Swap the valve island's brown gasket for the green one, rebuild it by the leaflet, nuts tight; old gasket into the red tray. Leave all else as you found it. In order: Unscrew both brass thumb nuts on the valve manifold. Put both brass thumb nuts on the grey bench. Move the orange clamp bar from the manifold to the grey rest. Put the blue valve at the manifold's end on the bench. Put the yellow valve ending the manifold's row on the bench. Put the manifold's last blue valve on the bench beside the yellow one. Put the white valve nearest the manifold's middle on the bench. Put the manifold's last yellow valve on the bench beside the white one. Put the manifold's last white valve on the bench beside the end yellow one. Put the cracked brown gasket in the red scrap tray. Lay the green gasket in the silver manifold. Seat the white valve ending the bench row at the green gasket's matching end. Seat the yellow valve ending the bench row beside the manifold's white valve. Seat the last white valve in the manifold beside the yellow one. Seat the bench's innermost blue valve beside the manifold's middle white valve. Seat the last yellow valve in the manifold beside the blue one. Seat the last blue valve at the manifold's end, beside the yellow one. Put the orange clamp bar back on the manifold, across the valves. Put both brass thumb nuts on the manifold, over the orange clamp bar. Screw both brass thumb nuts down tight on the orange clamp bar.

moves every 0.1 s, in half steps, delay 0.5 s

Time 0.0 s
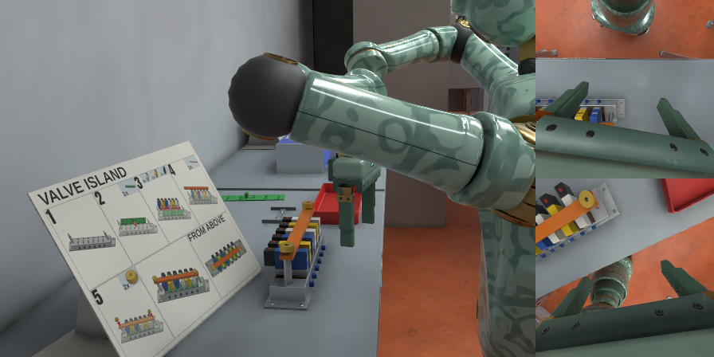C513 R550571556501600500541500591110e612508593 L533579478499600501458500409110e500516414

hold
B501496504
B505486515
R501500502 B510474529
B514462542
B518453552
L503498501 B521448558
B522446560
B521448558
B519453553
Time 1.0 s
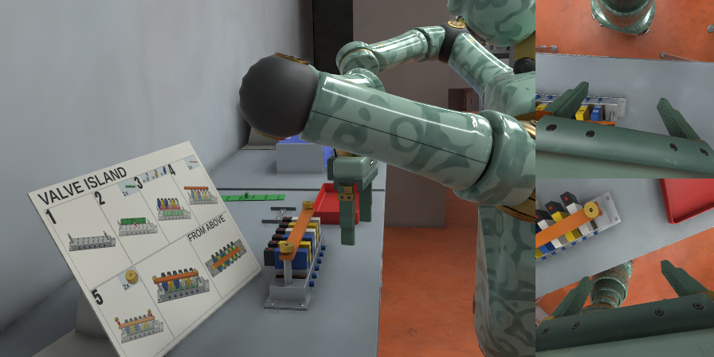C513 R541571562501600500531500595110e601508604 L532579483499600501468500405110e505516416

B515460544
B510471531
B506484517
hold
hold
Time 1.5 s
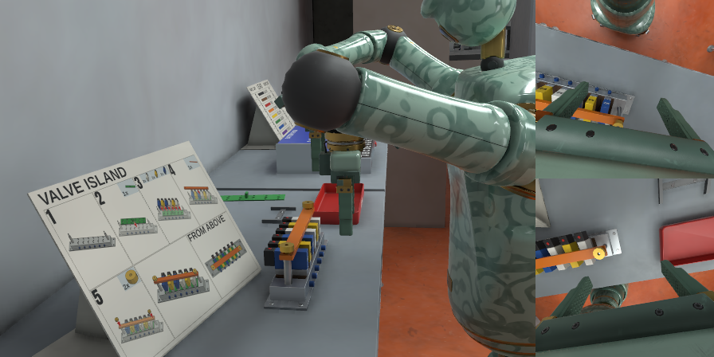C513 R522571573501600500512500599110e570508627 L529579494499600500487500401110e517516423

hold
hold
hold
hold
hold
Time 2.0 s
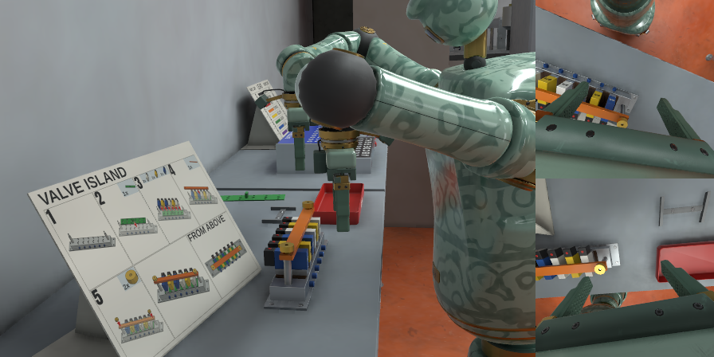C513 R516571575501600500506500600110e560508632 L528579496499600500493500400110e520516425

R503510488501508502460 L483504497500508500460
R505522473501518502460 L464508495499518498460
R504528462500524500460 L449510491499524498460
R504532458498528501461 L442512491500528500467
R508534456498530501500 L438512492500530500500
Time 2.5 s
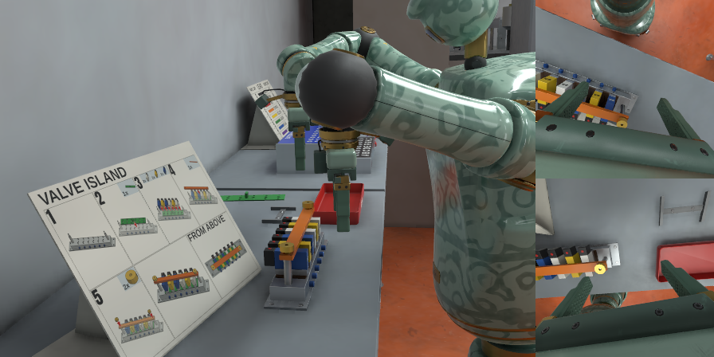C513 R516571575501600500506500600110e561508632 L528579496499600500493500400110e520516425

R508532458500530500500 L440512491501530502500
R505528464500524500500 L450512493501526502500
R504522471498518501500 L462508494501518502500
R504512485498512501500 L479504499501510502500
L496500500
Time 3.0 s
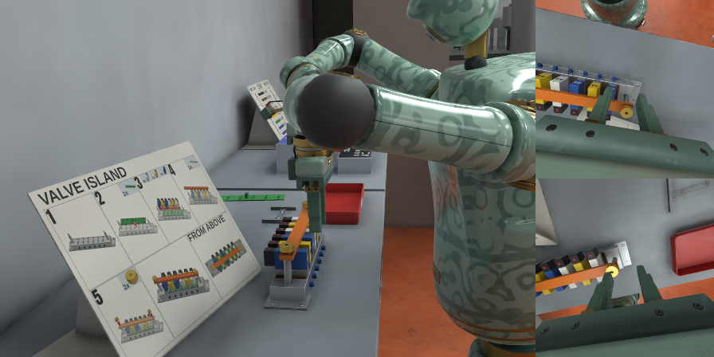C513 R518579565500600500529500596038e552509627 L514582494501600500470500405038e519524423

hold
hold
R502500499
hold
hold
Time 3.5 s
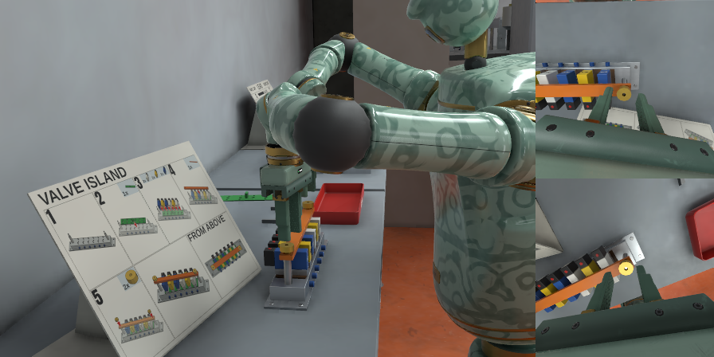C513 R518584559500600500543500590038e547511623 L505584493500600500456500410038e518528422

L501498502
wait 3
R501506502500514500500 L498506501500516500500
R501514502500530500500 L495512503500532500500
R503518501500536500500 L493514504500536500500e494530505
R503516501500542500500 L495512503500538500500e495532503
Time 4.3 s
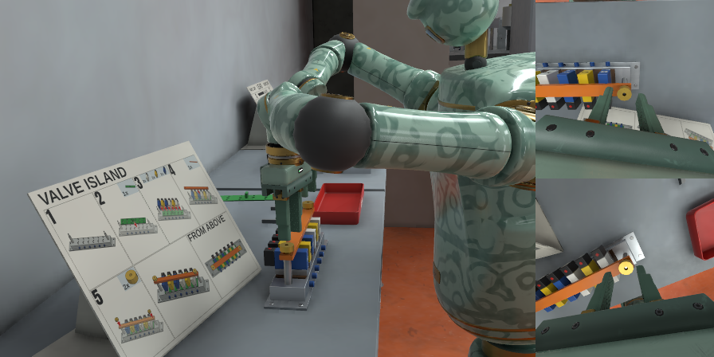C513 R519584559500600500543500590038e547511624 L505584493500600500456500410038e518528422

R503510501498566501500 L498508501500560500500
R500504500498590501500e501502502 L500504500500582500500
R500502500500602500500 L500502500500590500500
R502502499500604500500 L500504500502592499500
R502502499499604503500 L500504500502592499500
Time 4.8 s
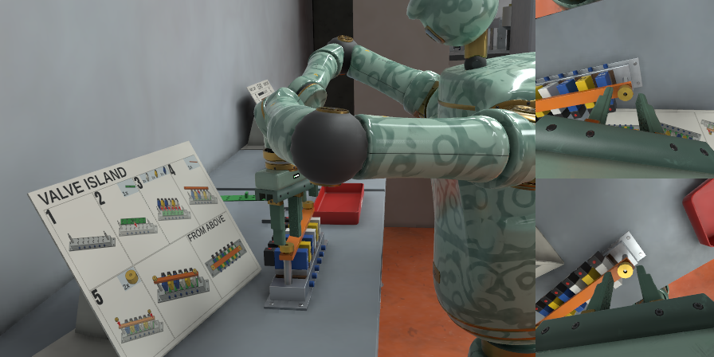C513 R519587559500600500566499575038e546513624 L504587494500600500434500425038e517534423

R500502500499604503500 L503502501501592502500e500538504
R501502502500604500500 L503502501501592502500
R500502500500604500500 L500502500500590500500
R502502499498604501500 L500502500500590500500e501536506
R500502500498604501500 L502502499501592502500
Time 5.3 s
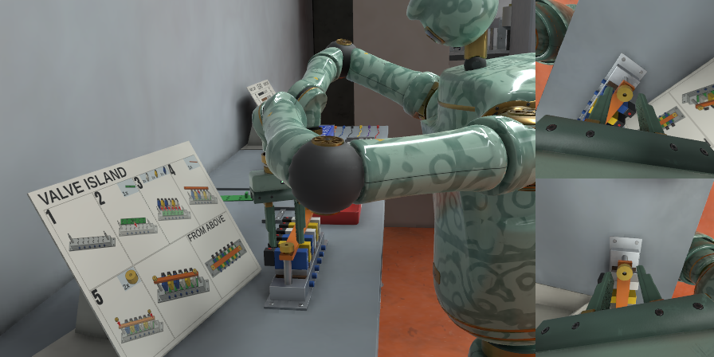C513 R519589559500600500598500480038e546515625 L503588494501600500400501509038e516543423

R502502499498606501500 L502502499501592502500
R502502499500606500500e499510503 L500504500500592500500e501520506
R501504502500604500500 L500504500500592500500e501508502
R500504500498604501500 L503502501502592499500e500502500
R502502499498604501500 L503502501500592500500e500504500
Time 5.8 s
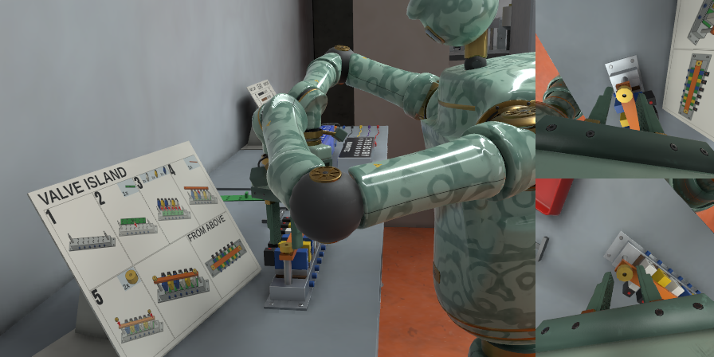C513 R519589559500600500545500411038e545519626 L503589494500600500437500578038e516553425

R503502501500604500500 L500502500500590500500e501504502
R502502499500604500500 L500502500502590499500e502502499
R500502500498604501500 L502502499503592501500e501502497
R500502500498604501500 L502502499501592502500e502506499
R503502501500604500500 L500502500500592500500e501506502
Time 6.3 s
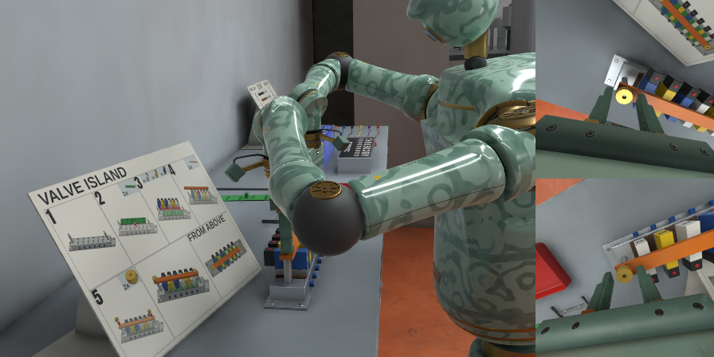C513 R519590559500600500448500415038e544523627 L504590494500600500521500598038e516556426

R502502499500604500500 L500502500500592500500e500502500
R502504499498596501500 L502502499502586499500e500504500
R500502500498560501500 L502500499502552499500
L502500499500516500500
R502498499500502500500
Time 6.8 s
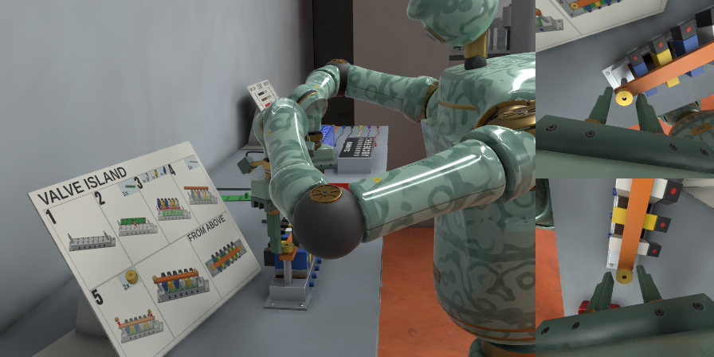C513 R519591560500600500400500499038e544528627 L503591494500600500589500545038e517557426

R502498499500500500462 L501498502500500500462
hold
hold
hold
R500500500500492500500 L503500501500492500500
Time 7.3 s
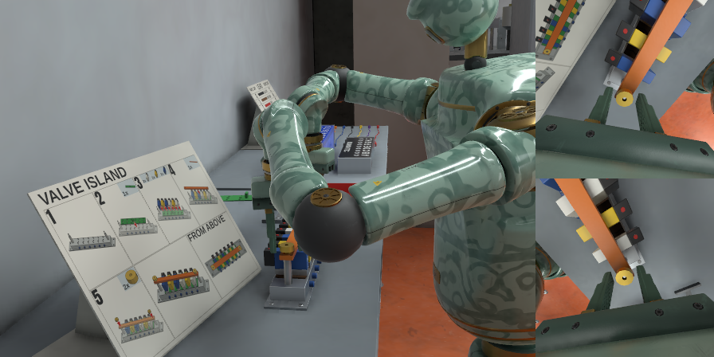C513 R519592559500600500410500544038e543530628 L503591494500600500600500505038e517558426

R500500500500454500500 L503500501500456500500
R500500500502414499500 L503500501500418500500
R500500500502396499500 L502500499498402501500
R500500500502394499500e500480496 L502500499498398501500
R502500499502394499500 L503500501497398499500
R502500499502394499500 L503500501497398499500
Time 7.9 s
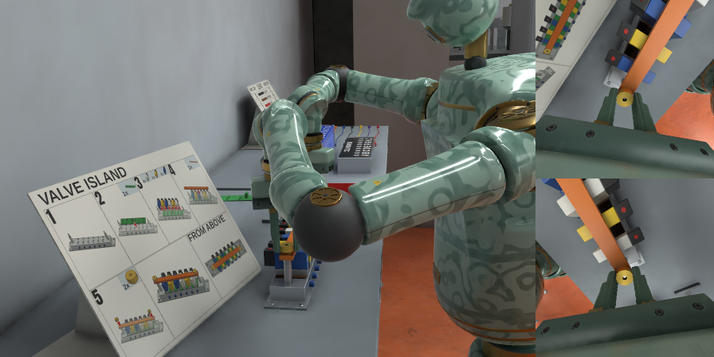C513 R519592559500600500407500538024e544530628 L503591494500600500599500512024e517556426

R502500499500394500500 L503500501500398500500
R502498499500394500500e502480495 L503500501500398500500
R502498499502394499500 L503500501497398499500e501468497
R502498499502396499500 L503500501497398499500
R502498499502396499500 L503500501497398499500
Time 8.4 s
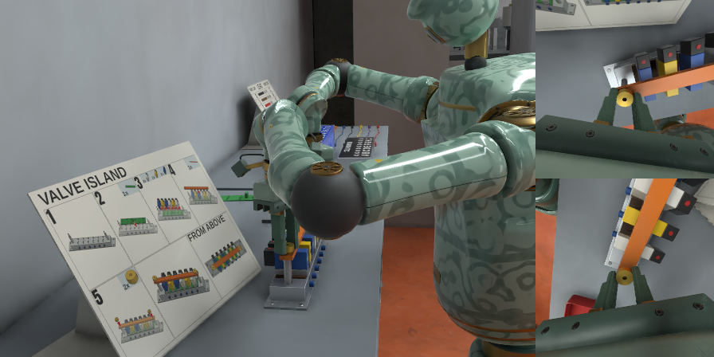C513 R519592559500600500418500443024e544525627 L503591494500600500549500587024e516546424

R502498499502394499500 L503500501499398498500
R502498499502394499500 L503500501499398498500
R502498499501394502500 L503500501497400499500
R502498499501394502500e503484496 L503500501497400499500
R502498499503394501500 L503500501499398498500
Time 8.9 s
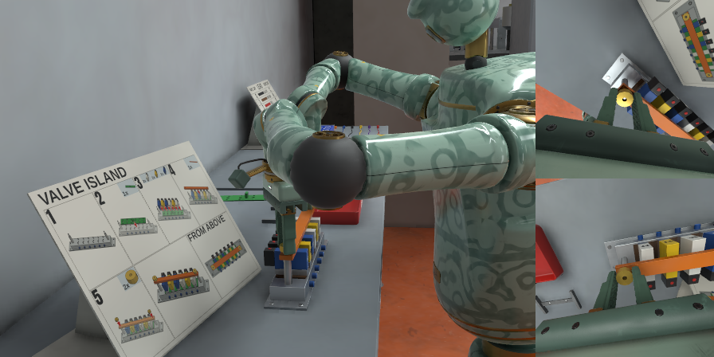C513 R519592559500600500505500400024e544521626 L503591494500600500456500590024e516536423

R502498499503394501500 L503500501499398498500e503474505
R502498499502394499500 L503500501499400498500
R502498499502396499500 L502500499497400499500
R502498499500396500500e503480492 L500500500497400499500
R500498500500394500500 L500500500500400500500
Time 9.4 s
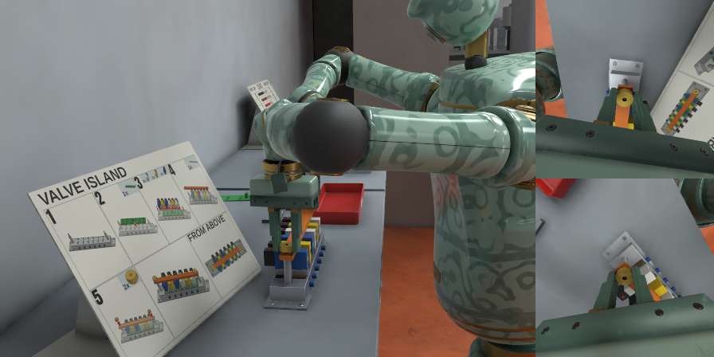C513 R519592559500600500592500462024e545518625 L503591494500600500400500504024e518526424

R500498500503394501500 L500500500500400500500
R500498500503394501500 L500500500498400501500
R502498499502394499500 L500500500498398501500
R502498499502394499500 L500500500498398501500
R502498499502394499500 L499500498498400501500
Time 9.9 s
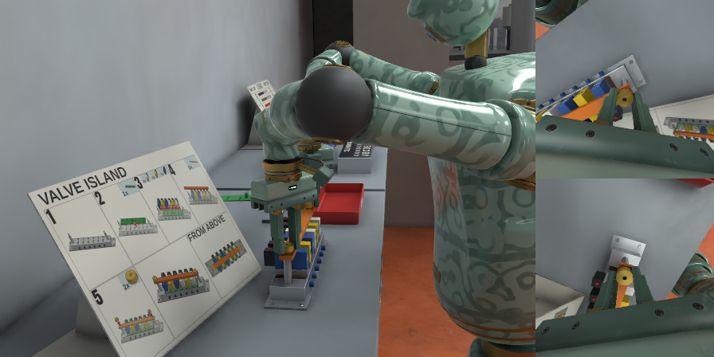C513 R519591559500600500587500550024e545514624 L504591494500600500433500426024e519517426

R502498499502396499500 L499500498498400501500
R502498499502402499500 L499500498497408499500
R502498499503440501500 L499500498497444499500
R502498499503480501500 L499500498498482501500
L501500497498498501500
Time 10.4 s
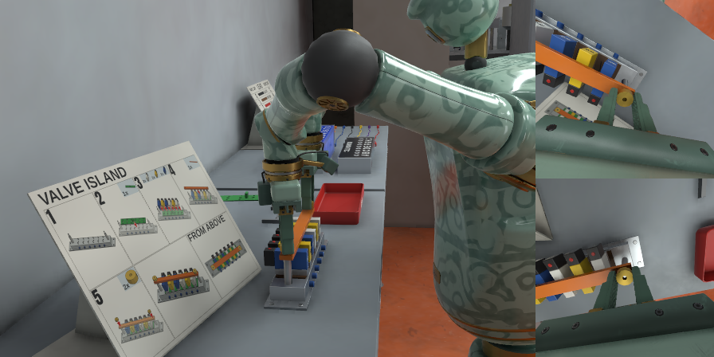C513 R519591560500600500502500600024e546512623 L504591494500600501524501403024e522507430

hold
R502498499502502499513 L499500498498500501513
hold
hold
L502498499
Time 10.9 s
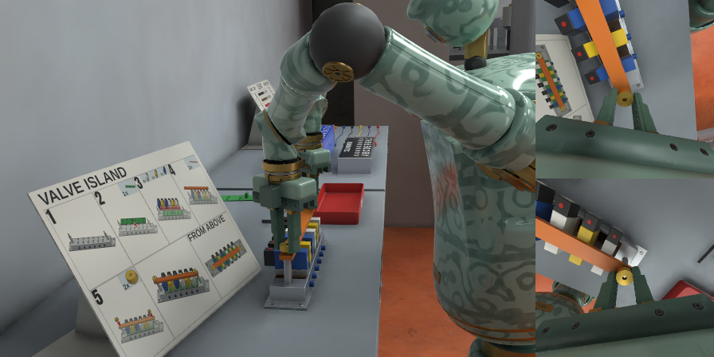C513 R519591560500600500447500585024e546511623 L504591494500600501571500430024e524502433

R500500500500506500500 L502498499500508500500
R500500500500544500500 L502498499500546500500
R500500500500586500500e500498500 L501500502500588500500
R500498500498604501500 L501500502500604500500
R502498499498606501500 L502500499502606499500
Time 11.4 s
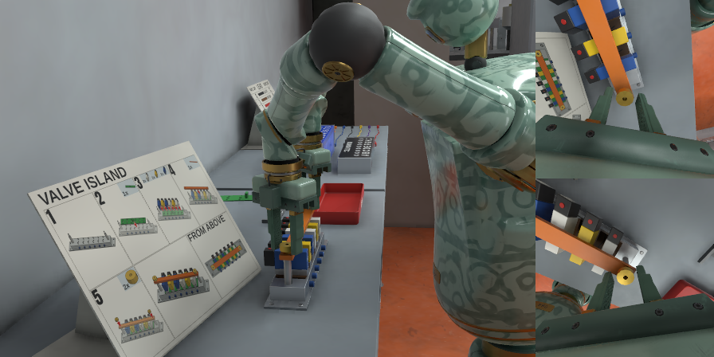C513 R519591559500600500448500585037e545511622 L503591494500600500571500430037e524502433

R503500501500606500500 L502500499502606499500
R500500500500606500500 L500500500500606500500
R500500500500606500500 L500500500500606500500
R500498500498606501500 L501498502502606499500
R502498499498608501500e502504504 L503498501502606499500
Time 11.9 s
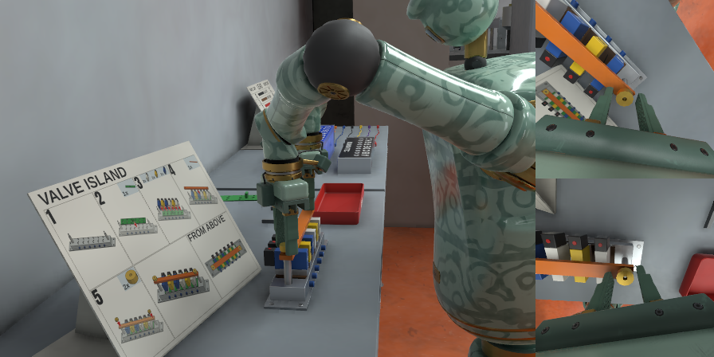C513 R519591559500600500510500599037e545512623 L503591494500600500513500401037e521511428

R502500499500606500500 L502500499500606500500
R502500499500606500500 L502500499500606500500
R500500500499606503500 L500500500500606500500
R501500502499606503500 L501500502502604499500
R503498501500606500500 L503500501502604499500
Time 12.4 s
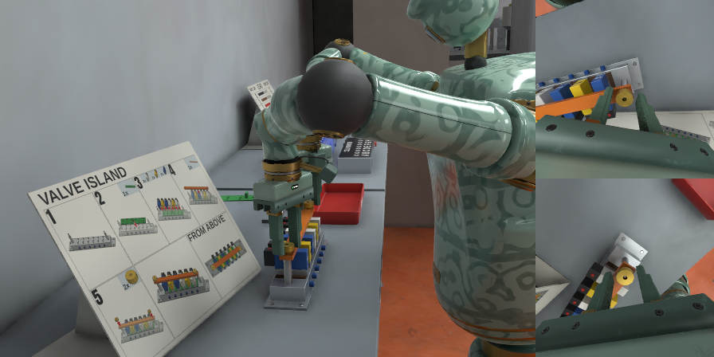C513 R519591559500600500591500543037e545515624 L503590494500600500422501438037e518522425

R502498499500606500500 L502500499501606502500
R500500500498606501500e498510501 L500500500501606502500
R503500501498606501500 L501500502502606499500
R500498500498606501500 L503500501502606499500
R500500500500606500500 L502500499500606500500
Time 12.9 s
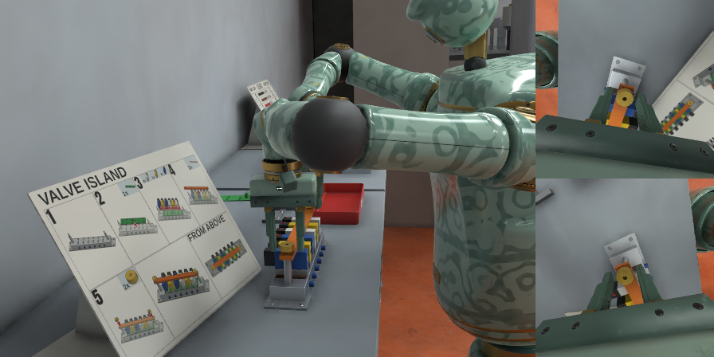C513 R519591560500600500583500444037e545518625 L503591494501600500406501534037e517532423

R502500499500606500500 L500500500501606502500
R502500499500606500500e498508501 L501500502503606501500
R500500500498606501500 L502498499500606500500
R500500500498606501500 L502498499500606500500
R503498501500606500500 L501500502502606499500
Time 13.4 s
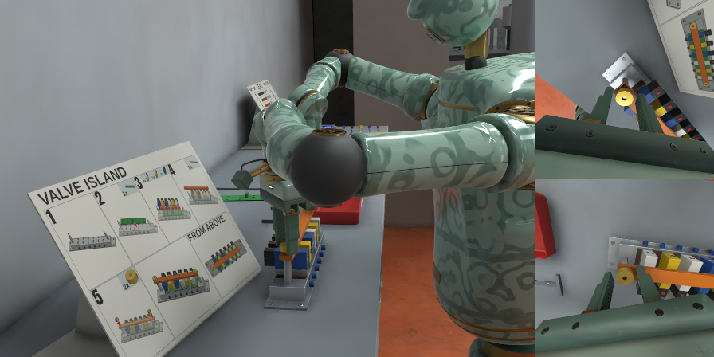C513 R519591560500600500485500401037e544522626 L503591494500600500491500600037e516541423

R503498501500606500500 L500500500502606499500
R502500499500606500500e498510501 L502500499501606502500
R502500499500606500500 L503500501501604502500
R500500500498598501500 L502500499500598500500
R500500500498560501500 L500500500500560500500e499510503
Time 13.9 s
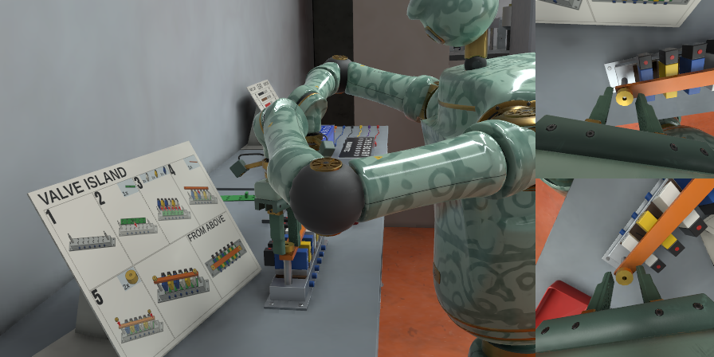C513 R519591560500600500412500452037e544526627 L504591494500600500574500567037e516551425

R502500499500520500500 L500500500500520500500
R502498499
R502498499500500500463 L502498499500498500463
hold
hold
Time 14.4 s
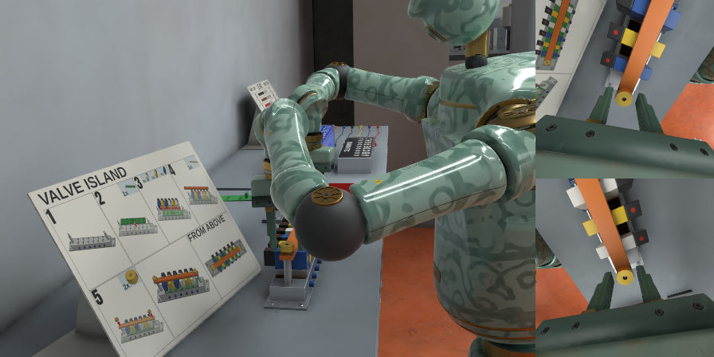C513 R519591560500600500411500546037e544530628 L503591494500600500597500476037e517558427

hold
R500500500500492500500 L501500502500492500500
R500500500500454500500 L501500502500454500500
R500500500502414499500 L501500502500414500500
R500500500502396499500e500480496 L503500501499398498500
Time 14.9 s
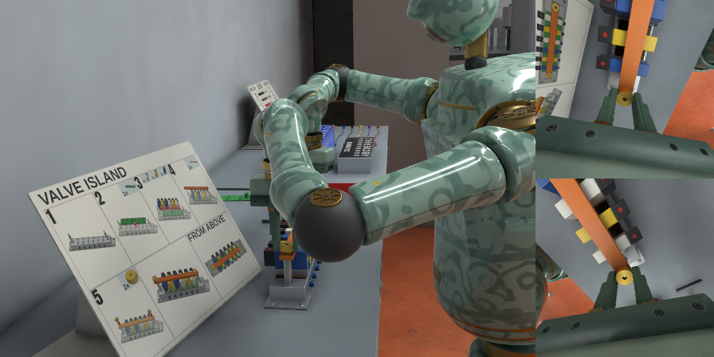C513 R519591559500600500412500548024e543530628 L503591494500600500597500475024e517558426

R502500499502392499500 L502500499499394498500
R502500499502394499500 L503500501497394499500
R502500499500394500500 L503500501497394499500e498466496
R502498499500394500500 L503500501499394498500
R502498499502394499500 L503500501500394500500
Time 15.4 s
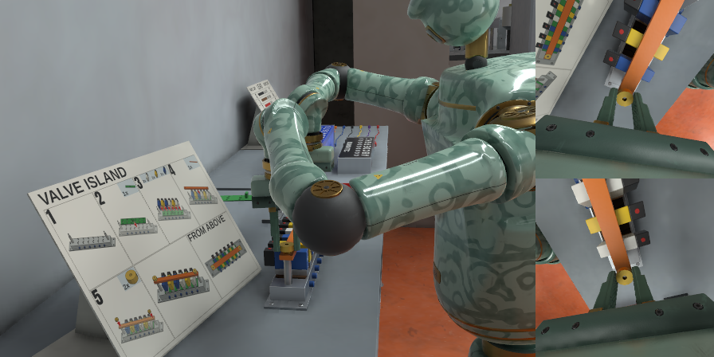C513 R519591559500600500400500495024e544527627 L503591494500600500596500529024e516552425

R502498499502394499500e500480496 L503500501497394499500
R502498499502394499500 L503500501497394499500
R502498499502394499500 L503500501498394501500
R502498499502394499500 L503500501498394501500
R502498499502394499500 L503500501497394499500
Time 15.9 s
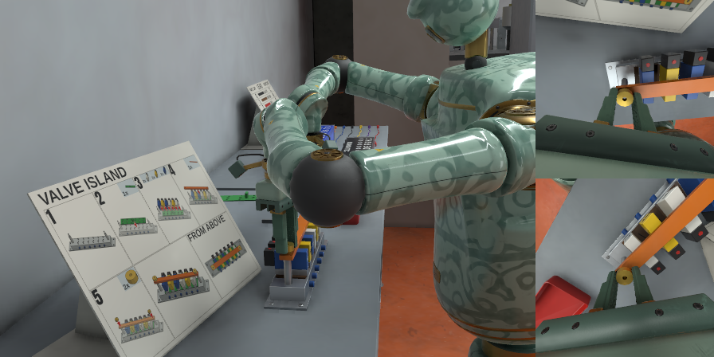C513 R519591559500600500444500417024e544523627 L503590494500600500534500594024e516542423

R502498499502394499500 L503500501499394498500
R502498499502392499500e501480493 L503500501499394498500
R502498499503394501500 L503500501497394499500
R502498499503394501500 L503500501497394499500
R502498499500394500500 L502500499499394498500
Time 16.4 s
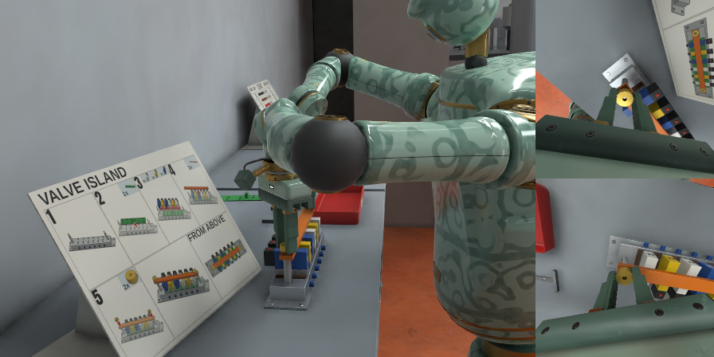C513 R519591559500600500542500409024e545520626 L503590494500600500437500578024e517531423

R502498499500394500500 L502500499499394498500
R500498500502394499500 L502500499497394499500
R500498500502394499500 L500500500497394499500
R500498500500394500500 L500500500498394501500
R500498500500394500500e504482494 L500500500498394501500
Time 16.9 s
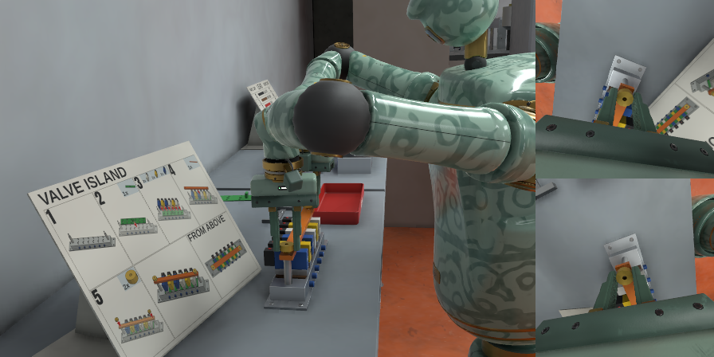C513 R519591559500600500599500489024e545516624 L503590494500600500401500486024e519521425

R502498499502394499500 L500500500498394501500
R502498499503394501500 L499500498498394501500
R500498500502392499500 L499500498498394501500
R502498499502392499500 L499500498498394501500e509476518
R502498499502402499500 L499500498497402499500e505486511
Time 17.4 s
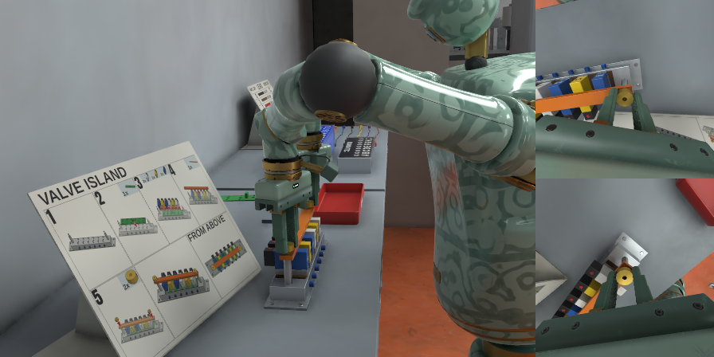C513 R519591559500600500561500580024e545513623 L504590494500600500461500408024e521510429

R502498499502440499500 L501500497497440499500
L501500497498480501500
hold
hold
hold
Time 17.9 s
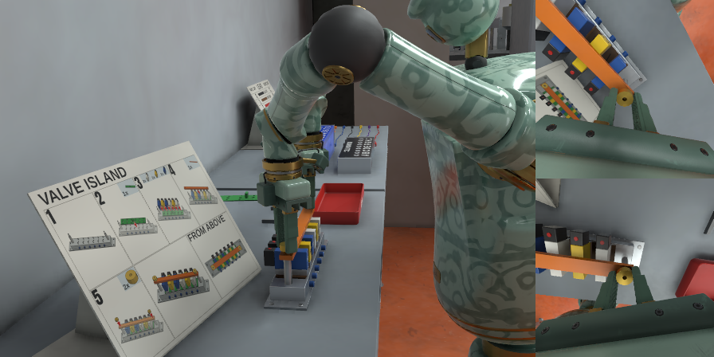C513 R519591560500600500463500593024e546511622 L504590494500600501558501418024e524502433

hold
R500498500501500502513 L499500498498502501513
hold
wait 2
R502500499500524500500 L502498499500524500500
R502500499500568500500 L502498499500568500500
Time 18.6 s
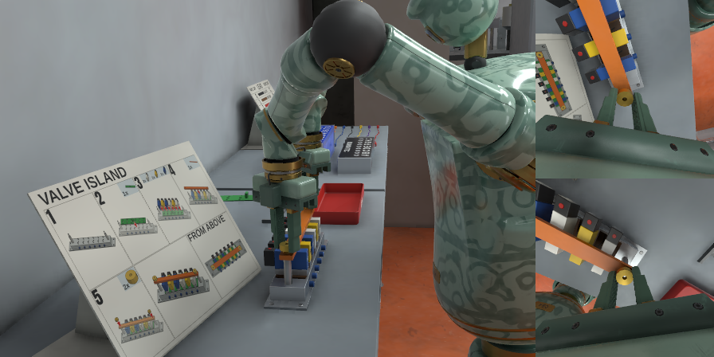C513 R519591560500600500448500585037e546511622 L503590494500600501571500430037e524501433

R502498499500596500500 L503500501500598500500
R500498500500604500500 L501500502500606500500
R500500500498606501500e499506503 L500500500502606499500
R501500502498608501500 L500500500502606499500
R502500499498606501500 L502500499500606500500
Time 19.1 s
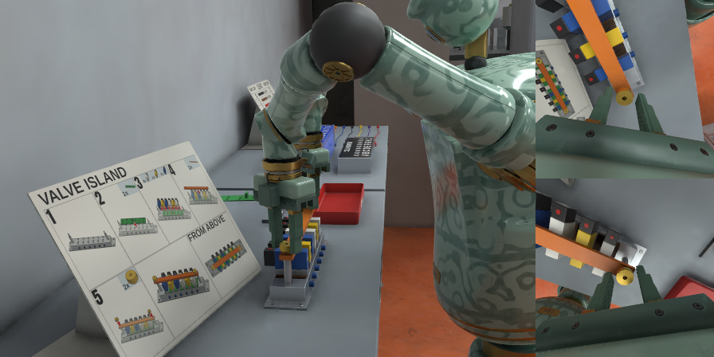C513 R519591559500600500470500596037e546511622 L503590494500600500552500414037e523504432

R502500499498606501500 L503500501500604500500
R500498500498606501500e500508504 L501498502500606500500
R500498500498606501500 L500498500502606499500
R502500499500606500500 L502500499502606499500
R502500499500606500500 L502500499500606500500
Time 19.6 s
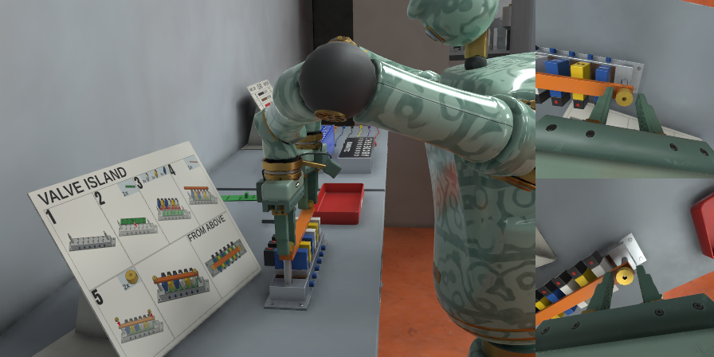C513 R519591559500600500566500575037e545514623 L503590494500600500453500412037e520515426

R500500500498606501500e501508506 L501500502500606500500
R501500502498606501500 L501500502502606499500
R503500501500606500500 L502500499502606499500
R502500499500606500500 L502500499501606502500
R500498500498606501500e501506502 L503500501501606502500
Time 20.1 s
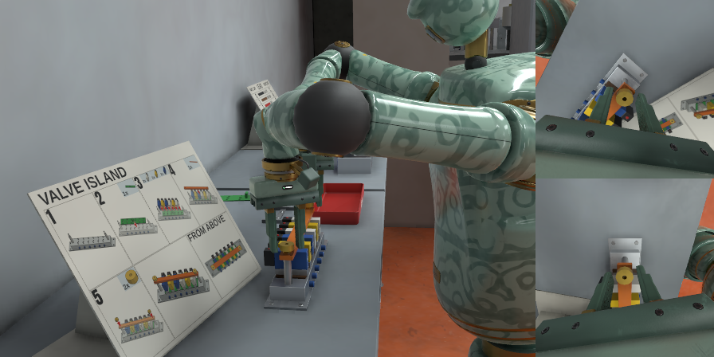C513 R519591559500600501598500482037e545517624 L503590494500600500400500494037e518526424

R500498500499606503500 L503500501500604500500
R502498499500606500500 L500498500502604499500
R502498499500606500500 L500498500502606499500
R503500501500606500500 L502500499501606502500
R500500500498606501500 L501500502501606502500
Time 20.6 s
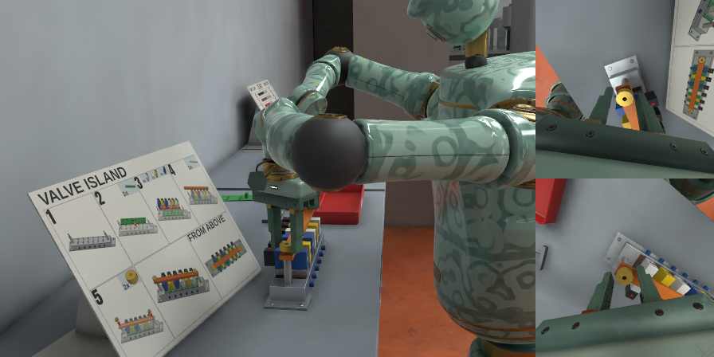C513 R519591559500600500536500407037e545519626 L504590494500600500444500583037e516536423

R500500500498606501500 L501500502500606500500
R503500501500606500500e498510501 L500500500502606499500e503542510
R502500499500606500500 L502500499502606499500
R502500499500606500500 L502500499500606500500
R501500502500606500500 L500500500501606502500
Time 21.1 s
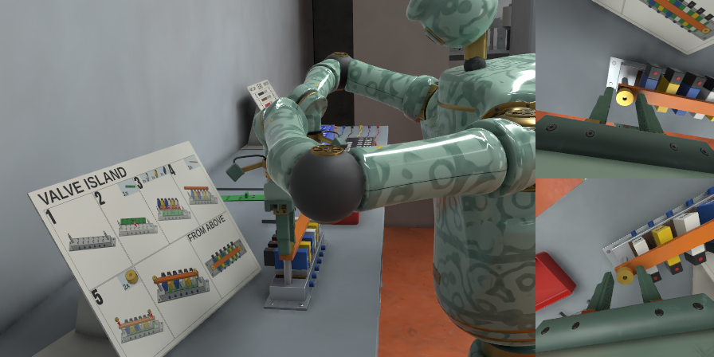C513 R519591559500600500438500421037e544524627 L503590494500600500541500591037e516546424

R500500500498606501500e499514503 L501500502502604499500
R502500499498582501500 L502500499500580500500e501514506
R502498499500538500500 L502498499500538500500
hold
R500500500 L502500499500500500500
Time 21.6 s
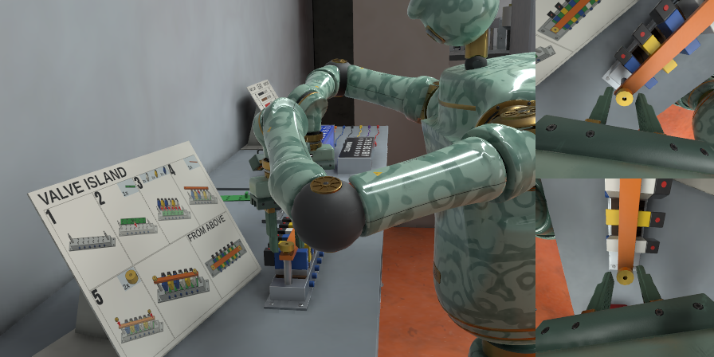C513 R519591560500600501401500512037e544528627 L503590494500600500599500511037e517556426

R500500500500500500463 L500500500500500500463
hold
hold
hold
R500498500500474500500 L501498502500474500500
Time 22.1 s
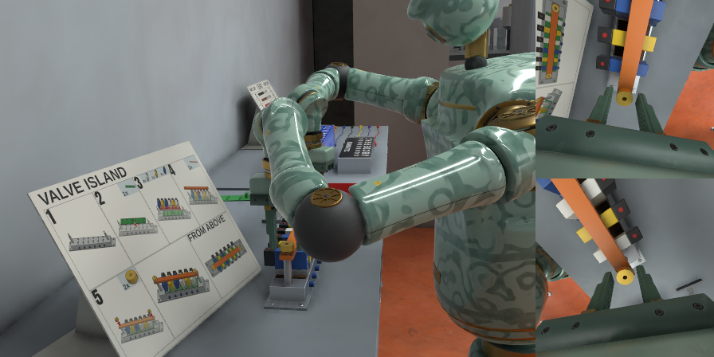C513 R519591559500600500412500548037e543529627 L503590494500600500597500474037e517558427

R500498500500430500500 L501498502498430501500
R500498500500402500500 L502498499498402501500
R500498500502396499500 L502498499498396501500
R500498500503394501500 L502498499498394501500e498466492
R500498500500394500500 L502498499498394501500
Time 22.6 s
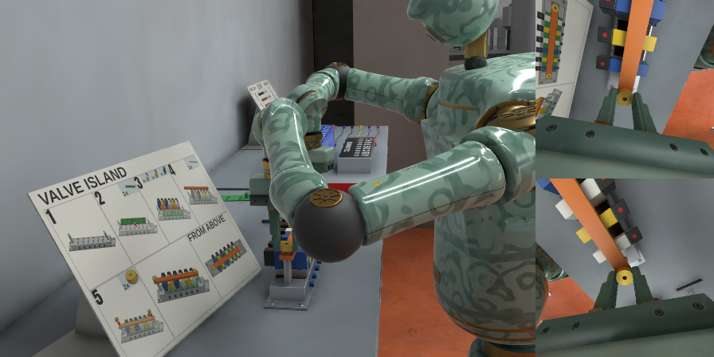C513 R519591559500600500409500541024e544529627 L503590494501600500598499482024e517557426

R500498500500394500500 L503498501497394499500
R500498500500394500500e502478495 L503498501497394499500
R500498500503394501500 L503500501498394501500
R500498500503394501500 L503500501498394501500
R500498500502394499500 L503500501499394498500
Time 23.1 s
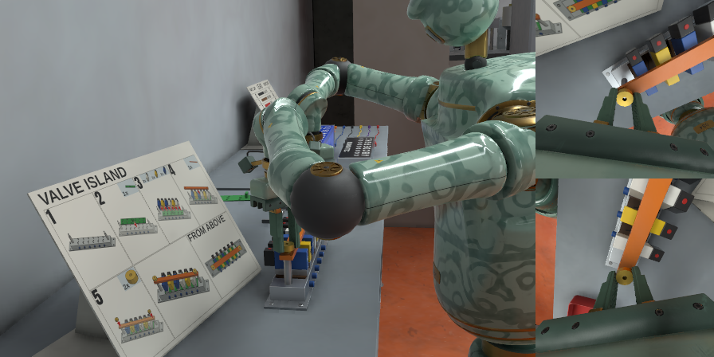C513 R519591559500600500416500446024e544525627 L503590494500600500569500572024e516547424

R502498499502392499500 L503500501499394498500
R502498499502392499500 L503500501497394499500
R502498499502394499500 L503500501497394499500
R500498500502394499500 L503500501499394498500
R500498500502394499500 L503500501499394498500
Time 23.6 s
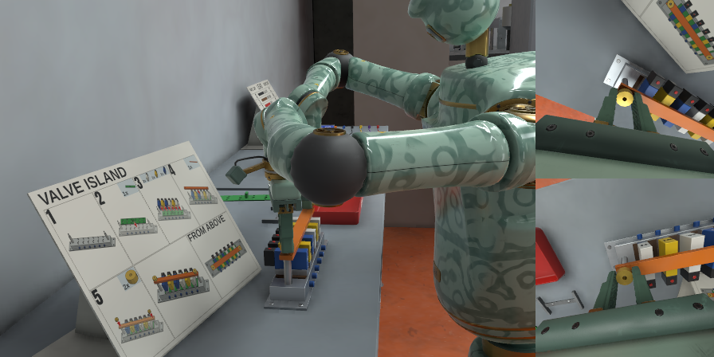C513 R519591559500600500513500401024e544521626 L503590494500600500464500593024e517536423

R500498500503394501500e501482493 L503500501497394499500
R502498499501394502500 L503500501497394499500
R502498499500394500500 L503500501499394498500
R502498499502394499500 L502500499499394498500
R502498499502394499500 L500500500499394498500
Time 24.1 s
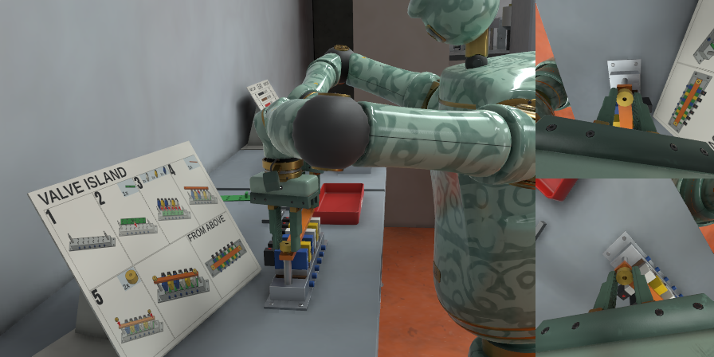C513 R519591559500600500587500451024e545518625 L503590494500600500404499527024e518526424

R502498499500394500500 L500500500497394499500
R502498499502392499500e503484496 L500500500498394501500
R502498499502392499500 L500500500498394501500
R502498499502394499500 L499500498498394501500
R502498499502394499500 L499500498498394501500
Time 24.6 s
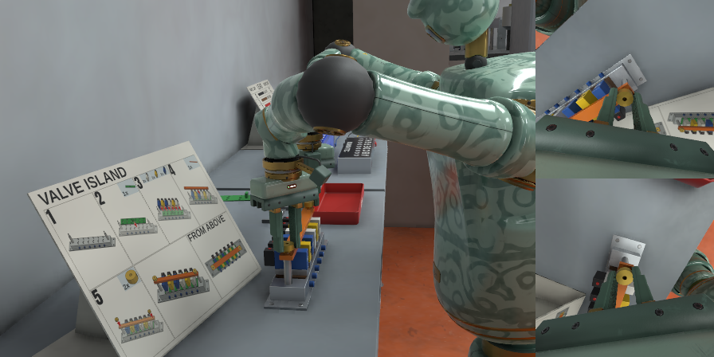C513 R519591560500600500587500549024e545515624 L503590494500600500427500431024e520515426

R502498499502394499500 L499500498498394501500e513466518
R502498499502394499500 L499500498498394501500e507482514
R502498499503418501500 L499500498496420502500
R502498499503462501500 L499500498498462501500
hold
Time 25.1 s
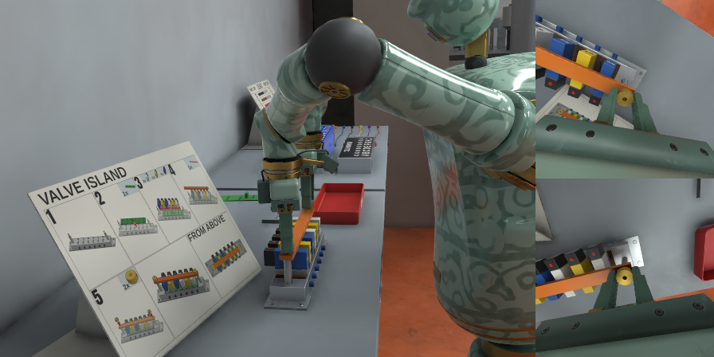C513 R519591560500600500503500600024e546512623 L504590494501600501521500402024e523505431

hold
R502498499502500499513 L501500497498502501513
hold
R500498500
L500498500
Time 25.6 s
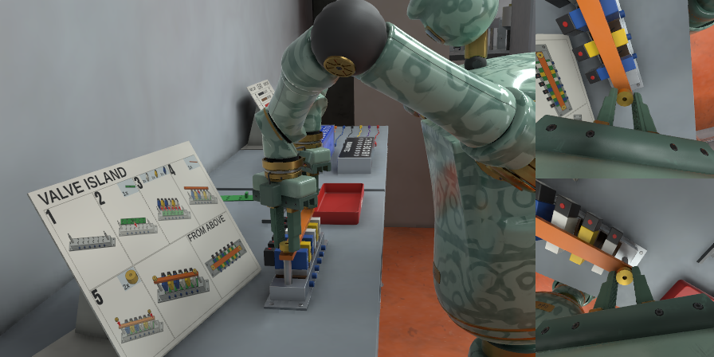C513 R519591560500600500448500585024e546511623 L504590494500600501572500430024e525501434

R500500500500508500500 L500498500500508500500
R502500499500546500500 L502500499500546500500
R502498499498586501500e502502504 L502500499502586499500
R500498500499604503500 L501498502502604499500
R500500500500606500500 L501498502500606500500
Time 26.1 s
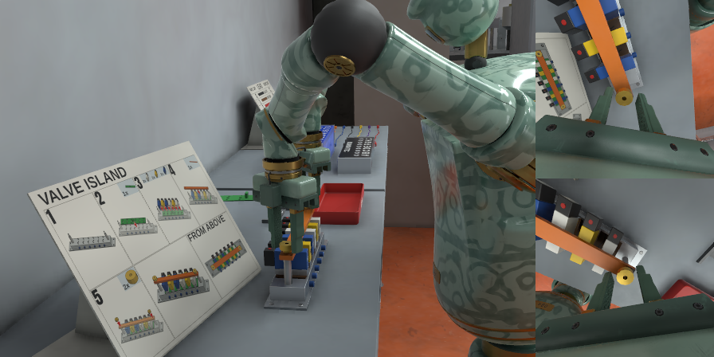C513 R519591559500600500448500586037e546511622 L503590494500600500571500429037e525501434

R502500499498606501500 L503500501500606500500
R501500502498606501500 L500500500500606500500
R503498501498606501500e502504504 L502500499502606499500
R500498500500606500500 L502500499502606499500
R500500500500606500500 L500500500500606500500
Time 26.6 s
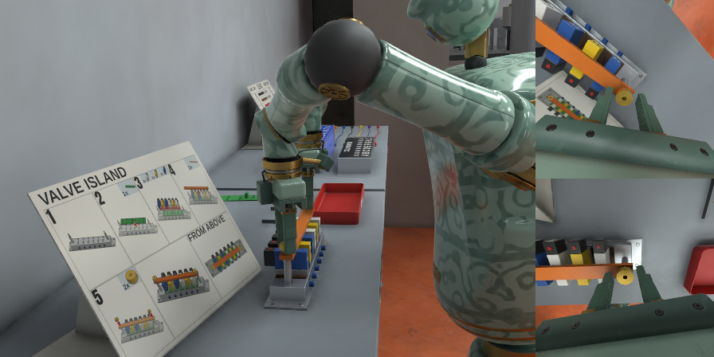C513 R519591559500600500520500598037e545512623 L504590494500600500503500400037e521509429

R500500500498606501500 L500500500500606500500
R502500499498606501500 L501500502500606500500
R502500499500606500500e498504501 L503498501502606499500
R502498499498606501500 L502498499502606499500
R502498499498606501500 L500500500501606502500
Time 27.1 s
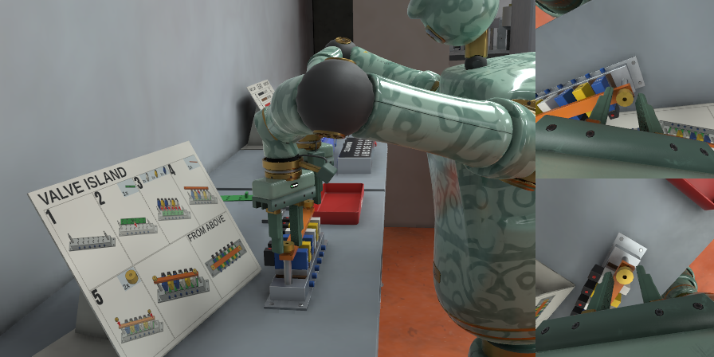C513 R519591559500600501594500533037e545514624 L503590494500600500416500446037e519520425

R501500502500606500500 L501500502501604502500
R501500502500606500500 L503500501500604500500
R500500500500606500500 L502500499502606499500
R502500499500606500500e497506499 L500500500502606499500
R502500499501606502500 L500500500500606500500
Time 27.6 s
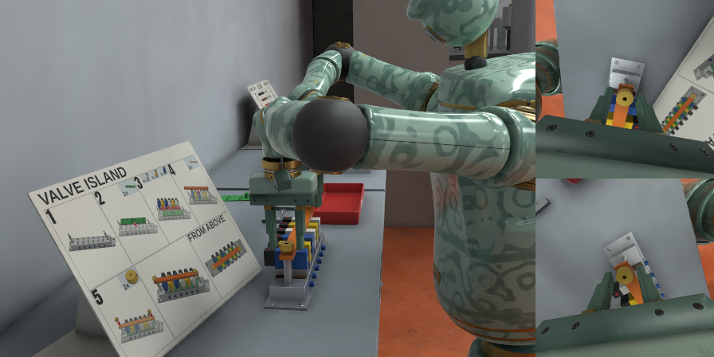C513 R519590559500600500577500436037e545517625 L503590494500600500410500544037e517531423

R502498499499606503500 L503498501501606502500
R500498500498606501500 L503498501503606501500
R503500501500606500500 L500500500500606500500
R502500499500606500500 L500500500500606500500e502542508
R500500500498606501500 L500500500502606499500
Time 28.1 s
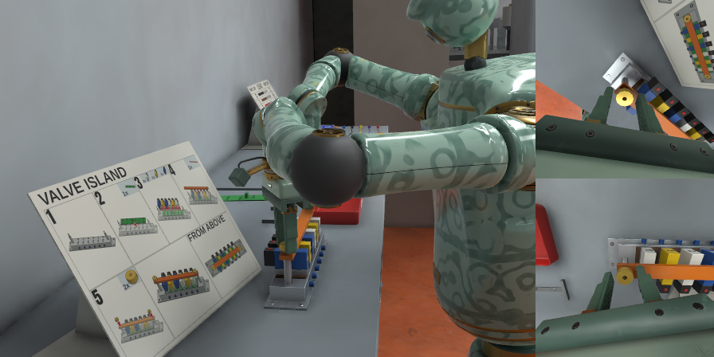C513 R519591559500600501485501401037e544520626 L503590494500600500491500600037e516541423

R500500500498606501500 L503500501502606499500
R503500501500608500500 L503500501501606502500
R500498500500606500500e498508501 L500498500501606502500
R502498499498598501500 L500498500500598500500e501520506
R502500499498560501500 L502500499500558500500
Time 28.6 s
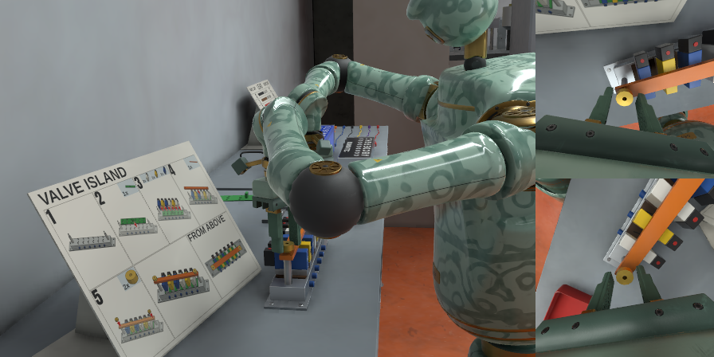C513 R519591559500600500408500461037e544525627 L503590494500600500581500559037e516551425

R500500500500520500500 L503500501500518500500
hold
R502500499500500500463 L500500500500500500463
hold
hold
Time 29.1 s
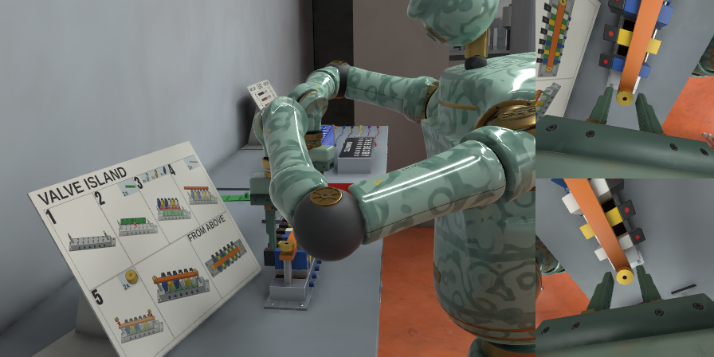C513 R519591559500600500411500546037e544528628 L503590494500600500597500476037e517558427

hold
R501498502500492500500 L502498499500492500500
R501498502500454500500 L502498499500454500500
R501498502502414499500 L502498499500414500500
R501498502502396499500 L502498499497396499500
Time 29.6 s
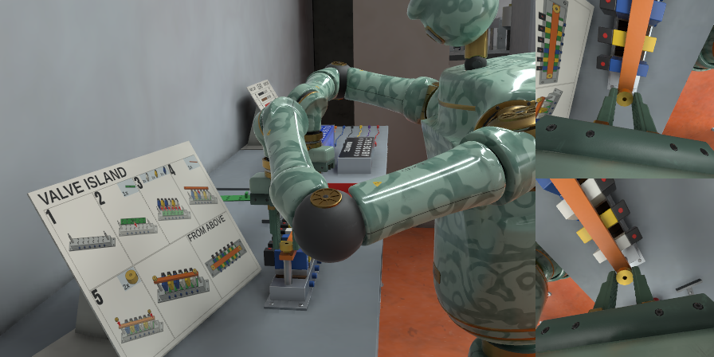C513 R519591559500600500412500548024e543528627 L503590494500600500597500474024e517558427

R500498500502392499500 L502498499497392499500
R500498500502394499500e500480496 L502498499497392499500
R500498500500394500500 L502498499497392499500
R500498500502394499500 L502498499497394499500e500466496
R500498500502394499500 L503498501498394501500
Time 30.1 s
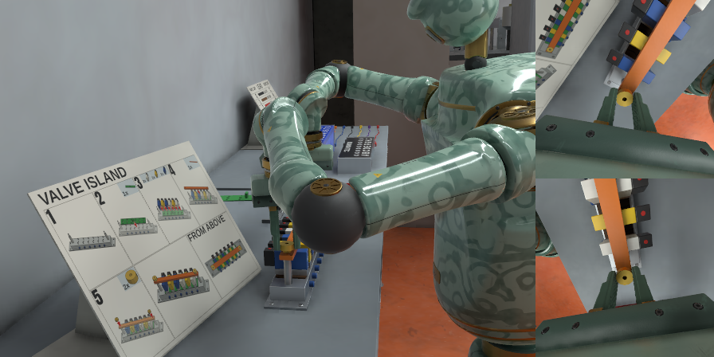C513 R519591559500600500400500495024e544527627 L503590494500600500596500528024e516552425

R500498500500394500500 L503498501498394501500
R500498500500394500500 L503498501499394498500
R500498500503394501500e502480495 L503500501499394498500
R500498500503392501500 L503500501497394499500
R500498500502392499500 L503500501497394499500
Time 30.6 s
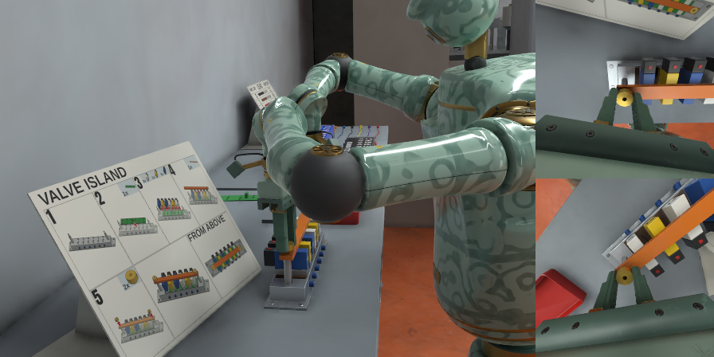C513 R519591559500600500453500412024e544522626 L503590494500600500524500597024e516542423

R500498500502394499500 L503500501497394499500
R500498500502394499500 L503500501497394499500
R500498500500394500500 L503500501499394498500
R500498500500394500500e503486496 L503500501499394498500
R502498499501394502500 L503500501497394499500
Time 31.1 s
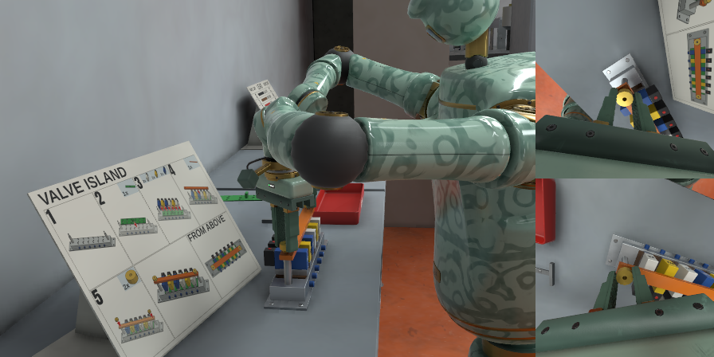C513 R519591560500600500552500414024e545519625 L503590494500600500430500571024e517531423

R502498499501394502500 L501500502497394499500
R502498499502394499500 L501500502499394498500
R502498499502394499500 L500500500500394500500
R502498499502394499500 L500500500498394501500
R502498499502392499500e500486491 L500500500498394501500
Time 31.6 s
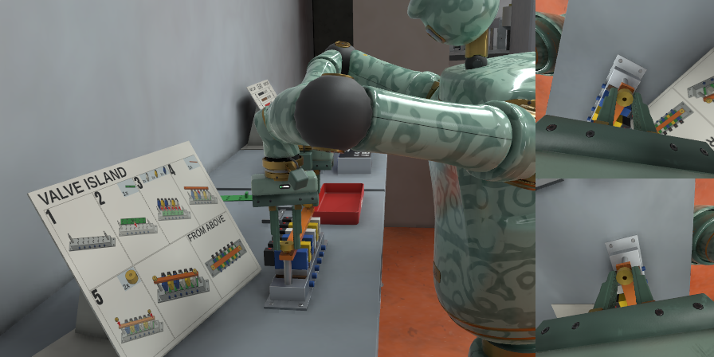C513 R519590560500600500600500500024e545515624 L503590494500600500403500476024e519520425

R502498499502392499500 L500500500498394501500
R502498499502394499500 L499500498498394501500
R502498499502394499500 L499500498498394501500
R502498499502394499500 L499500498498394501500e509476518
R502498499502402499500 L499500498496400502500e506484513
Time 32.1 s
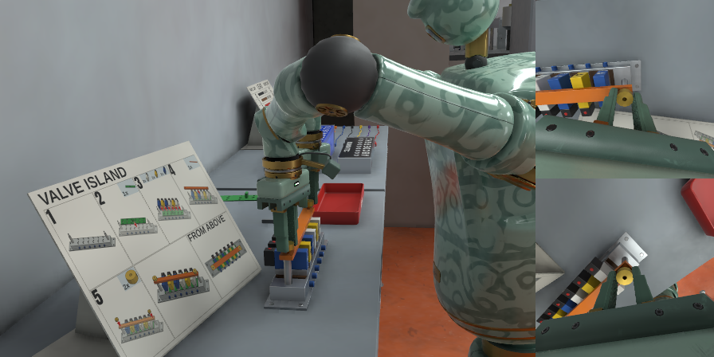C513 R519590560500600500552500586024e545513623 L504590494500600500470500405024e521510429

R502498499503440501500 L498500496498440501500
R502498499503480501500 L498500496498480501500
hold
hold
L502500499500500500500
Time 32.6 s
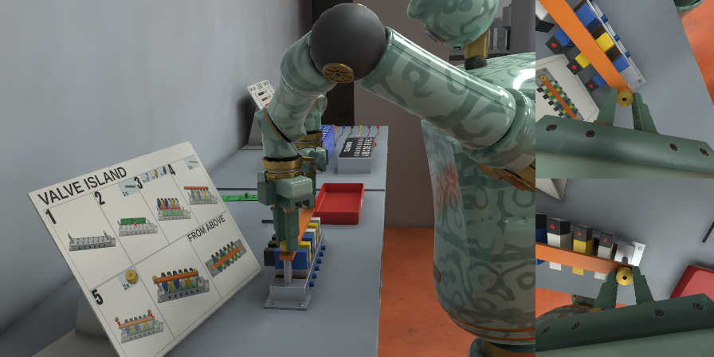C513 R519590559500600499456501590024e546511623 L504590494500600501565501424024e524502433

hold
hold
hold
R502498499502500499513 L502500499500502500513
hold
L500498500500500500500
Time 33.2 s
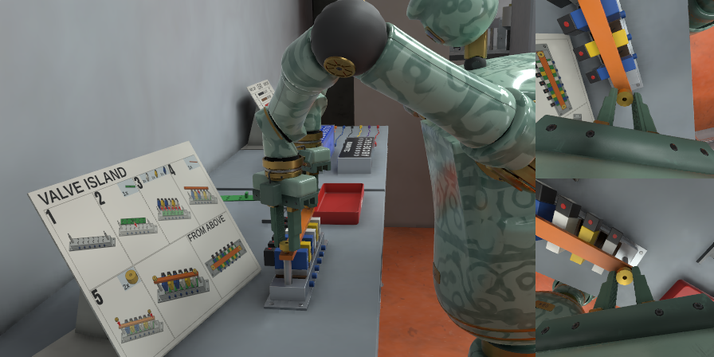C513 R519590560500600500448500585024e546511623 L504590494500600501572501431024e525501433

L500498500
hold
hold
hold
hold
R500498500500502500500 L502500499500504500500
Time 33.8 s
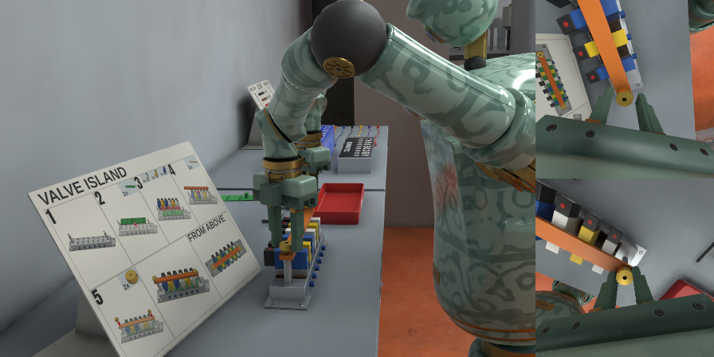C513 R519590560500600500448500585024e546511622 L504590494500600501572500430037e525501433

R500498500498524501500 L501498497498538501500
R500500500499550503500 L499498498500582500500
R501500502500564500500 L500500500500602500500
R500500500500568500500 L500500500500606500500
R502500499500568500500 L501500502500606500500
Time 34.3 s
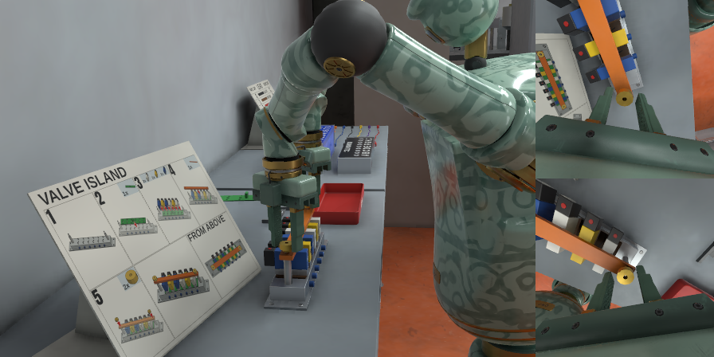C513 R519590559500600501448500585037e546511622 L504590494500600501571500430037e525501433

R503498501500566500500 L502500499502606499500
R500498500498566501500 L502500499502606499500
R500500500498568501500e502502504 L500500500500606500500
R503500501500568500500 L501500502500606500500
R502498499500568500500 L503498501500606500500
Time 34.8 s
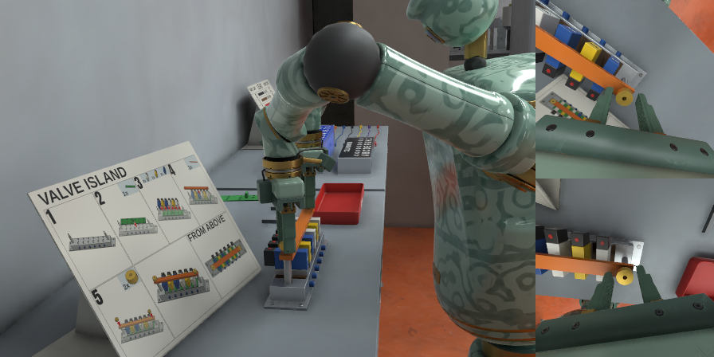C513 R519590559500600501497499600037e545512623 L503590494500600500497500400037e521511428

R502500499500566500500 L502498499502606499500
R500500500498566501500 L500500500502606499500
R500498500498568501500 L500500500500604500500
R502498499500568500500 L503500501501606502500
R502500499500566500500e499498498 L503500501503606501500
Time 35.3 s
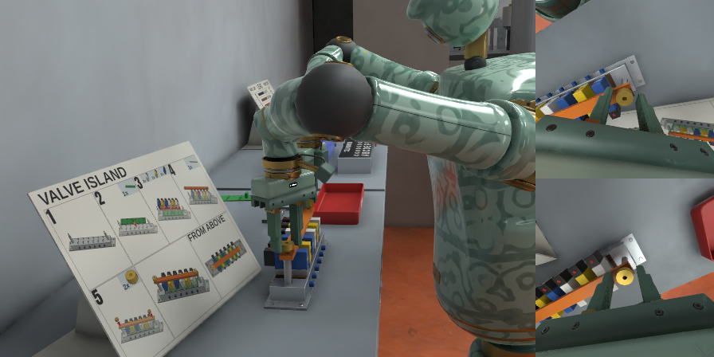C513 R519590560500600501559500581037e545513623 L503590494500600500413500451037e518522424

R500500500500566500500 L500500500500606500500
R501500502500568500500 L500498500500606500500
R501500502498568501500 L501498502500606500500
R502498499499566503500 L502500499500606500500
R502498499501566502500 L502500499502606499500
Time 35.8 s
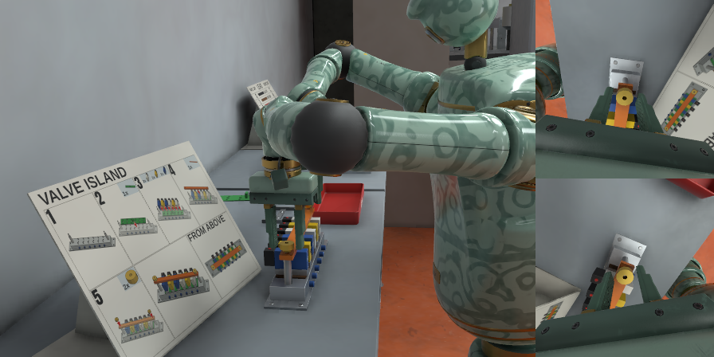C513 R519590559500600500596500528037e545515624 L504590494500600500413500550037e517533423

R502500499500568500500 L502500499503604501500
R500500500498568501500 L500500500503604501500
R500498500498566501500 L501498502500606500500
R502500499500566500500 L501498502500606500500e500540509
R502500499500568500500 L502500499502606499500
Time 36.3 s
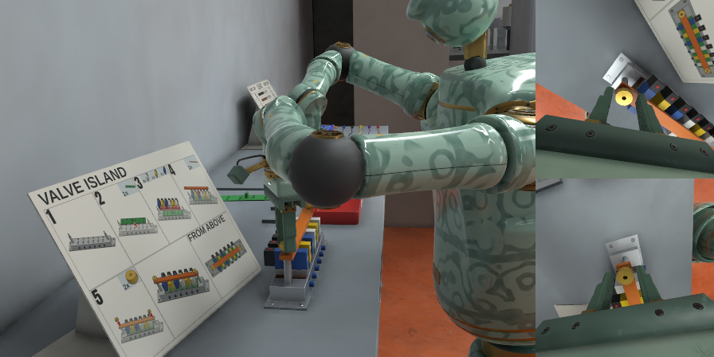C513 R519590560500600500593501465037e545517625 L503590494500600499498501600037e516542423

R500498500500568500500e499500498 L502500499502606499500
R501498502500566500500 L501500502501606502500e502524508
R503500501500564500500 L500500500501602502500
R502500499500544500500 L502498499500568500500
R502500499500516500500 L502500499500526500500
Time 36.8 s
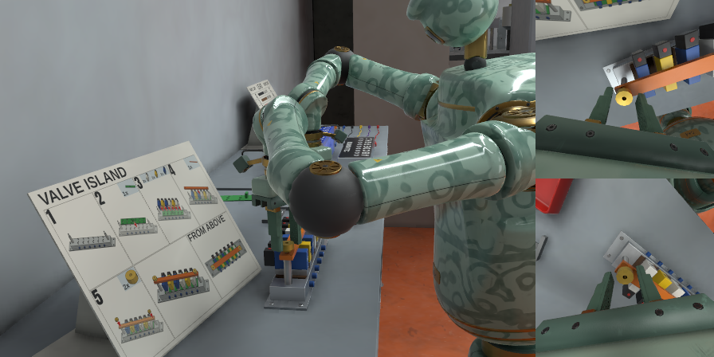C513 R519590559500600500552500415037e544520626 L503589494500600500584500554037e516553425

hold
R500498500500500500463 L502500499500500500463
L503500501
hold
hold
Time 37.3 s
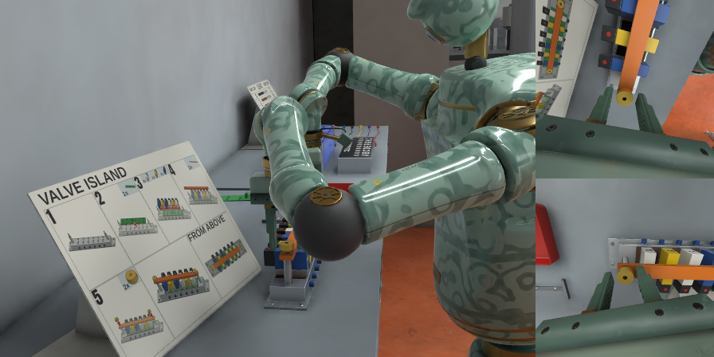C513 R519590560500600501503501400037e544520626 L503590494500600500597500475037e517558427

R500500500498498501500 L501500502500496500500
R500500500500470500500 L501498502500466500500
R500498500500434500500 L501498502500428500500
R500498500500418500500 L500498500500410500500
R500498500500414500500 L502498499497406499500
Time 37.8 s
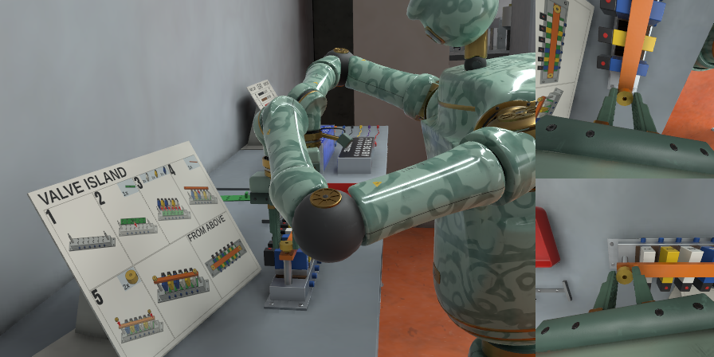C513 R519590559500600501503501400024e544520626 L503590494500600500597500474024e517558427

R500498500500414500500 L502498499497406499500
R500496500501414502500 L503498501499406498500e499468494
R500496500500414500500 L503496501500406500500
R500496500502414499500 L503496501498406501500
R500496500503416501500 L503496501499406498500
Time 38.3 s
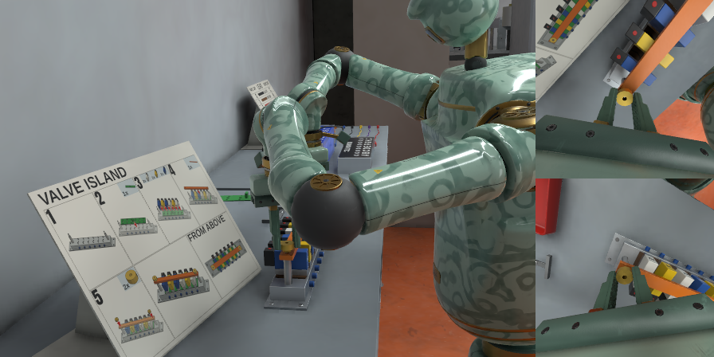C513 R519590559500600500557500418024e545519625 L503590494500600500593500537024e516551425

R500494500501416502500 L503496501499406498500
R500494500500414500500 L503496501497406499500
R500494500500414500500e505484496 L503494501498406501500e501470502
R500494500501414502500 L503494501498406501500
R500494500501414502500 L503494501499406498500
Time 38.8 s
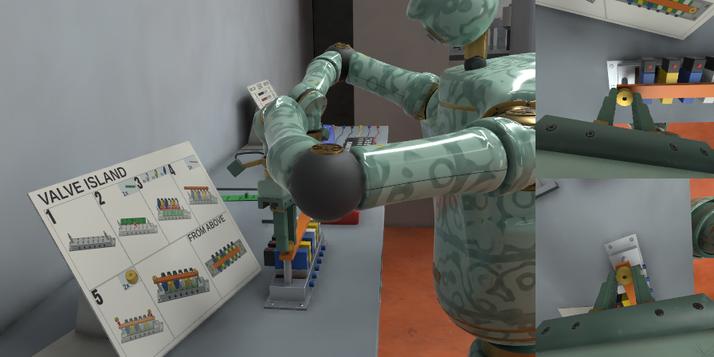C513 R519590559500600500600500495024e545517625 L503589494500600500518500598024e516541423

R500492500500414500500 L503494501497406499500
R500492500502416499500 L503494501497408499500
R500498500500444500500 L500496500500438500500
R500500500500480500500
L502498499500496500500
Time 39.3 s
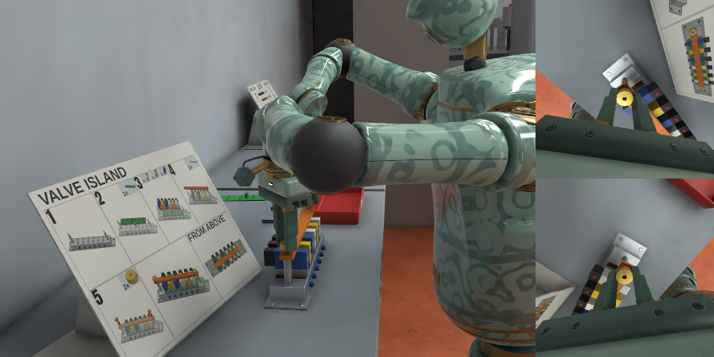C513 R519590559500600500577500564024e546514624 L503589494500600500440500580024e517533423

hold
hold
R502490499 L500490500
R501480502 L498484496500502500500
R502476513499508503500 L493490477500512500500
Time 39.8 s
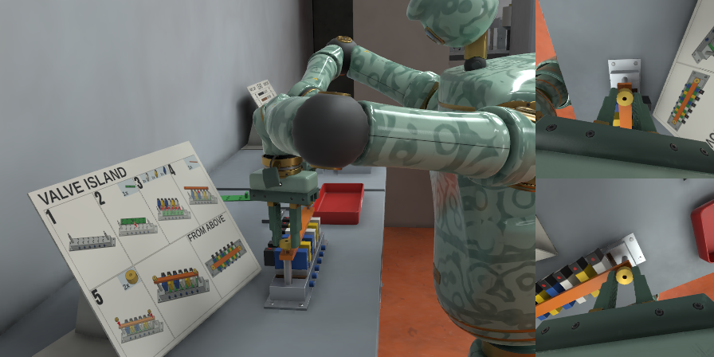C513 R519589559501600500544499590024e546513623 L503589494500600500411500545024e517527423

R504480527500516500500 L486502458500522500500
R506502544500524500500 L483522451500526500500
R505530560500530500500 L482540449500530500500
R504552563502532499500 L483548452500532500500
R505564555502532499500 L483552457501530502500
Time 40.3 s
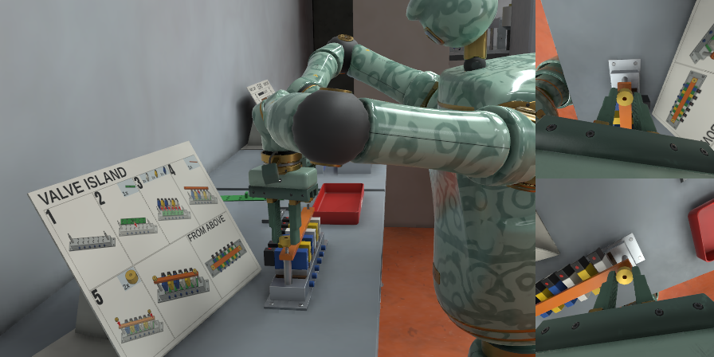C513 R519585562499600500548500588024e548512625 L502587490500600500414500551024e518527421

R505568551501534502500 L484554459501530502500
R505568551501534502500e525554532 L487554460500530500500
R505562547500530500500e523560529 L488550461500528500500e510524488
R505554538500526500500e521548521 L489544468499524503500e517532480
R502538521501514502500e508528507 L493532481501514502500
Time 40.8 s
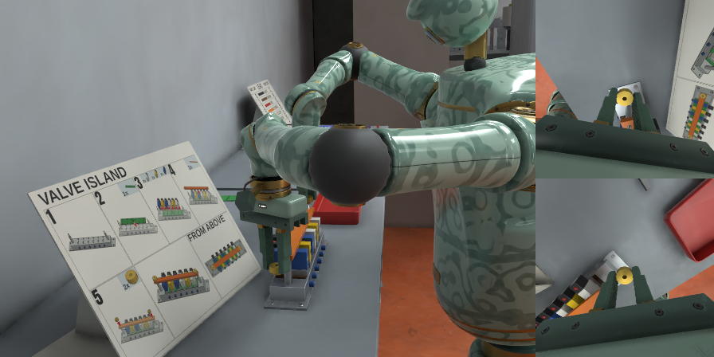C513 R520597577500600500571500570024e556519635 L497599477500600500432500573024e522539410

R503526505 L499526494
R500518500 L500518500
R500510500500500500500 L503510501
R500504500
hold
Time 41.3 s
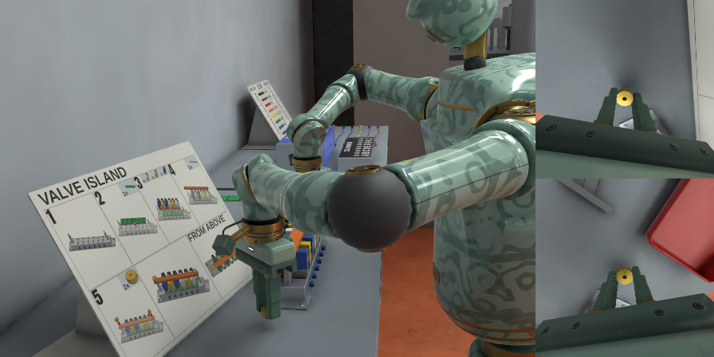C513 R520611586500600500585500553024e561532641 L494611469500600500448500586024e526549405

hold
R500500500 L500500500500500500500
hold
hold
hold
hold
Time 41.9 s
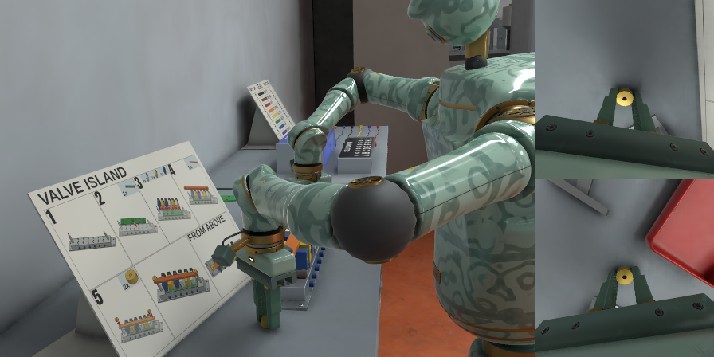C513 R520614586500600500585500553024e561533641 L494613469500600500448500586024e527550405

hold
hold
hold
R500500500500500500512 L500500500500500500512
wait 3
R502494499 L502494499
R502480499 L503480501
R501460493500504500504 L503468501500504500496
R498440477500514500500 L503464501500516500500
R494426456500524500500 L503462501500526500500
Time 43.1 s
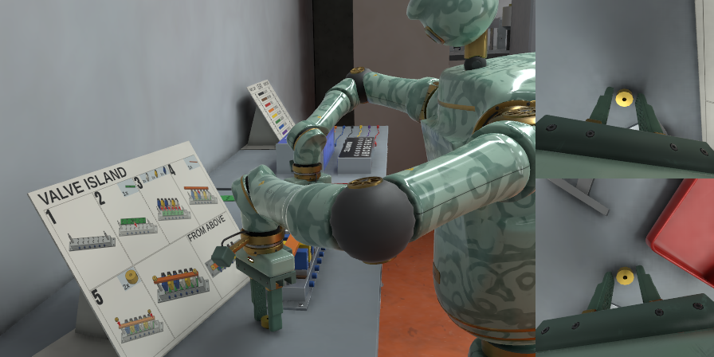C513 R520614586500600500585500553036e561533641 L494613469500600500448500585036e527550405

R492426439500530500500 L505462502500530500500
R490434429500530500500 L506464504500532500500
R489442423500530500500 L507464505500534500500
R491452418497530499500 L507464505500534500500
R489472410498530501500 L510464506500532500500
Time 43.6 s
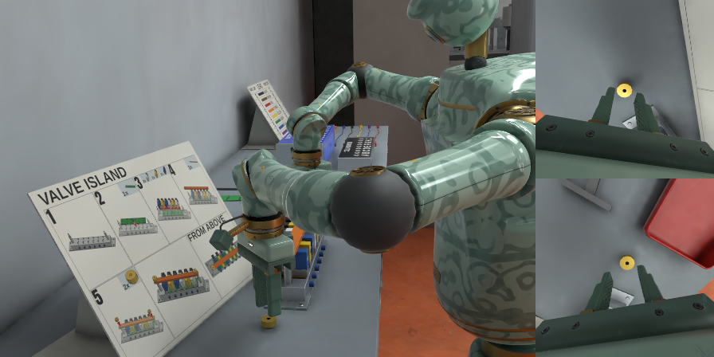C513 R519599579500600500591500541040e559528639 L495604469500600500461500592032e526546405

R487492404498530501500e434484425 L510464506500534500500
R486500402498530501500e435490423 L510464506500534500500
R486502402498530501500 L510466506499532498500
R487504404498530501500 L508466507499530498500
R488502412498528501500 L507470505500526500500
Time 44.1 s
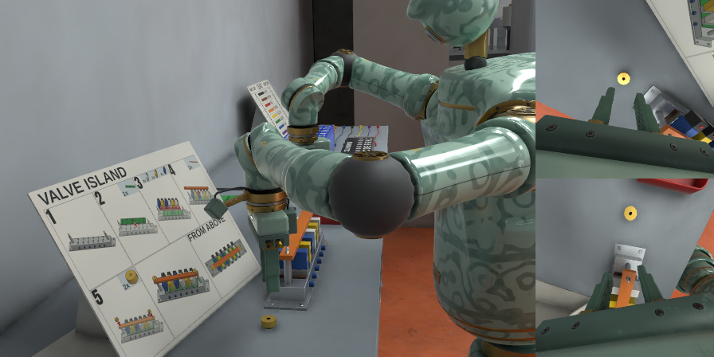C513 R517587559500600501599500516040e544520625 L497595471500600500489500599032e526542405

R491502431498520501500 L505484502500516500500
R493502454498514501500
R497502479
hold
hold
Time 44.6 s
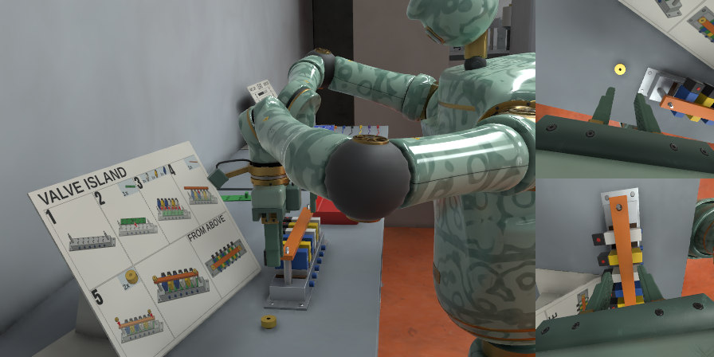C513 R513587532500600501599500487040e528520602 L499586472500600500519500598032e525538406

hold
hold
R500500500
R500512500
R500524500
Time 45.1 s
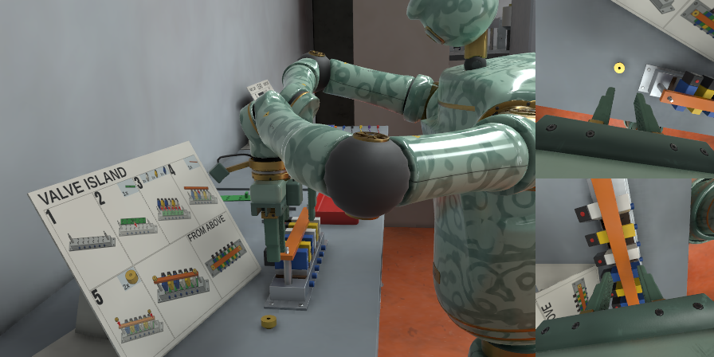C513 R512588526500600501598500481040e526520597 L499585472500600500521500598032e525538406

R500526500
R503524501
R503516501
R500508500
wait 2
R503498501498500501460
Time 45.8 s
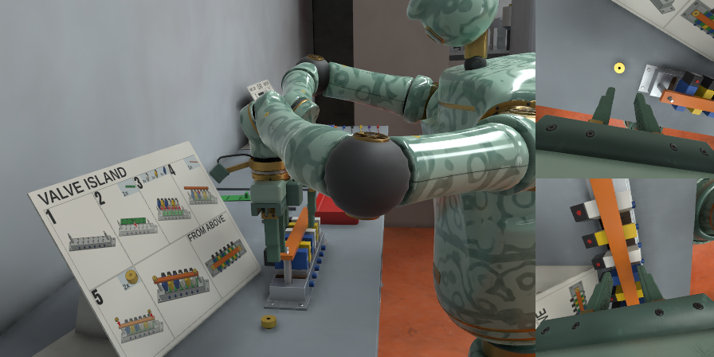C513 R512593526500600500598500481040e525524596 L499585472500600500521500598032e525538406

hold
hold
hold
R500496500
R502474499
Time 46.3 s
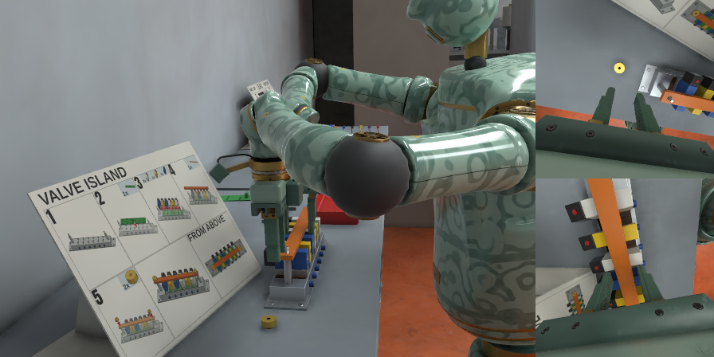C513 R512594526500600500598500481040e525524597 L499585472500600500521500598032e525538406

R501452502 L502498504500500500497
R500450513 L506498522
R500462531 L509500542
R496482560 L514502569
R493496586 L518504587
R492502597502500499500 L519502593
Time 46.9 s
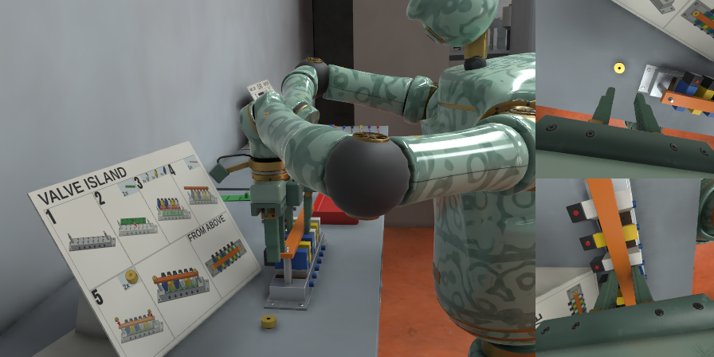C513 R512591526500600500598500481023e526521597 L499585473500600500521500598032e525537406

R492506597 L520502591
R492508597 L516502570
R492508597 L510500548
R492510597 L505498524
R492512597 L504498507
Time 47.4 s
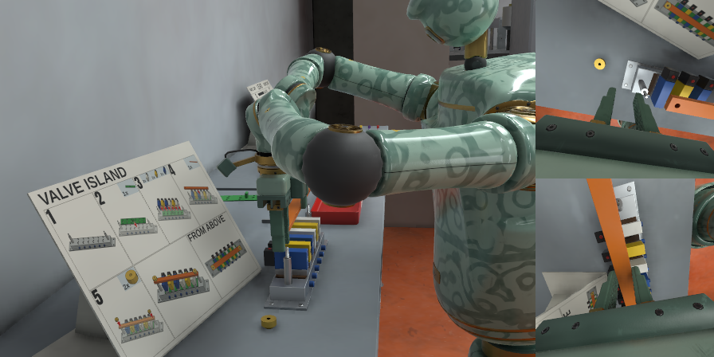C513 R511585542500600499598500481023e534519613 L502586490500600499521501598029e517536422

R492514597 L502500499
R492518597
R493526595
R492532593
R493540590
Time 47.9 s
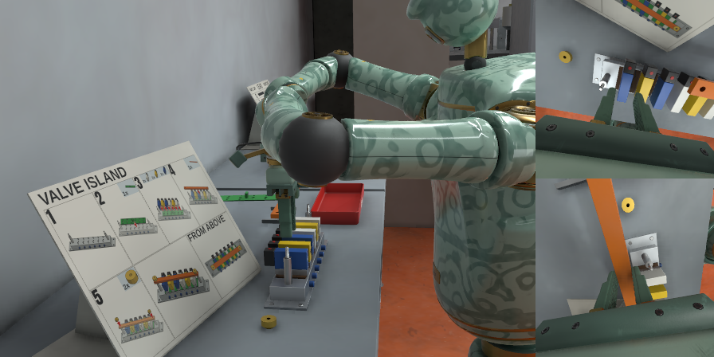C513 R508588569500600499598500481023e549523631 L505586504500600499521501598029e513535433

R492544588
R492546588
R495544585
R496538573e518510509
R497532557502500499500
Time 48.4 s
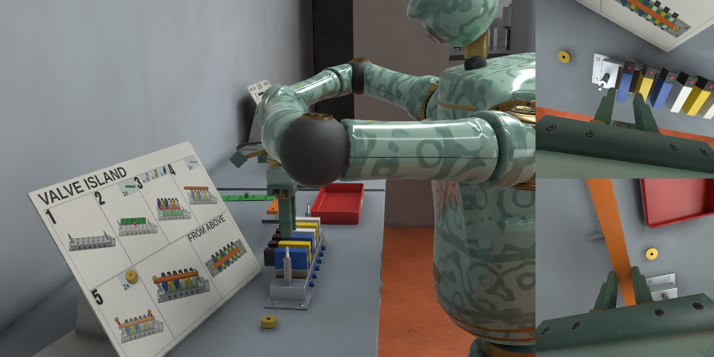C513 R505595595500600499598500481023e563529641 L505586504500600500521500598029e513535432

R497526530
R500524509
R500516500
R501510497
hold
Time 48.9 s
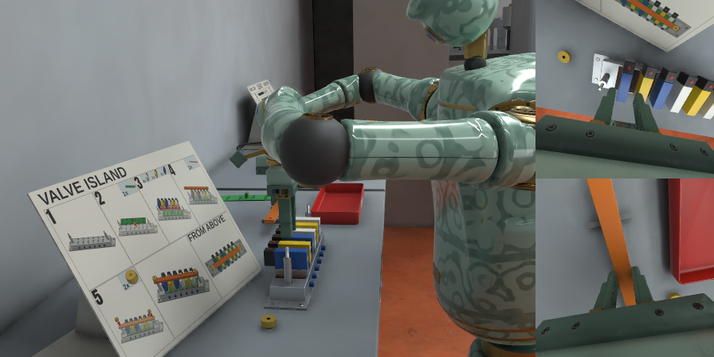C513 R503607617500600499598500481023e569534645 L505587504500600500521500598029e513535432

R502504499
hold
hold
R500498500500500500500
hold
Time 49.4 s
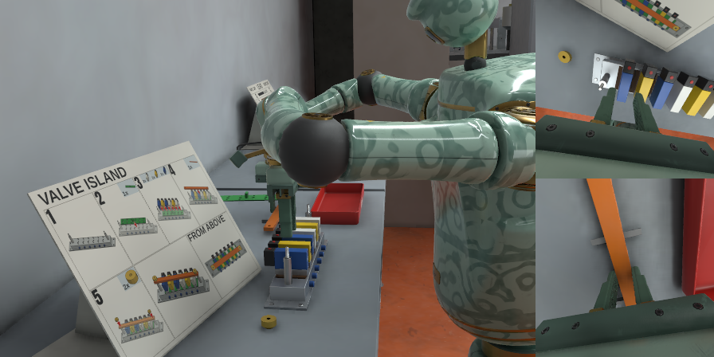C513 R503612620499600500598500481023e568535644 L505586504500600500521500598029e513535433

hold
hold
R502500499500500500512
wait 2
R502488499 L502508499
R502472499502500499507 L502520499
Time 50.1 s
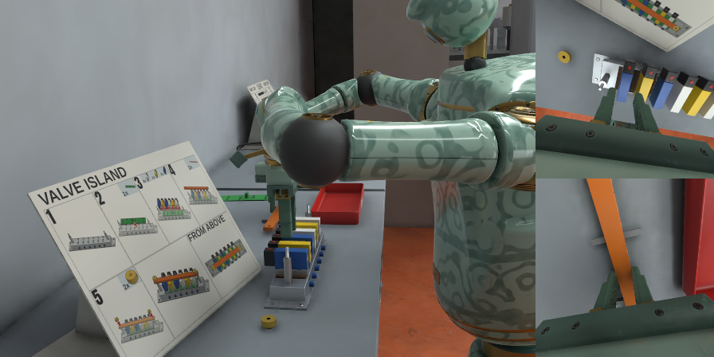C513 R502612620500600500598500481023e568535644 L505586504500600500521500598029e513535433

R502448499 L500526500501498502500
R500426500500500500500 L500530500
R500416500 L502532499
R500414500 L502534499
R499428498 L500526500
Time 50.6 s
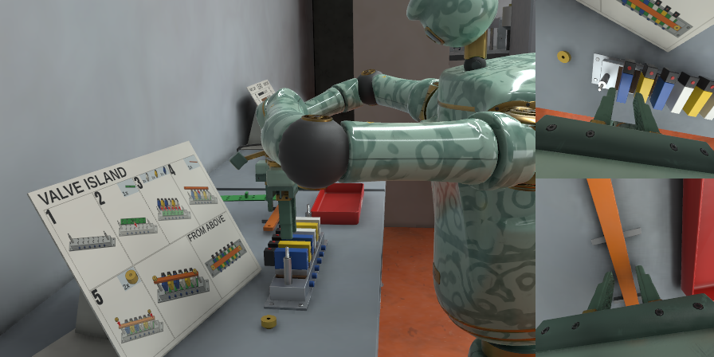C513 R503609620500600500598500481042e569535645 L505589504500600500521500598029e513537432

R501450497 L500516500
R502472499
R501488502
hold
L502500499502500499471
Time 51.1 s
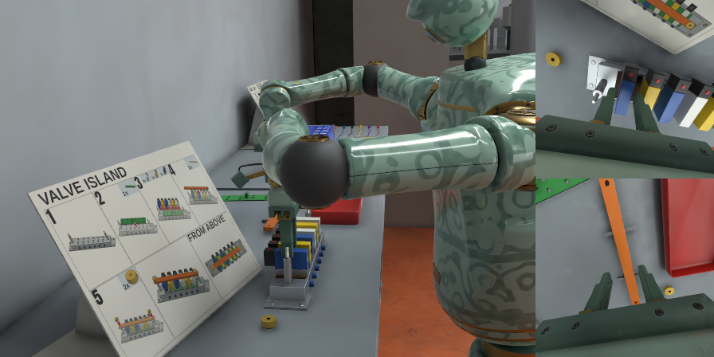C513 R502588620499600500598501481042e571529645 L505597504500600500520500598029e513543432

hold
hold
hold
hold
L500486500
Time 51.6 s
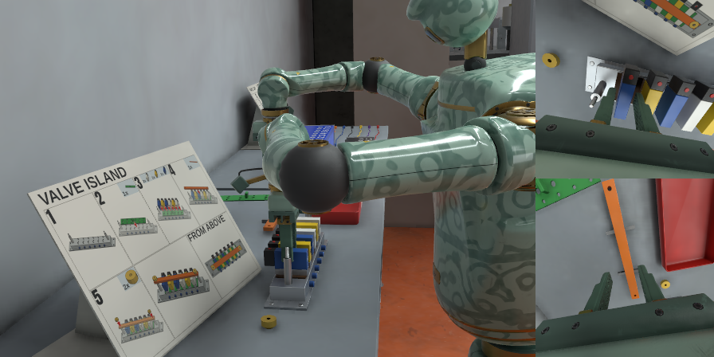C513 R502584620500600500598500481042e571527645 L504598504500600500520500598027e513544432

L502470499
L510468497
L521474497
L540486491
L563496483
L575502477
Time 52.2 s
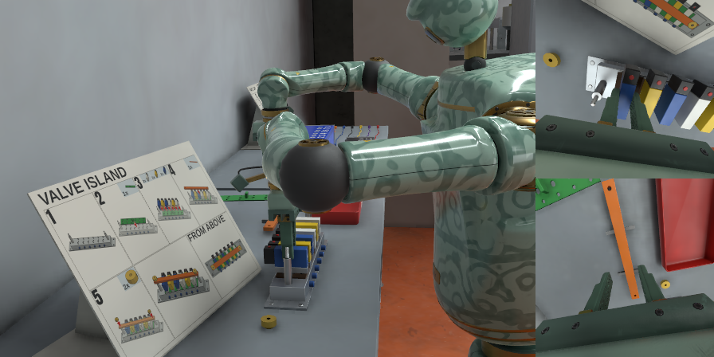C513 R502584620500600500598500481042e571527644 L505595504500600501520499598018e513542432

L580504472497500499500
L571514472
L555528475
L534542483
L519548493
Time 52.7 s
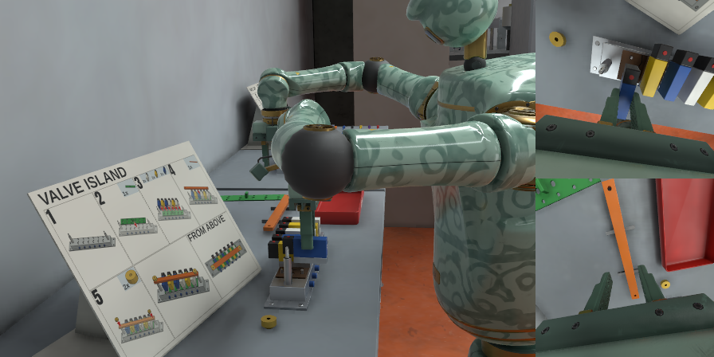C513 R502584620500600500598500481042e571527644 L520593500499600501520499598018e514538428

L508542498
L502530499
L500520500
L502512499
L502504499
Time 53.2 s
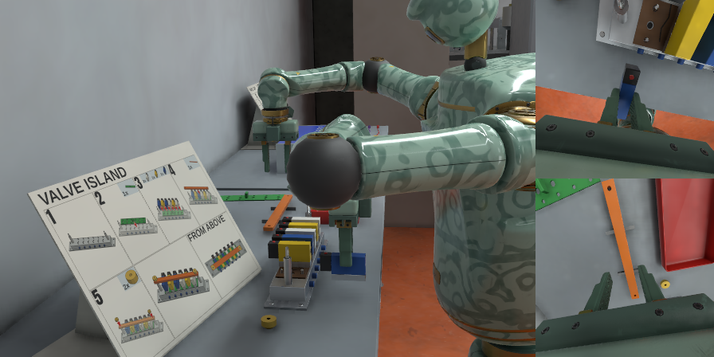C513 R502584620500600500598500481042e571527644 L530602495500600500520500598018e515542425

L500500500
hold
hold
hold
hold
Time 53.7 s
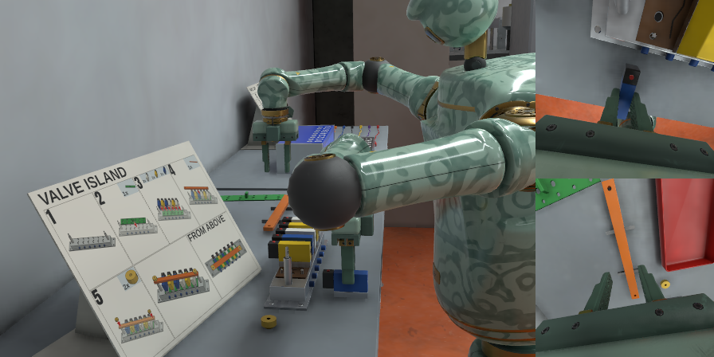C513 R502584620500600500598500481042e571527644 L530607495500600500520500598018e515547425

hold
R502498499
hold
hold
L502500499500500500512
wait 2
L500486500
L499466503
L489450510
L474442519e495464513
L454448534
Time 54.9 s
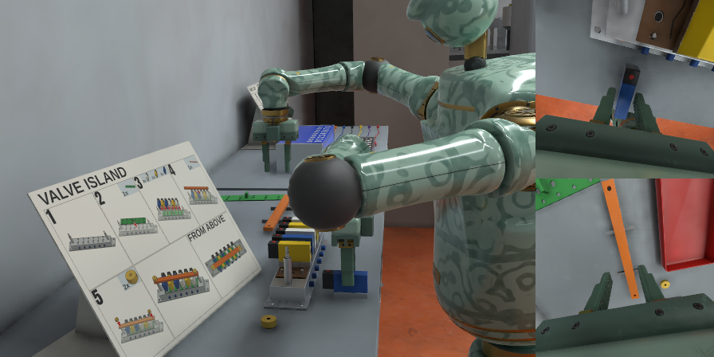C513 R503584620500600500598500481042e571527644 L530607495500600500520500598030e515547425

L437460549
L431472554
L431480554
L441488544
L458494532
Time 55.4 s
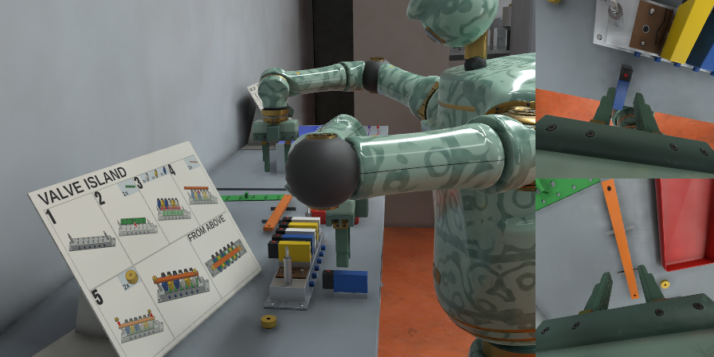C513 R503584620500600500598500481042e571527644 L526596498500600500520500598030e514538428

L477498516
hold
L500500500
hold
hold
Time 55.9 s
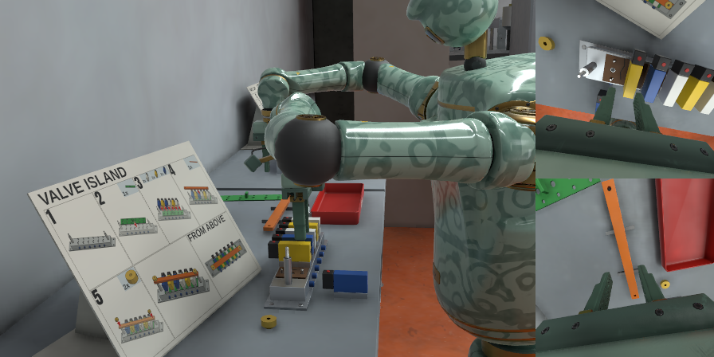C513 R503584620500600500598500481042e571527644 L508589512501600499520500598030e512536441

L502508499
L502524499
L501534502
L501534502
L502526499
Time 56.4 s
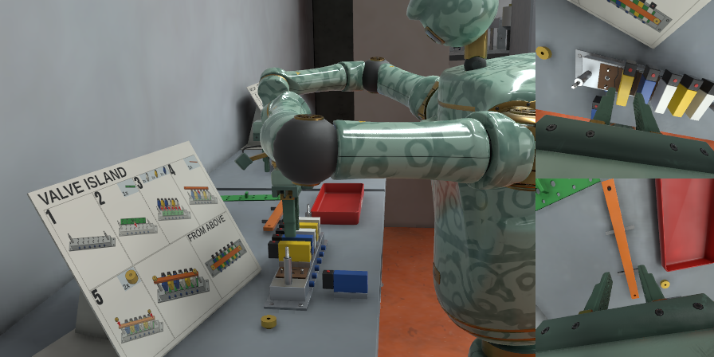C513 R503584620500600500598500481042e571527644 L506590513500600500520500598030e512536441

L502514499
L502506499
hold
hold
L500498500502500499470
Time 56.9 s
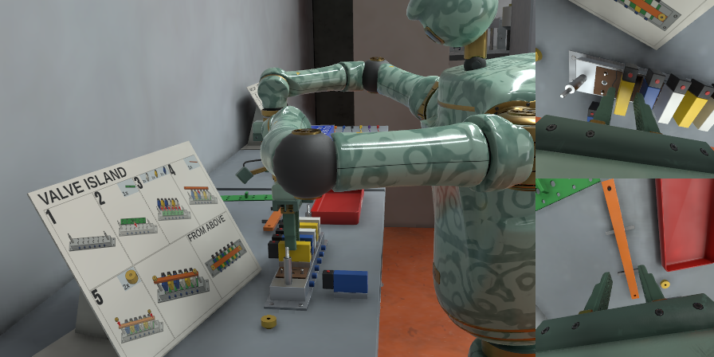C513 R503584620500600500598500481042e571527644 L507598513500600500520500598030e511542441

hold
hold
hold
hold
L502486499
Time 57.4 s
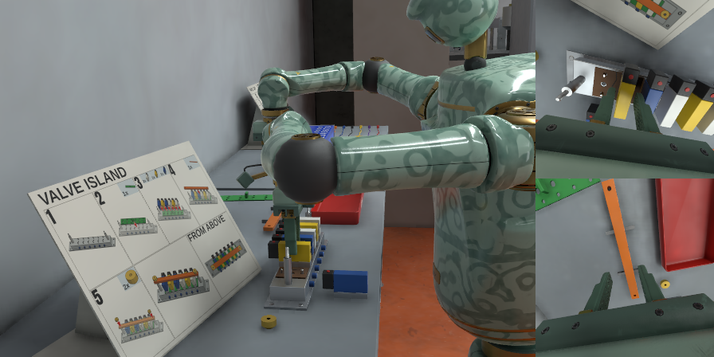C513 R503584620500600500598500481042e571527644 L507598513500600500520500598018e511543441

L502472499
L508468498
L520474495
L541486489
L564496484
L574500479
L582504476
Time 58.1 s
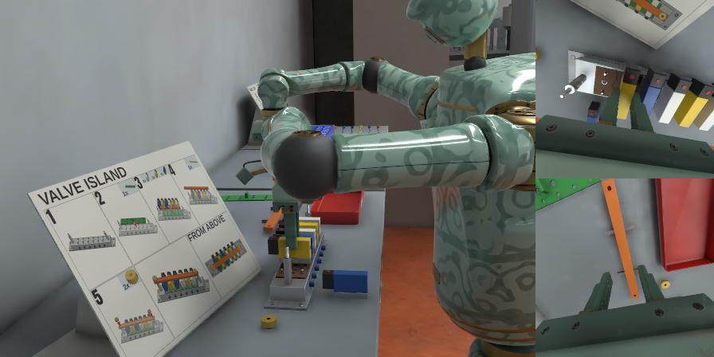C513 R503584620500600500598500481042e571527644 L507595513500600501520499598018e511540441

L573516476
L555530480
L534542488
L518548496
L508542498e500540504
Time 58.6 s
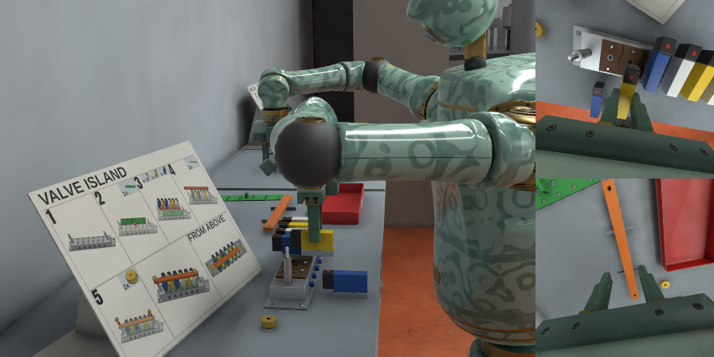C513 R503584620500600500598500481042e571527644 L524593509500600501520499598018e512536437

L504530498e501532502
L502518499e502518504
L500510500e502508504
L500506500e501506502
Le501502502
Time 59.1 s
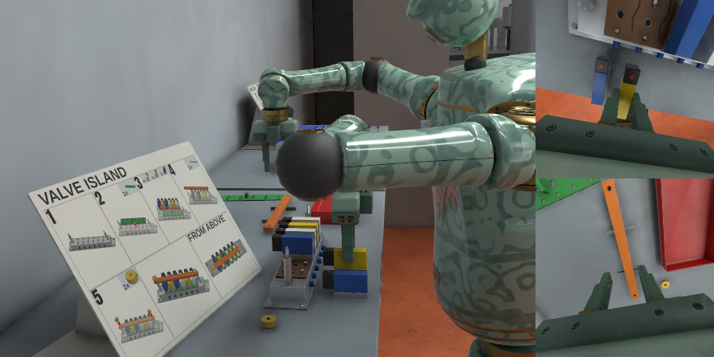C513 R503584620500600500598500481042e571527645 L532603506501600500520499598018e512544437

hold
hold
L502500499500500500512
hold
hold
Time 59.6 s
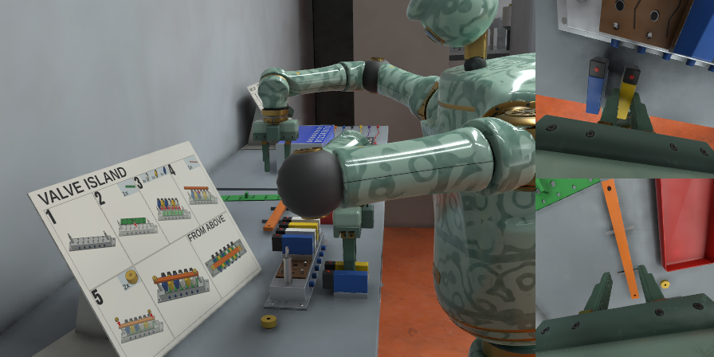C513 R503584620500600500598500481042e571527645 L533607506500600501520499598018e512547437

L500486500
L498466501
L488450508
L474442519
L456448533
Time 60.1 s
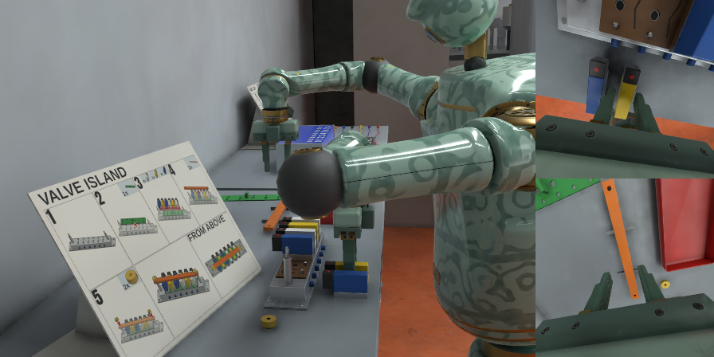C513 R503584620500600500598500481042e571527645 L533607506500600501520499598030e512547436

L439460543
L431472549
L429480550
L441486542
L457492530
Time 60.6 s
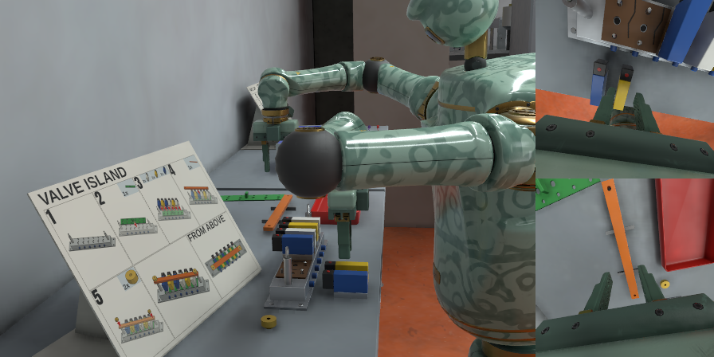C513 R503584620500600500598500481042e571527645 L527595510500600501520499598030e512537439

L477498516
hold
hold
L500498500
hold
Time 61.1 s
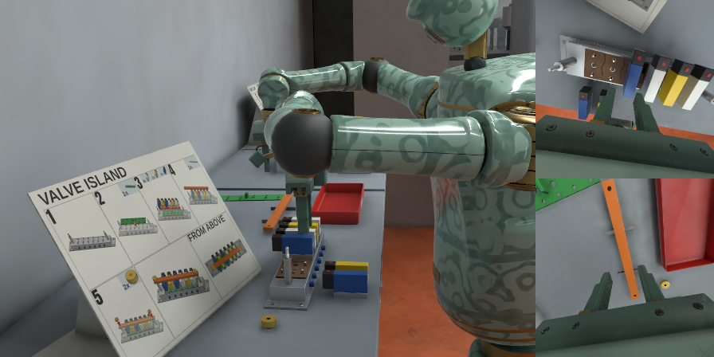C513 R503584620500600500598500481042e571527645 L511589521501600500520500598030e511535449

L500504500
L500518500e498520501
L500528500e498528501
L502534499e500528500
R502498499 L502532499e500524500
L502522499499500503500e500516500
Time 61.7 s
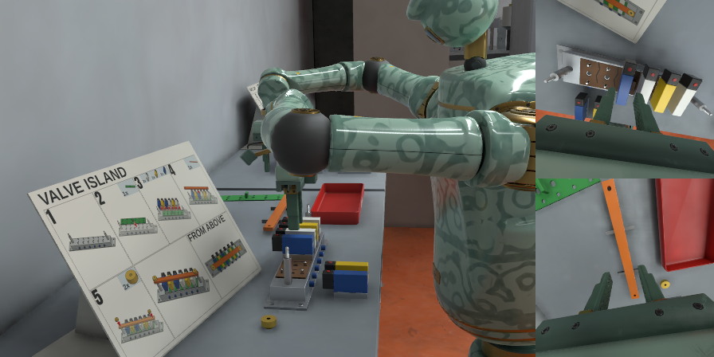C513 R503584620500600500598500481042e571527644 L508589522500600501520499598030e511536450

L500510500
hold
hold
L502498499500500500470
hold
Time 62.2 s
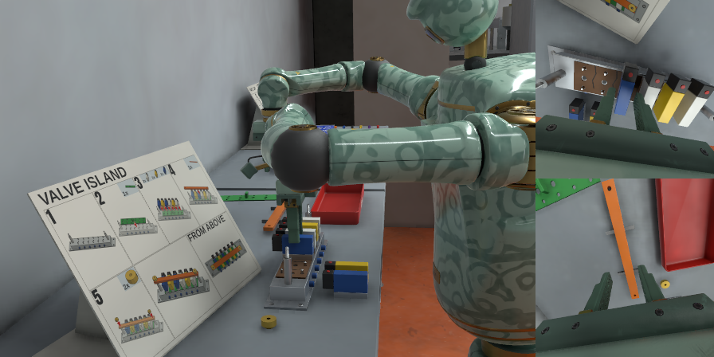C513 R503584620500600500598500481042e571527645 L508598522500600500520500598030e511542450

hold
hold
L502494499
L502480499
L504468498
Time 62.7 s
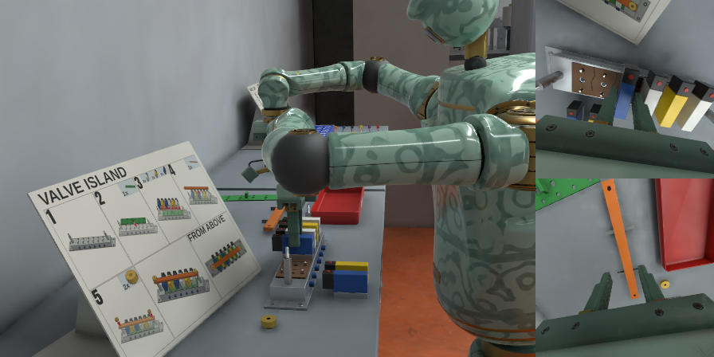C513 R503584620500600500598500481042e571527645 L508598522500600500520500598018e511543451

L513470496
L530480492
L552492488
L572500483
L580502481
L580508481
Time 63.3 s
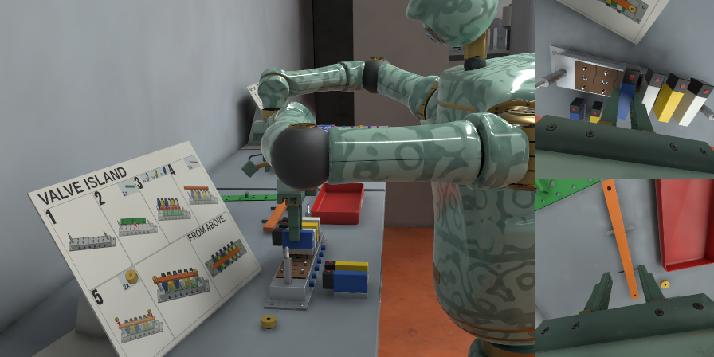C513 R503584620500600500598500481042e571527645 L509594522499600500520500598018e511539450

L565522484
L545536487
L526546494
L512546497
L506536499
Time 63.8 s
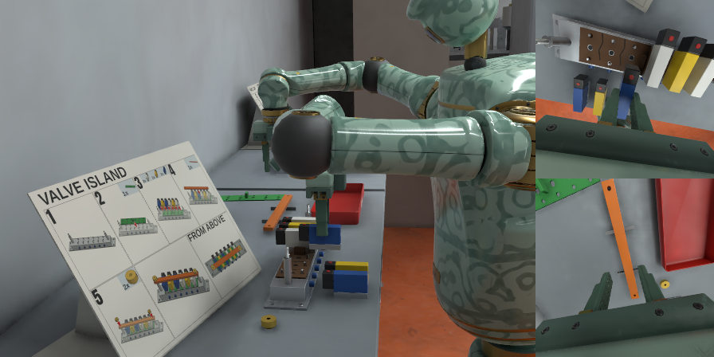C513 R503584620500600500598500481042e571527645 L528593518499600500520500598018e511535448

L502524499
L502516499
L500508500
L500502500
hold
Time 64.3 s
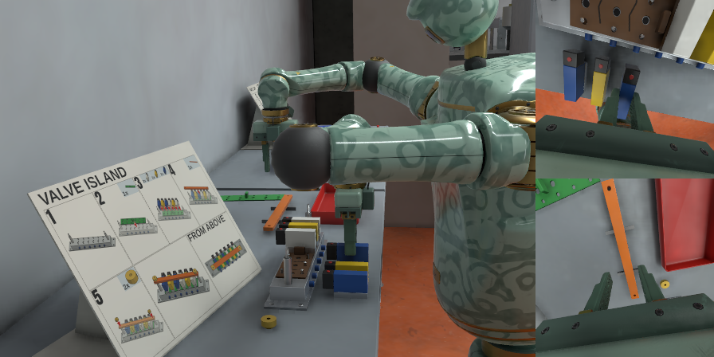C513 R503584620500600500598500481042e571527645 L535604516500600500520500598018e511543449

hold
L502500499500500500512
hold
hold
hold
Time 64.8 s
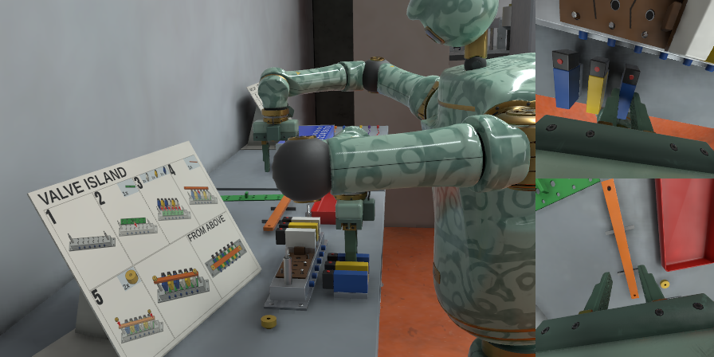C513 R503584620500600500598500481042e571527645 L535607516500600500520500598018e511545449

L500494500
L500478500
L495460504e499478498
L482446513
L464444522
L444454536
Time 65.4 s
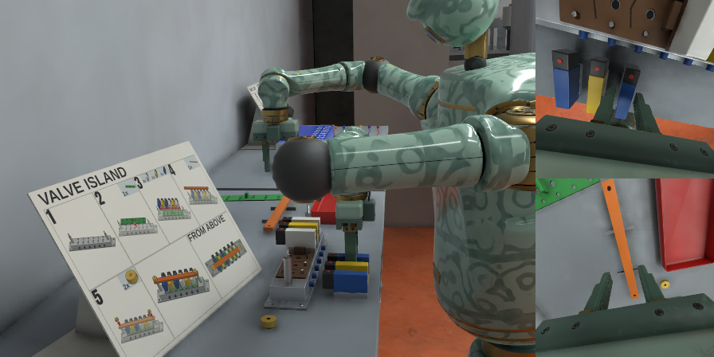C513 R503584620500600500598500481042e571527645 L535606516500600500520500598030e511544449

L433466544
L427476547
L433484544
L450490534
L468494522
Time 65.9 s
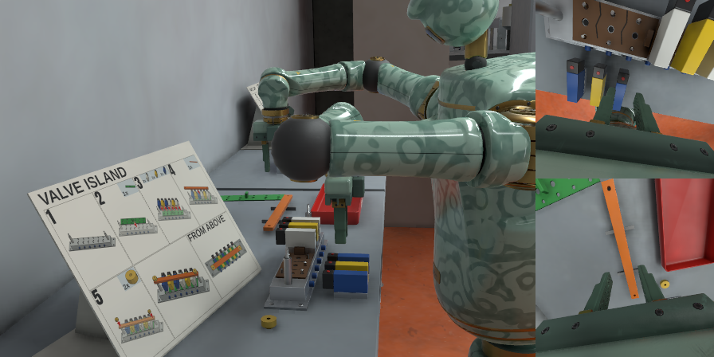C513 R503584620500600500598500481042e571527645 L527594521500600500520500598030e511536451

L485498510
hold
hold
hold
hold
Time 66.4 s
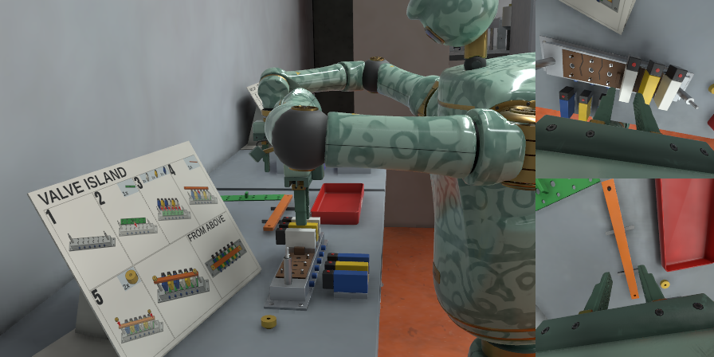C513 R503584620500600500598500481042e571527644 L511590531500600500520500598030e511536460

L500514500
L500528500502502499500
L500534500
L502534499500500500500
L502524499
L503510501
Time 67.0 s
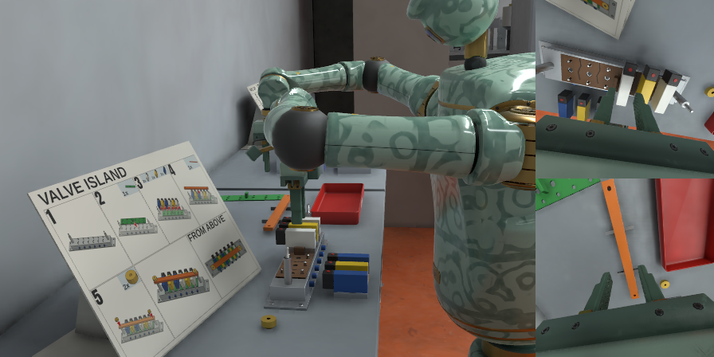C513 R503584620500600500598500481042e571527645 L510591532500600500520500598030e511537460

L500502500
hold
hold
L502498499500500500470
hold
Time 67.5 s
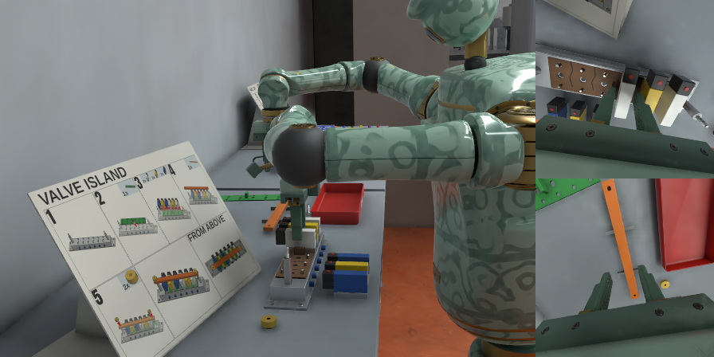C513 R503584620500600500598500481042e571527645 L510598532500600500521500598030e511542460

hold
hold
L500496500
L500482500
L503468501
L513470498
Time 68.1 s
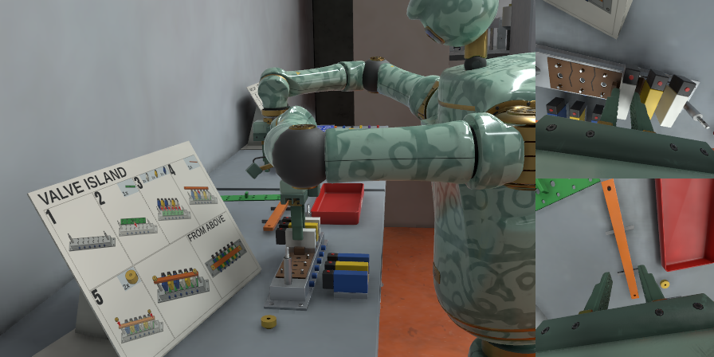C513 R503584620500600500598500481042e571527645 L510598532500600500521500598018e511542459

L528480493
L548490488
L568498485
L581502483
L581506483
L567520487
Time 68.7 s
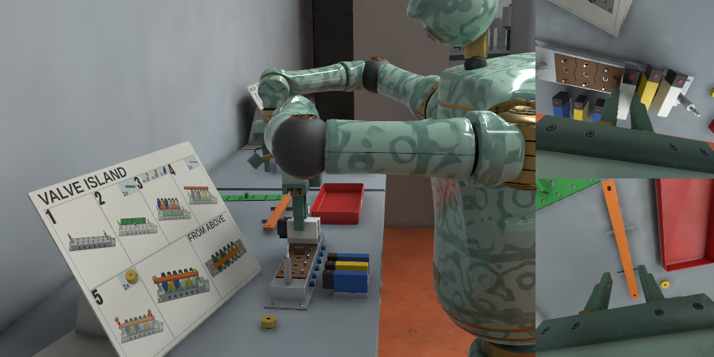C513 R503584620500600500598500481042e571527645 L514592531500600501521500598018e511538459

L551534491
L530542494
L514546497e499542507
L506538499
L502528499
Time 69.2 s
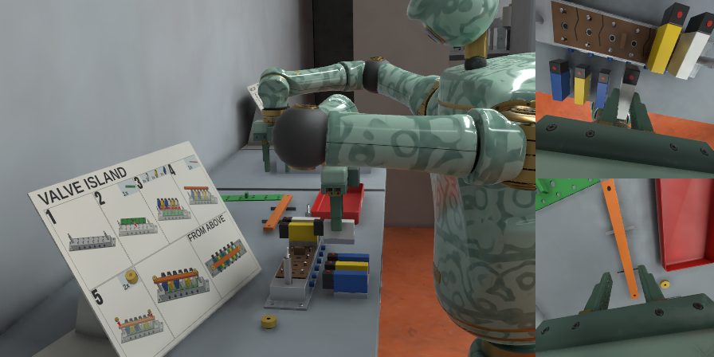C513 R503584620500600500598500481042e571527645 L533595527500600501521499598018e511535459

L502516499
L502508499
L500504500
hold
hold
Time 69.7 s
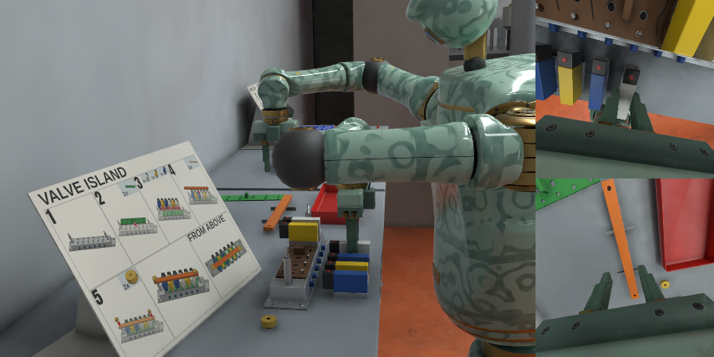C513 R503584620500600500598500481042e571528645 L537606527500600500521500598018e511544460

L502500499500500500512
hold
hold
L500500500
L500496500
L500480500
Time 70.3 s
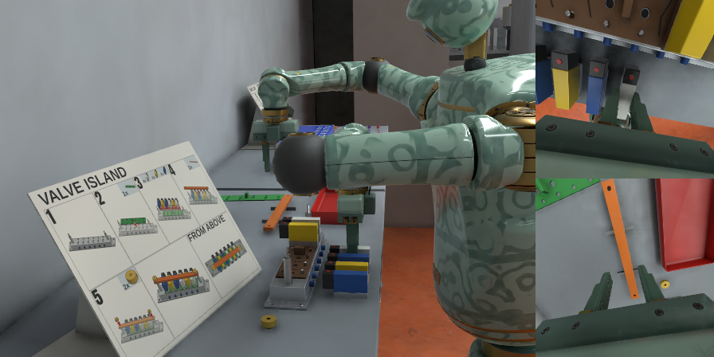C513 R503584620500600500598500481042e571528645 L537607527500600500521500598018e511545460

L496462502
L484448508
L469444518
L449452532
L433464541
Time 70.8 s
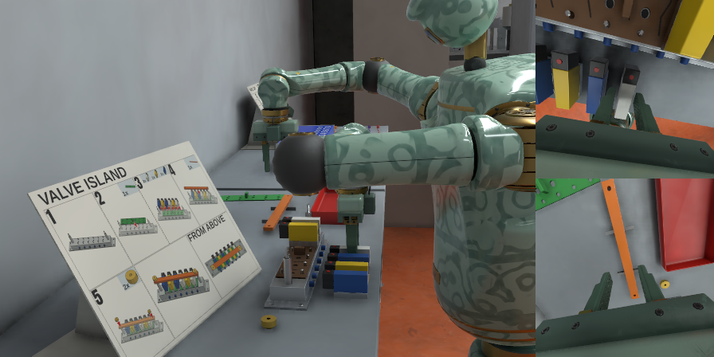C513 R503584620500600500598500481042e571528645 L537606527500600500521500598030e511544460

L428474544
L429482541
L445488534
L464494522
L480498510
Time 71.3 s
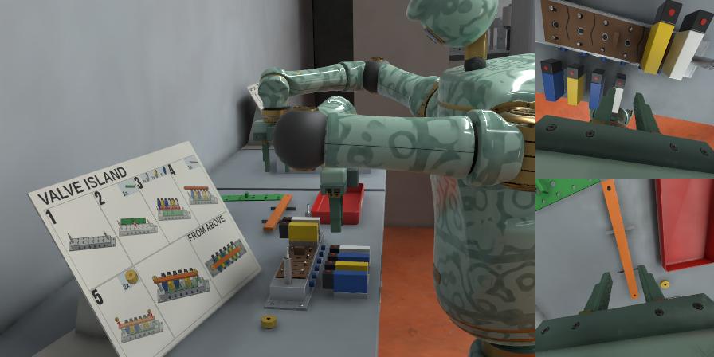C513 R503584620500600500598500481042e571527645 L523592535501600500521500598030e512535463

L495498503
hold
hold
L503514501
L503528501
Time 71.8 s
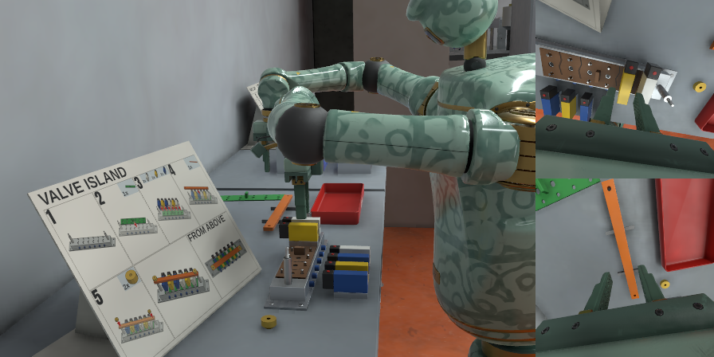C513 R503584620500600500598500481042e571528645 L512590541501600500521500598030e513536469

L502534499
L500534500
L502524499
L502510499
hold
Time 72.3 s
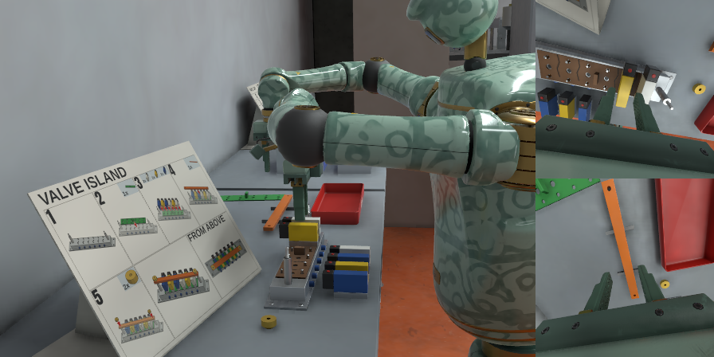C513 R503584620500600500598500481042e571528645 L512593541500600500521500598030e513538469

hold
L500500500501500502470
hold
hold
hold
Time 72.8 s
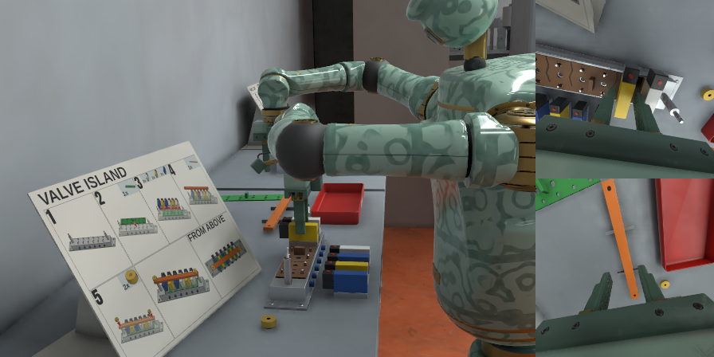C513 R503584620500600500598500481042e571528645 L512598541500600500521500598030e513542469

L502496499
L502482499
L504468498
L512470497
L526478494
L548488490
L567498487
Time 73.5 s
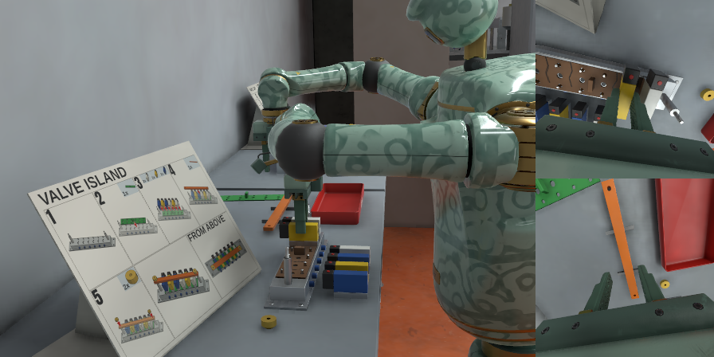C513 R503584620500600500598500481042e571528645 L512598541500600500521500598018e513541469

L580504485497500499500
L583506488
L569518491e503512514
L551534495e501526511
L530544497
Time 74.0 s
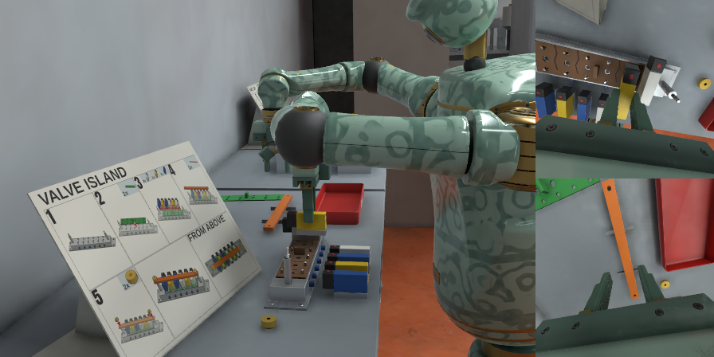C513 R503584620500600500598500481042e571528645 L520592539499600501521499598018e513536467

L515546499
L506538499
L502528499
L502518499
L500508500
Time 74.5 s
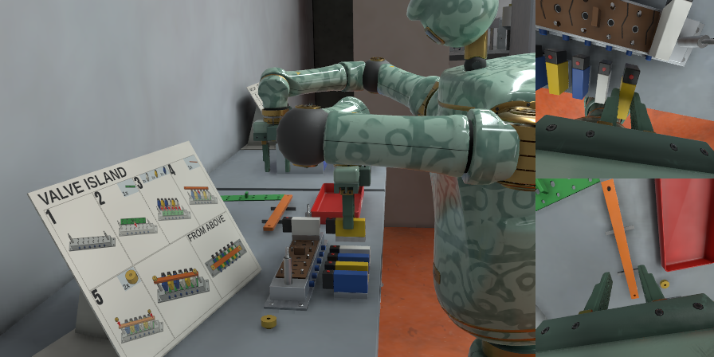C513 R503584620500600500598500481042e571527645 L538600537500600500521500598018e513539470

L500502500
L502500499
hold
hold
L502500499500500500512
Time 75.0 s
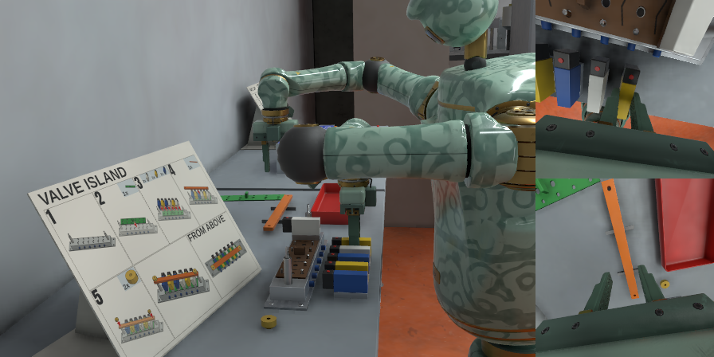C513 R503584620500600500598500481042e571527645 L539607537500600500521500598018e513544471

hold
L500500500
hold
L500496500
L500480500
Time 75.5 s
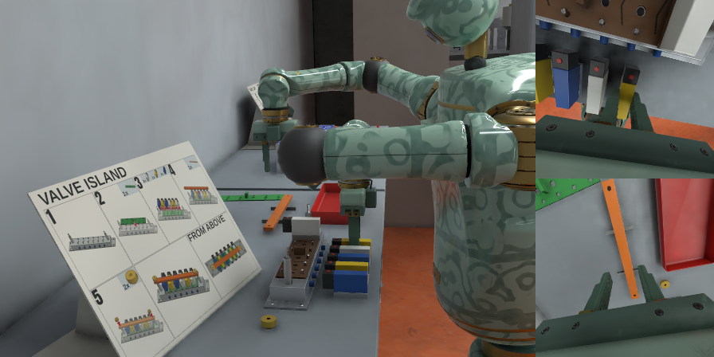C513 R503584620500600500598500481042e571527645 L539607537499600500521500598021e513544471

L498462501
L484448508
L467442518
L448446530
L432456538
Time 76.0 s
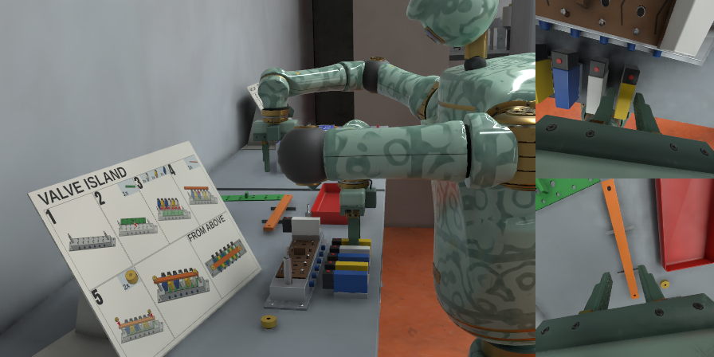C513 R503584620500600500598500481042e571527645 L539606537499600500521500598030e513543471

L427464538
L431470536
L445480529
L461490521
L480496510
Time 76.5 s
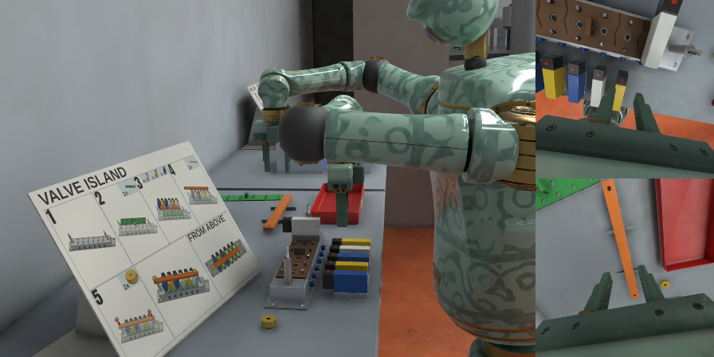C513 R503584620500600500598500481042e571527645 L530592542500600500521500598030e514534473

L495498503
hold
hold
L502512499
L502524499502500499500
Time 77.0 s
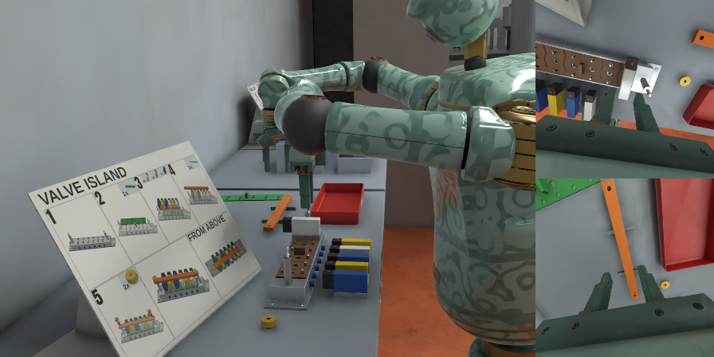C513 R503584620500600500598500481042e571527645 L515587550500600499521500598030e516534478

L500528500
L500530500
L502534499
L502534499
L500524500
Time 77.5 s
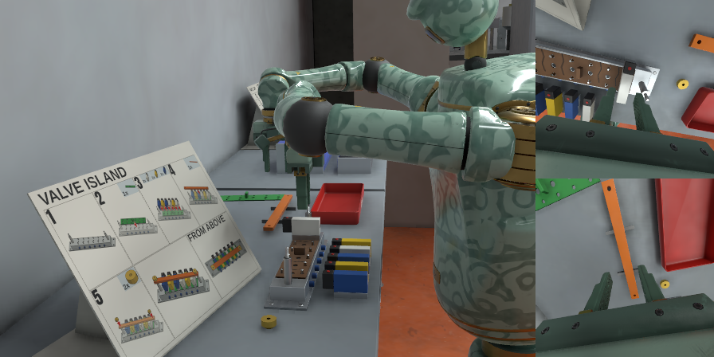C513 R503584620500600500598500481042e571527645 L514590550500600500521500598030e516536478

L500510500
L502502499
hold
hold
L500498500500500500470
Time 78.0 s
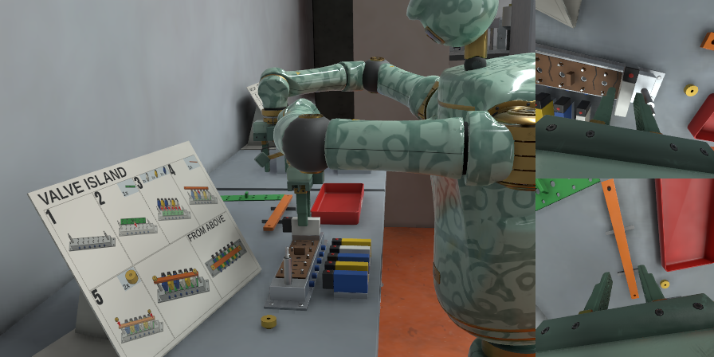C513 R503584620500600500598500481042e571527645 L514598550500600500521500598030e515542478

hold
hold
hold
L502496499
L502482499
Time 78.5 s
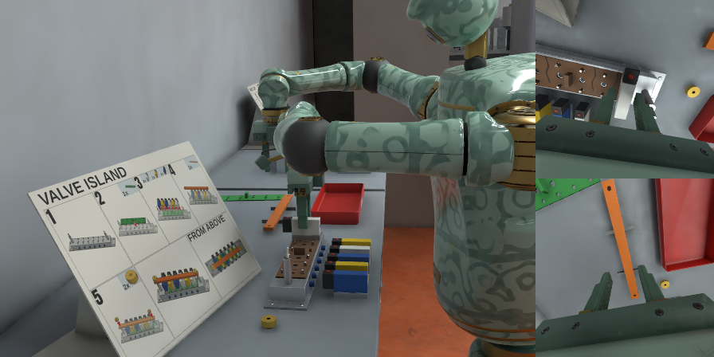C513 R503584620500600500598500481042e571527645 L514598550500600500521500598018e515542478

L502468499
L512470497
L526478494
L548490490
L569498486
L581502489
L583506493
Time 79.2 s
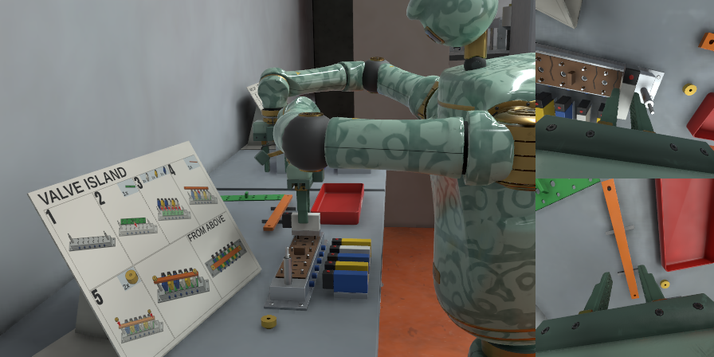C513 R503584620500600500598500481042e571527645 L515594550500600501521499598018e515539478

L570520497
L553534499
L531544500
L515546499
L506538499
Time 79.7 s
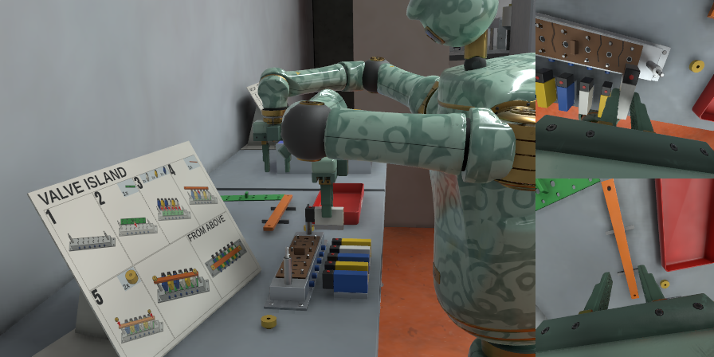C513 R503584620500600500598500481042e571527645 L531593548500600501521499598018e516535478

L502528499
L500516500
L500508500
L502504499
hold
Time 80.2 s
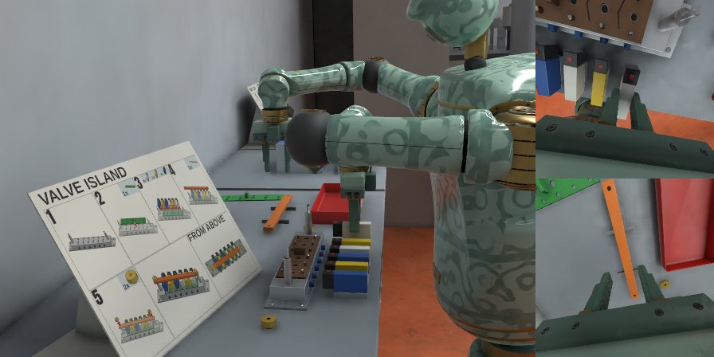C513 R503584620500600500598500481042e571527645 L541604548500600500521500598018e516542481

hold
L500500500500500500512
hold
L502500499
hold
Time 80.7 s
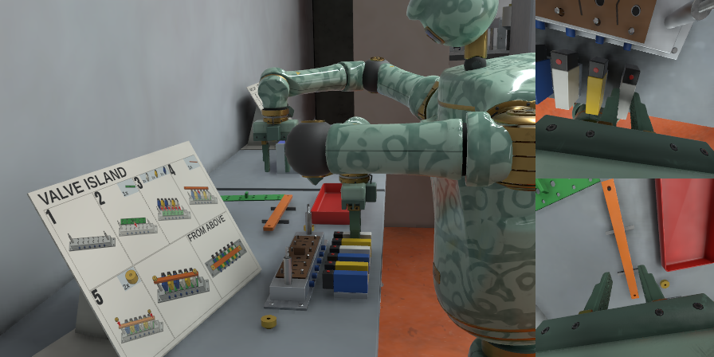C513 R503584620500600500598500481042e571527645 L541607548500600501521499598018e516544481

L502496499
L499480498
R502500495500500500494 L497462495500500500503e497478495
R504500476 L489452478e492472479
R506500453 L479452461e487468460
R507500423 L466462439e482474435
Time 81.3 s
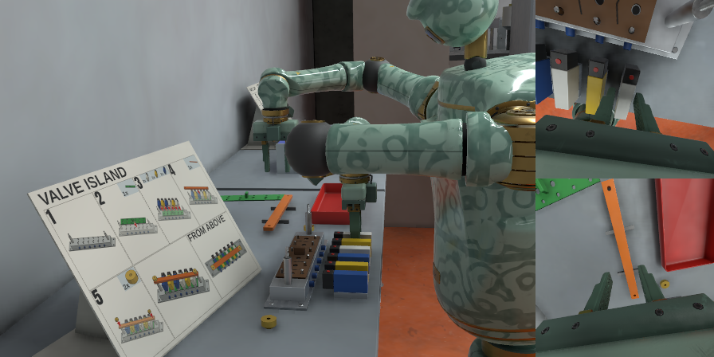C513 R503584620500600500598500481042e571527645 L541607548500600501521499598030e516544481

R507500401e467484483 L457476421e481486416
R510502393e457482476 L452482415e485492410
R511502390498500501500e453484472 L452484415e490494407
R512502392 L452484415e497496408
R511502390 L452482415e504496407
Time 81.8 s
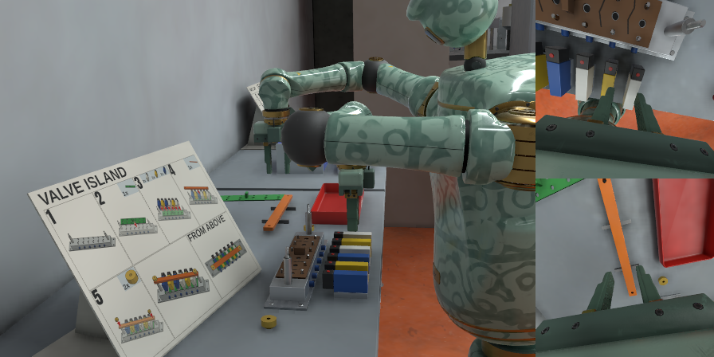C513 R504585612500600500598500481036e568526643 L538597542500600501521499598033e513536471

R511502390 L453484414
R511504390 L452484415
R509506391 L452484415
R510510393 L452486415
R510520393 L452488415
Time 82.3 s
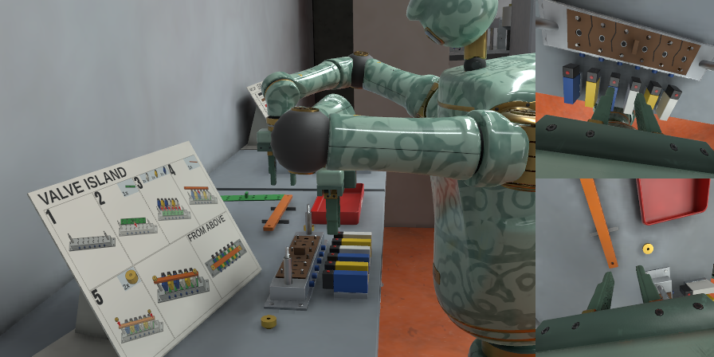C513 R507585583500600501598500481036e554522634 L524591518500600501521499598033e511535444

R509530395 L452490415
R510536397 L452494416
R510536402 L457496421
R507528423 L466496439
R504518449 L478496460
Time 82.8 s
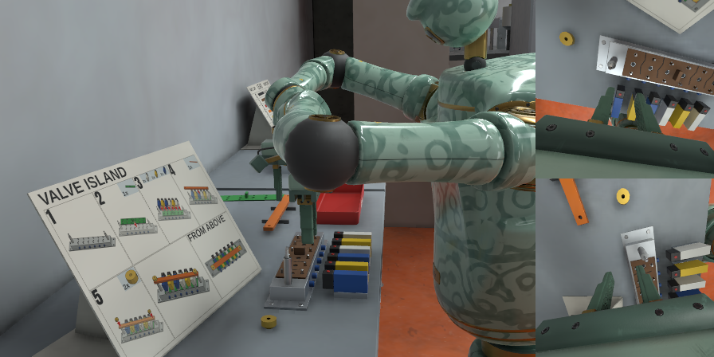C513 R510588553500600501598500481036e536521616 L511587494500600501521499598033e518535420

R503510474 L490498480
L497500495
hold
hold
R500514500
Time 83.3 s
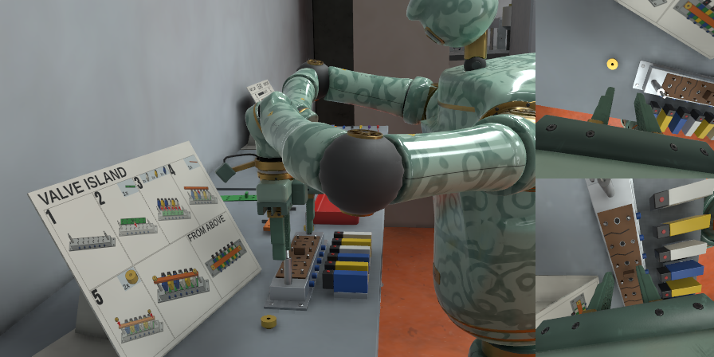C513 R512597527500600501598500481036e525527597 L499586473500600501521499598033e525537406

R498528501
R498532501
R501528502
R503520501
R500510500
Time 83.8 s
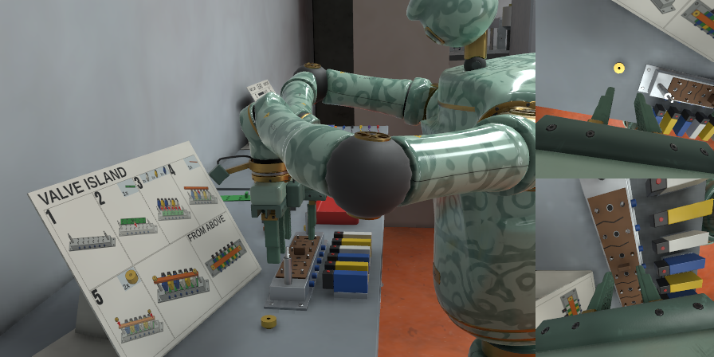C513 R512598526500600500598500481036e524528596 L499586472500600500521500598033e526537406

hold
hold
R503498501498500501464
hold
hold
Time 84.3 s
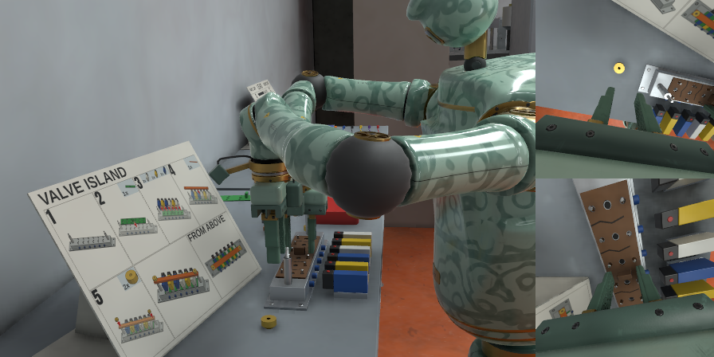C513 R512606526500600500598500481036e523532596 L499586472500600500521500598033e526537406

hold
R500498500
R500484500
R502464499
R503446501
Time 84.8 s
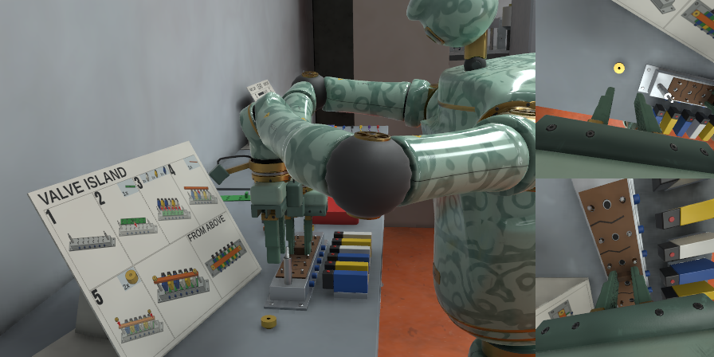C513 R512606527500600500598500481021e523532596 L499586472500600500521500598033e526537406

R503434505
R505432515
R510436529
R519458553
R527480578
R530494594502500499500
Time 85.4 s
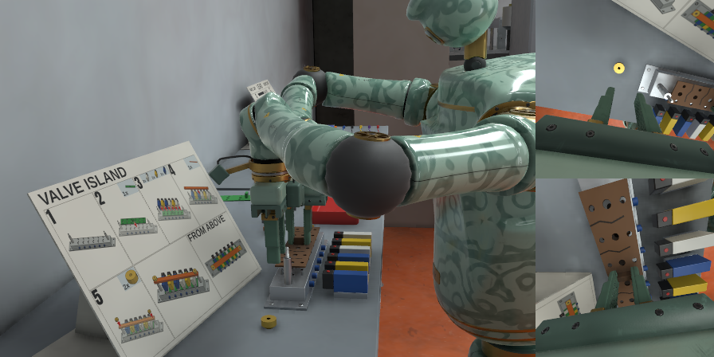C513 R512597527500600499598500481021e525525598 L499586472500600500521500598033e526537406

R532498598
R532500598
R532502598
R532500598
R533500600502498499500
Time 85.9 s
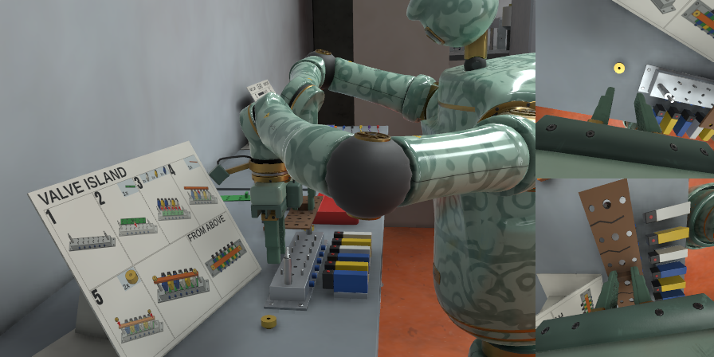C513 R517585541499600499598501481021e535520614 L499586472500600500521500598033e526537406

R533502600
R532502598
R532506598
R532510598
R532518598
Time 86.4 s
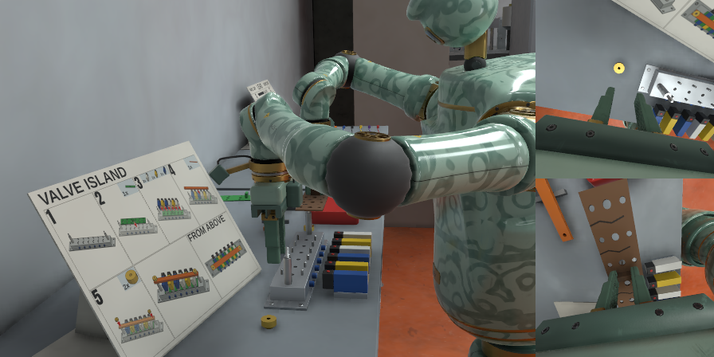C513 R525585568499600499598501481021e558523637 L499586472500600500521500598033e526537406

R531522596
R530524594504500498500
R531524590
R524518571e560540495
R517512548e538528495
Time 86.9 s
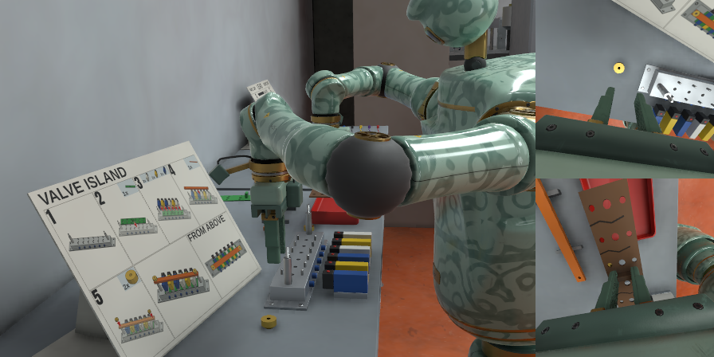C513 R533587595499600499598501482021e587536649 L499586472500600500521500598033e526537406

R508506525e516514497
hold
hold
hold
R505510520
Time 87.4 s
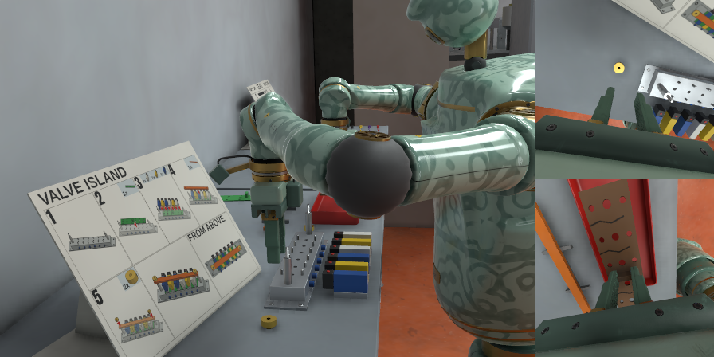C513 R540592618499600499598501482021e606549650 L499586473500600500521500598033e526537406

R510522539
R512538552500502500500
R512552556
R510560538
R504560513
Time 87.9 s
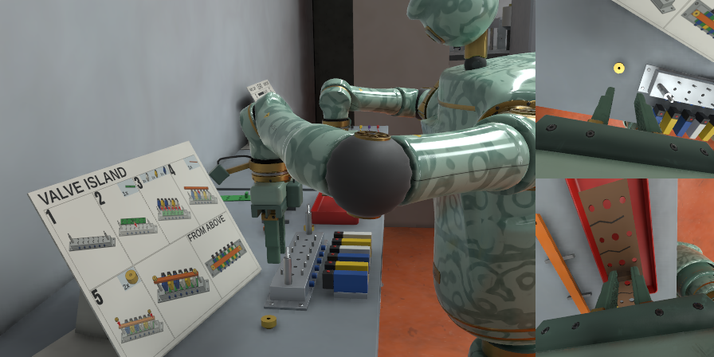C513 R541593620500600500598500482021e608550649 L499586472500600500521500598033e526537406

R501546502
R502528499e498492501
R502516499e496488502
R500510500
hold
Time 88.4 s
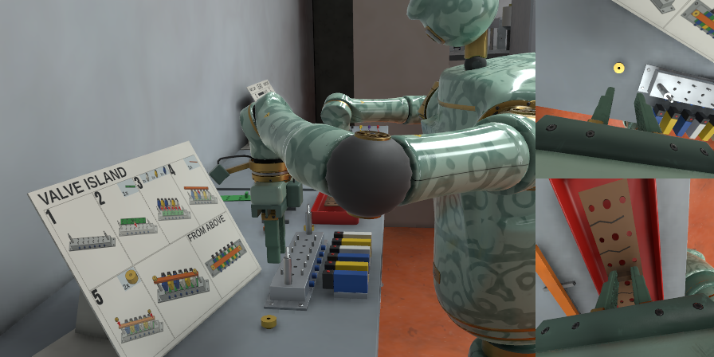C513 R543607632500600500598500481021e615553648 L499586473500600500521500598033e526537406

hold
R500500500
hold
hold
hold
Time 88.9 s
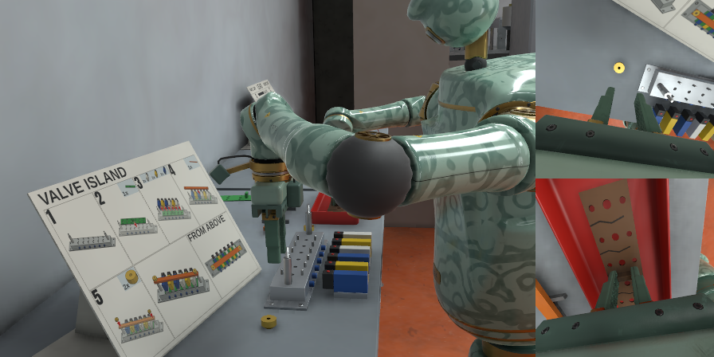C513 R543612632500600500598500481021e614551648 L499586472500600500521500598033e526537406

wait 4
R500498500500500500512
hold
hold
R502490499
R503472501
R499462503500506500500
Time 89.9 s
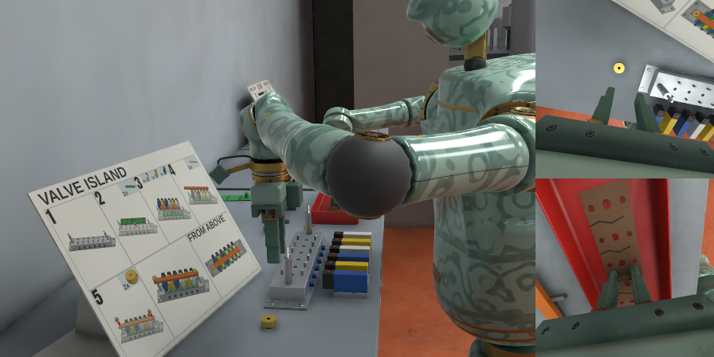C513 R543612632500600500598500481026e614551648 L499586472500600500521500598033e526537406

R495462503500514500493
R489468505498522501500
R484476508496530500500
R478484511496534500500
R475490512496534502500
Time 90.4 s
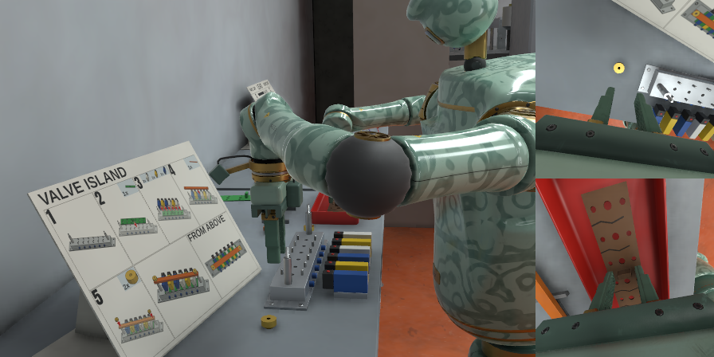C513 R543608632500600500598500481033e615551648 L499586472500600500521500598033e526537406

R475494512499534503500
R475498512499536503500e483504502
R473500513497536504500
R473498513497534504500
R473498513497534504500
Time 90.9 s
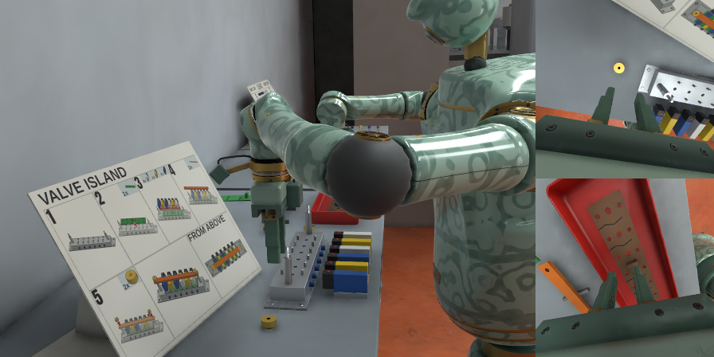C513 R539601634499600497590500456026e611549649 L499586472500600500521500598033e526537406

R475500512497534504500
R474500515497534504500
R474498515497534504500
R473498513500534504500
R475498512500536504500
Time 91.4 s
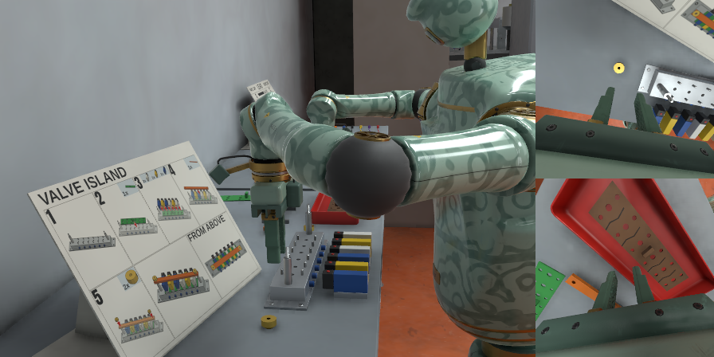C513 R531601638496600496570500428026e605548650 L499586472500600500521500598033e526537406

R474498515500536504500
R474500515500534504500
R473500513499534503500
R474498515500534504500
R474498515500534504500
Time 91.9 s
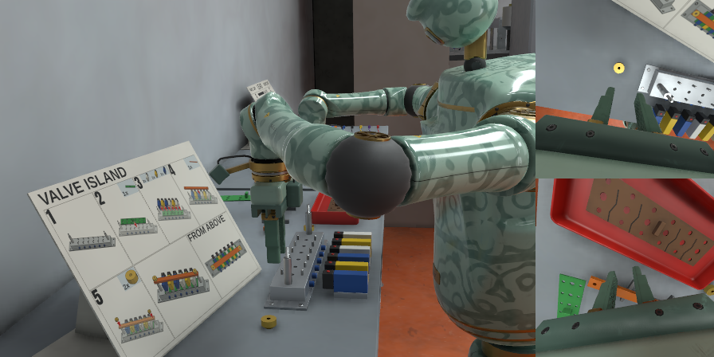C513 R523601642491599496538500408026e601545650 L499586472500600500521500598033e526537406

R474498515500534504500
R474498515500534504500
R474498515500534504500
R474498515502536504500
R474498515503536505500
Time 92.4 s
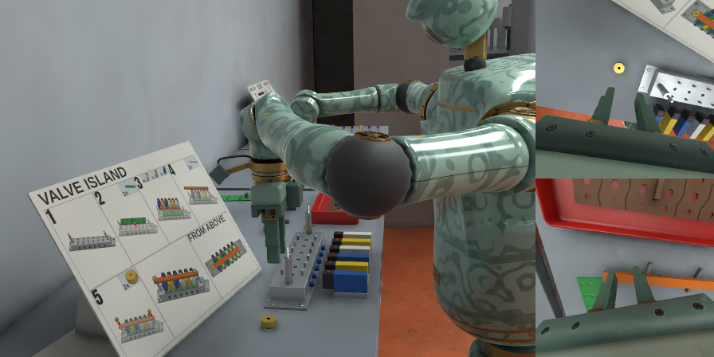C513 R516601646487599499509500400026e595543650 L499586472500600500521500598033e526537406

R476498514503534505500
R475498517502534504500
R474498515502534504500
R476498514502534504500
R477498516503534505500
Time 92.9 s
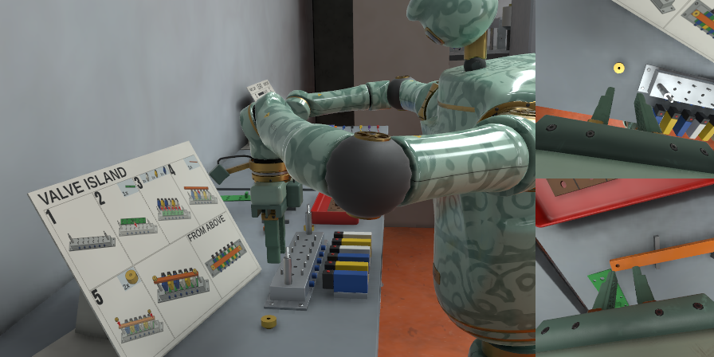C513 R508601650484599504475500403026e589540650 L499586472500600500521500598033e526537406

R475498517504534505500
R475498517504536503500
R476498514504536503500
R476498514504534503500e466488490
R477496516504534503500e465486488
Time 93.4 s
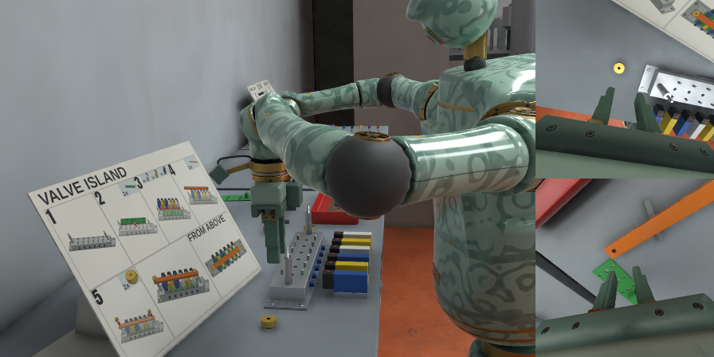C513 R501601654483598511444499417026e582538649 L499586472500600500521500598033e526537406

R477496516504534503500
R477498516504534503500
R477498516504534503500
R478498515504534503500
R478498513505534502500
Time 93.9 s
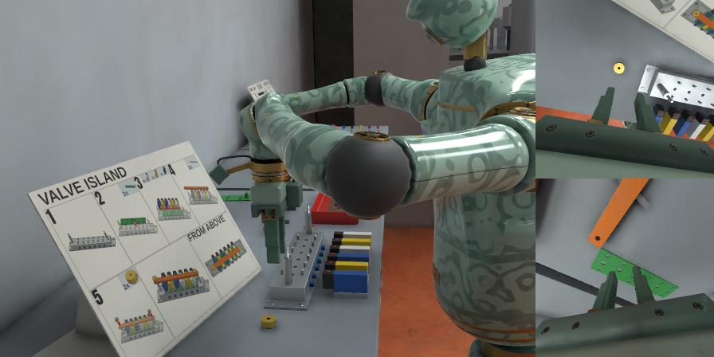C513 R493600659486597519419500441026e572535646 L499586472500600500521500598033e526537406

R476498514504536500500
R477498516503536501500
R478498515504534500500
R478496515504532500500
R480496514504532500500
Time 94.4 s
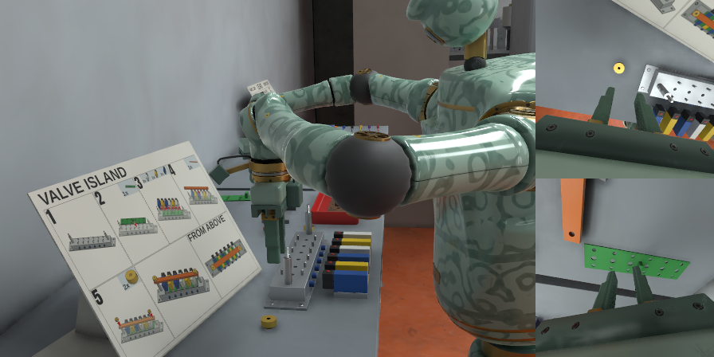C513 R486600663493596526403500474026e561535641 L499586472500600500521500598033e526537406

R487498509504524500500
hold
hold
R501500502
R499514503
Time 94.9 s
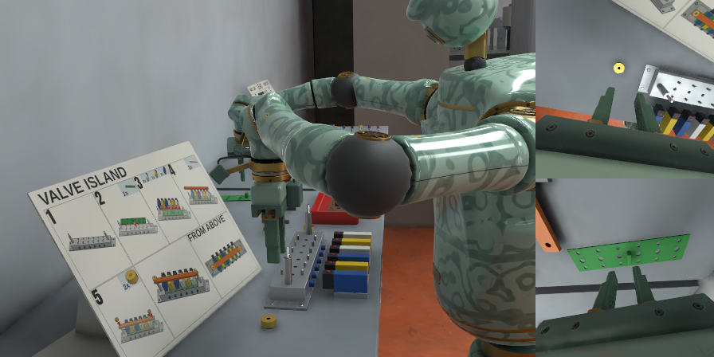C513 R480600667501596529400500504026e548536632 L499586472500600500521500598033e526537406

R499528503501498502500
R501534502501496502500
R501536502500496500500
R501536502
R500532500
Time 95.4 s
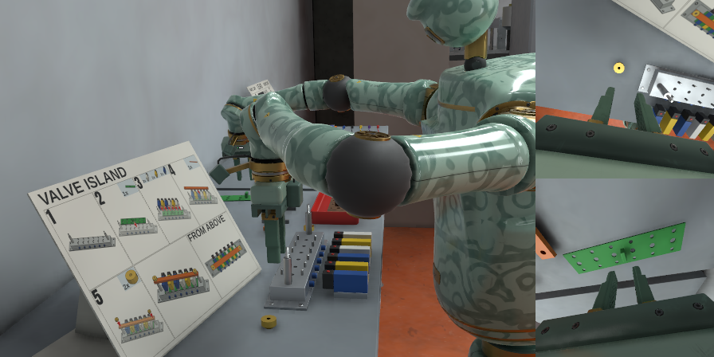C513 R479601668504595531401500511026e545538631 L499586472500600500521500598033e526537406

R502520499
R502508499
hold
R500500500
R500500500500498500474
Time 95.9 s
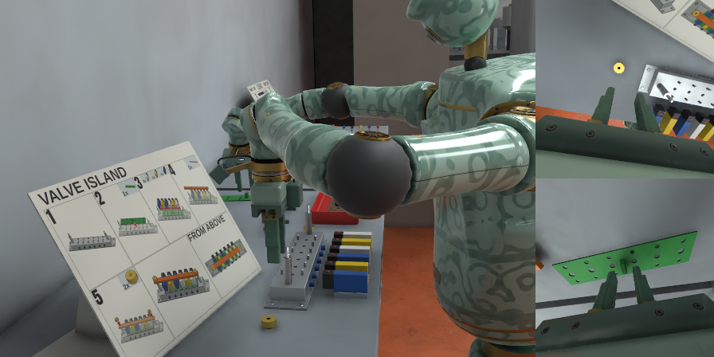C513 R478611669503595531400500509026e544543630 L499586472500600500521500598033e526537406

hold
hold
hold
R502494499
R502482499
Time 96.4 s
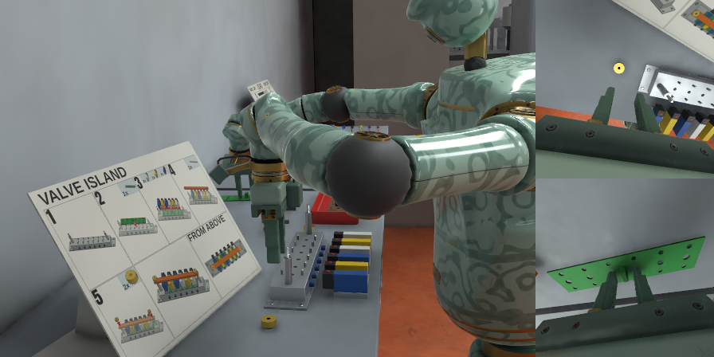C513 R478613669503595531400500509020e544544630 L499586472500600500521500598033e526537406

R502466499
R504454489500496500500
R507448472500490500500
R514456442500482500500
R520470417498476501500
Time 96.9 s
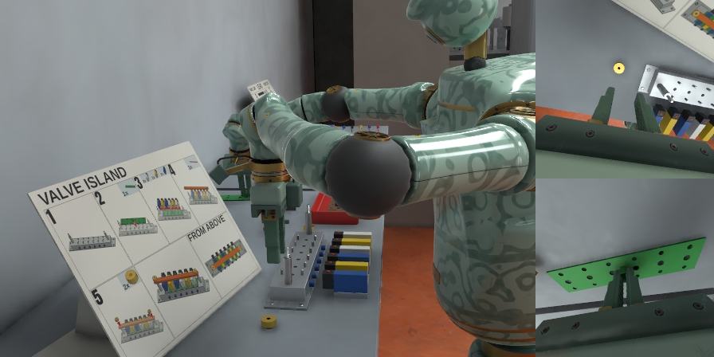C513 R478610669502595531400500508007e545543630 L499586472500600500521500598033e526537406

R521478403497474499500
R523482397499472498500e529474515
R522484396499472498500
R524482395497472499500
R524482395497470499500
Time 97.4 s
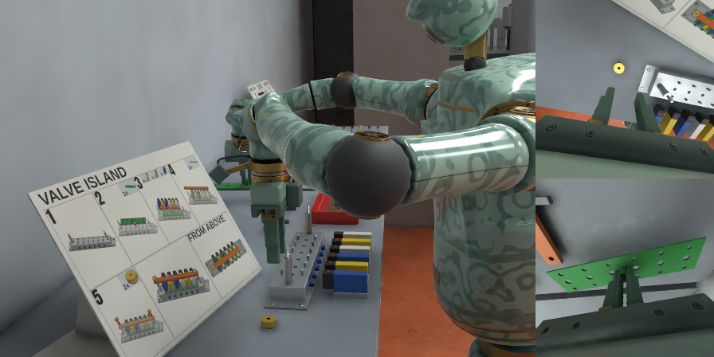C513 R481600657497595532400499495007e554534637 L499586472500600500521500598033e526537406

R522482396499470498500
R522484396499472498500
R523482393497472499500
R523482393498472501500
R522482396500472500500e473480477
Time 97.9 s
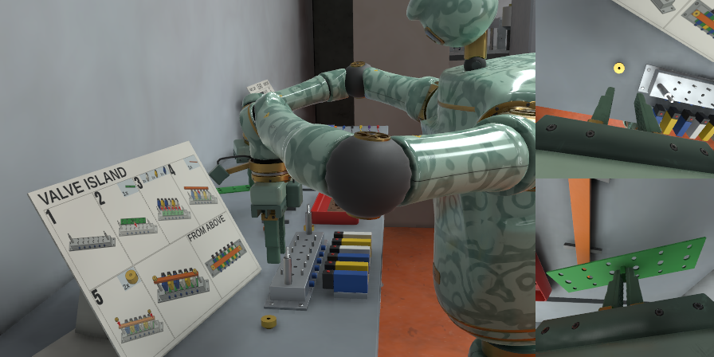C513 R488595628489595530405499468007e560529640 L499586472500600500521500598033e526537406

R522482394499470498500e465476470
R523482393499470498500e465476468
R523482393499472498500e459478462
R523482393497472499500e456482455
R525486392497470499500e456482450
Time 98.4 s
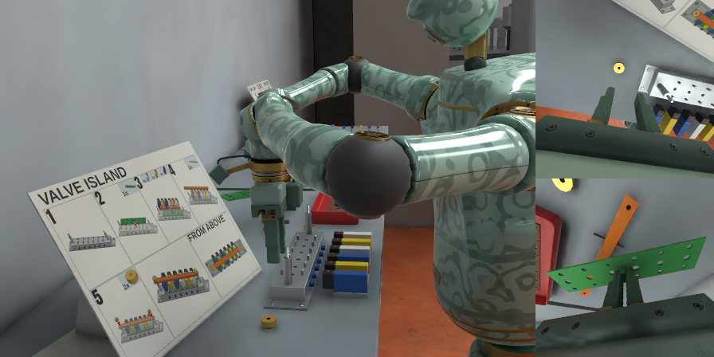C513 R495590600482595526417499444007e555525636 L499586472500600500521500598033e526537406

R523486393500470500500
R525488392500470500500
R524494390497472499500
R524498390497472499500
R525502392499470498500
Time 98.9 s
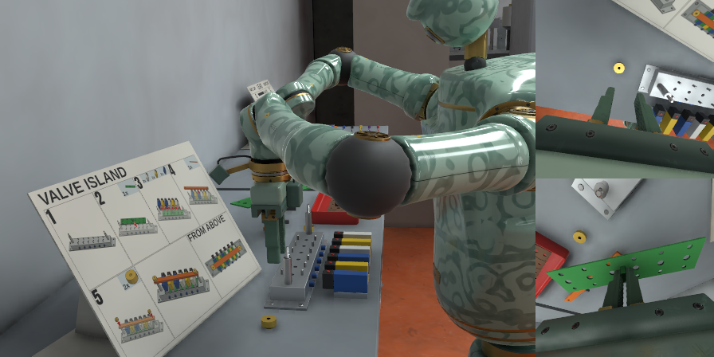C513 R502585568475595520438500421007e544518625 L499586472500600500521500598033e525537406

R525508396499472498500
R521516407497474499500
R516540437498476501500
R507562465498478501500
R503562483497484499500
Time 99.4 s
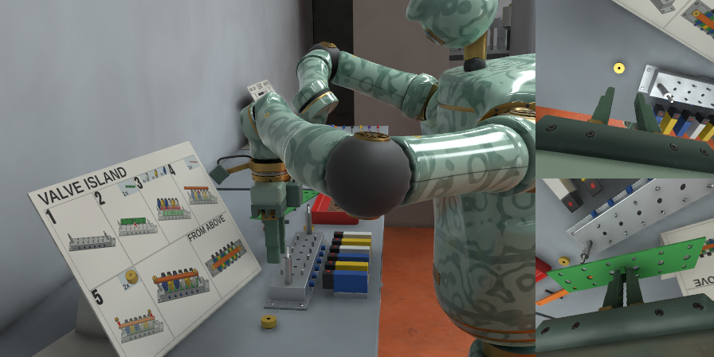C513 R509585539471595513462501408007e531515605 L499586472500600500521500598033e525537406

R503546492499492498500
R503524496500496500500
hold
hold
hold
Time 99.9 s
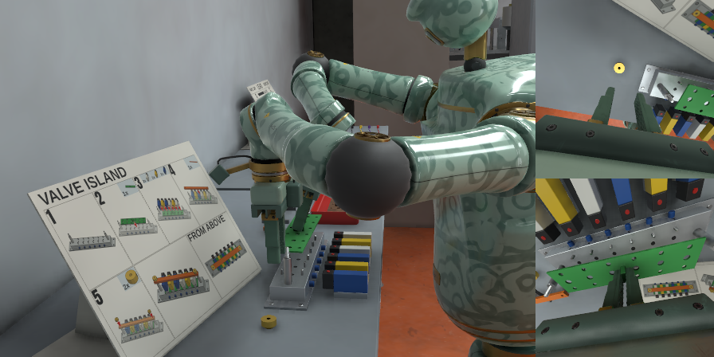C513 R512596527470595507479500402007e524523593 L499586472500600500521500598033e525537406

R498508501
R499516503
R501518502
R503514501
R502510499
R502510499
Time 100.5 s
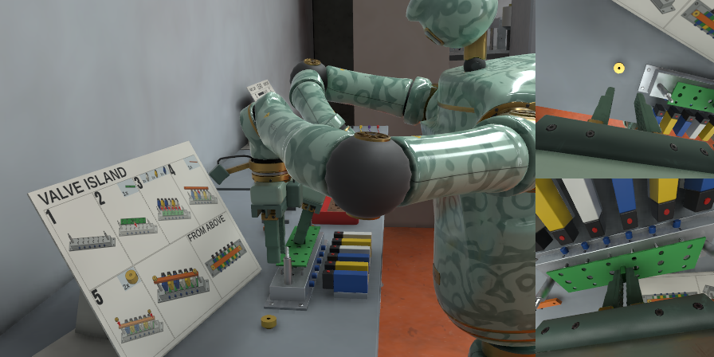C513 R512600527469595506481500402007e523525592 L499586472500600500521500598033e525537406

R500510500
R500508500
hold
R503502501
hold
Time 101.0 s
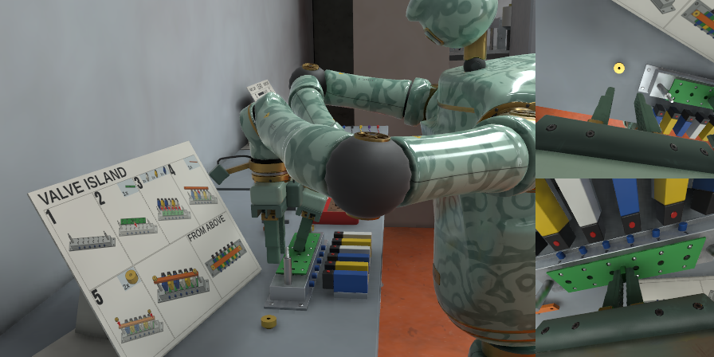C513 R512604527469595506481500402007e523528592 L499586472500600500521500598033e525537406

hold
R500498500
hold
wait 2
R502500499500500500515
hold
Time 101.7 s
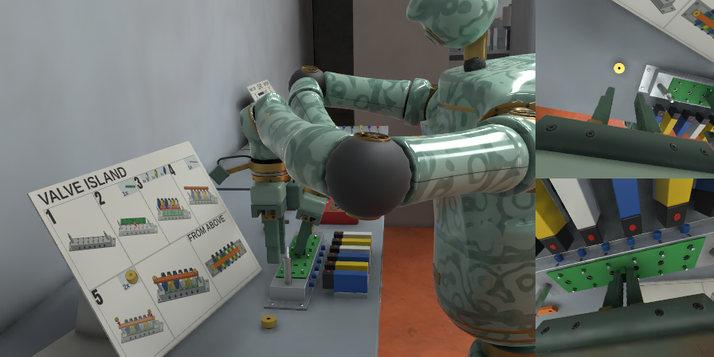C513 R511605527470595506481500402007e522528592 L499586472500600500521500598033e525538406

L501498502500500500497
R501484502 L509500513500500500497
R501464506500498500520 L519500531
R501454520499488498500 L532500551
R499452538500474496500 L542502573
R496462555499468494500 L548504585
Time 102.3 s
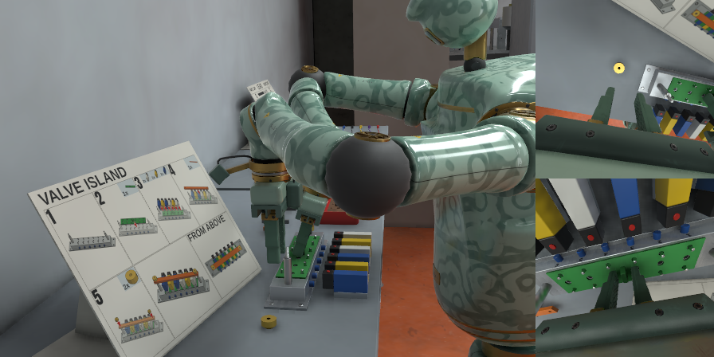C513 R511605527470595506481500402022e522528592 L499586472500600500521500598033e525537406

R494474565501466493500 L551506586
R494478570501466493500 L550510585
R496480569501466493500 L550514585500500500500
R497482571503466492500 L549518587
R495482572503466492500 L548518585
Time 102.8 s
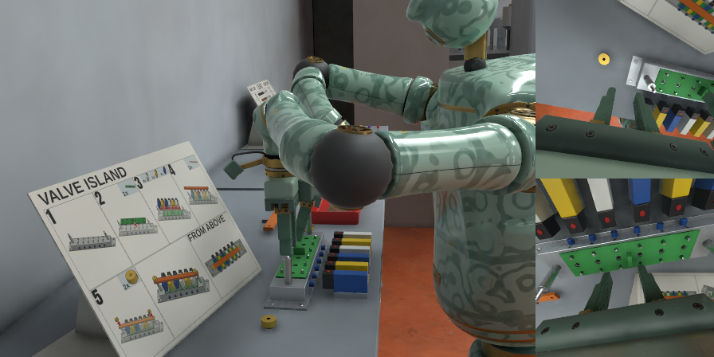C513 R511594535472596501497500400042e529522604 L508587489500600500521500598030e519535417

R495482572504464494500 L550518585
R495484572504464494500 L550518585
R496490573505466493500 L550518585
R496492573505466493500 L548516585
R496496573505466493500 L548516584
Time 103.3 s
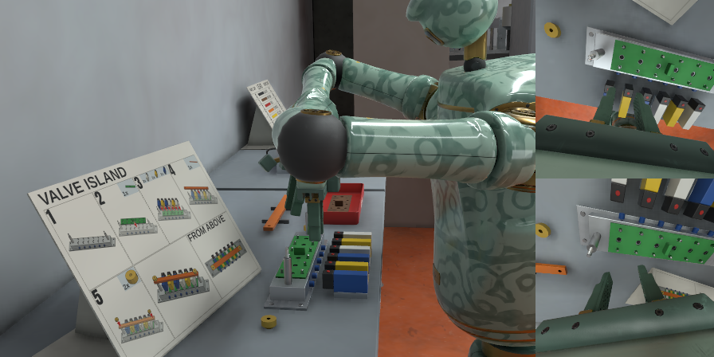C513 R509589552479598494527500404042e544521625 L520591510500600499521501598030e512534442

R496496573505466496500 L547518582
R494498574506464495500e537500522 L540514567
R494498574506464495500e532494515 L528508549
R494496574507466496500e526500512 L515504526
R496496573507466496500
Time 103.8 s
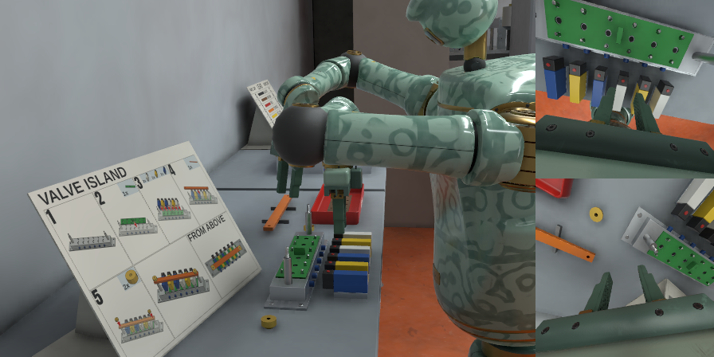C513 R507586572488599491558500418042e557523637 L533596534500600499521501598030e513535469

R494498574509466496500
R492496575509466496500
R495496576507464496500e515510508
R495498576508464498500e515510508
R494498565508470498500e506506504
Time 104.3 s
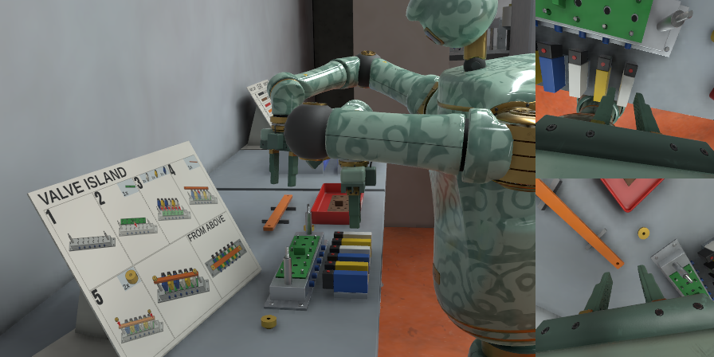C513 R505586593495600492581500442042e567524642 L541599548500600500521500598030e517537481

R494496552508476498500e504506503 L500500500
R496498533506486499500
R499498512
hold
hold
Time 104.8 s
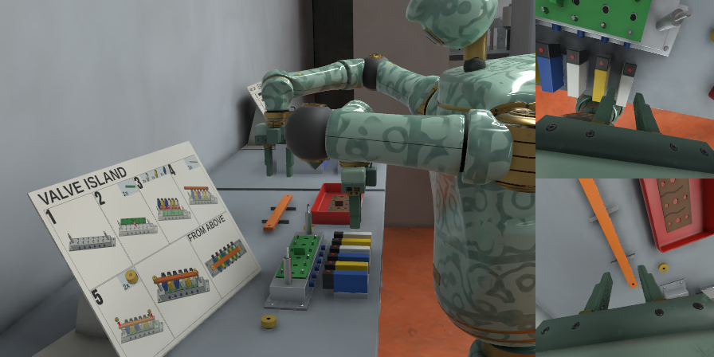C513 R503585614499600497596500472042e571526644 L541599548500600500521500598030e516537481

R500498500500498500500
hold
L502502499
L502514499
R501500497 L502526499
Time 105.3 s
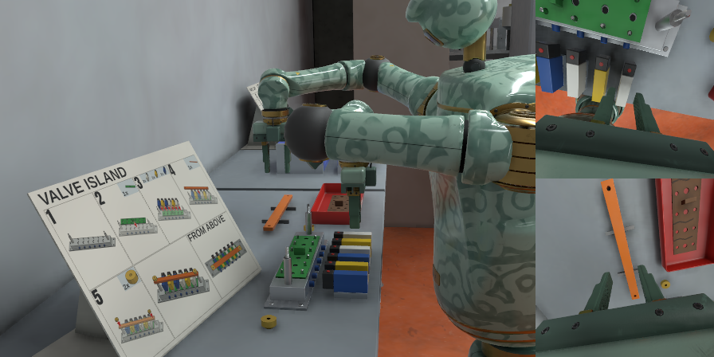C513 R503585620500600500598500480042e571526644 L541599548500600500521500598030e516537481

L502534499
L500532500
L502520499
L502508499
hold
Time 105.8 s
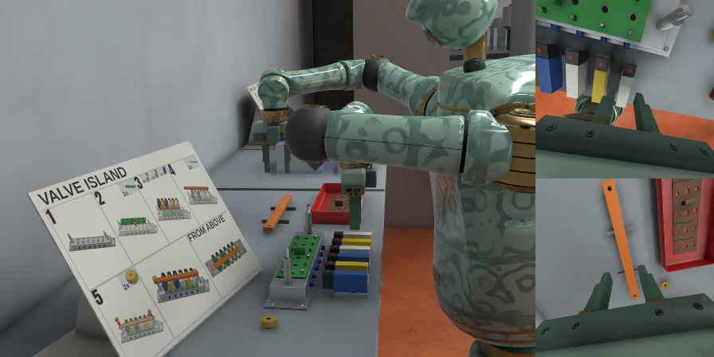C513 R503585620500600500598500481042e571526644 L541601548500600500521500598030e516539481

hold
L500500500500500500470
hold
hold
hold
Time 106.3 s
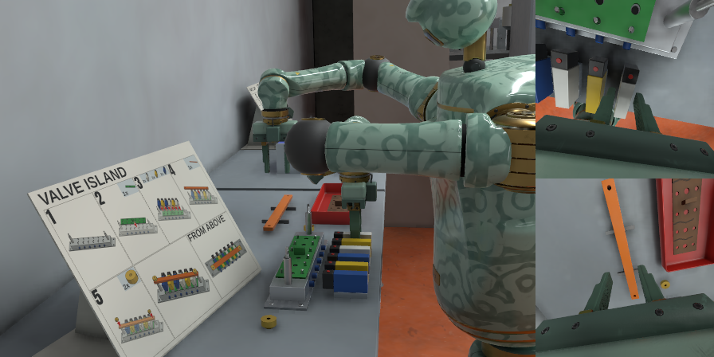C513 R503585620500600500598500481042e571526644 L541607548500600500521500598030e516543481

L502494499
L501480497
L499462498
L494446501e500470496
L482444500
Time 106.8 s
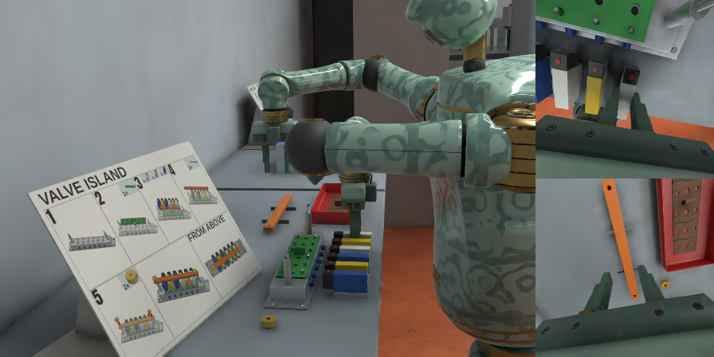C513 R503585620500600500598500481042e571526644 L541607548500600500521500598018e516543481

L457456499
L434470501
L414486506
L410496511
L423500511
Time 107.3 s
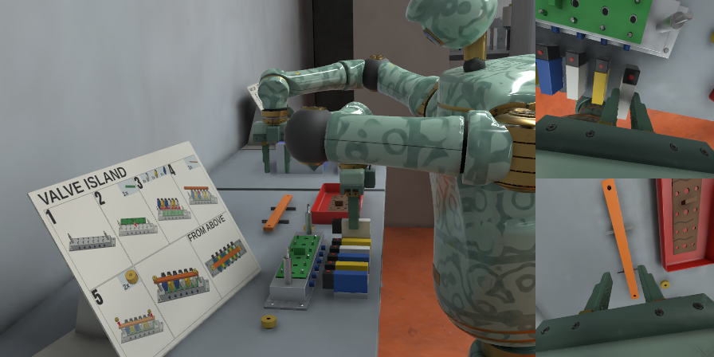C513 R503585620500600500598500481042e571526644 L538595548500600500521500598018e516537480

L444504509
L474510506
L495510503
hold
hold
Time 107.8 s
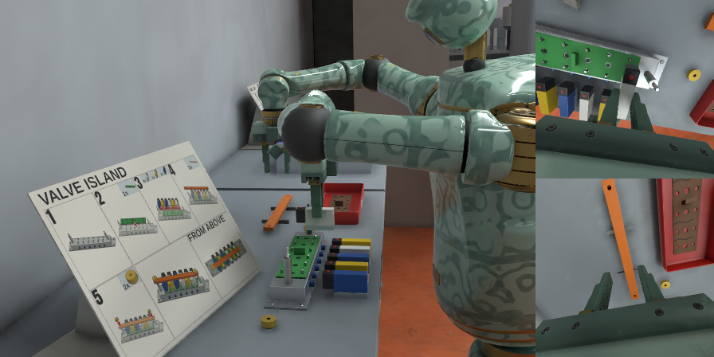C513 R502585620500600500598500481042e571526644 L516593550501600500521500598018e515538478

hold
hold
hold
hold
L501500497
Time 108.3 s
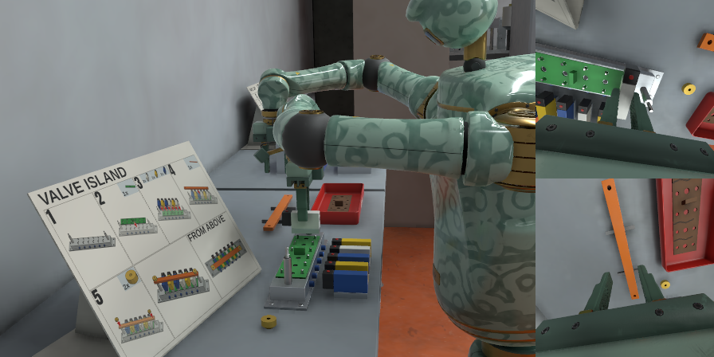C513 R502585620500600500598500481042e571526644 L514595550500600500521500598018e515539478

hold
L502498499
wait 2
L502502499
L502508499
L502510499
L500510500
L500510500
L503510501
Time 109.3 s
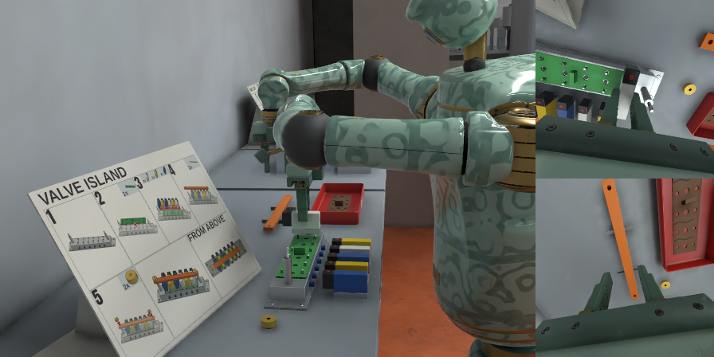C513 R502585620500600500598500481042e571526644 L514595550500600500521500598018e515540478

hold
L502502499
hold
hold
L500498500
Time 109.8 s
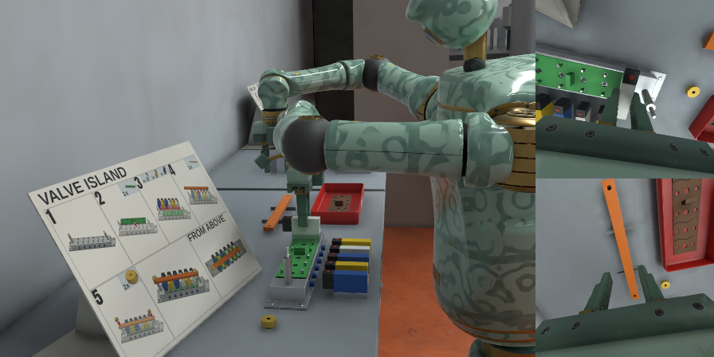C513 R502585620500600500598500481042e571526644 L514598550500600500521500598018e515542478

hold
hold
L502498499
L502500499500500500512
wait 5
L502498499
L502486499
L500470500
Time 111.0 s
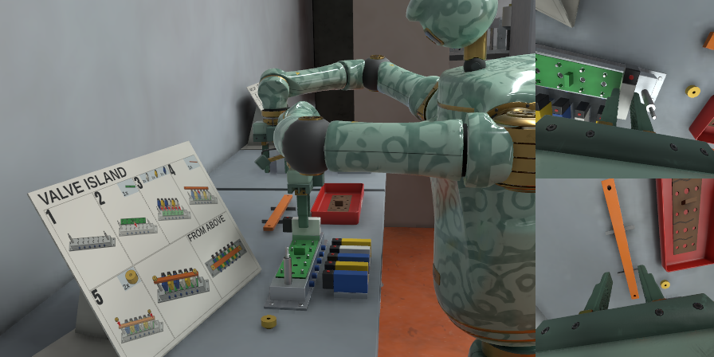C513 R503585620500600500598500481042e571526644 L514598550500600500521500598018e515542478

L504454498
L508444494
L521460488
L537488480
L553512472
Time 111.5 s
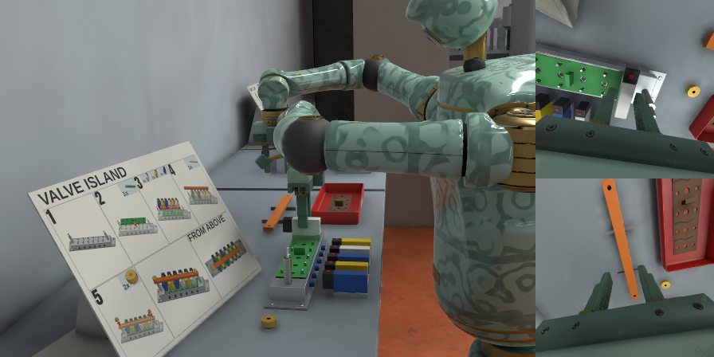C513 R502585620500600500598500481042e571526644 L514596550500600500521500598030e515540478

L563530465
L568538462
L570540461
L558534469
L540524478
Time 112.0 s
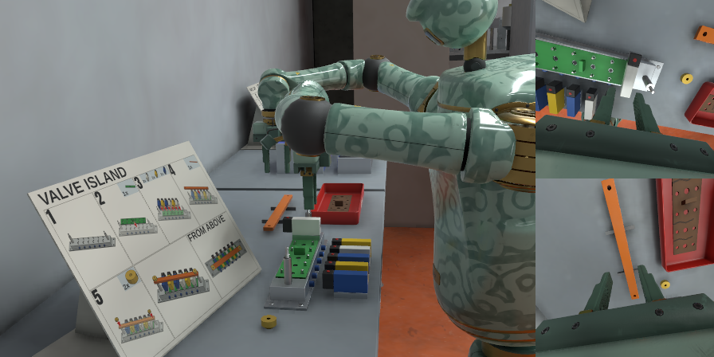C513 R503585620500600500598500481042e571526644 L520588547500600500521500598030e514534474

L523512489
L509504496
hold
hold
L502512499
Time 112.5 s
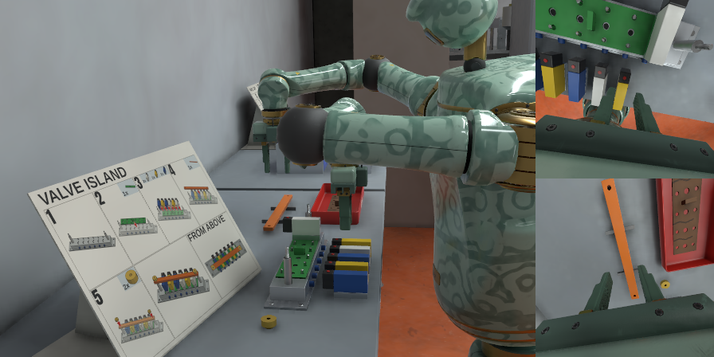C513 R503585620500600500598500481042e571526644 L537598538500600500521500598030e513537470

L502526499
L502532499
L502532499
L502524499
L500512500
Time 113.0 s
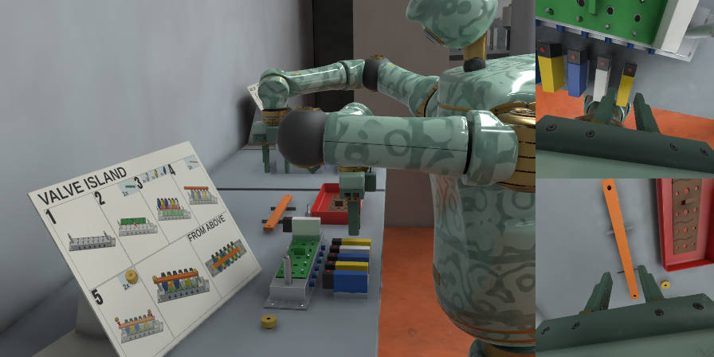C513 R503585620500600500598500481042e571526644 L539600537500600500521500598030e513538470

hold
hold
L502498499500498500470
hold
hold
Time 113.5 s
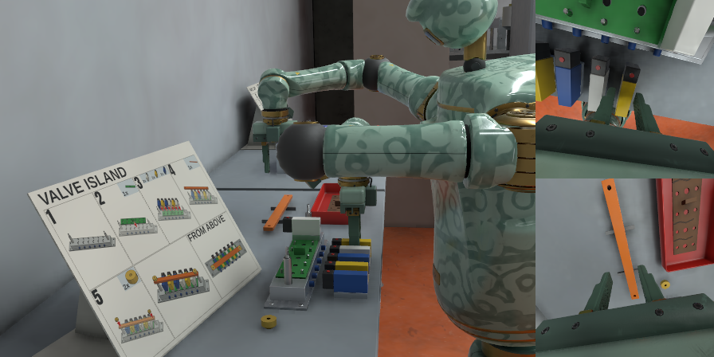C513 R503585620500600500598500481042e571526644 L539607537500600500521500598030e513543471

hold
L500496500
L500484500
L500466500
L496450500
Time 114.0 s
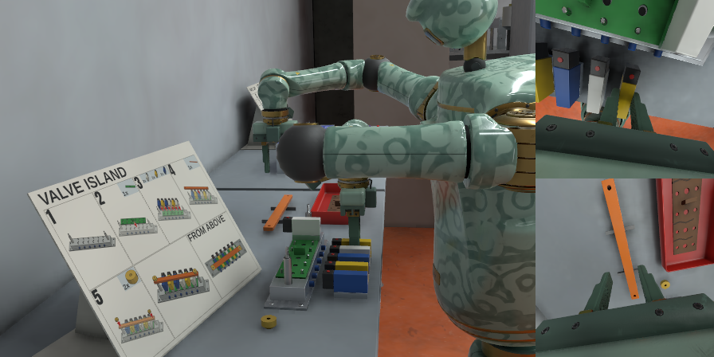C513 R503585620500600500598500481042e571526644 L539607537500600500520500598018e513543471

L487442500
L463452502
L436468507
L417484512
L409494514
L422500514
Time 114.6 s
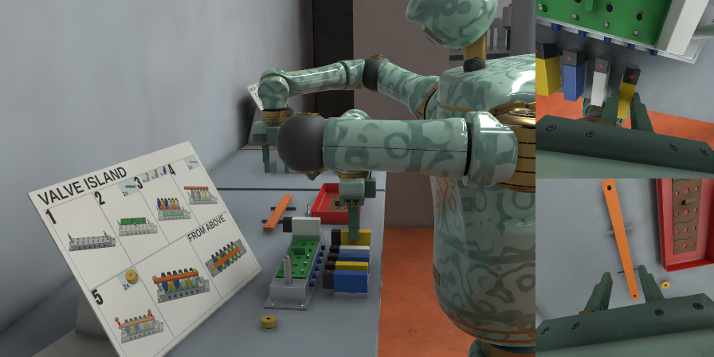C513 R503585620500600500598500481042e571526644 L538599537500600500520500598018e513536470

L441504511
L468508507
L493510504
L501506502
hold
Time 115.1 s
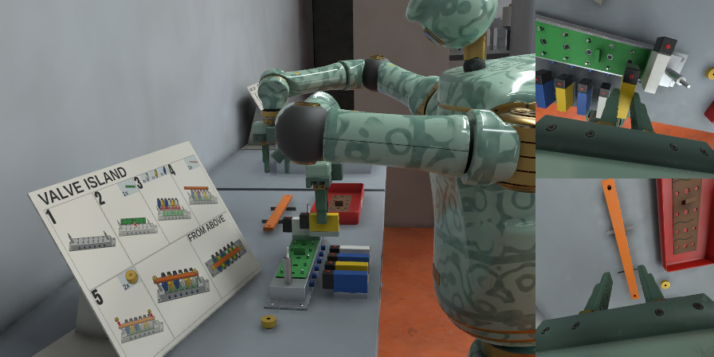C513 R502585620500600500598500481042e571526644 L517593540501600500520500598018e513536468

hold
L502504499
L502508499501500502500
L502510499
L502510499
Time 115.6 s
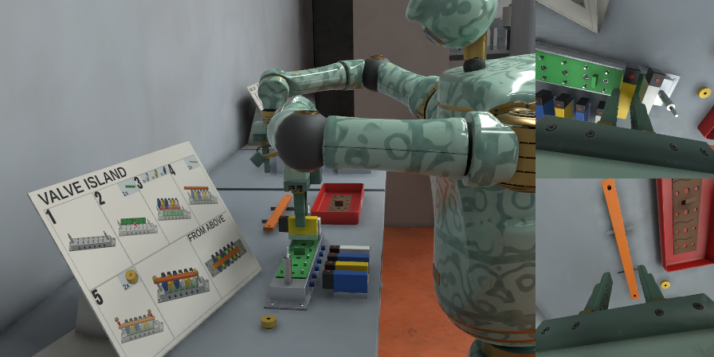C513 R503585620500600500598500481042e571526644 L512595541500600500520500598018e513538469

L502510499
L502510499
L502506499
hold
hold
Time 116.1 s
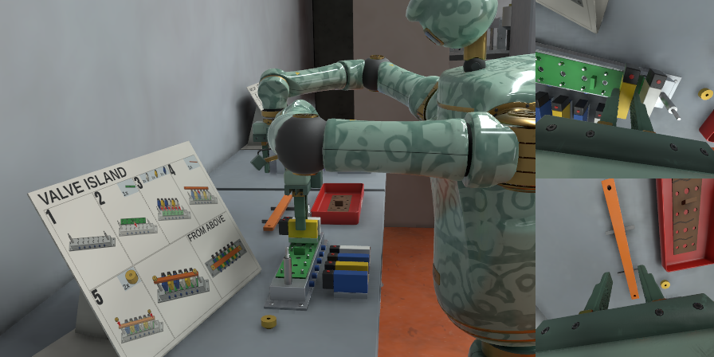C513 R502585620500600500598500481042e571526644 L512597541500600500520500598018e513540469

L500498500
hold
hold
L502498499
L502500499500500500512
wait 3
L502492499
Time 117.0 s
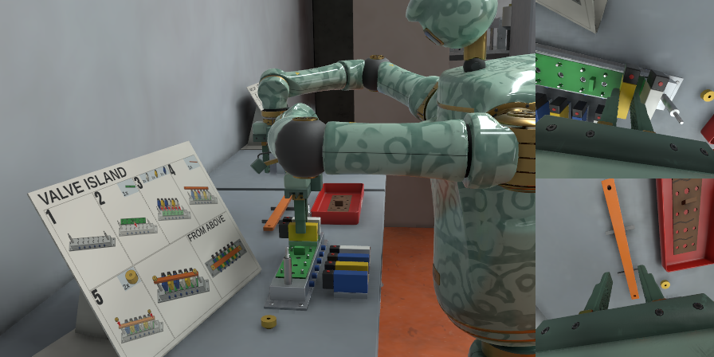C513 R502585620500600500598500481042e571526644 L512598541500600500520500598018e512541469

L502476499
L509464496
L522462487
L540472476
L558496465
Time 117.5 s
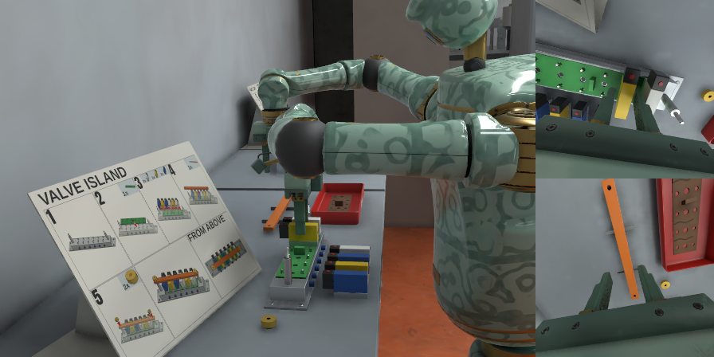C513 R502585620500600500598500481042e571526644 L512598541500600500520500598030e512540469

L572518456
L574530455
L567534460499502498500
L552528470
L532518480
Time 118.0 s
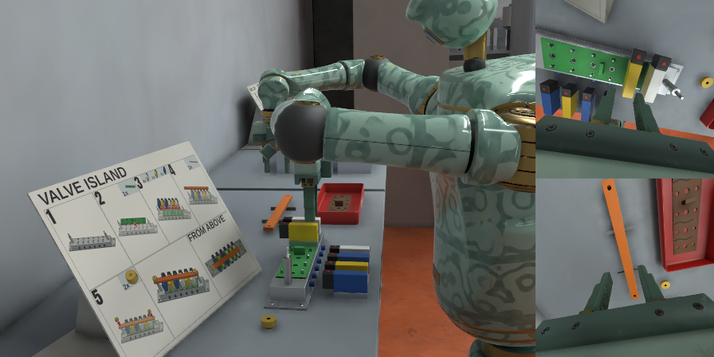C513 R503585620500600500598500481042e571526644 L521591536499600500520500598030e512534464

L515508490
hold
hold
L503512501
L503526501
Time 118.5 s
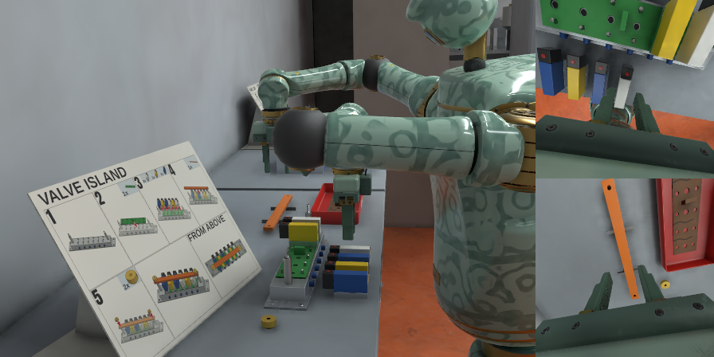C513 R503585620500600500598500481042e571526644 L536598527499600500521500598030e511536460

L502534499
L500534500
L500522500
L502510499
L502504499
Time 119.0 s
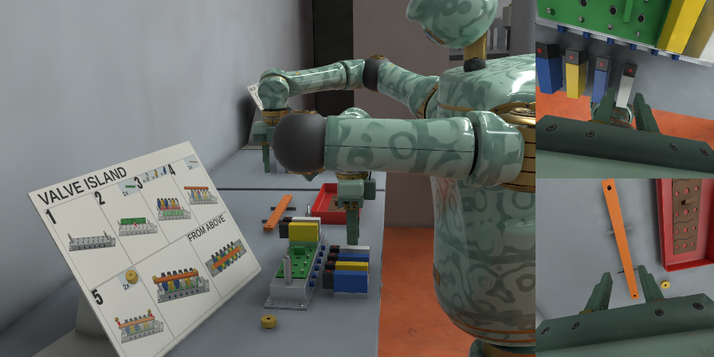C513 R503585620500600500598500481042e571526644 L537602527500600500521500598030e511538460

hold
hold
L500498500500500500470
hold
hold
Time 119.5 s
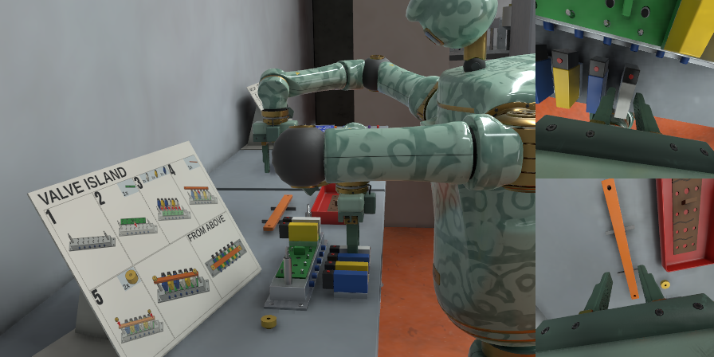C513 R503585620500600500598500481042e571526644 L537607527500600500521500598030e511543460

hold
L502496499
L502482499
L500466500
L496452500
L487444502
L462452505
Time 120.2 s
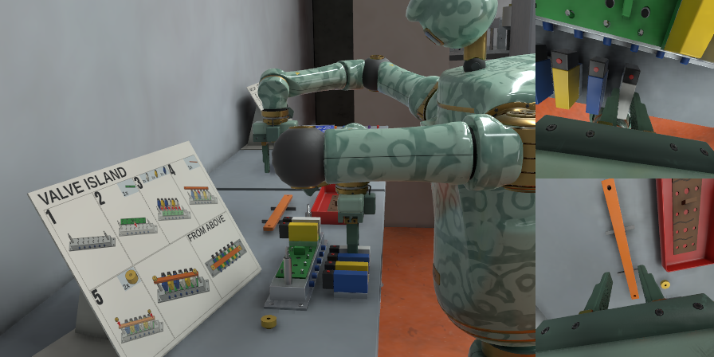C513 R502585620500600500598500481042e571526644 L537607527500600500521500598018e511543460

L438466510
L418482515e498510492
L410494517
L421502516
L440504514
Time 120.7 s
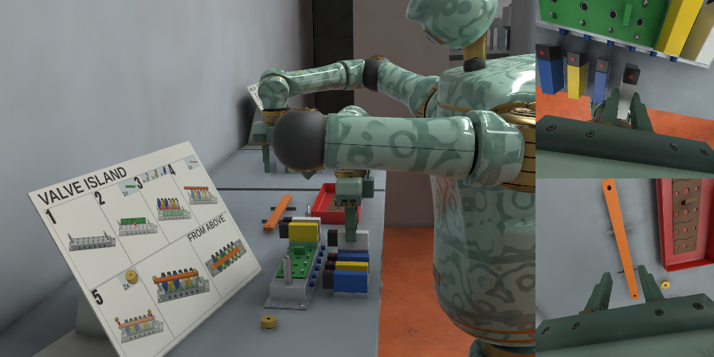C513 R503585620500600500598500481042e571526644 L533595527500600500521500598018e511534459

L468508507
L492510502
hold
L503502501
hold
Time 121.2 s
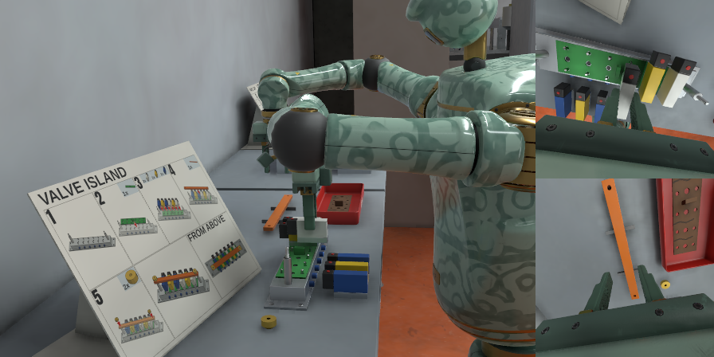C513 R502585620500600500598500481042e571526644 L512593531501600500521500598018e511537459

hold
L502502499
L502508499
L502512499
L502510499
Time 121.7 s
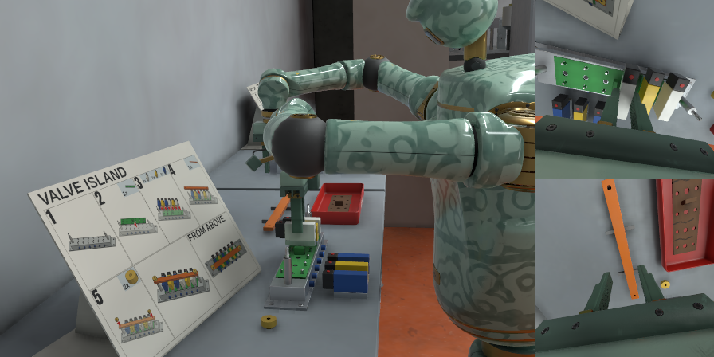C513 R502585620500600500598500481042e571526644 L510595532500600500521500598018e511539460

L502510499
L502510499
L500506500
hold
hold
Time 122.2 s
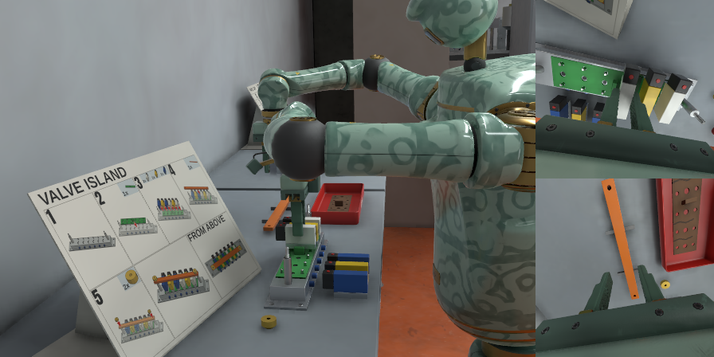C513 R502585620500600500598500481042e571526644 L510597532500600500521500598018e511540460

L500498500
hold
hold
hold
L502500499500500500512
hold
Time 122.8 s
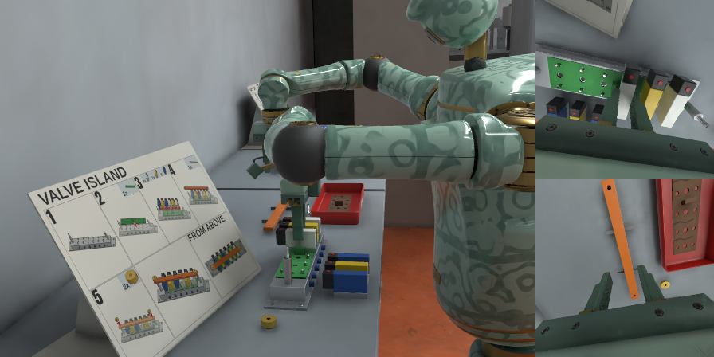C513 R503585620500600500598500481042e571526644 L510598532500600500521500598018e511541460

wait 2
L500498500
L502484499
L504468498
L515460490
L531464481
L549482467
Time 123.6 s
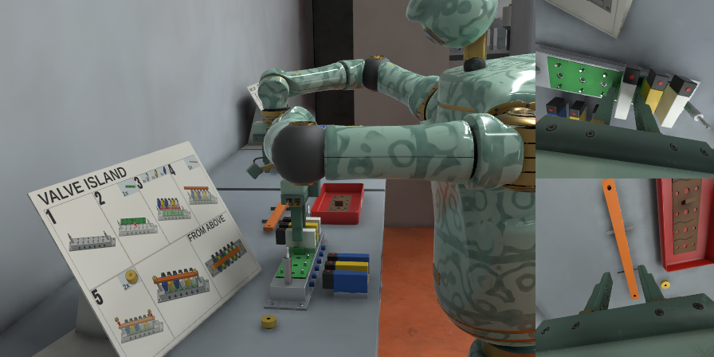C513 R503585620500600500598500481042e571526644 L510599532500600500521500598030e511541460

L566506457500498500500
L575524452
L572534451
L558532460
L542524473
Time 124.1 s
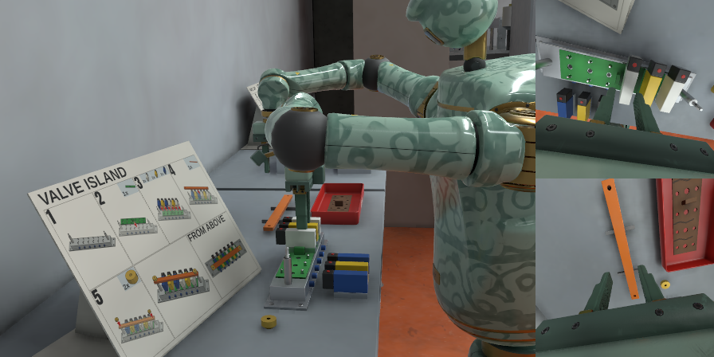C513 R503585620500600500598500481042e571526644 L515591529500600500521500598030e511534456

L524512486
hold
L502500499
hold
hold
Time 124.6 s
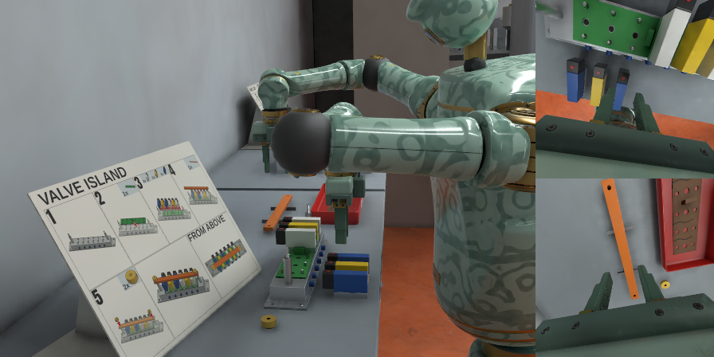C513 R503585620500600500598500481042e571526644 L534598517499600501520500598030e511536449

L502510499
L503524501
L503534501499502498500
L502536499
L502526499
L502512499
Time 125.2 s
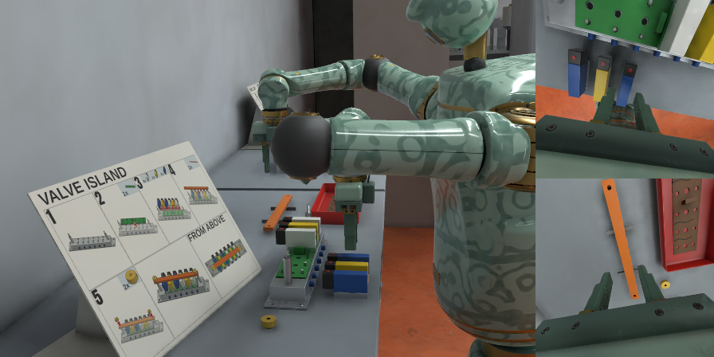C513 R503585620500600500598500481042e571526644 L535599516500600500520500598030e511537449

hold
L500500500
L500500500501500502470
hold
hold
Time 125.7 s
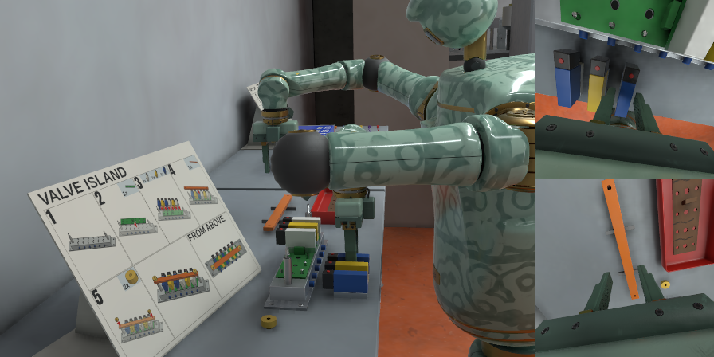C513 R502585620500600500598500481042e571526644 L535607516501600500521500598030e511543449

hold
L502498499
L502486499
L500468500
L496452500
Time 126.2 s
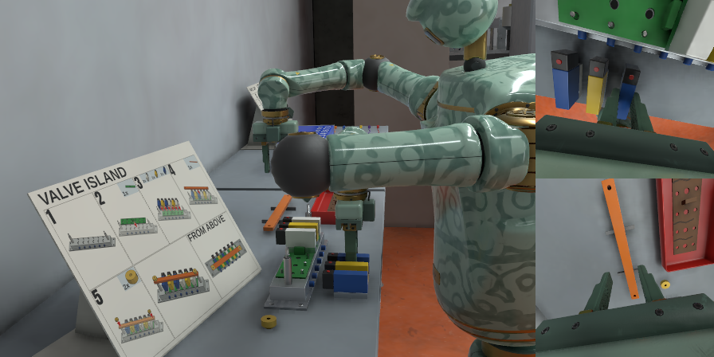C513 R503585620500600500598500481042e571526644 L535607516500600500521500598018e511543449

L490444503
L469452509e503474496
L443466515e501492497
L423480520
L410492522500498500500
L420500519
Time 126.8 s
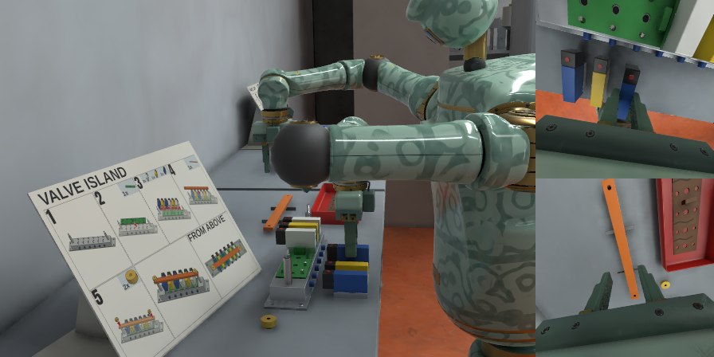C513 R503585620500600500598500481042e571526644 L534599516500600500521500598018e511536449

L438502515
L463506507
L487510502
L498508501
hold
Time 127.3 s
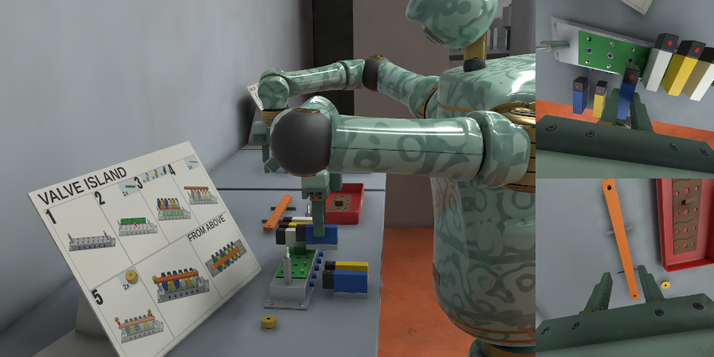C513 R502585620500600500598500481042e571526644 L515593521501600500520500598018e511536450

hold
L502504499
L502508499
L500510500
L500510500
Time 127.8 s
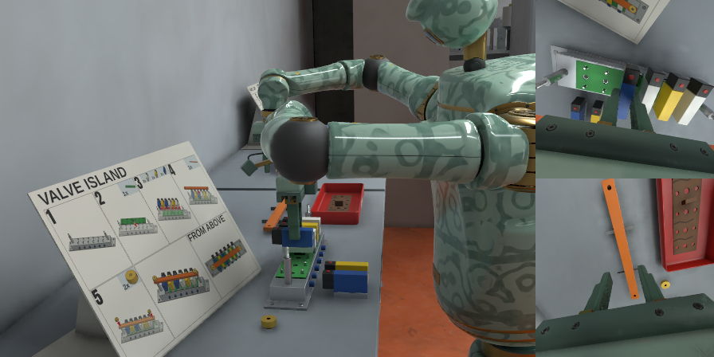C513 R502585620500600500598500481042e571526644 L508595522500600500520500598018e511538451

L502510499
L502510499
L502506499
hold
hold
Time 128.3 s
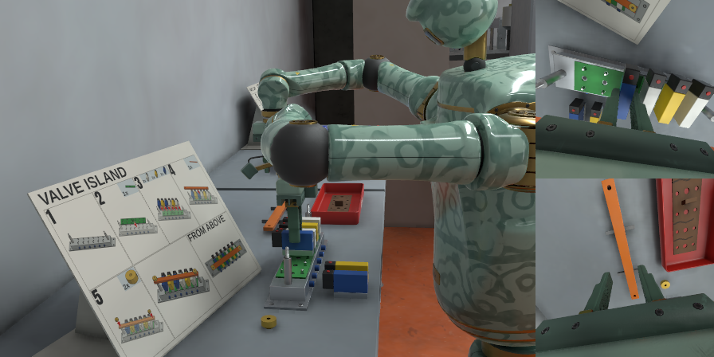C513 R502585620500600500598500481042e571526644 L508597522500600500520500598018e511540451

L500498500
hold
hold
hold
L502500499500500500512
hold
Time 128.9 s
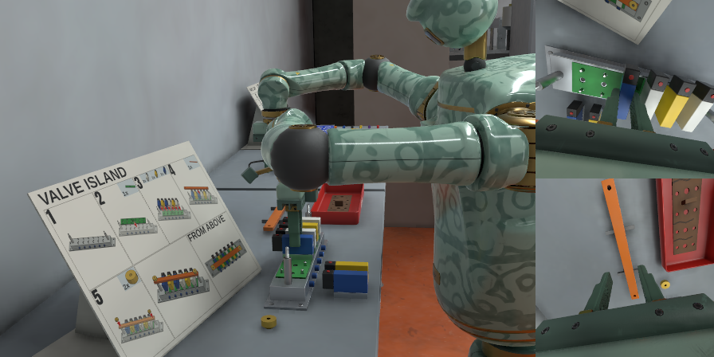C513 R503585620500600500598500481042e571526644 L508598522500600500520500598018e511541451

hold
L502486499
L504468498
L513460491
L528464480
L548482466
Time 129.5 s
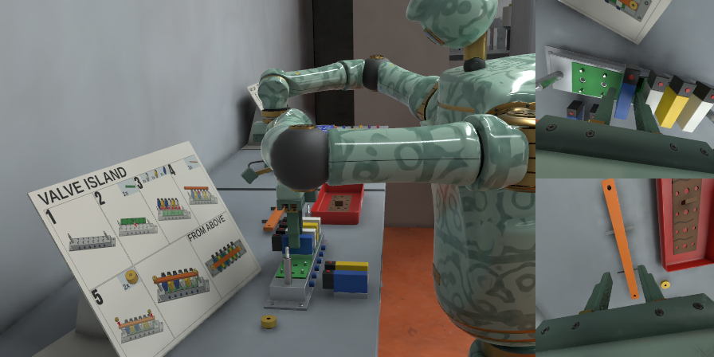C513 R502585620500600500598500481042e571526644 L508599522500600500520500598030e511541451

L567504454
L573522449
L573534449
L562532459
L543524470
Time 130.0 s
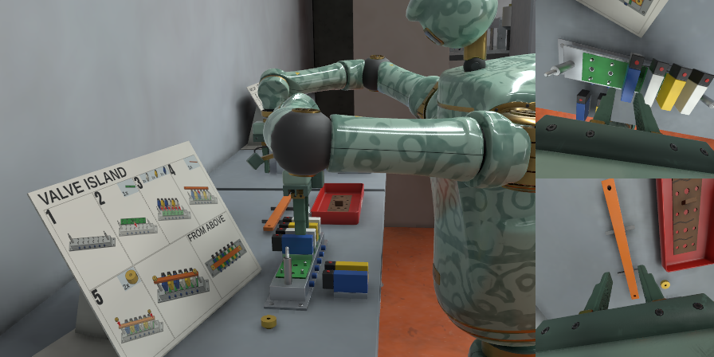C513 R502585620500600500598500481042e571526644 L515591518500600500520500598030e511534446

L525514483
hold
hold
L502514499
L502528499
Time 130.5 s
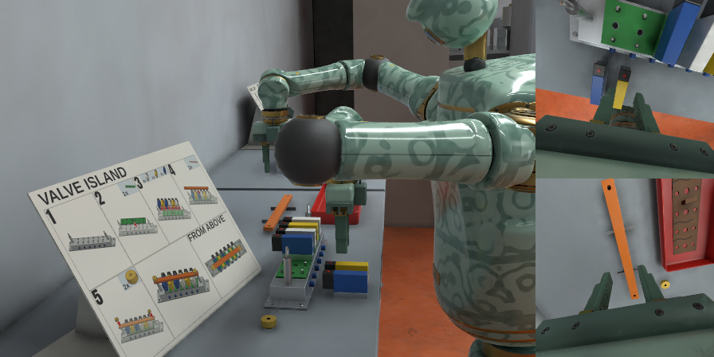C513 R503585620500600500598500481042e571526644 L532598506500600500520500598030e512537437

L502534499
L502532499
L502522499
L500510500
L500504500
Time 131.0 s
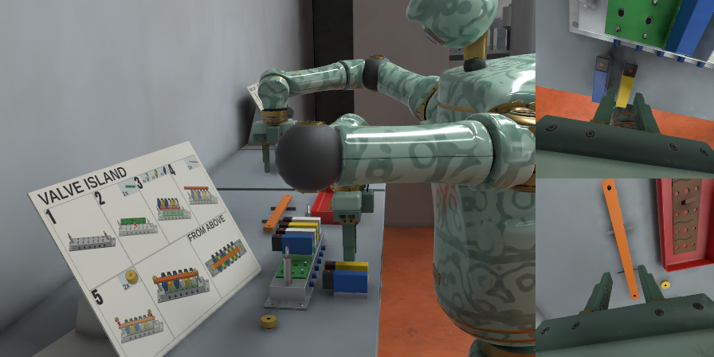C513 R503585620500600500598500481042e571526644 L533602506500600500520500598030e512539437

hold
hold
L503498501501500502470
hold
hold
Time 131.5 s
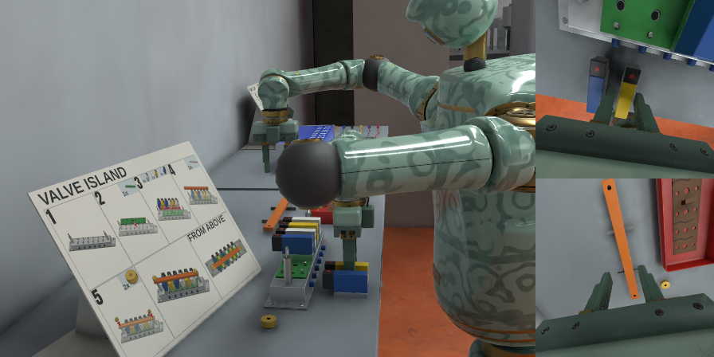C513 R503585620500600500598500481042e571526644 L533607506500600500520500598030e512544437

hold
L499496498
L499482498
L500466500
L496452502
L487444506
L464452513
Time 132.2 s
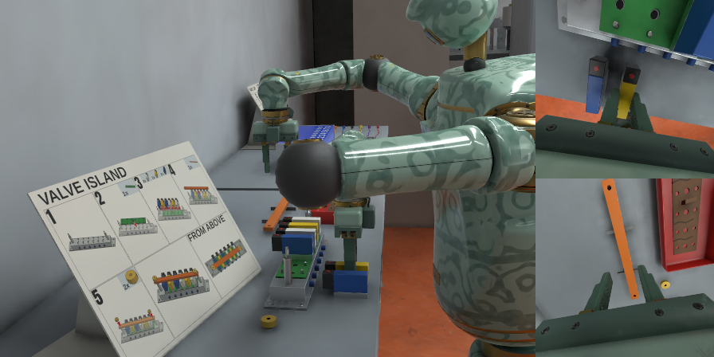C513 R502585620500600500598500481042e571526644 L533607506500600500520500598018e512544437

L441468520
L421484525e497510512
L412494525
L423500520
L440504514
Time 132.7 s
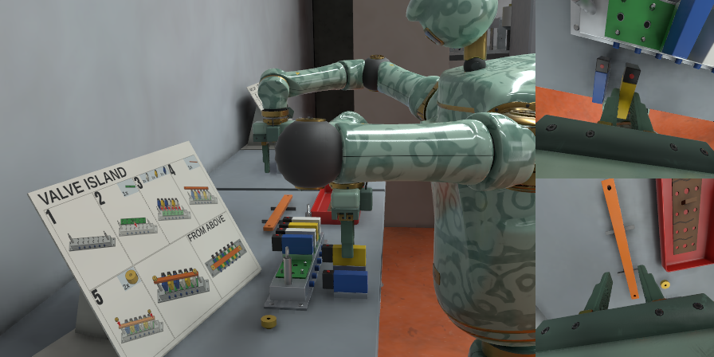C513 R503585620500600500598500481042e571526644 L530596507499600500520500598018e512534437

L468508507
L492510502
L500506500
hold
L502500499
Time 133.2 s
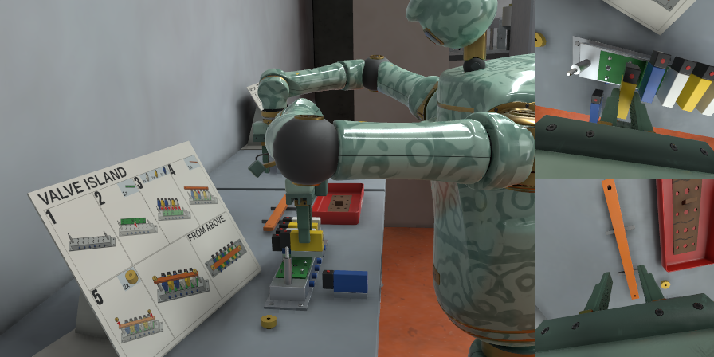C513 R502585620500600500598500481042e571526644 L509593512501600500520500598018e511537441

hold
hold
L502502499
L502506499
L502510499
L502510499
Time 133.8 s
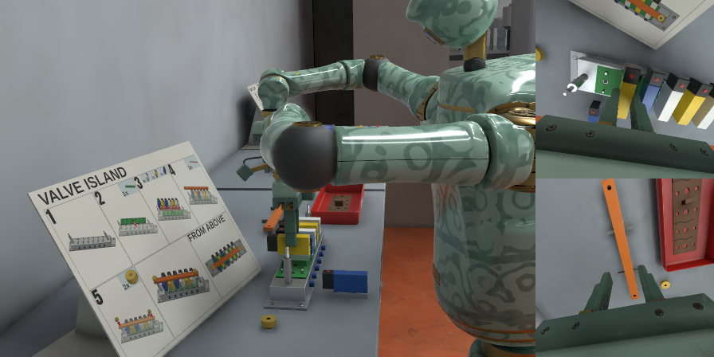C513 R502585620500600500598500481042e571526644 L507595513500600500520500598018e511539441

L502510499
L502510499
L502506499
hold
hold
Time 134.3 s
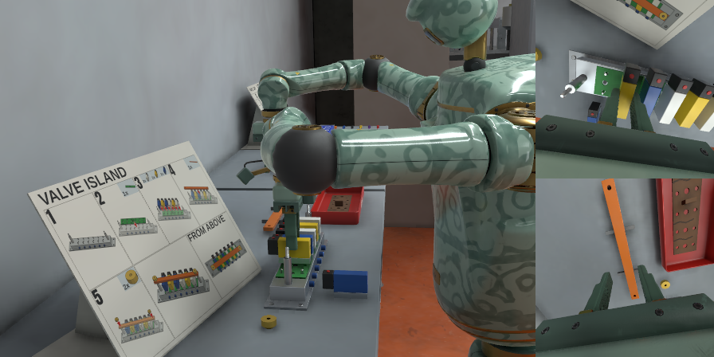C513 R502585620500600500598500481042e571526644 L507597513500600500520500598018e511540441

L500498500
hold
hold
hold
L502500499500500500512
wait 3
L502492499
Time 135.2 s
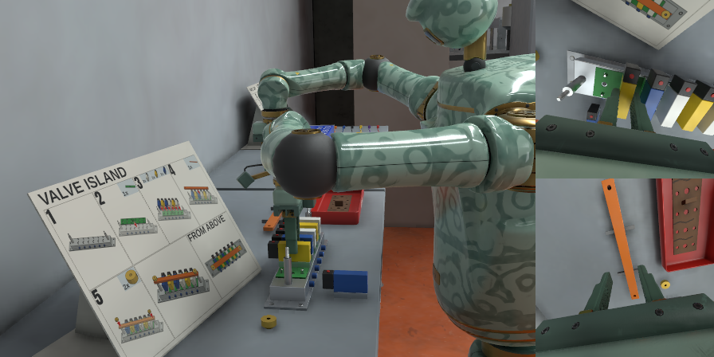C513 R502585620500600500598500481042e571526644 L507598513500600500520500598018e511541441

L502474499
L508462494
L523462484
L539474470
L559496456
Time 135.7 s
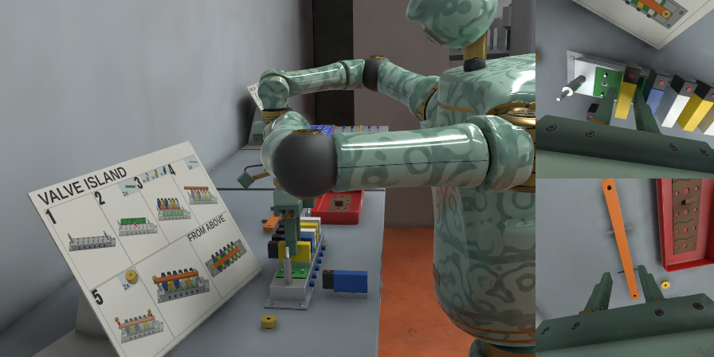C513 R502585620500600500598500481042e571526644 L507598513500600500520500598030e511541441

L569518446499500498500
L571530445
L565532450
L549526463
L533518477
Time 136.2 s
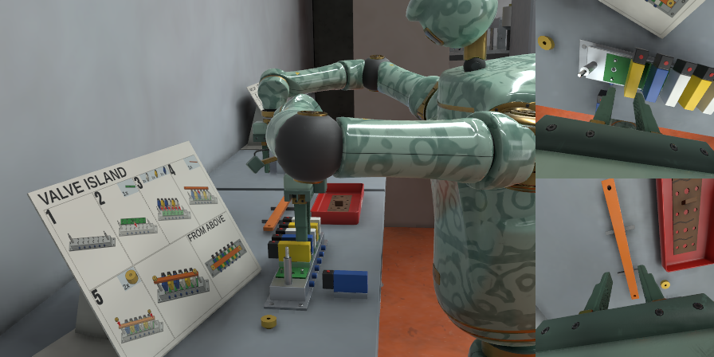C513 R502585620500600500598500481042e571526644 L515591507499600500520500598030e513534434

L515510490
hold
L502500499
hold
L502504499
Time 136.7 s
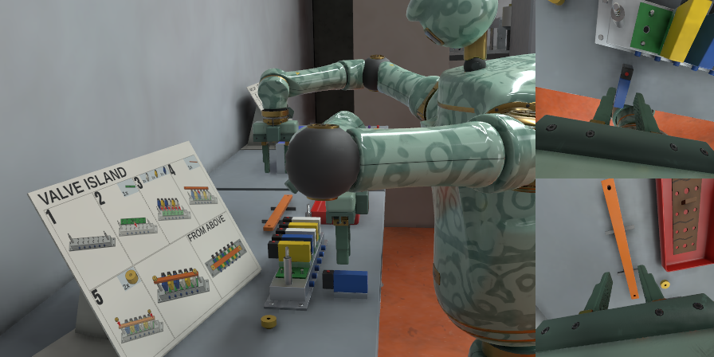C513 R503585620500600500598500481042e571526644 L530598495500600500520500598030e515538425

L502516499
L503528501500502500500
L503534501
L502532499
L500518500
L500508500
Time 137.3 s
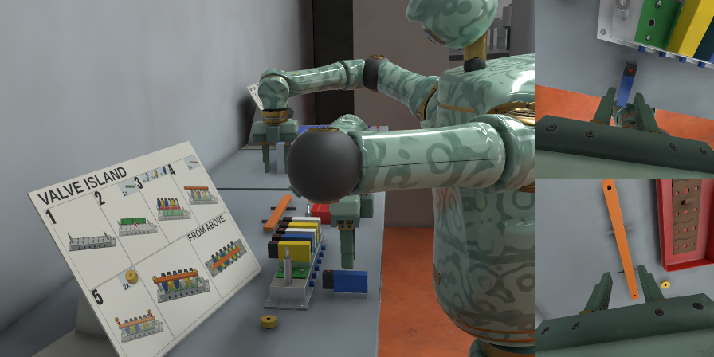C513 R503585620500600500598500481042e571526644 L530600495500600500520500598030e515539425

hold
hold
L502498499500500500470
hold
hold
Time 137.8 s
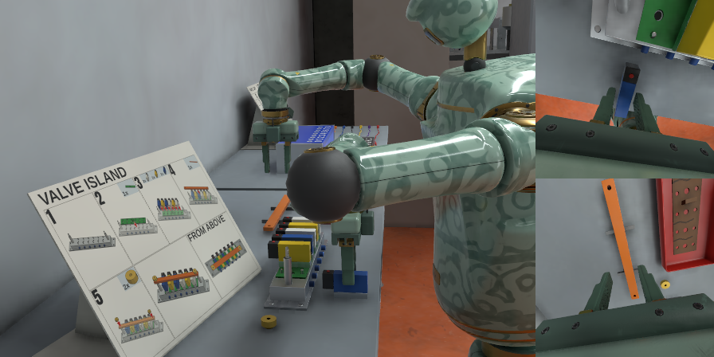C513 R502585620500600500598500481042e571526644 L531607495500600500521500598030e515545425

hold
L500498500
L500486500
L500470500
L496454502
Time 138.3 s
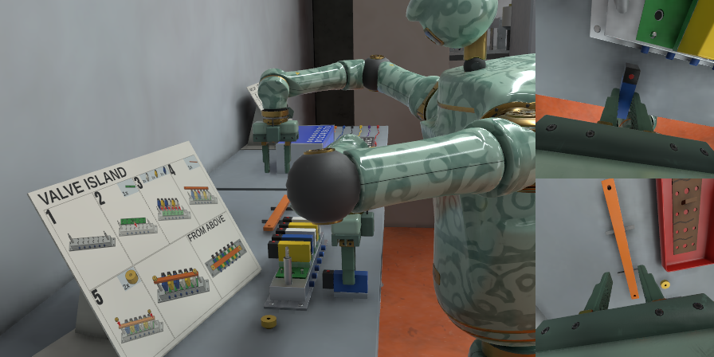C513 R502585620500600500598500481042e571526644 L531607495500600500521500598018e515545425

L491442504
L470448512
L445464525
L424482531500498500500
L412494530
L420500523
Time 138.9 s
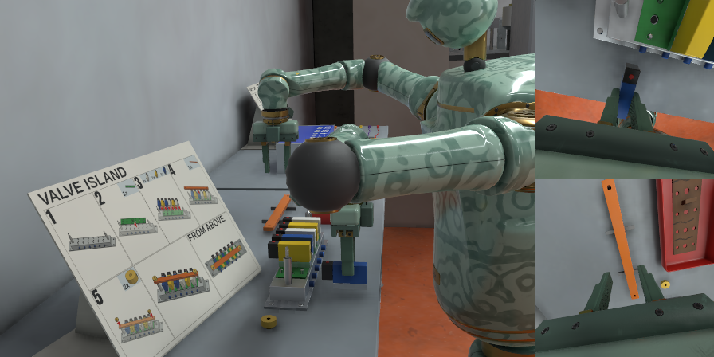C513 R503585620500600500598500481042e571526644 L530600495500600500521500598018e515537425

L437502517
L462506510
L486510503
L499508498
L502504499
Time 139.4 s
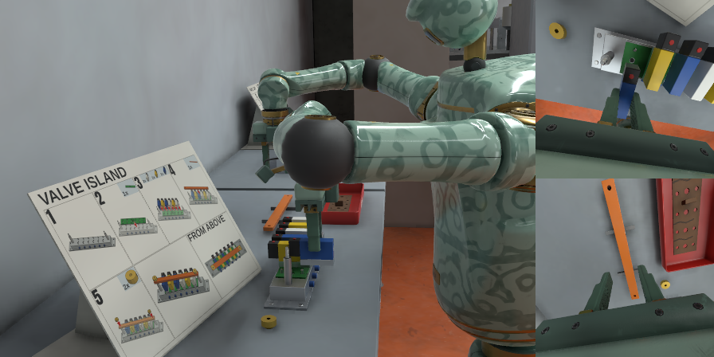C513 R502585620500600500598500481042e571526644 L511593502501600499520500598018e514536431

hold
hold
L502502499
L504506498500502500500
L502508499
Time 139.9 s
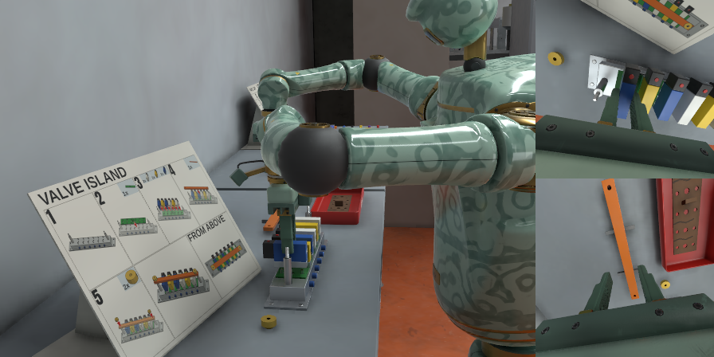C513 R502585620500600500598500481042e571526644 L505595504500600500520500598018e513538432

L502510499
L503512501
L503510501
L500506500e500514500
hold
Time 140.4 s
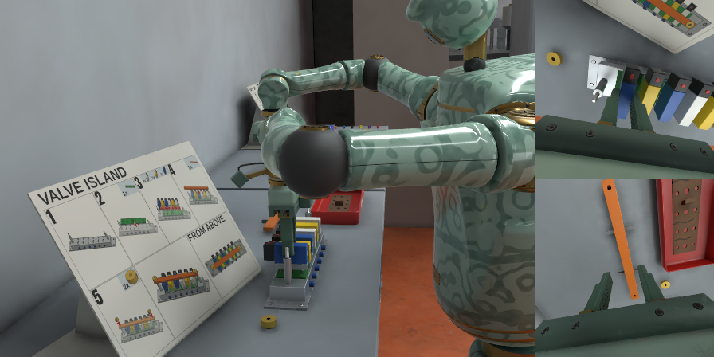C513 R502585620500600500598500481042e571526644 L505596504500600500521500598018e513539432

hold
L500498500
hold
hold
hold
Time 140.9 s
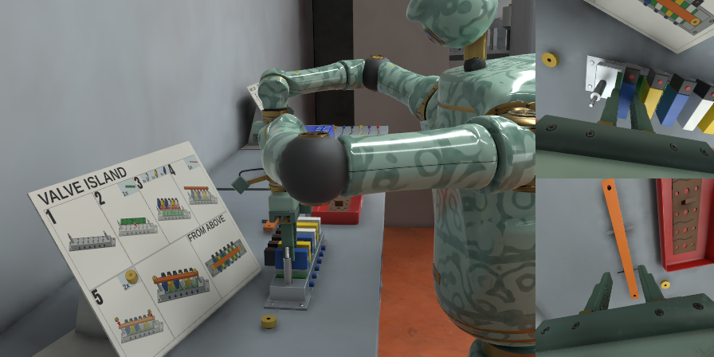C513 R503585620500600500598500481042e571526644 L505598504500600500521500598018e513542432

L502500499500500500512
hold
hold
hold
L500498500
R502518499 L500480500
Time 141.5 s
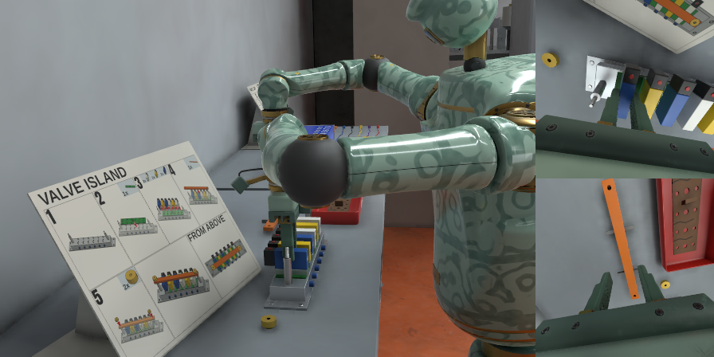C513 R503585620500600500598500481042e571526644 L505598504500600500521500598027e513542432

R502542499 L502458499
R500566500 L499444489501500502503
R500582500 L497438475
R502578499 L490456447
R502566499e491530500 L485482420499500498500
R501548497e494526501 L482498404
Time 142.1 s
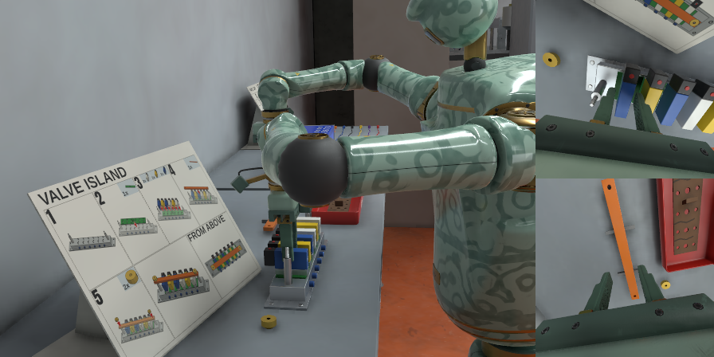C513 R503590620500600500598500481042e571528644 L505594504500600500521500598030e513538432

R502532499 L481504398
R502518499 L485504414
R502508499 L490502438
R501504502 L494502465
hold
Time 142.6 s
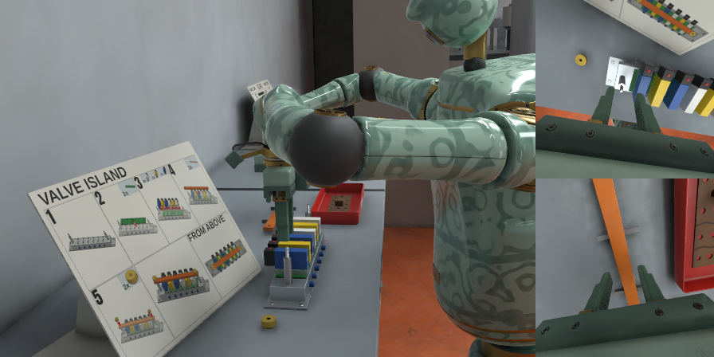C513 R502608620500600500598500481042e568535645 L502585490500600500521500598033e519534417

hold
R502500499500500500460
R502498499500500500460
R502498499500500500467
hold
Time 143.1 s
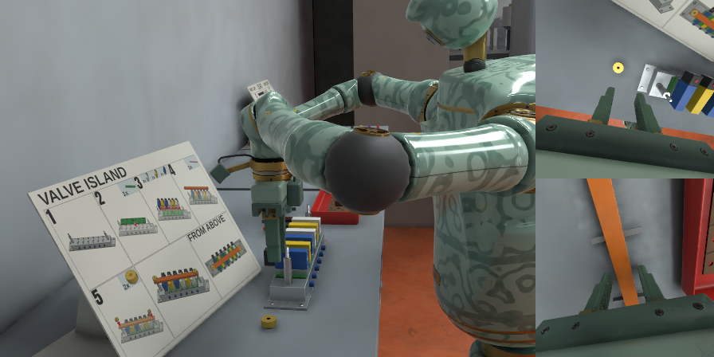C513 R502612620500600500598500481042e568536645 L499586472500600500521500598033e526536406

hold
R500484500
R501468497
R504462476
R504462449
R506458426
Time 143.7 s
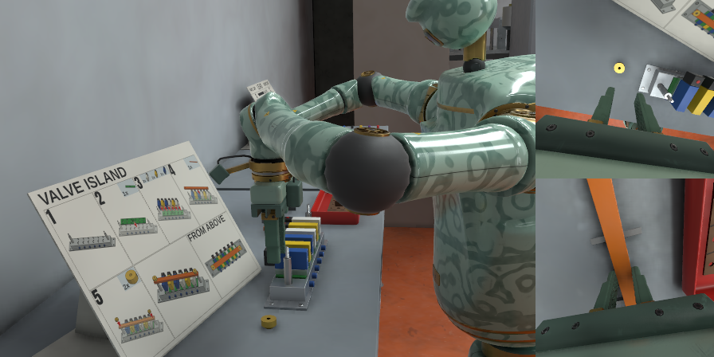C513 R502612620500600500598500481023e568536645 L499586472500600500521500598033e525536406

R508452412
R510450406
R509450404
R510456402e456470470
R511464399e451470464
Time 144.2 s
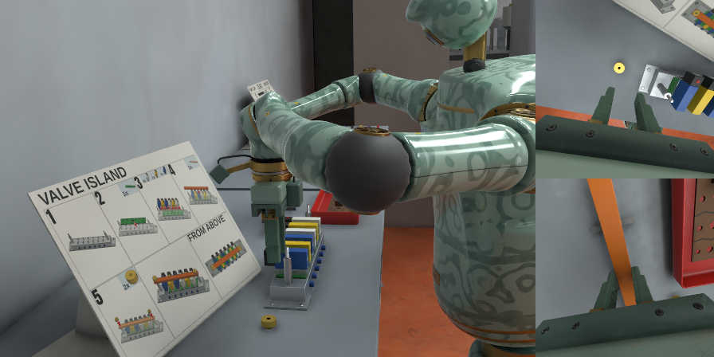C513 R503604612500600500598500481023e566533643 L499586472500600500521500598033e525536406

R510472397e446476457
R510480397498500501500e446478453
R511484395e442482446
R511486395
R511490395
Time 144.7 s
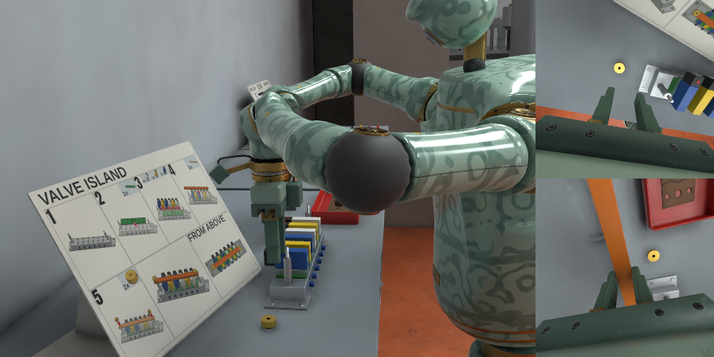C513 R506591586500600500598500481023e555525636 L499586472500600500521500598033e525536406

R510494393
R510496393
R510494393
R511496408
R508498429
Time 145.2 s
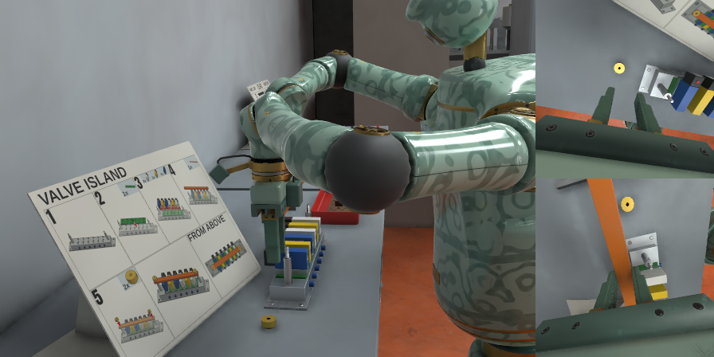C513 R509586554500600501598500481023e539520620 L499586472500600500521500598033e525536406

R504502458
R501508484
R499506498
hold
hold
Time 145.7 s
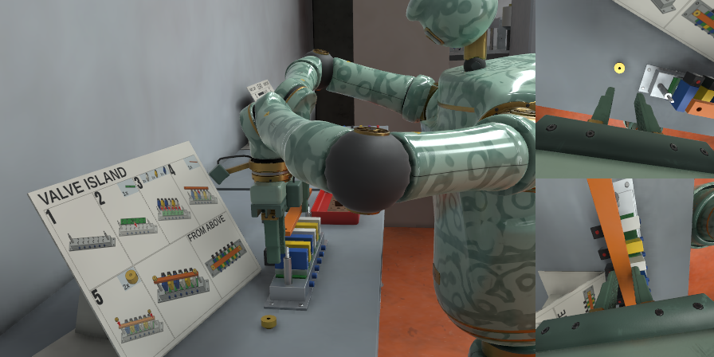C513 R512586530500600501598500481023e527520599 L499586472500600500521500598033e525536406

R502504499
R500508500
R500510500
R502514499
R502520499
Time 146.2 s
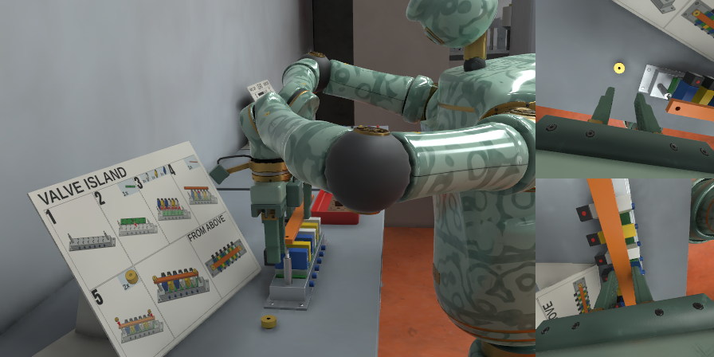C513 R512587526500600500598500481023e526521597 L499586472500600500521500598033e525536406

R502522499
R500516500
R503510501
R503506501
hold
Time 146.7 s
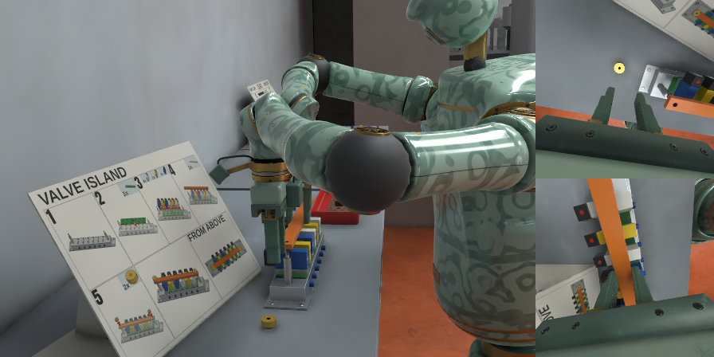C513 R512591526500600500598500481023e525523597 L499586472500600500521500598033e525536406

hold
R500500500500500500512
hold
hold
hold
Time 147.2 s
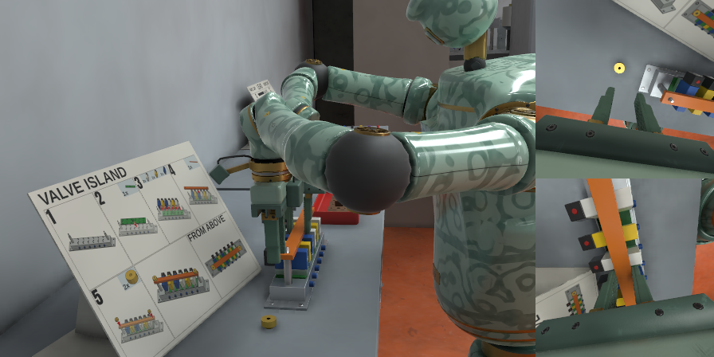C513 R512594526500600500598500481023e525525597 L499586472500600500521500598033e525536406

R503496501 L500500500500496500507
R502480504 L497510499500486500500
R503464512498502501505 L496520495500474500500
R507464532 L495524494500468500500
R509472556500500500500 L496526495501466502500
R511484577 L496526495500466500500
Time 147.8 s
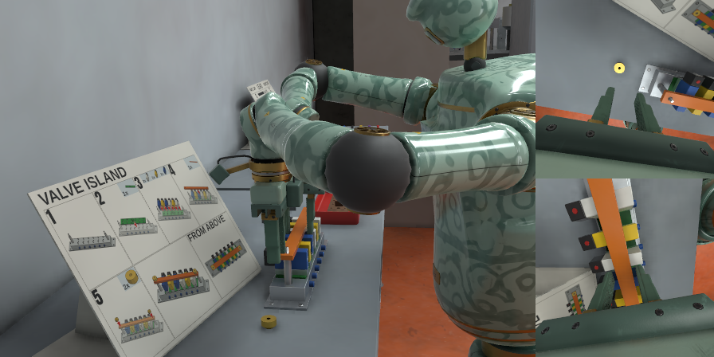C513 R512594526500600500598500481035e525525597 L499586472500600500520500598040e525536406

R514494591 L493526495500468500500
R515500595 L494526496500468500500
R516500597 L496524495500466500500
R515506595 L495524494500466500500
R514516593 L495526494498468501500
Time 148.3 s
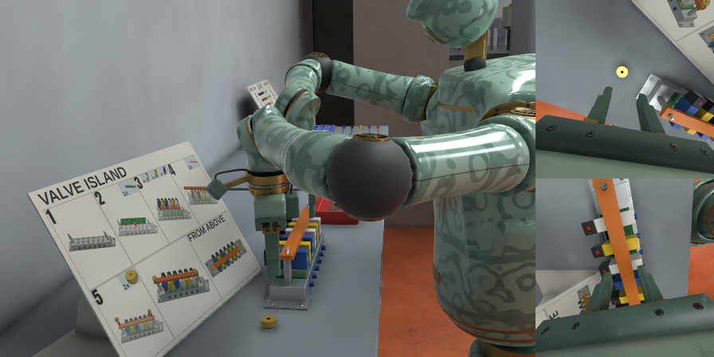C513 R514587538500600499598500480040e531521609 L497593471500600500490500600040e526539405

R514534587 L495526494498468501500
R513548581 L494522496501470502500
R513556576 L496512497500482500500
R512556570
R508544554
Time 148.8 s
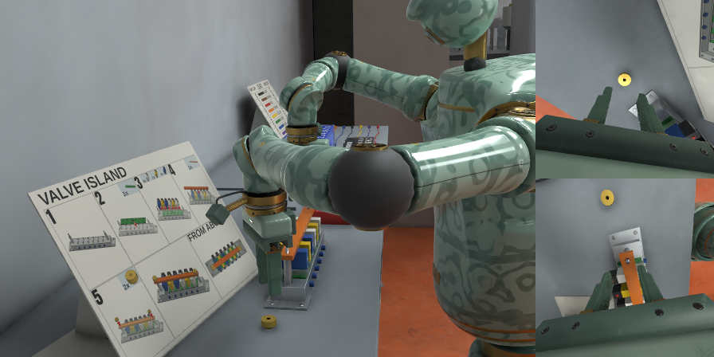C513 R517588562499600499598500480040e548523630 L495600470501600500462500593040e526541405

R506528535
R503514516
hold
R503500501502500499500
hold
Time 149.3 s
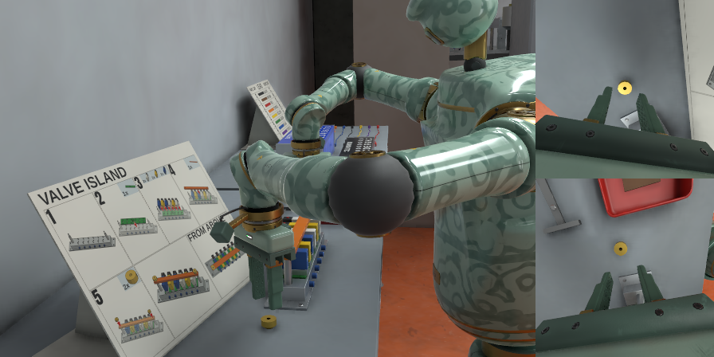C513 R520601583500600499598500480040e563532642 L494604469500600500447500585040e526542405

R500500500500498500500
R500510500500486500500
R502520499500474500500 L502504499
R502526499500470500500e495500498 L503524501
R500526500501472502500 L501542502
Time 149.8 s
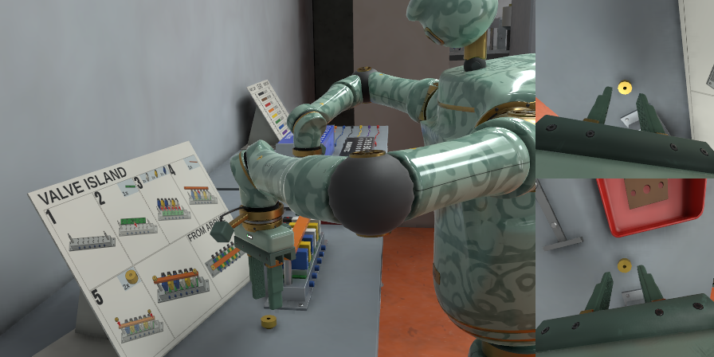C513 R520604586500600500598500480040e564533642 L494603469500600500447500585040e526542405

R500524500501482502500 L500540500501500502500
R502524499500494500500 L500530500
R502518499 L502516499
R500508500 L500508500
R501502502
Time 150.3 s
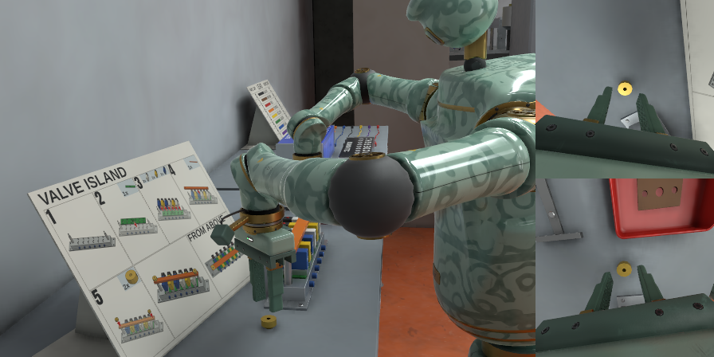C513 R520609586500600500600500499040e563534642 L494607469500600500447501585040e526545405

hold
hold
R502500499500500500460 L503498501500500500460
hold
hold
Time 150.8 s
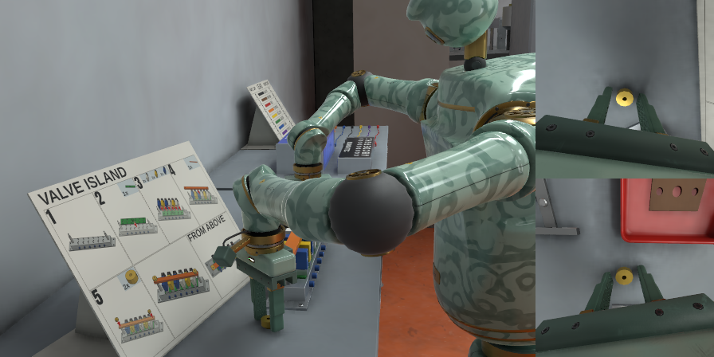C513 R520614586500600500600500504040e562535642 L494614469500600500447500585040e526548405

R500498500 L500500500
R500496500 L500498500
R500486500 L502486499
R501472497 L502472499500498500500
R501458493500492500500 L503458505500490500500
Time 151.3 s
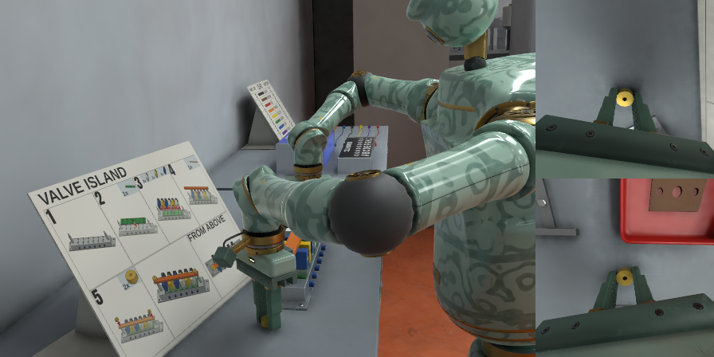C513 R520614586500600500600500504024e562536642 L494613469500600500447500585024e526548405

R500448487500482500500 L506448513500482500500
R499444476500474500500 L510446524500474500500
R499446465500470500500 L512446534499470498500
R499450456502468499500 L515450539499468498500
R497452453502466499500 L517454543500466500500
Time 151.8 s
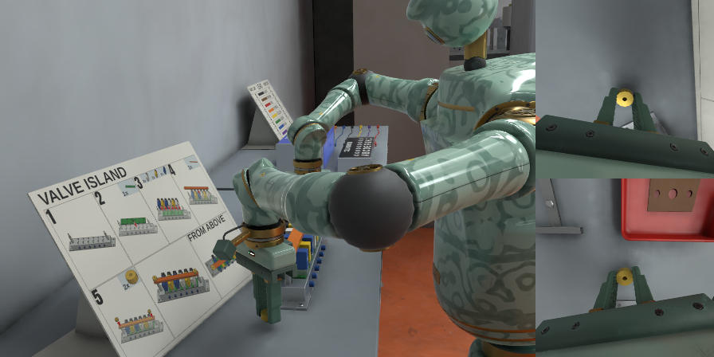C513 R520608585500600500600500507024e562533642 L494608469500600500444500583024e526545405

R497450453500466500500 L518454542500466500500
R499452452497468499500 L517452545500468500500
R499454452497468499500e475460468 L517454545500468500500
R497456453500468500500e474460466 L517456543500468500500
R498458454500470500500e475472468 L515458539500470500500
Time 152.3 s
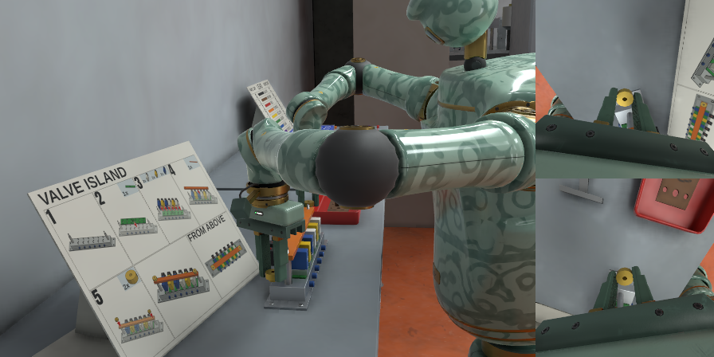C513 R520593574500600501592500539024e556525637 L498593480500600500420500561024e522533411

R499466461500474500500 L514464533500474500500
R500486478500484500500 L510484520500486500500
R499504494 L504502507
L500506500
hold
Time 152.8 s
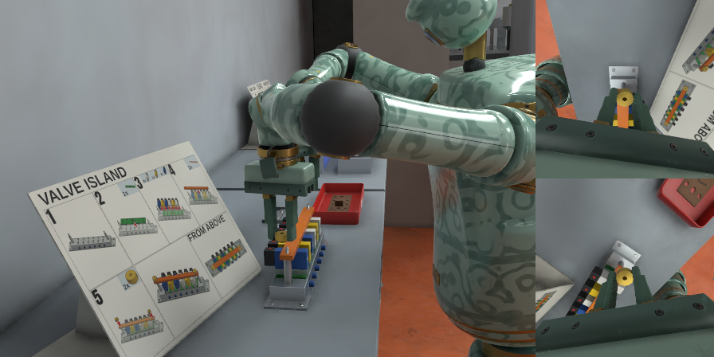C513 R519581562500600500578500562024e549516628 L502581491499600500407500536024e520521422

L502500499
R502500499
R502502499 L502502499
R502516499 L502514499
R502530499 L504526498
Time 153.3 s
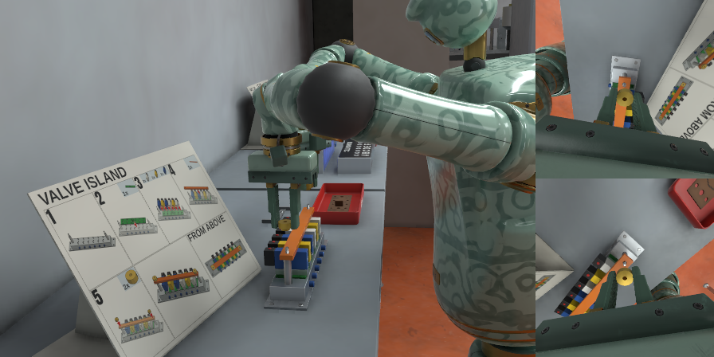C513 R519580560500600500574500568024e547515626 L503580494500600500405500531024e519519424

R501534502 L502530499
R500528500 L503528501
R502520499 L503520501
R502512499 L500512500
R501510502 L500510500
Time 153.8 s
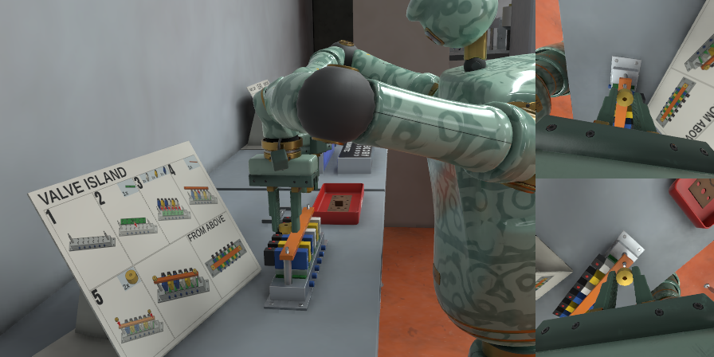C513 R519585560500600500574500568024e546517626 L504584494500600500405500531024e519521424

R501512502498508501500 L502510499502504499500
R502506499498546501500 L502506499502530499500
R503500501500584500500 L502502499500556500500
R503500501500600500500 L502500499500568500500
R503500501500604500500 L503500501500572500500
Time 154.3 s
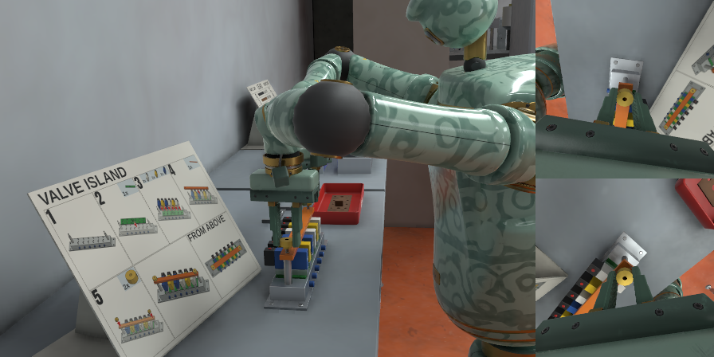C513 R519590560500600500574500567024e545519626 L503589494500600500405500531024e518525424

R503500501498606501500 L503500501500572500500
R503500501498604501500e500512504 L503500501500570500500
R501500502498604501500 L503500501500570500500
R501500502498604501500 L503500501502570499500
R501500502498604501500 L503500501500570500500
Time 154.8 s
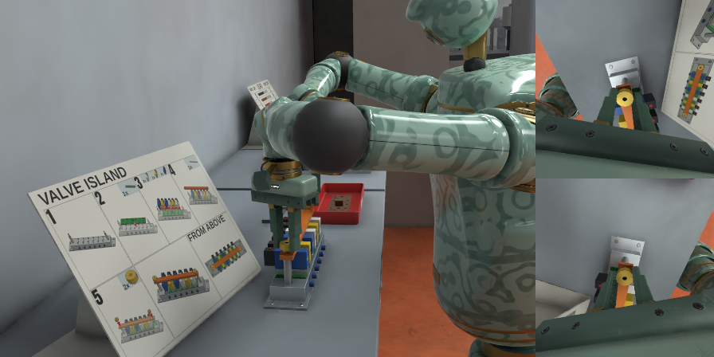C513 R519591560500600500600500500024e544523627 L503590494500600500431500572024e517530423

R501500502500604500500 L503500501500570500500
R501500502500604500500e499512503 L503500501502570499500
R501500502498604501500 L503500501502570499500
R501500502498604501500 L503500501502570499500
R501500502498604501500 L503500501502570499500
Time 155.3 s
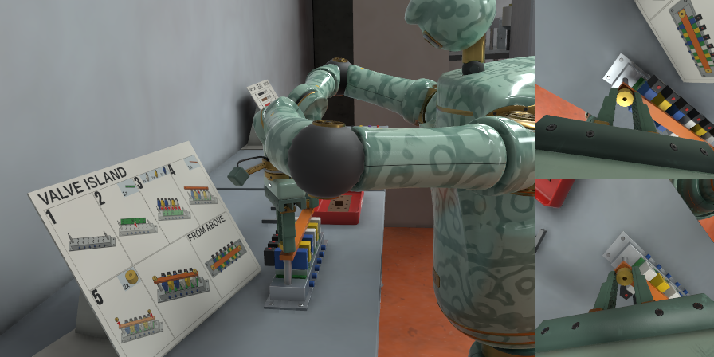C513 R519591559500600500554500416024e544527628 L503590494500600500491500600024e516537423

R501500502498606501500e501512502 L503500501502570499500
R501500502498606501500 L503500501502570499500
R502500504498604501500 L503500501502570499500
R502500504498604501500 L503500501502570499500
R502500504498604501500 L503500501502570499500
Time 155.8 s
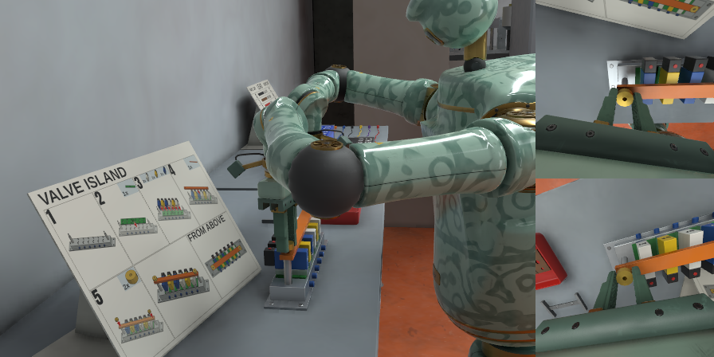C513 R519591559500600500458500409024e543531628 L503590494500600500556500583024e516544423

R502500504498604501500 L503498501502570499500
R502500504498604501500 L503498501502570499500
R502500504500598500500e499514503 L503498501502564499500
R502500504500560500500 L503498501502538499500
R502500504500520500500
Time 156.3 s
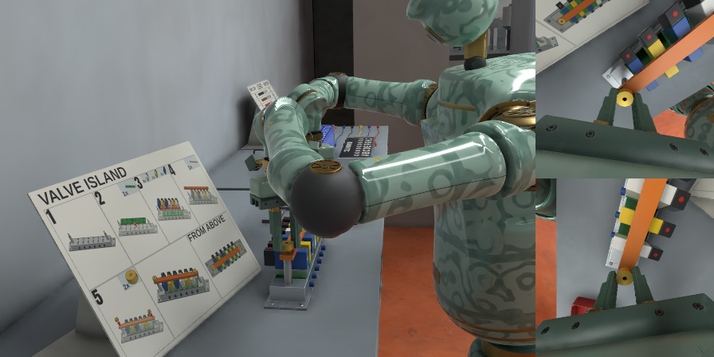C513 R519591559500600500401500488024e543536628 L503590494499600500596501529024e516550424

hold
L503498501499500498500
hold
hold
R501498502500500500500
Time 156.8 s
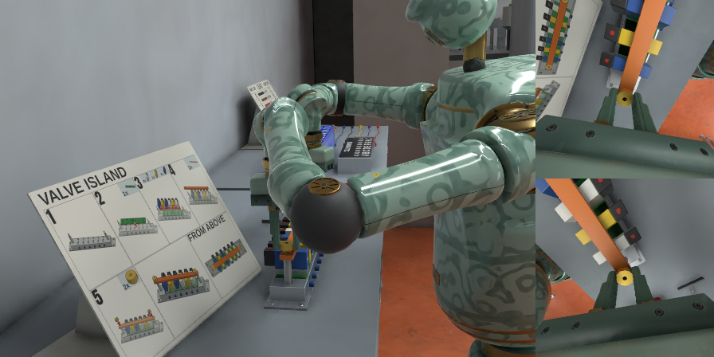C513 R519591559500600500415500552024e543539628 L503590494499600500599501485024e516555425

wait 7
R503498501500500500513 L503498501500500500513
hold
hold
R500500500500470500500 L500500500499472498500
R500500500500426500500 L500500500499428498500
R501500502501400502500 L502500499500400500500
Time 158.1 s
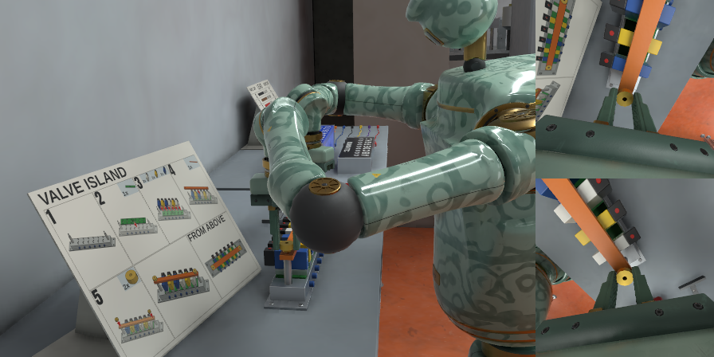C513 R519591559500600500415500553037e543539628 L504590494499600500599501485037e516555425

R503500501501394502500 L502498499500394500500
R502498499502394499500 L502498499500394500500
R500498500502394499500 L499498498498394501500
R500498500500394500500 L502498499498394501500e501468497
R503498501500394500500 L502498499500394500500
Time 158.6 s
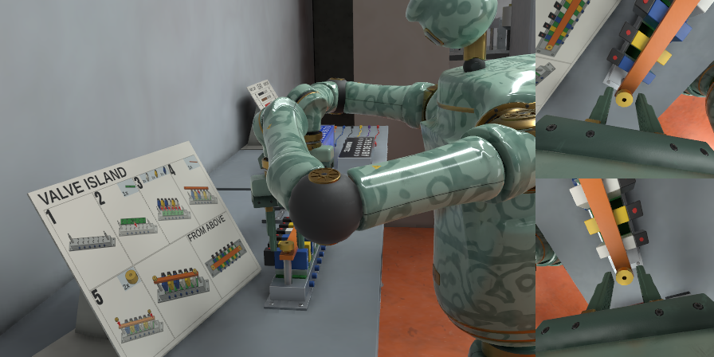C513 R519591560500600500400500508037e543537629 L504590494500600500595500531037e516549424

R502498499501394502500 L502500499500394500500
R500498500501394502500 L500498500500394500500
R500498500502394499500e501478497 L500498500500394500500
R502498499502394499500 L502498499499394498500
R502498499500394500500 L502498499499396498500
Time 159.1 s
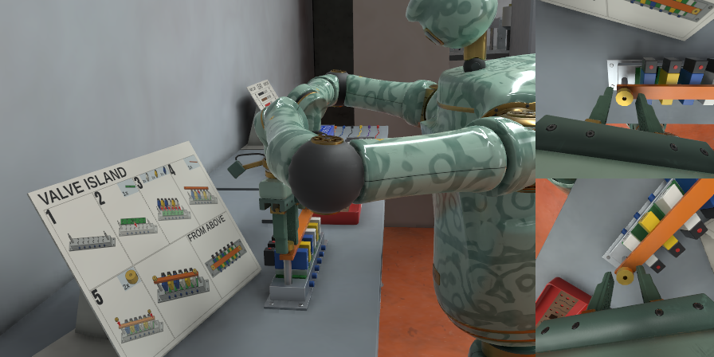C513 R519591560500600500442500419037e543532628 L504590494500600500522500598037e516539423

R502498499500394500500 L500498500498396501500
R500500500500394500500 L503498501498394501500
R500498500500394500500 L502498499500394500500
R500498500500394500500e503480496 L499498498499394498500
R502498499501394502500 L500498500499394498500
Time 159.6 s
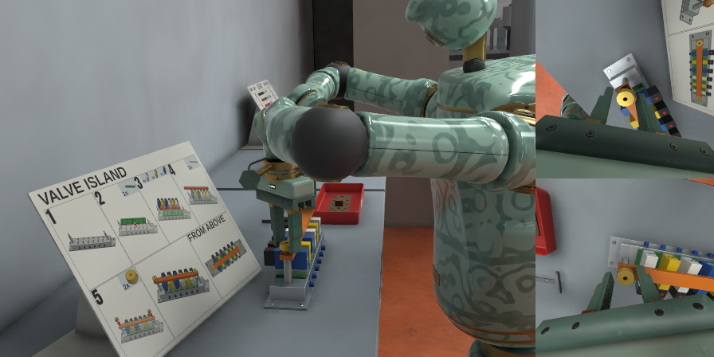C513 R519591560500600500540500408037e544527628 L504590494500600501428500570037e517529423

R502500499501394502500 L503498501498394501500
R501500502502394499500 L502500499498394501500
R501498502502394499500 L500498500500394500500
R502498499500394500500 L500498500500394500500
R502498499500394500500 L502498499498394501500
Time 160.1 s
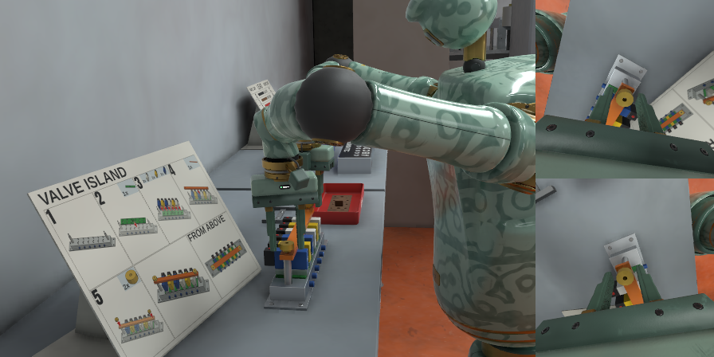C513 R519591560500600500599500487037e544523627 L503590494500600500403500474037e519518425

R502498499502394499500 L502498499498394501500
R500498500502394499500 L502498499500394500500
R500498500500394500500 L502498499500394500500e509480509
R502500499501394502500 L500498500500396500500e501498502
R502500499501394502500 L500500500500396500500
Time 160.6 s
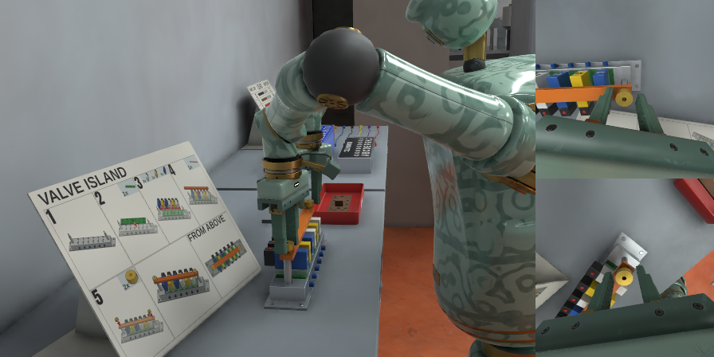C513 R519591560500600500563500578037e545520626 L504590494500600500472500404037e522507430

R500498500502422499500 L502500499500422500500
R501498502502466499500 L502498499500466500500
hold
R501498497500500500463 L500500500500500500463
hold
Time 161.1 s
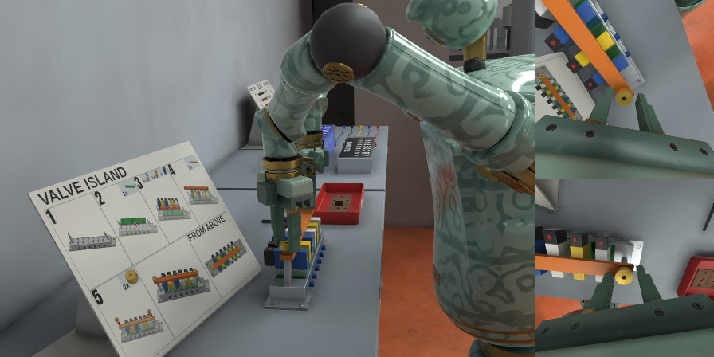C513 R519591560500600500459500591037e545517625 L504590494500600500573500432037e525501434

hold
hold
L502498499500502500500
R501500502498530501500 L504498498500530500500
R501500502498574501500e502504504 L504498500500574500500
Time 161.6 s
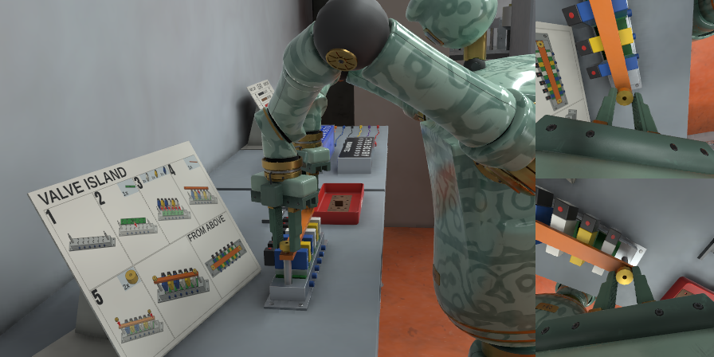C513 R519590560500600500452500588024e545517625 L503590494500600500578500438024e526499435

R501500502500600500500 L504498500500600500500
R501500502500606500500 L504498500502606499500
R501500502498608501500 L504498500502608499500
R501500502498608501500 L504498500502608499500
R501500502498608501500e502506504 L504498498502608499500
R501500502498608501500 L504498498502608499500
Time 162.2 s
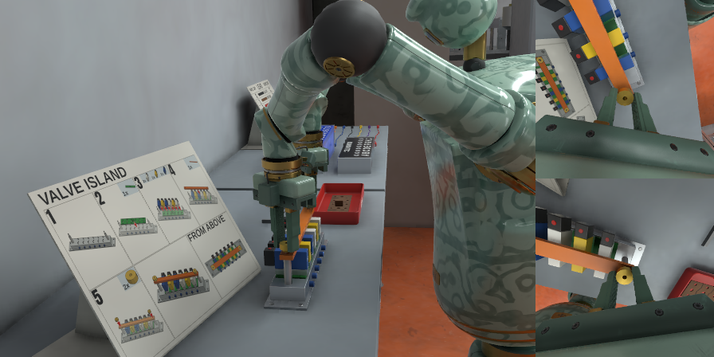C513 R519591560500600500497500600024e545517625 L503590494500600500542500409024e523504432

R501500502498608501500 L505498497502608499500
R501500502498608501500 L504498498502608499500
R502500504498608501500 L504498498500608500500
R502500504500608500500 L504498498500608500500
R502500504500608500500 L504498498502608499500
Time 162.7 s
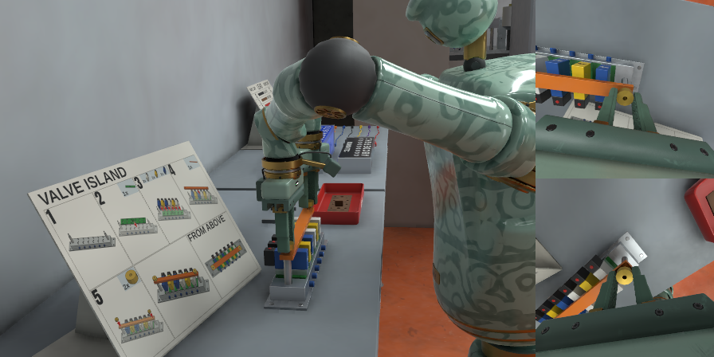C513 R519591559500600500578500563024e545520626 L503590494500600500452500412024e519516426

R502500504500608500500 L503498496502608499500
R502500504500608500500 L503498496500608500500
R504500503500608500500 L503498496500608500500
R504500503500608500500e501508502 L502498499500608500500
R504500503500608500500 L502498499500608500500
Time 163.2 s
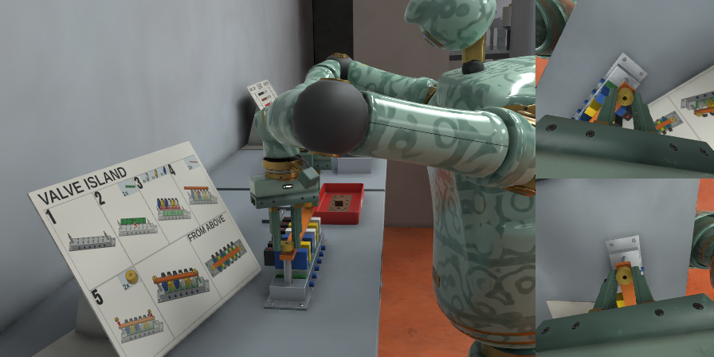C513 R519591559500600499594500466024e544524627 L503590494500600500400500495024e517527423

R503500501500608500500 L502498499500606500500
R503500501499608498500 L502498499502606499500
R503500501498608501500 L500498500502606499500
R503500501498606501500 L500498500503606501500
R503500501497606499500 L501498502503606501500e497544504
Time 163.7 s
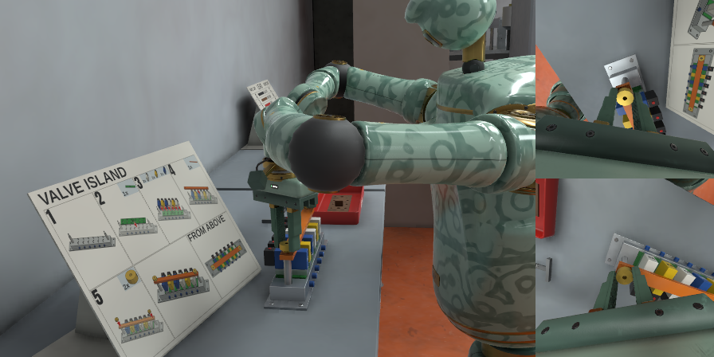C513 R519591559500600500519500402024e544528628 L504590494500600500445500583024e516537423

R503502501497606499500e500518504 L501498502503606501500
R503502501498606501500 L501498502503606501500
R503502501498606501500 L501498502502606499500
R503502501498608501500 L502498504502606499500
R503502501498606501500 L502498504504606498500
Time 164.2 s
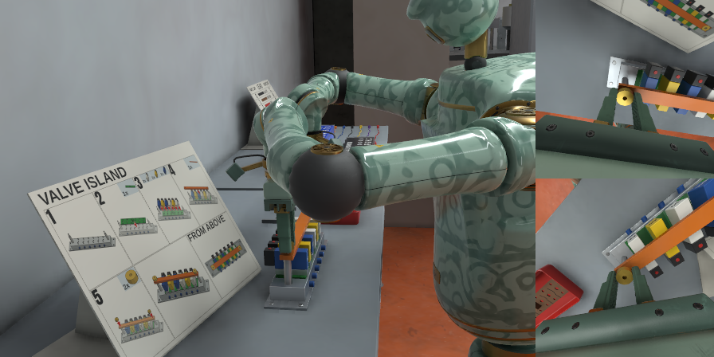C513 R519591559500600500426500433024e543534628 L504590493500600500543500590024e516547424

R501502502498578501500 L502498504504578498500e504518503
R501502502500534500500 L504498503502534499500
hold
hold
R501500502500500500500 L501500502500500500500
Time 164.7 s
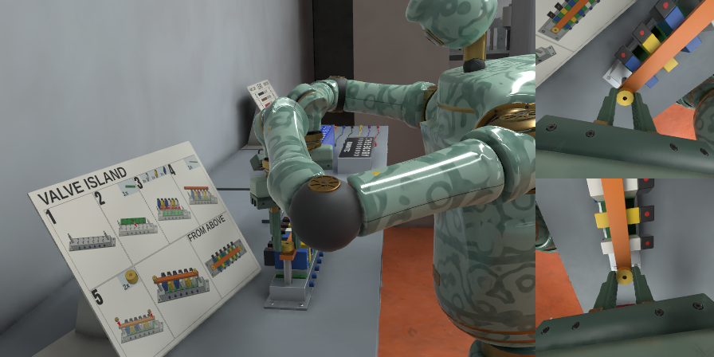C513 R519591559500600500408500539024e543539628 L503590493500600499600500499024e516557426

hold
hold
hold
L501500502500500500500
hold
hold
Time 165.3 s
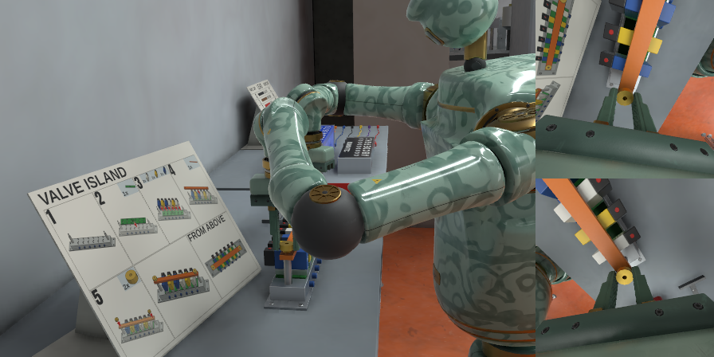C513 R519591559500600500415500552024e543540628 L503590493500600499599500483024e516557426

hold
R501500502500500500513 L501500502500498500513
hold
L500498500500500500500
L502498499
R501498497500498500500 L502498499500498500500
R502498499500466500500 L503500501502464499500
R501500502500422500500 L504498503502422499500
R501500502501400502500 L503498501500400500500
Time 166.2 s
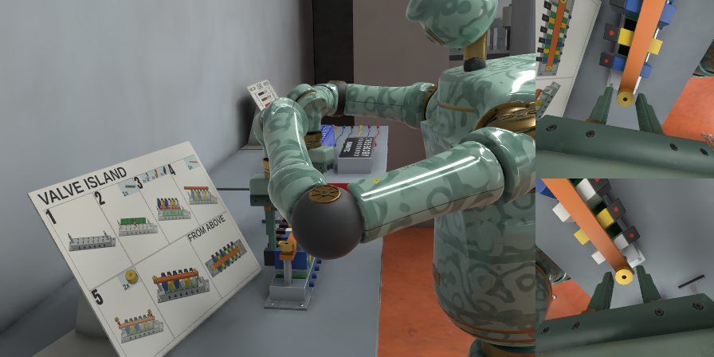C513 R519591560500600500415500553037e543540628 L503590494500600499599500483037e516557426

R502500499501394502500 L502498499498394501500
R502498499500394500500 L502498499498394501500e499466494
R502498499502394499500 L500498500500394500500
R500498500502394499500 L500498500500394500500
R502498499500394500500 L502498499500394500500
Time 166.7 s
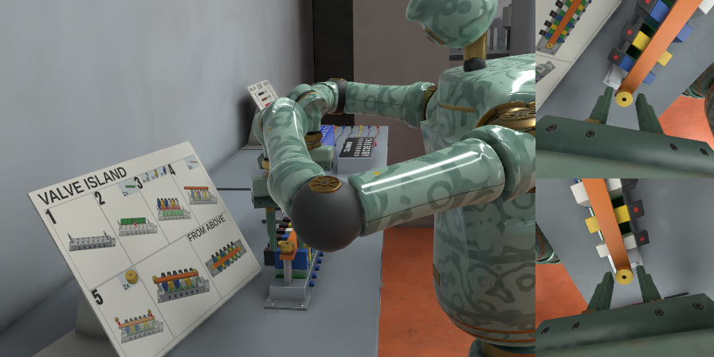C513 R519591560500600500400500495037e543537629 L504590494500600500591500542037e516552425

R502498499500394500500 L502498499500394500500
R500498500500394500500 L502500499500394500500
R500500500501394502500e503476496 L500500500499394498500
R500500500501394502500 L500498500497394499500
R502498499500394500500 L502498499498394501500
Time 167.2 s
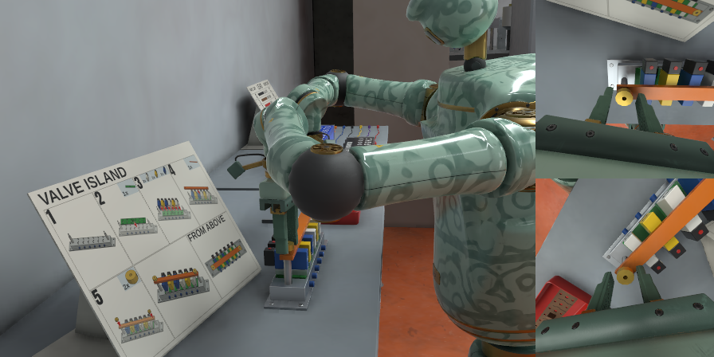C513 R519591560500600500452500412037e543532628 L504590494500600500510500599037e516541423

R502498499500394500500 L502498499500394500500
R500498500502394499500 L502498499500394500500
R500498500502394499500 L500498500498394501500
R502500499500394500500 L500498500497396499500
R503498501500394500500 L502498499499396498500
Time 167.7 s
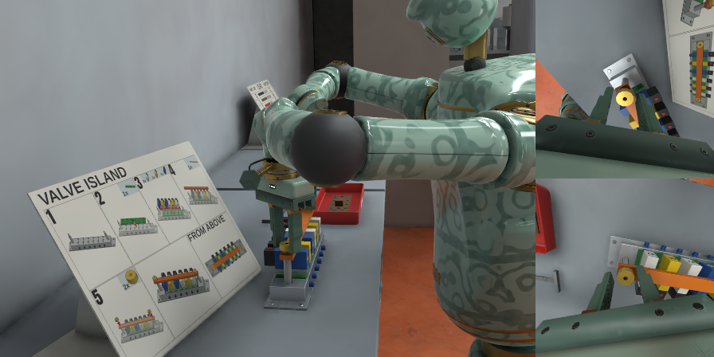C513 R519591560500600500542500409037e544527628 L504590494500600500426500568037e517531423

R501498502500394500500 L502500499500394500500
R500500500500394500500 L502500499500394500500
R500500500501394502500 L500498500498394501500
R502498499500394500500 L500498500498394501500
R502498499502394499500e501480493 L502498499500394500500
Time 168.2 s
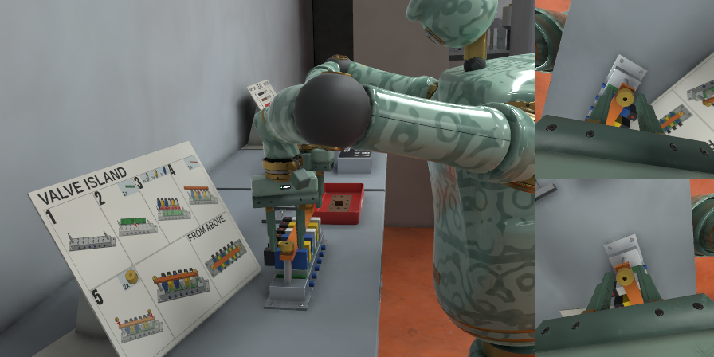C513 R519591560500600500599500489037e544524627 L504590494500600500404500473037e519520425

R502498499503394501500 L502498499500394500500
R502498499500394500500 L500498500498394501500
R500500500500394500500 L500498500498394501500
R500500500500394500500 L500498500500394500500e508482512
R502498499502396499500 L502498499500396500500
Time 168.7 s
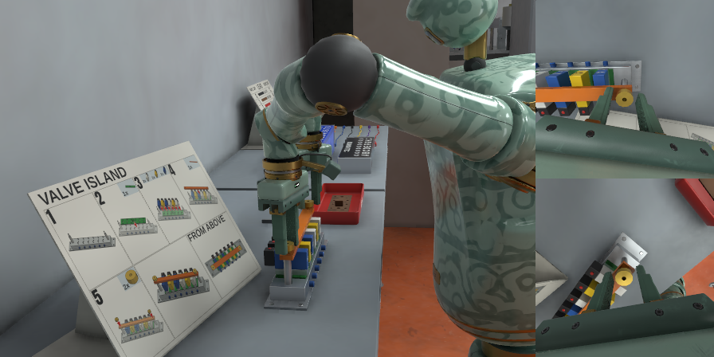C513 R519591560500600500553500585037e545520626 L504590494500600500484500401037e521509429

R502498499503426501500 L501500497500428500500
R500498500501470502500 L503498501500472500500
hold
R500500500500500500463 L500500500500500500463
hold
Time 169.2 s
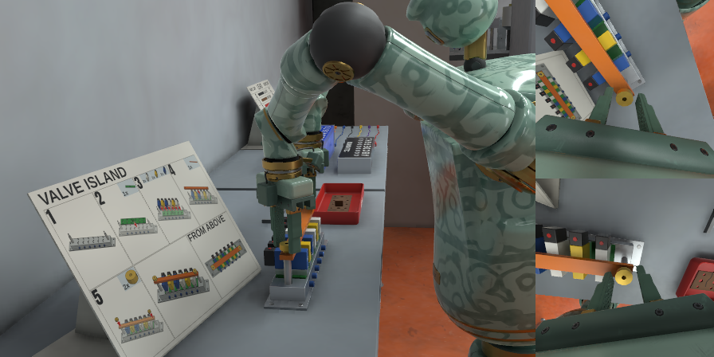C513 R519591560500600500464500593037e545517625 L503590494500600500569500428037e525501434

hold
hold
R501498502500502500500 L501500497500502500500
R501498502500534500500 L501500497500534500500
R501498502500578500500 L502500499500578500500
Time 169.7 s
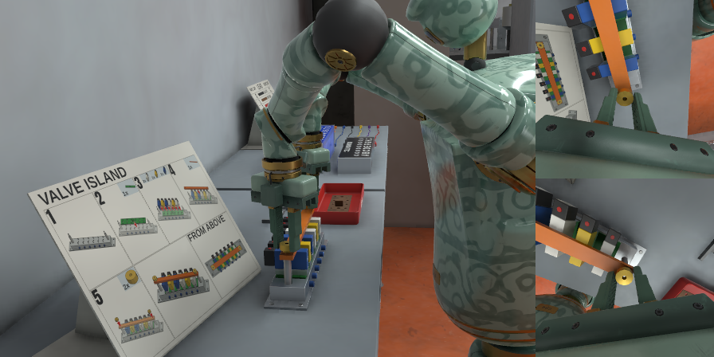C513 R519591560500600500452500588024e545516625 L504590494500600500578500438024e525499435

R501498502500602500500 L502500499500600500500
R501498502498608501500e500506500 L502500499500606500500
R501500502498608501500 L502500499502608499500
R501500502498608501500 L502500499502608499500
R501500502498608501500 L502500499502606499500
R501500502498608501500 L502500499502606499500
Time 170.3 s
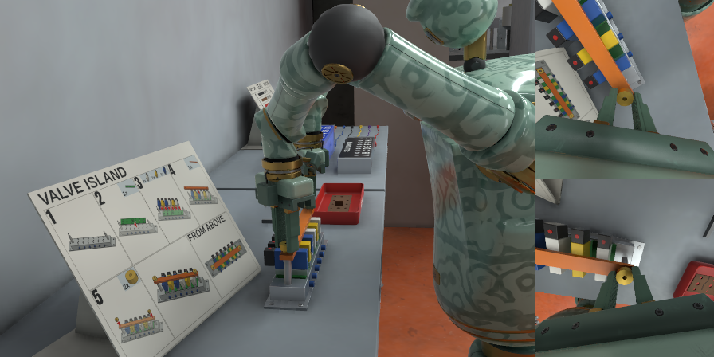C513 R519591560500600500498500600024e545518625 L503590494500600500540500408024e523505432

R501500502498608501500 L502500499502608499500
R501500502498608501500 L502500499502608499500
R501500502498608501500 L502500499504606498500
R502500504498608501500e503512505 L502500499502606499500
R502500504498608501500 L502500499502608499500
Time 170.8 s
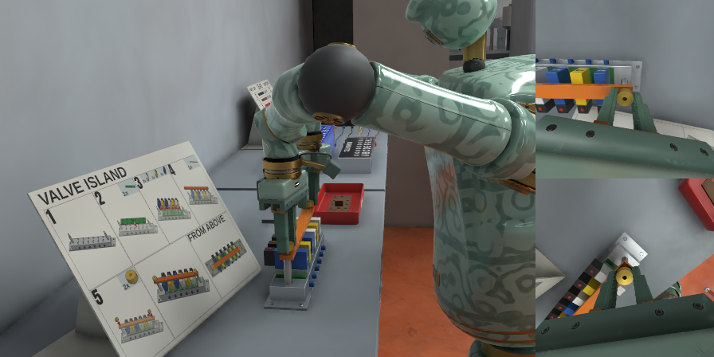C513 R519591559500600500585500553024e544521626 L503590494500600499442499419024e519516426

R502500504500610500500 L503500501502608499500
R502500504500610500500 L503500501502606499500
R502500504500608500500 L503500501502606499500
R504500503500608500500 L503500501500606500500
R504500503500608500500e499512503 L503500501500606500500
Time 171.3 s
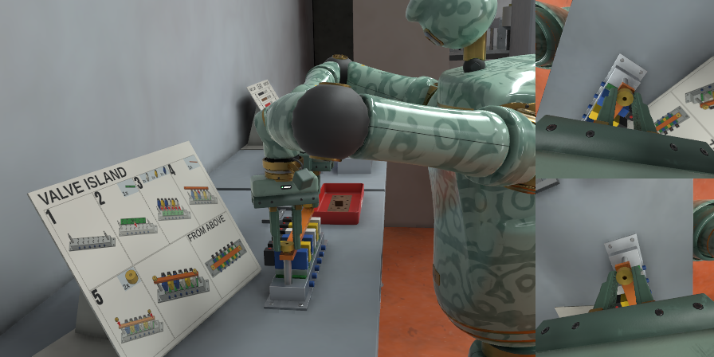C513 R519591559500600499590500455024e544525627 L503590494500600500400500509024e517527423

R504500503500608500500 L503500501502606499500
R504500503498608501500 L503500501502606499500
R503500501498608501500 L503500501502606499500
R504500503497608499500 L503500501502606499500
R503500501497608499500e502514504 L503500501502606499500
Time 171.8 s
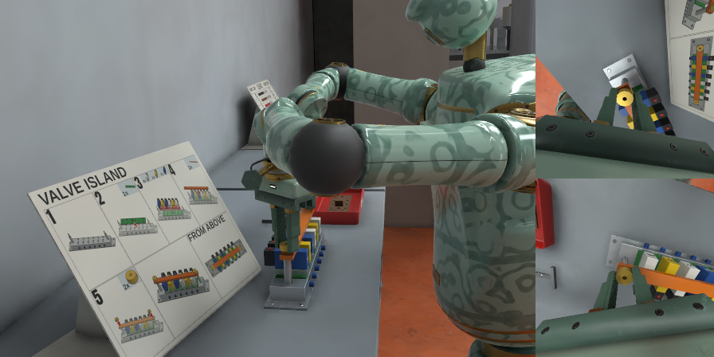C513 R519591559500600500497500400024e543529628 L503590494500600500465500594024e516537423

R503500501500608500500 L503500501502606499500
R503500501500608500500 L503500501502606499500
R503500501498608501500 L503500501504606498500e504546509
R503500501498606501500 L503500501504606498500
R501500502498604501500 L503500501502604499500e503528505
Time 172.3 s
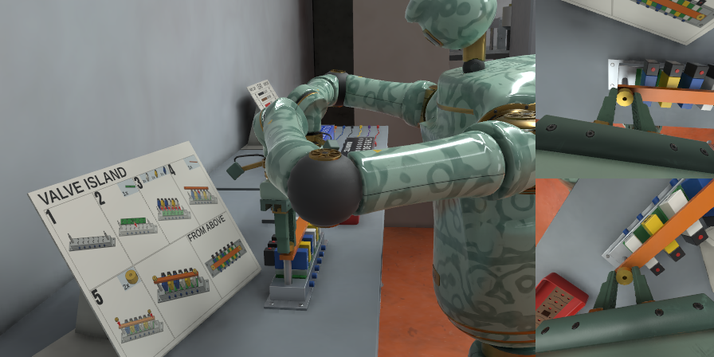C513 R519591559500600500418500442024e543534628 L503590494500600499554501584024e516547424

R501500502500574500500 L503500501502572499500
R501500502500530500500 L503500501502530499500
R501500502500506500500
hold
R501500502500500500513 L503500501502500499513
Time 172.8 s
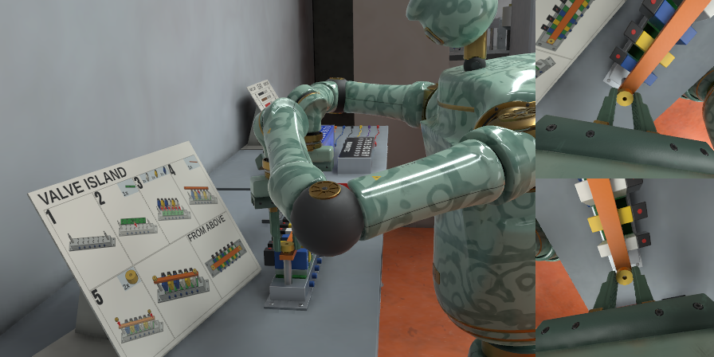C513 R519591559500600500408500540024e543539628 L503590493500600499600500498024e516557426

hold
hold
hold
R502500499500498500500 L500498500500498500500
R502500499500466500500 L500498500498466501500
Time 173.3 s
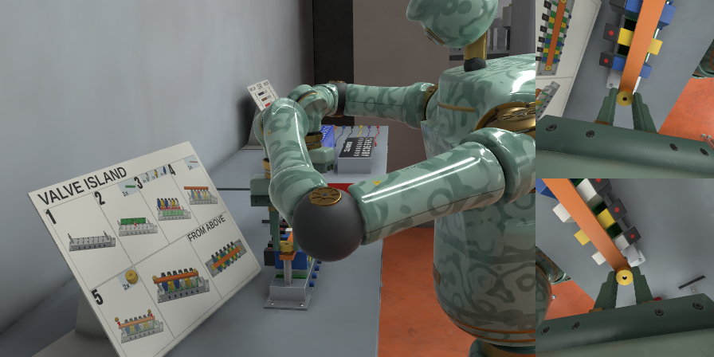C513 R519591559500600500415500552036e543540628 L503590494500600500599500484030e516558426

R503498501500422500500 L503498501498422501500
R501498502500400500500 L502498499500400500500
R502498499501394502500 L502498499500394500500
R501498497501394502500 L500500500500394500500
R500498500502394499500 L500500500500394500500
R500498500502394499500e501474497 L502498499500394500500
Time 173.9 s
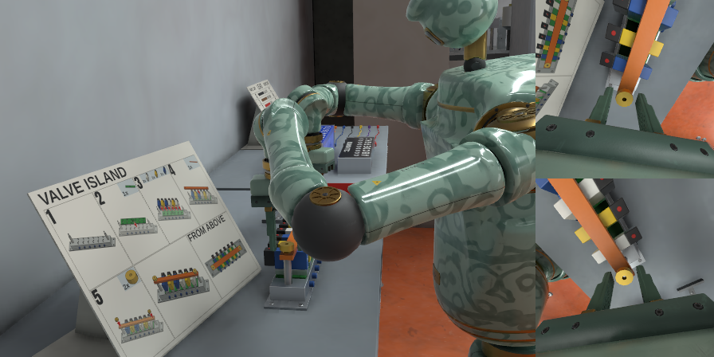C513 R519591560500600500403500526037e543539629 L504590494500600500599500513037e516554425

R502500499500394500500 L502498499499394498500
R502498499500394500500 L502498499499394498500e501468497
R501498502500394500500 L500498500498396501500
R500498500501394502500 L500498500498396501500
R502500499501394502500 L502498499500394500500
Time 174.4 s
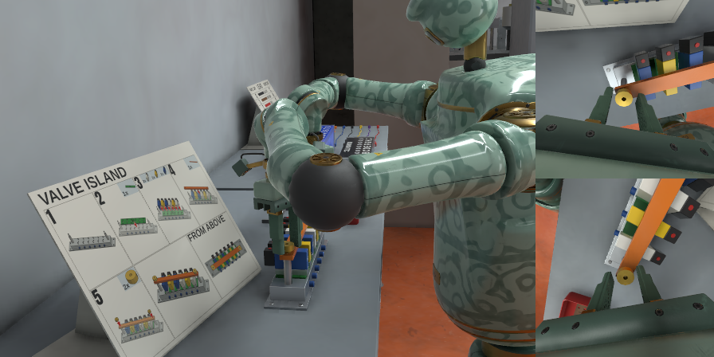C513 R519591560500600500421500438037e543533628 L504591494500600500549500587037e516543423

R502498499500394500500 L502498499500394500500
R502498499502394499500 L500498500498394501500
R500498500502394499500 L500498500497394499500
R500500500500394500500e503478496 L502498499499394498500
R500500500500394500500 L502500499500394500500
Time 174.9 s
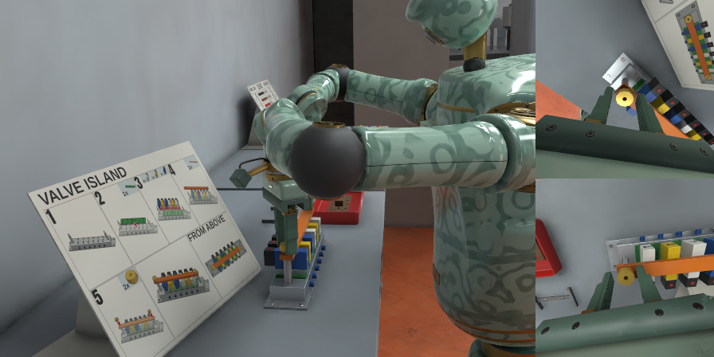C513 R519591560500600500522500403037e544529628 L504590494500600500442500582037e517533423

R502498499500394500500 L502500499498394501500
R502498499500394500500 L500498500498394501500
R501498502501394502500 L500498500500394500500
R500498500500394500500 L502498499500394500500
R502498499502394499500 L502498499500396500500
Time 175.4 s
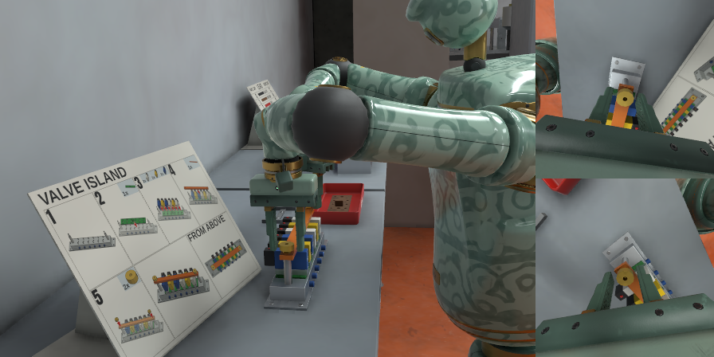C513 R519591560500600500595500469037e544524627 L504591494500600500400500492037e518523424

R502500499503394501500 L502498499500396500500
R502500499500394500500 L502498499498394501500
R500498500500394500500 L500498500498394501500
R501498502502394499500 L500498500500394500500
R502500499502394499500 L500500500500394500500e508480512
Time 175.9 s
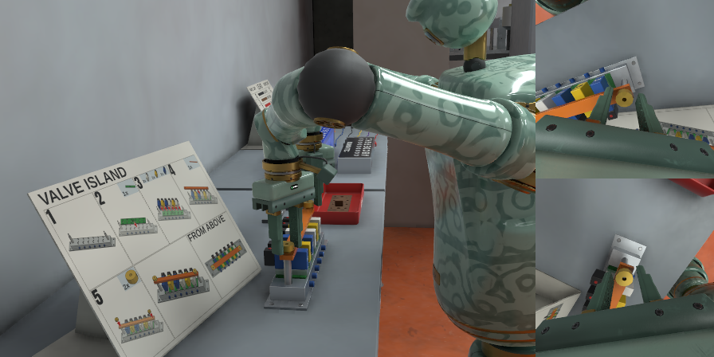C513 R519591560500600500582500557037e545520626 L504590494500600500446500416037e521512428

R501498497500396500500 L502500499500396500500
R500498500500426500500 L502498499500426500500e508482512
R501500502501470502500 L500498500500470500500
hold
R500498500500500500463 L502500499500502500463
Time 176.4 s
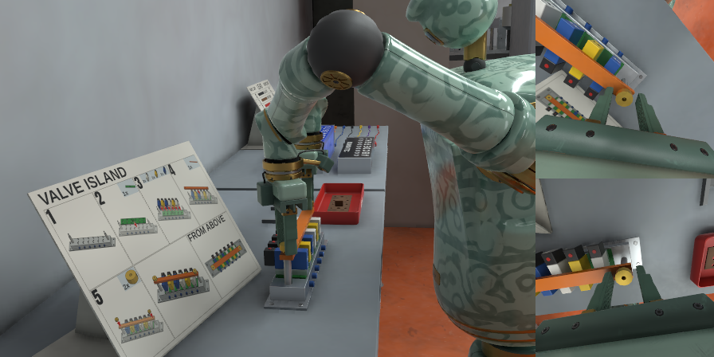C513 R519591560500600500493500600037e545518625 L504590494500600500544500410037e524503433

hold
hold
hold
R501498502500502500500
R501498502500534500500 L504498500500534500500
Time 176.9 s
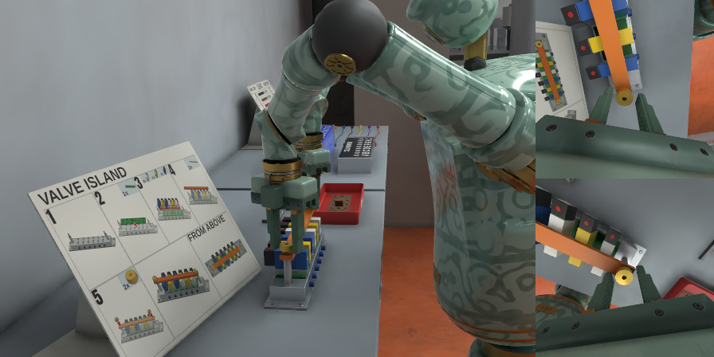C513 R519591560500600500452500588036e545517625 L503591494500600501578500438037e525500434

R501498502500578500500e500500500 L504498500500578500500
R501498502500602500500 L504498500500600500500
R501498502500608500500 L504498500500608500500
R501498502498608501500 L504498500502608499500
R501498502498608501500 L504498500502608499500
R501498502498608501500 L506498499502608499500
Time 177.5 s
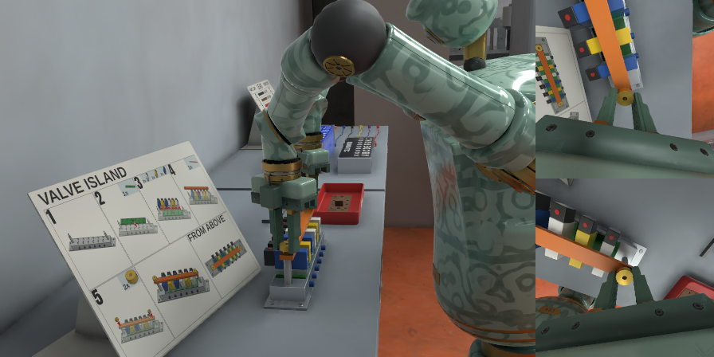C513 R519591560500600500469500595024e545517625 L503591494500600500565500424024e523504432

R501500502498610501500 L506498499502608499500
R501500502498610501500 L505498497502608499500
R502500504498608501500e503508505 L505498497501608497500
R502500504498608501500 L505498497499608498500
R502500504501608502500 L504498498502608499500
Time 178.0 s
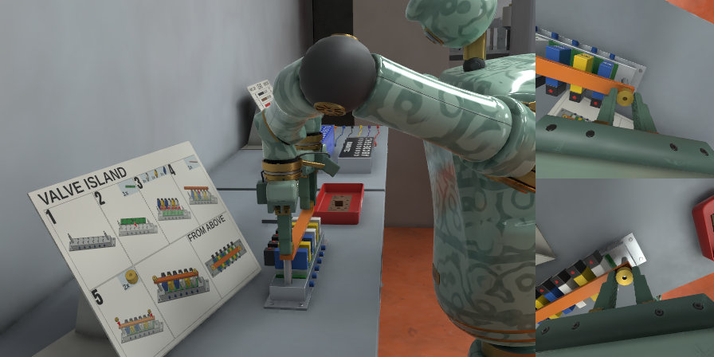C513 R519591559500600500572500570024e544520626 L503591494500600500460500408024e520515427

R502500504500608500500 L504498498502608499500
R502500504500610500500 L503498496500608500500
R502500504500610500500 L503498496500608500500
R504500503500608500500 L503498496500608500500
R504500503500608500500 L501498497500608500500
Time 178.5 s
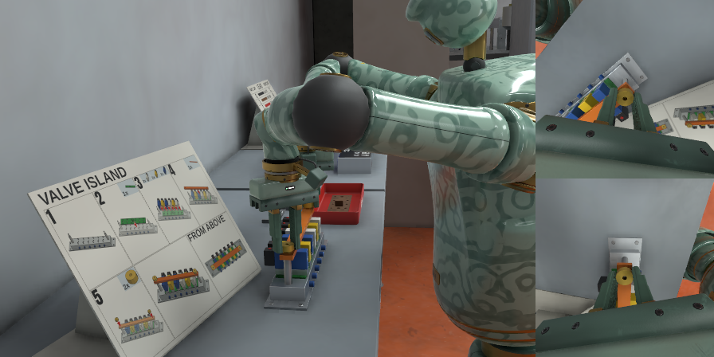C513 R519591559500600499599500484024e544524627 L503591494500600500403500477024e517526424

R504500503500608500500 L501498497502608499500
R504500503500608500500e499514503 L502498499502608499500
R504500503498608501500 L500498500500608500500
R504500503498610501500 L500498500501608502500
R503500501497610499500 L500498500503606501500
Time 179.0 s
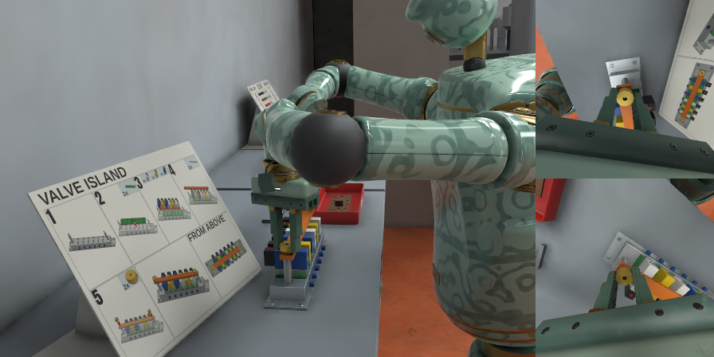C513 R519591559500600500538500407024e544528628 L504591494500600500430500571024e516536423

R503500501497608499500e501514502 L500498500503606501500
R503500501498608501500 L501498502503606501500
R503500501498608501500 L501498502503606501500e502544508
R503500501498606501500 L502498504504606498500
R503500501498606501500 L502498504504606498500
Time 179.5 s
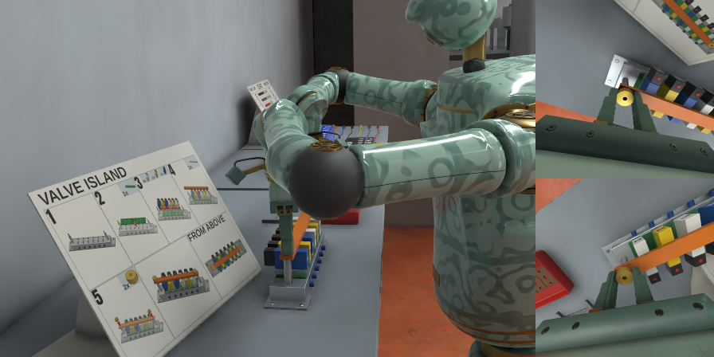C513 R519591559500600500440500420024e543533628 L504591493500600499526500597024e516545423

R503500501498606501500 L502498504504604498500e504526507
R501500502498574501500 L502498504504574498500
R501500502498530501500 L502498504502530499500
hold
hold
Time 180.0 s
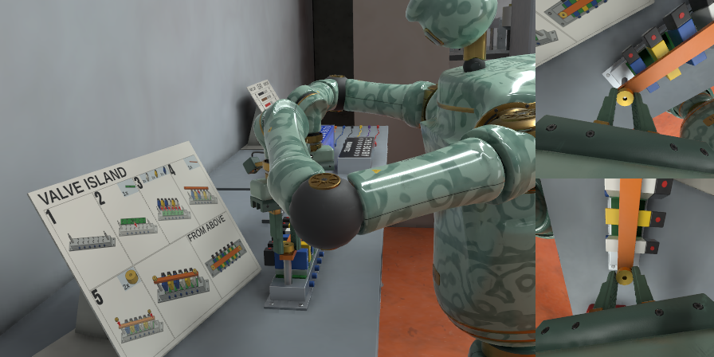C513 R519591559500600500401500511024e543538628 L503591493500600499596500528024e516556426

R501500502500498500513 L504498503502500499513
hold
hold
hold
R502498499500490500500 L500498500500484500500
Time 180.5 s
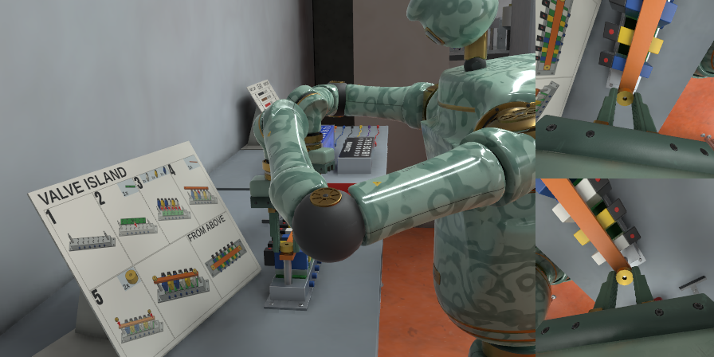C513 R519591559500600500415500552024e543540629 L503591493500600500599500484024e516558426

R502498499500456500500 L500498500500444500500
R502500499500426500500 L502498499500410500500
R500500500501414502500 L502498499498396501500
R500498500501412502500 L502500499498394501500
R502498499500414500500 L500498500500394500500
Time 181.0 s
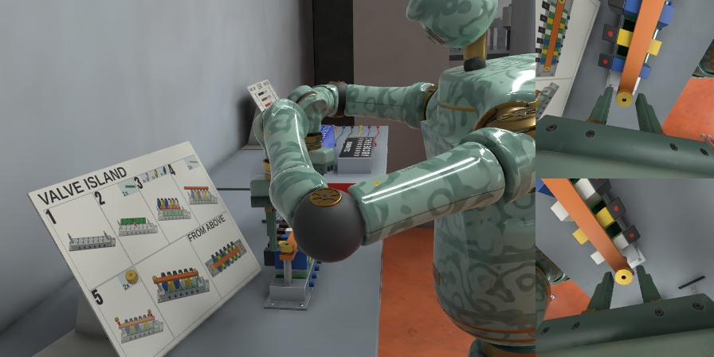C513 R519592560500600500414500551037e543540629 L504591494500600500599500486037e516557426

R502498499502414499500e499478498 L500498500500394500500
R502498499502414499500 L502498499500394500500
R500498500500414500500 L502498499500394500500
R500498500500412500500 L502498499500394500500e503468501
R503498501500412500500 L502498499499394498500
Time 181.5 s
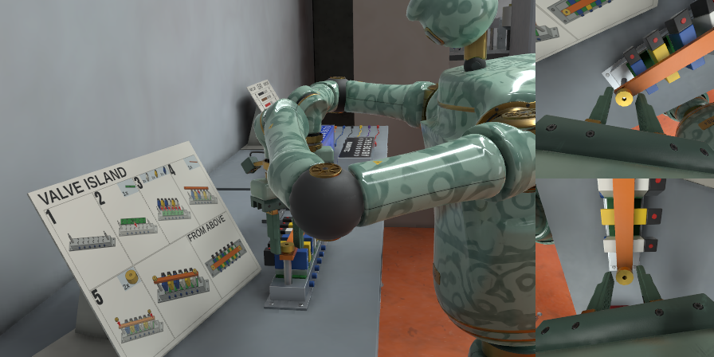C513 R519592560500600500402500481037e543536629 L504591494500600500573500568037e516546424

R502500499501414502500 L500498500499394498500
R500500500501414502500 L500500500498394501500
R500498500500414500500 L502498499498394501500
R502498499500414500500 L503498501500394500500
R502498499502414499500 L503498501500396500500
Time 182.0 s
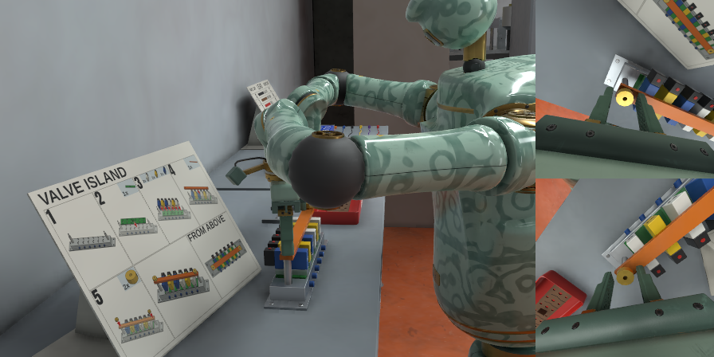C513 R519591560500600500449500414037e543531628 L504591494500600500479500598037e516537423

R500498500500412500500 L502498499499396498500
R500500500500412500500 L499498498499394498500
R503500501501414502500e503482496 L500498500498394501500
R502498499501414502500 L502498499498394501500
R502498499500414500500 L502498499500394500500
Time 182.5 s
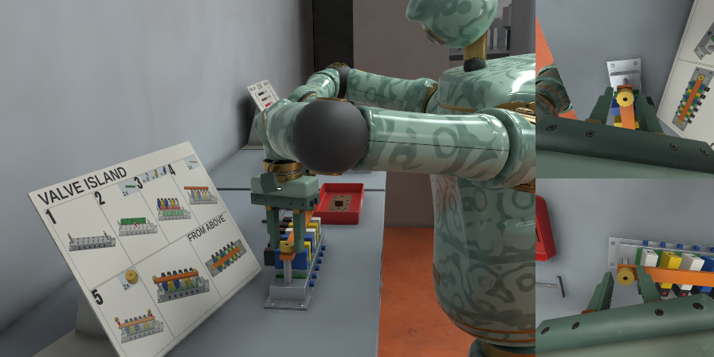C513 R519592560500600500530500405037e544528628 L504591494500600500406500533037e517526424

R500498500502414499500 L500498500500394500500
R500498500502414499500 L500498500498394501500
R502500499500414500500 L502498499498394501500
R500498500500412500500 L502498499500394500500
R501498502500412500500 L500498500500394500500
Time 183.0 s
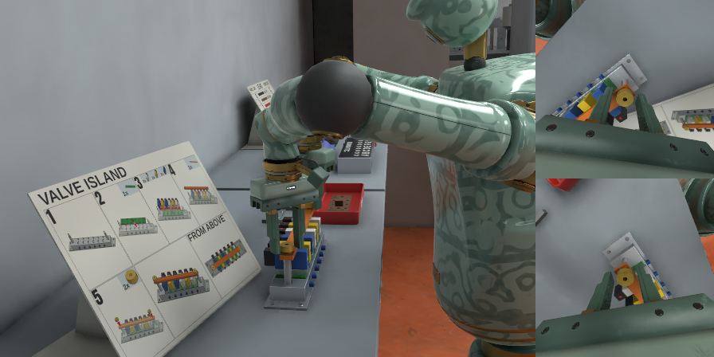C513 R519592560500600500591500459037e544524627 L504591494500600500423500436037e520515426

R502500499500414500500 L500498500500394500500e511474517
R502500499502414499500 L502498499500394500500e509482509
R500498500502424499500 L502498499500408500500
R500498500500458500500 L500498500498450501500
L502500499500486500500
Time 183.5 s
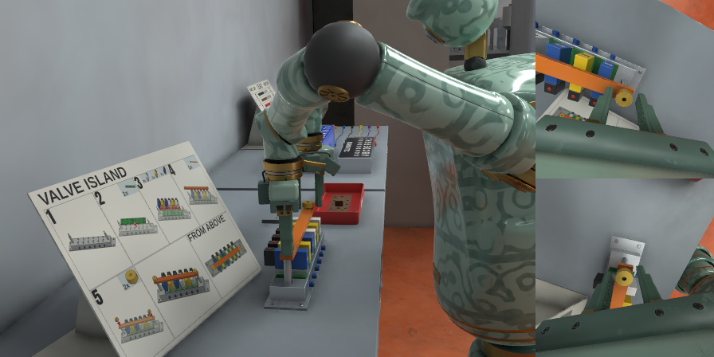C513 R519592560500600500588500548037e545521626 L504591494500600500525500403037e523504432

hold
R501498497500500500463 L500500500500502500463
R502498499
hold
hold
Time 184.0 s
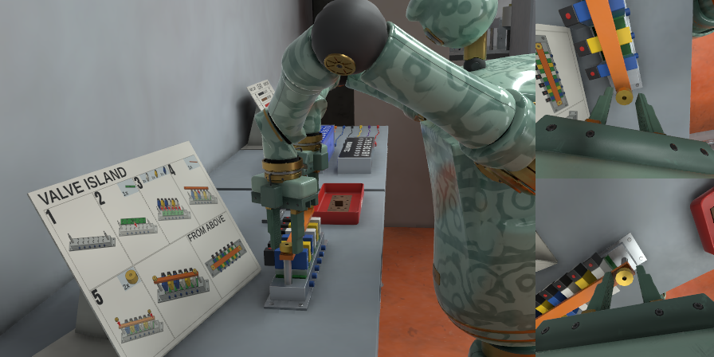C513 R519592560500600500552500586037e545520626 L504590494500600500578500437037e525500434

R503498501500510500500 L504498500500512500500
R503498501500540500500 L504498500500552500500
R503498501500566500500e500500500 L504498500500588500500
R503498501500574500500 L504498500502602499500
R503498501500576500500 L504498500502604499500
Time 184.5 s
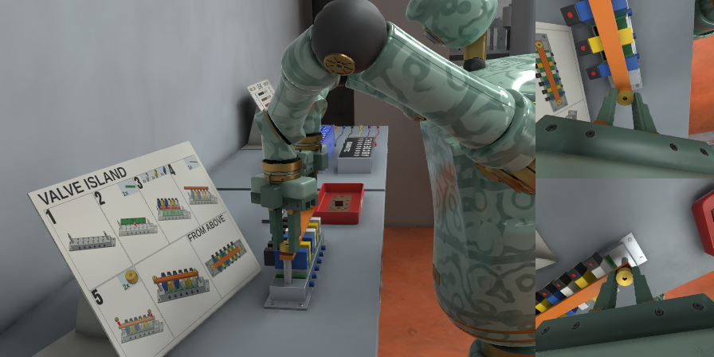C513 R519592560500600500552500586024e545520626 L503591494500600500578500437024e525500434

R503498501500578500500 L504498500502604499500
R503498501498578501500 L504498500502604499500
R503498501498576501500 L504498500502602499500
R501498502500576500500 L506498499502602499500
R501498502500576500500 L505498497502604499500
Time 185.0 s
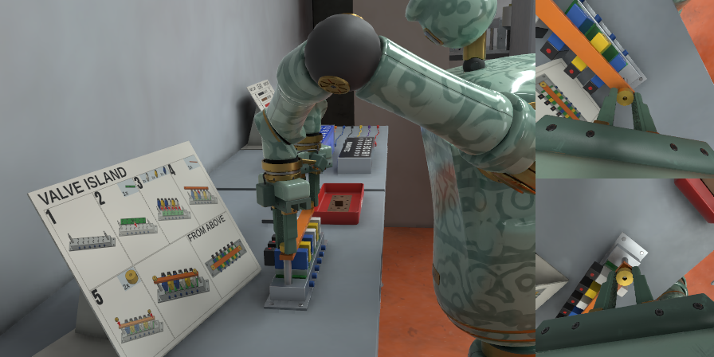C513 R519592560500600500586500551024e544521626 L503591494500600500523500403024e522509429

R501498502500576500500 L505498497501604497500
R501498502500578500500 L505498497501604497500
R501498502498578501500e502506504 L504498498502604499500
R501498502498576501500 L504498498502604499500
R501498502500576500500 L504498498500602500500
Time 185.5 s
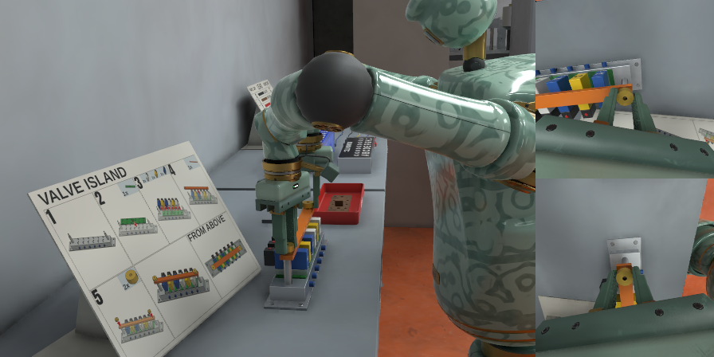C513 R519592559500600500597500474024e544524627 L503591494499600500425500434024e519519425

R501498502500576500500 L503498496500602500500
R501498502500578500500 L503498496502604499500
R501498502500578500500 L501498497502604499500
R501498502500576500500 L501498497500604500500
R501498502500576500500 L502498499500604500500
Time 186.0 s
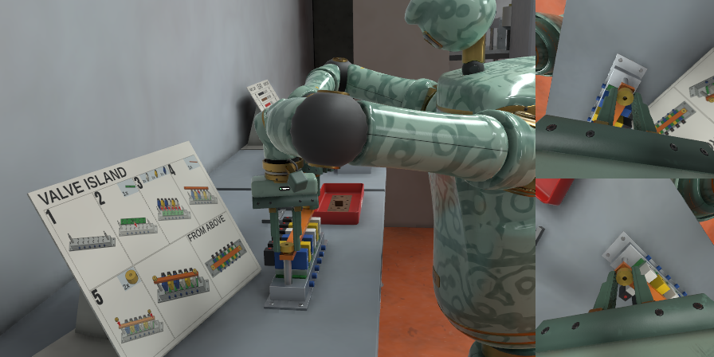C513 R519592559500600500560500420024e544527627 L503591494500600500402500517024e517530423

R501498502498576501500 L500498500501602502500
R501498502498576501500 L500498500501602502500
R501498502498578501500 L500498500503602501500
R501498502498578501500e503506501 L500498500503602501500
R501498502498576501500 L501498502503602501500
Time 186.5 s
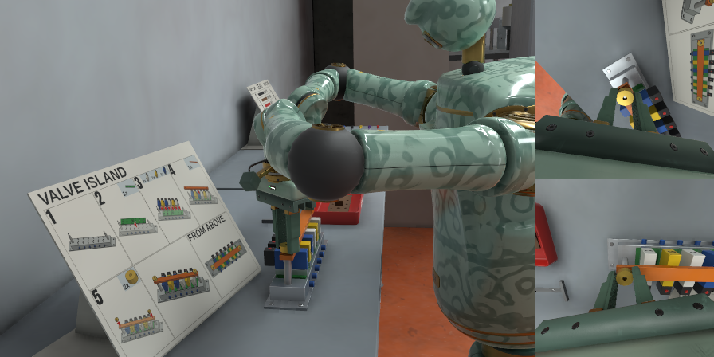C513 R519592559500600500492500400024e543530628 L504591494500600500461500592024e516540423

R501498502498576501500 L501498502503602501500
R502498504500578500500 L501498502502602499500
R502498504500578500500 L502498504502602499500e503542510
R502498504500568500500 L502498504502588499500
R501498502500540500500 L502498504502550499500
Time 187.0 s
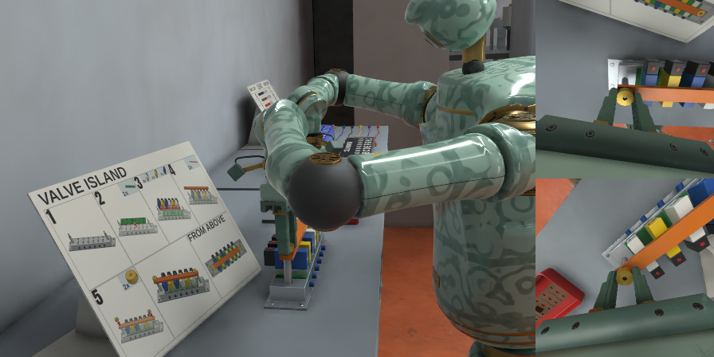C513 R519592559500600500427500431024e543533628 L504591493500600499555500583024e516549424

L502498504502518499500
R503498501
hold
R503498501498504501516 L503498501502502499516
hold
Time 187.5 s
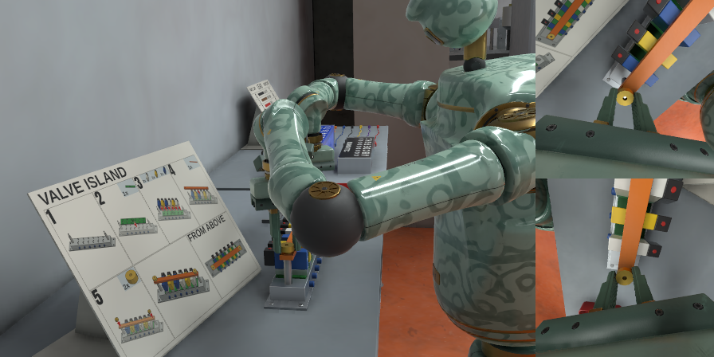C513 R519592560500600500401500489024e543536628 L503591493500600499599500512024e516557426

hold
hold
R500494500 L502494499
R503474501 L502474499
R504452505500494500540 L503454496500494500540
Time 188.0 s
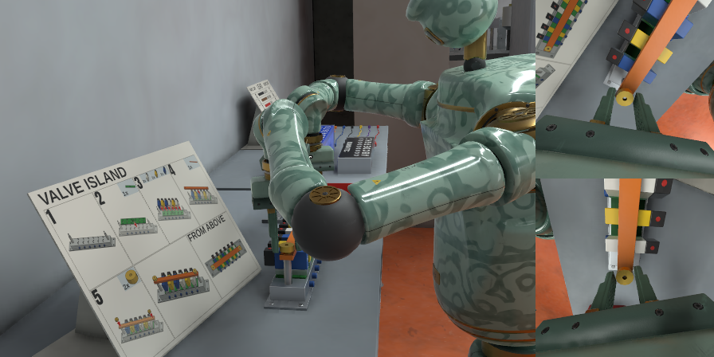C513 R519592560500600499400500492040e543536629 L504591494500600500600500508040e516557426

R509438509500480500500 L505438487498480501500
R517432516500470500500 L506432477498470501500
R524434526502466499500 L508434467500468500500
R527440532502468499500 L510442462500468500500
R525452528500474500500 L509454464499472498500
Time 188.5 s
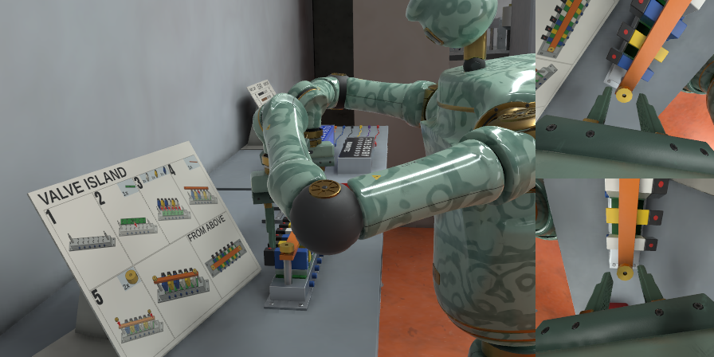C513 R519586560500600499400500490052e544534629 L504585493500600500600500509049e516552425

R519468522500482500500 L507466474499480498500
R510484511502490499500 L505482487
L500496496500498500500
R500498500500500500500 L500500500
hold
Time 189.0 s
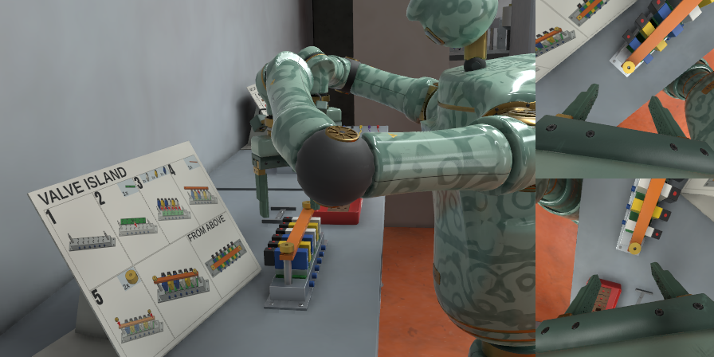C513 R525569568499600499408499461080e553525634 L506568484500600500592500539080e519535417

R502500499
hold
hold
hold
hold
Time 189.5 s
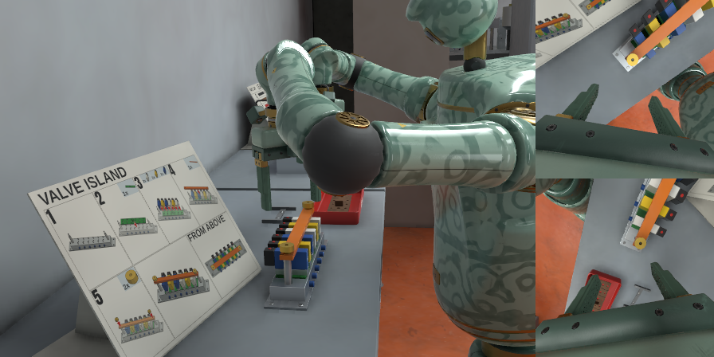C513 R526567569500600500409500458080e554524635 L506567483500600500591500541080e520533415

hold
hold
hold
hold
hold
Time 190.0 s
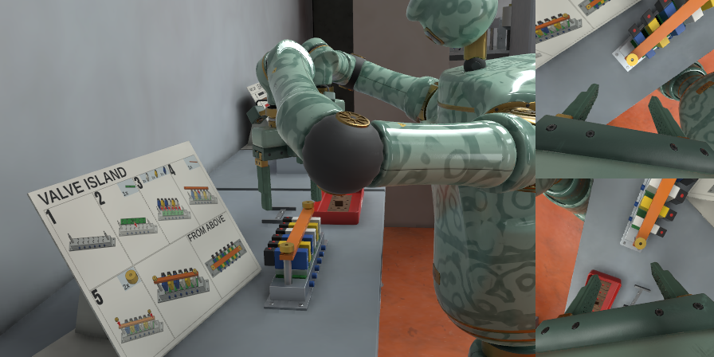C513 R526568568500600500409500458080e554524635 L506567483500600500591500541080e520533415

hold
hold
hold
hold
hold
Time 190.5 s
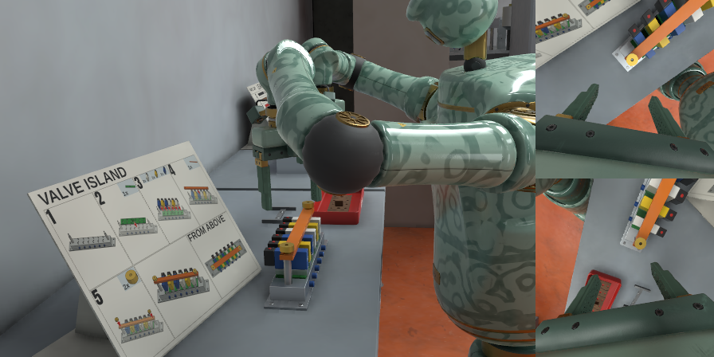C513 R526568568500600500409500458080e554524635 L506567483500600500591500541080e520533415

done
